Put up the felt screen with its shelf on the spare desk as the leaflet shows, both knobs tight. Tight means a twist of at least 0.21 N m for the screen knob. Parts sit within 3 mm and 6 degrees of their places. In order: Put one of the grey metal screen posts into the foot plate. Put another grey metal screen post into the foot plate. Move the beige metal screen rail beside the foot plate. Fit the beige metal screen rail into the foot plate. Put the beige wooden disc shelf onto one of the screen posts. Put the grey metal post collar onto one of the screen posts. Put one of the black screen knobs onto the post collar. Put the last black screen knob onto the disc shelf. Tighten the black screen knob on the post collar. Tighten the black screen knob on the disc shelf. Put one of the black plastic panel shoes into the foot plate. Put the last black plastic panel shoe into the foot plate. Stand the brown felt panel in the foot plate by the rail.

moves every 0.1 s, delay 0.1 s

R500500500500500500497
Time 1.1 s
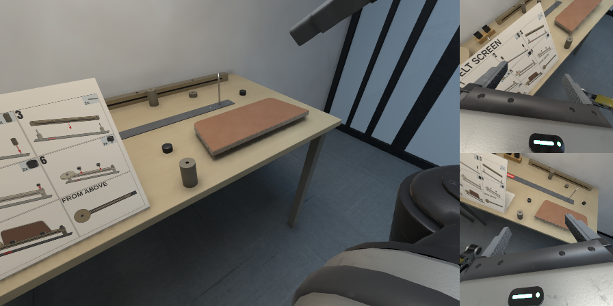C538 R525507328442561554541465584110e610522291 L413527279511561579591526467110e385548194 E459538

R494508503499499500500
R484521506496498499496
R474533510494496498500
R468541513493495498496
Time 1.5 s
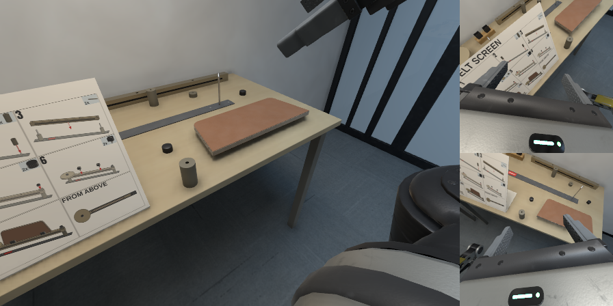C538 R521513330442564550539468586103e609522293 L413527279511561579591526468110e385548194 E459538

R466545514492495498500
R465545513492495497496
R465545513492495497500
R465545514491495498496
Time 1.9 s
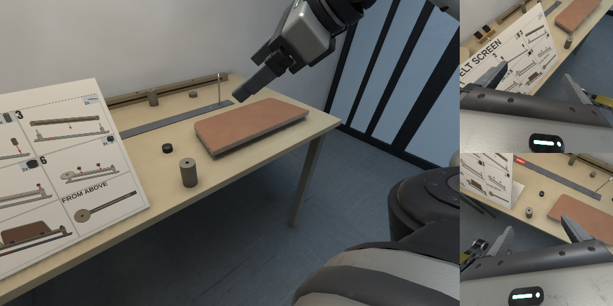C538 R506532335441572537530477592095e604523304 L413527279511561579591526468110e385548194 E459538

R465545514491495498500
R465545514492495498497
R465545514492495498500
R465545514492495498496
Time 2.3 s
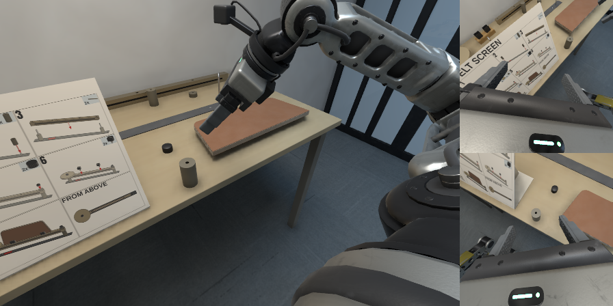C538 R490552341441578523522489597088e591536321 L413527279511561579591526468110e385548194 E459538

R467543513493495498500
R470540512494496498500
R478534509495497498500
R488528505
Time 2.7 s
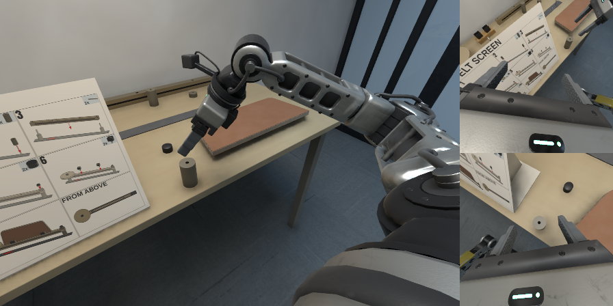C538 R476570346443581510515499599084e576551329 L413527279511561579591526468110e385548194 E459538

R495517502499500500500
R499507501
R500501501
hold
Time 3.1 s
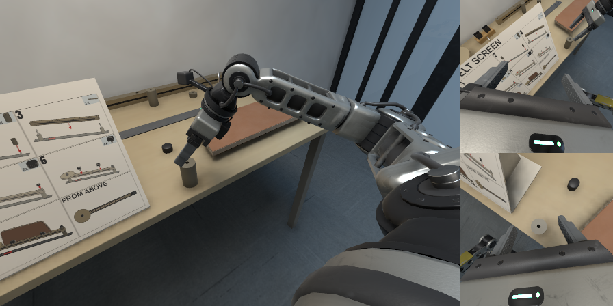C538 R474577347443582508514500599084e573555330 L413527279511561579591526468110e385548194 E459538

hold
hold
R497512501500500500478
R494525502
R495532502
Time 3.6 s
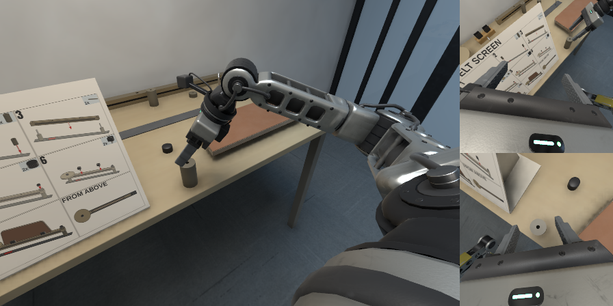C538 R473580348443582508515500599062e573555330 L413527279511561579591526468110e385548194 E459538

R498531501e504506496
R500528500e504503497
R500522500
R500513500
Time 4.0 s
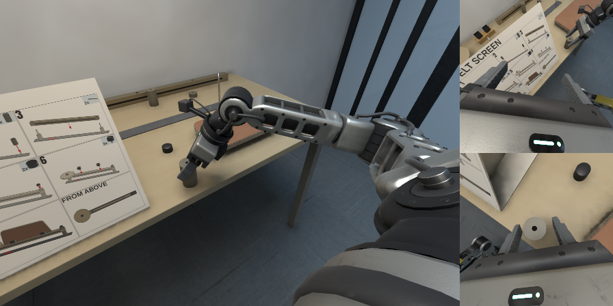C538 R472593348443582508515500599062e573558328 L413526279511561579591526468110e385548194 E459538

hold
hold
R500499500500500500460
R500500500500500500460
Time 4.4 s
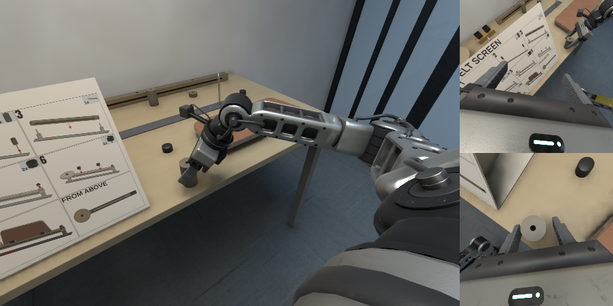C538 R472595348443582508515500599062e574559328 L413526279511561579591526468110e385548194 E459538

R500500500500500500460
R500500500500500500490
R500500500500500500490
R500500500500500500490
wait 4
R502487500 L500485500
R504473502500502500500 L500469500
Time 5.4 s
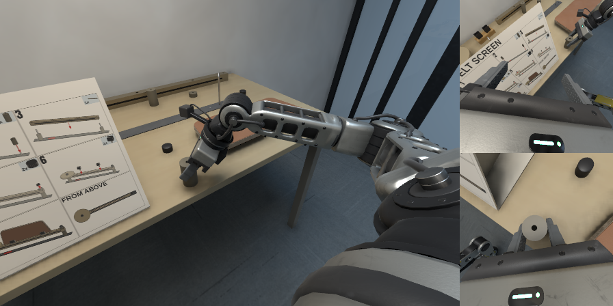C538 R472595348443582508515500599039e574559328 L413526279511561579591526468110e385548194 E459538

R513464508500505500500 L501456500
R522461513500508500500 L500450500
R529459516500511500500 L500446500
R532459518500512500500 L501446500e506455516
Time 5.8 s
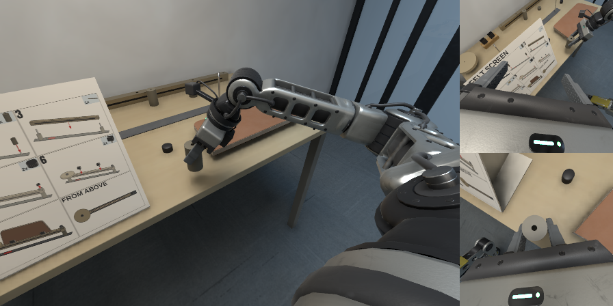C538 R478581351444582512522500598039e577553328 L413509279511561579591526467110e385535202 E459538

R531462518500512500500 L501446500e508452507
R527467516500511500500 L500447499e510451500
R521474512500508500500 L500451499e512458502
R516481509500506500500 L500457500e514463503
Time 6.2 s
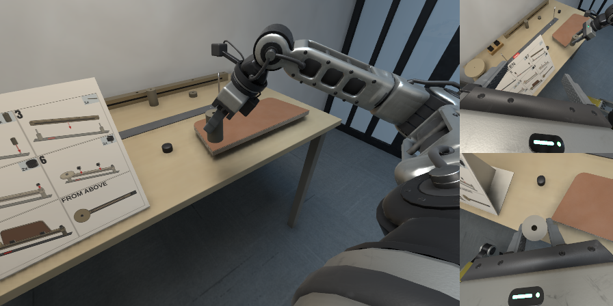C538 R491565359447582522539500592039e585543325 L413485279511561578591526467110e388515206 E459538

R508490505 L500466501e513470500
L500475500e510478499
L499487500
R500500500
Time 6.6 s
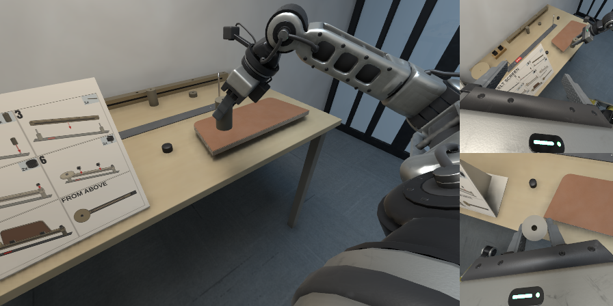C538 R495559361448582525543500590039e587540324 L413470279511561578591526467110e394501207 E459538

L500500500
hold
hold
B501500496
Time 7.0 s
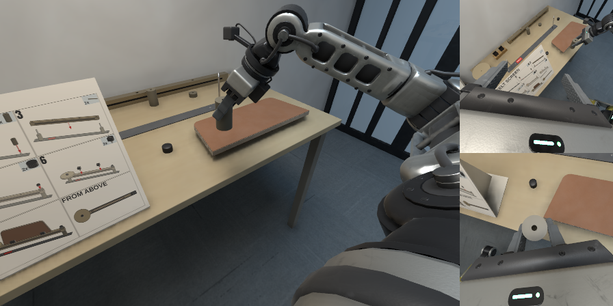C538 R495559361448582525543500590039e587540324 L413469279511561579591526468110e394500207 E459538

B503500489
B505500481
B508500473
B510500465
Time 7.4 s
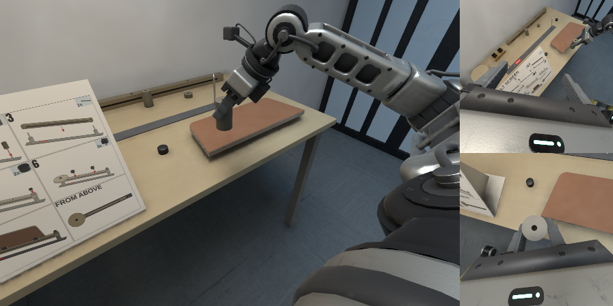C538 R495559361448582525543500590039e587540324 L413469279511561579591526468110e394501207 E459538

R501500500 L500500501 B512499458
B513499452
L501500501 B515499445
B517499439
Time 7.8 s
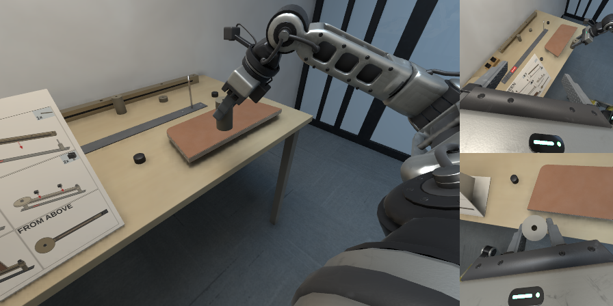C538 R496559361448582525543500590039e587540324 L413469279511561579591526468110e394501207 E459538

B518499434
B519499430
R501500500 B520499426
B521499423
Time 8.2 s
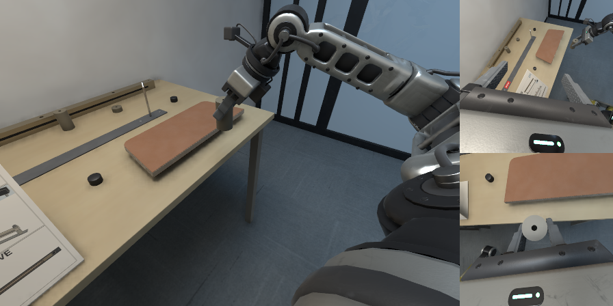C538 R496559361448582525543500590039e587540324 L413469279511561579591526468110e394501207 E459538

B522498421
B523498419
L501500501 B523498417
B523498417
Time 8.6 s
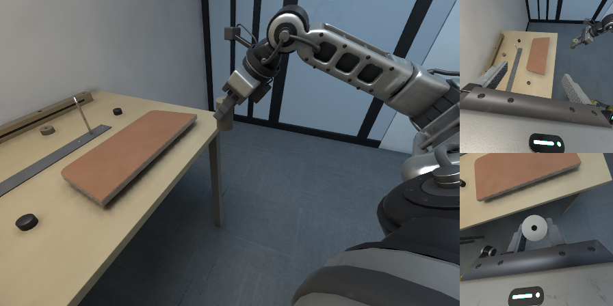C538 R496560361448582525543500590039e588540323 L413469279511561579591526468110e394501207 E459538

R501499500 B522498418
B522499420
B521499422
B521499425
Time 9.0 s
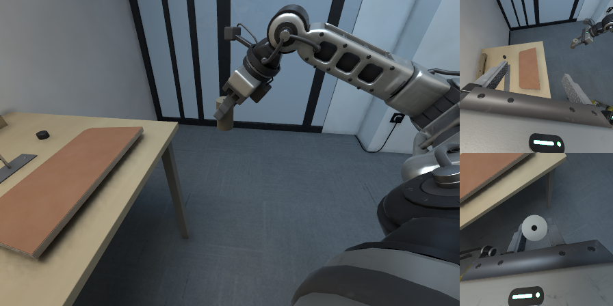C538 R496559361448582525543500590039e588540323 L413469279511561579591526467110e394500207 E459538

B520498428
B519499432
L500500499 B517499437
B515499443
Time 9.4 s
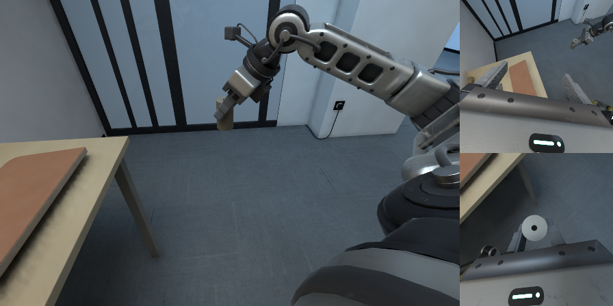C538 R496559361448582525543500590039e588540323 L413469279511561579591526467110e394500207 E459538

R499500500 B514499449
B512500456
B510500463
R500499499 B508500470
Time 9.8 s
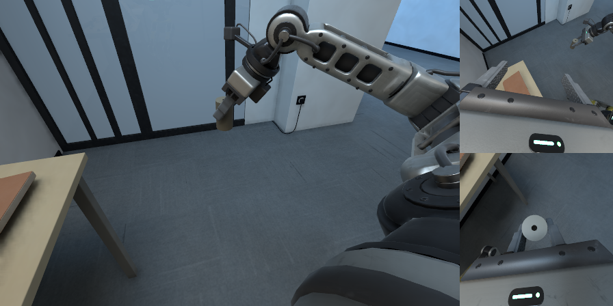C538 R496560361448582525543500590039e587540323 L413469279511561579591526468110e394501207 E459538

L500499499 B507500478
B504500486
R499499499 L499500498 B502500494
R499499499 B501500501
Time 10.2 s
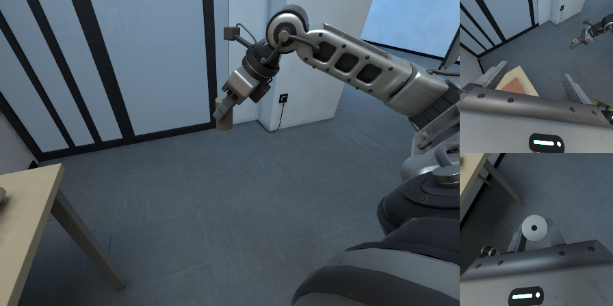C538 R496560361448582525543500590039e588540323 L413469279511561579591526468110e394500207 E459538

B502500509
B503500517
B504500524
B506500531
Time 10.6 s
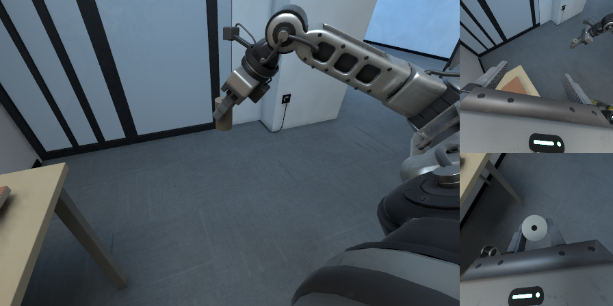C538 R495560361448582525543500590039e587540324 L413469279511561579591526468110e394501207 E459538

R499499500 B508500538
L499500500 B509500545
R499500500 B510501551
B511501557
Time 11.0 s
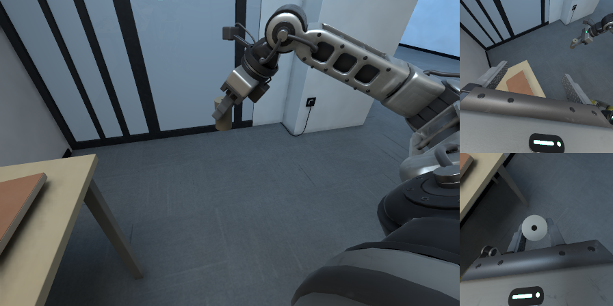C538 R495559361448582525543500590039e587540324 L413469279511561579591526468110e394501207 E459538

L499500499 B512501562
B513500567
B513501571
R499499500 B514501575
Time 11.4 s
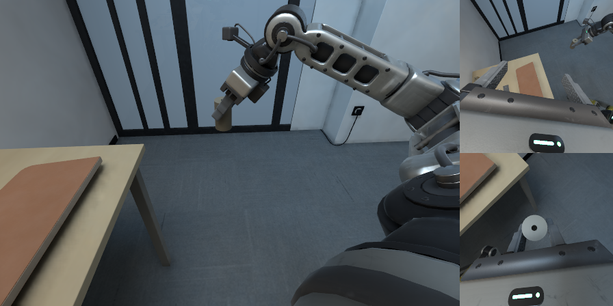C538 R495560361448582525543500590039e587541324 L413469278511561579591526468110e394501207 E459538

B515501578
B516501580
B516501582
B516501583
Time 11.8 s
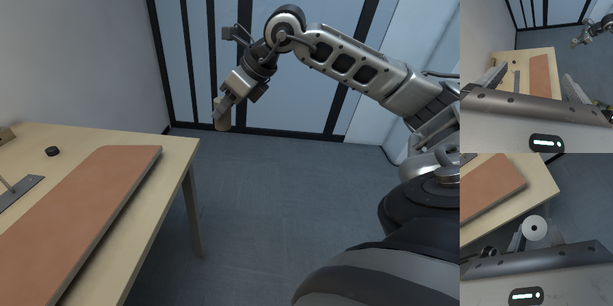C538 R495560361448582524543500590039e586541324 L413469278511561579591526468110e394501207 E459538

B515501583
B515502582
B516502581
B516501580
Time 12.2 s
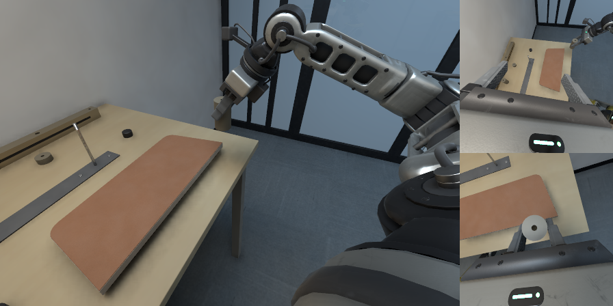C538 R495560361448582525543500590039e586541324 L413469278511561579591526468110e394501207 E459538

B515501577
B514501574
B513501570
B512500565
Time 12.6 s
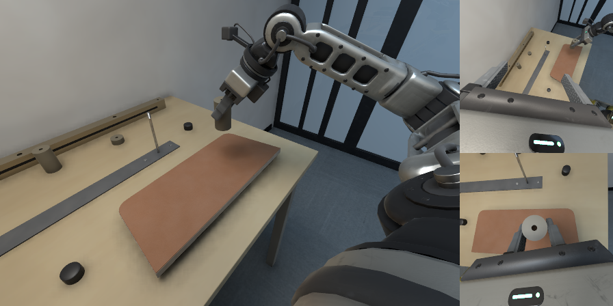C538 R495559361448582525543500590039e586541324 L413469278511561579591526468110e394501207 E459538

B511500560
B511501555
B510501549
R501500500 B508500543
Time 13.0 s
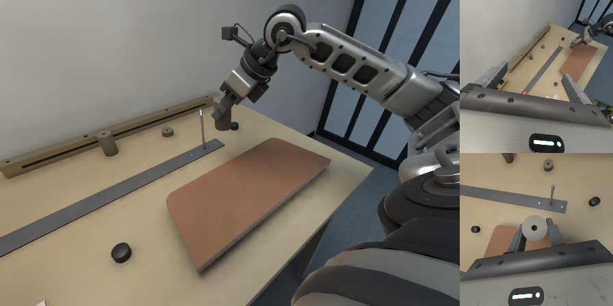C538 R495559361448582525543500590039e586541324 L413469278511561579591526468110e394501207 E459538

B506500536
B505500529
R500499499 L500500501 B505500522
L501500501 B503500515
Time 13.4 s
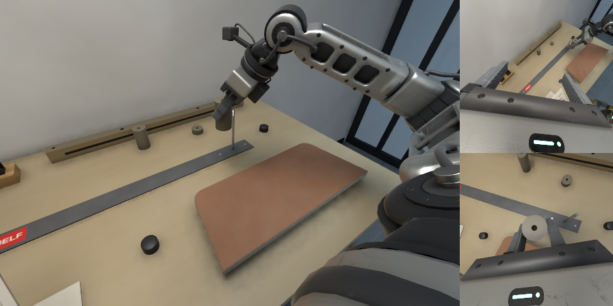C538 R495560361448582525543500590039e587541324 L413469278511561579591526468110e394501207 E459538

R502499500 B501500507
hold
hold
hold
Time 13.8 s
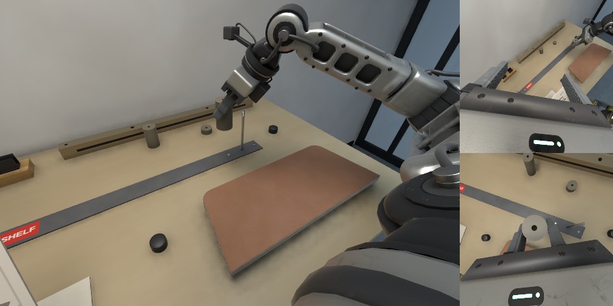C538 R495559361448582525543500590039e587540324 L413469279511561579591526468110e394501207 E459538

hold
R506498504500509500500
R513497509500518500500
R517497511500523500500
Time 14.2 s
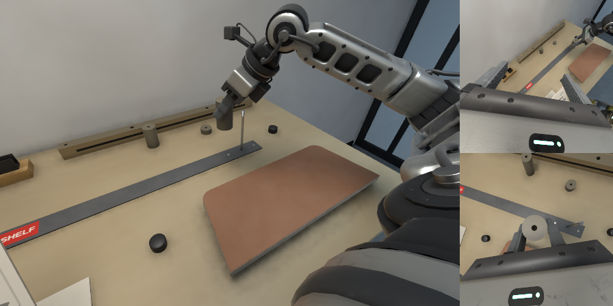C538 R496559362449582527548500588039e588540323 L413469279511561579591526468110e394501207 E459538

R517497512500524500500
R517497512500524500500
R518497511500524500500
R518497511501524500500
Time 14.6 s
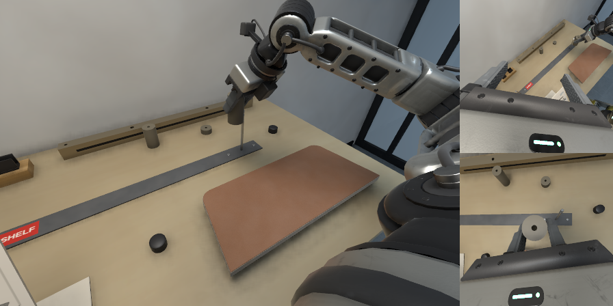C538 R504558367462582543575501566039e589538322 L413469279511561579591526468110e394501207 E459538

R517497511500524499500
R515497509500520499500
R512498506500515500500
R507498503500508500500
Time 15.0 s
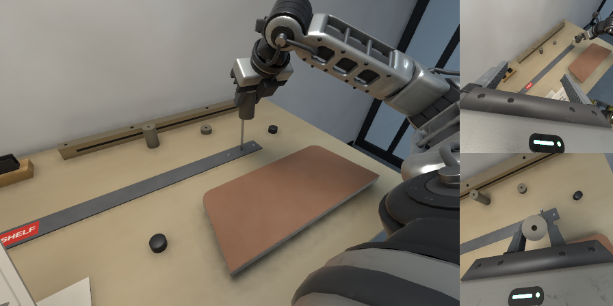C538 R512557372480582554594500534039e587540324 L413469279511561579591526468110e394501207 E459538

R501499501500503500500
hold
hold
R499500505
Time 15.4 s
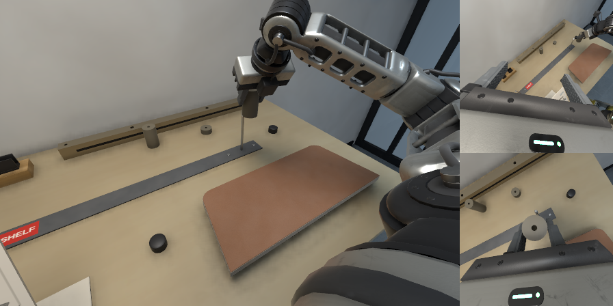C538 R513557372483582555596500529039e586540325 L413469279511561579591526468110e394501207 E459538

R497501511
R495501516
R494501518
R495501518
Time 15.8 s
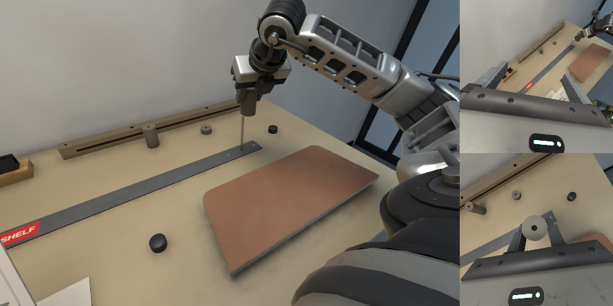C538 R511557377483582555596500529039e583542327 L413469279511561579591526468110e394501207 E459538

R496501515
R497500511
R497500507
R499502504
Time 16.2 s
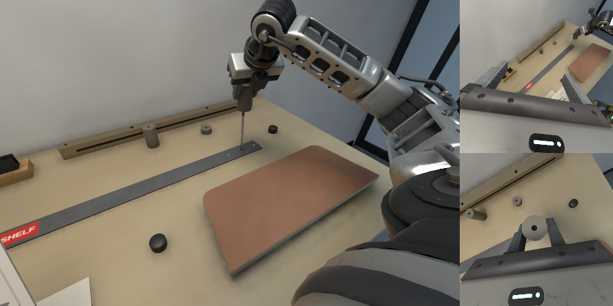C538 R509558383483582555596500529039e579545329 L413469279511561579591526468110e394501207 E459538

R500504501
R500505500
R500505500
R500505500
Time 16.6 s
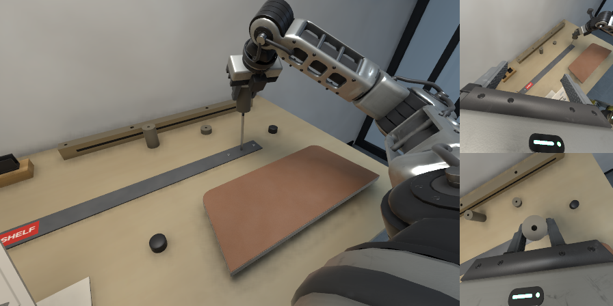C538 R509559384483582555596500529039e578545329 L413469279511561579591526468110e394501207 E459538

R500505499
R500504499
hold
hold
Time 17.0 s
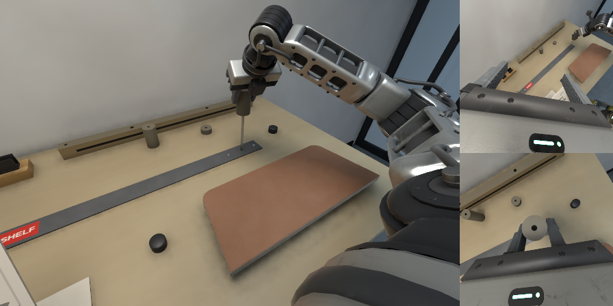C538 R509561384483582555596500529039e579545328 L413469279511561579591526468110e394501207 E459538

hold
R500513500
R500528500
R500536500
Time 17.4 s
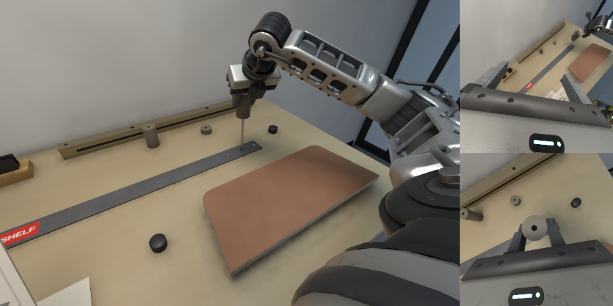C538 R509566384483582555596500529039e580546328 L413469279511561579591526468110e394501207 E459538

R501536500
R500537499
R500537499
R500533500
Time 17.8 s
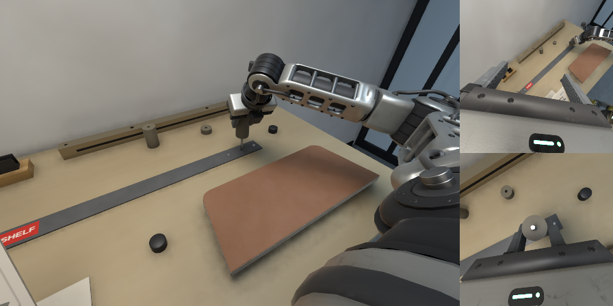C538 R509582384483582555596500529039e584547325 L413469279511561579591526468110e394501207 E459538

R501528500
R500521500
R500514500
R500507499
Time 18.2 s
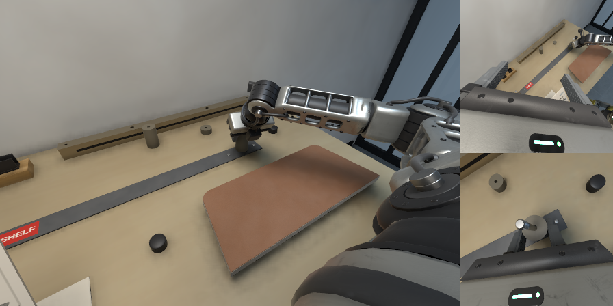C538 R509593384483582555596500529039e584549324 L413469279511561579591526468110e394501207 E459538

R500502499500500500525
hold
hold
hold
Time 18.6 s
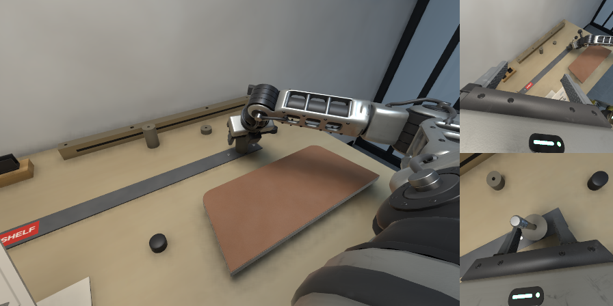C538 R509594384483582555596500529064e584550324 L413469279511561579591526468110e394501207 E459538

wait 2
R502487492
R503474483
R497467478500498500500
R486469478500497500503
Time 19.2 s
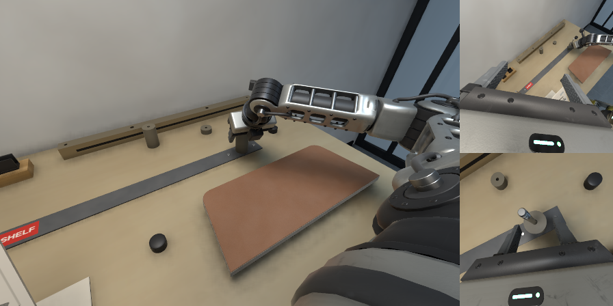C538 R510589380483582555596500529064e586546324 L413469279511561579591526468110e394501207 E459538

R469475481501494500500
R454481483501492501506e462523519
R447483484502491501500
R446483485502491500500
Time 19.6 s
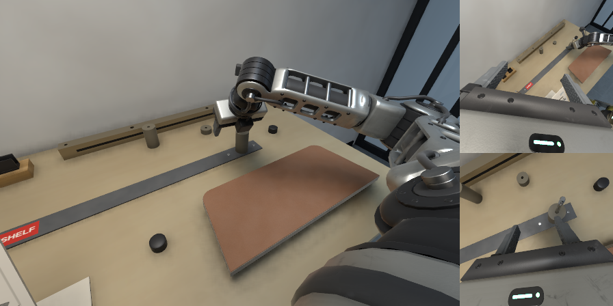C538 R498577372478581554593500537070e578551328 L413469279511561579591526468110e394501207 E459538

R446484485501491501500
R446484486501491501505
R446486491502491501500
R445489500502490501504
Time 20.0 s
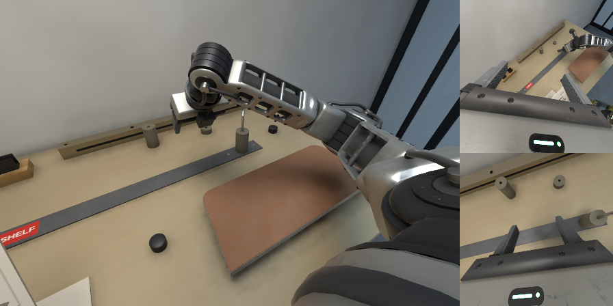C538 R474570365470580552587500549075e556557335 L413469279511561579591526468110e394500207 E459538

R448495515502489502500
R453501528502489502500
R461506539502490502500
R468509545502491502504
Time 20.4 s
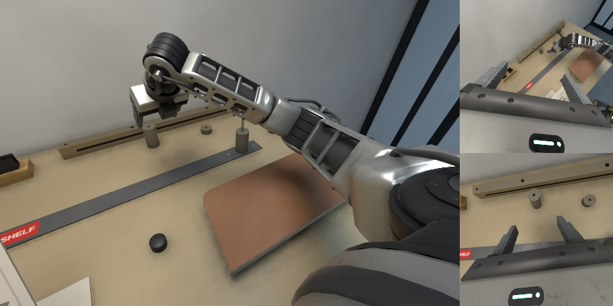C538 R451568370461578549578500562079e537557336 L413469279510561579591526468110e394500207 E459538

R473510544502492502500
R477511538501493502500
R486514525501495501500
R495516513501498501500
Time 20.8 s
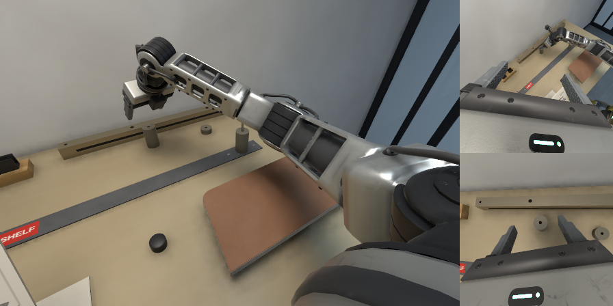C538 R438572388454577545570500572083e526554336 L413469279510561579591526468110e394500207 E459538

R499511505
hold
hold
hold
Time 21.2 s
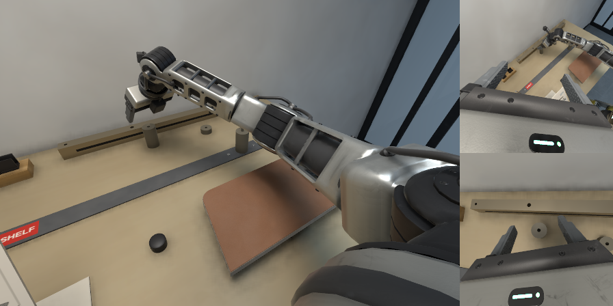C538 R436576391452576544568500573083e524555335 L413469279511561579591526468110e394501207 E459538

hold
hold
R499513502500500500479
R498527503
R498533502
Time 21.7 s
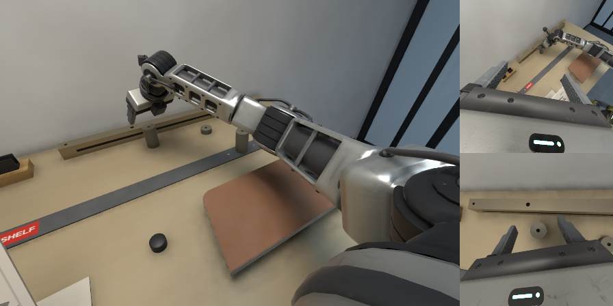C538 R436580391452576544568500573066e524556335 L413469279511561579591526468110e394501207 E459538

R499531501
R500528500
R500522500
R500512500
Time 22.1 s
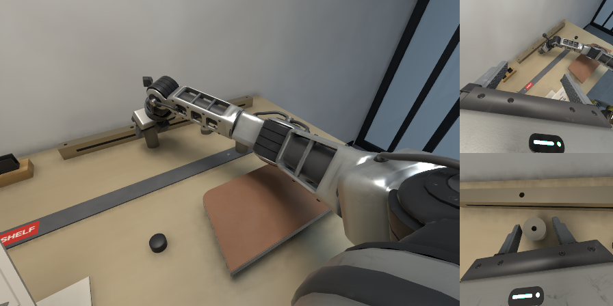C538 R436594392452576544568500573062e525562333 L413469279511561579591526468110e394500207 E459538

R500504500
hold
R500500500500500500460
R500500500500500500460
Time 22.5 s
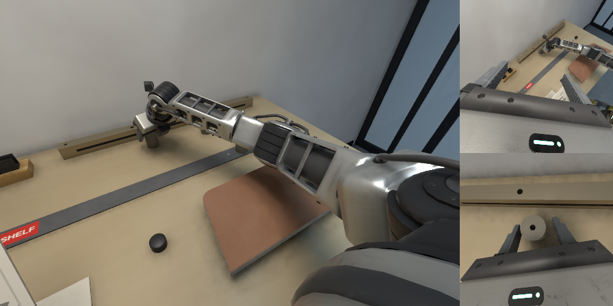C538 R436595392452576545568500573062e525562333 L413469279511561579591526468110e394501207 E459538

R500500500500500500460
R500500500500500500461
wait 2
R500485500
R500469500
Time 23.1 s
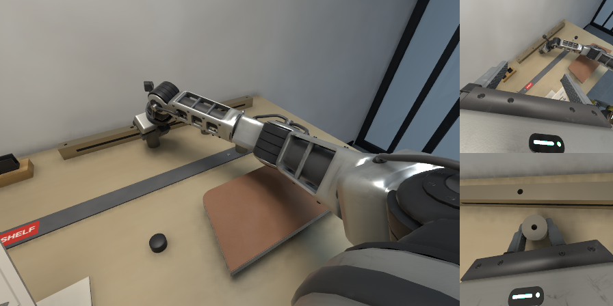C538 R436595392452576545568500573039e525562333 L413469279511561579591526468110e394501207 E459538

R500454500
R500447500
R500441501
R500440500
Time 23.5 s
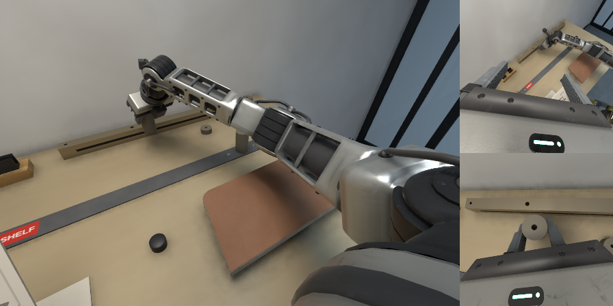C538 R436577392452576545568500573039e524555335 L413469279511561579591526468110e394500207 E459538

R500443500
R500449499
R499459500
R500470500
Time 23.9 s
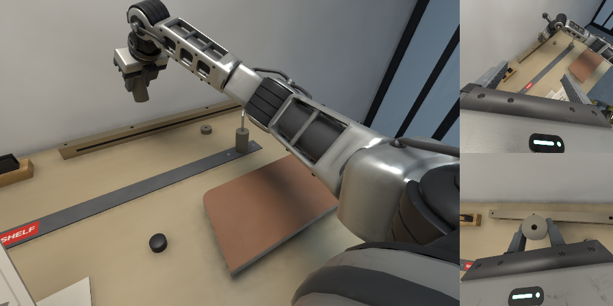C538 R436553392452576544568500573039e520542336 L413469279511561579591526468110e394500207 E459538

R500485500
R500495500
hold
hold
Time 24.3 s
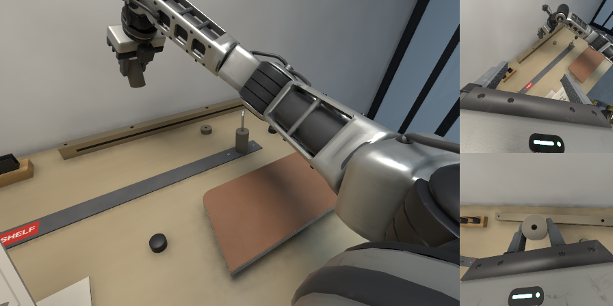C538 R436545392452576544568500573039e518537336 L413469279511561579591526468110e394500207 E459538

hold
B499500506
B497500517
B494500531
R499499499 B492500542
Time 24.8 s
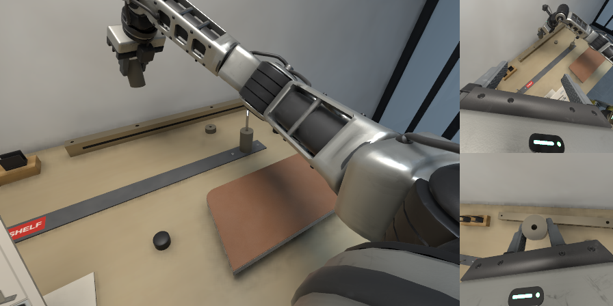C538 R436545392452576544568500573039e519537336 L413469279511561579591526468110e394500208 E459538

R499499499 L500500498 B490499552
R499499499 B488499561
R499499499 L500500499 B487499568
B486499572
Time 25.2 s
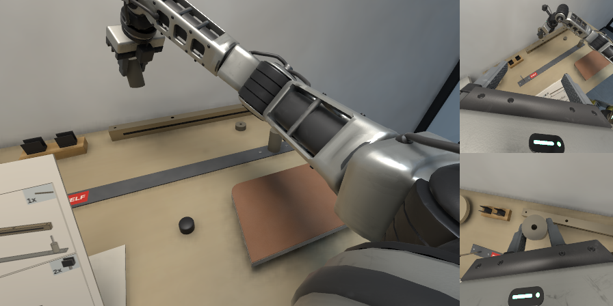C538 R435545392452576544568500573039e520537336 L413469278511561579591526468110e393501210 E459538

B486499575
L500499499 B486499576
B486499575
L500500500 B487499571
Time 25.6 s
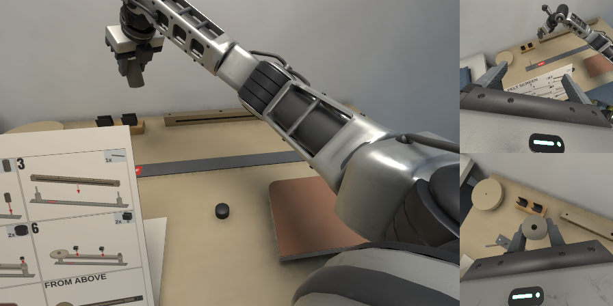C538 R435545392452576544568500573039e520537336 L413469278511561579591526468110e393501211 E459538

B488499565
B489500557
B491500547
B493500537
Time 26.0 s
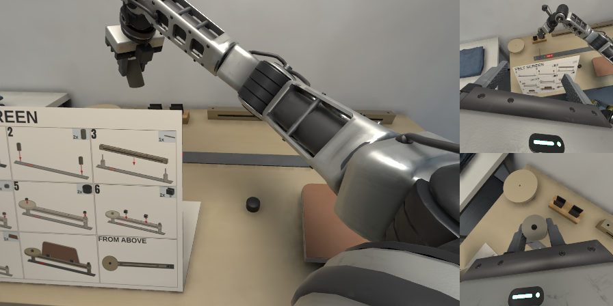C538 R435545392452576545568500573039e519537336 L413469278511561579591526468110e393501209 E459538

R501500501 L501500502 B495500525
R502500501 B498500513
R503500501
hold
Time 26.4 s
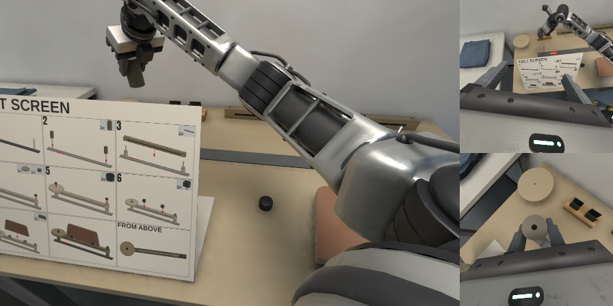C538 R436545392452576545568500573039e518537336 L413469279511561579591526468110e394501207 E459538

hold
hold
hold
R502500499
R509503491500499500500
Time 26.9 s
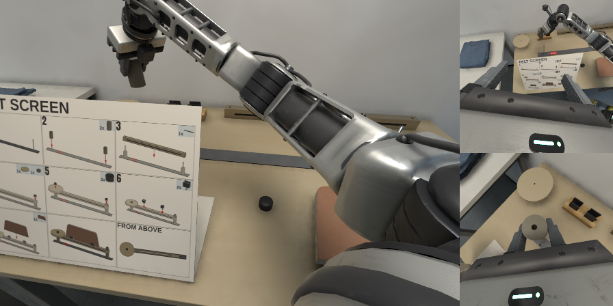C538 R436545392452576544568500573039e518537336 L413469279511561579591526468110e394501207 E459538

R518508483500497500500
R525511475500495500500
R529513471499495500500
R528514472499495500500
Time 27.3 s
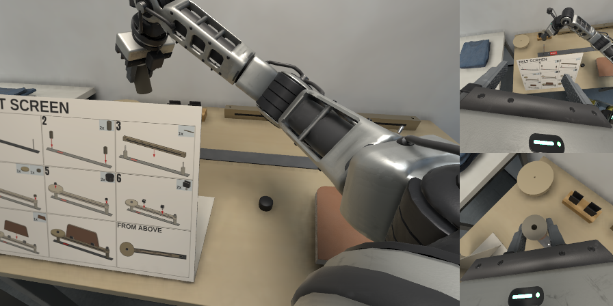C538 R443548385450575543565500576039e528543338 L413469279511561579591526468110e394501207 E459538

R523514477500496500500
R514515486
R506514494499499500500
R502509498
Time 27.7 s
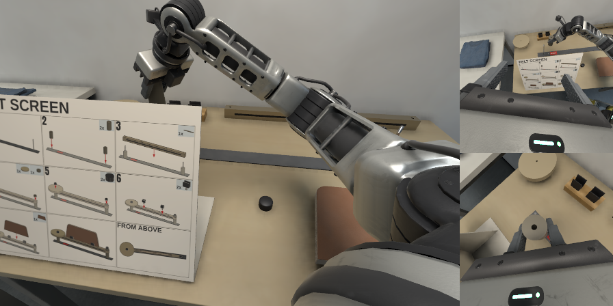C538 R453554376448575541562500579039e541549338 L413469279511561579591526468110e394501207 E459538

hold
hold
hold
R494500504
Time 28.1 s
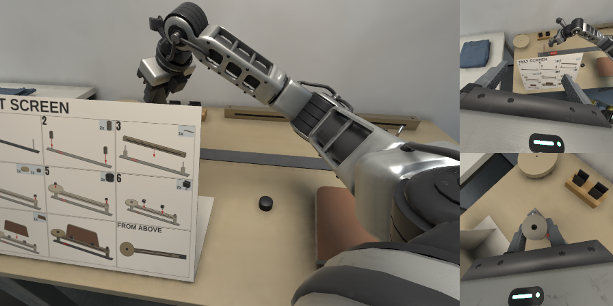C538 R453556375448576540561501579039e543551338 L413469279511561579591526468110e394501207 E459538

R488500508
R482501512501500499500
R480501513
R481501513
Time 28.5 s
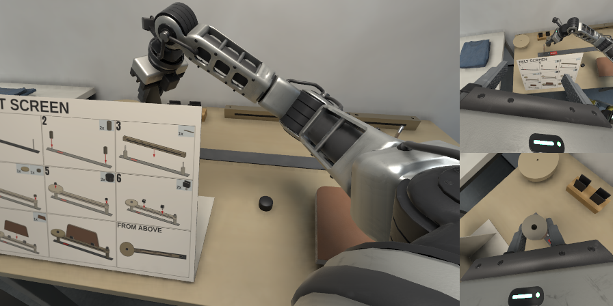C538 R447557379449576540561500579039e537550338 L413469279511561579591526468110e394501207 E459538

R483500512
R487500509
R492501505
R497501503
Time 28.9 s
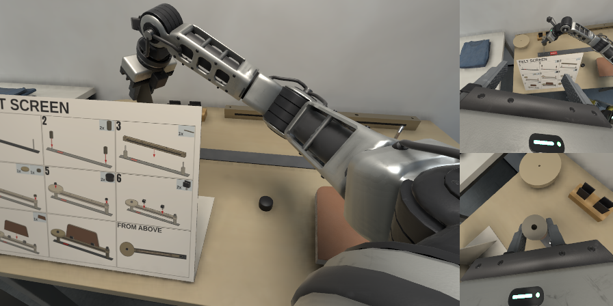C538 R441557384449576540561499579039e529548338 L413469279511561579591526468110e394500207 E459538

R499503501
R500505499
R500506499
R501505500
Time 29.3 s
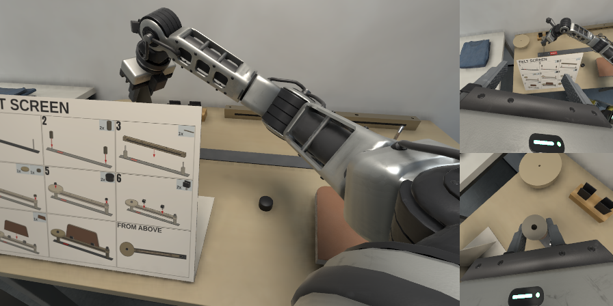C538 R440559384449576540561499579039e529548337 L413469279511561579591526468110e394501207 E459538

R500506500
R500504500
hold
hold
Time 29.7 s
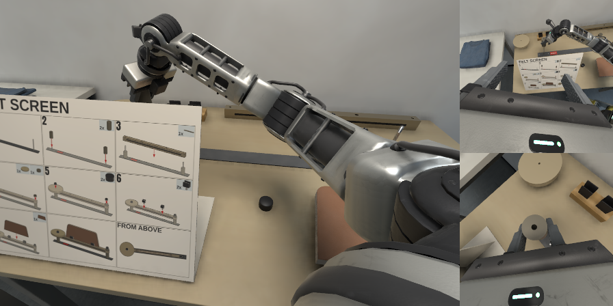C538 R440561384449576540561500579039e529549337 L413469279511561579591526468110e394501207 E459538

hold
R500514500
R500528500
R500536500
R500536500
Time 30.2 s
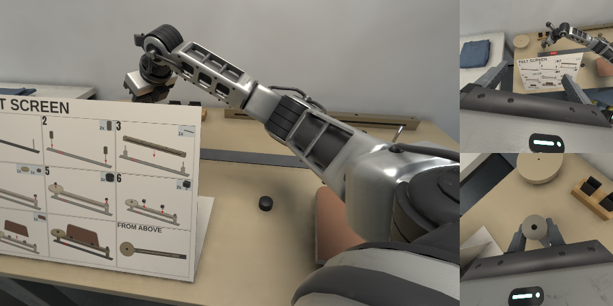C538 R440567384449576540561499579039e530552337 L413469279511561579591526468110e394501207 E459538

R500537500
R500537500
R500533500
R500529500
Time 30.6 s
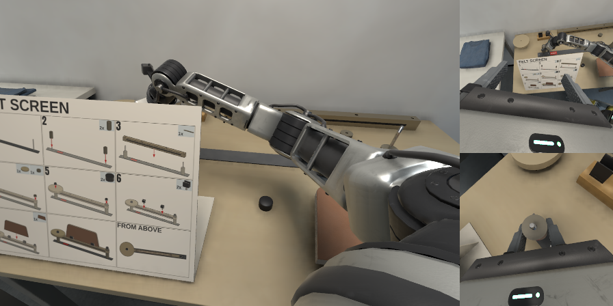C538 R440583384449576540561499579039e533559335 L413469279511561579591526468110e394501207 E459538

R500521500
R500514500
R500506500
R500503500500500500525
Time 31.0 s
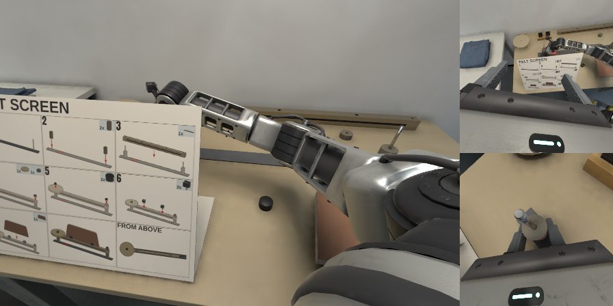C538 R440593384449576540561500579039e534563334 L413469279511561579591526468110e394501207 E459538

hold
hold
hold
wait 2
R509487493
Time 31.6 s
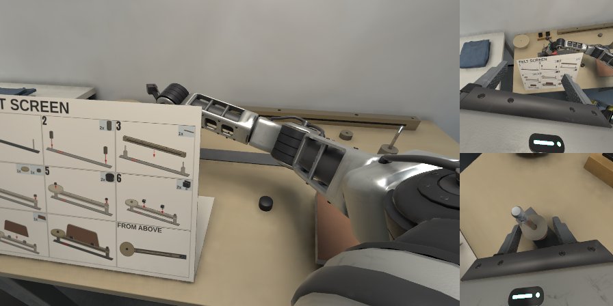C538 R440594384449576540561500579064e534564334 L413469279511561579591526468110e394501207 E459538

R519475487500500499500
R531473490500500495500
R540479496500499490500
R551488506501499484500
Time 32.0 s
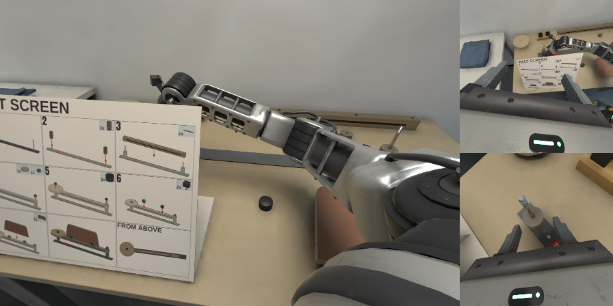C538 R448586381451577540561497579064e541561335 L413469279511561579591526468110e394501207 E459538

R559496515501499480503
R561500519501498480500
R561501520501498482500
R561500519501498486500
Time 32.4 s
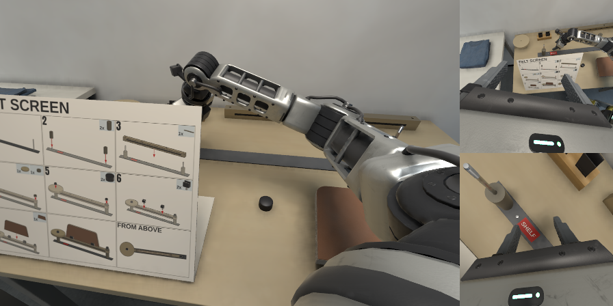C538 R472583386471586541557480580067e552554336 L413469279511561579591526468110e394501207 E459538

R560499519501498488500
R559499519501497489500
R558500519501497490500
R558500519501497491500
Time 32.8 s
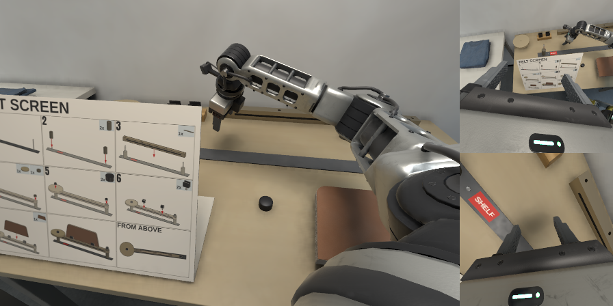C538 R498583394487590542548469582067e565549334 L413469279511561579591526468110e394501207 E459538

R558499519501496492503
R558499519501496492500
R558499518501496492500
R558499519502495493500
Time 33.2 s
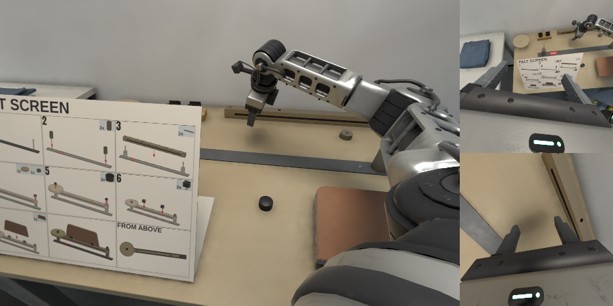C538 R524583403496590543539462584070e577545330 L413469279511561579591526468110e394501207 E459538

R558499519502494493500
R558499519502494493500
R557498519502494493503
R557498520502494494500
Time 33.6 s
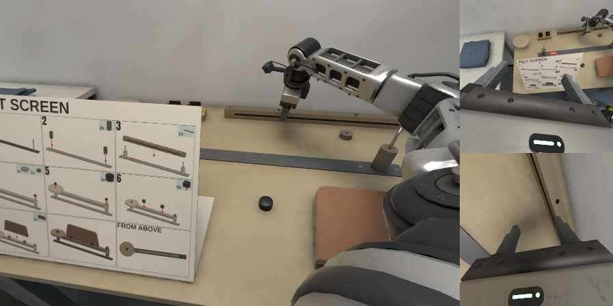C538 R549582411502589546528456585070e585540325 L413469279511561579591526468110e394501207 E459538

R556498520502494494500
R553499518502494494500
R546501515502495495500
R530507510501496497500
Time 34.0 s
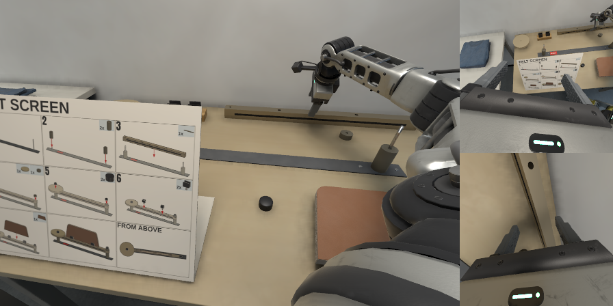C538 R573582420505587548516452586073e588539324 L413469279511561579591526468110e394501207 E459538

R515512505501498498500
R505510502
hold
hold
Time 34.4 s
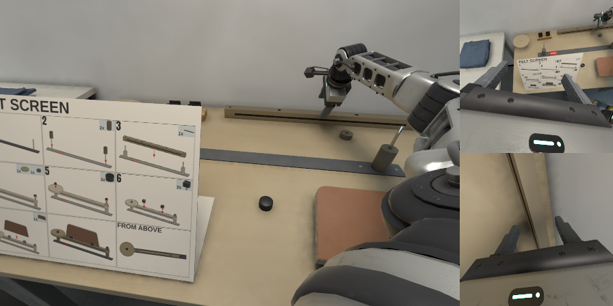C538 R582585423506587550511450586073e587540324 L413469279511561579591526468110e394501207 E459538

hold
R499510506500500500480
R499519511
R499522513
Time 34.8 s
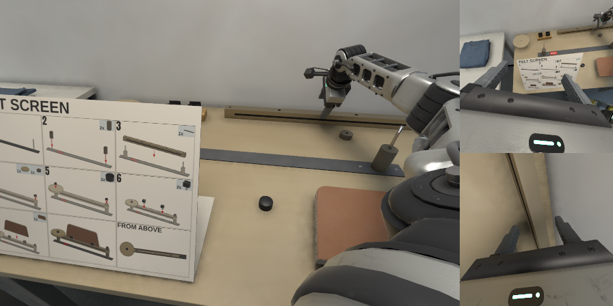C538 R582587424506586550511450586061e586541325 L413469279511561579591526468110e394501207 E459538

R501520512
R501518510
R501516509
R501509506
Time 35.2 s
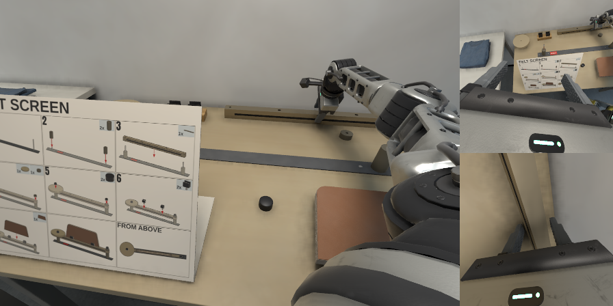C538 R582596429506587550511450586053e578545330 L413469279511561579591526468110e394501207 E459538

hold
R500500500
R500500500500500500460
R500500500500500500460
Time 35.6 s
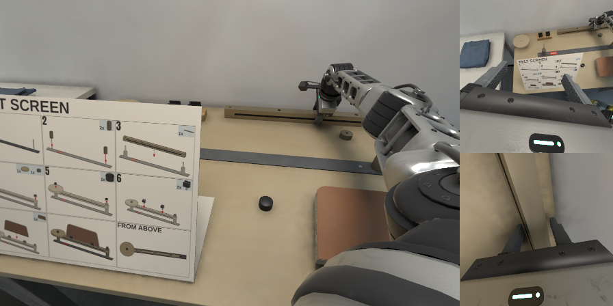C538 R582598430506587550511450586053e574546331 L413469279511561579591526468110e394501207 E459538

R500500500500500500490
R500504501500500500490
R500504501500500500490
R500504501500500500490
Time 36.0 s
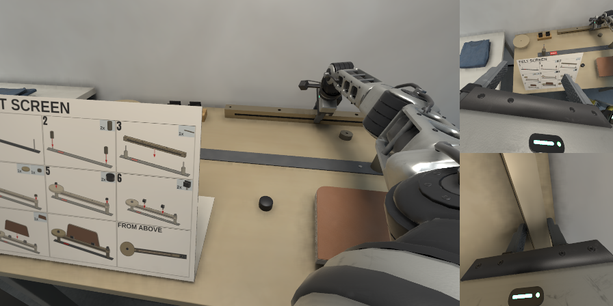C538 R582597430506587549511450586042e574546331 L413469279511561579591526468110e394501207 E459538

hold
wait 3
R500491502
R500478500
R499469494501500500490
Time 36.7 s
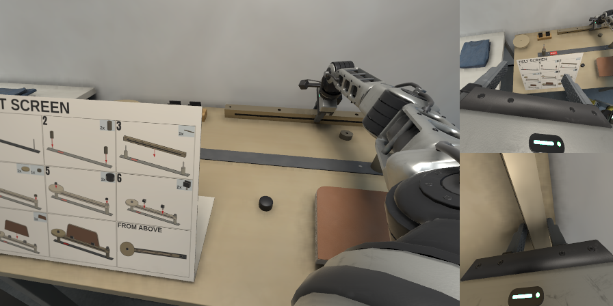C538 R582596430506587549511451586039e574545331 L413469279511561579591526468110e394501207 E459538

R498466485502500500490
R498470477501500500490
R496476472500500500490
R496481473
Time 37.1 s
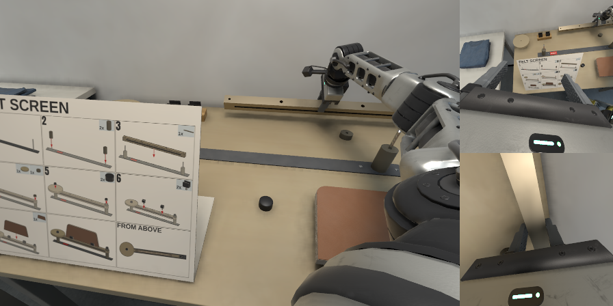C538 R582584424507587549511450586036e585540325 L413469279511561579591526468110e394500207 E459538

R497485478
R498491488
R499496496
hold
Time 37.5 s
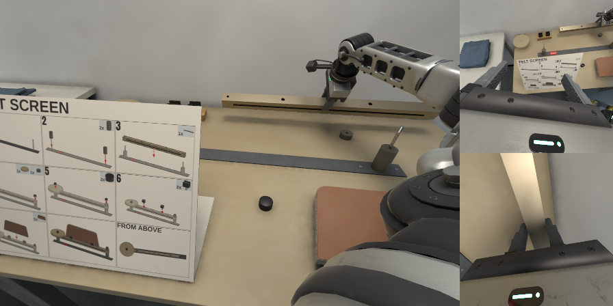C538 R580578416507587549511450586036e594534318 L413469279511561579591526468110e394500207 E459538

hold
hold
R500497499501500500500
R500496499 L500498499
R500491499e501492499 L500493499e500493500
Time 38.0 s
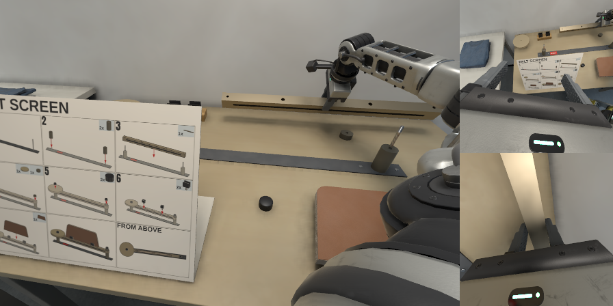C538 R580578415507587549511450586036e594534318 L413469279511561579591526468110e394500207 E459538

R500483500e500485500 L500486500e499486500
R500476500e500479500 L500480499e500480500
R500472499e500478500 L499475499e502476501
R500473499e500479500 L500475499e502476501
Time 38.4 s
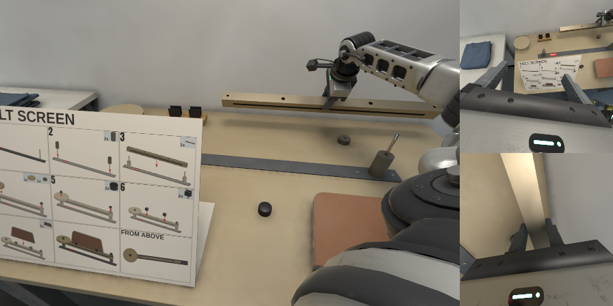C538 R580578415507587549511450586036e594535318 L413468279511561579591526468110e394501207 E459538

R500476500e500479500 L500479499e501479500
R500477500e500479500 L499479499e500479500
R500478499e501479499 L499479499e500480500
R500478499e501480499 L500481499e500481500
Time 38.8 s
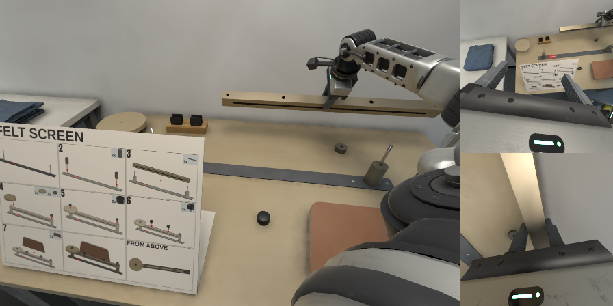C538 R580577415507587549511450586036e594535318 L413467279511561579591526468110e395500207 E459538

R499479500e500481500 L500482500e499482500
R499478500e500480500 L499481500e500481500
R500478499e501479499 L499481499e499481500
R500480499e501479499 L500482499e499481499
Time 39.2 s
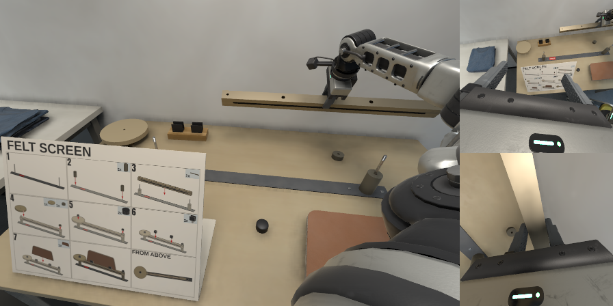C538 R580577415507587549511450586036e594535318 L413467279511561579591526468110e395500207 E459538

R500483500e501479499 L500486499e497484498
R500491499e500487500 L500493499e497492499
R500496499
hold
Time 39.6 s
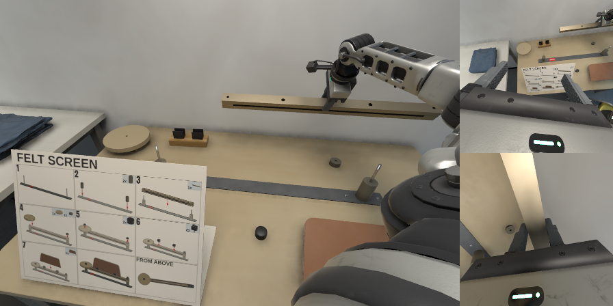C538 R580579415507587549511450586036e594534318 L413469279511561579591526468110e394501207 E459538

hold
hold
R486492492499500500500
R471488484497500501500
R459485479496500501500
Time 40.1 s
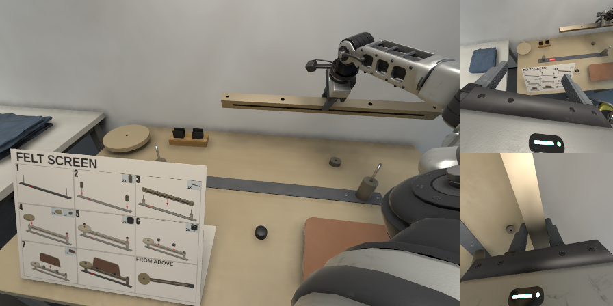C538 R578578414507587549511451586036e594534318 L413469279511561579591526468110e394501207 E459538

R453485476494499501500
R449487474494499501500
R448490473494499502500
R448493473494499502500
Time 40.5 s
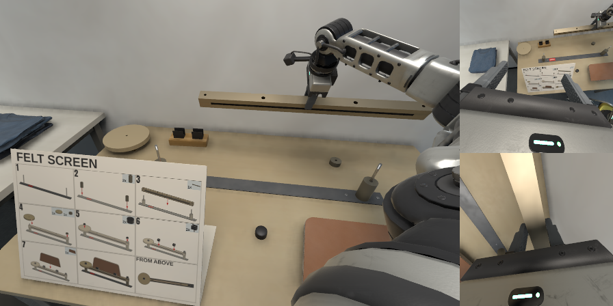C538 R559572404506591541512458590036e592535320 L413469279511561579591526468110e394501207 E459538

R448496473494499501500
R447498473494499501500
R447498473494499501500
R448498472494499501500
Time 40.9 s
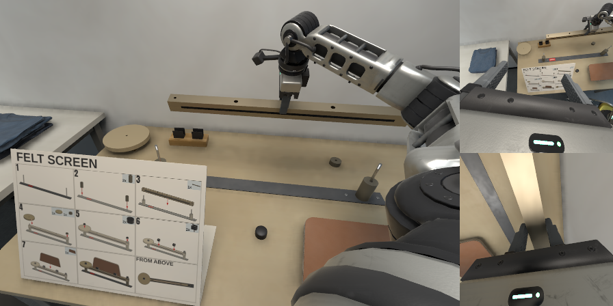C538 R537571393504594533513467594036e584540326 L413469279511561579591526468110e394501207 E459538

R448499472494499501500
R448501473494499501500
R448503473493499501500e468504513
R451510474493499502500e470500511
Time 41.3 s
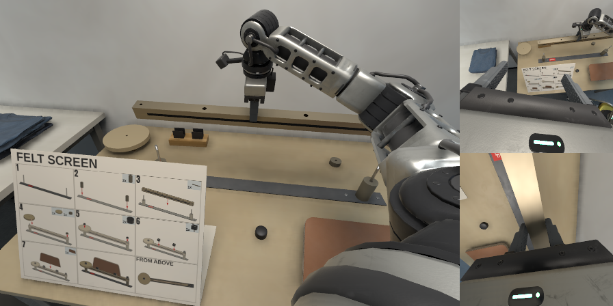C538 R514572381503597523513476596036e570545333 L413469279511561579591526468110e394501207 E459538

R454519476493499502500e474501508
R459531478493499501500e475506506
R465538481494500501500
R469543483494500501500
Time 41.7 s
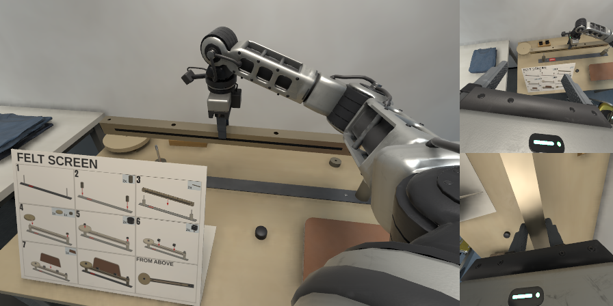C538 R494581370502599513513487598036e558546337 L413469279511561579591526468110e394501207 E459538

R472544484494499501500
R475542485494499501500
R479537488495500501500
R486529493497500500500
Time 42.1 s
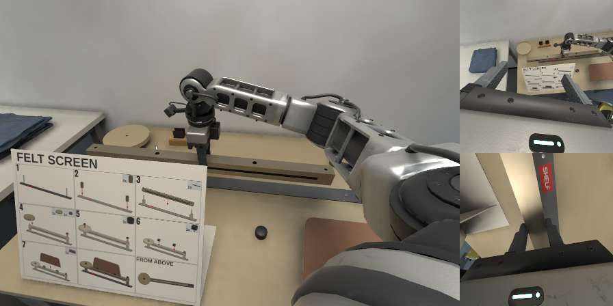C538 R482601363500600503513497599036e549554337 L413469279511561579591526468110e394501207 E459538

R493521496
R498510498
R500501500
hold
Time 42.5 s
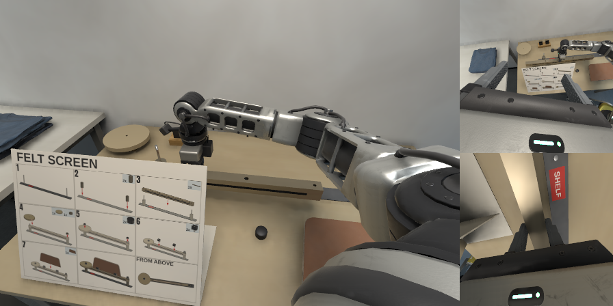C538 R478611361500600501513499599036e545559335 L413469279511561579591526468110e394501207 E459538

hold
hold
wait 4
R501508500
R501519500
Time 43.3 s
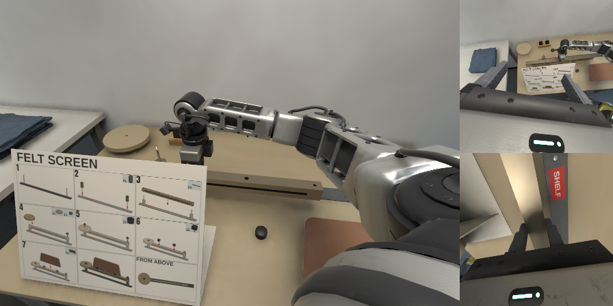C538 R478612361500600501513499599036e546559336 L413469279511561579591526468110e394501207 E459538

R500525499499500500500
R499522500
R500517499
R500511500
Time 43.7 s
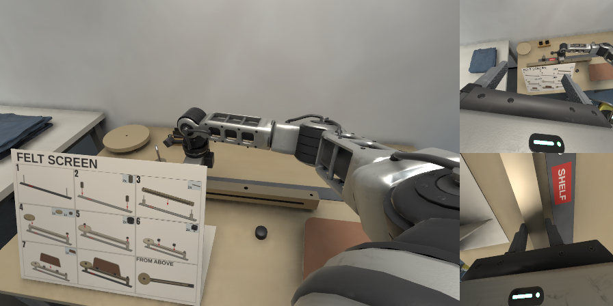C538 R478622361500600500513500599036e545562334 L413469279511561579591526468110e394501207 E459538

R500508500
R500507500
hold
R500500500
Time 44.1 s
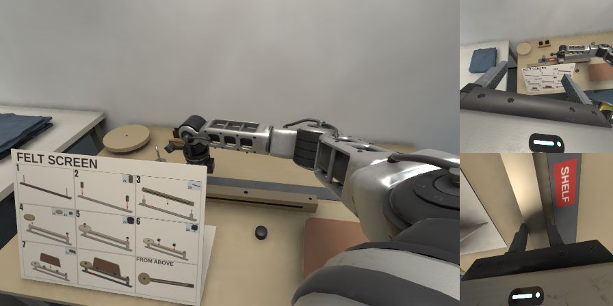C538 R478627361500600500513500599036e544564334 L413469279511561579591526468110e394501207 E459538

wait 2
R500501500500500501520
hold
R500501499500500500500
hold
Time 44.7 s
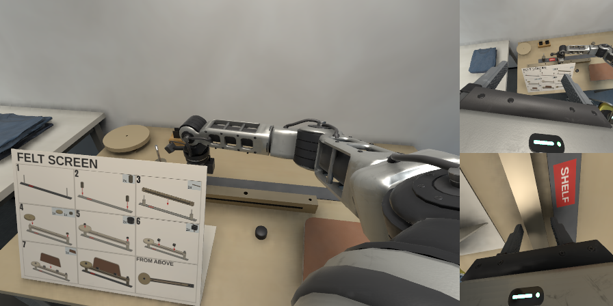C538 R478627361500600500513500599056e544564334 L413469279511561579591526468110e394501207 E459538

hold
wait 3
R500501500
hold
hold
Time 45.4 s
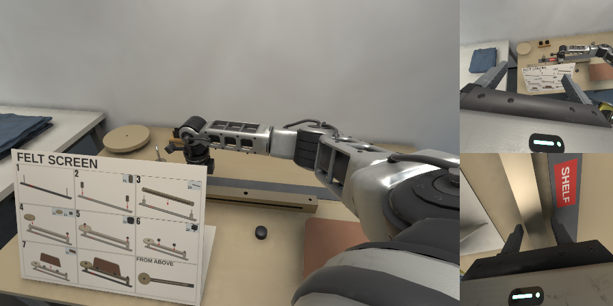C538 R478627361500600500513500599056e544564334 L413469279511561579591526468110e394501207 E459538

hold
R500484500
R500467500
R501456500500501501500
R504453499501502503500
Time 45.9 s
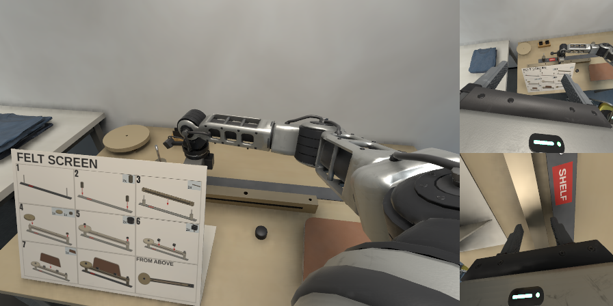C538 R478620361500600500513500599056e545562334 L413469279511561579591526468110e394501207 E459538

R510449498503505507500
R515447497504509512500
R518446497505510514500
R518445497505510514500
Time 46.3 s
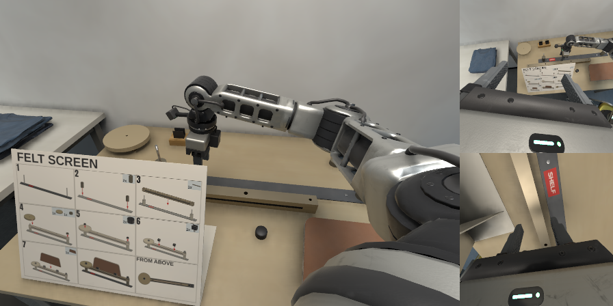C538 R482598360489599505521497598056e556554336 L413469279511561579591526468110e394501207 E459538

R517445497505511515500
R518445497505511515500
R519445497505510515500
R518445498505510515500
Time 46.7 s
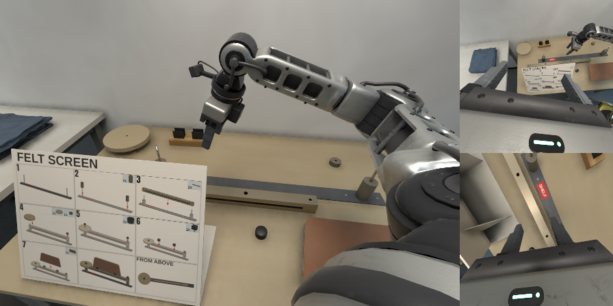C538 R490574359469594517537496593056e573546332 L413469279511561579591526468110e394501207 E459538

R517448498505510513500
R516453498504509512500
R512463498503507510500
R509474499502505507500
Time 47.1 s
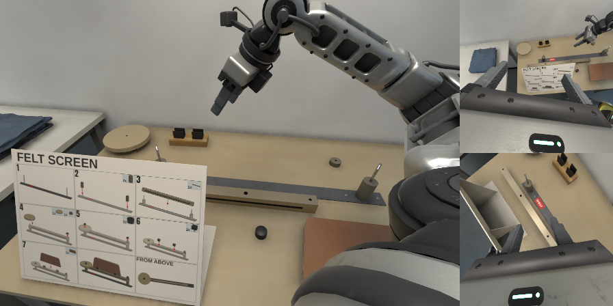C538 R497551358453584529551498586056e585537325 L413469279511561579591526468110e394501207 E459538

R505486500
R501496500501500501500
hold
R500500500500500500500
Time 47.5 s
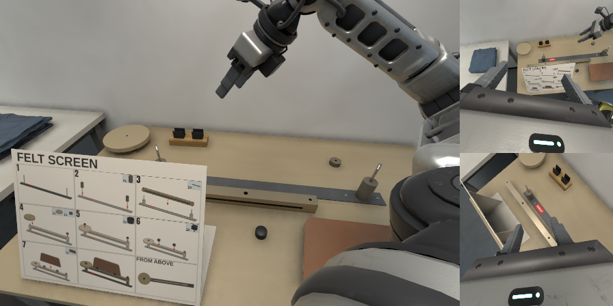C538 R500544358449580533555500584056e589535323 L413469279511561579591526468110e394501207 E459538

R500500500
hold
B497500507
B492500520
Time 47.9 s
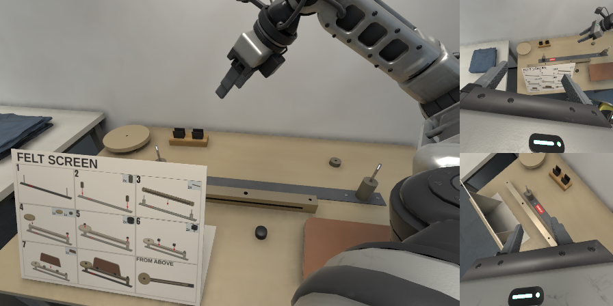C538 R500544358449580533555500584056e589535323 L413469279511561579591526468110e394501207 E459538

B486500534
R499499499 L499499498 B482499547
L499499498 B478499557
B474498565
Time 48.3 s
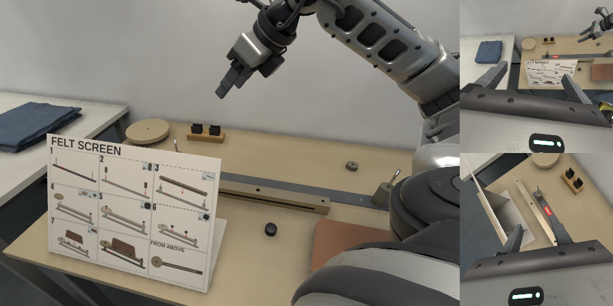C538 R500544358449580533555500584056e590535322 L413469278511561579591526468110e393501210 E459538

R500499499 B472498570
R500499499 B471498573
B471498573
B473498569
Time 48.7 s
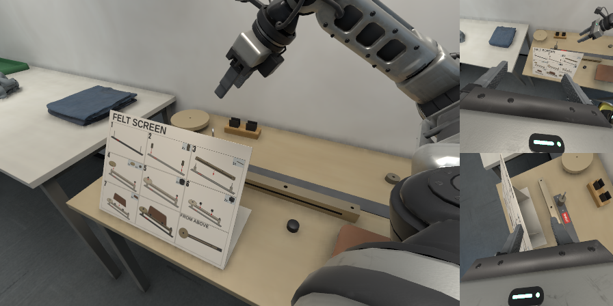C538 R499544358449580533555500584056e590535322 L413469278511561579591526468110e393501211 E459538

B476499562
B479499554
B483499543
R501500500 B488499530
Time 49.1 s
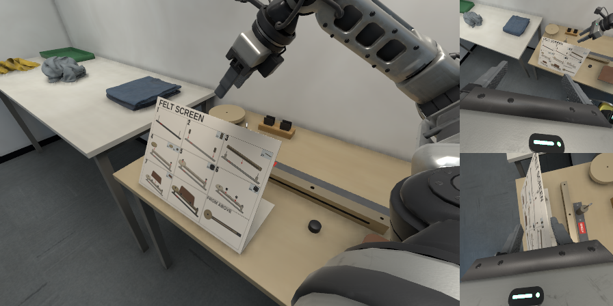C538 R499544358450580533555500584056e589535323 L413469278511561579591526468110e393501210 E459538

B494500516
R501501501 L500501502 B502500507
L500501502 B514500507
R500501501 B528501515
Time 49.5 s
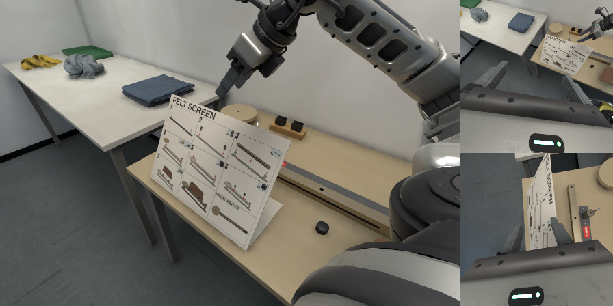C538 R500544358449580533555500584056e589535323 L413469278510561579591526468110e394501207 E459538

B541501524
R497501501 B551501530
B557502533
L499500500 B559502535
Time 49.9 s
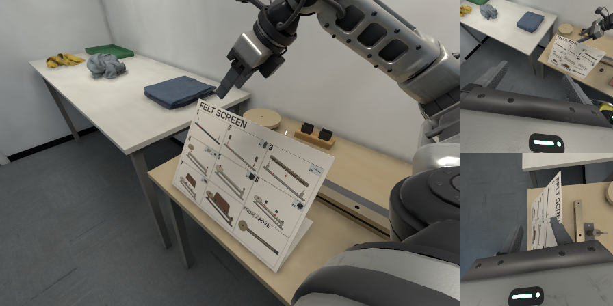C538 R500544358449580533555500584056e592535320 L413469279510561579591526468110e396501206 E459538

B558502534
B552502531
B543501525
B531500518
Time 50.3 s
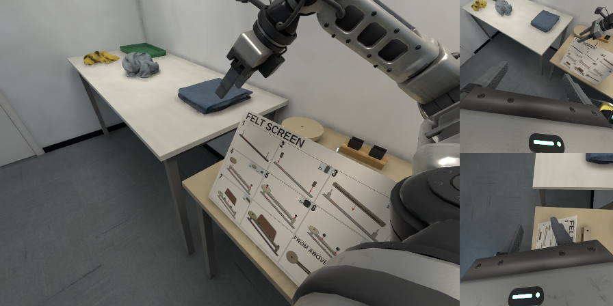C538 R500544358450580533555500584056e591535320 L413469278511561579591526468110e396501206 E459538

R502499499 L503499499 B518500511
B505500503
B500500494
B501500487
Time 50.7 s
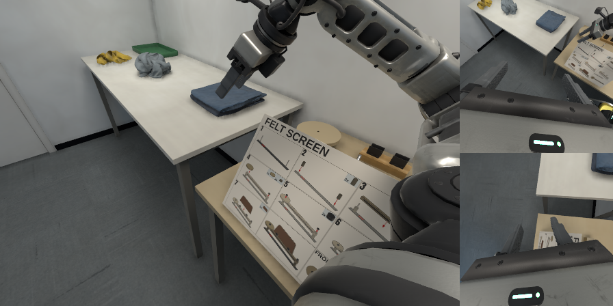C538 R500544358450580533555500584056e588535323 L413469279511561579591526467110e394501207 E459538

B505500481
L498501502 B507500475
R501500500 B509500469
L501500501 B510500462
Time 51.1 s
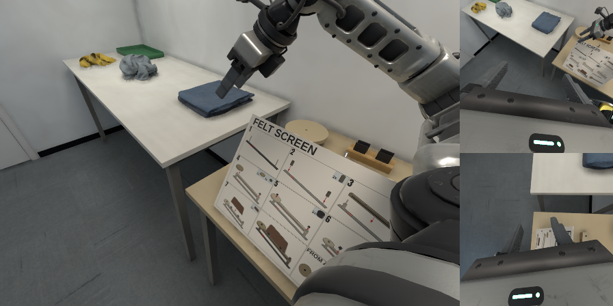C538 R500544358449580533555500584056e588535324 L413469279511561579591526468110e395501205 E459538

B511500456
B512499451
B514499446
B515499441
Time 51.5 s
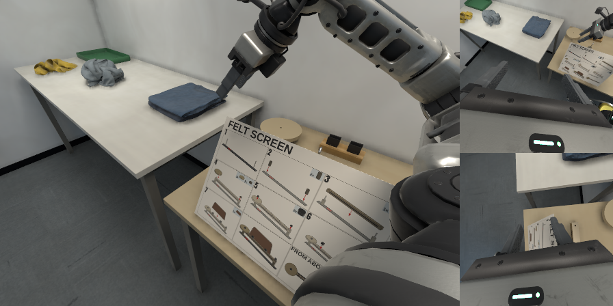C538 R500544358449580533555500584056e587535324 L413469279511561579591526468110e395501204 E459538

B516499436
R501500500 B517499432
B518499428
B518499425
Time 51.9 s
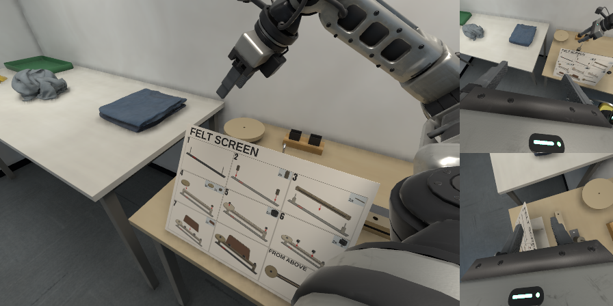C538 R500544358449580533555500584056e587535324 L413469279511561579591526468110e395501203 E459538

B519499422
B520498420
L501500501 B520498418
B520498417
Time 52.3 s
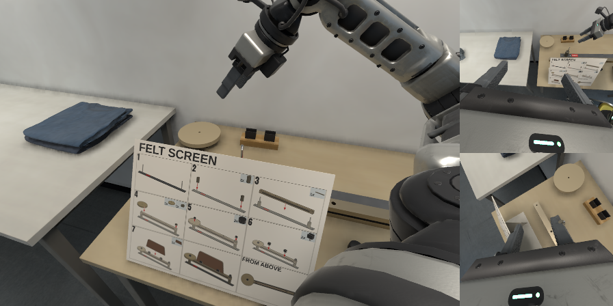C538 R500544358449580533555500584056e587535324 L413469279511561579591526468110e395501203 E459538

R501500500 B520499416
B521499416
B521498416
B520498417
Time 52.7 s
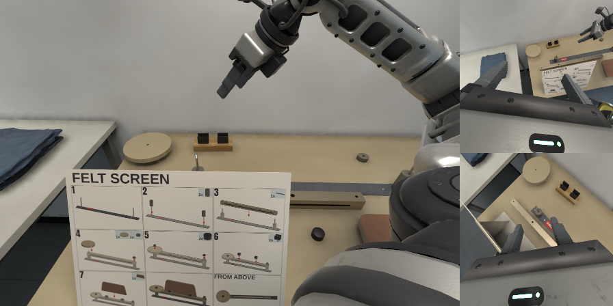C538 R500544358449580533555500584056e587535324 L413469279511561579591526468110e395501203 E459538

B520499419
B520499421
B519499423
B518498426
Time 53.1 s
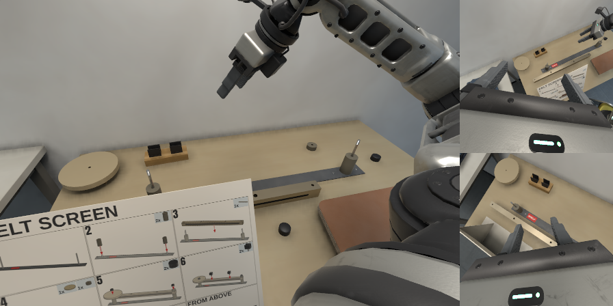C538 R501544358449580533555500584056e587535324 L413469279511561579591526468110e395501203 E459538

B517499430
R500500500 L500499499 B516499434
B515499438
B514499443
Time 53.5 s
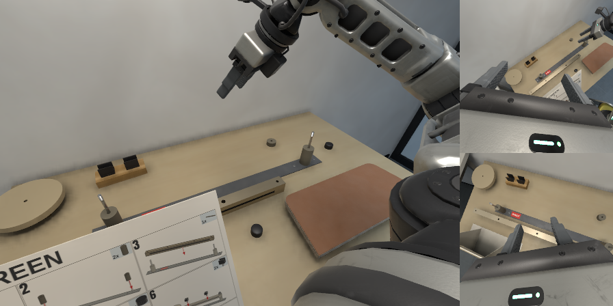C538 R500544358449580533555500584056e587535324 L413469279511561579591526468110e395500204 E459538

R500500500 B513499448
B512500453
B510500458
R499500500 B509500465
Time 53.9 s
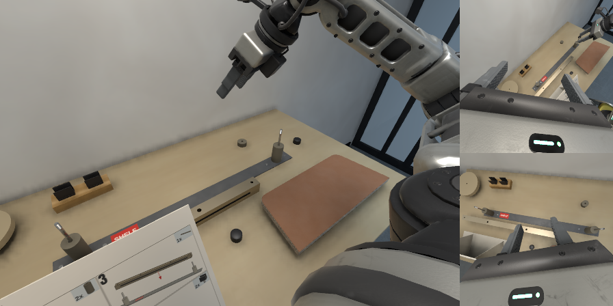C538 R500544358449580533555500584056e588535323 L413469279511561579591526468110e395500205 E459538

L500500499 B507500471
B505500477
B504500484
R499500499 L500500499 B503500491
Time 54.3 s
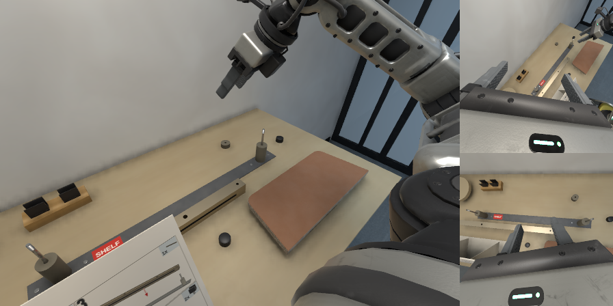C538 R500544358449580533555500584056e588535323 L413469279511561579591526468110e394501206 E459538

R499500500
hold
hold
hold
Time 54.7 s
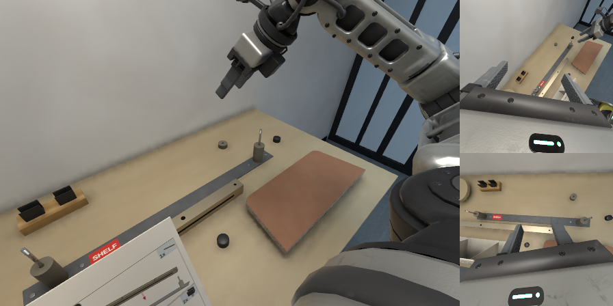C538 R500544358449580533555500584056e589535323 L413469279511561579591526468110e394501207 E459538

L500500500
hold
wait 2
Le500495488
Le501490479
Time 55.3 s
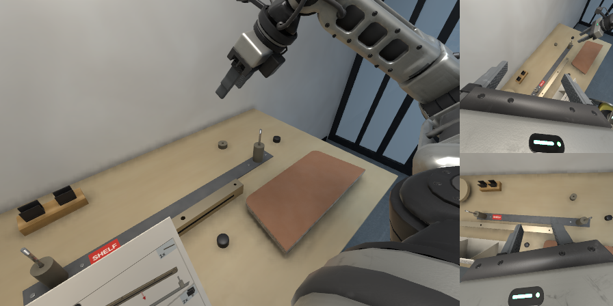C538 R500544358449580533555500584056e589535323 L413469279511561579591526468110e394501207 E459538

Le502489477
Le503490479
Le505488480
Le506488480
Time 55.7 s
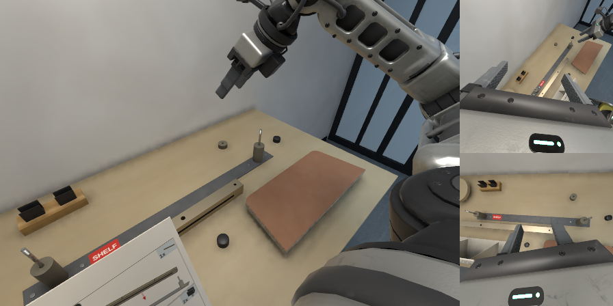C538 R500544358449580533555500584056e589535323 L413469279510561579591526468110e395496198 E459538

Le507488481
Le508488483
L500500500e509488484
Le510488485
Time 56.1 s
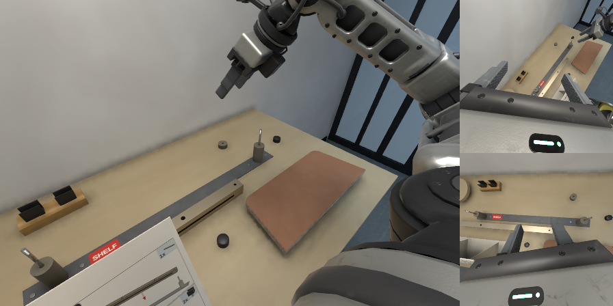C538 R500544358449580533555500584056e589535323 L413469279511561579591526468110e398491190 E459538

Le511488485
Le511488486
Le512488488
hold
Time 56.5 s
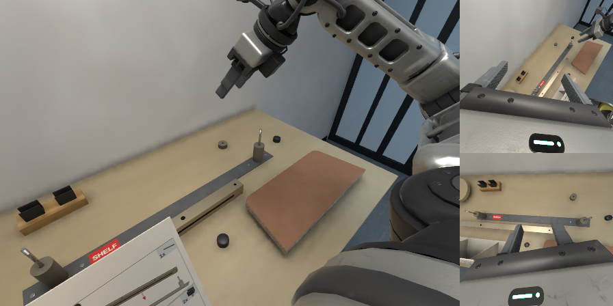C538 R500544358449580533555500584056e589535323 L413469279511561579591526468110e403486183 E459538

Le504496496
hold
hold
hold
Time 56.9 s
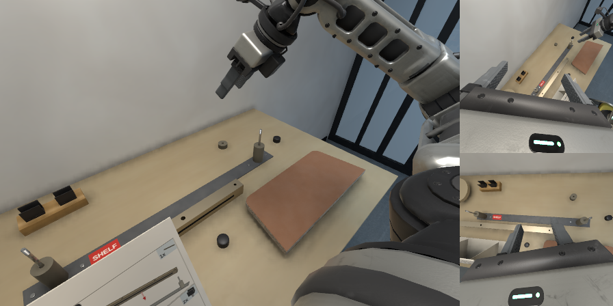C538 R500544358449580533555500584056e589535323 L413469279511561579591526468110e405483181 E459538

R500513502500510500500 L496516498499501500500
R500526504499520499500 L493533496497503500495
R499532504499525499500 L489547494496504499500
R500533505499526499503 L488553493496505499496
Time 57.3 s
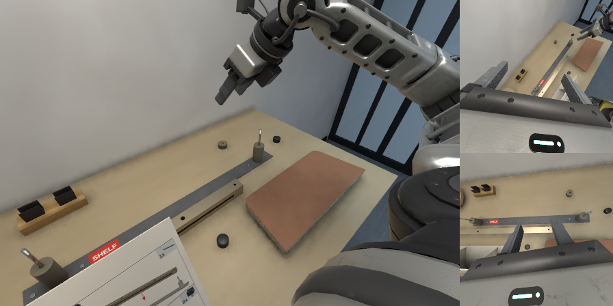C538 R500550359455580540566500575056e588536323 L412476278512562577590525465106e402487179 E459538

R501534505499527499500 L488556492495506499500e486527484
R501534504499527499500 L488555492495506500497e489525485
R501534504499527500500 L488556492495505500500e490526486
R501534503499527500500 L488556492495505499497e491525488
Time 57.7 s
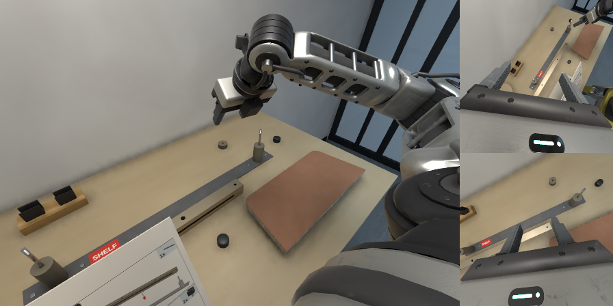C538 R500564361475581553590500543059e582541327 L407500274519567572587522457099e396499172 E459538

R501534503499527500500 L488556492496505499500
R501534503499527500500 L488556492495505500500
R501534502498527500500 L488556492495505500500
R501534501498527500500e476516506 L488555492495505499494
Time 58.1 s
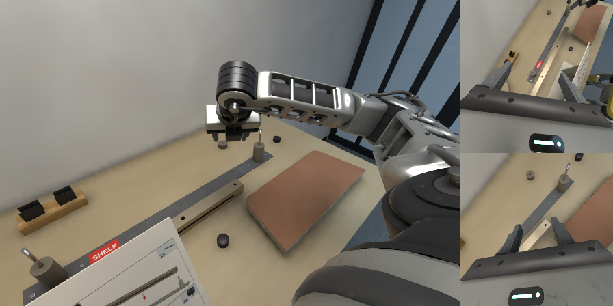C538 R501579362498582557600501503059e572550331 L401524271525571566584518449096e392510167 E459538

R501534501499527500500e477509506 L488555492495505499500
R501533501499526500503e478505506 L487556492496505500500
R501534501499526500500e478504506 L487556492496505500500
R500534500499527501500e478503505 L488555491495505499495
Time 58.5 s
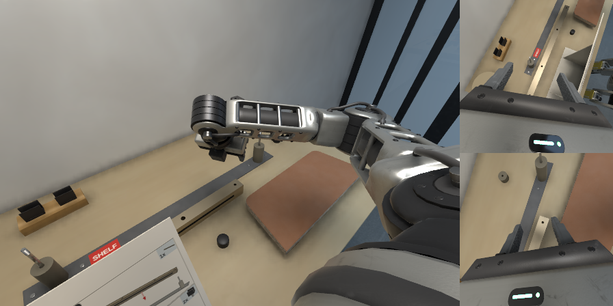C538 R501594363520583551593500463059e562555334 L396549267530575558580514441090e391519165 E459538

R500533500499526501500e478503504 L488555492495505499500
R500532500499524501500e480503503 L488556492495505500497
R500529500499517501500e485505501 L487556492495505500500
R500523500499509501500 L487555492496505500497
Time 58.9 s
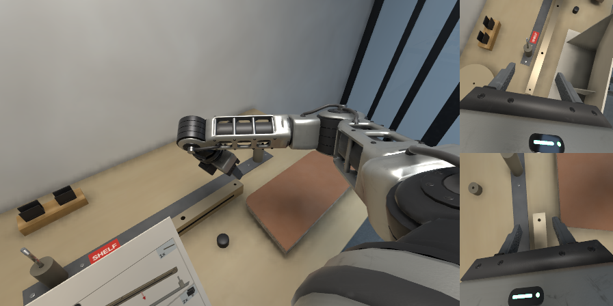C538 R501609363537584539572500431062e552557336 L391574264535579550575508434082e389524166 E459538

R500514499 L488555491496505499500
L488554492496505499497e494510519
L489551492496505500500
L490546493496504501500
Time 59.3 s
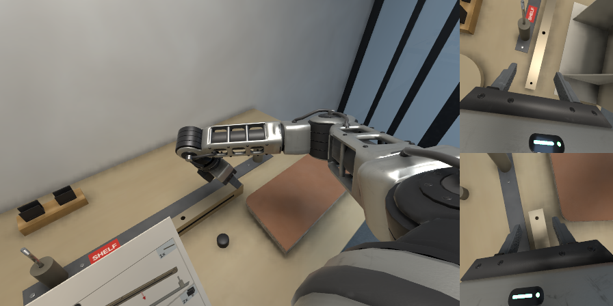C538 R501616363540585535566500425062e550559335 L385598260541581542569503428076e386530173 E459538

L493536496497502500500
L497525498499501500500
L499513499
L500504500
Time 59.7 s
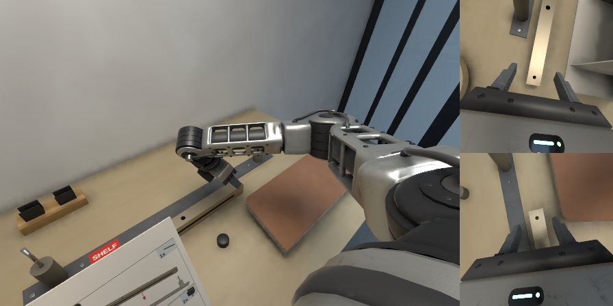C538 R501615363540585535566500425062e550559335 L383614258542583537566500425076e385535179 E459538

hold
L500500500
R500502500500500500483 L500502500500500500480
R500511500 L500511499
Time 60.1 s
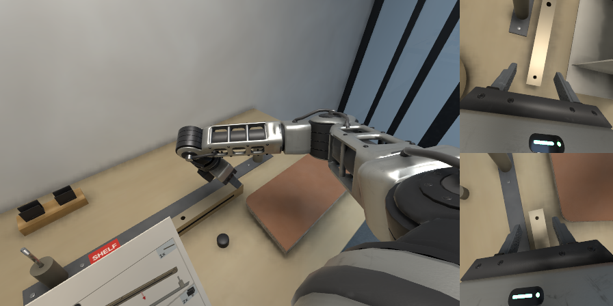C538 R501615363539585535566500425059e550559335 L382615258542583537566500425076e385535179 E459538

R500521499 L501521499
R500526499 L501526499
R500527500 L500526500
R500523500 L500523500
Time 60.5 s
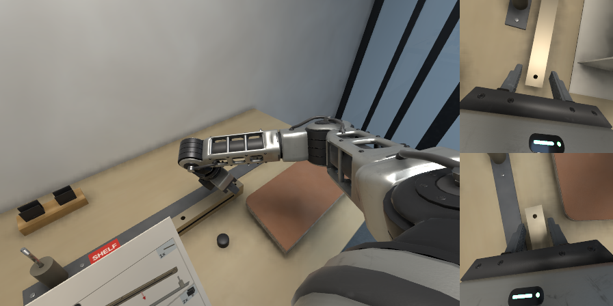C538 R501624362540585535566500425045e549562334 L383624257542583537566500425056e385539181 E459538

R500518500 L500518500
R500510500 L500510500
hold
R500500500
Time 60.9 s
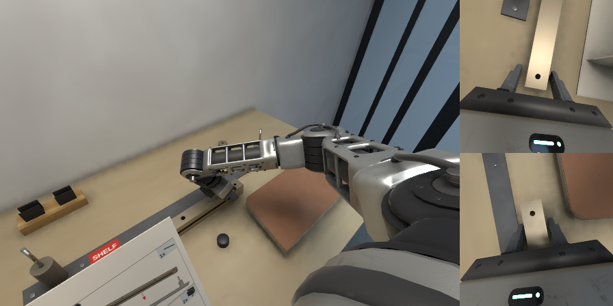C538 R501631362540585535566500425045e548565333 L383631258542583537566500425056e385543184 E459538

R500499500500500500460 L500500499500500500460
R500500500500500500460 L500500499500500500460
R500500500500500500461 L500500500500500500460
L500500500500500500490
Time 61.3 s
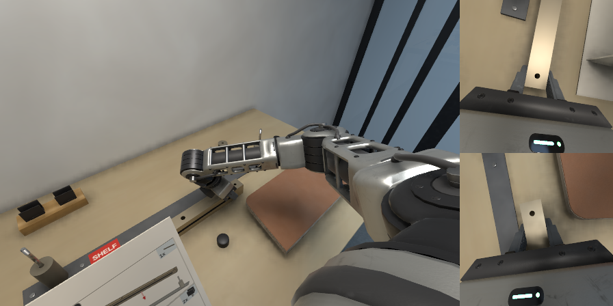C538 R501631362540585535566500425036e548565333 L383631257542583537566500425036e385543184 E459538

L500500500500500500490
L500500500500500500490
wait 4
R502486502 L502486502
R505472505 L505472506e499482495
R512466514 L512466514
R519469521 L519470522
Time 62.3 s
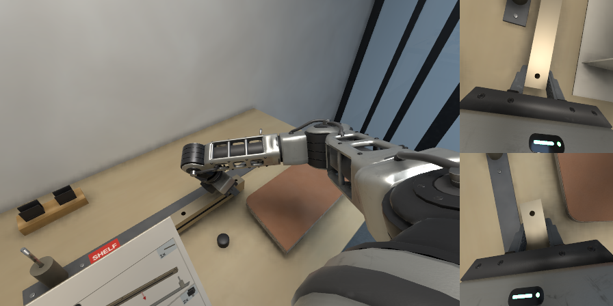C538 R502625363540585535566500425036e550562334 L384625258542583537566500425036e385540183 E459538

R523471525 L523471527500500500500
R524472526 L524472528
R524473527 L525473528
R524474527 L525474528
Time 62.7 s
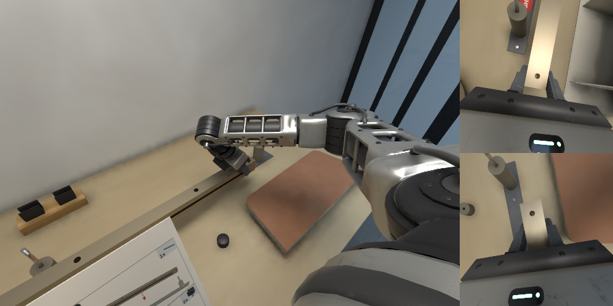C538 R512613374540585535566500425036e559555335 L393613269542583537566500425036e384533187 E459538

R525474526 L525474528e501484521
R525473526 L525473528e502483522
R524474526 L524474527e503485522
R522476524 L523476525e504487521
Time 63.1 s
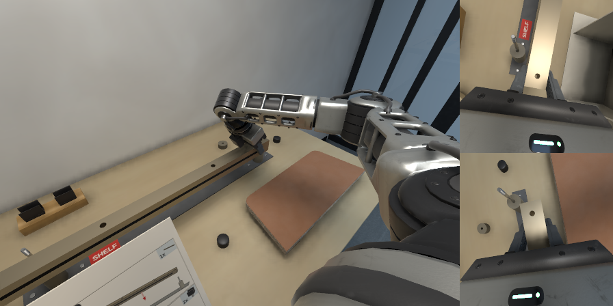C538 R523602386539585535566500425036e565549334 L404602281541583536566500425036e384527195 E459538

R518480520 L518480521
R513485515 L513485516
R506491508501500499500 L507492508
hold
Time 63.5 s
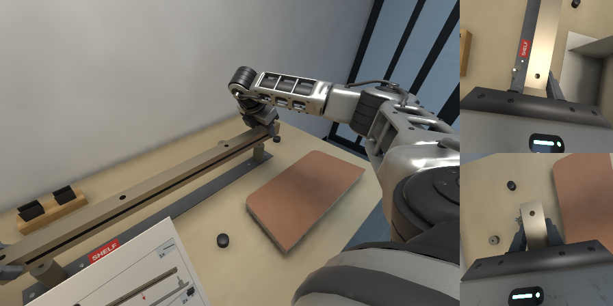C538 R531593395539585535566500425036e568545334 L412593291542583536566500425036e386521203 E459538

L500498500
hold
R499499500 L500499501
R494500505 L495499506501500499500
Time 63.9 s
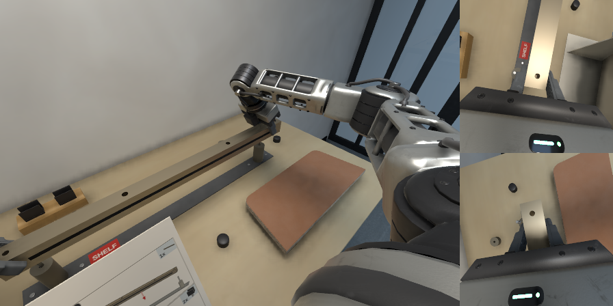C538 R531592396539585535566500425036e568545334 L412592291541583536566500425036e386521204 E459538

R489501511 L490498511
R485502516 L487498515
R485502516 L487499516
R488501513 L489498513
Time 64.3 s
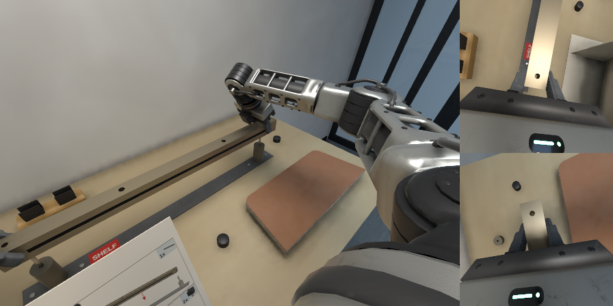C538 R528593400539585534566500425036e562546336 L408592295542584536566500425036e387523207 E459538

R492500509 L493499509
R496501504 L497500505
R499503501501500499500 L500502501
R499505500 L501503500
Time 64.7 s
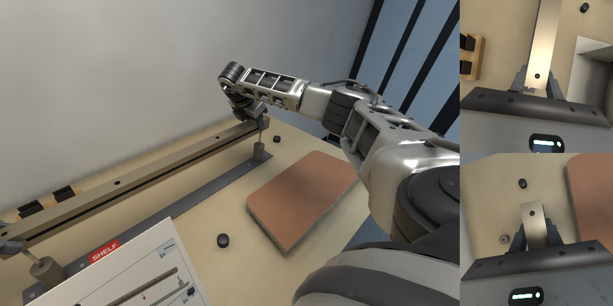C538 R524594404539585534566500425036e556547337 L405593299541584536566500425036e387525211 E459538

R499506500 L501505500
R500506500 L500505500
R500505499 L500504500
L501502500
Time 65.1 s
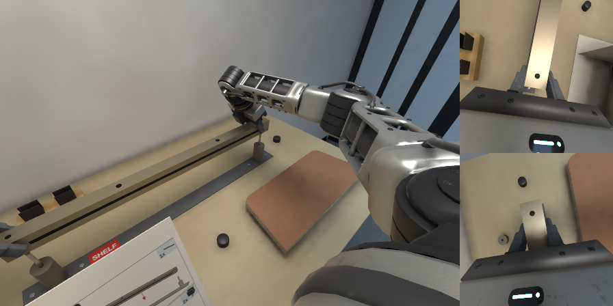C538 R524597404539585534566500425036e556548337 L405595299541584536566500425036e387526211 E459538

L501500500
hold
hold
R500513500 L500512500
R500526500 L500526500
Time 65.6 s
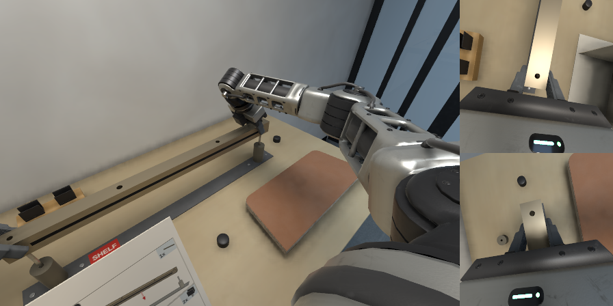C538 R524598404539585534566500425036e556548337 L405596300541584536566500425036e387526211 E459538

R500530500 L501530500e500516506
R500525500 L501524500
R500518499 L501518500
R500513499 L500513500
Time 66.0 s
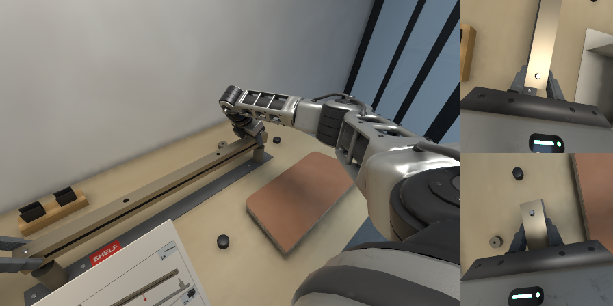C538 R524611404539585534566500425036e554553336 L405609300542583536566500425036e388534214 E459538

L500505500
R500502499501500499524 L501501500500500500524
R500502500 L501500500500500500500
L500500499
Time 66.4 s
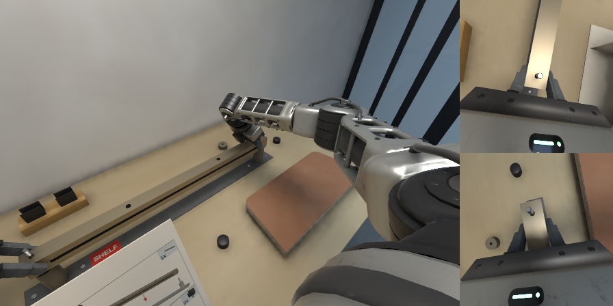C538 R524614404539585535566500425054e554554336 L405613300542583537566500425048e388536215 E459538

hold
hold
R500500500
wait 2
R500488500 L500484500
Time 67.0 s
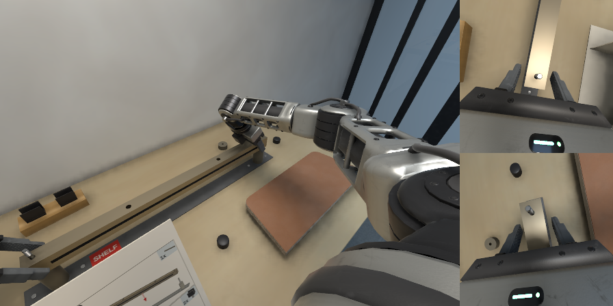C538 R524614404540585535566500425060e553554336 L405613300542583537566500425060e388536214 E459538

R500475500 L499468500
R501468500 L497461499499498499500
R500469500 L495465497498494496500
R500474500 L487480493495486492500
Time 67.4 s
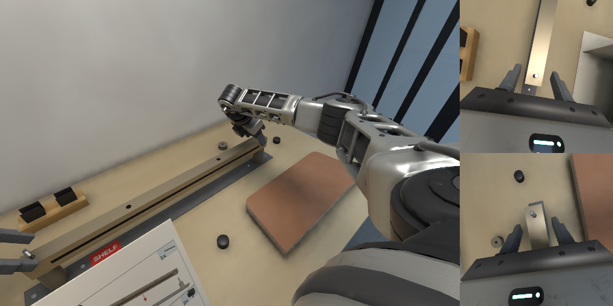C538 R524606404540585535566500425060e555551337 L404602299542583537567499426060e387530212 E459538

R500480500 L480498488492478488503
R500489500 L476508486491474486500
L476509487491473485500e497503486
L475509487492473484500
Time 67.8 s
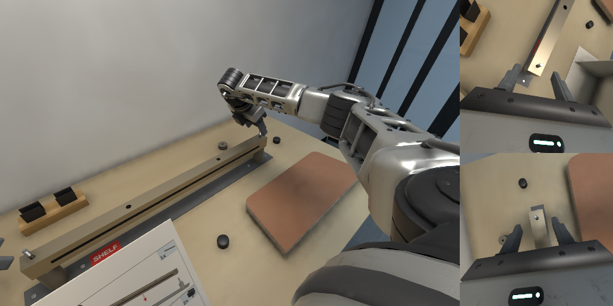C538 R524597404540585535566500425060e556548337 L397598295544580541584481449063e386529206 E459538

L475508487493473484500
L475509486494474484500
L475509487496474484500
L474508488499473483503
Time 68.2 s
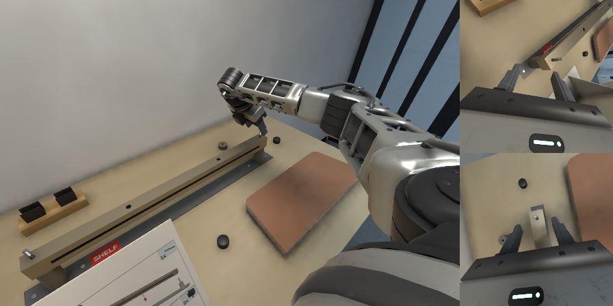C538 R524597404540585535566500425060e556548337 L386602289544574551589455489063e384532199 E459538

L474508488501473483500
L473508488502473483500
L473508489503474483500
L473507489505474484500
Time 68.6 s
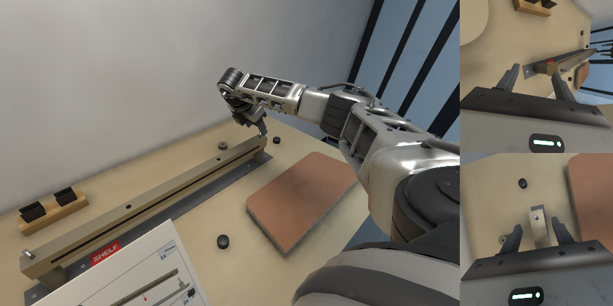C538 R524597404540585535566500425060e556548337 L375606284537563568571434522066e384539189 E459538

L472507488507473485500
L471507488509473486500
L471507488511473487503
L471506487512473488500
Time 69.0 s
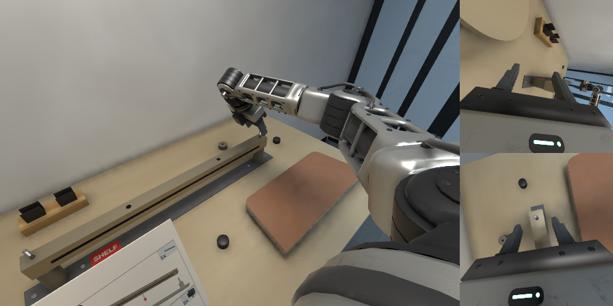C538 R524597404540585535566500425060e556548337 L362609278519548585541417538066e386546179 E459538

L470506486513473489500e509521481
L469506486514473490500
L470507486514474490500
L472511488513477491500
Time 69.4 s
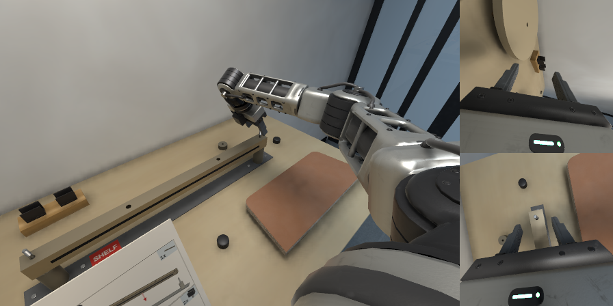C538 R524597404540585535566500425060e556548337 L349611273489529595511405531069e390556171 E459538

L477516492510481493500
L486520497506488496500
L494519502
L498512503501499500500
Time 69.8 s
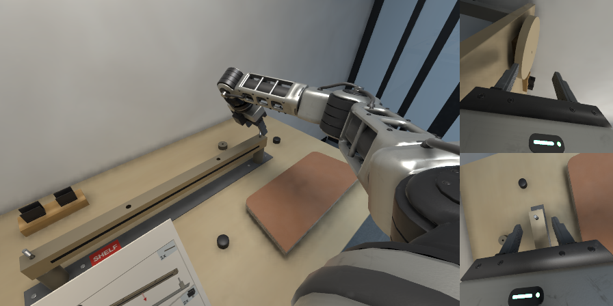C538 R524597404540585535566500425060e556548337 L340618269465518592494402517069e395568170 E459538

hold
hold
hold
L497503508
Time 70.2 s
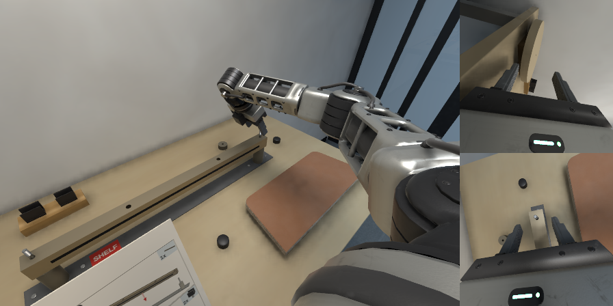C538 R524597404540585535566500425060e556548337 L339621269464517592494402516069e396570173 E459538

L495506516
L494505519
L493502517
L494500516
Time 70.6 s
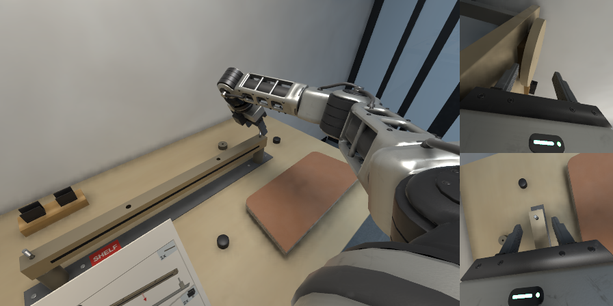C538 R524597404540585535566500425060e556548337 L337623275465517592494402516069e395572179 E459538

L495500515
L497500509
hold
hold
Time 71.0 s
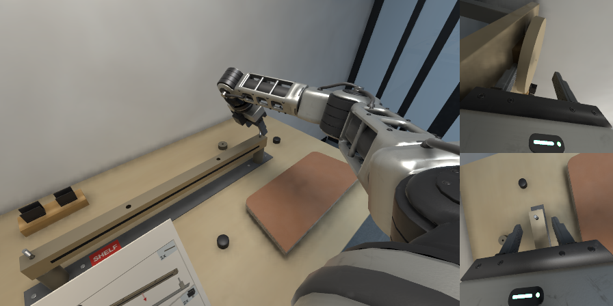C538 R524597404540585535566500425060e556548337 L335623280465518592494402516069e395573186 E459538

L500499500500500500460
L500500500500500500460
L500500500500500500460
L500500500500500500469
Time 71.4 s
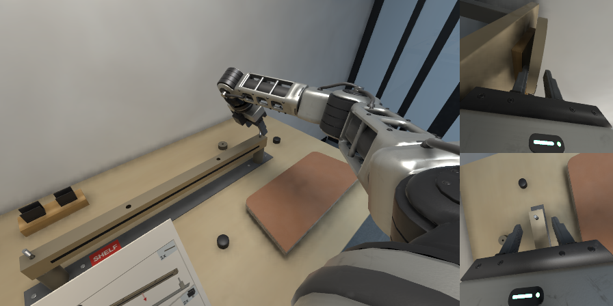C538 R524597404540585535566500425060e556548337 L335623280464517592494402516020e395573186 E459538

hold
hold
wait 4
L499501499
hold
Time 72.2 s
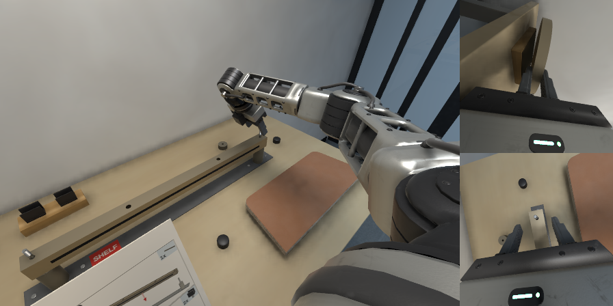C538 R524597404540585535566500425060e556548337 L335623280465517592494401516018e395573186 E459538

hold
L500501499499499500500
hold
E502500
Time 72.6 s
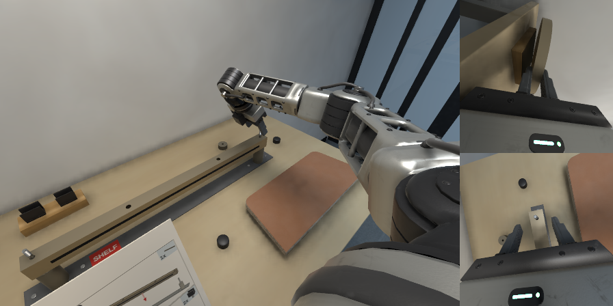C538 R524597404540585535566500425060e556548337 L335623280465517592494401515018e395573186 E459538

E517502
E545507
E579512
E610516
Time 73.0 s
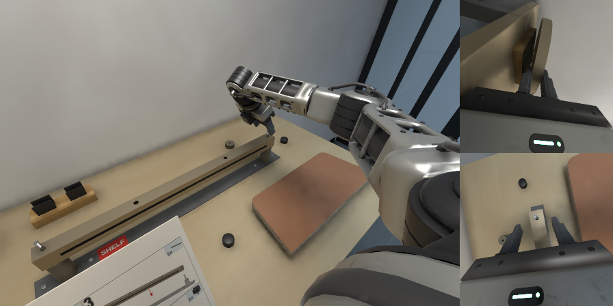C538 R535596402542585532561500421060e563548333 L339623291471516594495401516018e393573193 E462538

E630519
E637520
E629519
E607516
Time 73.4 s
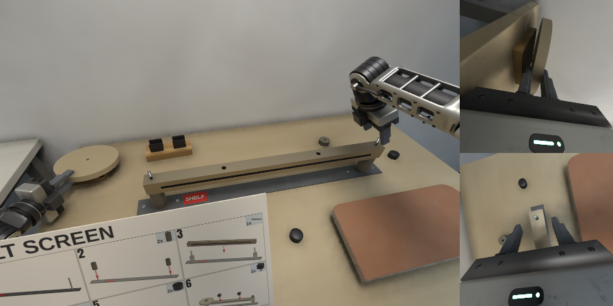C543 R618595363553585507514500401060e608546290 L392621364521516596503401516018e390571252 E492543

E573511
hold
hold
hold
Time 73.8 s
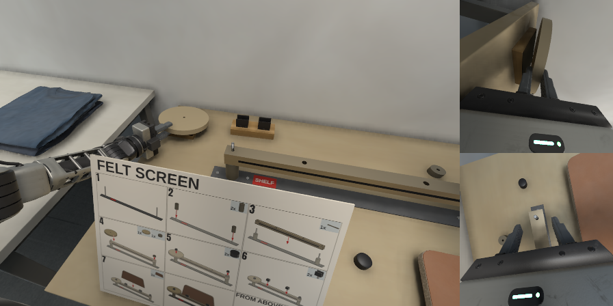C546 R660593311552585487476500403060e624545246 L451620395555516582509401514018e408570292 E514546

hold
hold
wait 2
L499486500504500498500
L500471499508501495500
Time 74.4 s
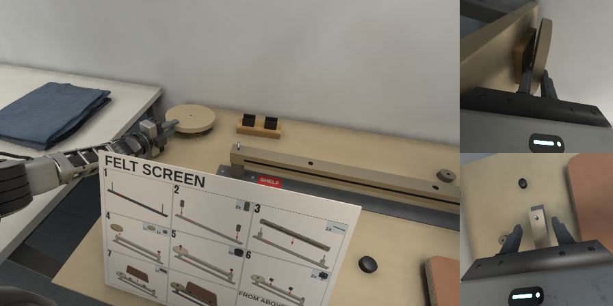C546 R661593308551585486474500403060e624545244 L454620396557517581509401514018e409570294 E515546

L507460494510505492500
L515464484509510493500e488489497
L525470471506518495500
L532475459503525497500
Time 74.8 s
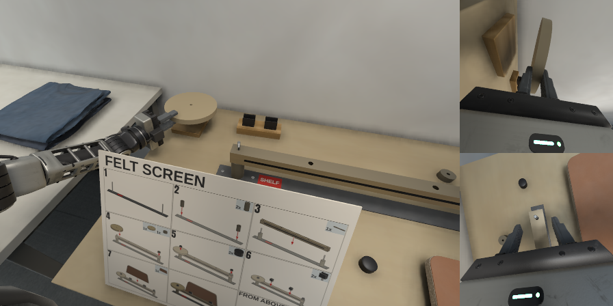C546 R662593308551585486474500403060e624545244 L457607393563503577502400503018e404567291 E515546

L536478453501528499500
L536479451501528499500
L535479451500528499500
L534480451500528499500
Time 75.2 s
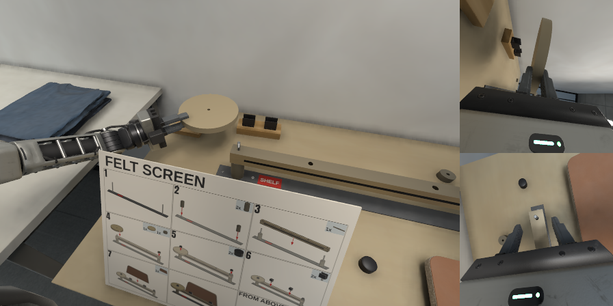C546 R661594308551585486474500403060e624545244 L471597373588501547501400500018e398558292 E515546

L532480453501527499500
L529484457501525499500e506491510
L520495471500517499500e508497510
L511506485500509498500e508505505
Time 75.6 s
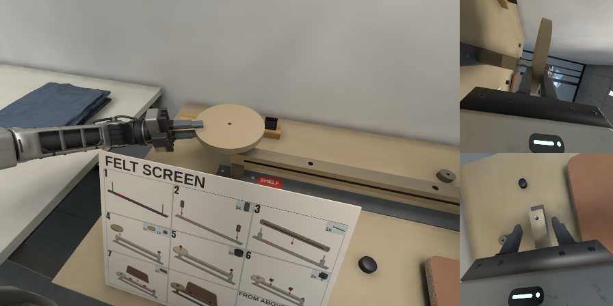C546 R661594308551585486474500403060e624545244 L485590353600501508502400500018e398553295 E515546

L503507495e506505503
L501502499
hold
hold
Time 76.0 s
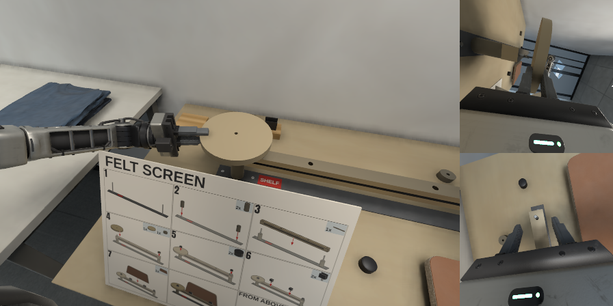C546 R662594308551585486474500403060e624545244 L487592349600501500501400500018e401554296 E515546

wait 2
L501498500
hold
L501498500500500498500
hold
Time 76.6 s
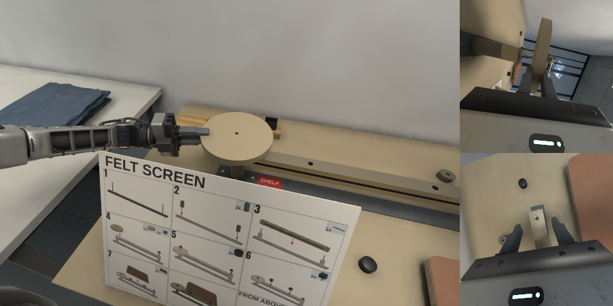C546 R661594308551585486474500403060e624545244 L488592349600501500501400500018e401554297 E515546

hold
L503502499499500499500
L505504498
L504505498
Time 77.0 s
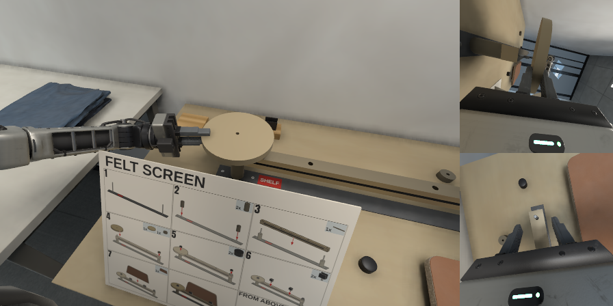C546 R661594308551585486474500403060e624545244 L489592349600500500500400501018e401554297 E515546

L501504500
L500504500
L500504500
L500505500
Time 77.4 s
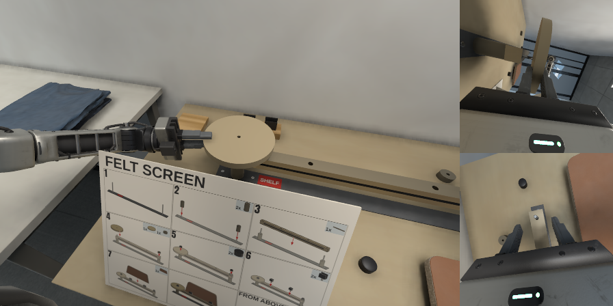C546 R661594308551585486474500403060e624545244 L489595349600500500500400501018e402556297 E515546

L500504500
hold
L500500500
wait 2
L500502500
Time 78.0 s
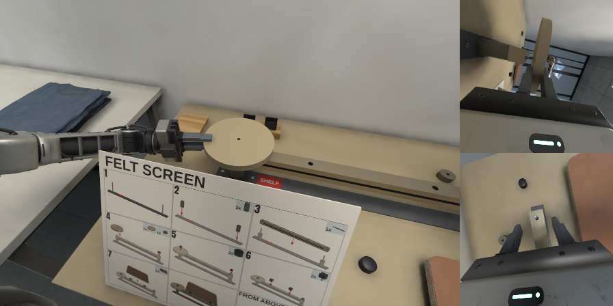C546 R661594308551585486474500403060e624545244 L489597349600500500500400501018e403557297 E515546

L500506500
L500508500
L500507499
L500507499
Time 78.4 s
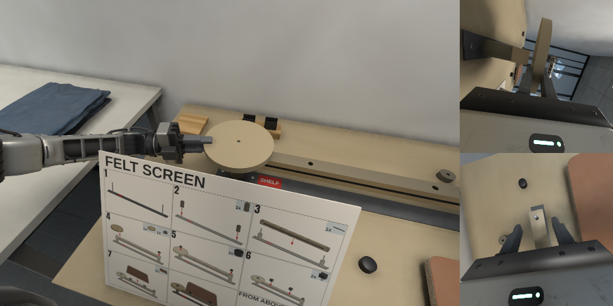C546 R661594308551585486474500403060e624545244 L489599349600500500500400501018e404558297 E515546

L500507500
L500504500
L500501500500500500516
L500501500500500501500
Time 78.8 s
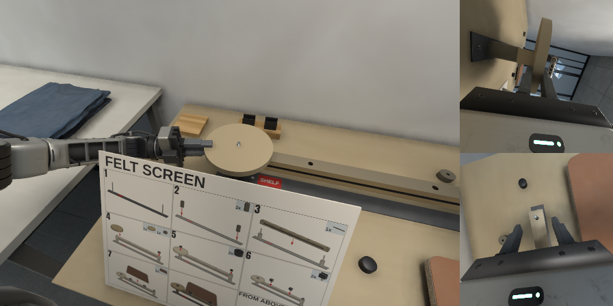C546 R661594308551585486474500403060e624545244 L489602349600500500500400500018e406560298 E515546

hold
hold
L500500500
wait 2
R500487500 L486500500
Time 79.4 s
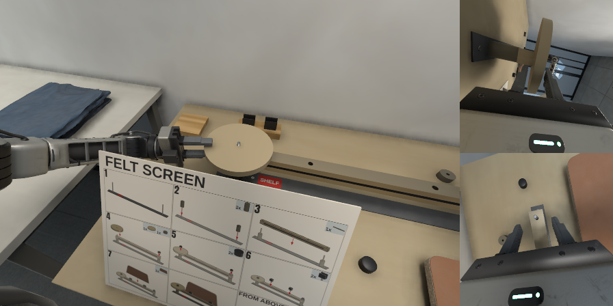C546 R661594308551585486474500403060e624545244 L489602349600500500500400501034e406560298 E515546

R500472500 L473498500
R500460500 L471488500
R500455500 L477475500
R501456500 L487460500
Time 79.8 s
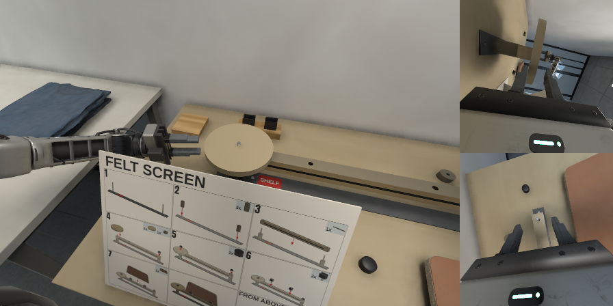C546 R661581308551585487474500403060e625541244 L479598349600500500500400501034e401558295 E515546

R500462500 L496452500
R500471500 L500449500
R500479500 L501449500e486476492
R500488500 L500453500e489477494
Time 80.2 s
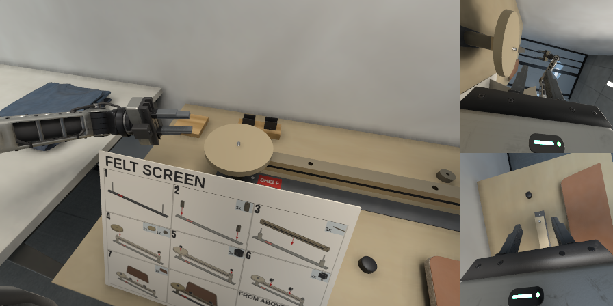C546 R662566308551585486474500403060e624536246 L477578349600501500501400501034e393548291 E515546

L500459500e491483493
L500468500
L500477500
L500488500
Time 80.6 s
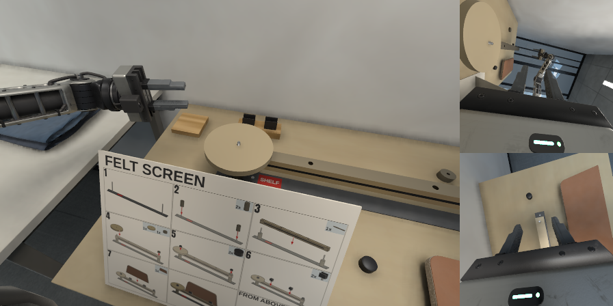C546 R661563308551585486474500403060e624534246 L477561349600501500501400501034e389540289 E515546

hold
hold
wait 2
L500501500
hold
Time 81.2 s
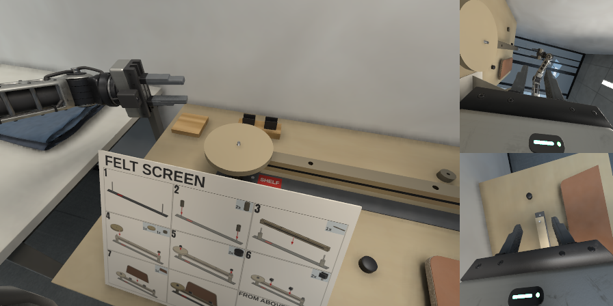C546 R661563308551585486474500403060e624534246 L477559349600500500500400500034e389539288 E515546

hold
hold
B500500502
B499500506
B497500512
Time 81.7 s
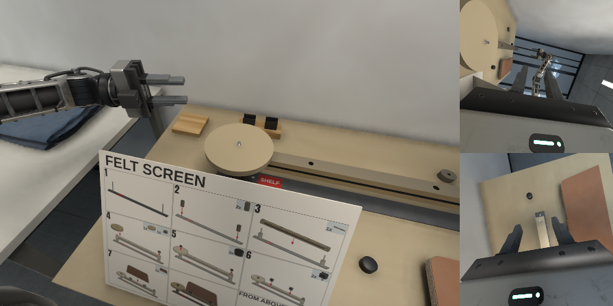C546 R661563308551585486474500403060e624534246 L477559349600500500500400501034e389539288 E515546

B495500519
B493500526
R499500501 L499500500 B492500532
B491500538
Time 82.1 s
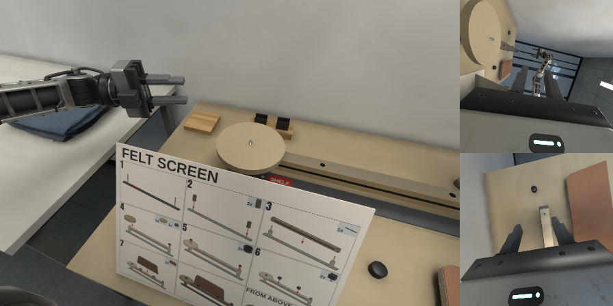C546 R661563308551585486474500403060e625534245 L477559349600500500500400501034e390539290 E515546

B490499544
R500500501 L499500500 B488499550
B486499555
B485499560
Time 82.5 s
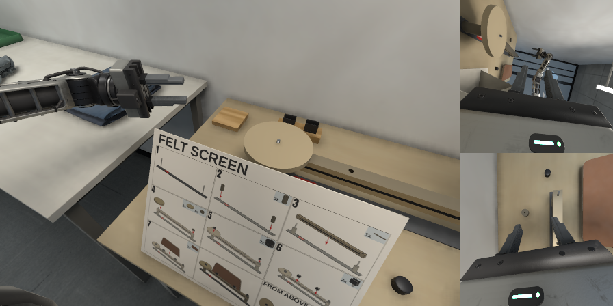C546 R661564309551585486474500403060e625534245 L477559349600500500500400501034e390539291 E515546

B485499565
R500500500 L500500500 B484499569
B483499572
B482499575
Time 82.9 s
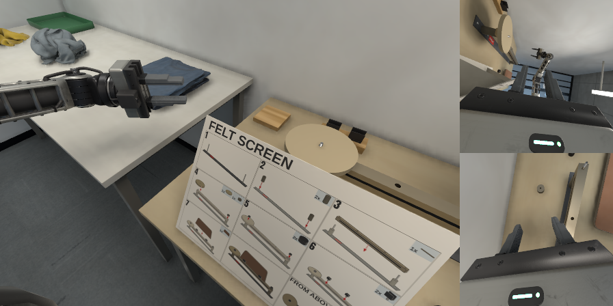C546 R661564309551585486474500403060e625534244 L477559349600500500500400501034e391539292 E515546

B481499578
B481499580
B481498582
L500500500 B480498583
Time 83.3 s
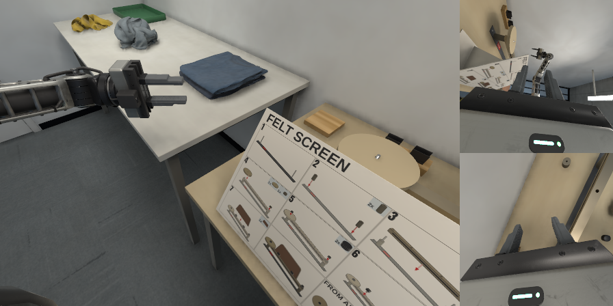C546 R661563309551585486474500403060e625534244 L477559349600500500500400501034e391539292 E515546

R500500500 B480498584
B480499584
B480499584
B480499583
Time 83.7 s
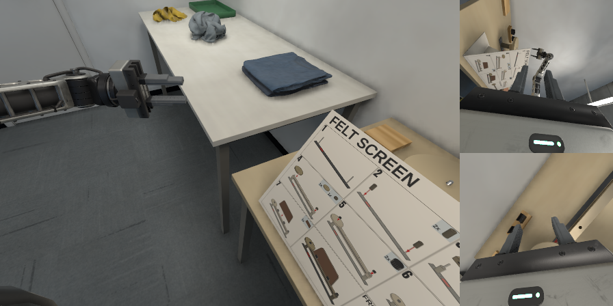C546 R661563309551585486474500403060e625534244 L477559349600500500500400501034e391539292 E515546

R500500500 B480498581
B481498579
B482499577
B483499574
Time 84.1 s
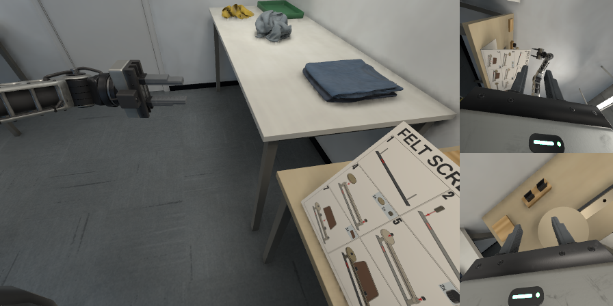C546 R661563309551585486474500403060e625534244 L477559349600500500500400500034e391539292 E515546

B483499570
B484499566
R501500499 B485499562
B486499557
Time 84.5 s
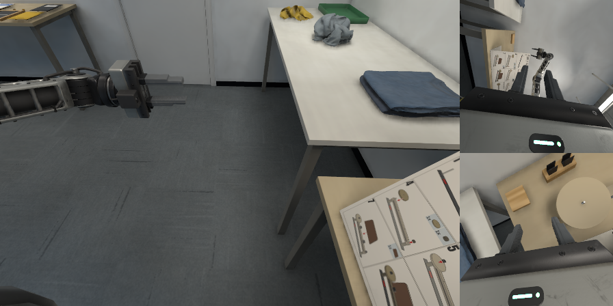C546 R661563309551585486474500403060e625534245 L477559349600500500500400500034e391539291 E515546

B488499552
B489500547
B490500541
R500500499 L501500500 B491500535
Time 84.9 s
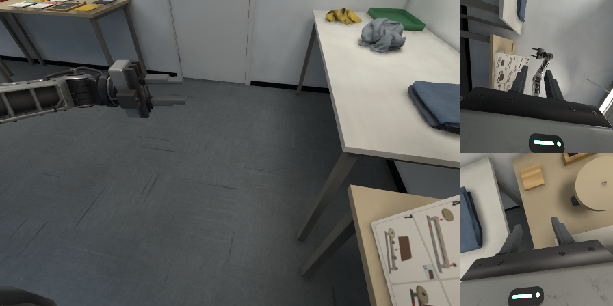C546 R661563309551585486474500403060e625534245 L477559349600500500500400501034e390539290 E515546

B493500529
B495500523
B497500516
R501500499 L501500500 B498500509
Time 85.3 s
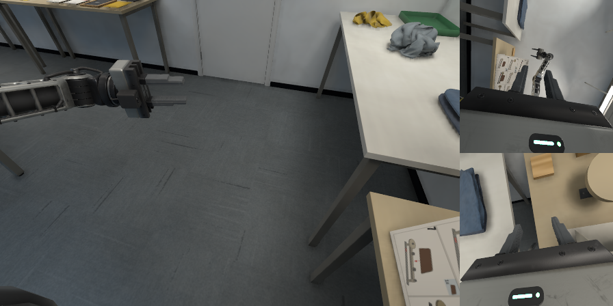C546 R661563308551585486474500403060e624534246 L477559349600500500500400501034e389539289 E515546

B498500503
L501500500 B493500500
B483500500
B472500500
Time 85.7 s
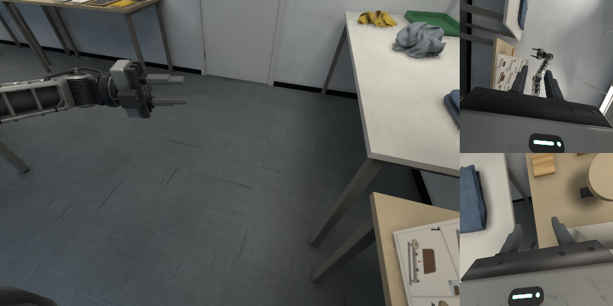C546 R661564308551585486474500403060e624534247 L477560349600500500500400501034e389539288 E515546

B463500500
B454500499
B447500499
B441500499
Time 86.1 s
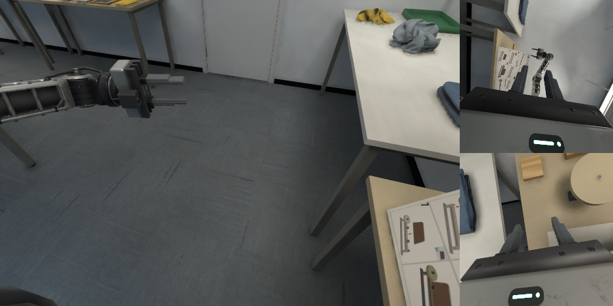C546 R661564308551585486474500403060e625534249 L477560349600500500500400501034e390539291 E515546

B437500500
B434500499
B433500499
B434500499
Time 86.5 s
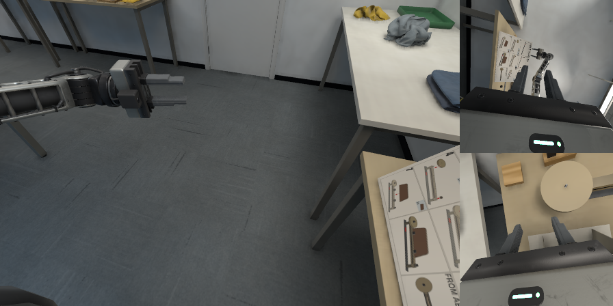C546 R662563308551585486474500403060e625534250 L477559349600500500500400501034e390539292 E515546

B436500499
B440500499
B446500500
B453500500
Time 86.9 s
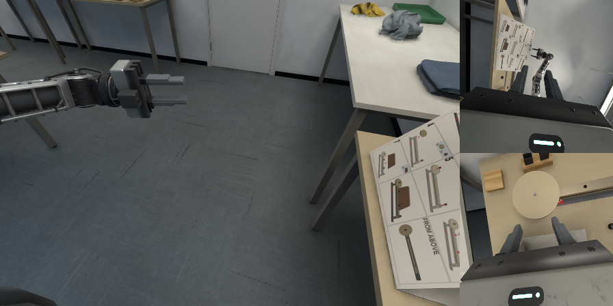C546 R662563308551585486474500403060e625534249 L477559349600500500500400500034e390539291 E515546

B461500499
B470500499
B480500500
B491500500
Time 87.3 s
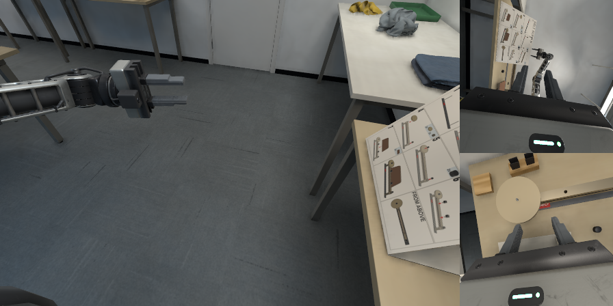C546 R662563308551585487474500403060e625534248 L477559349600500500500400500034e389539290 E515546

B498500497
B502500490
B503500481
B504500472
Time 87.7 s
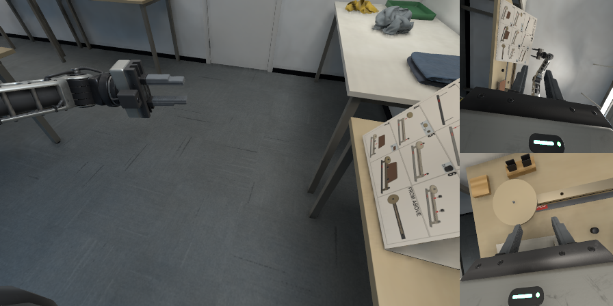C546 R662563308551585486474500403060e624534247 L477559349600500500500400501034e388539287 E515546

R501500499 L501500500 B505500464
B506500456
B507499448
L501500500 B508499442
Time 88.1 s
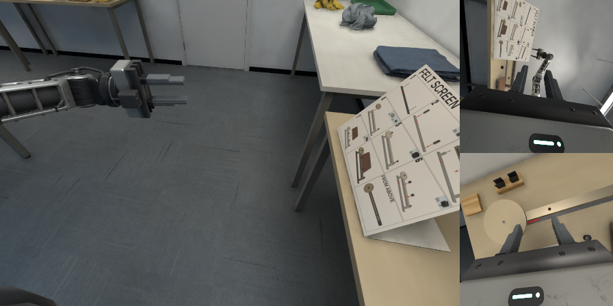C546 R662563308551585486474500403060e624534248 L477559349600500500500400501034e388539286 E515546

R501501499 B509499436
B510500431
B511500426
B512499423
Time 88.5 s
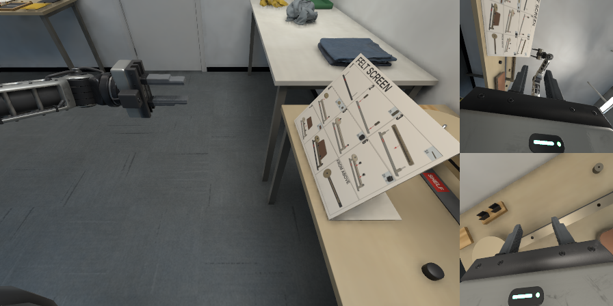C546 R662563308551585486474500403060e624534249 L478559349600500500500400501034e387539285 E515546

L501500500 B512499420
B512499419
R500500499500501500500 B511499419
B511499420
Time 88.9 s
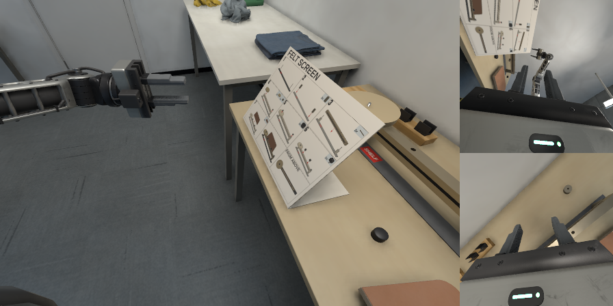C546 R662563308551585486474500403060e623534249 L478559349600500500500400501034e387539284 E515546

B512499421
B512499424
B511499428
B509500432
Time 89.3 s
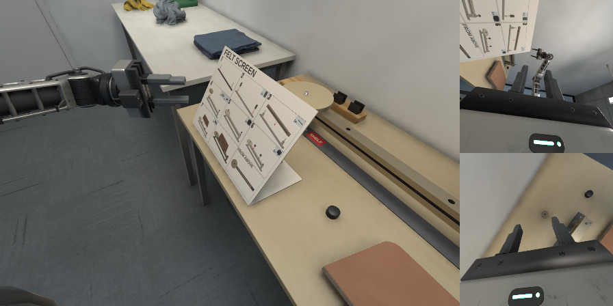C546 R662564307551585486473500404060e623534248 L478559349600500500500400501034e387539285 E515546

R500499500 B509500437
L499500500 B508500444
R499500501 B507499451
B506499458
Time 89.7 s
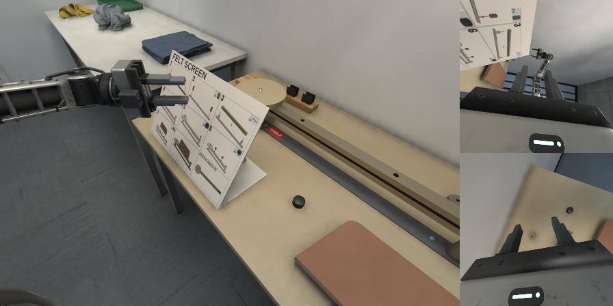C546 R662563308551585486473500404060e624534248 L478559349600500500500400501034e388539286 E515546

L499500499 B505500466
R500500501 B504500475
R499499501 B502500484
R499499502500499500500 L499500500 B501500493
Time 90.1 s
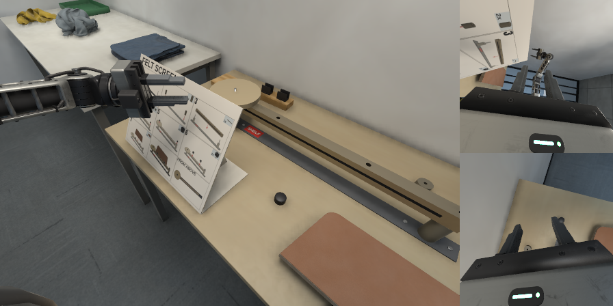C546 R662563308551585486473500404060e624534247 L478560349600500500500400501034e389539287 E515546

hold
hold
hold
hold
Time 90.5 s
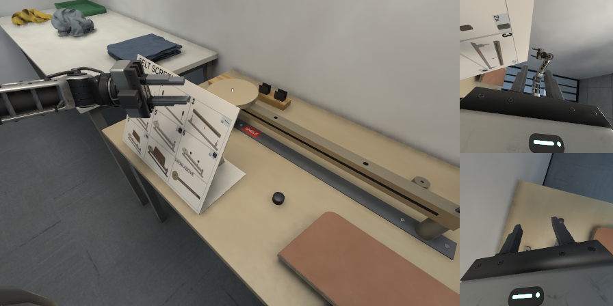C546 R661563308551585486474500403060e624534246 L477560349600500500500400501034e389539288 E515546

R495514509500493499504
R490530520500486498509
R486542527499482497500
R483547530500479496505
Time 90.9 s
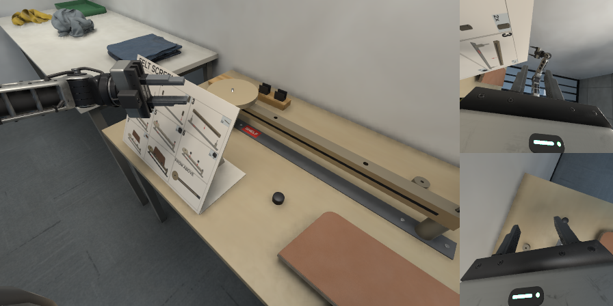C546 R659572314554584494488500401069e624537246 L477560349600500500500400501034e389539288 E515546

R482549532500477496500
R482549532501477497505
R482549533501477497500
R481549532501477496505
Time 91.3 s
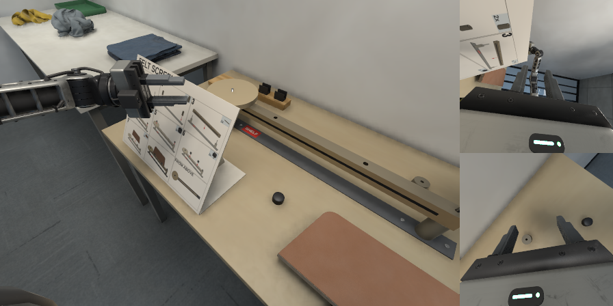C546 R651593328558581513521500402079e622545248 L477560349600500500500400501034e389539288 E515546

R482547530501479496500
R484542527502481497500
R490534518502487499500
R496526508501494499500
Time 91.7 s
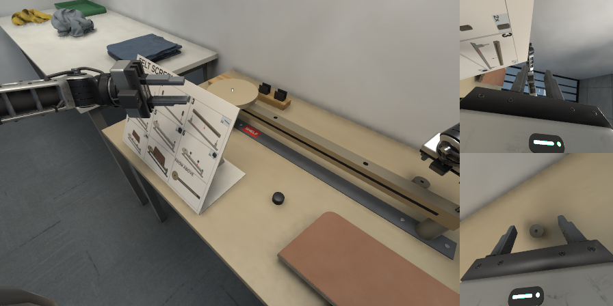C546 R643613340555577531549500413084e617554252 L477560349600500500500400501034e389539288 E515546

R499514503500498499500
R499504501500499500500
hold
hold
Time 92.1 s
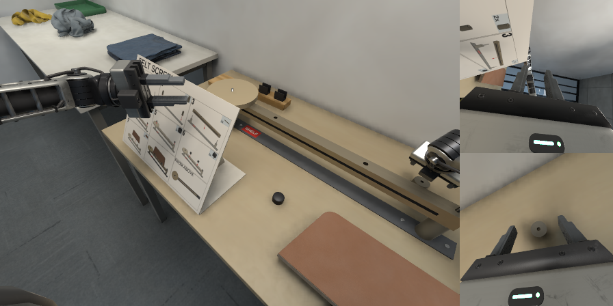C546 R642618341554577533552500415084e615557254 L477560349600500500500400501034e389539288 E515546

R503512501500500500478
R505525502
R504528502
R502522501
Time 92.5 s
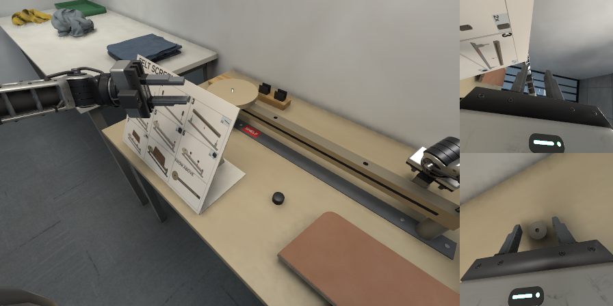C546 R644625342554577533552500415062e613559255 L477560349600500500500400501034e389539288 E515546

R500512500
hold
hold
R500500500500500500460
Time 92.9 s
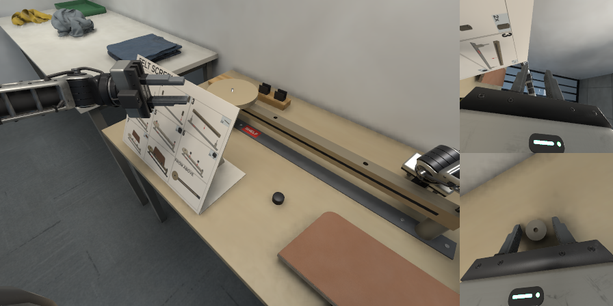C546 R644629342554577533552500415062e611561256 L477560349600500500500400501034e389539288 E515546

R500500500500500500460
R500500500500500500460
R500500500500500500490
R500500500500500500490
R500500500500500500490
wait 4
R500486499
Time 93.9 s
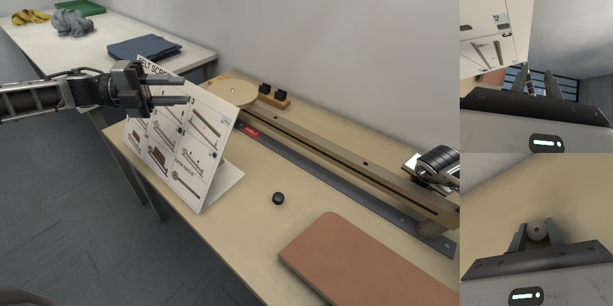C546 R644629342554577533552500415039e611561256 L477560349600500500500400501034e389539288 E515546

R499472498
R496461493500498500500
R492457488500496500500e521478479
R490452484500495500500
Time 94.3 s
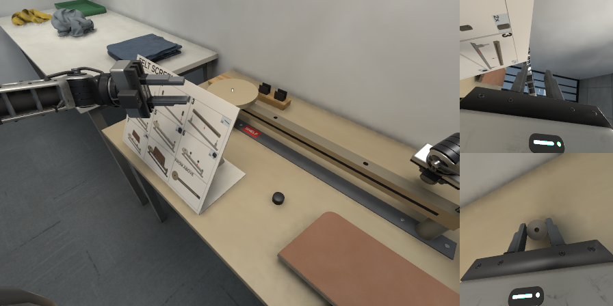C546 R643616340554577535554500416039e616557252 L477560349600500500500400501034e389539288 E515546

R488451481500495500500
R485453477499494501500
R482458472499494501500
R479467465500494500500
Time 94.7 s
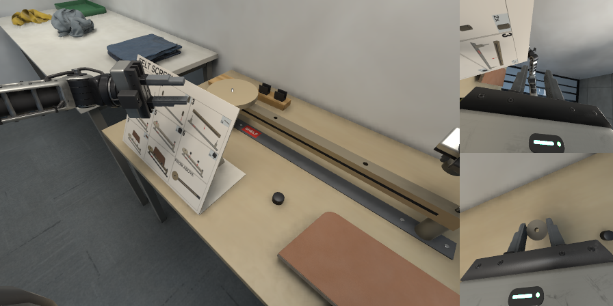C546 R637596331550577539561500421039e624548241 L477560349600500500500400501034e389539288 E515546

R475477459500494500500
R472488455499494500500
R472496454499494500500
R474501457500495501500
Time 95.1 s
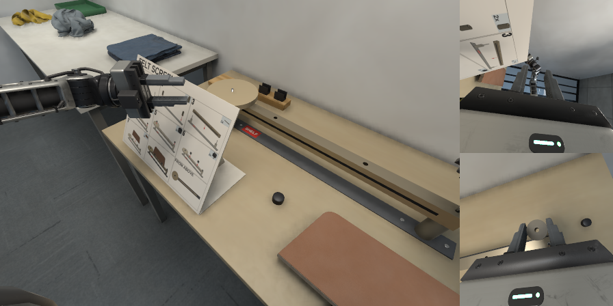C546 R626587313547577544569500427039e629541225 L477560349600500500500400501034e389539288 E515546

R477504463500496501500
R485509476499497500500
R493513489
R497510496
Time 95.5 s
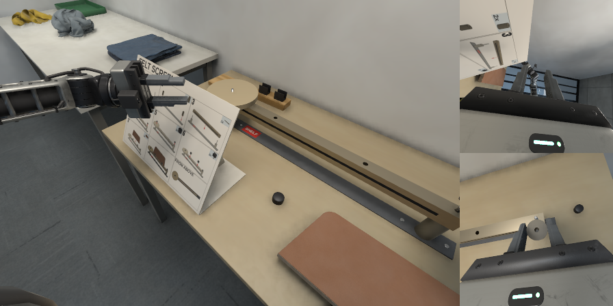C546 R618589299545577546572499431039e630538213 L477560349600500500500400500034e389539288 E515546

R499504499500500501500
hold
hold
R505501505
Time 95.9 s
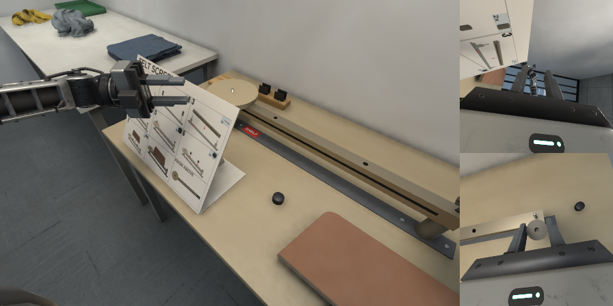C546 R617591299544577546573500431039e630538212 L477560349600500500500400501034e389539288 E515546

R510501511
R512501515
R512501515
R510501512
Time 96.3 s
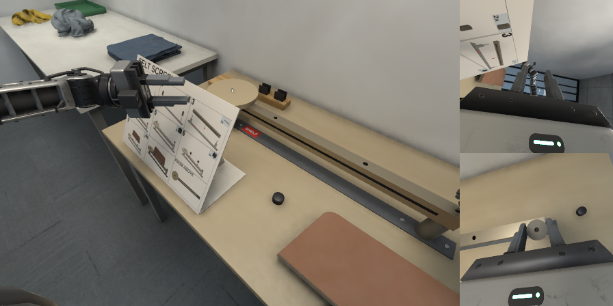C546 R622592304544577546572500431039e630539214 L477560349600500500500400501034e389539288 E515546

R507501508
R504502504
R501503501
R499505500
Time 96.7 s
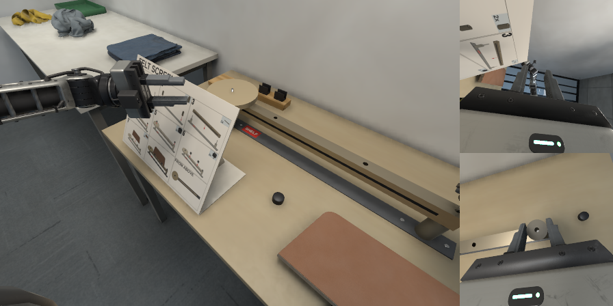C546 R624593307544577546572500431039e630540216 L477560349600500500500400501034e389539288 E515546

R499506500
R500506500
R500506500
R500504499
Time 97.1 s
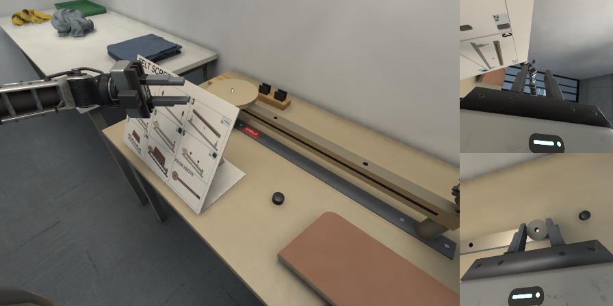C546 R624595307544577546572500431039e630541217 L477560349600500500500400501034e389539288 E515546

hold
hold
hold
R500505500
R500510500
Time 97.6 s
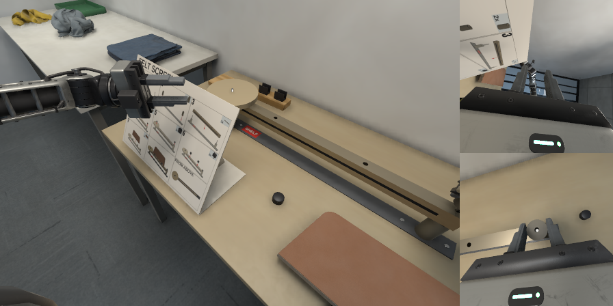C546 R624596307544577546572500431039e630541217 L477560349600500500500400501034e389539288 E515546

R500513500e500499504
R500512500e500500503
R500506501
R500502500500500500521
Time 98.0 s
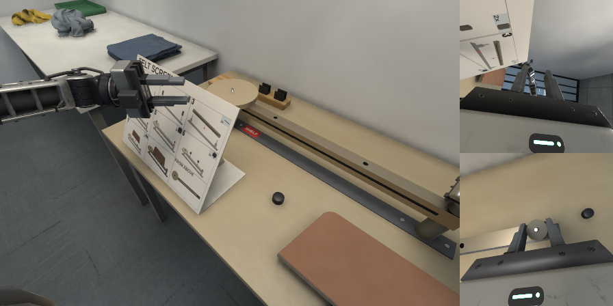C546 R624601307544577546572500431039e630541218 L477560349600500500500400501034e389539288 E515546

hold
hold
hold
hold
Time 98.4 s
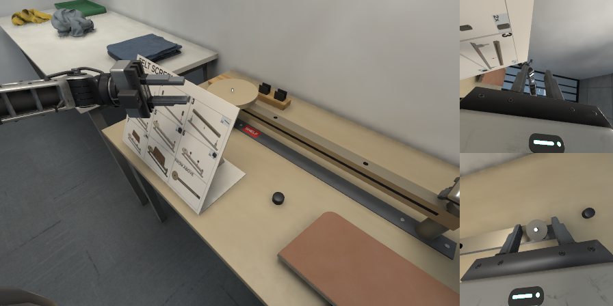C546 R624601307544577546572500431060e630542218 L477559349600500500500400501034e389539288 E515546

hold
R493489493 L510502495500500510503
R489478486500500500503 L519504489500501520505
R500477480497500503500 L523503486500501525500
R515484477492500507503 L524505487500500526503
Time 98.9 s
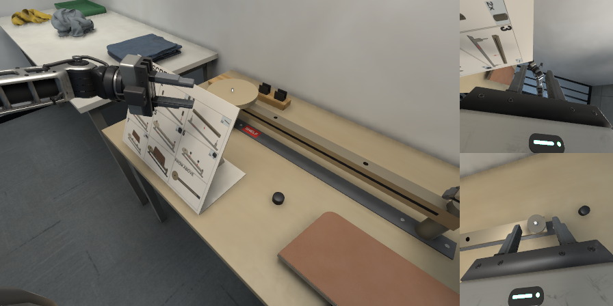C546 R621595303543578546573500431063e630540216 L483561346598520499520402501039e389537288 E515546

R531493476489500510500 L526504486501500527500
R542501476487500513504 L528504483501501527504
R545509476486500515500 L534503480500501527500
R543516477485500515503 L540502477500501526505e536457527
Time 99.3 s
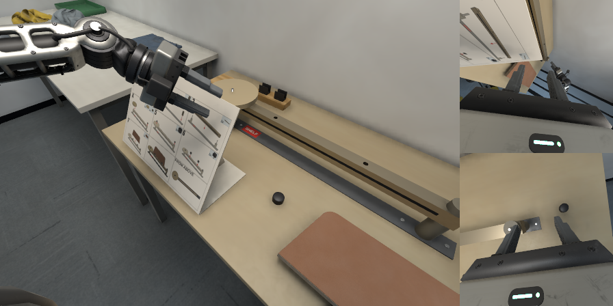C546 R636593292530590531572500431070e630533205 L495562339583556498556417499046e393527293 E515546

R538528479484500515500 L544501475501502524500e547454528
R531538482485500514503 L545502474501502523506
R524541485487500512500 L544508475501503522500
R518538488489500510500 L541516479502503521505
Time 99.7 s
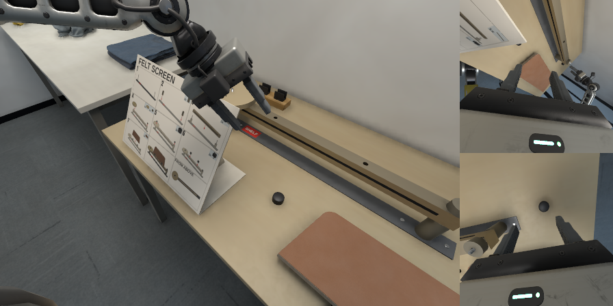C546 R651606284508599509572500431076e630535209 L514563328557582497582443496057e412509305 E515546

R511530492493500506500 L531533486502504520500
R505522497497500503500 L521548494502504518505
R502512499 L514555499501505516500
L512556500502505515505
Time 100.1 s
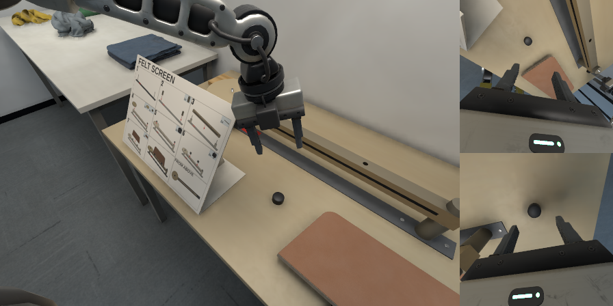C546 R656619281499600500572501431076e630541217 L526580324530595497595470490067e440502312 E515546

L512556500503505514500e551521504
L513555501503505513504e551526501
R500500500 L512552501503506512500e547529498
L510547500502505511500
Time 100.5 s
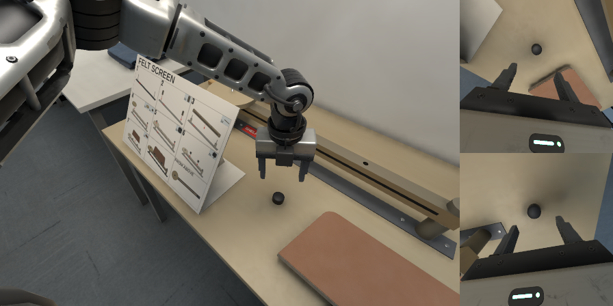C546 R656619281500600500572500431076e630541217 L532604324509600498598491481076e462512315 E515546

L506536500502503507500
L503526501
L501513501
L500504500500500500500
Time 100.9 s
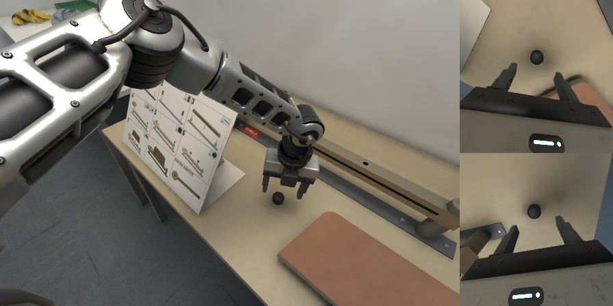C546 R656619281500600500572500431076e630541217 L534619324500600500597500477076e475523313 E515546

hold
hold
R504513505499500500478 L501513506500500500478
R508526509 L501526512e500529502
R506530508500500500500 L500530509
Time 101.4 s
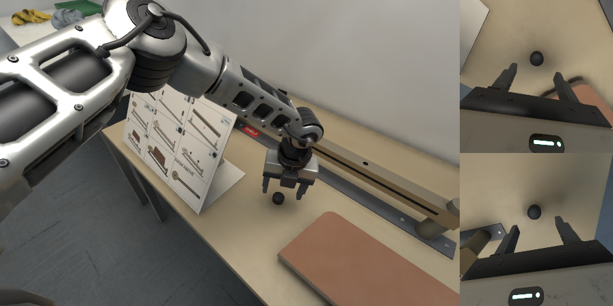C546 R656621282500600500572500431058e630543219 L534621325500600500597500477061e476526313 E515546

R503525503 L499525504
R501514500 L500514501
hold
L500500500
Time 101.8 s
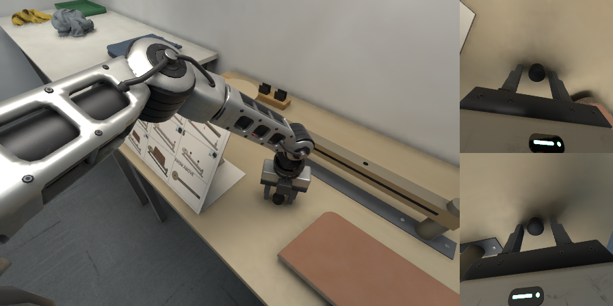C546 R658631284500600500572500431054e628548224 L534631328500600500597500477054e476536313 E515546

hold
hold
R500500500500500500460 L500500500500500500460
R500500500500500500460 L500500500500500500460
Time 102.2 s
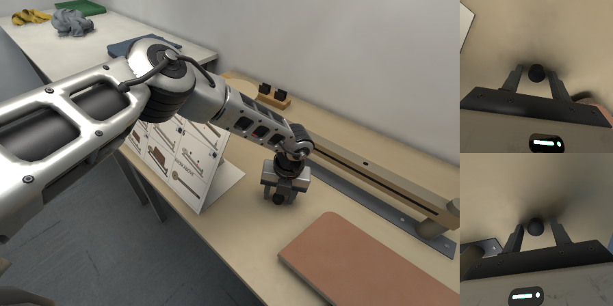C546 R658631284500600500572500431054e628548224 L534631328500600500597500477054e476536313 E515546

R500500500500500500464 L500500500500500500460
L500500500500500500490
L500500500500500500490
L500500500500500500490
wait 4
R500489500 L500488500
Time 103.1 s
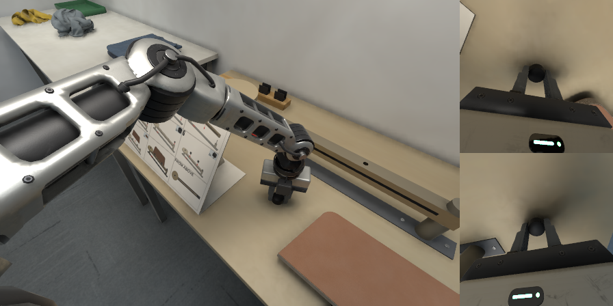C546 R658631284500600500572500431031e628548224 L534631328500600500597500477030e476536313 E515546

R500477500 L500477500
R500471500 L500468500
R500472500 L500466500
R500476500 L500465500
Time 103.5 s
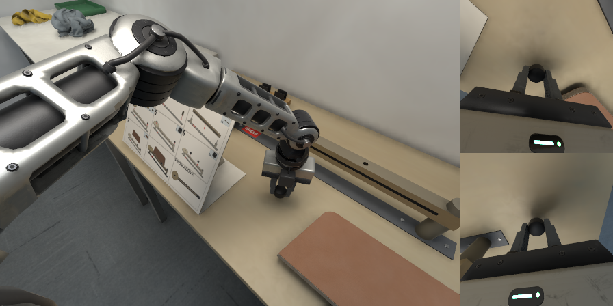C546 R658622284500600500572500431031e629545222 L534621328500600500597500477030e475530314 E515546

R500481500 L499467500
R500489500 L500473500
L500481500
R500500500 L500490500
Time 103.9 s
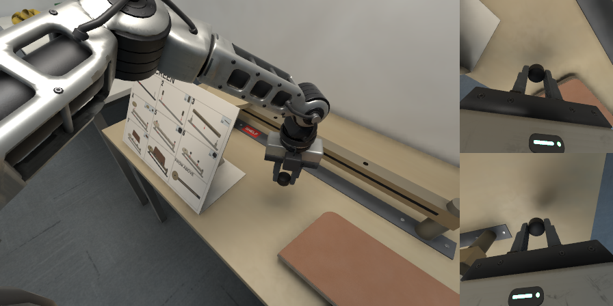C546 R658615284500600500572500431031e630542220 L534608328500600500597500477030e472521314 E515546

hold
L500500500
hold
R500501500 L500501500
R500504500e500501501 L500504500e500504500
R500509500e500505501 L500509500e500508500
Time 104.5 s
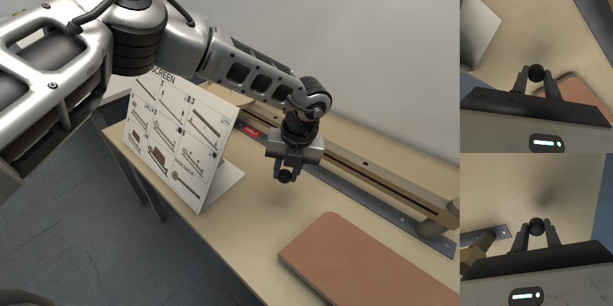C546 R658615284500600500572500431031e630542220 L534606328500600500597500477030e471519314 E515546

R500509500e500508500 L500509500e500509500
L500505500
R500500500
hold
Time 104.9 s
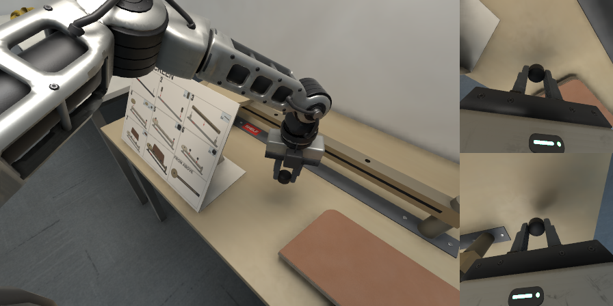C546 R658615284500600500572500431031e630541220 L534607328500600500597500477030e471520314 E515546

hold
hold
B501500497
B502500488
B505500474
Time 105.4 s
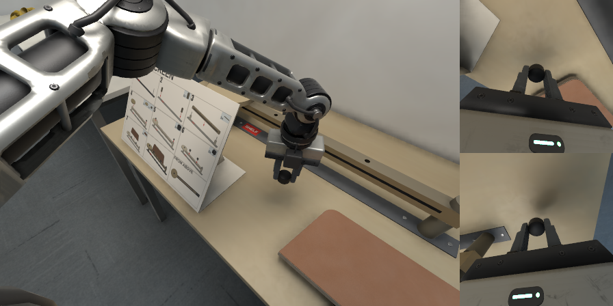C546 R658615284500600500572500431031e630541220 L534607328500600500597500477030e471520314 E515546

R501500499 L501500500 B508500460
L502500500 B510499449
R501501499 L501500500500501500500 B512499440
L501500499 B514499433
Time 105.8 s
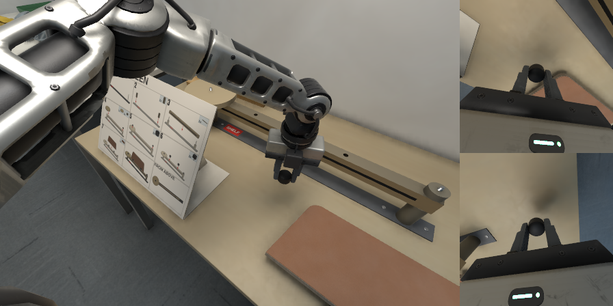C546 R658615283500600500572500431031e630541220 L535607328500600500597500477030e471520314 E515546

R500500499 B515499428
B515499426
B514499427
B513499431
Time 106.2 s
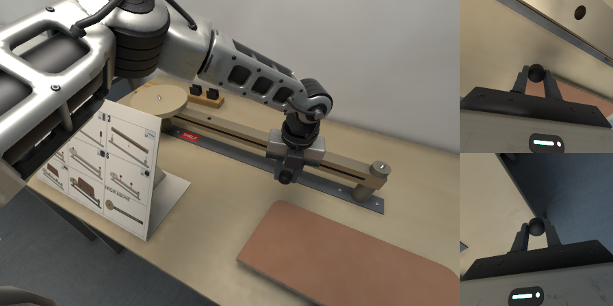C546 R658616283500600500572500431031e630541217 L535607327500600500597500476030e474520315 E515546

B512500437
B511500446
B509500456
R499500501 B506499468
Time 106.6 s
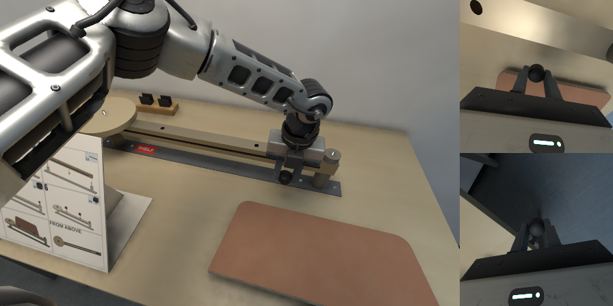C546 R658616283500600500572500431031e630541219 L535607327500600500597500476030e471520314 E515546

L499499500 B503500482
hold
R499499502 L498500501
hold
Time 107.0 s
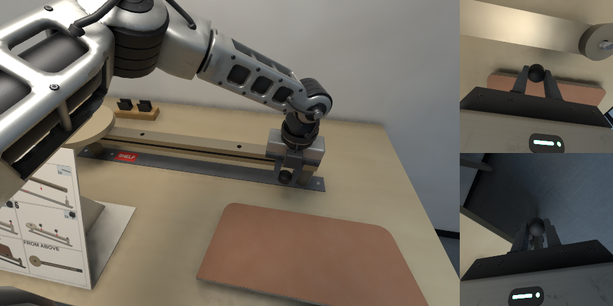C546 R658616283500600500572500431031e630541220 L534607328500600500597500476030e471520314 E515546

hold
hold
hold
R489497507500489500500 L485493505500490500500
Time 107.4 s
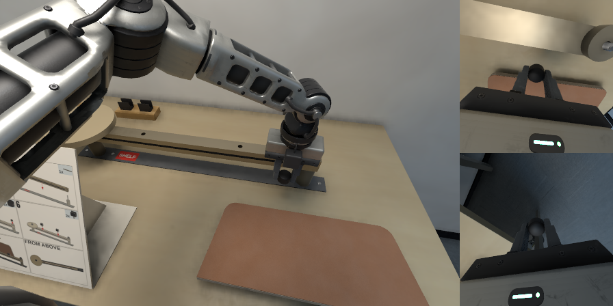C546 R658616284500600500572500431031e630542220 L534607328500600500597500476030e471520314 E515546

R478494514500476500500 L469485511500479500500
R468490521500466500500 L457479516500471500500
R462489524500460500500 L452476517500467500500
R459489525500457500500 L449475518500466500500
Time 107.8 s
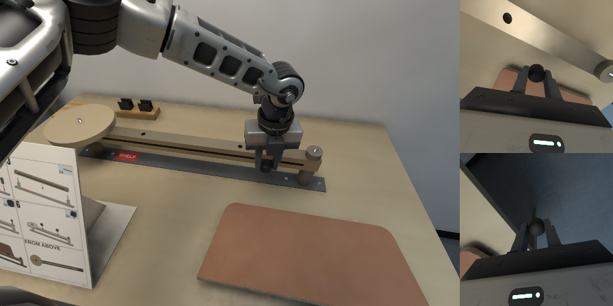C546 R647612291500600500593500464031e630542222 L520600333500600501600500510030e460513315 E515546

R459488526500456500500 L448475518499465500500
R460488526500456500500 L448477519499465501500e453490494
R460488526500456501500 L448480519499465501500e451499493
R459488526500456500500 L446487519500465500500e452505492
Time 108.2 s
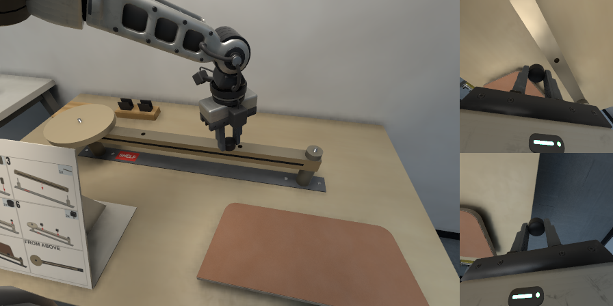C546 R629607302500600500595500530031e629543229 L497589341500600500581500559030e440505313 E515546

R459489526500456500500 L445492520500465500500e453510490
R459489526500457500500 L444496520500465501500e459511489
R460489526500457500500 L444499520500465501500e462514488
R460489526500456500500 L444500520500465500500
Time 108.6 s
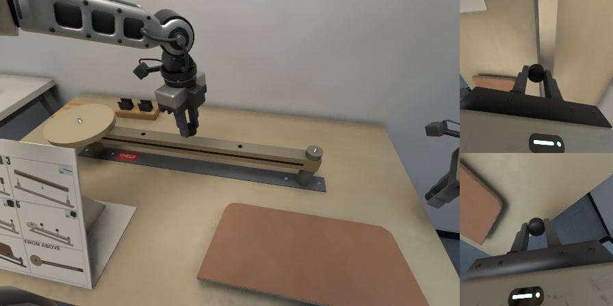C546 R611602313500600500557500582031e625544240 L473586349500600500539500592030e419509309 E515546

R460488526500456501500 L443501520500465500500
R460488526500456501500 L444500521500465500500e475513487
R460488525500456500500 L444500520500465501500e479514489
R459488526501456500500 L444500520500466501500e484509490
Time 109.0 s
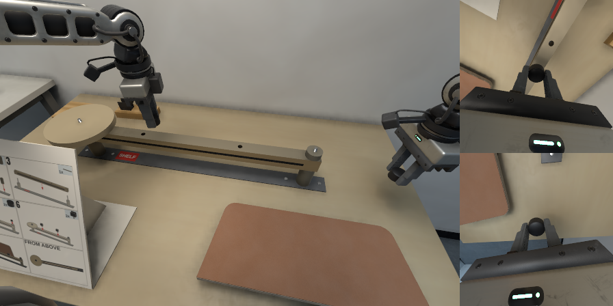C546 R594597324500600500493500600031e619543254 L448586358501600500486500599030e406514303 E515546

R459488526501456500500 L444499520500466500500e489505493
R460489526500456500500 L444500520500465500500
R460488526500456500500 L444501520500465500500
R459489526500456500500 L444501520500465500500
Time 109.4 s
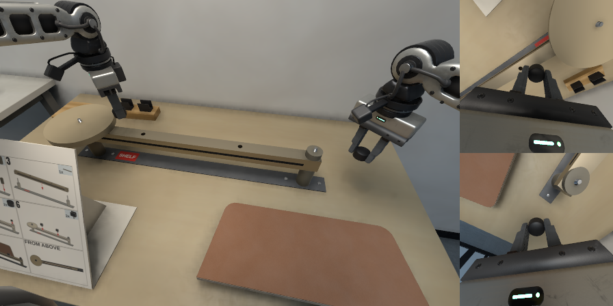C546 R576592336500600500432500574031e608541269 L423586366500600500438501578030e400518299 E515546

R460489525501457500500 L445500520500466501500
R465490522501462500500 L450500518500469501500
R471493519501468500500 L456501516501473501500
R481501513500479500500 L470506512501482501500
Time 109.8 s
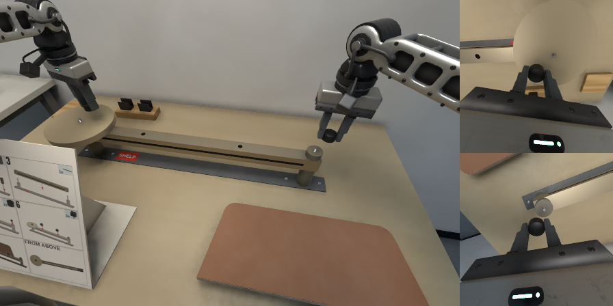C546 R559588346500600500402500522031e594538280 L400587374501600499408501539030e403522302 E515546

R490510507500489500500 L485512507500491501500
R497510502 L495510503500496500500
R499504500501499500500 L499504501
hold
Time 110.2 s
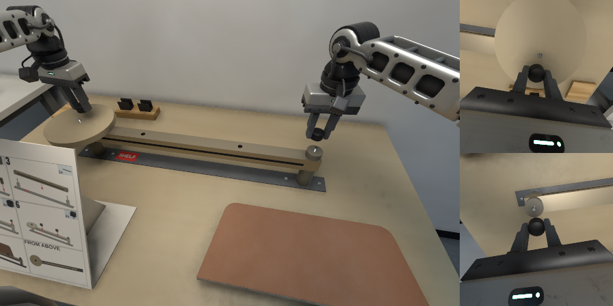C546 R555590348500600501400500507031e588538283 L394590377500600500403500526030e408527306 E515546

R500500500500500500500
hold
hold
R500500496 L499500497
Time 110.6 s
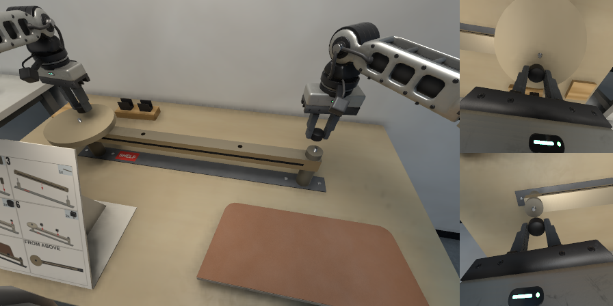C546 R555590348500600501400500507031e588538283 L394590377500600500403500526030e408527306 E515546

R499501492 L498501492
R499502488499500500500 L496502488
R499502487 L496502487
R499502489 L497502490
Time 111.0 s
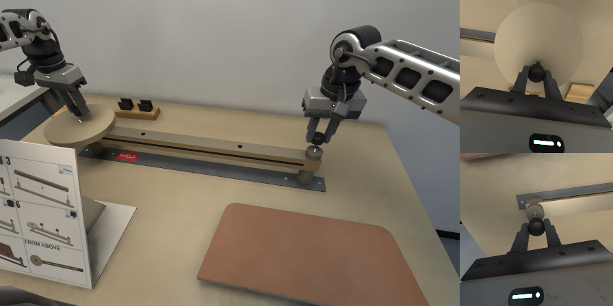C546 R555591345500600500400500507031e590539282 L393591373500600500403500526030e403525303 E515546

R500502492 L498501492
R500503496499500500500 L499502496
R500504499 L499504498
R499505500 L500506500
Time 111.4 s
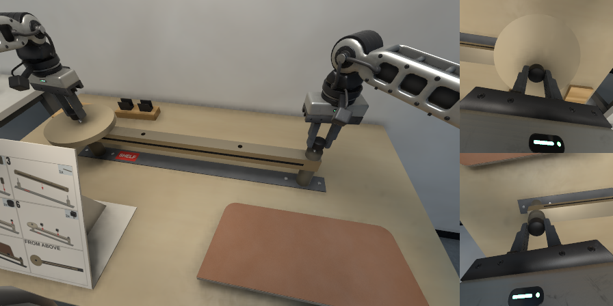C546 R555592342500600499400500507031e593540281 L392592370500600500403500526030e399524299 E515546

R500505500 L500506500500500501500
R500505500 L500505500
R500504500 L500504500
R500502500
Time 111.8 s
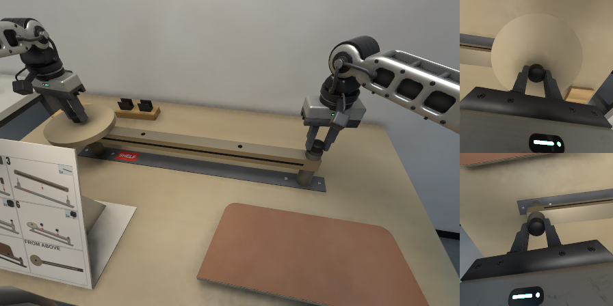C546 R554594342500600499400500507031e592541281 L392594370499600500403499526030e399525300 E515546

hold
hold
R500500501500521500500 L500501500500523500500
R500500501500542499500 L500501500500546500500
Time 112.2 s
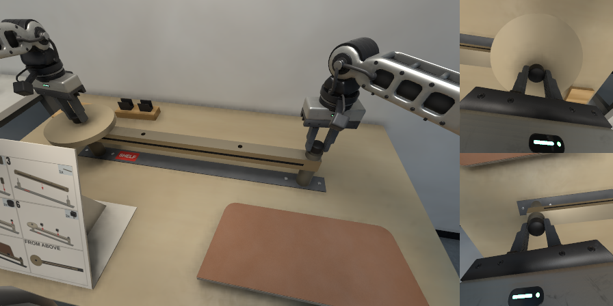C546 R554594342500600499401500510031e592541281 L392595370500600500405500530030e399525300 E515546

R500500501500550499500 L500501500500554500500e500499499
R501500501500551499500 L500500500500554500500
R501500501500551499500 L500500500500554500500
R501500500500551499500 L500500500500554500500
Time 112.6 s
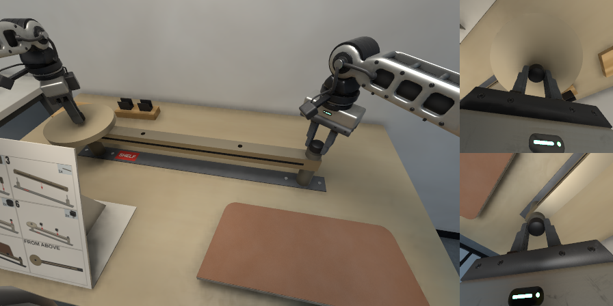C546 R554594342499600499434500575031e592542281 L392594370500600500456500590030e399525300 E515546

R501500500500551499500 L500500500500554500500
R501500500500551499500 L500500500500555500500
R501500500499551499500 L500500500500555501500
R501500500499551499500 L500500500500554500500
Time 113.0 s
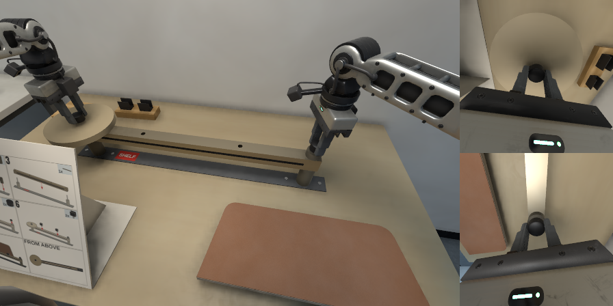C546 R554594342499600500504500600031e593543280 L392594370500600500536500593030e399526299 E515546

R501500500499551499500 L500500500500554500500
R501500499499551499500 L500500500500554501500e501497502
R501500499499551499500 L500500500500554500500
R501500499499550499500 L500500500500555500500
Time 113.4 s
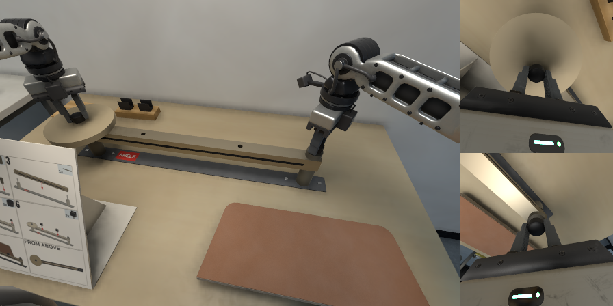C546 R554595342500600500573500569031e592544280 L392595370500600500592500538030e399527299 E515546

R501500499499550500500 L500500500500555501500
R501500499499551500500 L500500500500554501500
R500500499499551500500 L500500500500554501500
R500500499499551500500 L500500500500554501500
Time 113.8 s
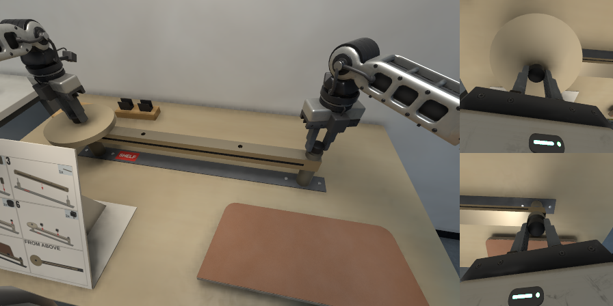C546 R554595342500600500600500500031e592546280 L392595370500600500591500459030e399527299 E515546

R500500499499550500500 L500500500500554501500
R500500499499550500500 L500500500500555501500
R500500499499551500500 L500500500500555500500
R500500499499551500500 L500500500500554500500
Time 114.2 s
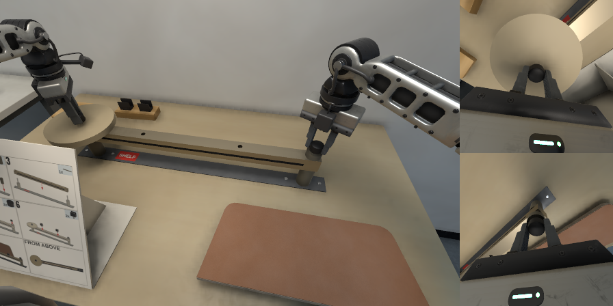C546 R555595342500600500572500431031e591547280 L392595370500600500531500405030e398528299 E515546

R500500499499550500500 L500500500500554500500
R499499499499550500500 L500500500500554500500e501497500
R499499500499551500500 L500500500500554500500
R499499500500551500500 L500500500500555500500
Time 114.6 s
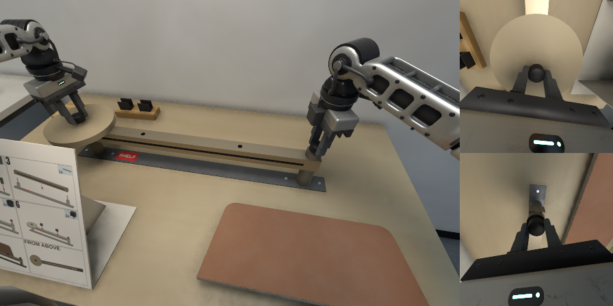C546 R555595342500600500504500400031e590549280 L392595370500600500453500412030e398529299 E515546

R499499500500551500500 L500500500500555500500
R499499500500547500500e495508500 L500499500500551500500
R499499500500529500500 L500499500500531500500
L500499500500511500500
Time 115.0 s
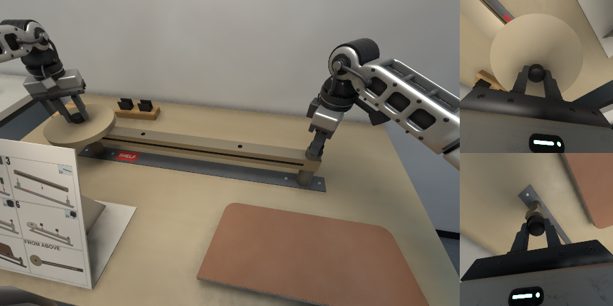C546 R555595342500600500438500421031e589552280 L392595370500600500405500469030e398529299 E515546

hold
R500499500500500500500
R500499500500500500510 L500499500500500500511
hold
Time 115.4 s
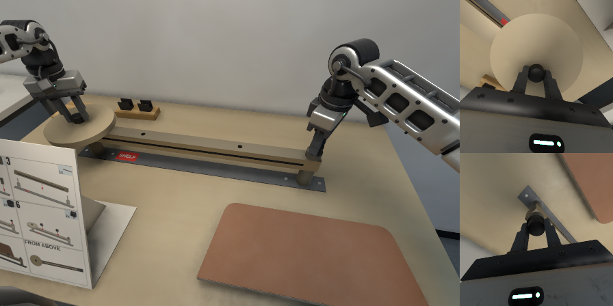C546 R555595342500600500436500424031e589553280 L392595370500600500404500473030e398529299 E515546

hold
hold
R500501500500497500500 L500501500500496500500
R500500500500478500500 L500501500500477500500
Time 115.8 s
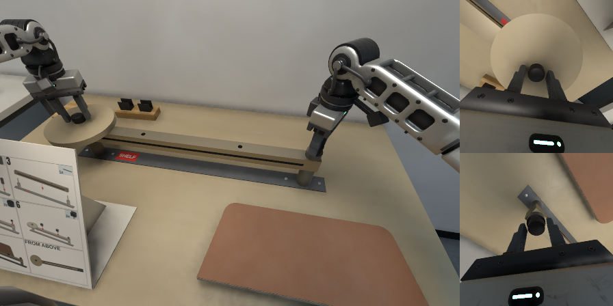C546 R554595342500600500436500423041e589553280 L392595370500600500404500472041e398529299 E515546

R500500500500457500500 L500500500500457500500
R500500500500447500500 L500500500500448500500
R500500500499446500500 L500500500500446500500
R500500500499446500500 L500500500500445500500
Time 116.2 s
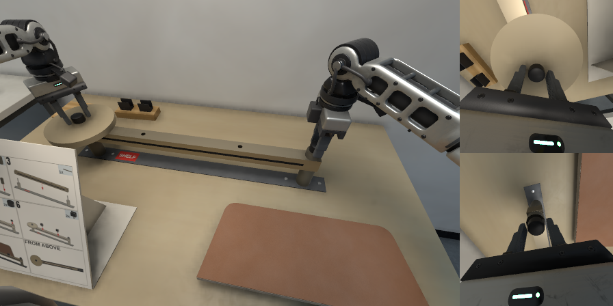C546 R554595342500600500494500400041e590551280 L392595370500600500439500421041e398529299 E515546

R500500500500446501500 L500500500500445500500
R501500500500446501500 L500500500500445500500e501497500
R501500500500445500500 L500500500500445500500
R500500500500445500500 L500500500501445500500
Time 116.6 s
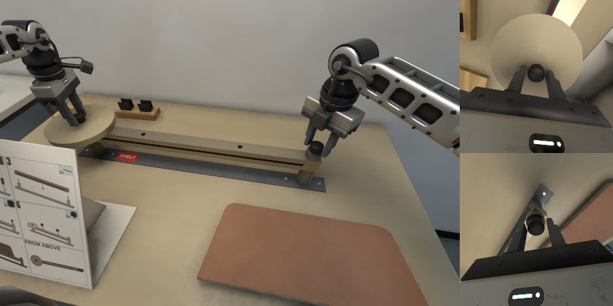C546 R555595342500600499569499427041e591548280 L392595370500600500517500402041e398529299 E515546

R500501500500446501500 L500501500500446500500
R500500500500446501500 L500500500500446500500
R500500500500446500500 L500500500500445500500
R499499500500446500500 L500500500501445500500e500495500
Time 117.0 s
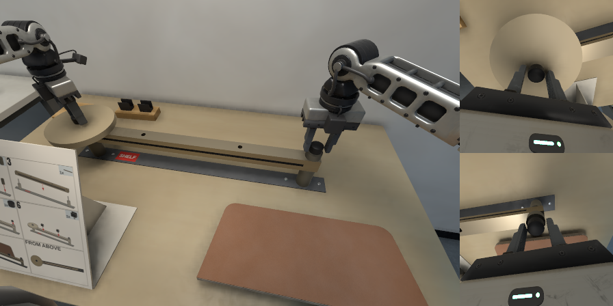C546 R555595342500600499600500501041e591546280 L392595370500600500584500446041e398529299 E515546

R499500500500446501500 L500500500500445500500
R500500500500446501500 L501499500500446500500
R501499500500446500500 L500499500500446500500
R500500500500445500500 L499500500500445500500
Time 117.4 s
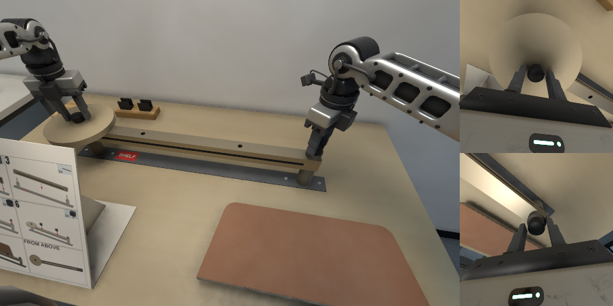C546 R554594342500600499568500573041e592544280 L392594370500600500597500525041e399527299 E515546

R500500501500445501500 L500500500500445500500
R500500500500446501500 L501500500500445500500
R500500500500446500500 L500500500500445500500
R500500500500446500500 L500500500500446500500
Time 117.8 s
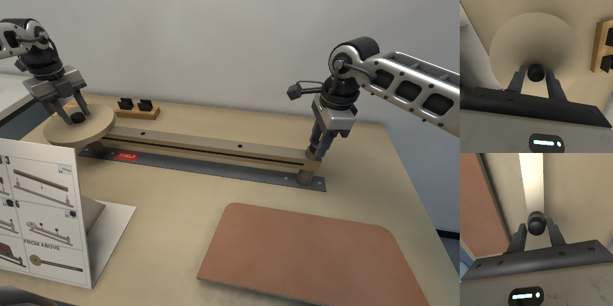C546 R554594342500600500492500600041e592542281 L392594370500600500547500588041e399527299 E515546

R500500500500446500500 L500500500500446500500
R501500500500446501500 L500500500500445500500e501497500
R500500500500446501500 L500500500500445500500
R500500500500446500500 L500500500500445500500
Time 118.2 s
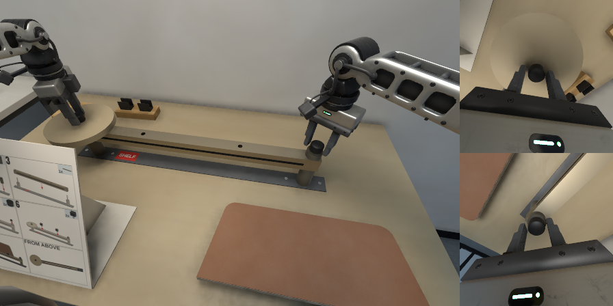C546 R554594342500600500422500563041e593541281 L392595370500600500467500594041e399526300 E515546

R500500500500445500500 L500500500500445500500
R500500500500445500500 L500500500500446500500
R500500500500450500500 L500500500500450500500e502495500
R500500500500469500500 L500500500500468500500
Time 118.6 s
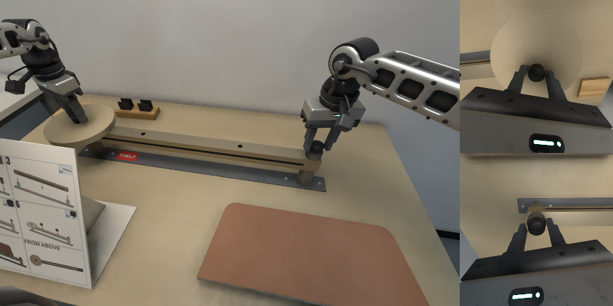C546 R554594342500600500401500486041e593540281 L392595370500600500409500541041e399526300 E515546

R500500500500489500500
hold
R500500500500500500477 L500500500500500500477
hold
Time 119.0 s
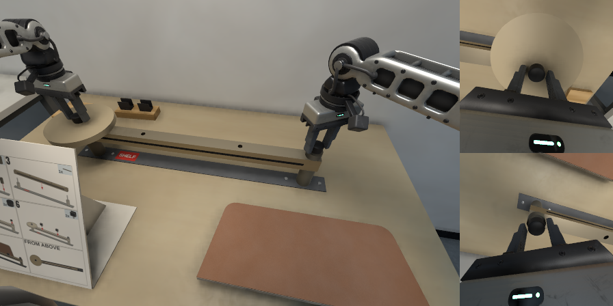C546 R554594342500600500405500468041e593539281 L392594370500600500403500523041e400525300 E515546

hold
hold
R500500500500504500500 L500500500500504500500
R500500500500523500500 L500500500500523500500
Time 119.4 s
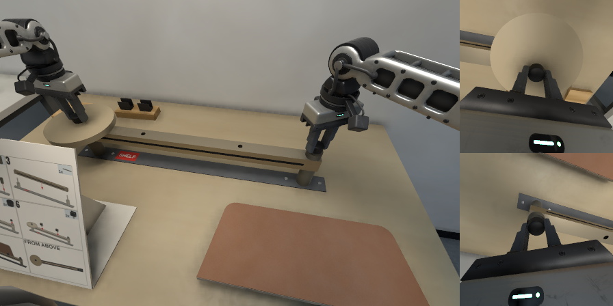C546 R554594342500600500405500468031e593539281 L392594370500600500403500523031e400525300 E515546

R500500500500544500500 L500500500500544500500
R500500500500553500500 L500500500500553500500
R500500500500554500500 L500500500500554500500
R500500500500555500500 L500500500500555500500
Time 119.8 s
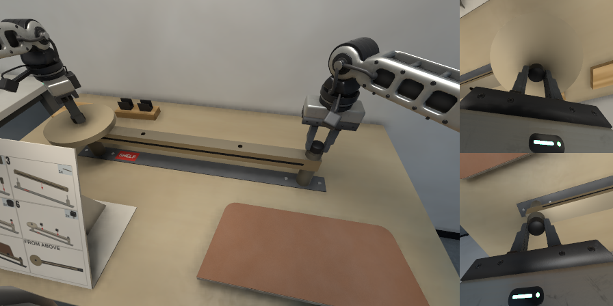C546 R554594342500600500405500531031e593540281 L392594370500600500436500577031e399525300 E515546

R500500500500555500500 L500500500500555500500
R500500500500555499500 L500500500500555500500
R501500500500555499500e498507500 L500500500500555500500
R501500500500555500500 L500500500500555500500
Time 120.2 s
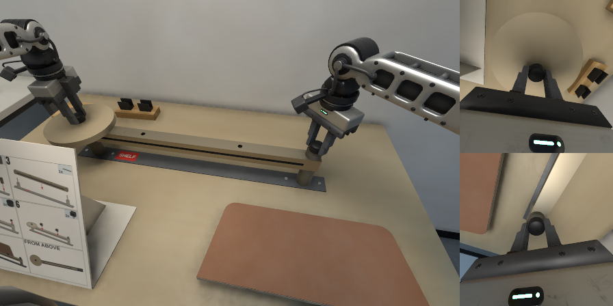C546 R554594342500600500459500591031e593541281 L392595370500600500513500599031e399527299 E515546

R501500500500555500500 L500500500500555500500
R500500500499555499500 L500500500500555500500
R500500500499555500500 L500500500500555500500
R500500500500555500500 L500500501500555500500e502498501
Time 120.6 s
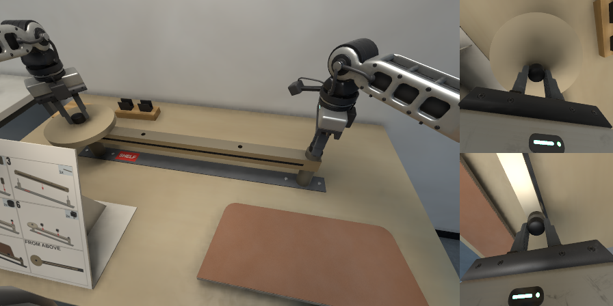C546 R554595342500600500539500592031e592544280 L392595370500600500582500557031e398528299 E515546

R500500500500555500500 L500500501500554500500
R500500500500555500500 L500500501500554500500
R500499500500555500500 L500500501500555500500
R500499500500554500500 L500499501500555500500
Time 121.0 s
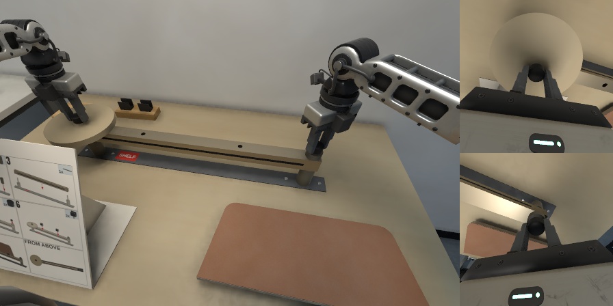C546 R554595342500600500597500523031e592545280 L392595370500600500595500469031e399528299 E515546

R500499500500554500500 L500499501500555500500
R500499500500555500500 L500499501500555500500
R500499500499555499500 L501499501500555500500
R500499500499555499500 L501499500500555500500
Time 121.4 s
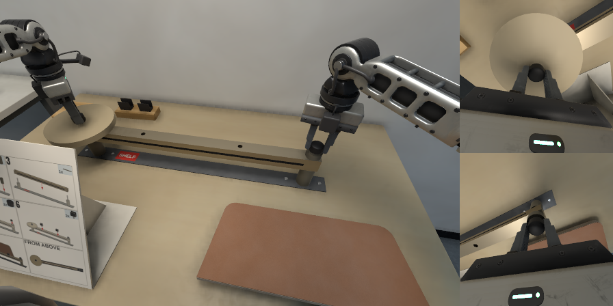C546 R554595342500600500588500453031e591547280 L392595370500600500550500414031e398528299 E515546

R500499500500555500500 L501499500500555500500
R500499500500555499500 L501499500500555500500e501498502
R500499500500555499500 L501499500500555500500
R500499500500555500500 L501499500500555500500
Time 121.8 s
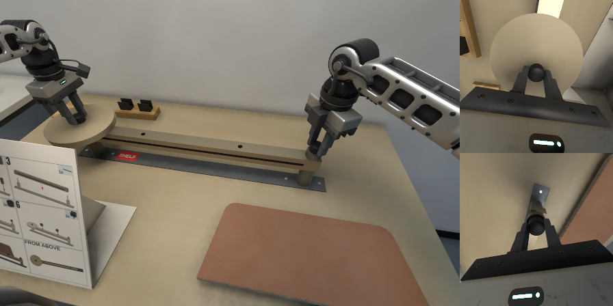C546 R554595342500600500525500403031e591549280 L392595370500600500471500404031e398529299 E515546

R500499500500555500500 L501499500500555500500
R500499500500555500500 L501499500500555500500
R500499500500551500500 L501499500500551500500
R500499500500532500500 L500499500500532500500
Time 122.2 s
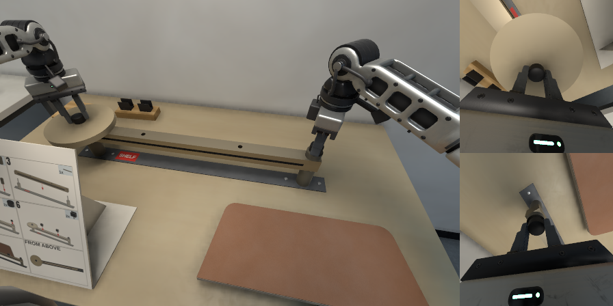C546 R555595342500600500446500416031e590551280 L392595370500600500410500457031e398529299 E515546

hold
L500499500500502500500
hold
hold
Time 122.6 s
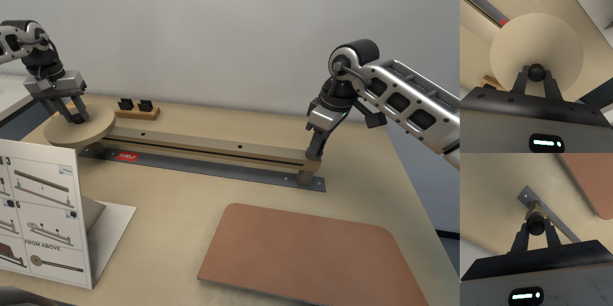C546 R554595342500600500431500427031e590552279 L392595370500600500403500474031e398530299 E515546

hold
hold
R500498500 L500498500
hold
L500497499
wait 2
R500498500500500500510 L500497500500500500510
hold
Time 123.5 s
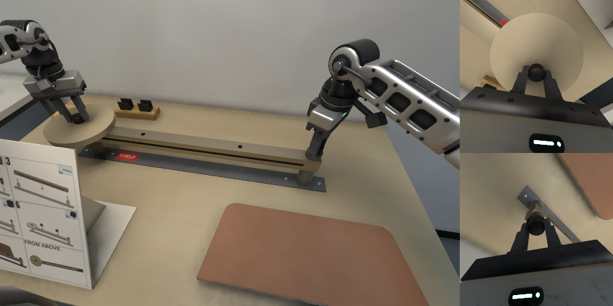C546 R554595341500600500431500427031e590552279 L392595370500600500403500474031e398530299 E515546

L500499499
hold
hold
R500502500 L500502500
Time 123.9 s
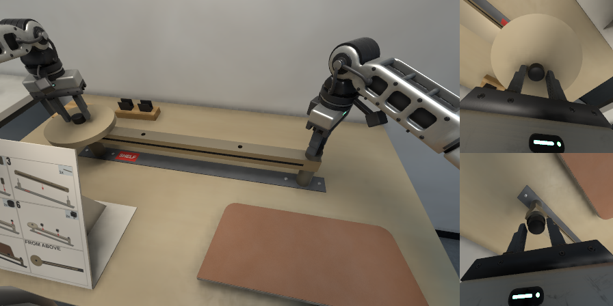C546 R554594342500600500431500427041e589552280 L392594370500600500403500474041e398530299 E515546

R500503500499496500500 L500503500500496500500
R500502500499477500500 L500502500500477500500
R500500500500457500500 L500501500500457500500
R500500500501447500500 L500500500500447500500
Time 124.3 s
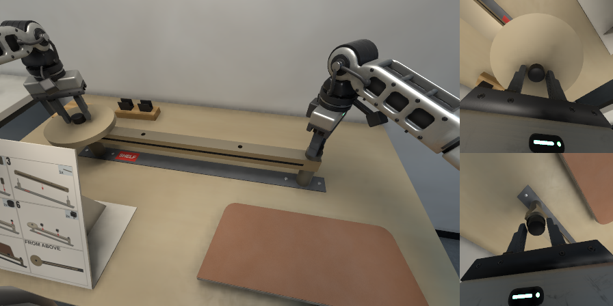C546 R554595342500600499443499418041e589551280 L392595370500600500408500460041e398530299 E515546

R500500500500445500500e502496500 L500500500500445500500e501496501
R501500500500445500500 L500500500500445500500
R500500500500446501500 L500499500500445500500
R500500500500446501500 L500500500500445500500
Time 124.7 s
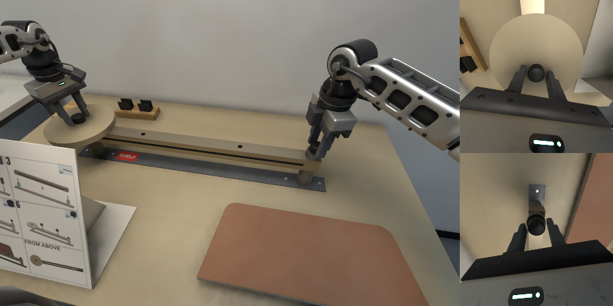C546 R554595342500600500520500402041e590549280 L392595370500600500465500406041e398529299 E515546

R500500500500445500500 L500500500500445500500
R500500500500445500500 L500500500500446500500
R500500500500445500500 L500500500500446500500
R500499500500445500500 L500500500500445500500
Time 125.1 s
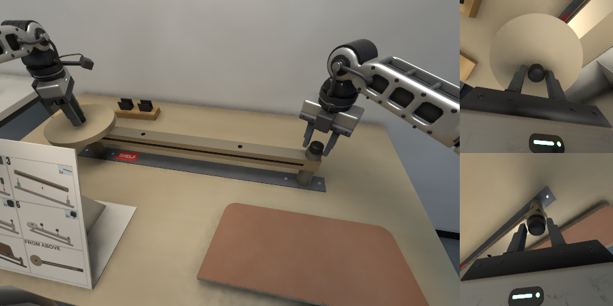C546 R554595342500600499586500449041e591547280 L392595370500600500546500411041e398529299 E515546

R500499500500445501500 L500500500500445500500e501496499
R500500500500445501500 L500500500500445500500
R500501500500445500500 L501499500501445500500
R500500500500445500500 L501500500500445500500
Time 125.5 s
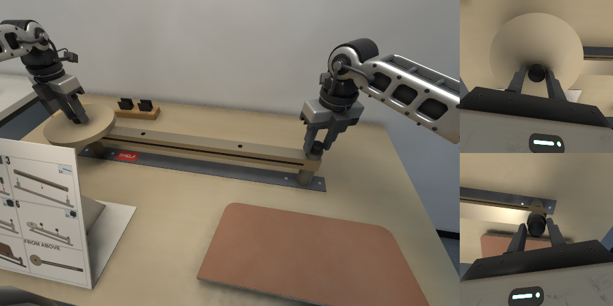C546 R554595342500600499596500529041e592545280 L392595370500600500596500474041e399528299 E515546

R500499500500445501500 L500500500500445500500
R500500500500446501500 L500500500500446500500
R500500500500446500500 L500500500500446500500
R500500500500445500500 L500500500500445500500e502495502
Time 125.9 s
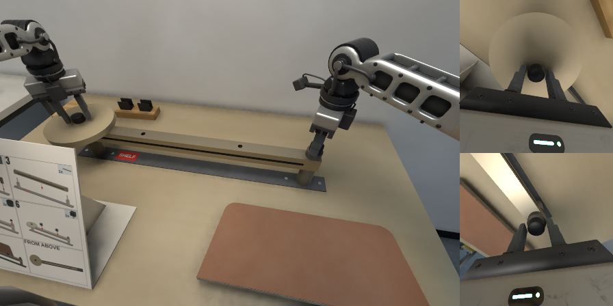C546 R554595342500600500544500590041e592543281 L392595370500600500585500553041e398527299 E515546

R500500500500445501500 L500500500500445500500
R501500500500445501500 L500499500500445500500
R500500500500445500500 L500500500500445500500
R500500500500445500500 L500500500500445500500
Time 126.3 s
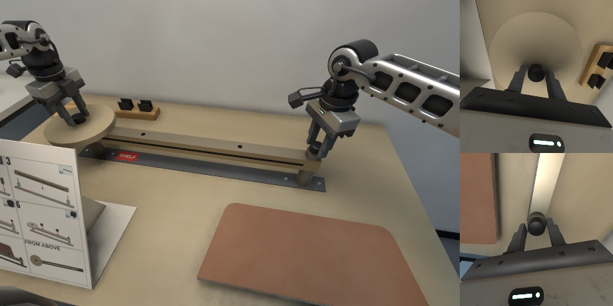C546 R554595342500600500463500593041e592542281 L392595370500600500518500598041e399526300 E515546

R500500500500445500500 L500500500500445500500
R500500500500445500500 L500500500500445500500
R500500500500445500500 L500500500500446500500
R500500500500446501500 L500500500500446500500
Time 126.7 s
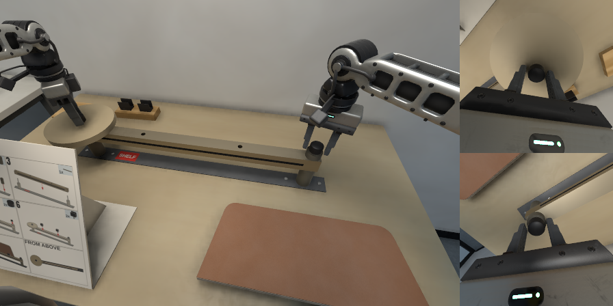C546 R554595342500600500407500536041e593540281 L392595370500600500440500580041e399526300 E515546

R500500500500449501500 L500500500500449500500
R500500500500468500500 L500500500500468500500
L500500500500488500500
hold
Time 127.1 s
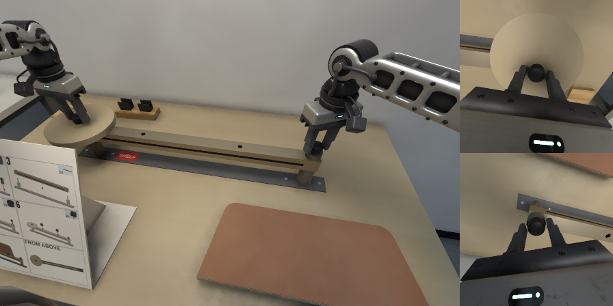C546 R554595342500600500405500469041e593539281 L392595370500600500403500524041e399526300 E515546

R500500500500500500477 L500500500500500500477
hold
hold
hold
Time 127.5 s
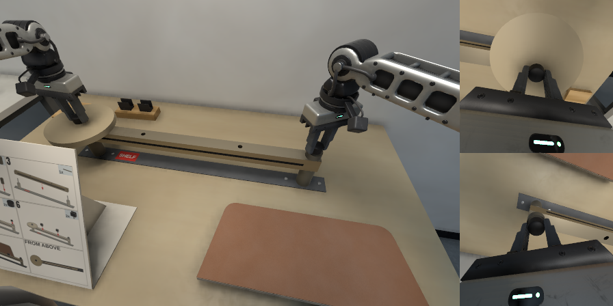C546 R554595342500600500406500467030e593539281 L392595370500600500402500522030e399526300 E515546

R500500500500504500500 L500500500500504500500
R500500500500523500500 L500500500500524500500e501497500
R500500500500543500500 L500500500500544500500
R500500500500553500500 L500500500500553500500
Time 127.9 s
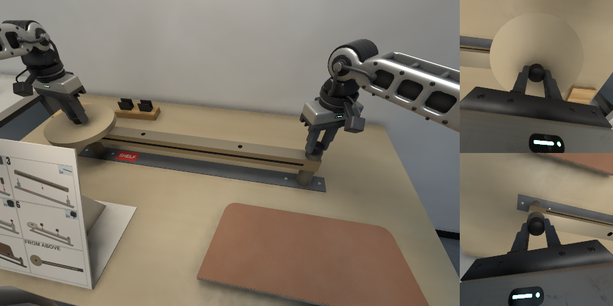C546 R554595342500600500402500481030e593539281 L392595370500600500407500536030e399525300 E515546

R500500500500555499500 L500500500500554500500
R500500500500555499500 L500500500500555500500
R500500500500555499500 L500500500500555500500
R500500500499555499500 L500500500500555500500
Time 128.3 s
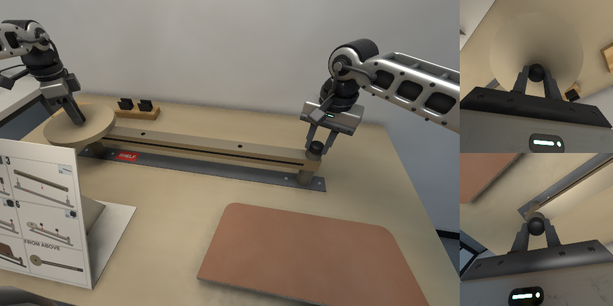C546 R554595342500600500419500558030e593540281 L392595370500600500462500593030e399526300 E515546

R500500500499555499500e498507499 L500500500500555500500
R500500500499555499500 L500500500500555500500
R500500500499555499500 L500500500500555500500
R500500500499555500500 L500500500500555500500
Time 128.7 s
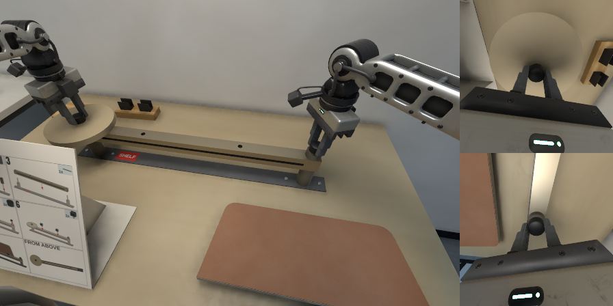C546 R554595342500600500488500599030e592543280 L392595370500600500543500590030e399527299 E515546

R500499500499554500500 L500500500500555500500e501497500
R500499500499554500500 L500500500500555500500
R500499500499555500500 L500500500500555501500
R500499500499555500500 L500500500500554501500
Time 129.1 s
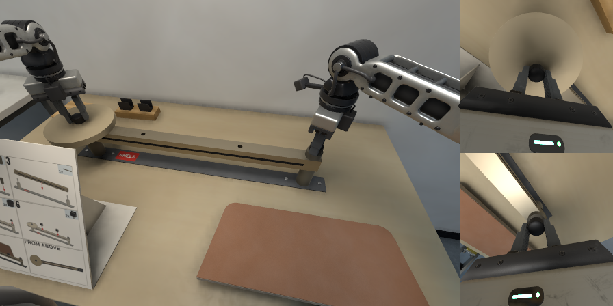C546 R554595342500600500565500576030e592544280 L392595370500600500596500530030e399527299 E515546

R500499500500555500500 L500499500500555500500
R500499500500555500500 L500499500500555500500
R500499500500555500500 L500499500500555501500
R500499500500555500500 L500499500500555500500
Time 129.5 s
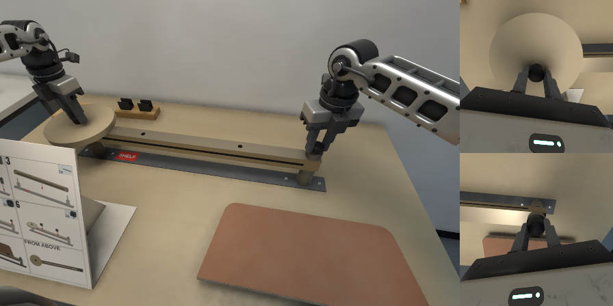C546 R554595342500600500600500504030e592545280 L392595370500600500587500450030e398528299 E515546

R500499500500555500500 L500499500500555500500
R500499500500555500500 L500499500500555500500
R500499500500555500500 L500499500500555500500
R500499500500555499500 L500499500500555500500
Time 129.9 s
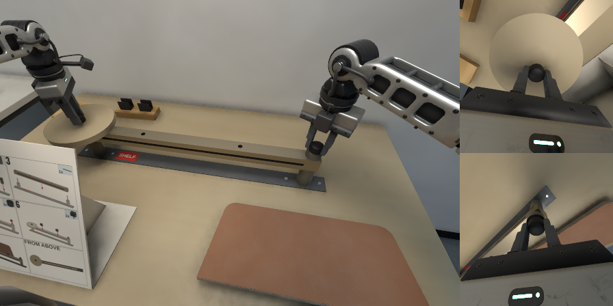C546 R554595342500600500570500429030e591547280 L392595370500600500521500402030e398529299 E515546

R500499500500555499500 L500499500500554500500e501497499
R500499500500555500500 L500499500500554500500
R500499500500555500500 L500499500500555500500
R500499500499555500500 L500499500500555500500
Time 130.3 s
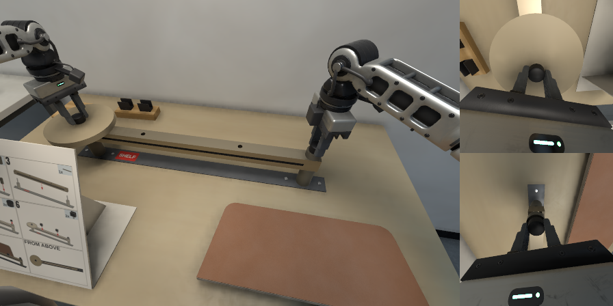C546 R554595342500600500495500400030e591549280 L392595370500600500443500418030e398529299 E515546

R500499500499551500500e495508500 L500499500500551500500
R500499500500531500500 L500499500500532500500
R500499500500511500500 L500499500500512500500
hold
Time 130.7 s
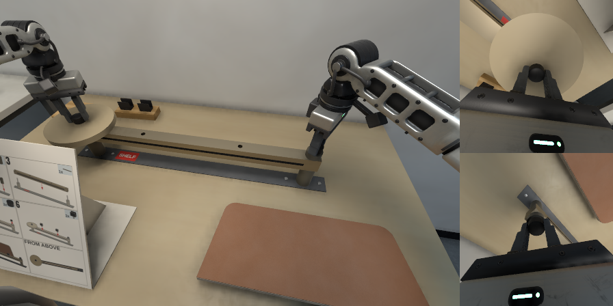C546 R554595342500600500433500426030e589552280 L392595370500600500404500472030e398529299 E515546

hold
R500499500500500500511 L500499500500500500511
hold
hold
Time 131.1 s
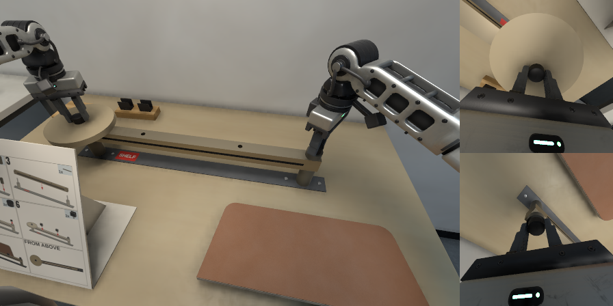C546 R554595342500600500432500427041e589552280 L392595370500600500403500475041e398529299 E515546

hold
R500500500499496500500 L500500499500496500500
R500500500499477500500 L500500499500477500500
R500500500500456500500 L500500500500456500500
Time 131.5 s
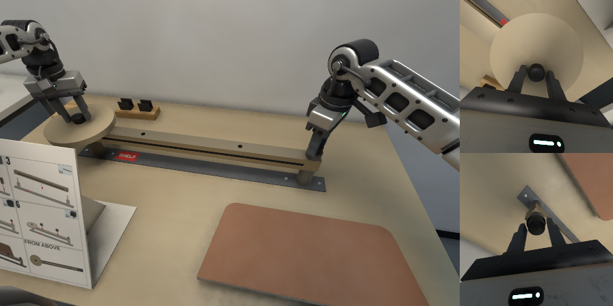C546 R554595342500600500433500425041e589552280 L392595370500600500404500472041e398529299 E515546

R500500500500447500500 L500500500500447500500
R500500499500446500500 L500500500500445500500
R500500500500446501500 L500500500500445500500e501497500
R500500500500445501500 L500500500500445500500
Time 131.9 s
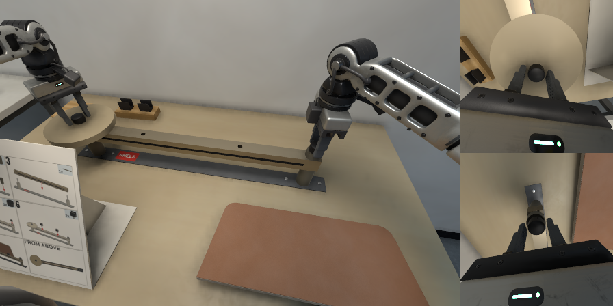C546 R554595342500600500510499401041e590549280 L392595370500600500456500410041e398529299 E515546

R501500500500445500500 L500500500501445500500
R500500500500445500500 L500501500501445500500
R500500500500445500500 L500500500500445500500
R500500500500445501500 L500500500500445500500
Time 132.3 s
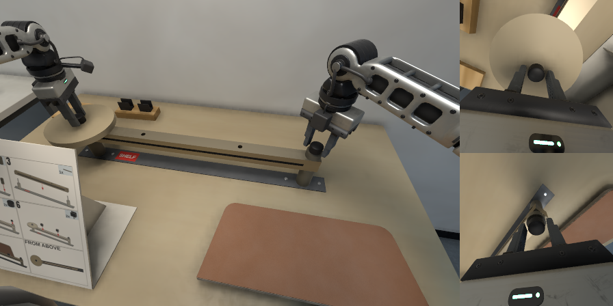C546 R554595342500600499574499432041e591547280 L392595370500600500527500404041e398529299 E515546

R500500500500445501500 L500500500500446500500e502496502
R500499500500446500500 L500500500500446500500
R500500500500446500500 L500499501501445500500
R500500500500445501500 L500500500500445500500
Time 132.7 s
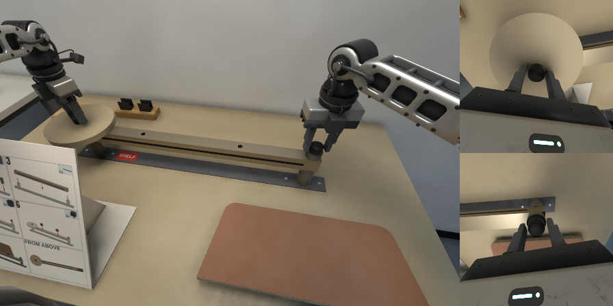C546 R554595342500600499600500508041e591545280 L392595370500600500589500454041e399528299 E515546

R500500500500445501500 L500500500500445500500
R500500500500445500500 L501500500500445500500
R500500500500445500500 L500500500500445500500
R500500500500445501500 L500500500500445500500
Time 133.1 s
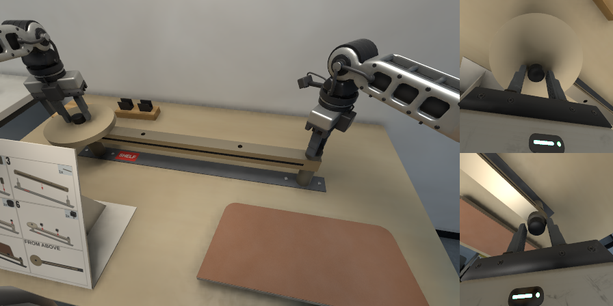C546 R554595342500600500561500579041e592543281 L392595370500600500594500535041e399528299 E515546

R500500500500446501500 L500500500500445500500
R500500500500446500500 L500500500500446500500e501496500
R500500500500445500500e500499500 L500500500500445500500
R500500500500445500500 L500500500500445500500
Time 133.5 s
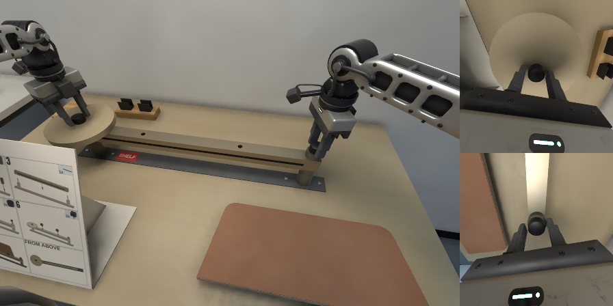C546 R554596342500600499483501599041e592542281 L392596370500600500538500593041e399528300 E515546

R501500500500445500500 L500500500500445500500e501496499
R500499500500445501500 L500499500500445500500
R500500500500445501500 L500499500500445500500
R500500500500445500500 L500500500500445500500
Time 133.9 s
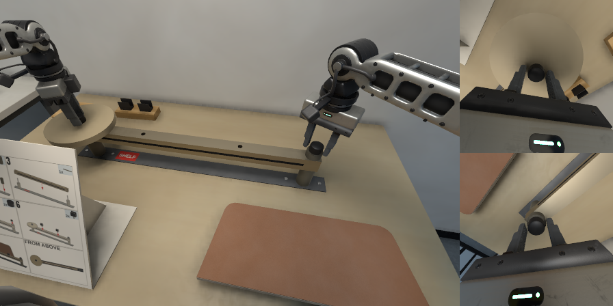C546 R554595342500600500416500554041e593541281 L392595370500600500457500590041e399526300 E515546

R500500500500445500500 L500500500500446500500
R500500500500449500500 L500500499500449500500
R500500500500469500500 L500500500500468500500
R500500500500489500500 L500501500500489500500
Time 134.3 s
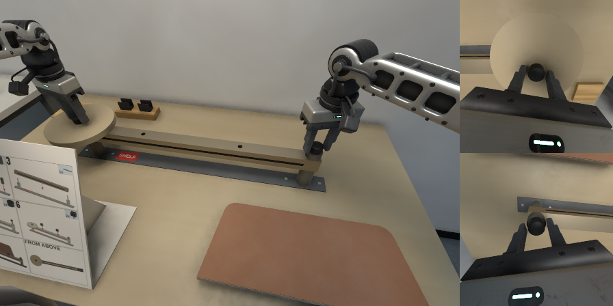C546 R554595342500600500403500477041e593540281 L392595370500600500405500532041e399525300 E515546

hold
R500500500500500500477 L500500500500500500477
hold
hold
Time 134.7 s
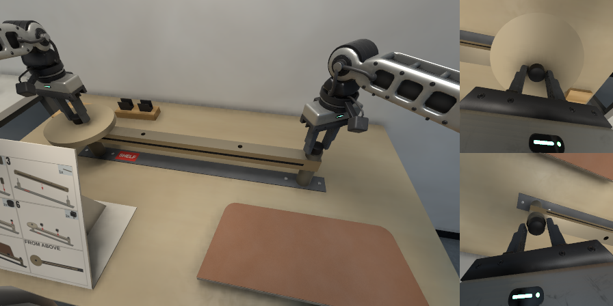C546 R554595342500600500406500467031e593540281 L392595370500600500402500522031e399525300 E515546

hold
R500500500500504500500 L500500500500504500500
R500500500500523500500 L500500500500523500500
R500500500500544500500 L500500500500544500500
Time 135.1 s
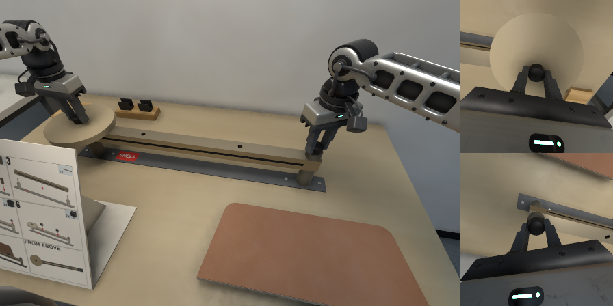C546 R554595342500600500402500481031e593540281 L392595370500600500407500536031e399526300 E515546

R500500500500553500500 L500500500500553500500
R500500500500555500500 L500500500500554500500
R500500500500555499500 L500499500500555500500
R500500500499555499500 L500499500500555500500e501497501
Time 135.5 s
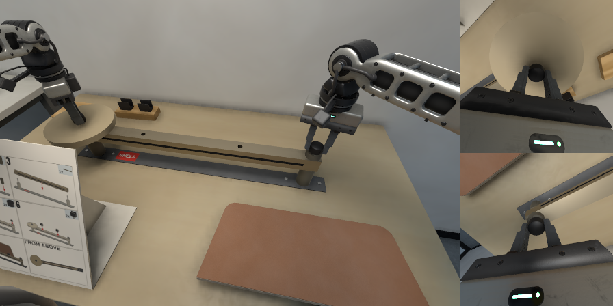C546 R554595342500600500413500550031e593540281 L392595370500600500452500588031e399527299 E515546

R500500500499555500500 L500499500500555500500
R500500500500555499500 L500499500500555500500
R500500500500555499500 L500499500500555500500
R500500500499555500500 L500499500500555500500
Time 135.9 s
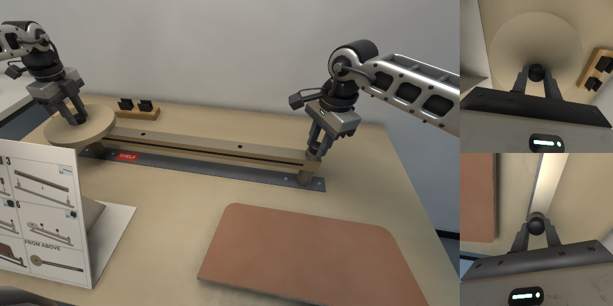C546 R554595342500600500478500598031e593542280 L392595370500600500533500595031e399526299 E515546

R500500500499554500500 L500499500500555501500
R500500500499554500500 L500499500500555501500
R500500500499555500500e497506501 L500499500500555500500
R500499500499555500500 L500499500500555500500
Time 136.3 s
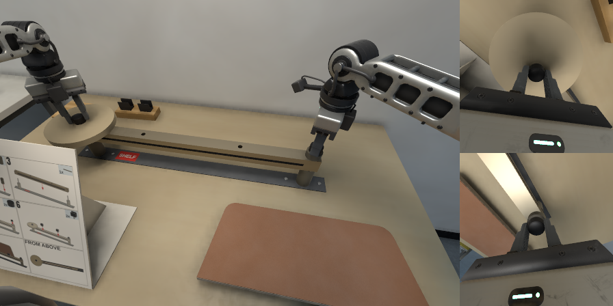C546 R554595342500600500557500582031e593543280 L392595370500600500592500540031e398528299 E515546

R500499500499555500500 L500499500500555500500
R500499500499555500500 L500499500500555501500
R500499500500555500500 L500499500500554501500
R500499500500555500500 L500499500500554500500
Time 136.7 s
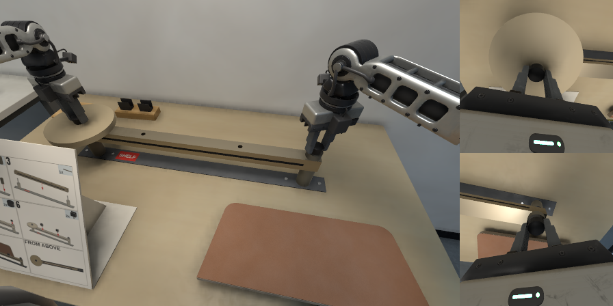C546 R554595342500600500600500504031e592545280 L392595370500600500587500451031e398529299 E515546

R500499500500555500500 L500499500500555500500e501499500
R500499500500555499500 L500499500500555501500
R500499500500555499500 L500499500500555500500
R500499500500555499500 L500499500500555500500
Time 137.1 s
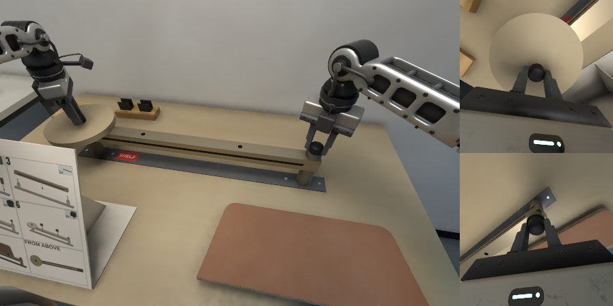C546 R554595342500600500577500436031e592547280 L392595370500600500532500405031e398529299 E515546

R500499500500555499500 L500499500500555500500
R500499500499555499500 L500499500500555500500
R500499500499554500500 L500499500500555500500
R500499500500554500500e496508500 L500499500500555500500e501497499
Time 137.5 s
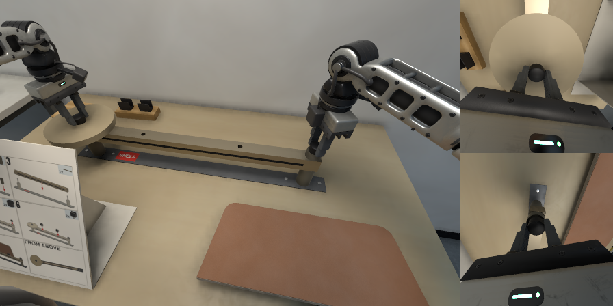C546 R554595342500600500505500400031e591549280 L392595370500600500452500412031e398530299 E515546

R500499500499555500500 L500499500500555500500
R500499500499552500500 L500499500500551500500
R500499500499532500500 L500498500500532500500
R500499500499511500500
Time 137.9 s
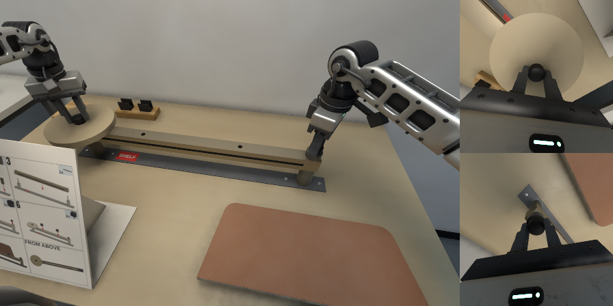C546 R554596342500600500435500424031e590552280 L392596370500600500405500470031e398529299 E515546

L500498500500502500500
hold
hold
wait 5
R500499500500500500510 L500497500500500500510
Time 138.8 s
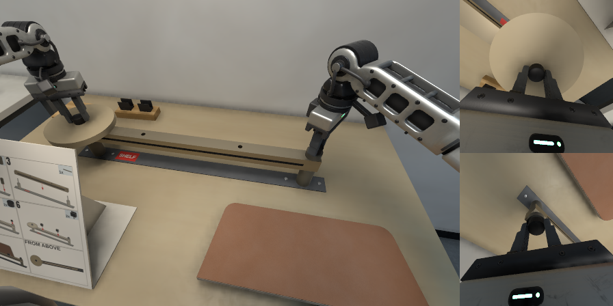C546 R554596342500600500432500427031e589552280 L392596370500600500403500474031e398530299 E515546

hold
L500499499
hold
R500500500499487500500 L500501499500489500500
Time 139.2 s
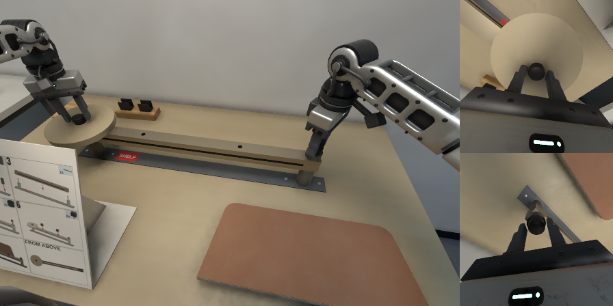C546 R554595342500600500431500427041e589552280 L392595370500600500403500474041e398529299 E515546

R500500500500466500500 L500501499500469500500
R500500500500451500500 L500500500500456500500
R500500499500446500500 L500500500500452500500
R500500500500446501500 L500500500500451500500
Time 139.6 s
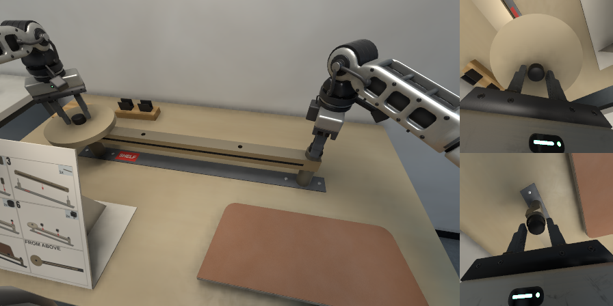C546 R554595342500600500469500405041e590550280 L392595370500600500421500439041e398529299 E515546

R500500500500446501500 L500500500500451500500
R501500500500446500500 L500500500500451500500
R500500500500446500500 L500500500500451500500e501497499
R500500500500446500500 L500500500500451500500
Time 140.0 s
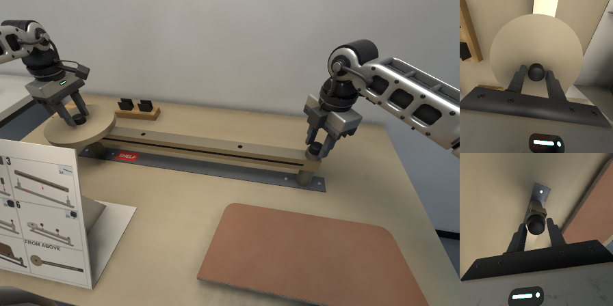C546 R554595342500600500548500412041e591548280 L392595370500600500483500402041e398529299 E515546

R500500500500446500500 L500500500501452500500
R500500500500446500500 L500500500501452500500
R500500500500447501500 L500499500500451500500
R500500500500447501500 L500500501500451500500
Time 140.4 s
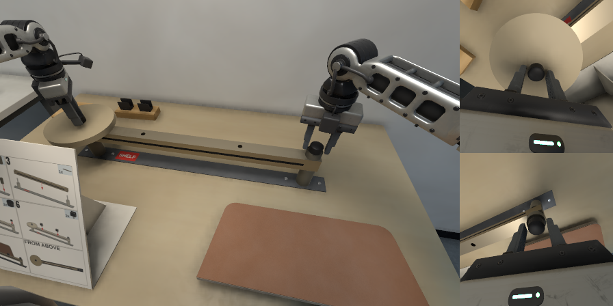C546 R554595342501600500597499475041e591546280 L392595370499600500553500415041e398528299 E515546

R500500500500446500500 L500500500500452500500e501497500
R500499500500446500500 L500500500500452500500
R500499500500446501500 L500500500500451500500
R500500500500446501500 L500501500500451500500
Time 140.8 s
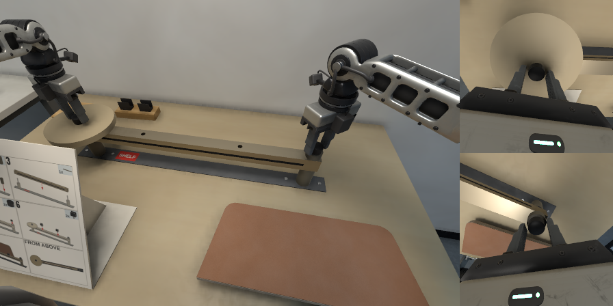C546 R554595342500600499585500553041e592544281 L392595370500600500596500473041e399528299 E515546

R500501500500446500500 L500500500500451500500
R500500500500446500500 L500500500500451500500
R500499500500446500500 L500500500500452500500
R500500500500458500500 L500500500500463500500e501496499
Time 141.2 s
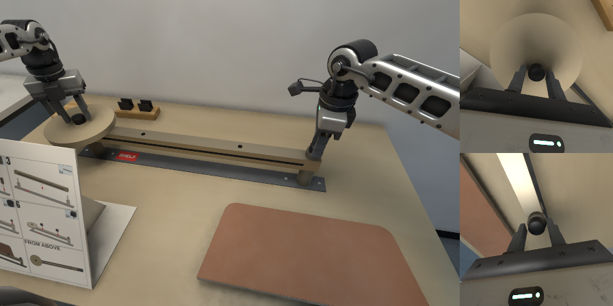C546 R554595342500600499520500598041e592542281 L392595370500600500589500545041e399528299 E515546

R500500500500480500500 L500500500500482500500
L501499500500495500500
R500500500
R500500500500500500477 L500500500500500500477
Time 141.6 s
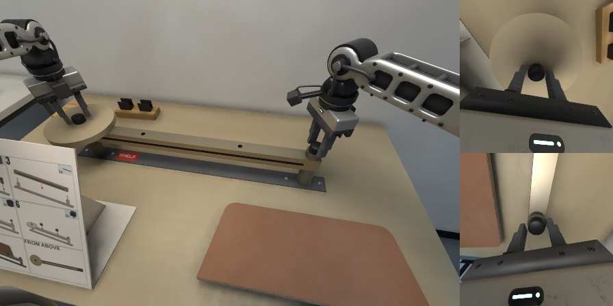C546 R554595342500600500481500598041e592541281 L392595370500600500569500573041e399527300 E515546

hold
L500500500
hold
R500500500500512500500 L500500500500511500500
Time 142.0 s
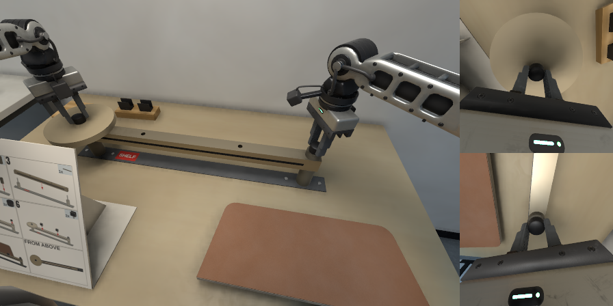C546 R554595342500600500481500598031e592541281 L392595370500600500569500573030e399527300 E515546

R500500500500534500500 L500500500500530500500
R500500500500548500500 L500500500500542500500
R500500500500552500500 L500500500500546500500
R500500500500553500500 L500500500500546500500
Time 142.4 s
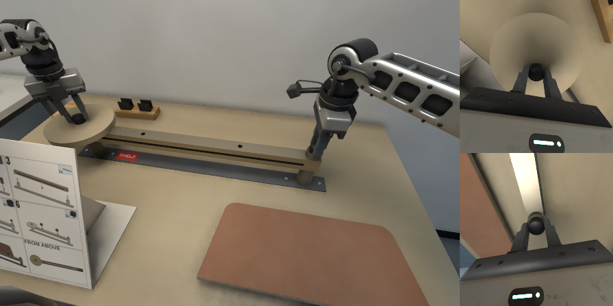C546 R554595342500600500524500597031e592542281 L392595370500600500591500542030e399527299 E515546

R500500500500553500500 L500500500500546500500
R500500500500553500500 L500500500500547500500
R500500500500553500500 L500500500500547500500
R500500500500553499500e498507499 L500500500500546500500
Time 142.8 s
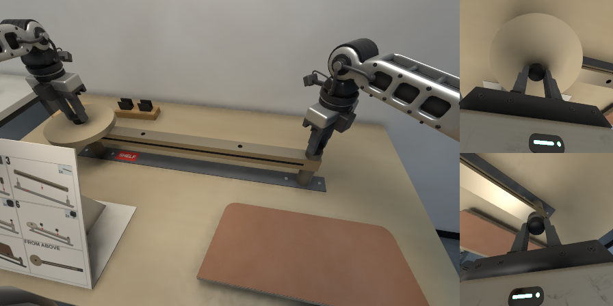C546 R554595342500600500586500551031e592543280 L392595370500600500596500474030e398528299 E515546

R500500500500553499500 L500500500500546500500
R500500500500553499500 L500500500500547500500
R500500500500553499500 L500500500500547500500
R500500500500553499500 L500500500500546500500e500499499
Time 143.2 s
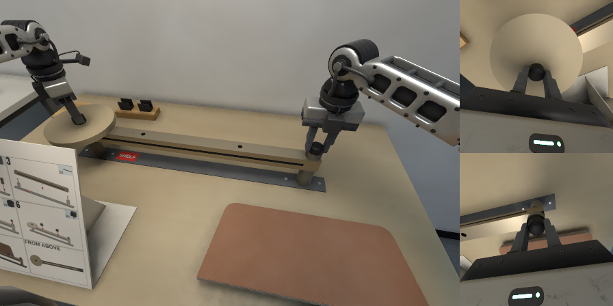C546 R554595342500600500596500473031e592546280 L392595370500600500556500417030e398529299 E515546

R500500500499553499500 L500500500500546500500
R500500500499553499500 L500500500500547500500
R500500500499554499500 L500500500500548500500
R500500500499542499500 L500500500500537500500
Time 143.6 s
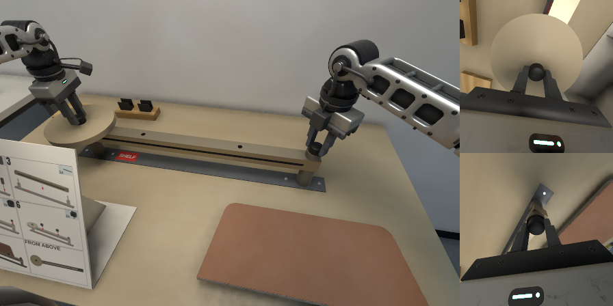C546 R554595342500600500549500413031e591548280 L392595370500600500491500400030e398529299 E515546

R500500500500522500500 L500500500500519500500
hold
hold
hold
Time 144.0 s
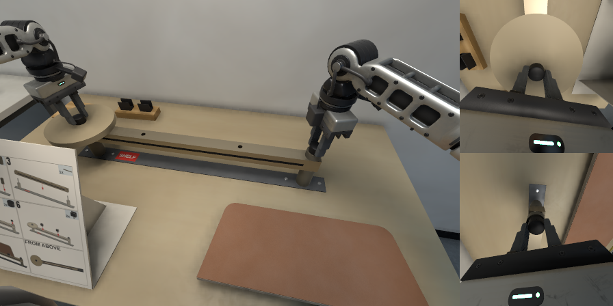C546 R554595342500600500513500401031e590549280 L392595370500600500460500408030e398529299 E515546

hold
L500501500
R501501500
L500502500
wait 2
R501501500500512500500
R501501500500522500500
R500501500499517500500
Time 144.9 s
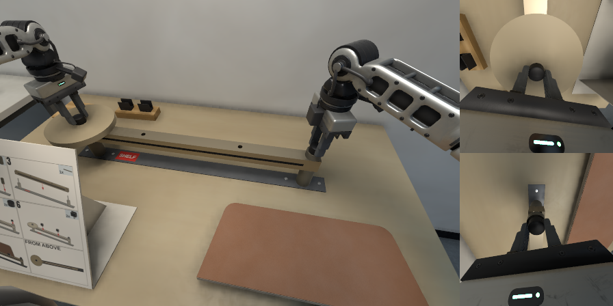C546 R554595342500600500498500400030e591549280 L392595370500600500460500409030e398530299 E515546

hold
hold
R500501500500503500518 L501502500500502500518
hold
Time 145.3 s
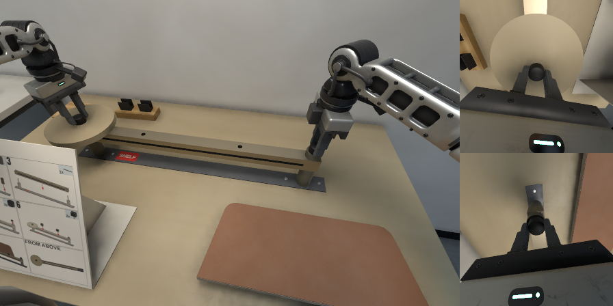C546 R555595342500600500493500400030e590549280 L392595370500600500459500409030e398530299 E515546

hold
hold
R499499500500500500500 L499499500500500500500
hold
L500500500
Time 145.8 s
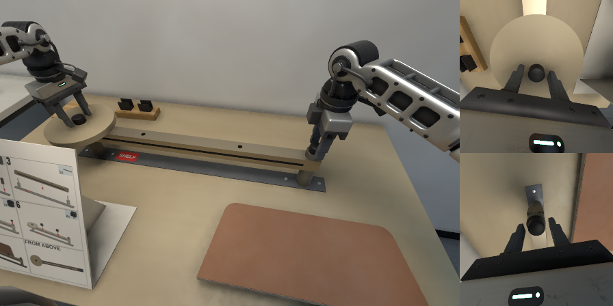C546 R555596342500600500491500400048e590550280 L392595370500600500458500409048e398530299 E515546

hold
hold
R500489500 L500489500
R500478500 L500478500
R500475500 L500475500
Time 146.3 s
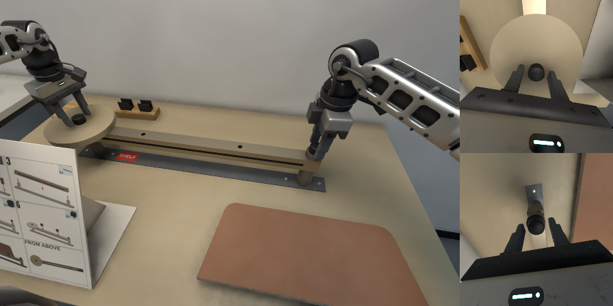C546 R554594342500600499492499400048e590549280 L392594370500600500458500409048e398529299 E515546

R500481500 L500481500
R500490500 L500490500
hold
hold
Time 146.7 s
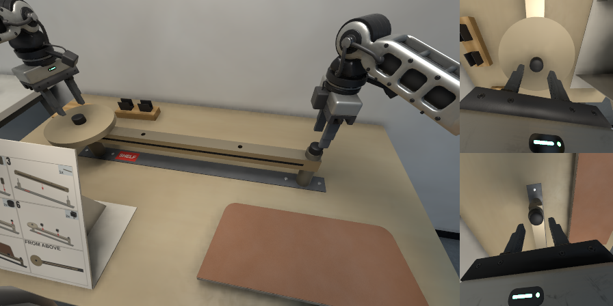C546 R554586342500600500492500400048e591545281 L392585370500600500458500409048e397526298 E515546

R500500500
hold
B499500497
B498500491
B496500483
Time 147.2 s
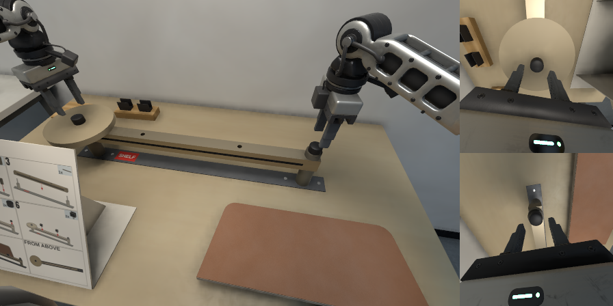C546 R555585342500600500492500400048e591545281 L392586370500600500458500409048e397526298 E515546

B494500476
R501500500 L501499500 B493500470
L501499500 B491500464
B490501458
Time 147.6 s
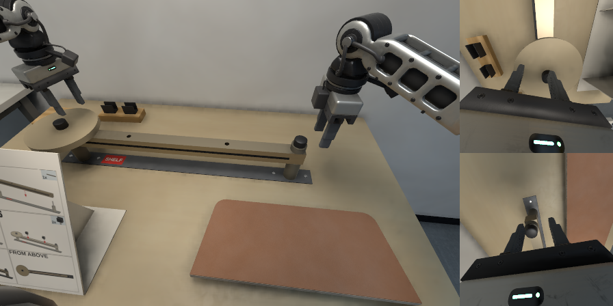C546 R555585342500600500492500400048e590545283 L392585370500600500458500409048e397526297 E515546

L501500500 B488501452
B487501446
R501500499 B486500441
B485501436
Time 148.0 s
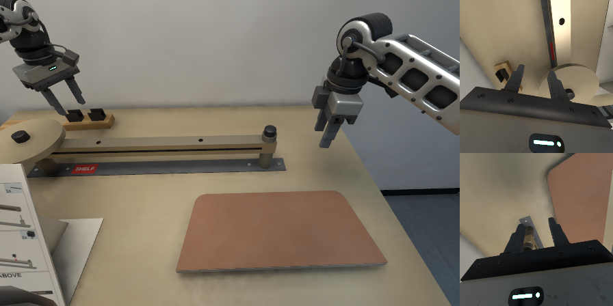C546 R555585342500600500492500400048e589545284 L392586370500600500458500409048e396526297 E515546

B484501432
L500500501 B483501428
B482501425
B481501422
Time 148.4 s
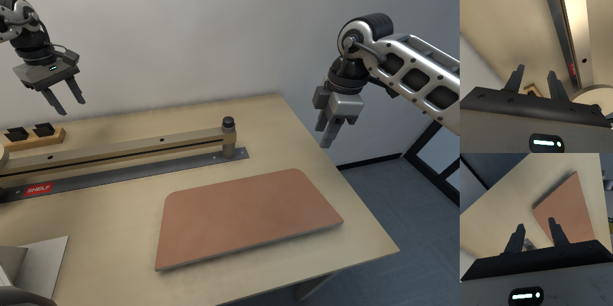C546 R555585341500600500492500400048e589545284 L392586371500600500458500409048e396526296 E515546

L500500499 B481502420
B481502418
R500500500 B481502417
B480501416
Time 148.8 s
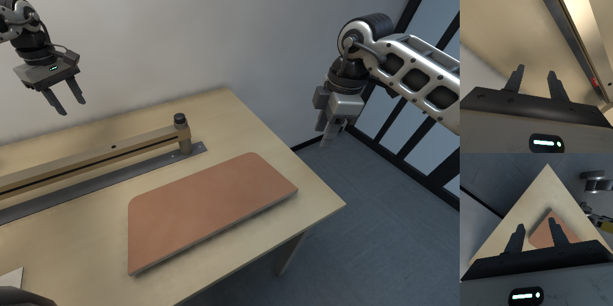C546 R555586341500600500492500400048e589545285 L392586370500600500458500409048e396526296 E515546

B480501416
L500499500 B480501417
B480502418
B481502420
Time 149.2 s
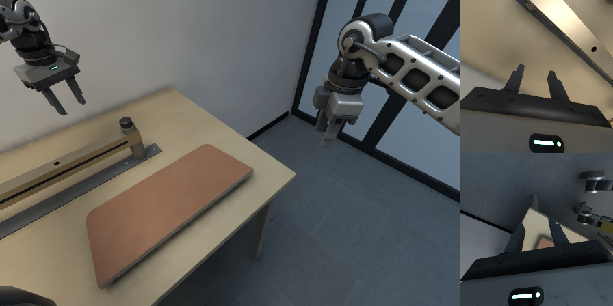C546 R555586341500600500492500400048e589545285 L392585370500600500458500409048e396526296 E515546

B482501422
B482501424
B483501427
B484501431
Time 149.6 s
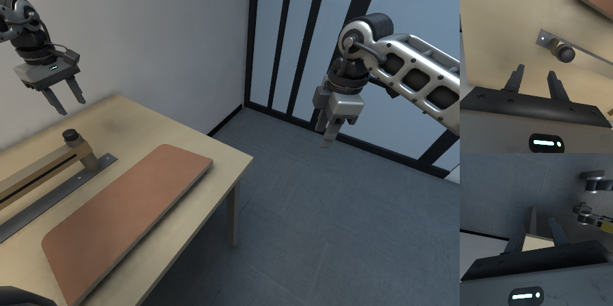C546 R555586341500600500492500400048e589545284 L392585370500600500458500409048e396526297 E515546

L499501500 B485501436
B485501441
R499500500 B487501445
B488500450
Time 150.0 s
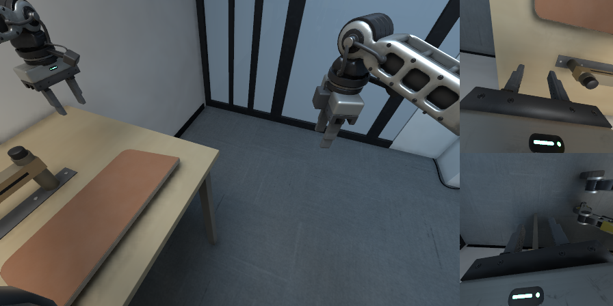C546 R555586341500600500492500400048e590545283 L392585370500600500458500409048e396526297 E515546

L499500500 B490500457
B491500463
B493500469
R499500501 B494500475
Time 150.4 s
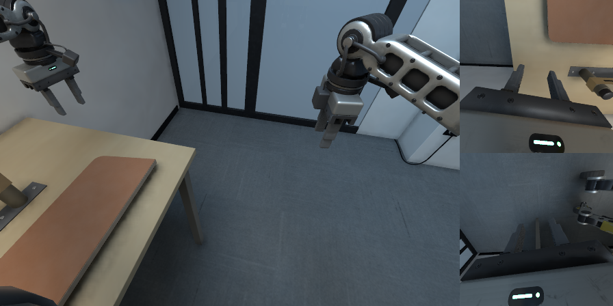C546 R555586342500600500492500400048e590545282 L392585370500600500458500409048e397526298 E515546

L500500500 B496500482
L499500499 B497500489
hold
B494500499
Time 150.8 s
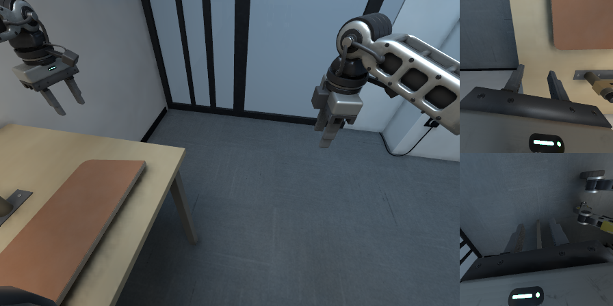C546 R555586342500600500492500400048e591545281 L392585370500600500458500409048e397526298 E515546

B484500500
B472500500
R499498498 L499499498 B461500500
B452500499
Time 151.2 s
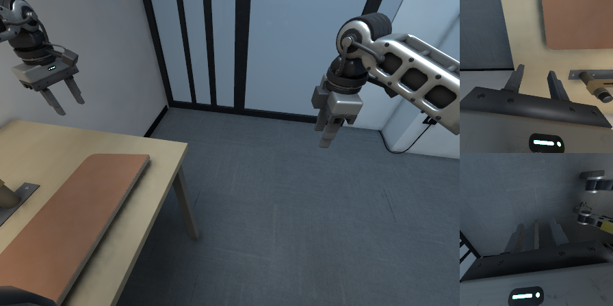C546 R555586342500600499492499400048e591545283 L392585370500600500458500409048e398526300 E515546

B445500499
B440500500
B437500500
B435500499
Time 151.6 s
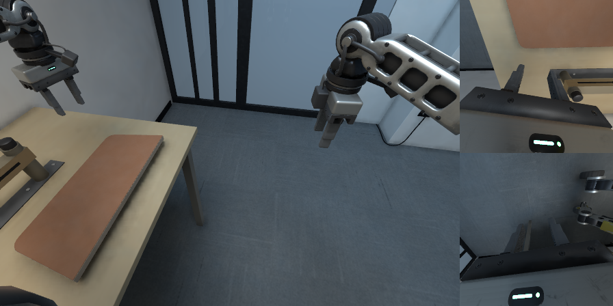C546 R554585342500600500492500400048e591545284 L392585370500600500458500409048e398526301 E515546

B435500499
B438500499
B443501500
B450501500
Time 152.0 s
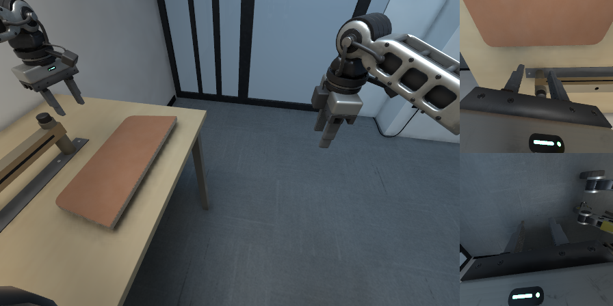C546 R554585342500600500492500400048e591545284 L392585370500600500458500409048e398526301 E515546

B458500500
B468499499
B479500499
B490500500
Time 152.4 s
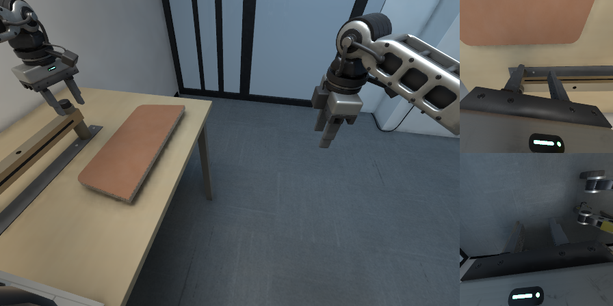C546 R555585342500600500492500400048e591545283 L392585370500600500458500409048e397526299 E515546

B498500504
B503500512
B505500523
R499500501 B506500535
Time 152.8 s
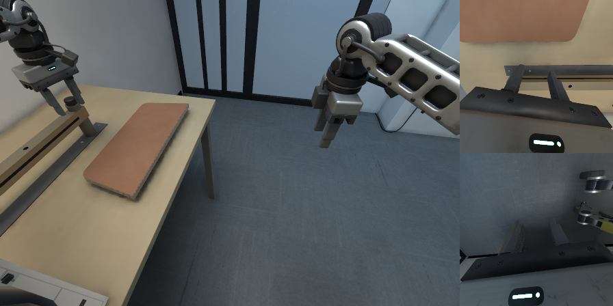C546 R554585342500600500492500400048e591545280 L392585370500600500458500409048e398526299 E515546

L498500499 B507500545
R499500500 B508501553
R499500500 B510501561
B511501568
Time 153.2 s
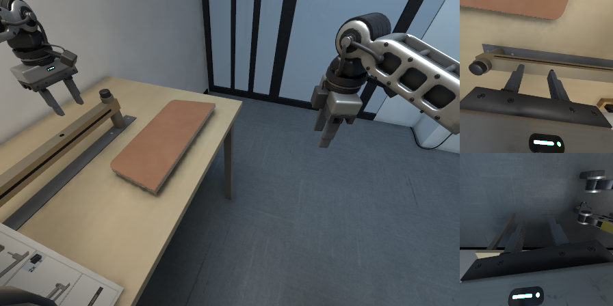C546 R554586342500600500492500400048e592545278 L391585370500600500458500409048e399526300 E515546

B512501573
L499500499 B513501576
B513501578
B513501578
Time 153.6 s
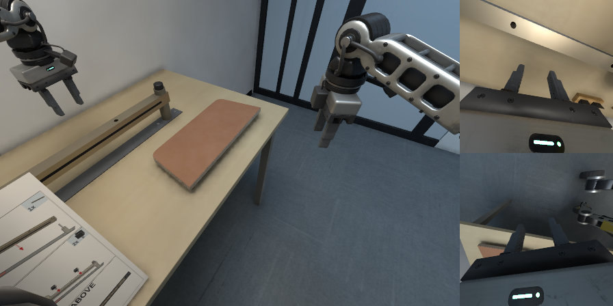C546 R554586342500600499492499400048e592545278 L391585370500600500458500409048e399526300 E515546

B513501576
B513501573
B512500569
B510500563
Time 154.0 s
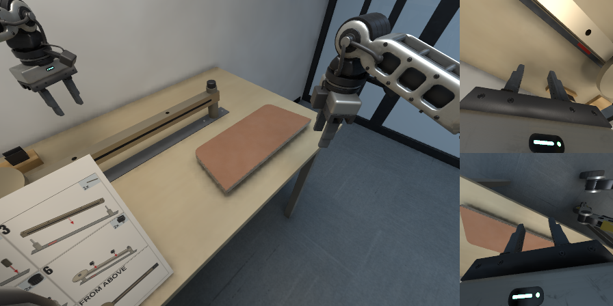C546 R554586342500600499492499400048e592545278 L391585370500600500458500409048e399526300 E515546

L501500500 B509501556
B508501547
B507500537
L501500501 B505500527
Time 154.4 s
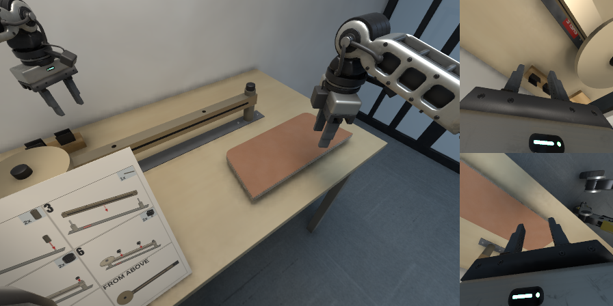C546 R554585342500600499492499400048e591545279 L391586370500600500458500409048e398526299 E515546

R501500499 B502500516
R501500499 L502500501
hold
R501500500
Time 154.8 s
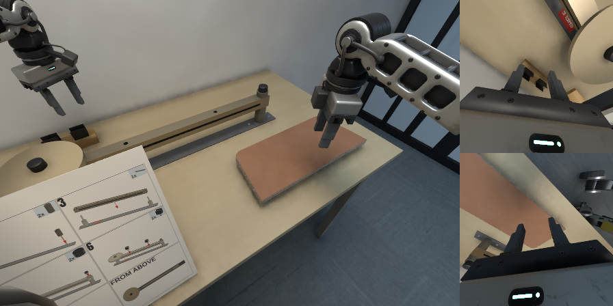C546 R554585342500600500491500400048e591545281 L392586370500600500458500409048e397526298 E515546

hold
hold
hold
L496502500500490497503
L492505500499479494506
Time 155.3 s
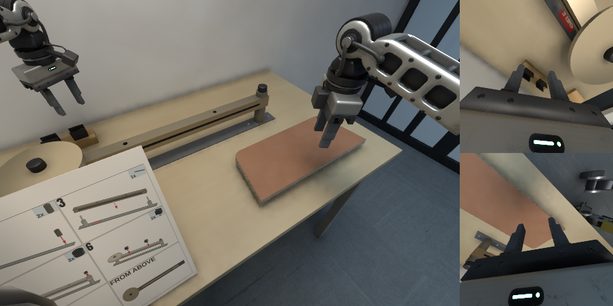C546 R554586342500600500492500400048e591545281 L392585370500600500458500409048e397526298 E515546

L489506499499472492500
L489506500499469492504
L488506500500468492500
L488507501501469491504
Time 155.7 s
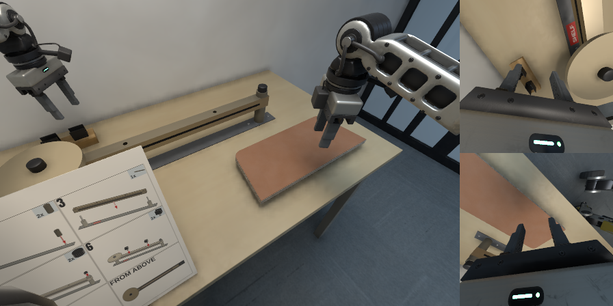C546 R554585342500600500492500400048e591545281 L388588370510599501496501400058e398529299 E515546

L487507501502469492500
L487506502503469492503
L487506502504469492500
L486506502505469493504
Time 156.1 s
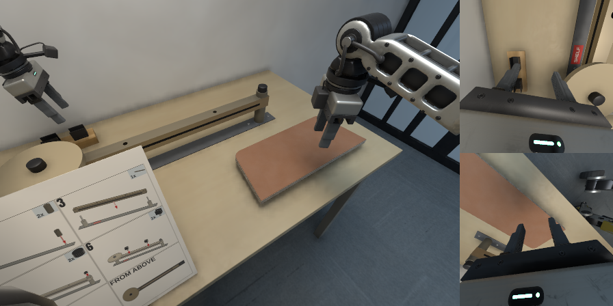C546 R554585342500600500492500400048e591545281 L382591370520597511542501409065e396531297 E515546

L486506503506469494500
L486506503506468494504
L485505503507468494500
L484505502507469496503
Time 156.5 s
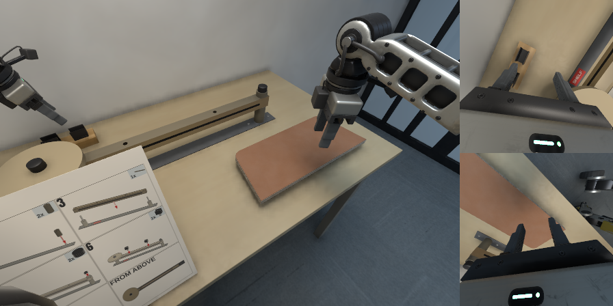C546 R554585342500600500492500400048e591545281 L376593372520594529580502440073e388533288 E515546

L483506502508469497500
L483506502509469497504
L483506502509468498500
L482506501508468500504
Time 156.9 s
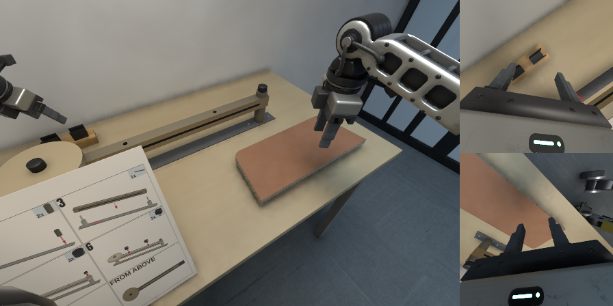C546 R554585342500600500492500400048e591545281 L369596372507588547598502483080e382533278 E515546

L482505501508468501500
L482505500509469501503
L482506500509470501500
L483507499507472502500
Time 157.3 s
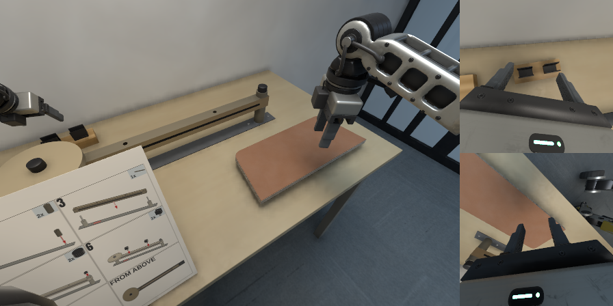C546 R554585342500600500492500400048e591545281 L361598373481581555595502530087e380533274 E515546

L489511500505480501500
L494514499503490501500e503501509
L497510500501496500500e502498506
hold
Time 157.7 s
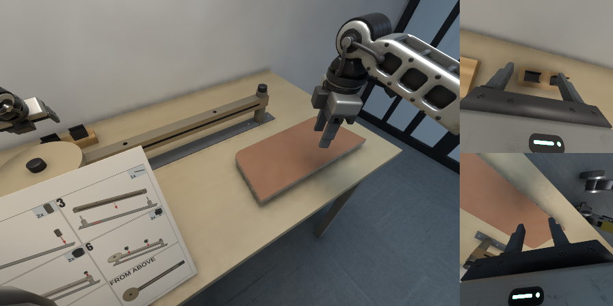C546 R554586342500600500492500400048e591545281 L356603372464576553583500556087e381534276 E515546

hold
hold
L498512500500500500473
L497523502
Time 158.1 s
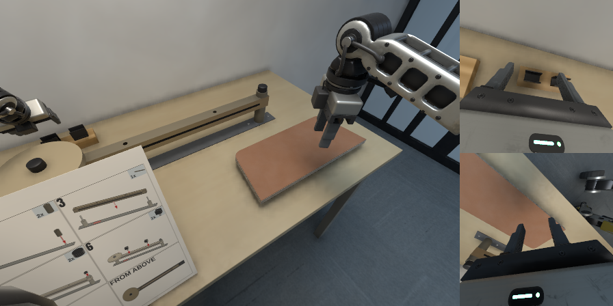C546 R554585342500600500492500400048e591545281 L356604373463576553582499557082e382534278 E515546

L498528502500499500500
L499527501
L499524500
L500519500
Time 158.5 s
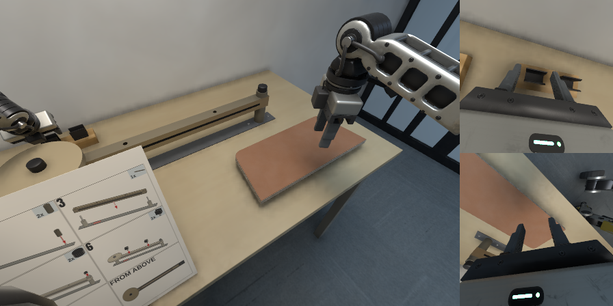C546 R554585342500600500492500400048e591545281 L355615373463576553581500558060e385537282 E515546

L500510500
hold
hold
L501500500500500500460
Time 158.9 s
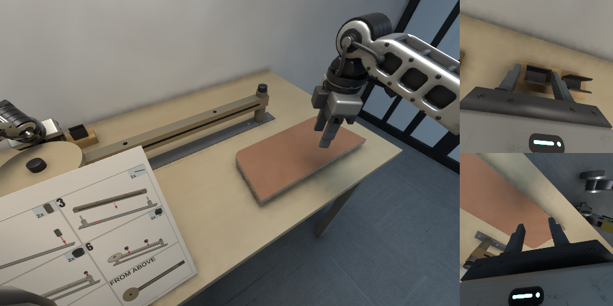C546 R554585342500600500492500400048e591545281 L355620373463576553581500558060e386539285 E515546

L501500500500500500460
L500500500500500500460
L499500500500500500490
L500500500500500500490
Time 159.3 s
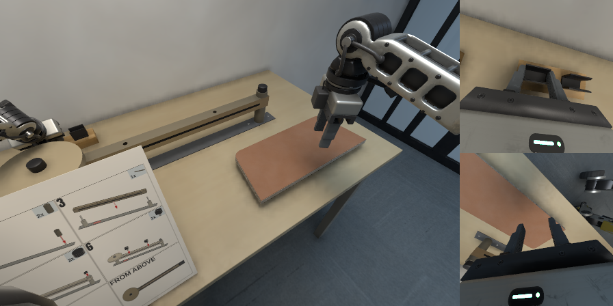C546 R554585342500600500492500400048e591545281 L355620373463576553581500558043e386539284 E515546

L500500500500500501490
hold
hold
hold
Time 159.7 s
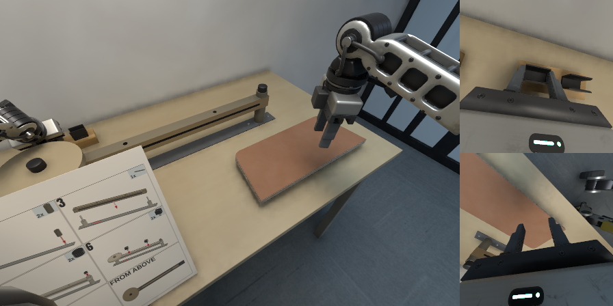C546 R554585342500600500492500400048e591545281 L355620373462576553581500558043e386539285 E515546

hold
L501485499
L504471498
L517468493
L532473489500501499500
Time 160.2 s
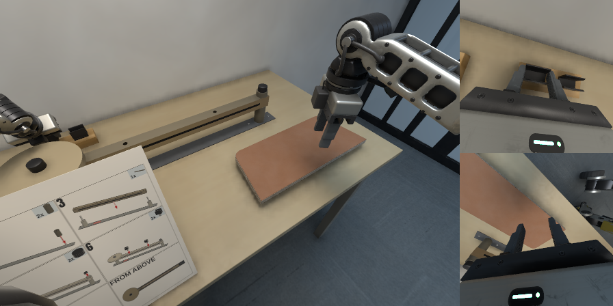C546 R554585342500600500492500400048e591545281 L356614373462576553581500558043e384536281 E515546

L544476485
L551479482500501500500
L554480481
L554481481500501500500
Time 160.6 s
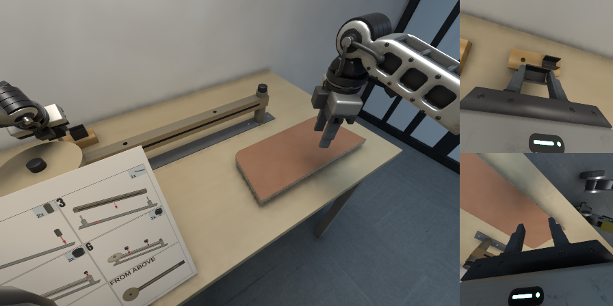C546 R554585342500600500492500400048e591545281 L373603367463576553582500557043e379533272 E515546

L554481481
L554481481499501500500
L554481481
L554481481500501500500
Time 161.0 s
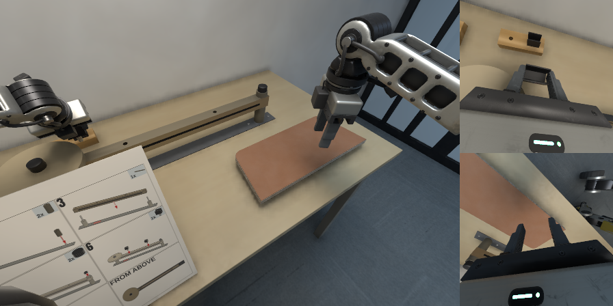C546 R554585342500600500492500400048e591545281 L397594358464576554583500556043e379533271 E515546

Re500501500 L555481481e509494520
L554481481
L551482483499501500500
L545488483
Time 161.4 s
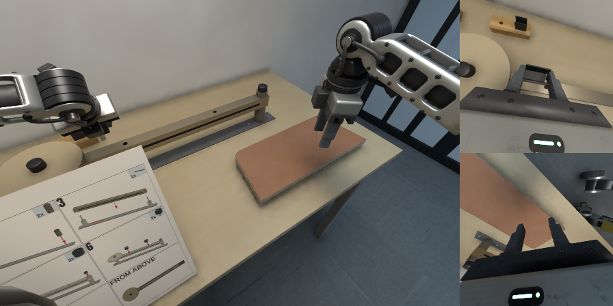C546 R554585342500600500492500400048e590545281 L420585350464575555583500555043e382531278 E515546

L532498486
L518507489
L508507493
hold
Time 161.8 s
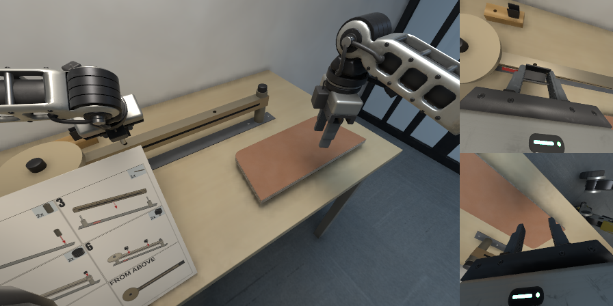C546 R554585342500600500492500400048e590545281 L434583344464576554584500554043e388530287 E515546

hold
hold
L497503505
L493506511
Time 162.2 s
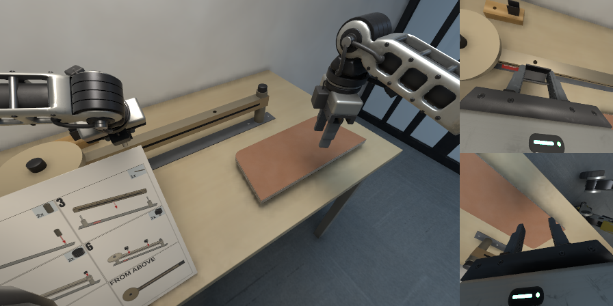C546 R554585342500600500492500400048e591545281 L435584343465576554584500554043e388530288 E515546

L490509514501501500500
L489510516
L489510516
L491509514
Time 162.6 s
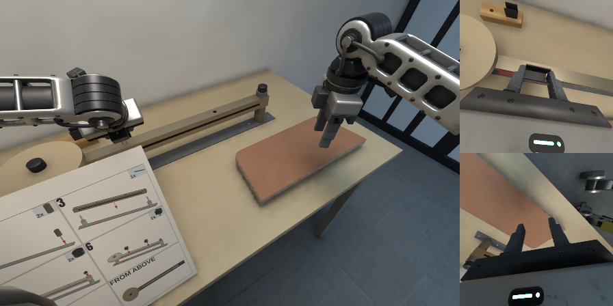C546 R554585342500600500492500400048e591545281 L431588349465576555584500554043e387531287 E515546

L493506510
L496504507
L498504503
L500504501
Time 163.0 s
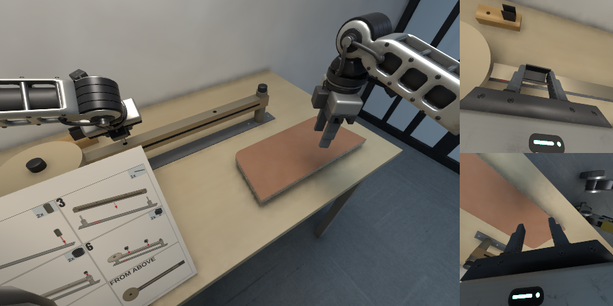C546 R554585342500600500492500400048e591545281 L428591354465576555584500554043e387532287 E515546

L500505500500500499500
L500506500
L499506500
L500506500
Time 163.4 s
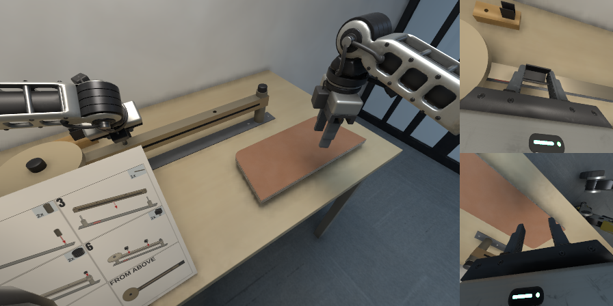C546 R554585342500600500492500400048e591545281 L428593354466576555584499554043e388532287 E515546

L500504500
L500501500
hold
hold
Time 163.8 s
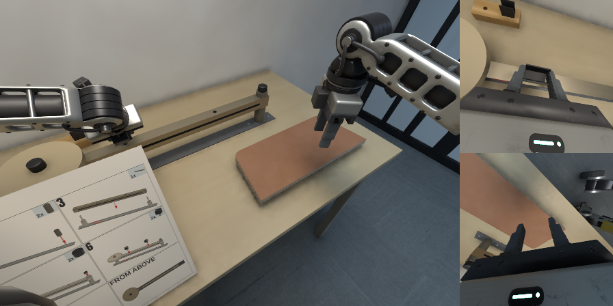C546 R554585342500600500492500400048e591545281 L428594354466576555584499554043e388533287 E515546

L500504500
L500508500
L500510500
L500509500e502499503
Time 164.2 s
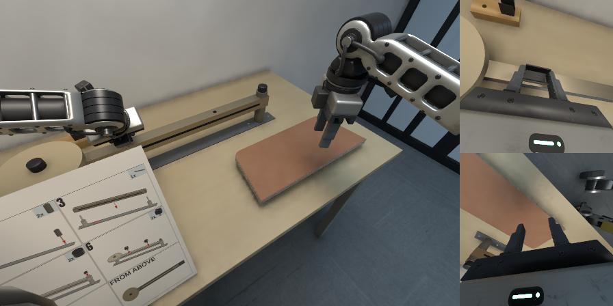C546 R554585342500600500492500400048e591545281 L428597354466576555584499554043e388533287 E515546

L500505500
L500501500500500500517
hold
L500501500
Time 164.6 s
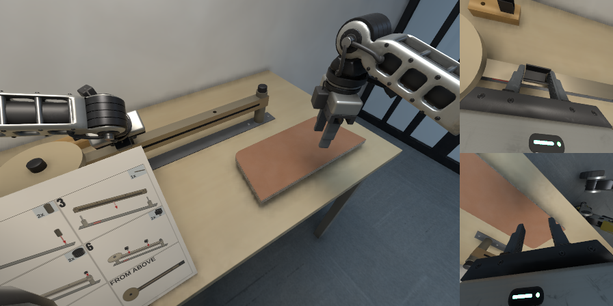C546 R554586342500600500492500400048e590545281 L428599354466576555584499554059e388533288 E515546

hold
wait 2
L501485498
L500470498500500500503
L493469502
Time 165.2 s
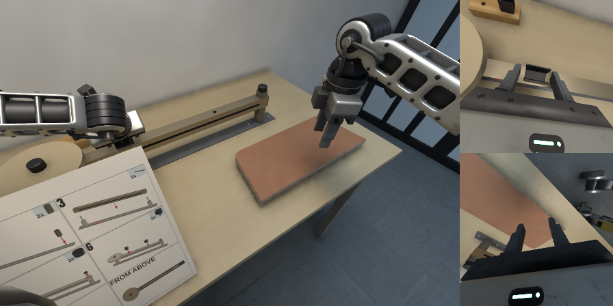C546 R554586342500600500492500400048e591545281 L428596353466576555584500554060e388533288 E515546

L483477508500500500506
L469492517500499500500
L457506524500498500505
L452513527
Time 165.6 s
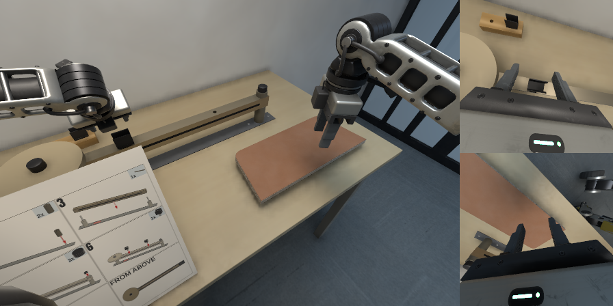C546 R554586342500600500492500400048e590545281 L421587357465576555584499554068e385531283 E515546

L452513527500499500505
L452513527
L452513527500499500506
L452513527e504500508
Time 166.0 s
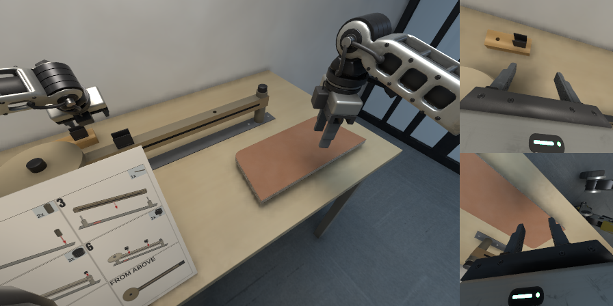C546 R554586342500600500492500400048e591545281 L400592369464576554583500556078e383532280 E515546

L453513527500499501504e506499511
L457512525e509502514
L463512522501499500500e510505516
L476514514
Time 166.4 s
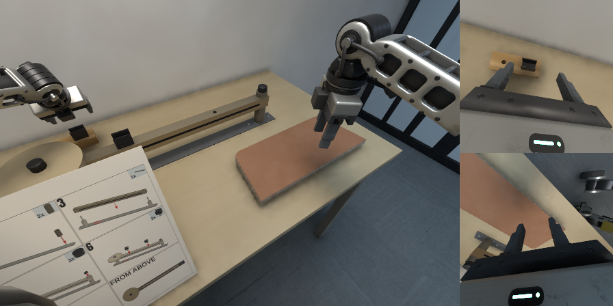C546 R554586342500600500492500400048e591545281 L379598380463577553582501557088e386533284 E515546

L489516507
L497511503
hold
hold
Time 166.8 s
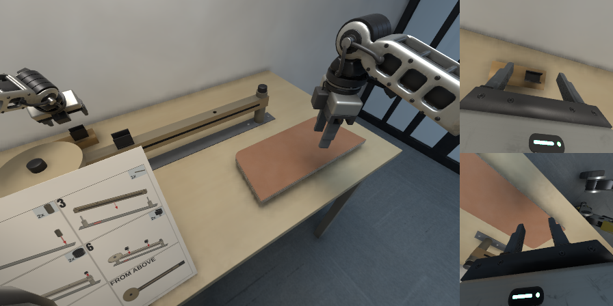C546 R554586342500600500492500400048e591545281 L372604384463576553582500558088e388535288 E515546

hold
L499512501500499500472
L498524502500498500500
L498529502
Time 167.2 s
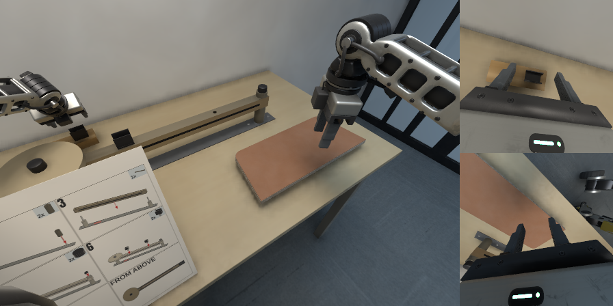C546 R554586342500600500492500400048e590545281 L372608384462576553581500558064e389536289 E515546

L499527501
L500523500
L500519500
L500511500
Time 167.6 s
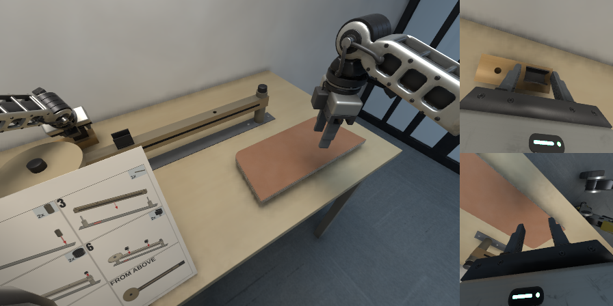C546 R554586342500600500492500400048e591545281 L371619385462576552581500559060e393541293 E515546

hold
hold
L500500500500500500460
L500500500500500500460
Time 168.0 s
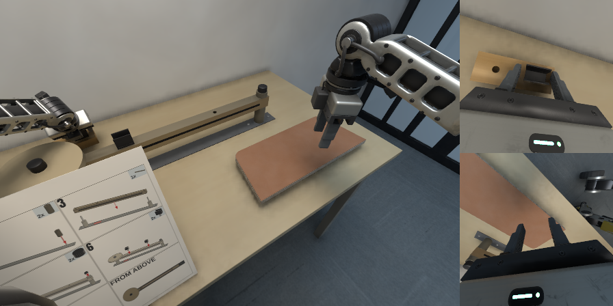C546 R554586342500600500492500400048e591545281 L371620385462576553581500559058e394542294 E515546

L500500500500500500460
L500500500500500500490
L500500500500500500490
L500500500500500500490
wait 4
L501485500
L504470500
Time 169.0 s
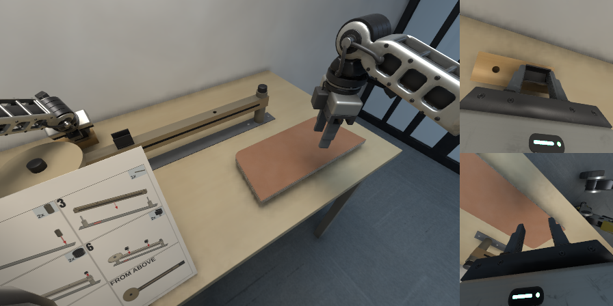C546 R554586342500600500492500400048e591545281 L371620385462576552581500559043e394542293 E515546

L515464499
L529466499e493485494
L541466499e497485498
L547466499499501500500e500487501
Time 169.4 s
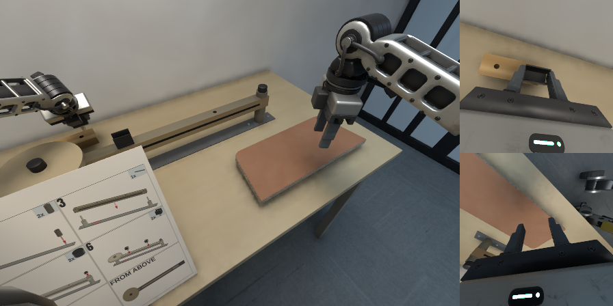C546 R555586342500600500492500400048e591545281 L380604384462576553581500559043e390536290 E515546

L551468499
L553471499500501500500
L555475499
L557480499500501500500
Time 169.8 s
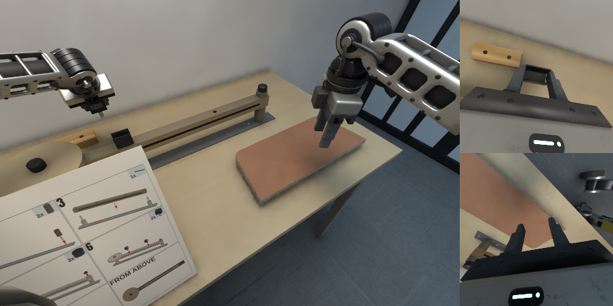C546 R554585342500600500492500400048e590545281 L403591384463576553582500558043e391531292 E515546

L559488498e521494521
L560494498500501500500e525494523
L560497498e529496524
L560499499500501500500e534498525
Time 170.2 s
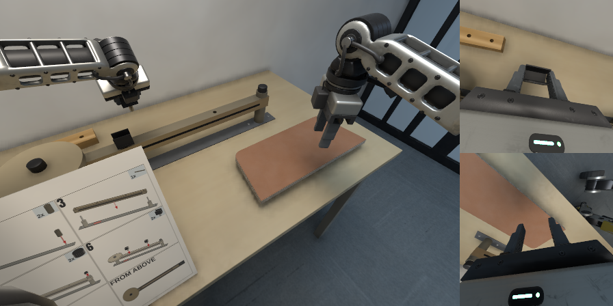C546 R554586342500600500492500400048e591545281 L429586383463576554583500556043e400529300 E515546

L561500499e536498523
L560500498500501500500
L560500497500501499500
L560501498
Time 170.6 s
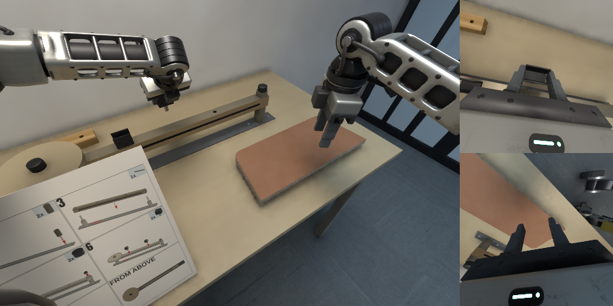C546 R554585342500600500492500400048e591545281 L455586383464576554583500555043e415528311 E515546

L561500498500501500500
L560500498500502500500
L556500498
L549502498
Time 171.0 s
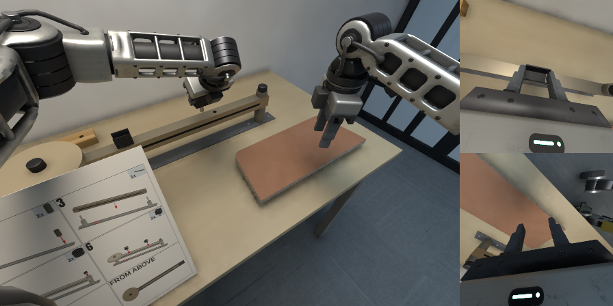C546 R554585342500600500492500400048e590545281 L481586382465576555584500554043e436530317 E515546

L533508499
L516513500
L505510500
hold
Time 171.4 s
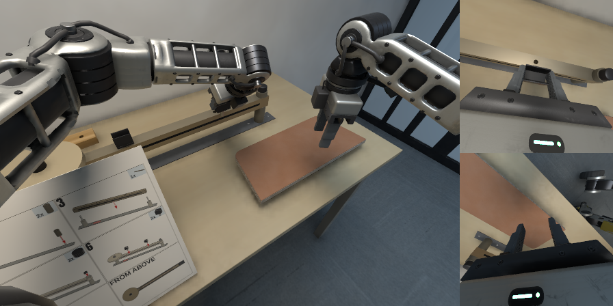C546 R554585342500600500492500400048e591545281 L493590382465576555584500554043e450533318 E515546

hold
L495500507
L490501514
L487502518500501500500
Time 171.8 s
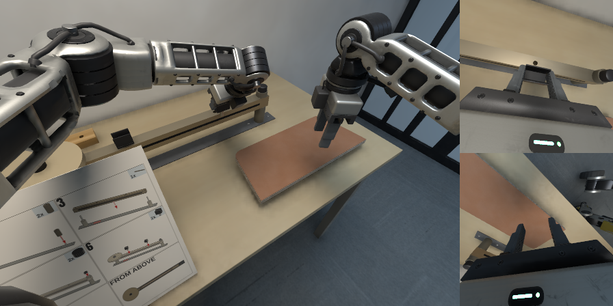C546 R554585342500600500492500400048e590545281 L492590384465576555584500554043e450533318 E515546

L488502518
L490501515
L494501510
L497502505
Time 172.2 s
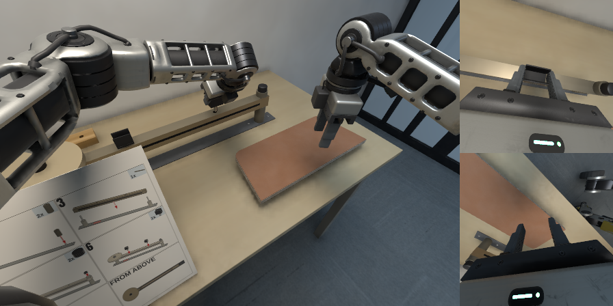C546 R554585342500600500492500400048e591545281 L487591391466576555585500553043e449534318 E515546

L499504502
L500505500
L500506500
L500506500
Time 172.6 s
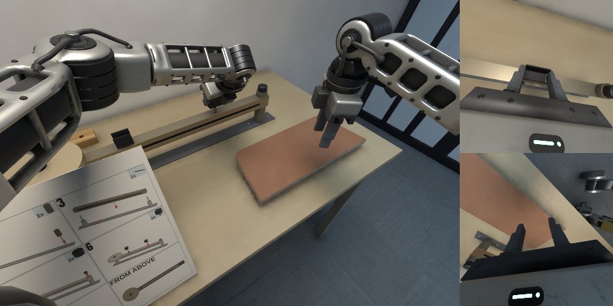C546 R554585342500600500492500400048e591545281 L487592391466576555585500553043e450535318 E515546

L500506500
hold
hold
L500500500
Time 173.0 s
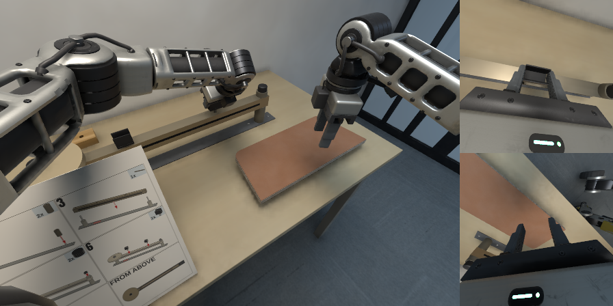C546 R554585342500600500492500400048e591545281 L487594392466576555585500553043e450536318 E515546

hold
L500501500
L500504500
L500508500
L500510500
L500509500
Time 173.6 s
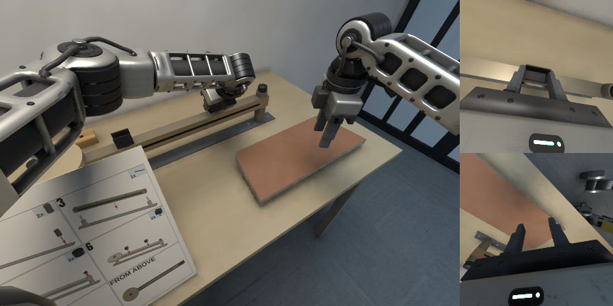C546 R554585342500600500492500400048e591545281 L487597392466576555585500553043e450537318 E515546

L500505500
L500502500500500500517
hold
hold
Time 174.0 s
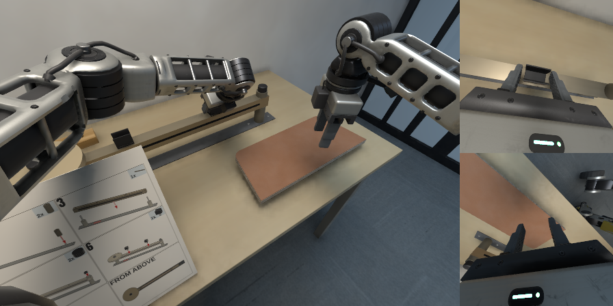C546 R554585342500600500492500400048e591545281 L487599392466576555585500553060e451539318 E515546

hold
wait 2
R505506502509495501503 L501483498e497487501
R509513504518490502505 L502468496
R512515503522488503500 L503464496
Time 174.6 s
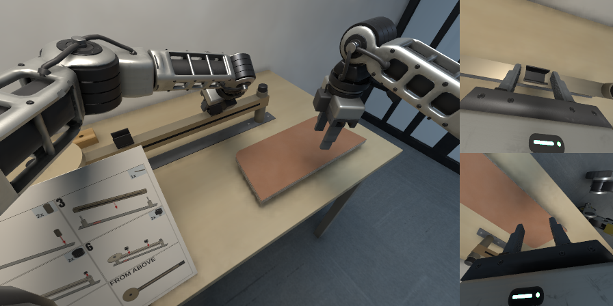C546 R556587342499600509497509400053e593546279 L487594391466576555585499553060e450536318 E515546

R511515504523487503503 L502473497
R511515505523486503500 L501485499
R510515504524487504503
R510514503524487505500 L500500500
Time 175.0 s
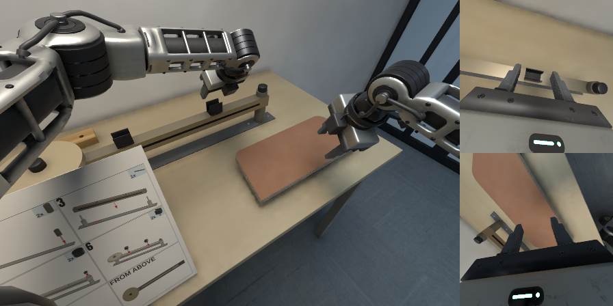C546 R561594344489591541515542411059e607554266 L488584390466576555585499553060e449530319 E515546

R509513503523487506503
R509513503523487508500
R509513502522487509503
R508510500519488509500
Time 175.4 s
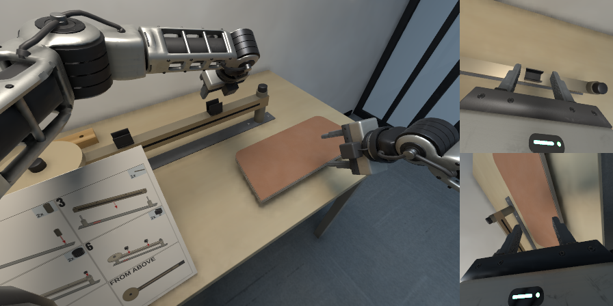C546 R565600345470570565524572435065e616561249 L488584390466576555585500553060e449530319 E515546

R506509500517489509500
R506508500516490509500
R507507501514492507500
R506506501512493506500
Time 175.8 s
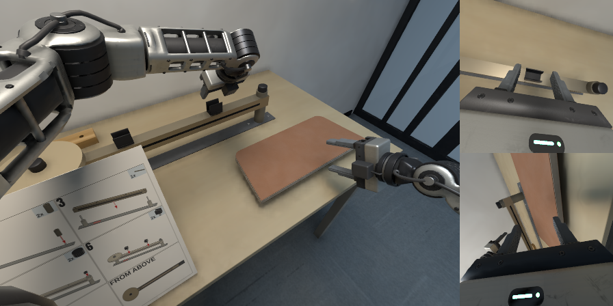C546 R568604345451547574522588458065e619564239 L488584390466576555585500553060e449530318 E515546

R504505501511493506503
R504508500512492507505e473540491
R505515501514491508500
R503521501513492507500
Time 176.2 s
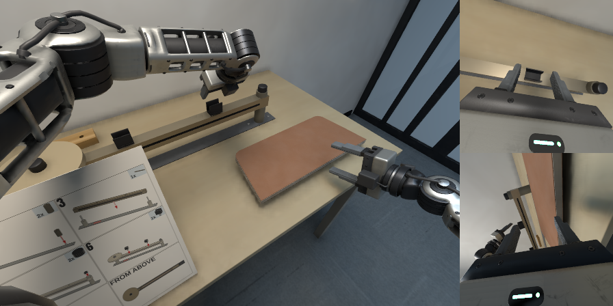C546 R570608346439528574516596476070e612577234 L488585390466576555585500553060e449530319 E515546

R499521503508496504500
R498516503504499501500
R499508501
hold
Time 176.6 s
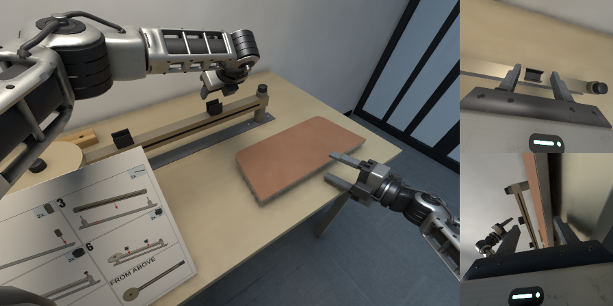C546 R570616346433517573511599488070e601587237 L488585390466576555585500553060e449530318 E515546

hold
hold
R494503507
R488506514
R486505516 L500500500
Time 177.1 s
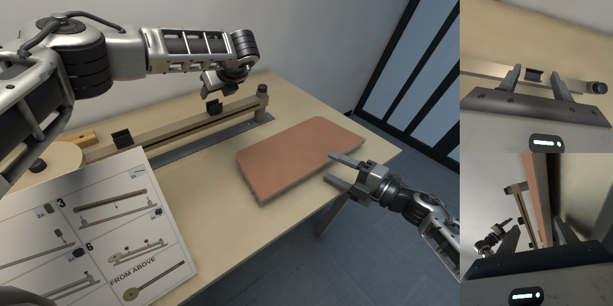C546 R569616348434517573512599488070e600588238 L488585390466576555585500553060e449530319 E515546

R487502515
R488500513
R489500512
R493500507
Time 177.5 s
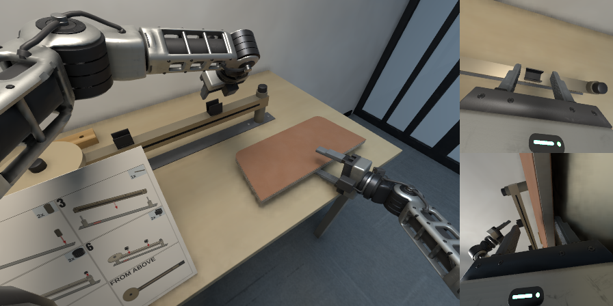C546 R563617354434517573512599488070e595588245 L488585390466576555585500553060e449530319 E515546

hold
R500500500
R500500500500500500460
R500500500500500500460
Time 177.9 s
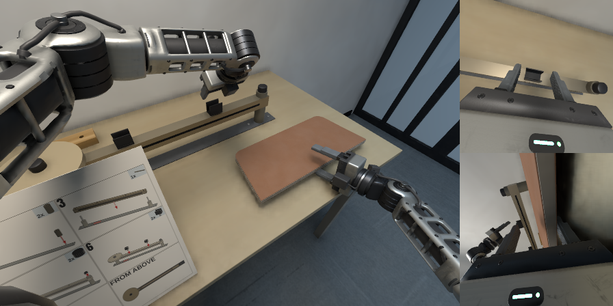C546 R562618356434517573512599487070e594588247 L488585390466576555585500553060e449530319 E515546

R500500500500500500460
R500499500500500500463
hold
hold
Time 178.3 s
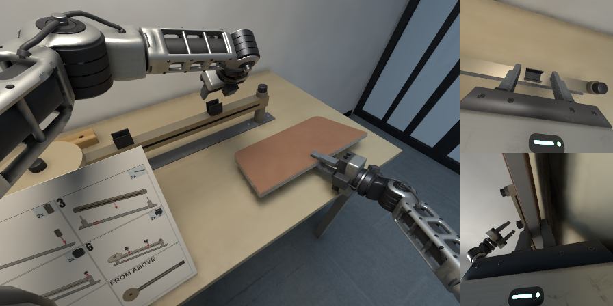C546 R562618356434517573511599487019e594588246 L488585390466576555585500553060e449530318 E515546

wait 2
R500486500504499503500 L503494496502507494500
R499471500508499506500 L506488491503515487500
R497458497510499508500 L507484488504518484500
R494456492509498508500 L509483487505519483500
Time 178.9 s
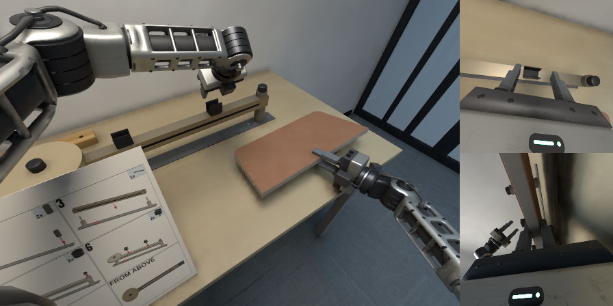C546 R561612356432511573507599492019e594588246 L489582388479577560590491544060e440529318 E515546

R491454485505497505500 L510482487504520482500
R487453479502495502500 L509482486503520482500
R484453475502493501500 L509482485502520482500
R483453474502493501500 L509482484501520481500
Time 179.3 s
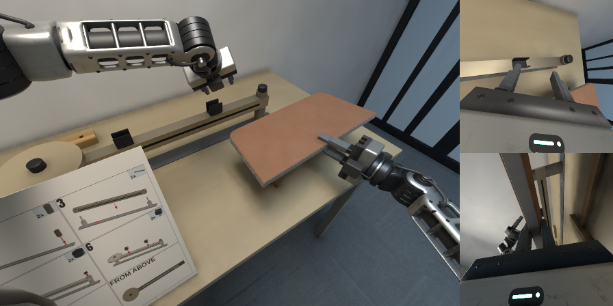C546 R558593350429502571501600498019e601586239 L493575382518574565592464515060e420529313 E515546

R483452475501494501500 L509482483499520481500
R483452475501493501500 L508481482498520482500
R484453475502493501500 L508481482496520483500
R484454474502493501500 L507482482495520483500
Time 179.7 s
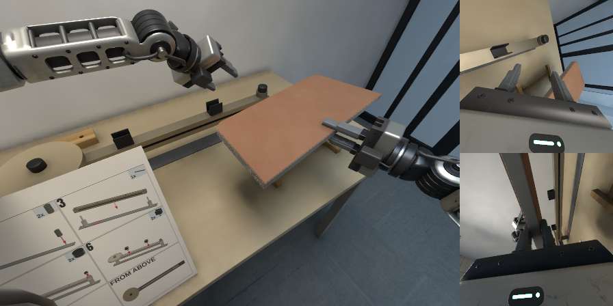C546 R551573339423501563501600499019e611578234 L497567375555564554579440489060e407531306 E515546

R484453475502494501500 L507481482494519483500
R485453475501494501500 L506481481493519483500
R485455476501494501500 L507480480491520483500
R486457478501494501500 L506480480490521484500
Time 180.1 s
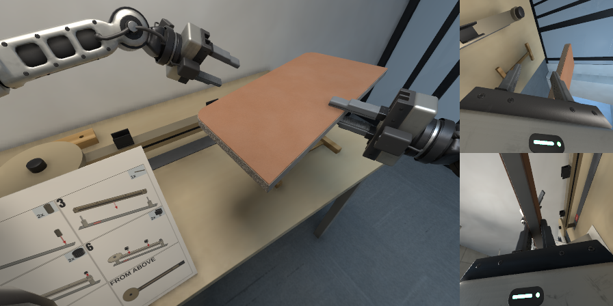C546 R544553327417501556500600499019e619567232 L500558367582549529556421476060e402536302 E515546

R488466482501495501500e506488502 L506479479489521485500
R492475487502497500500e503493502 L504479479488520486500
R496486493502498501500 L504480479487520487500
R499494498 L503480479487520488500
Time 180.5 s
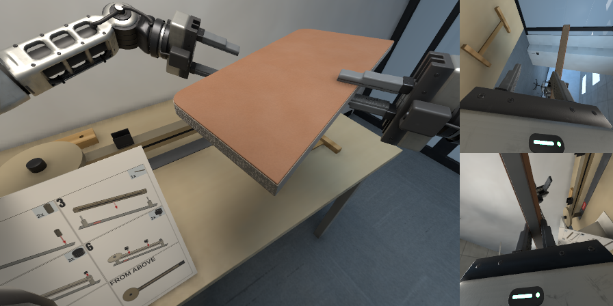C546 R539537319413501549501600500019e623560233 L503548357596528491526406478060e408544306 E515546

L502480480486520489500
L501480481486519490500
L501483484488517491500
L500487488491513493500
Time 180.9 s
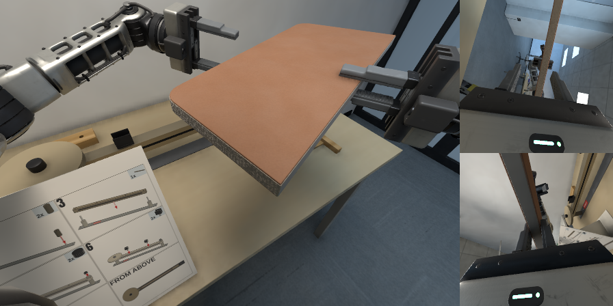C546 R539537319413501549500600500019e623560233 L503541350592510463507401492060e415546309 E515546

L500493493495507496500
hold
hold
hold
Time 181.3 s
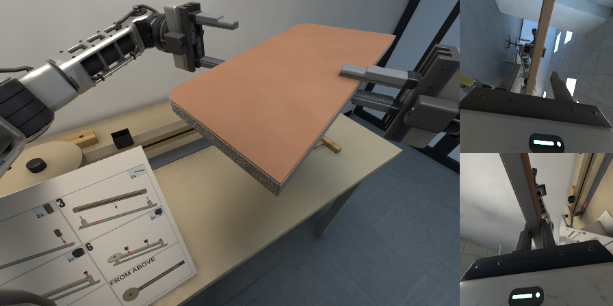C546 R539537319413501549500600500019e623560234 L503537346587500451500400500060e420547311 E515546

hold
hold
R499498499
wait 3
L510500492
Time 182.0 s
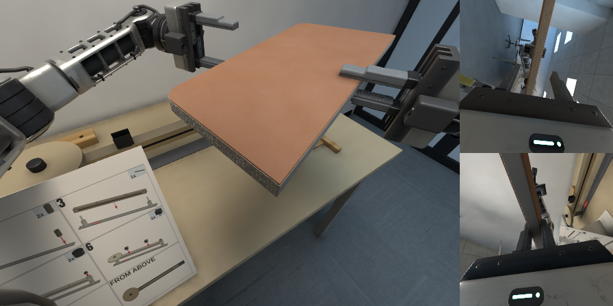C546 R539537319413501549500600500019e623560233 L503537346587500451500400500060e420547311 E515546

L521500484499499500491
L526500482
L525500484500499499492e501501500
L524500486
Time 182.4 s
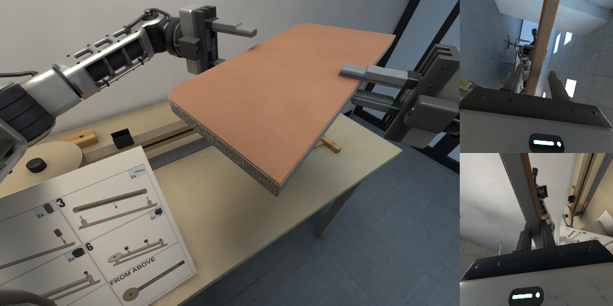C546 R539537319413501549500600500019e623560234 L512537340588499452500400501044e420548311 E515546

L520499489
L512500493
hold
hold
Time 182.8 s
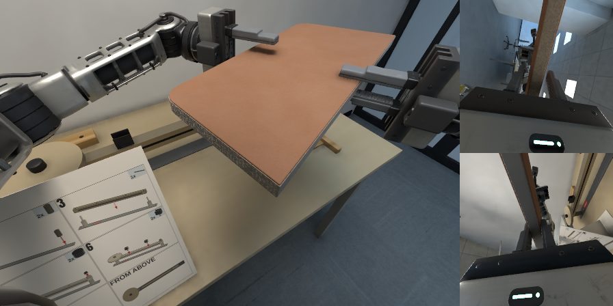C546 R539537319413501549500600500019e623560233 L519537336588499452499400500044e421549311 E515546

L499500500500500500460
L500500500500500500460
L500500500500500500468
hold
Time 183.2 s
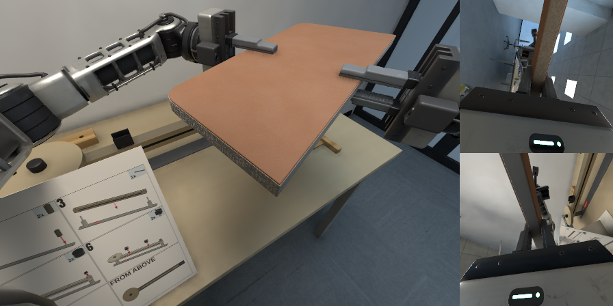C546 R539537319413500549500600500019e623560233 L519537337588499452499400500019e422549311 E515546

hold
hold
R500500500500500500537
L500499500
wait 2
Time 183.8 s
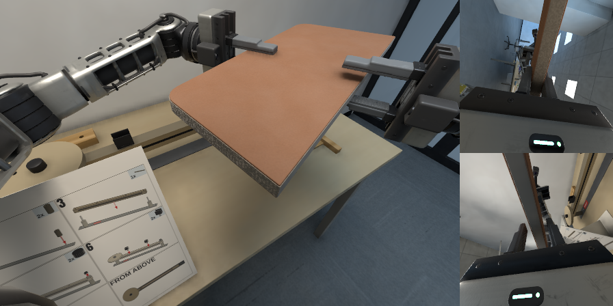C546 R539537319413500549500600500054e623560233 L519538337588500452500400500019e422549311 E515546

hold
hold
hold
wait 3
R510501494
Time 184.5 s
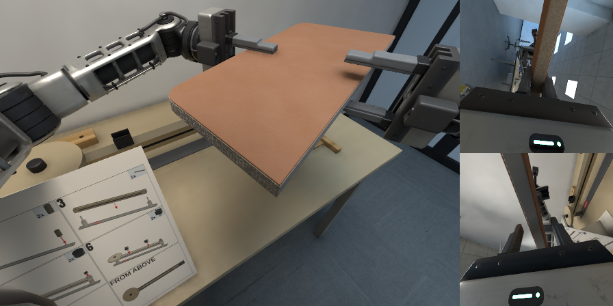C546 R539537319413500549500600500056e623560233 L519537337588500452500400500019e422549311 E515546

R521500487
R527500483
R527500484 L499497500500500501500
R522500487 L492487504505501506500
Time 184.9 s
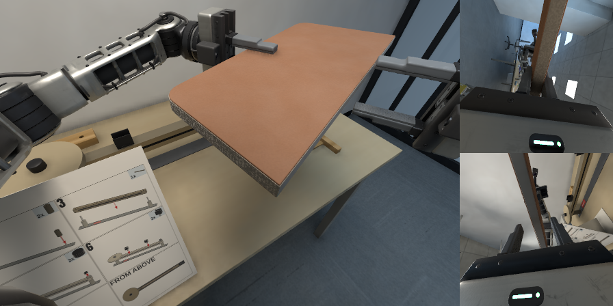C546 R548537313413500549500600500056e625559225 L519537337588500452500400500019e421549311 E515546

R516500491 L484476508510503511500
R509499495 L477471512514505515500
R503500498 L471474515517505518500
L466480519518504518500
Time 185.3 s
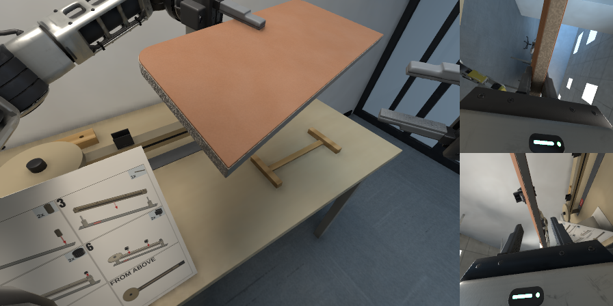C546 R554537310413500549500600500056e626557218 L511528341582526449520404482019e423537314 E515546

L461489522518504517500
L457497526518505517500
L454502528519505517500
L452504528519505517500
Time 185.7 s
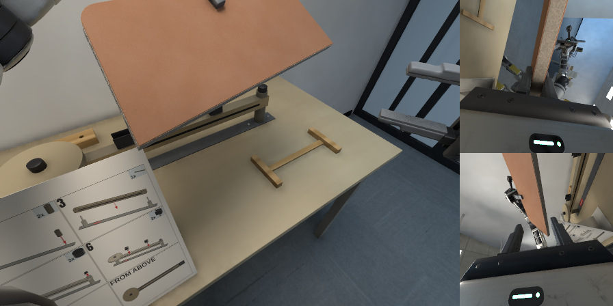C546 R554537310413500549500600500056e626557218 L493524351566561456542422454019e428520315 E515546

L452506528519505517500e509474494
L455512526519505517500e502481494
L459520525520505517500e490492494
L466531522521505516500e476503494
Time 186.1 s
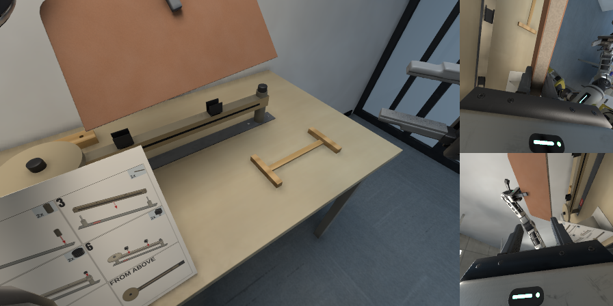C546 R554537310413500549500600500056e626557218 L473528362543586474555452431019e431509313 E515546

L472539518521506515500e468510493
L477544515519506515500e468514490
L481543513518505513500
L488536508512503508500
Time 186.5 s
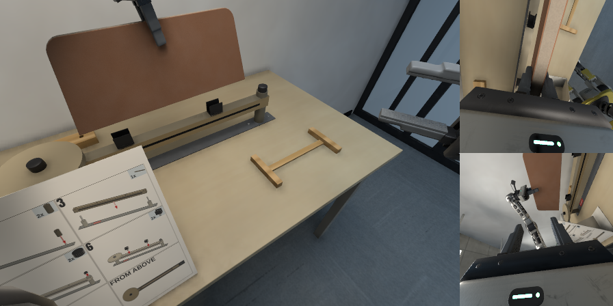C546 R554537310413500549500600500056e626557218 L462545370520598501555490417019e419512310 E515546

L495525503505501504500
L499512500
L500503499
hold
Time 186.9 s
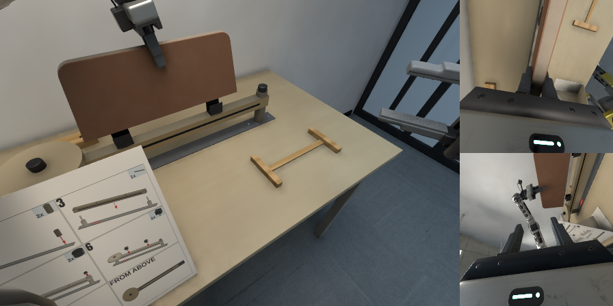C546 R554537310413500549500600500056e626557218 L459555371514599509554500416019e413517308 E515546

hold
L500501500501501500500
L500503500
L500504500
L500504500
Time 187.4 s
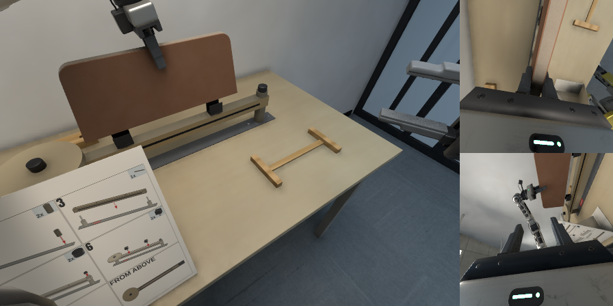C546 R554537310413500549500600500056e626557218 L459556372515598510553500415019e412517308 E515546

L500504499
L500505499
L500506500
L500506500
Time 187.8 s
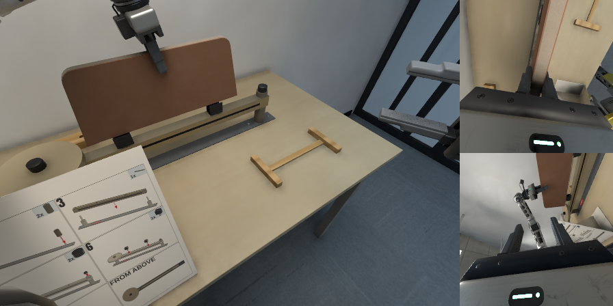C546 R554537310413500549500600500056e626557218 L459559371515598509553500415019e412518307 E515546

hold
hold
hold
hold
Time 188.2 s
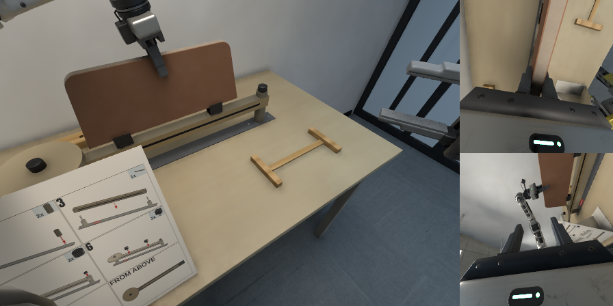C546 R554537310413500549500600500056e626557218 L459561372515598509553500415019e411519308 E515546

L500504500
L500509500
L499512500
L499510500
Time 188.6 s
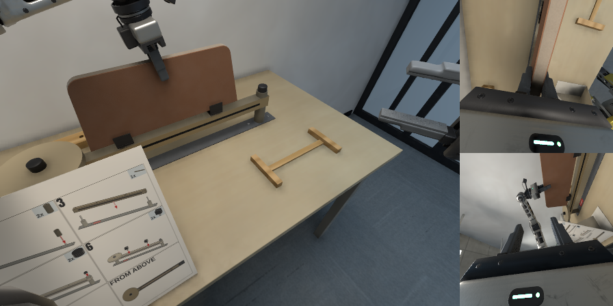C546 R554537310413500549500600500056e626557218 L459564372515598509553500415019e411520307 E515546

L500505500
L500502500500500501527
hold
hold
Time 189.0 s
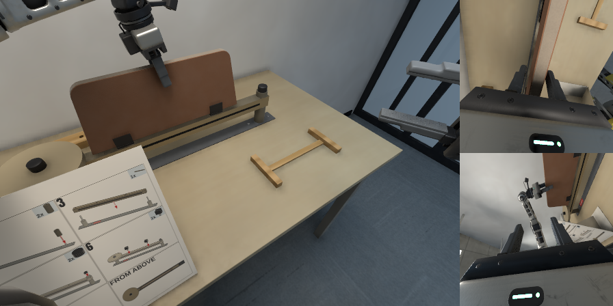C546 R554537310413500549500600500056e626557218 L459566372514599509553500415046e411521308 E515546

hold
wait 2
L498484498
L496467496500500499500
L501459490502500497500
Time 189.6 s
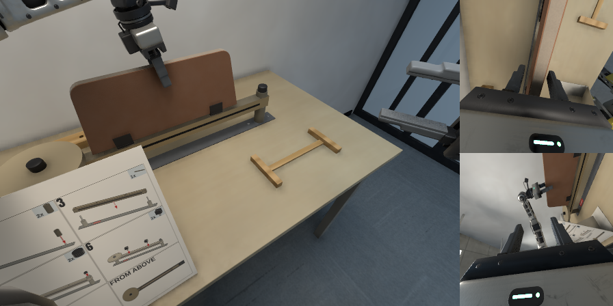C546 R554537310413500549500600500056e626557218 L459564371514599509553500415046e411520307 E515546

L509463483503501495500
L524473473505501491500
L537484463507501488500e479499485
L542489458508501486500
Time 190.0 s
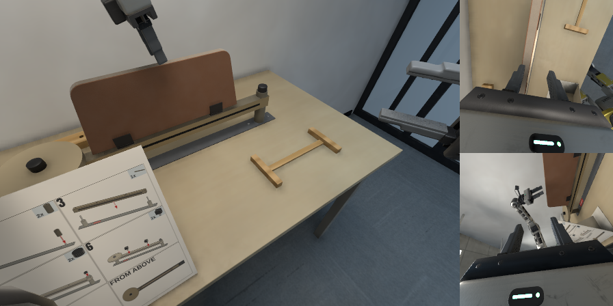C546 R554537310413500549500600500056e626557218 L464548364522596514552500415046e406516304 E515546

L543489458508501485500
L541490460508501485500
L538491464507501486500
L530493471505501489500
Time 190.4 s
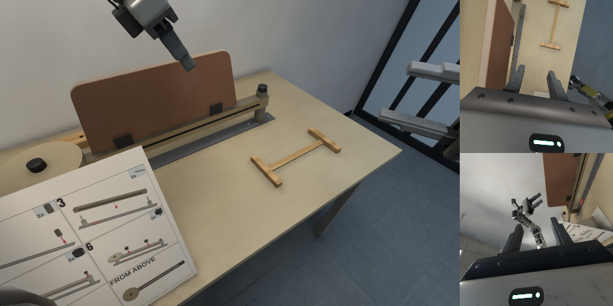C546 R554537310413500549500600500056e626557218 L482543346542587526551501414046e399518298 E515546

L521494479503500493500
L511497490502500496500
L504499497
hold
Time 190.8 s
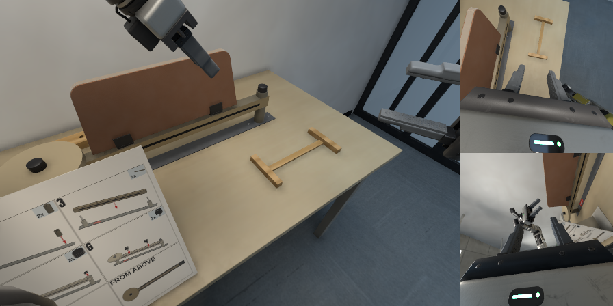C546 R554537310413500549500600500056e626557218 L491541337551580531551500414046e398518297 E515546

hold
hold
hold
hold
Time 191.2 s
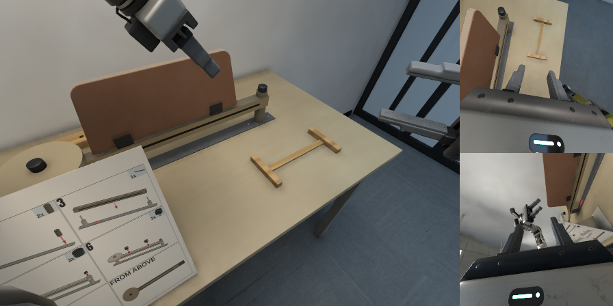C546 R554537310413500549500600500056e626557218 L491541337552580531551500414046e398518297 E515546

hold
hold
hold
hold
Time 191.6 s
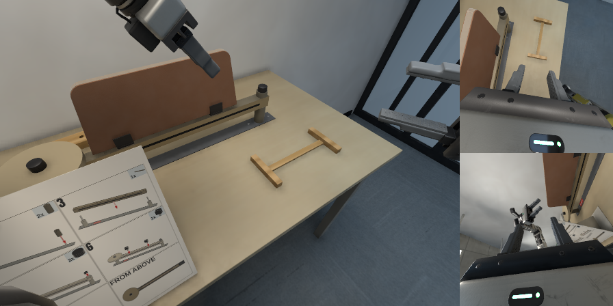C546 R554537310413500549500600500056e626557218 L491541337552580531551500414046e398518297 E515546

done
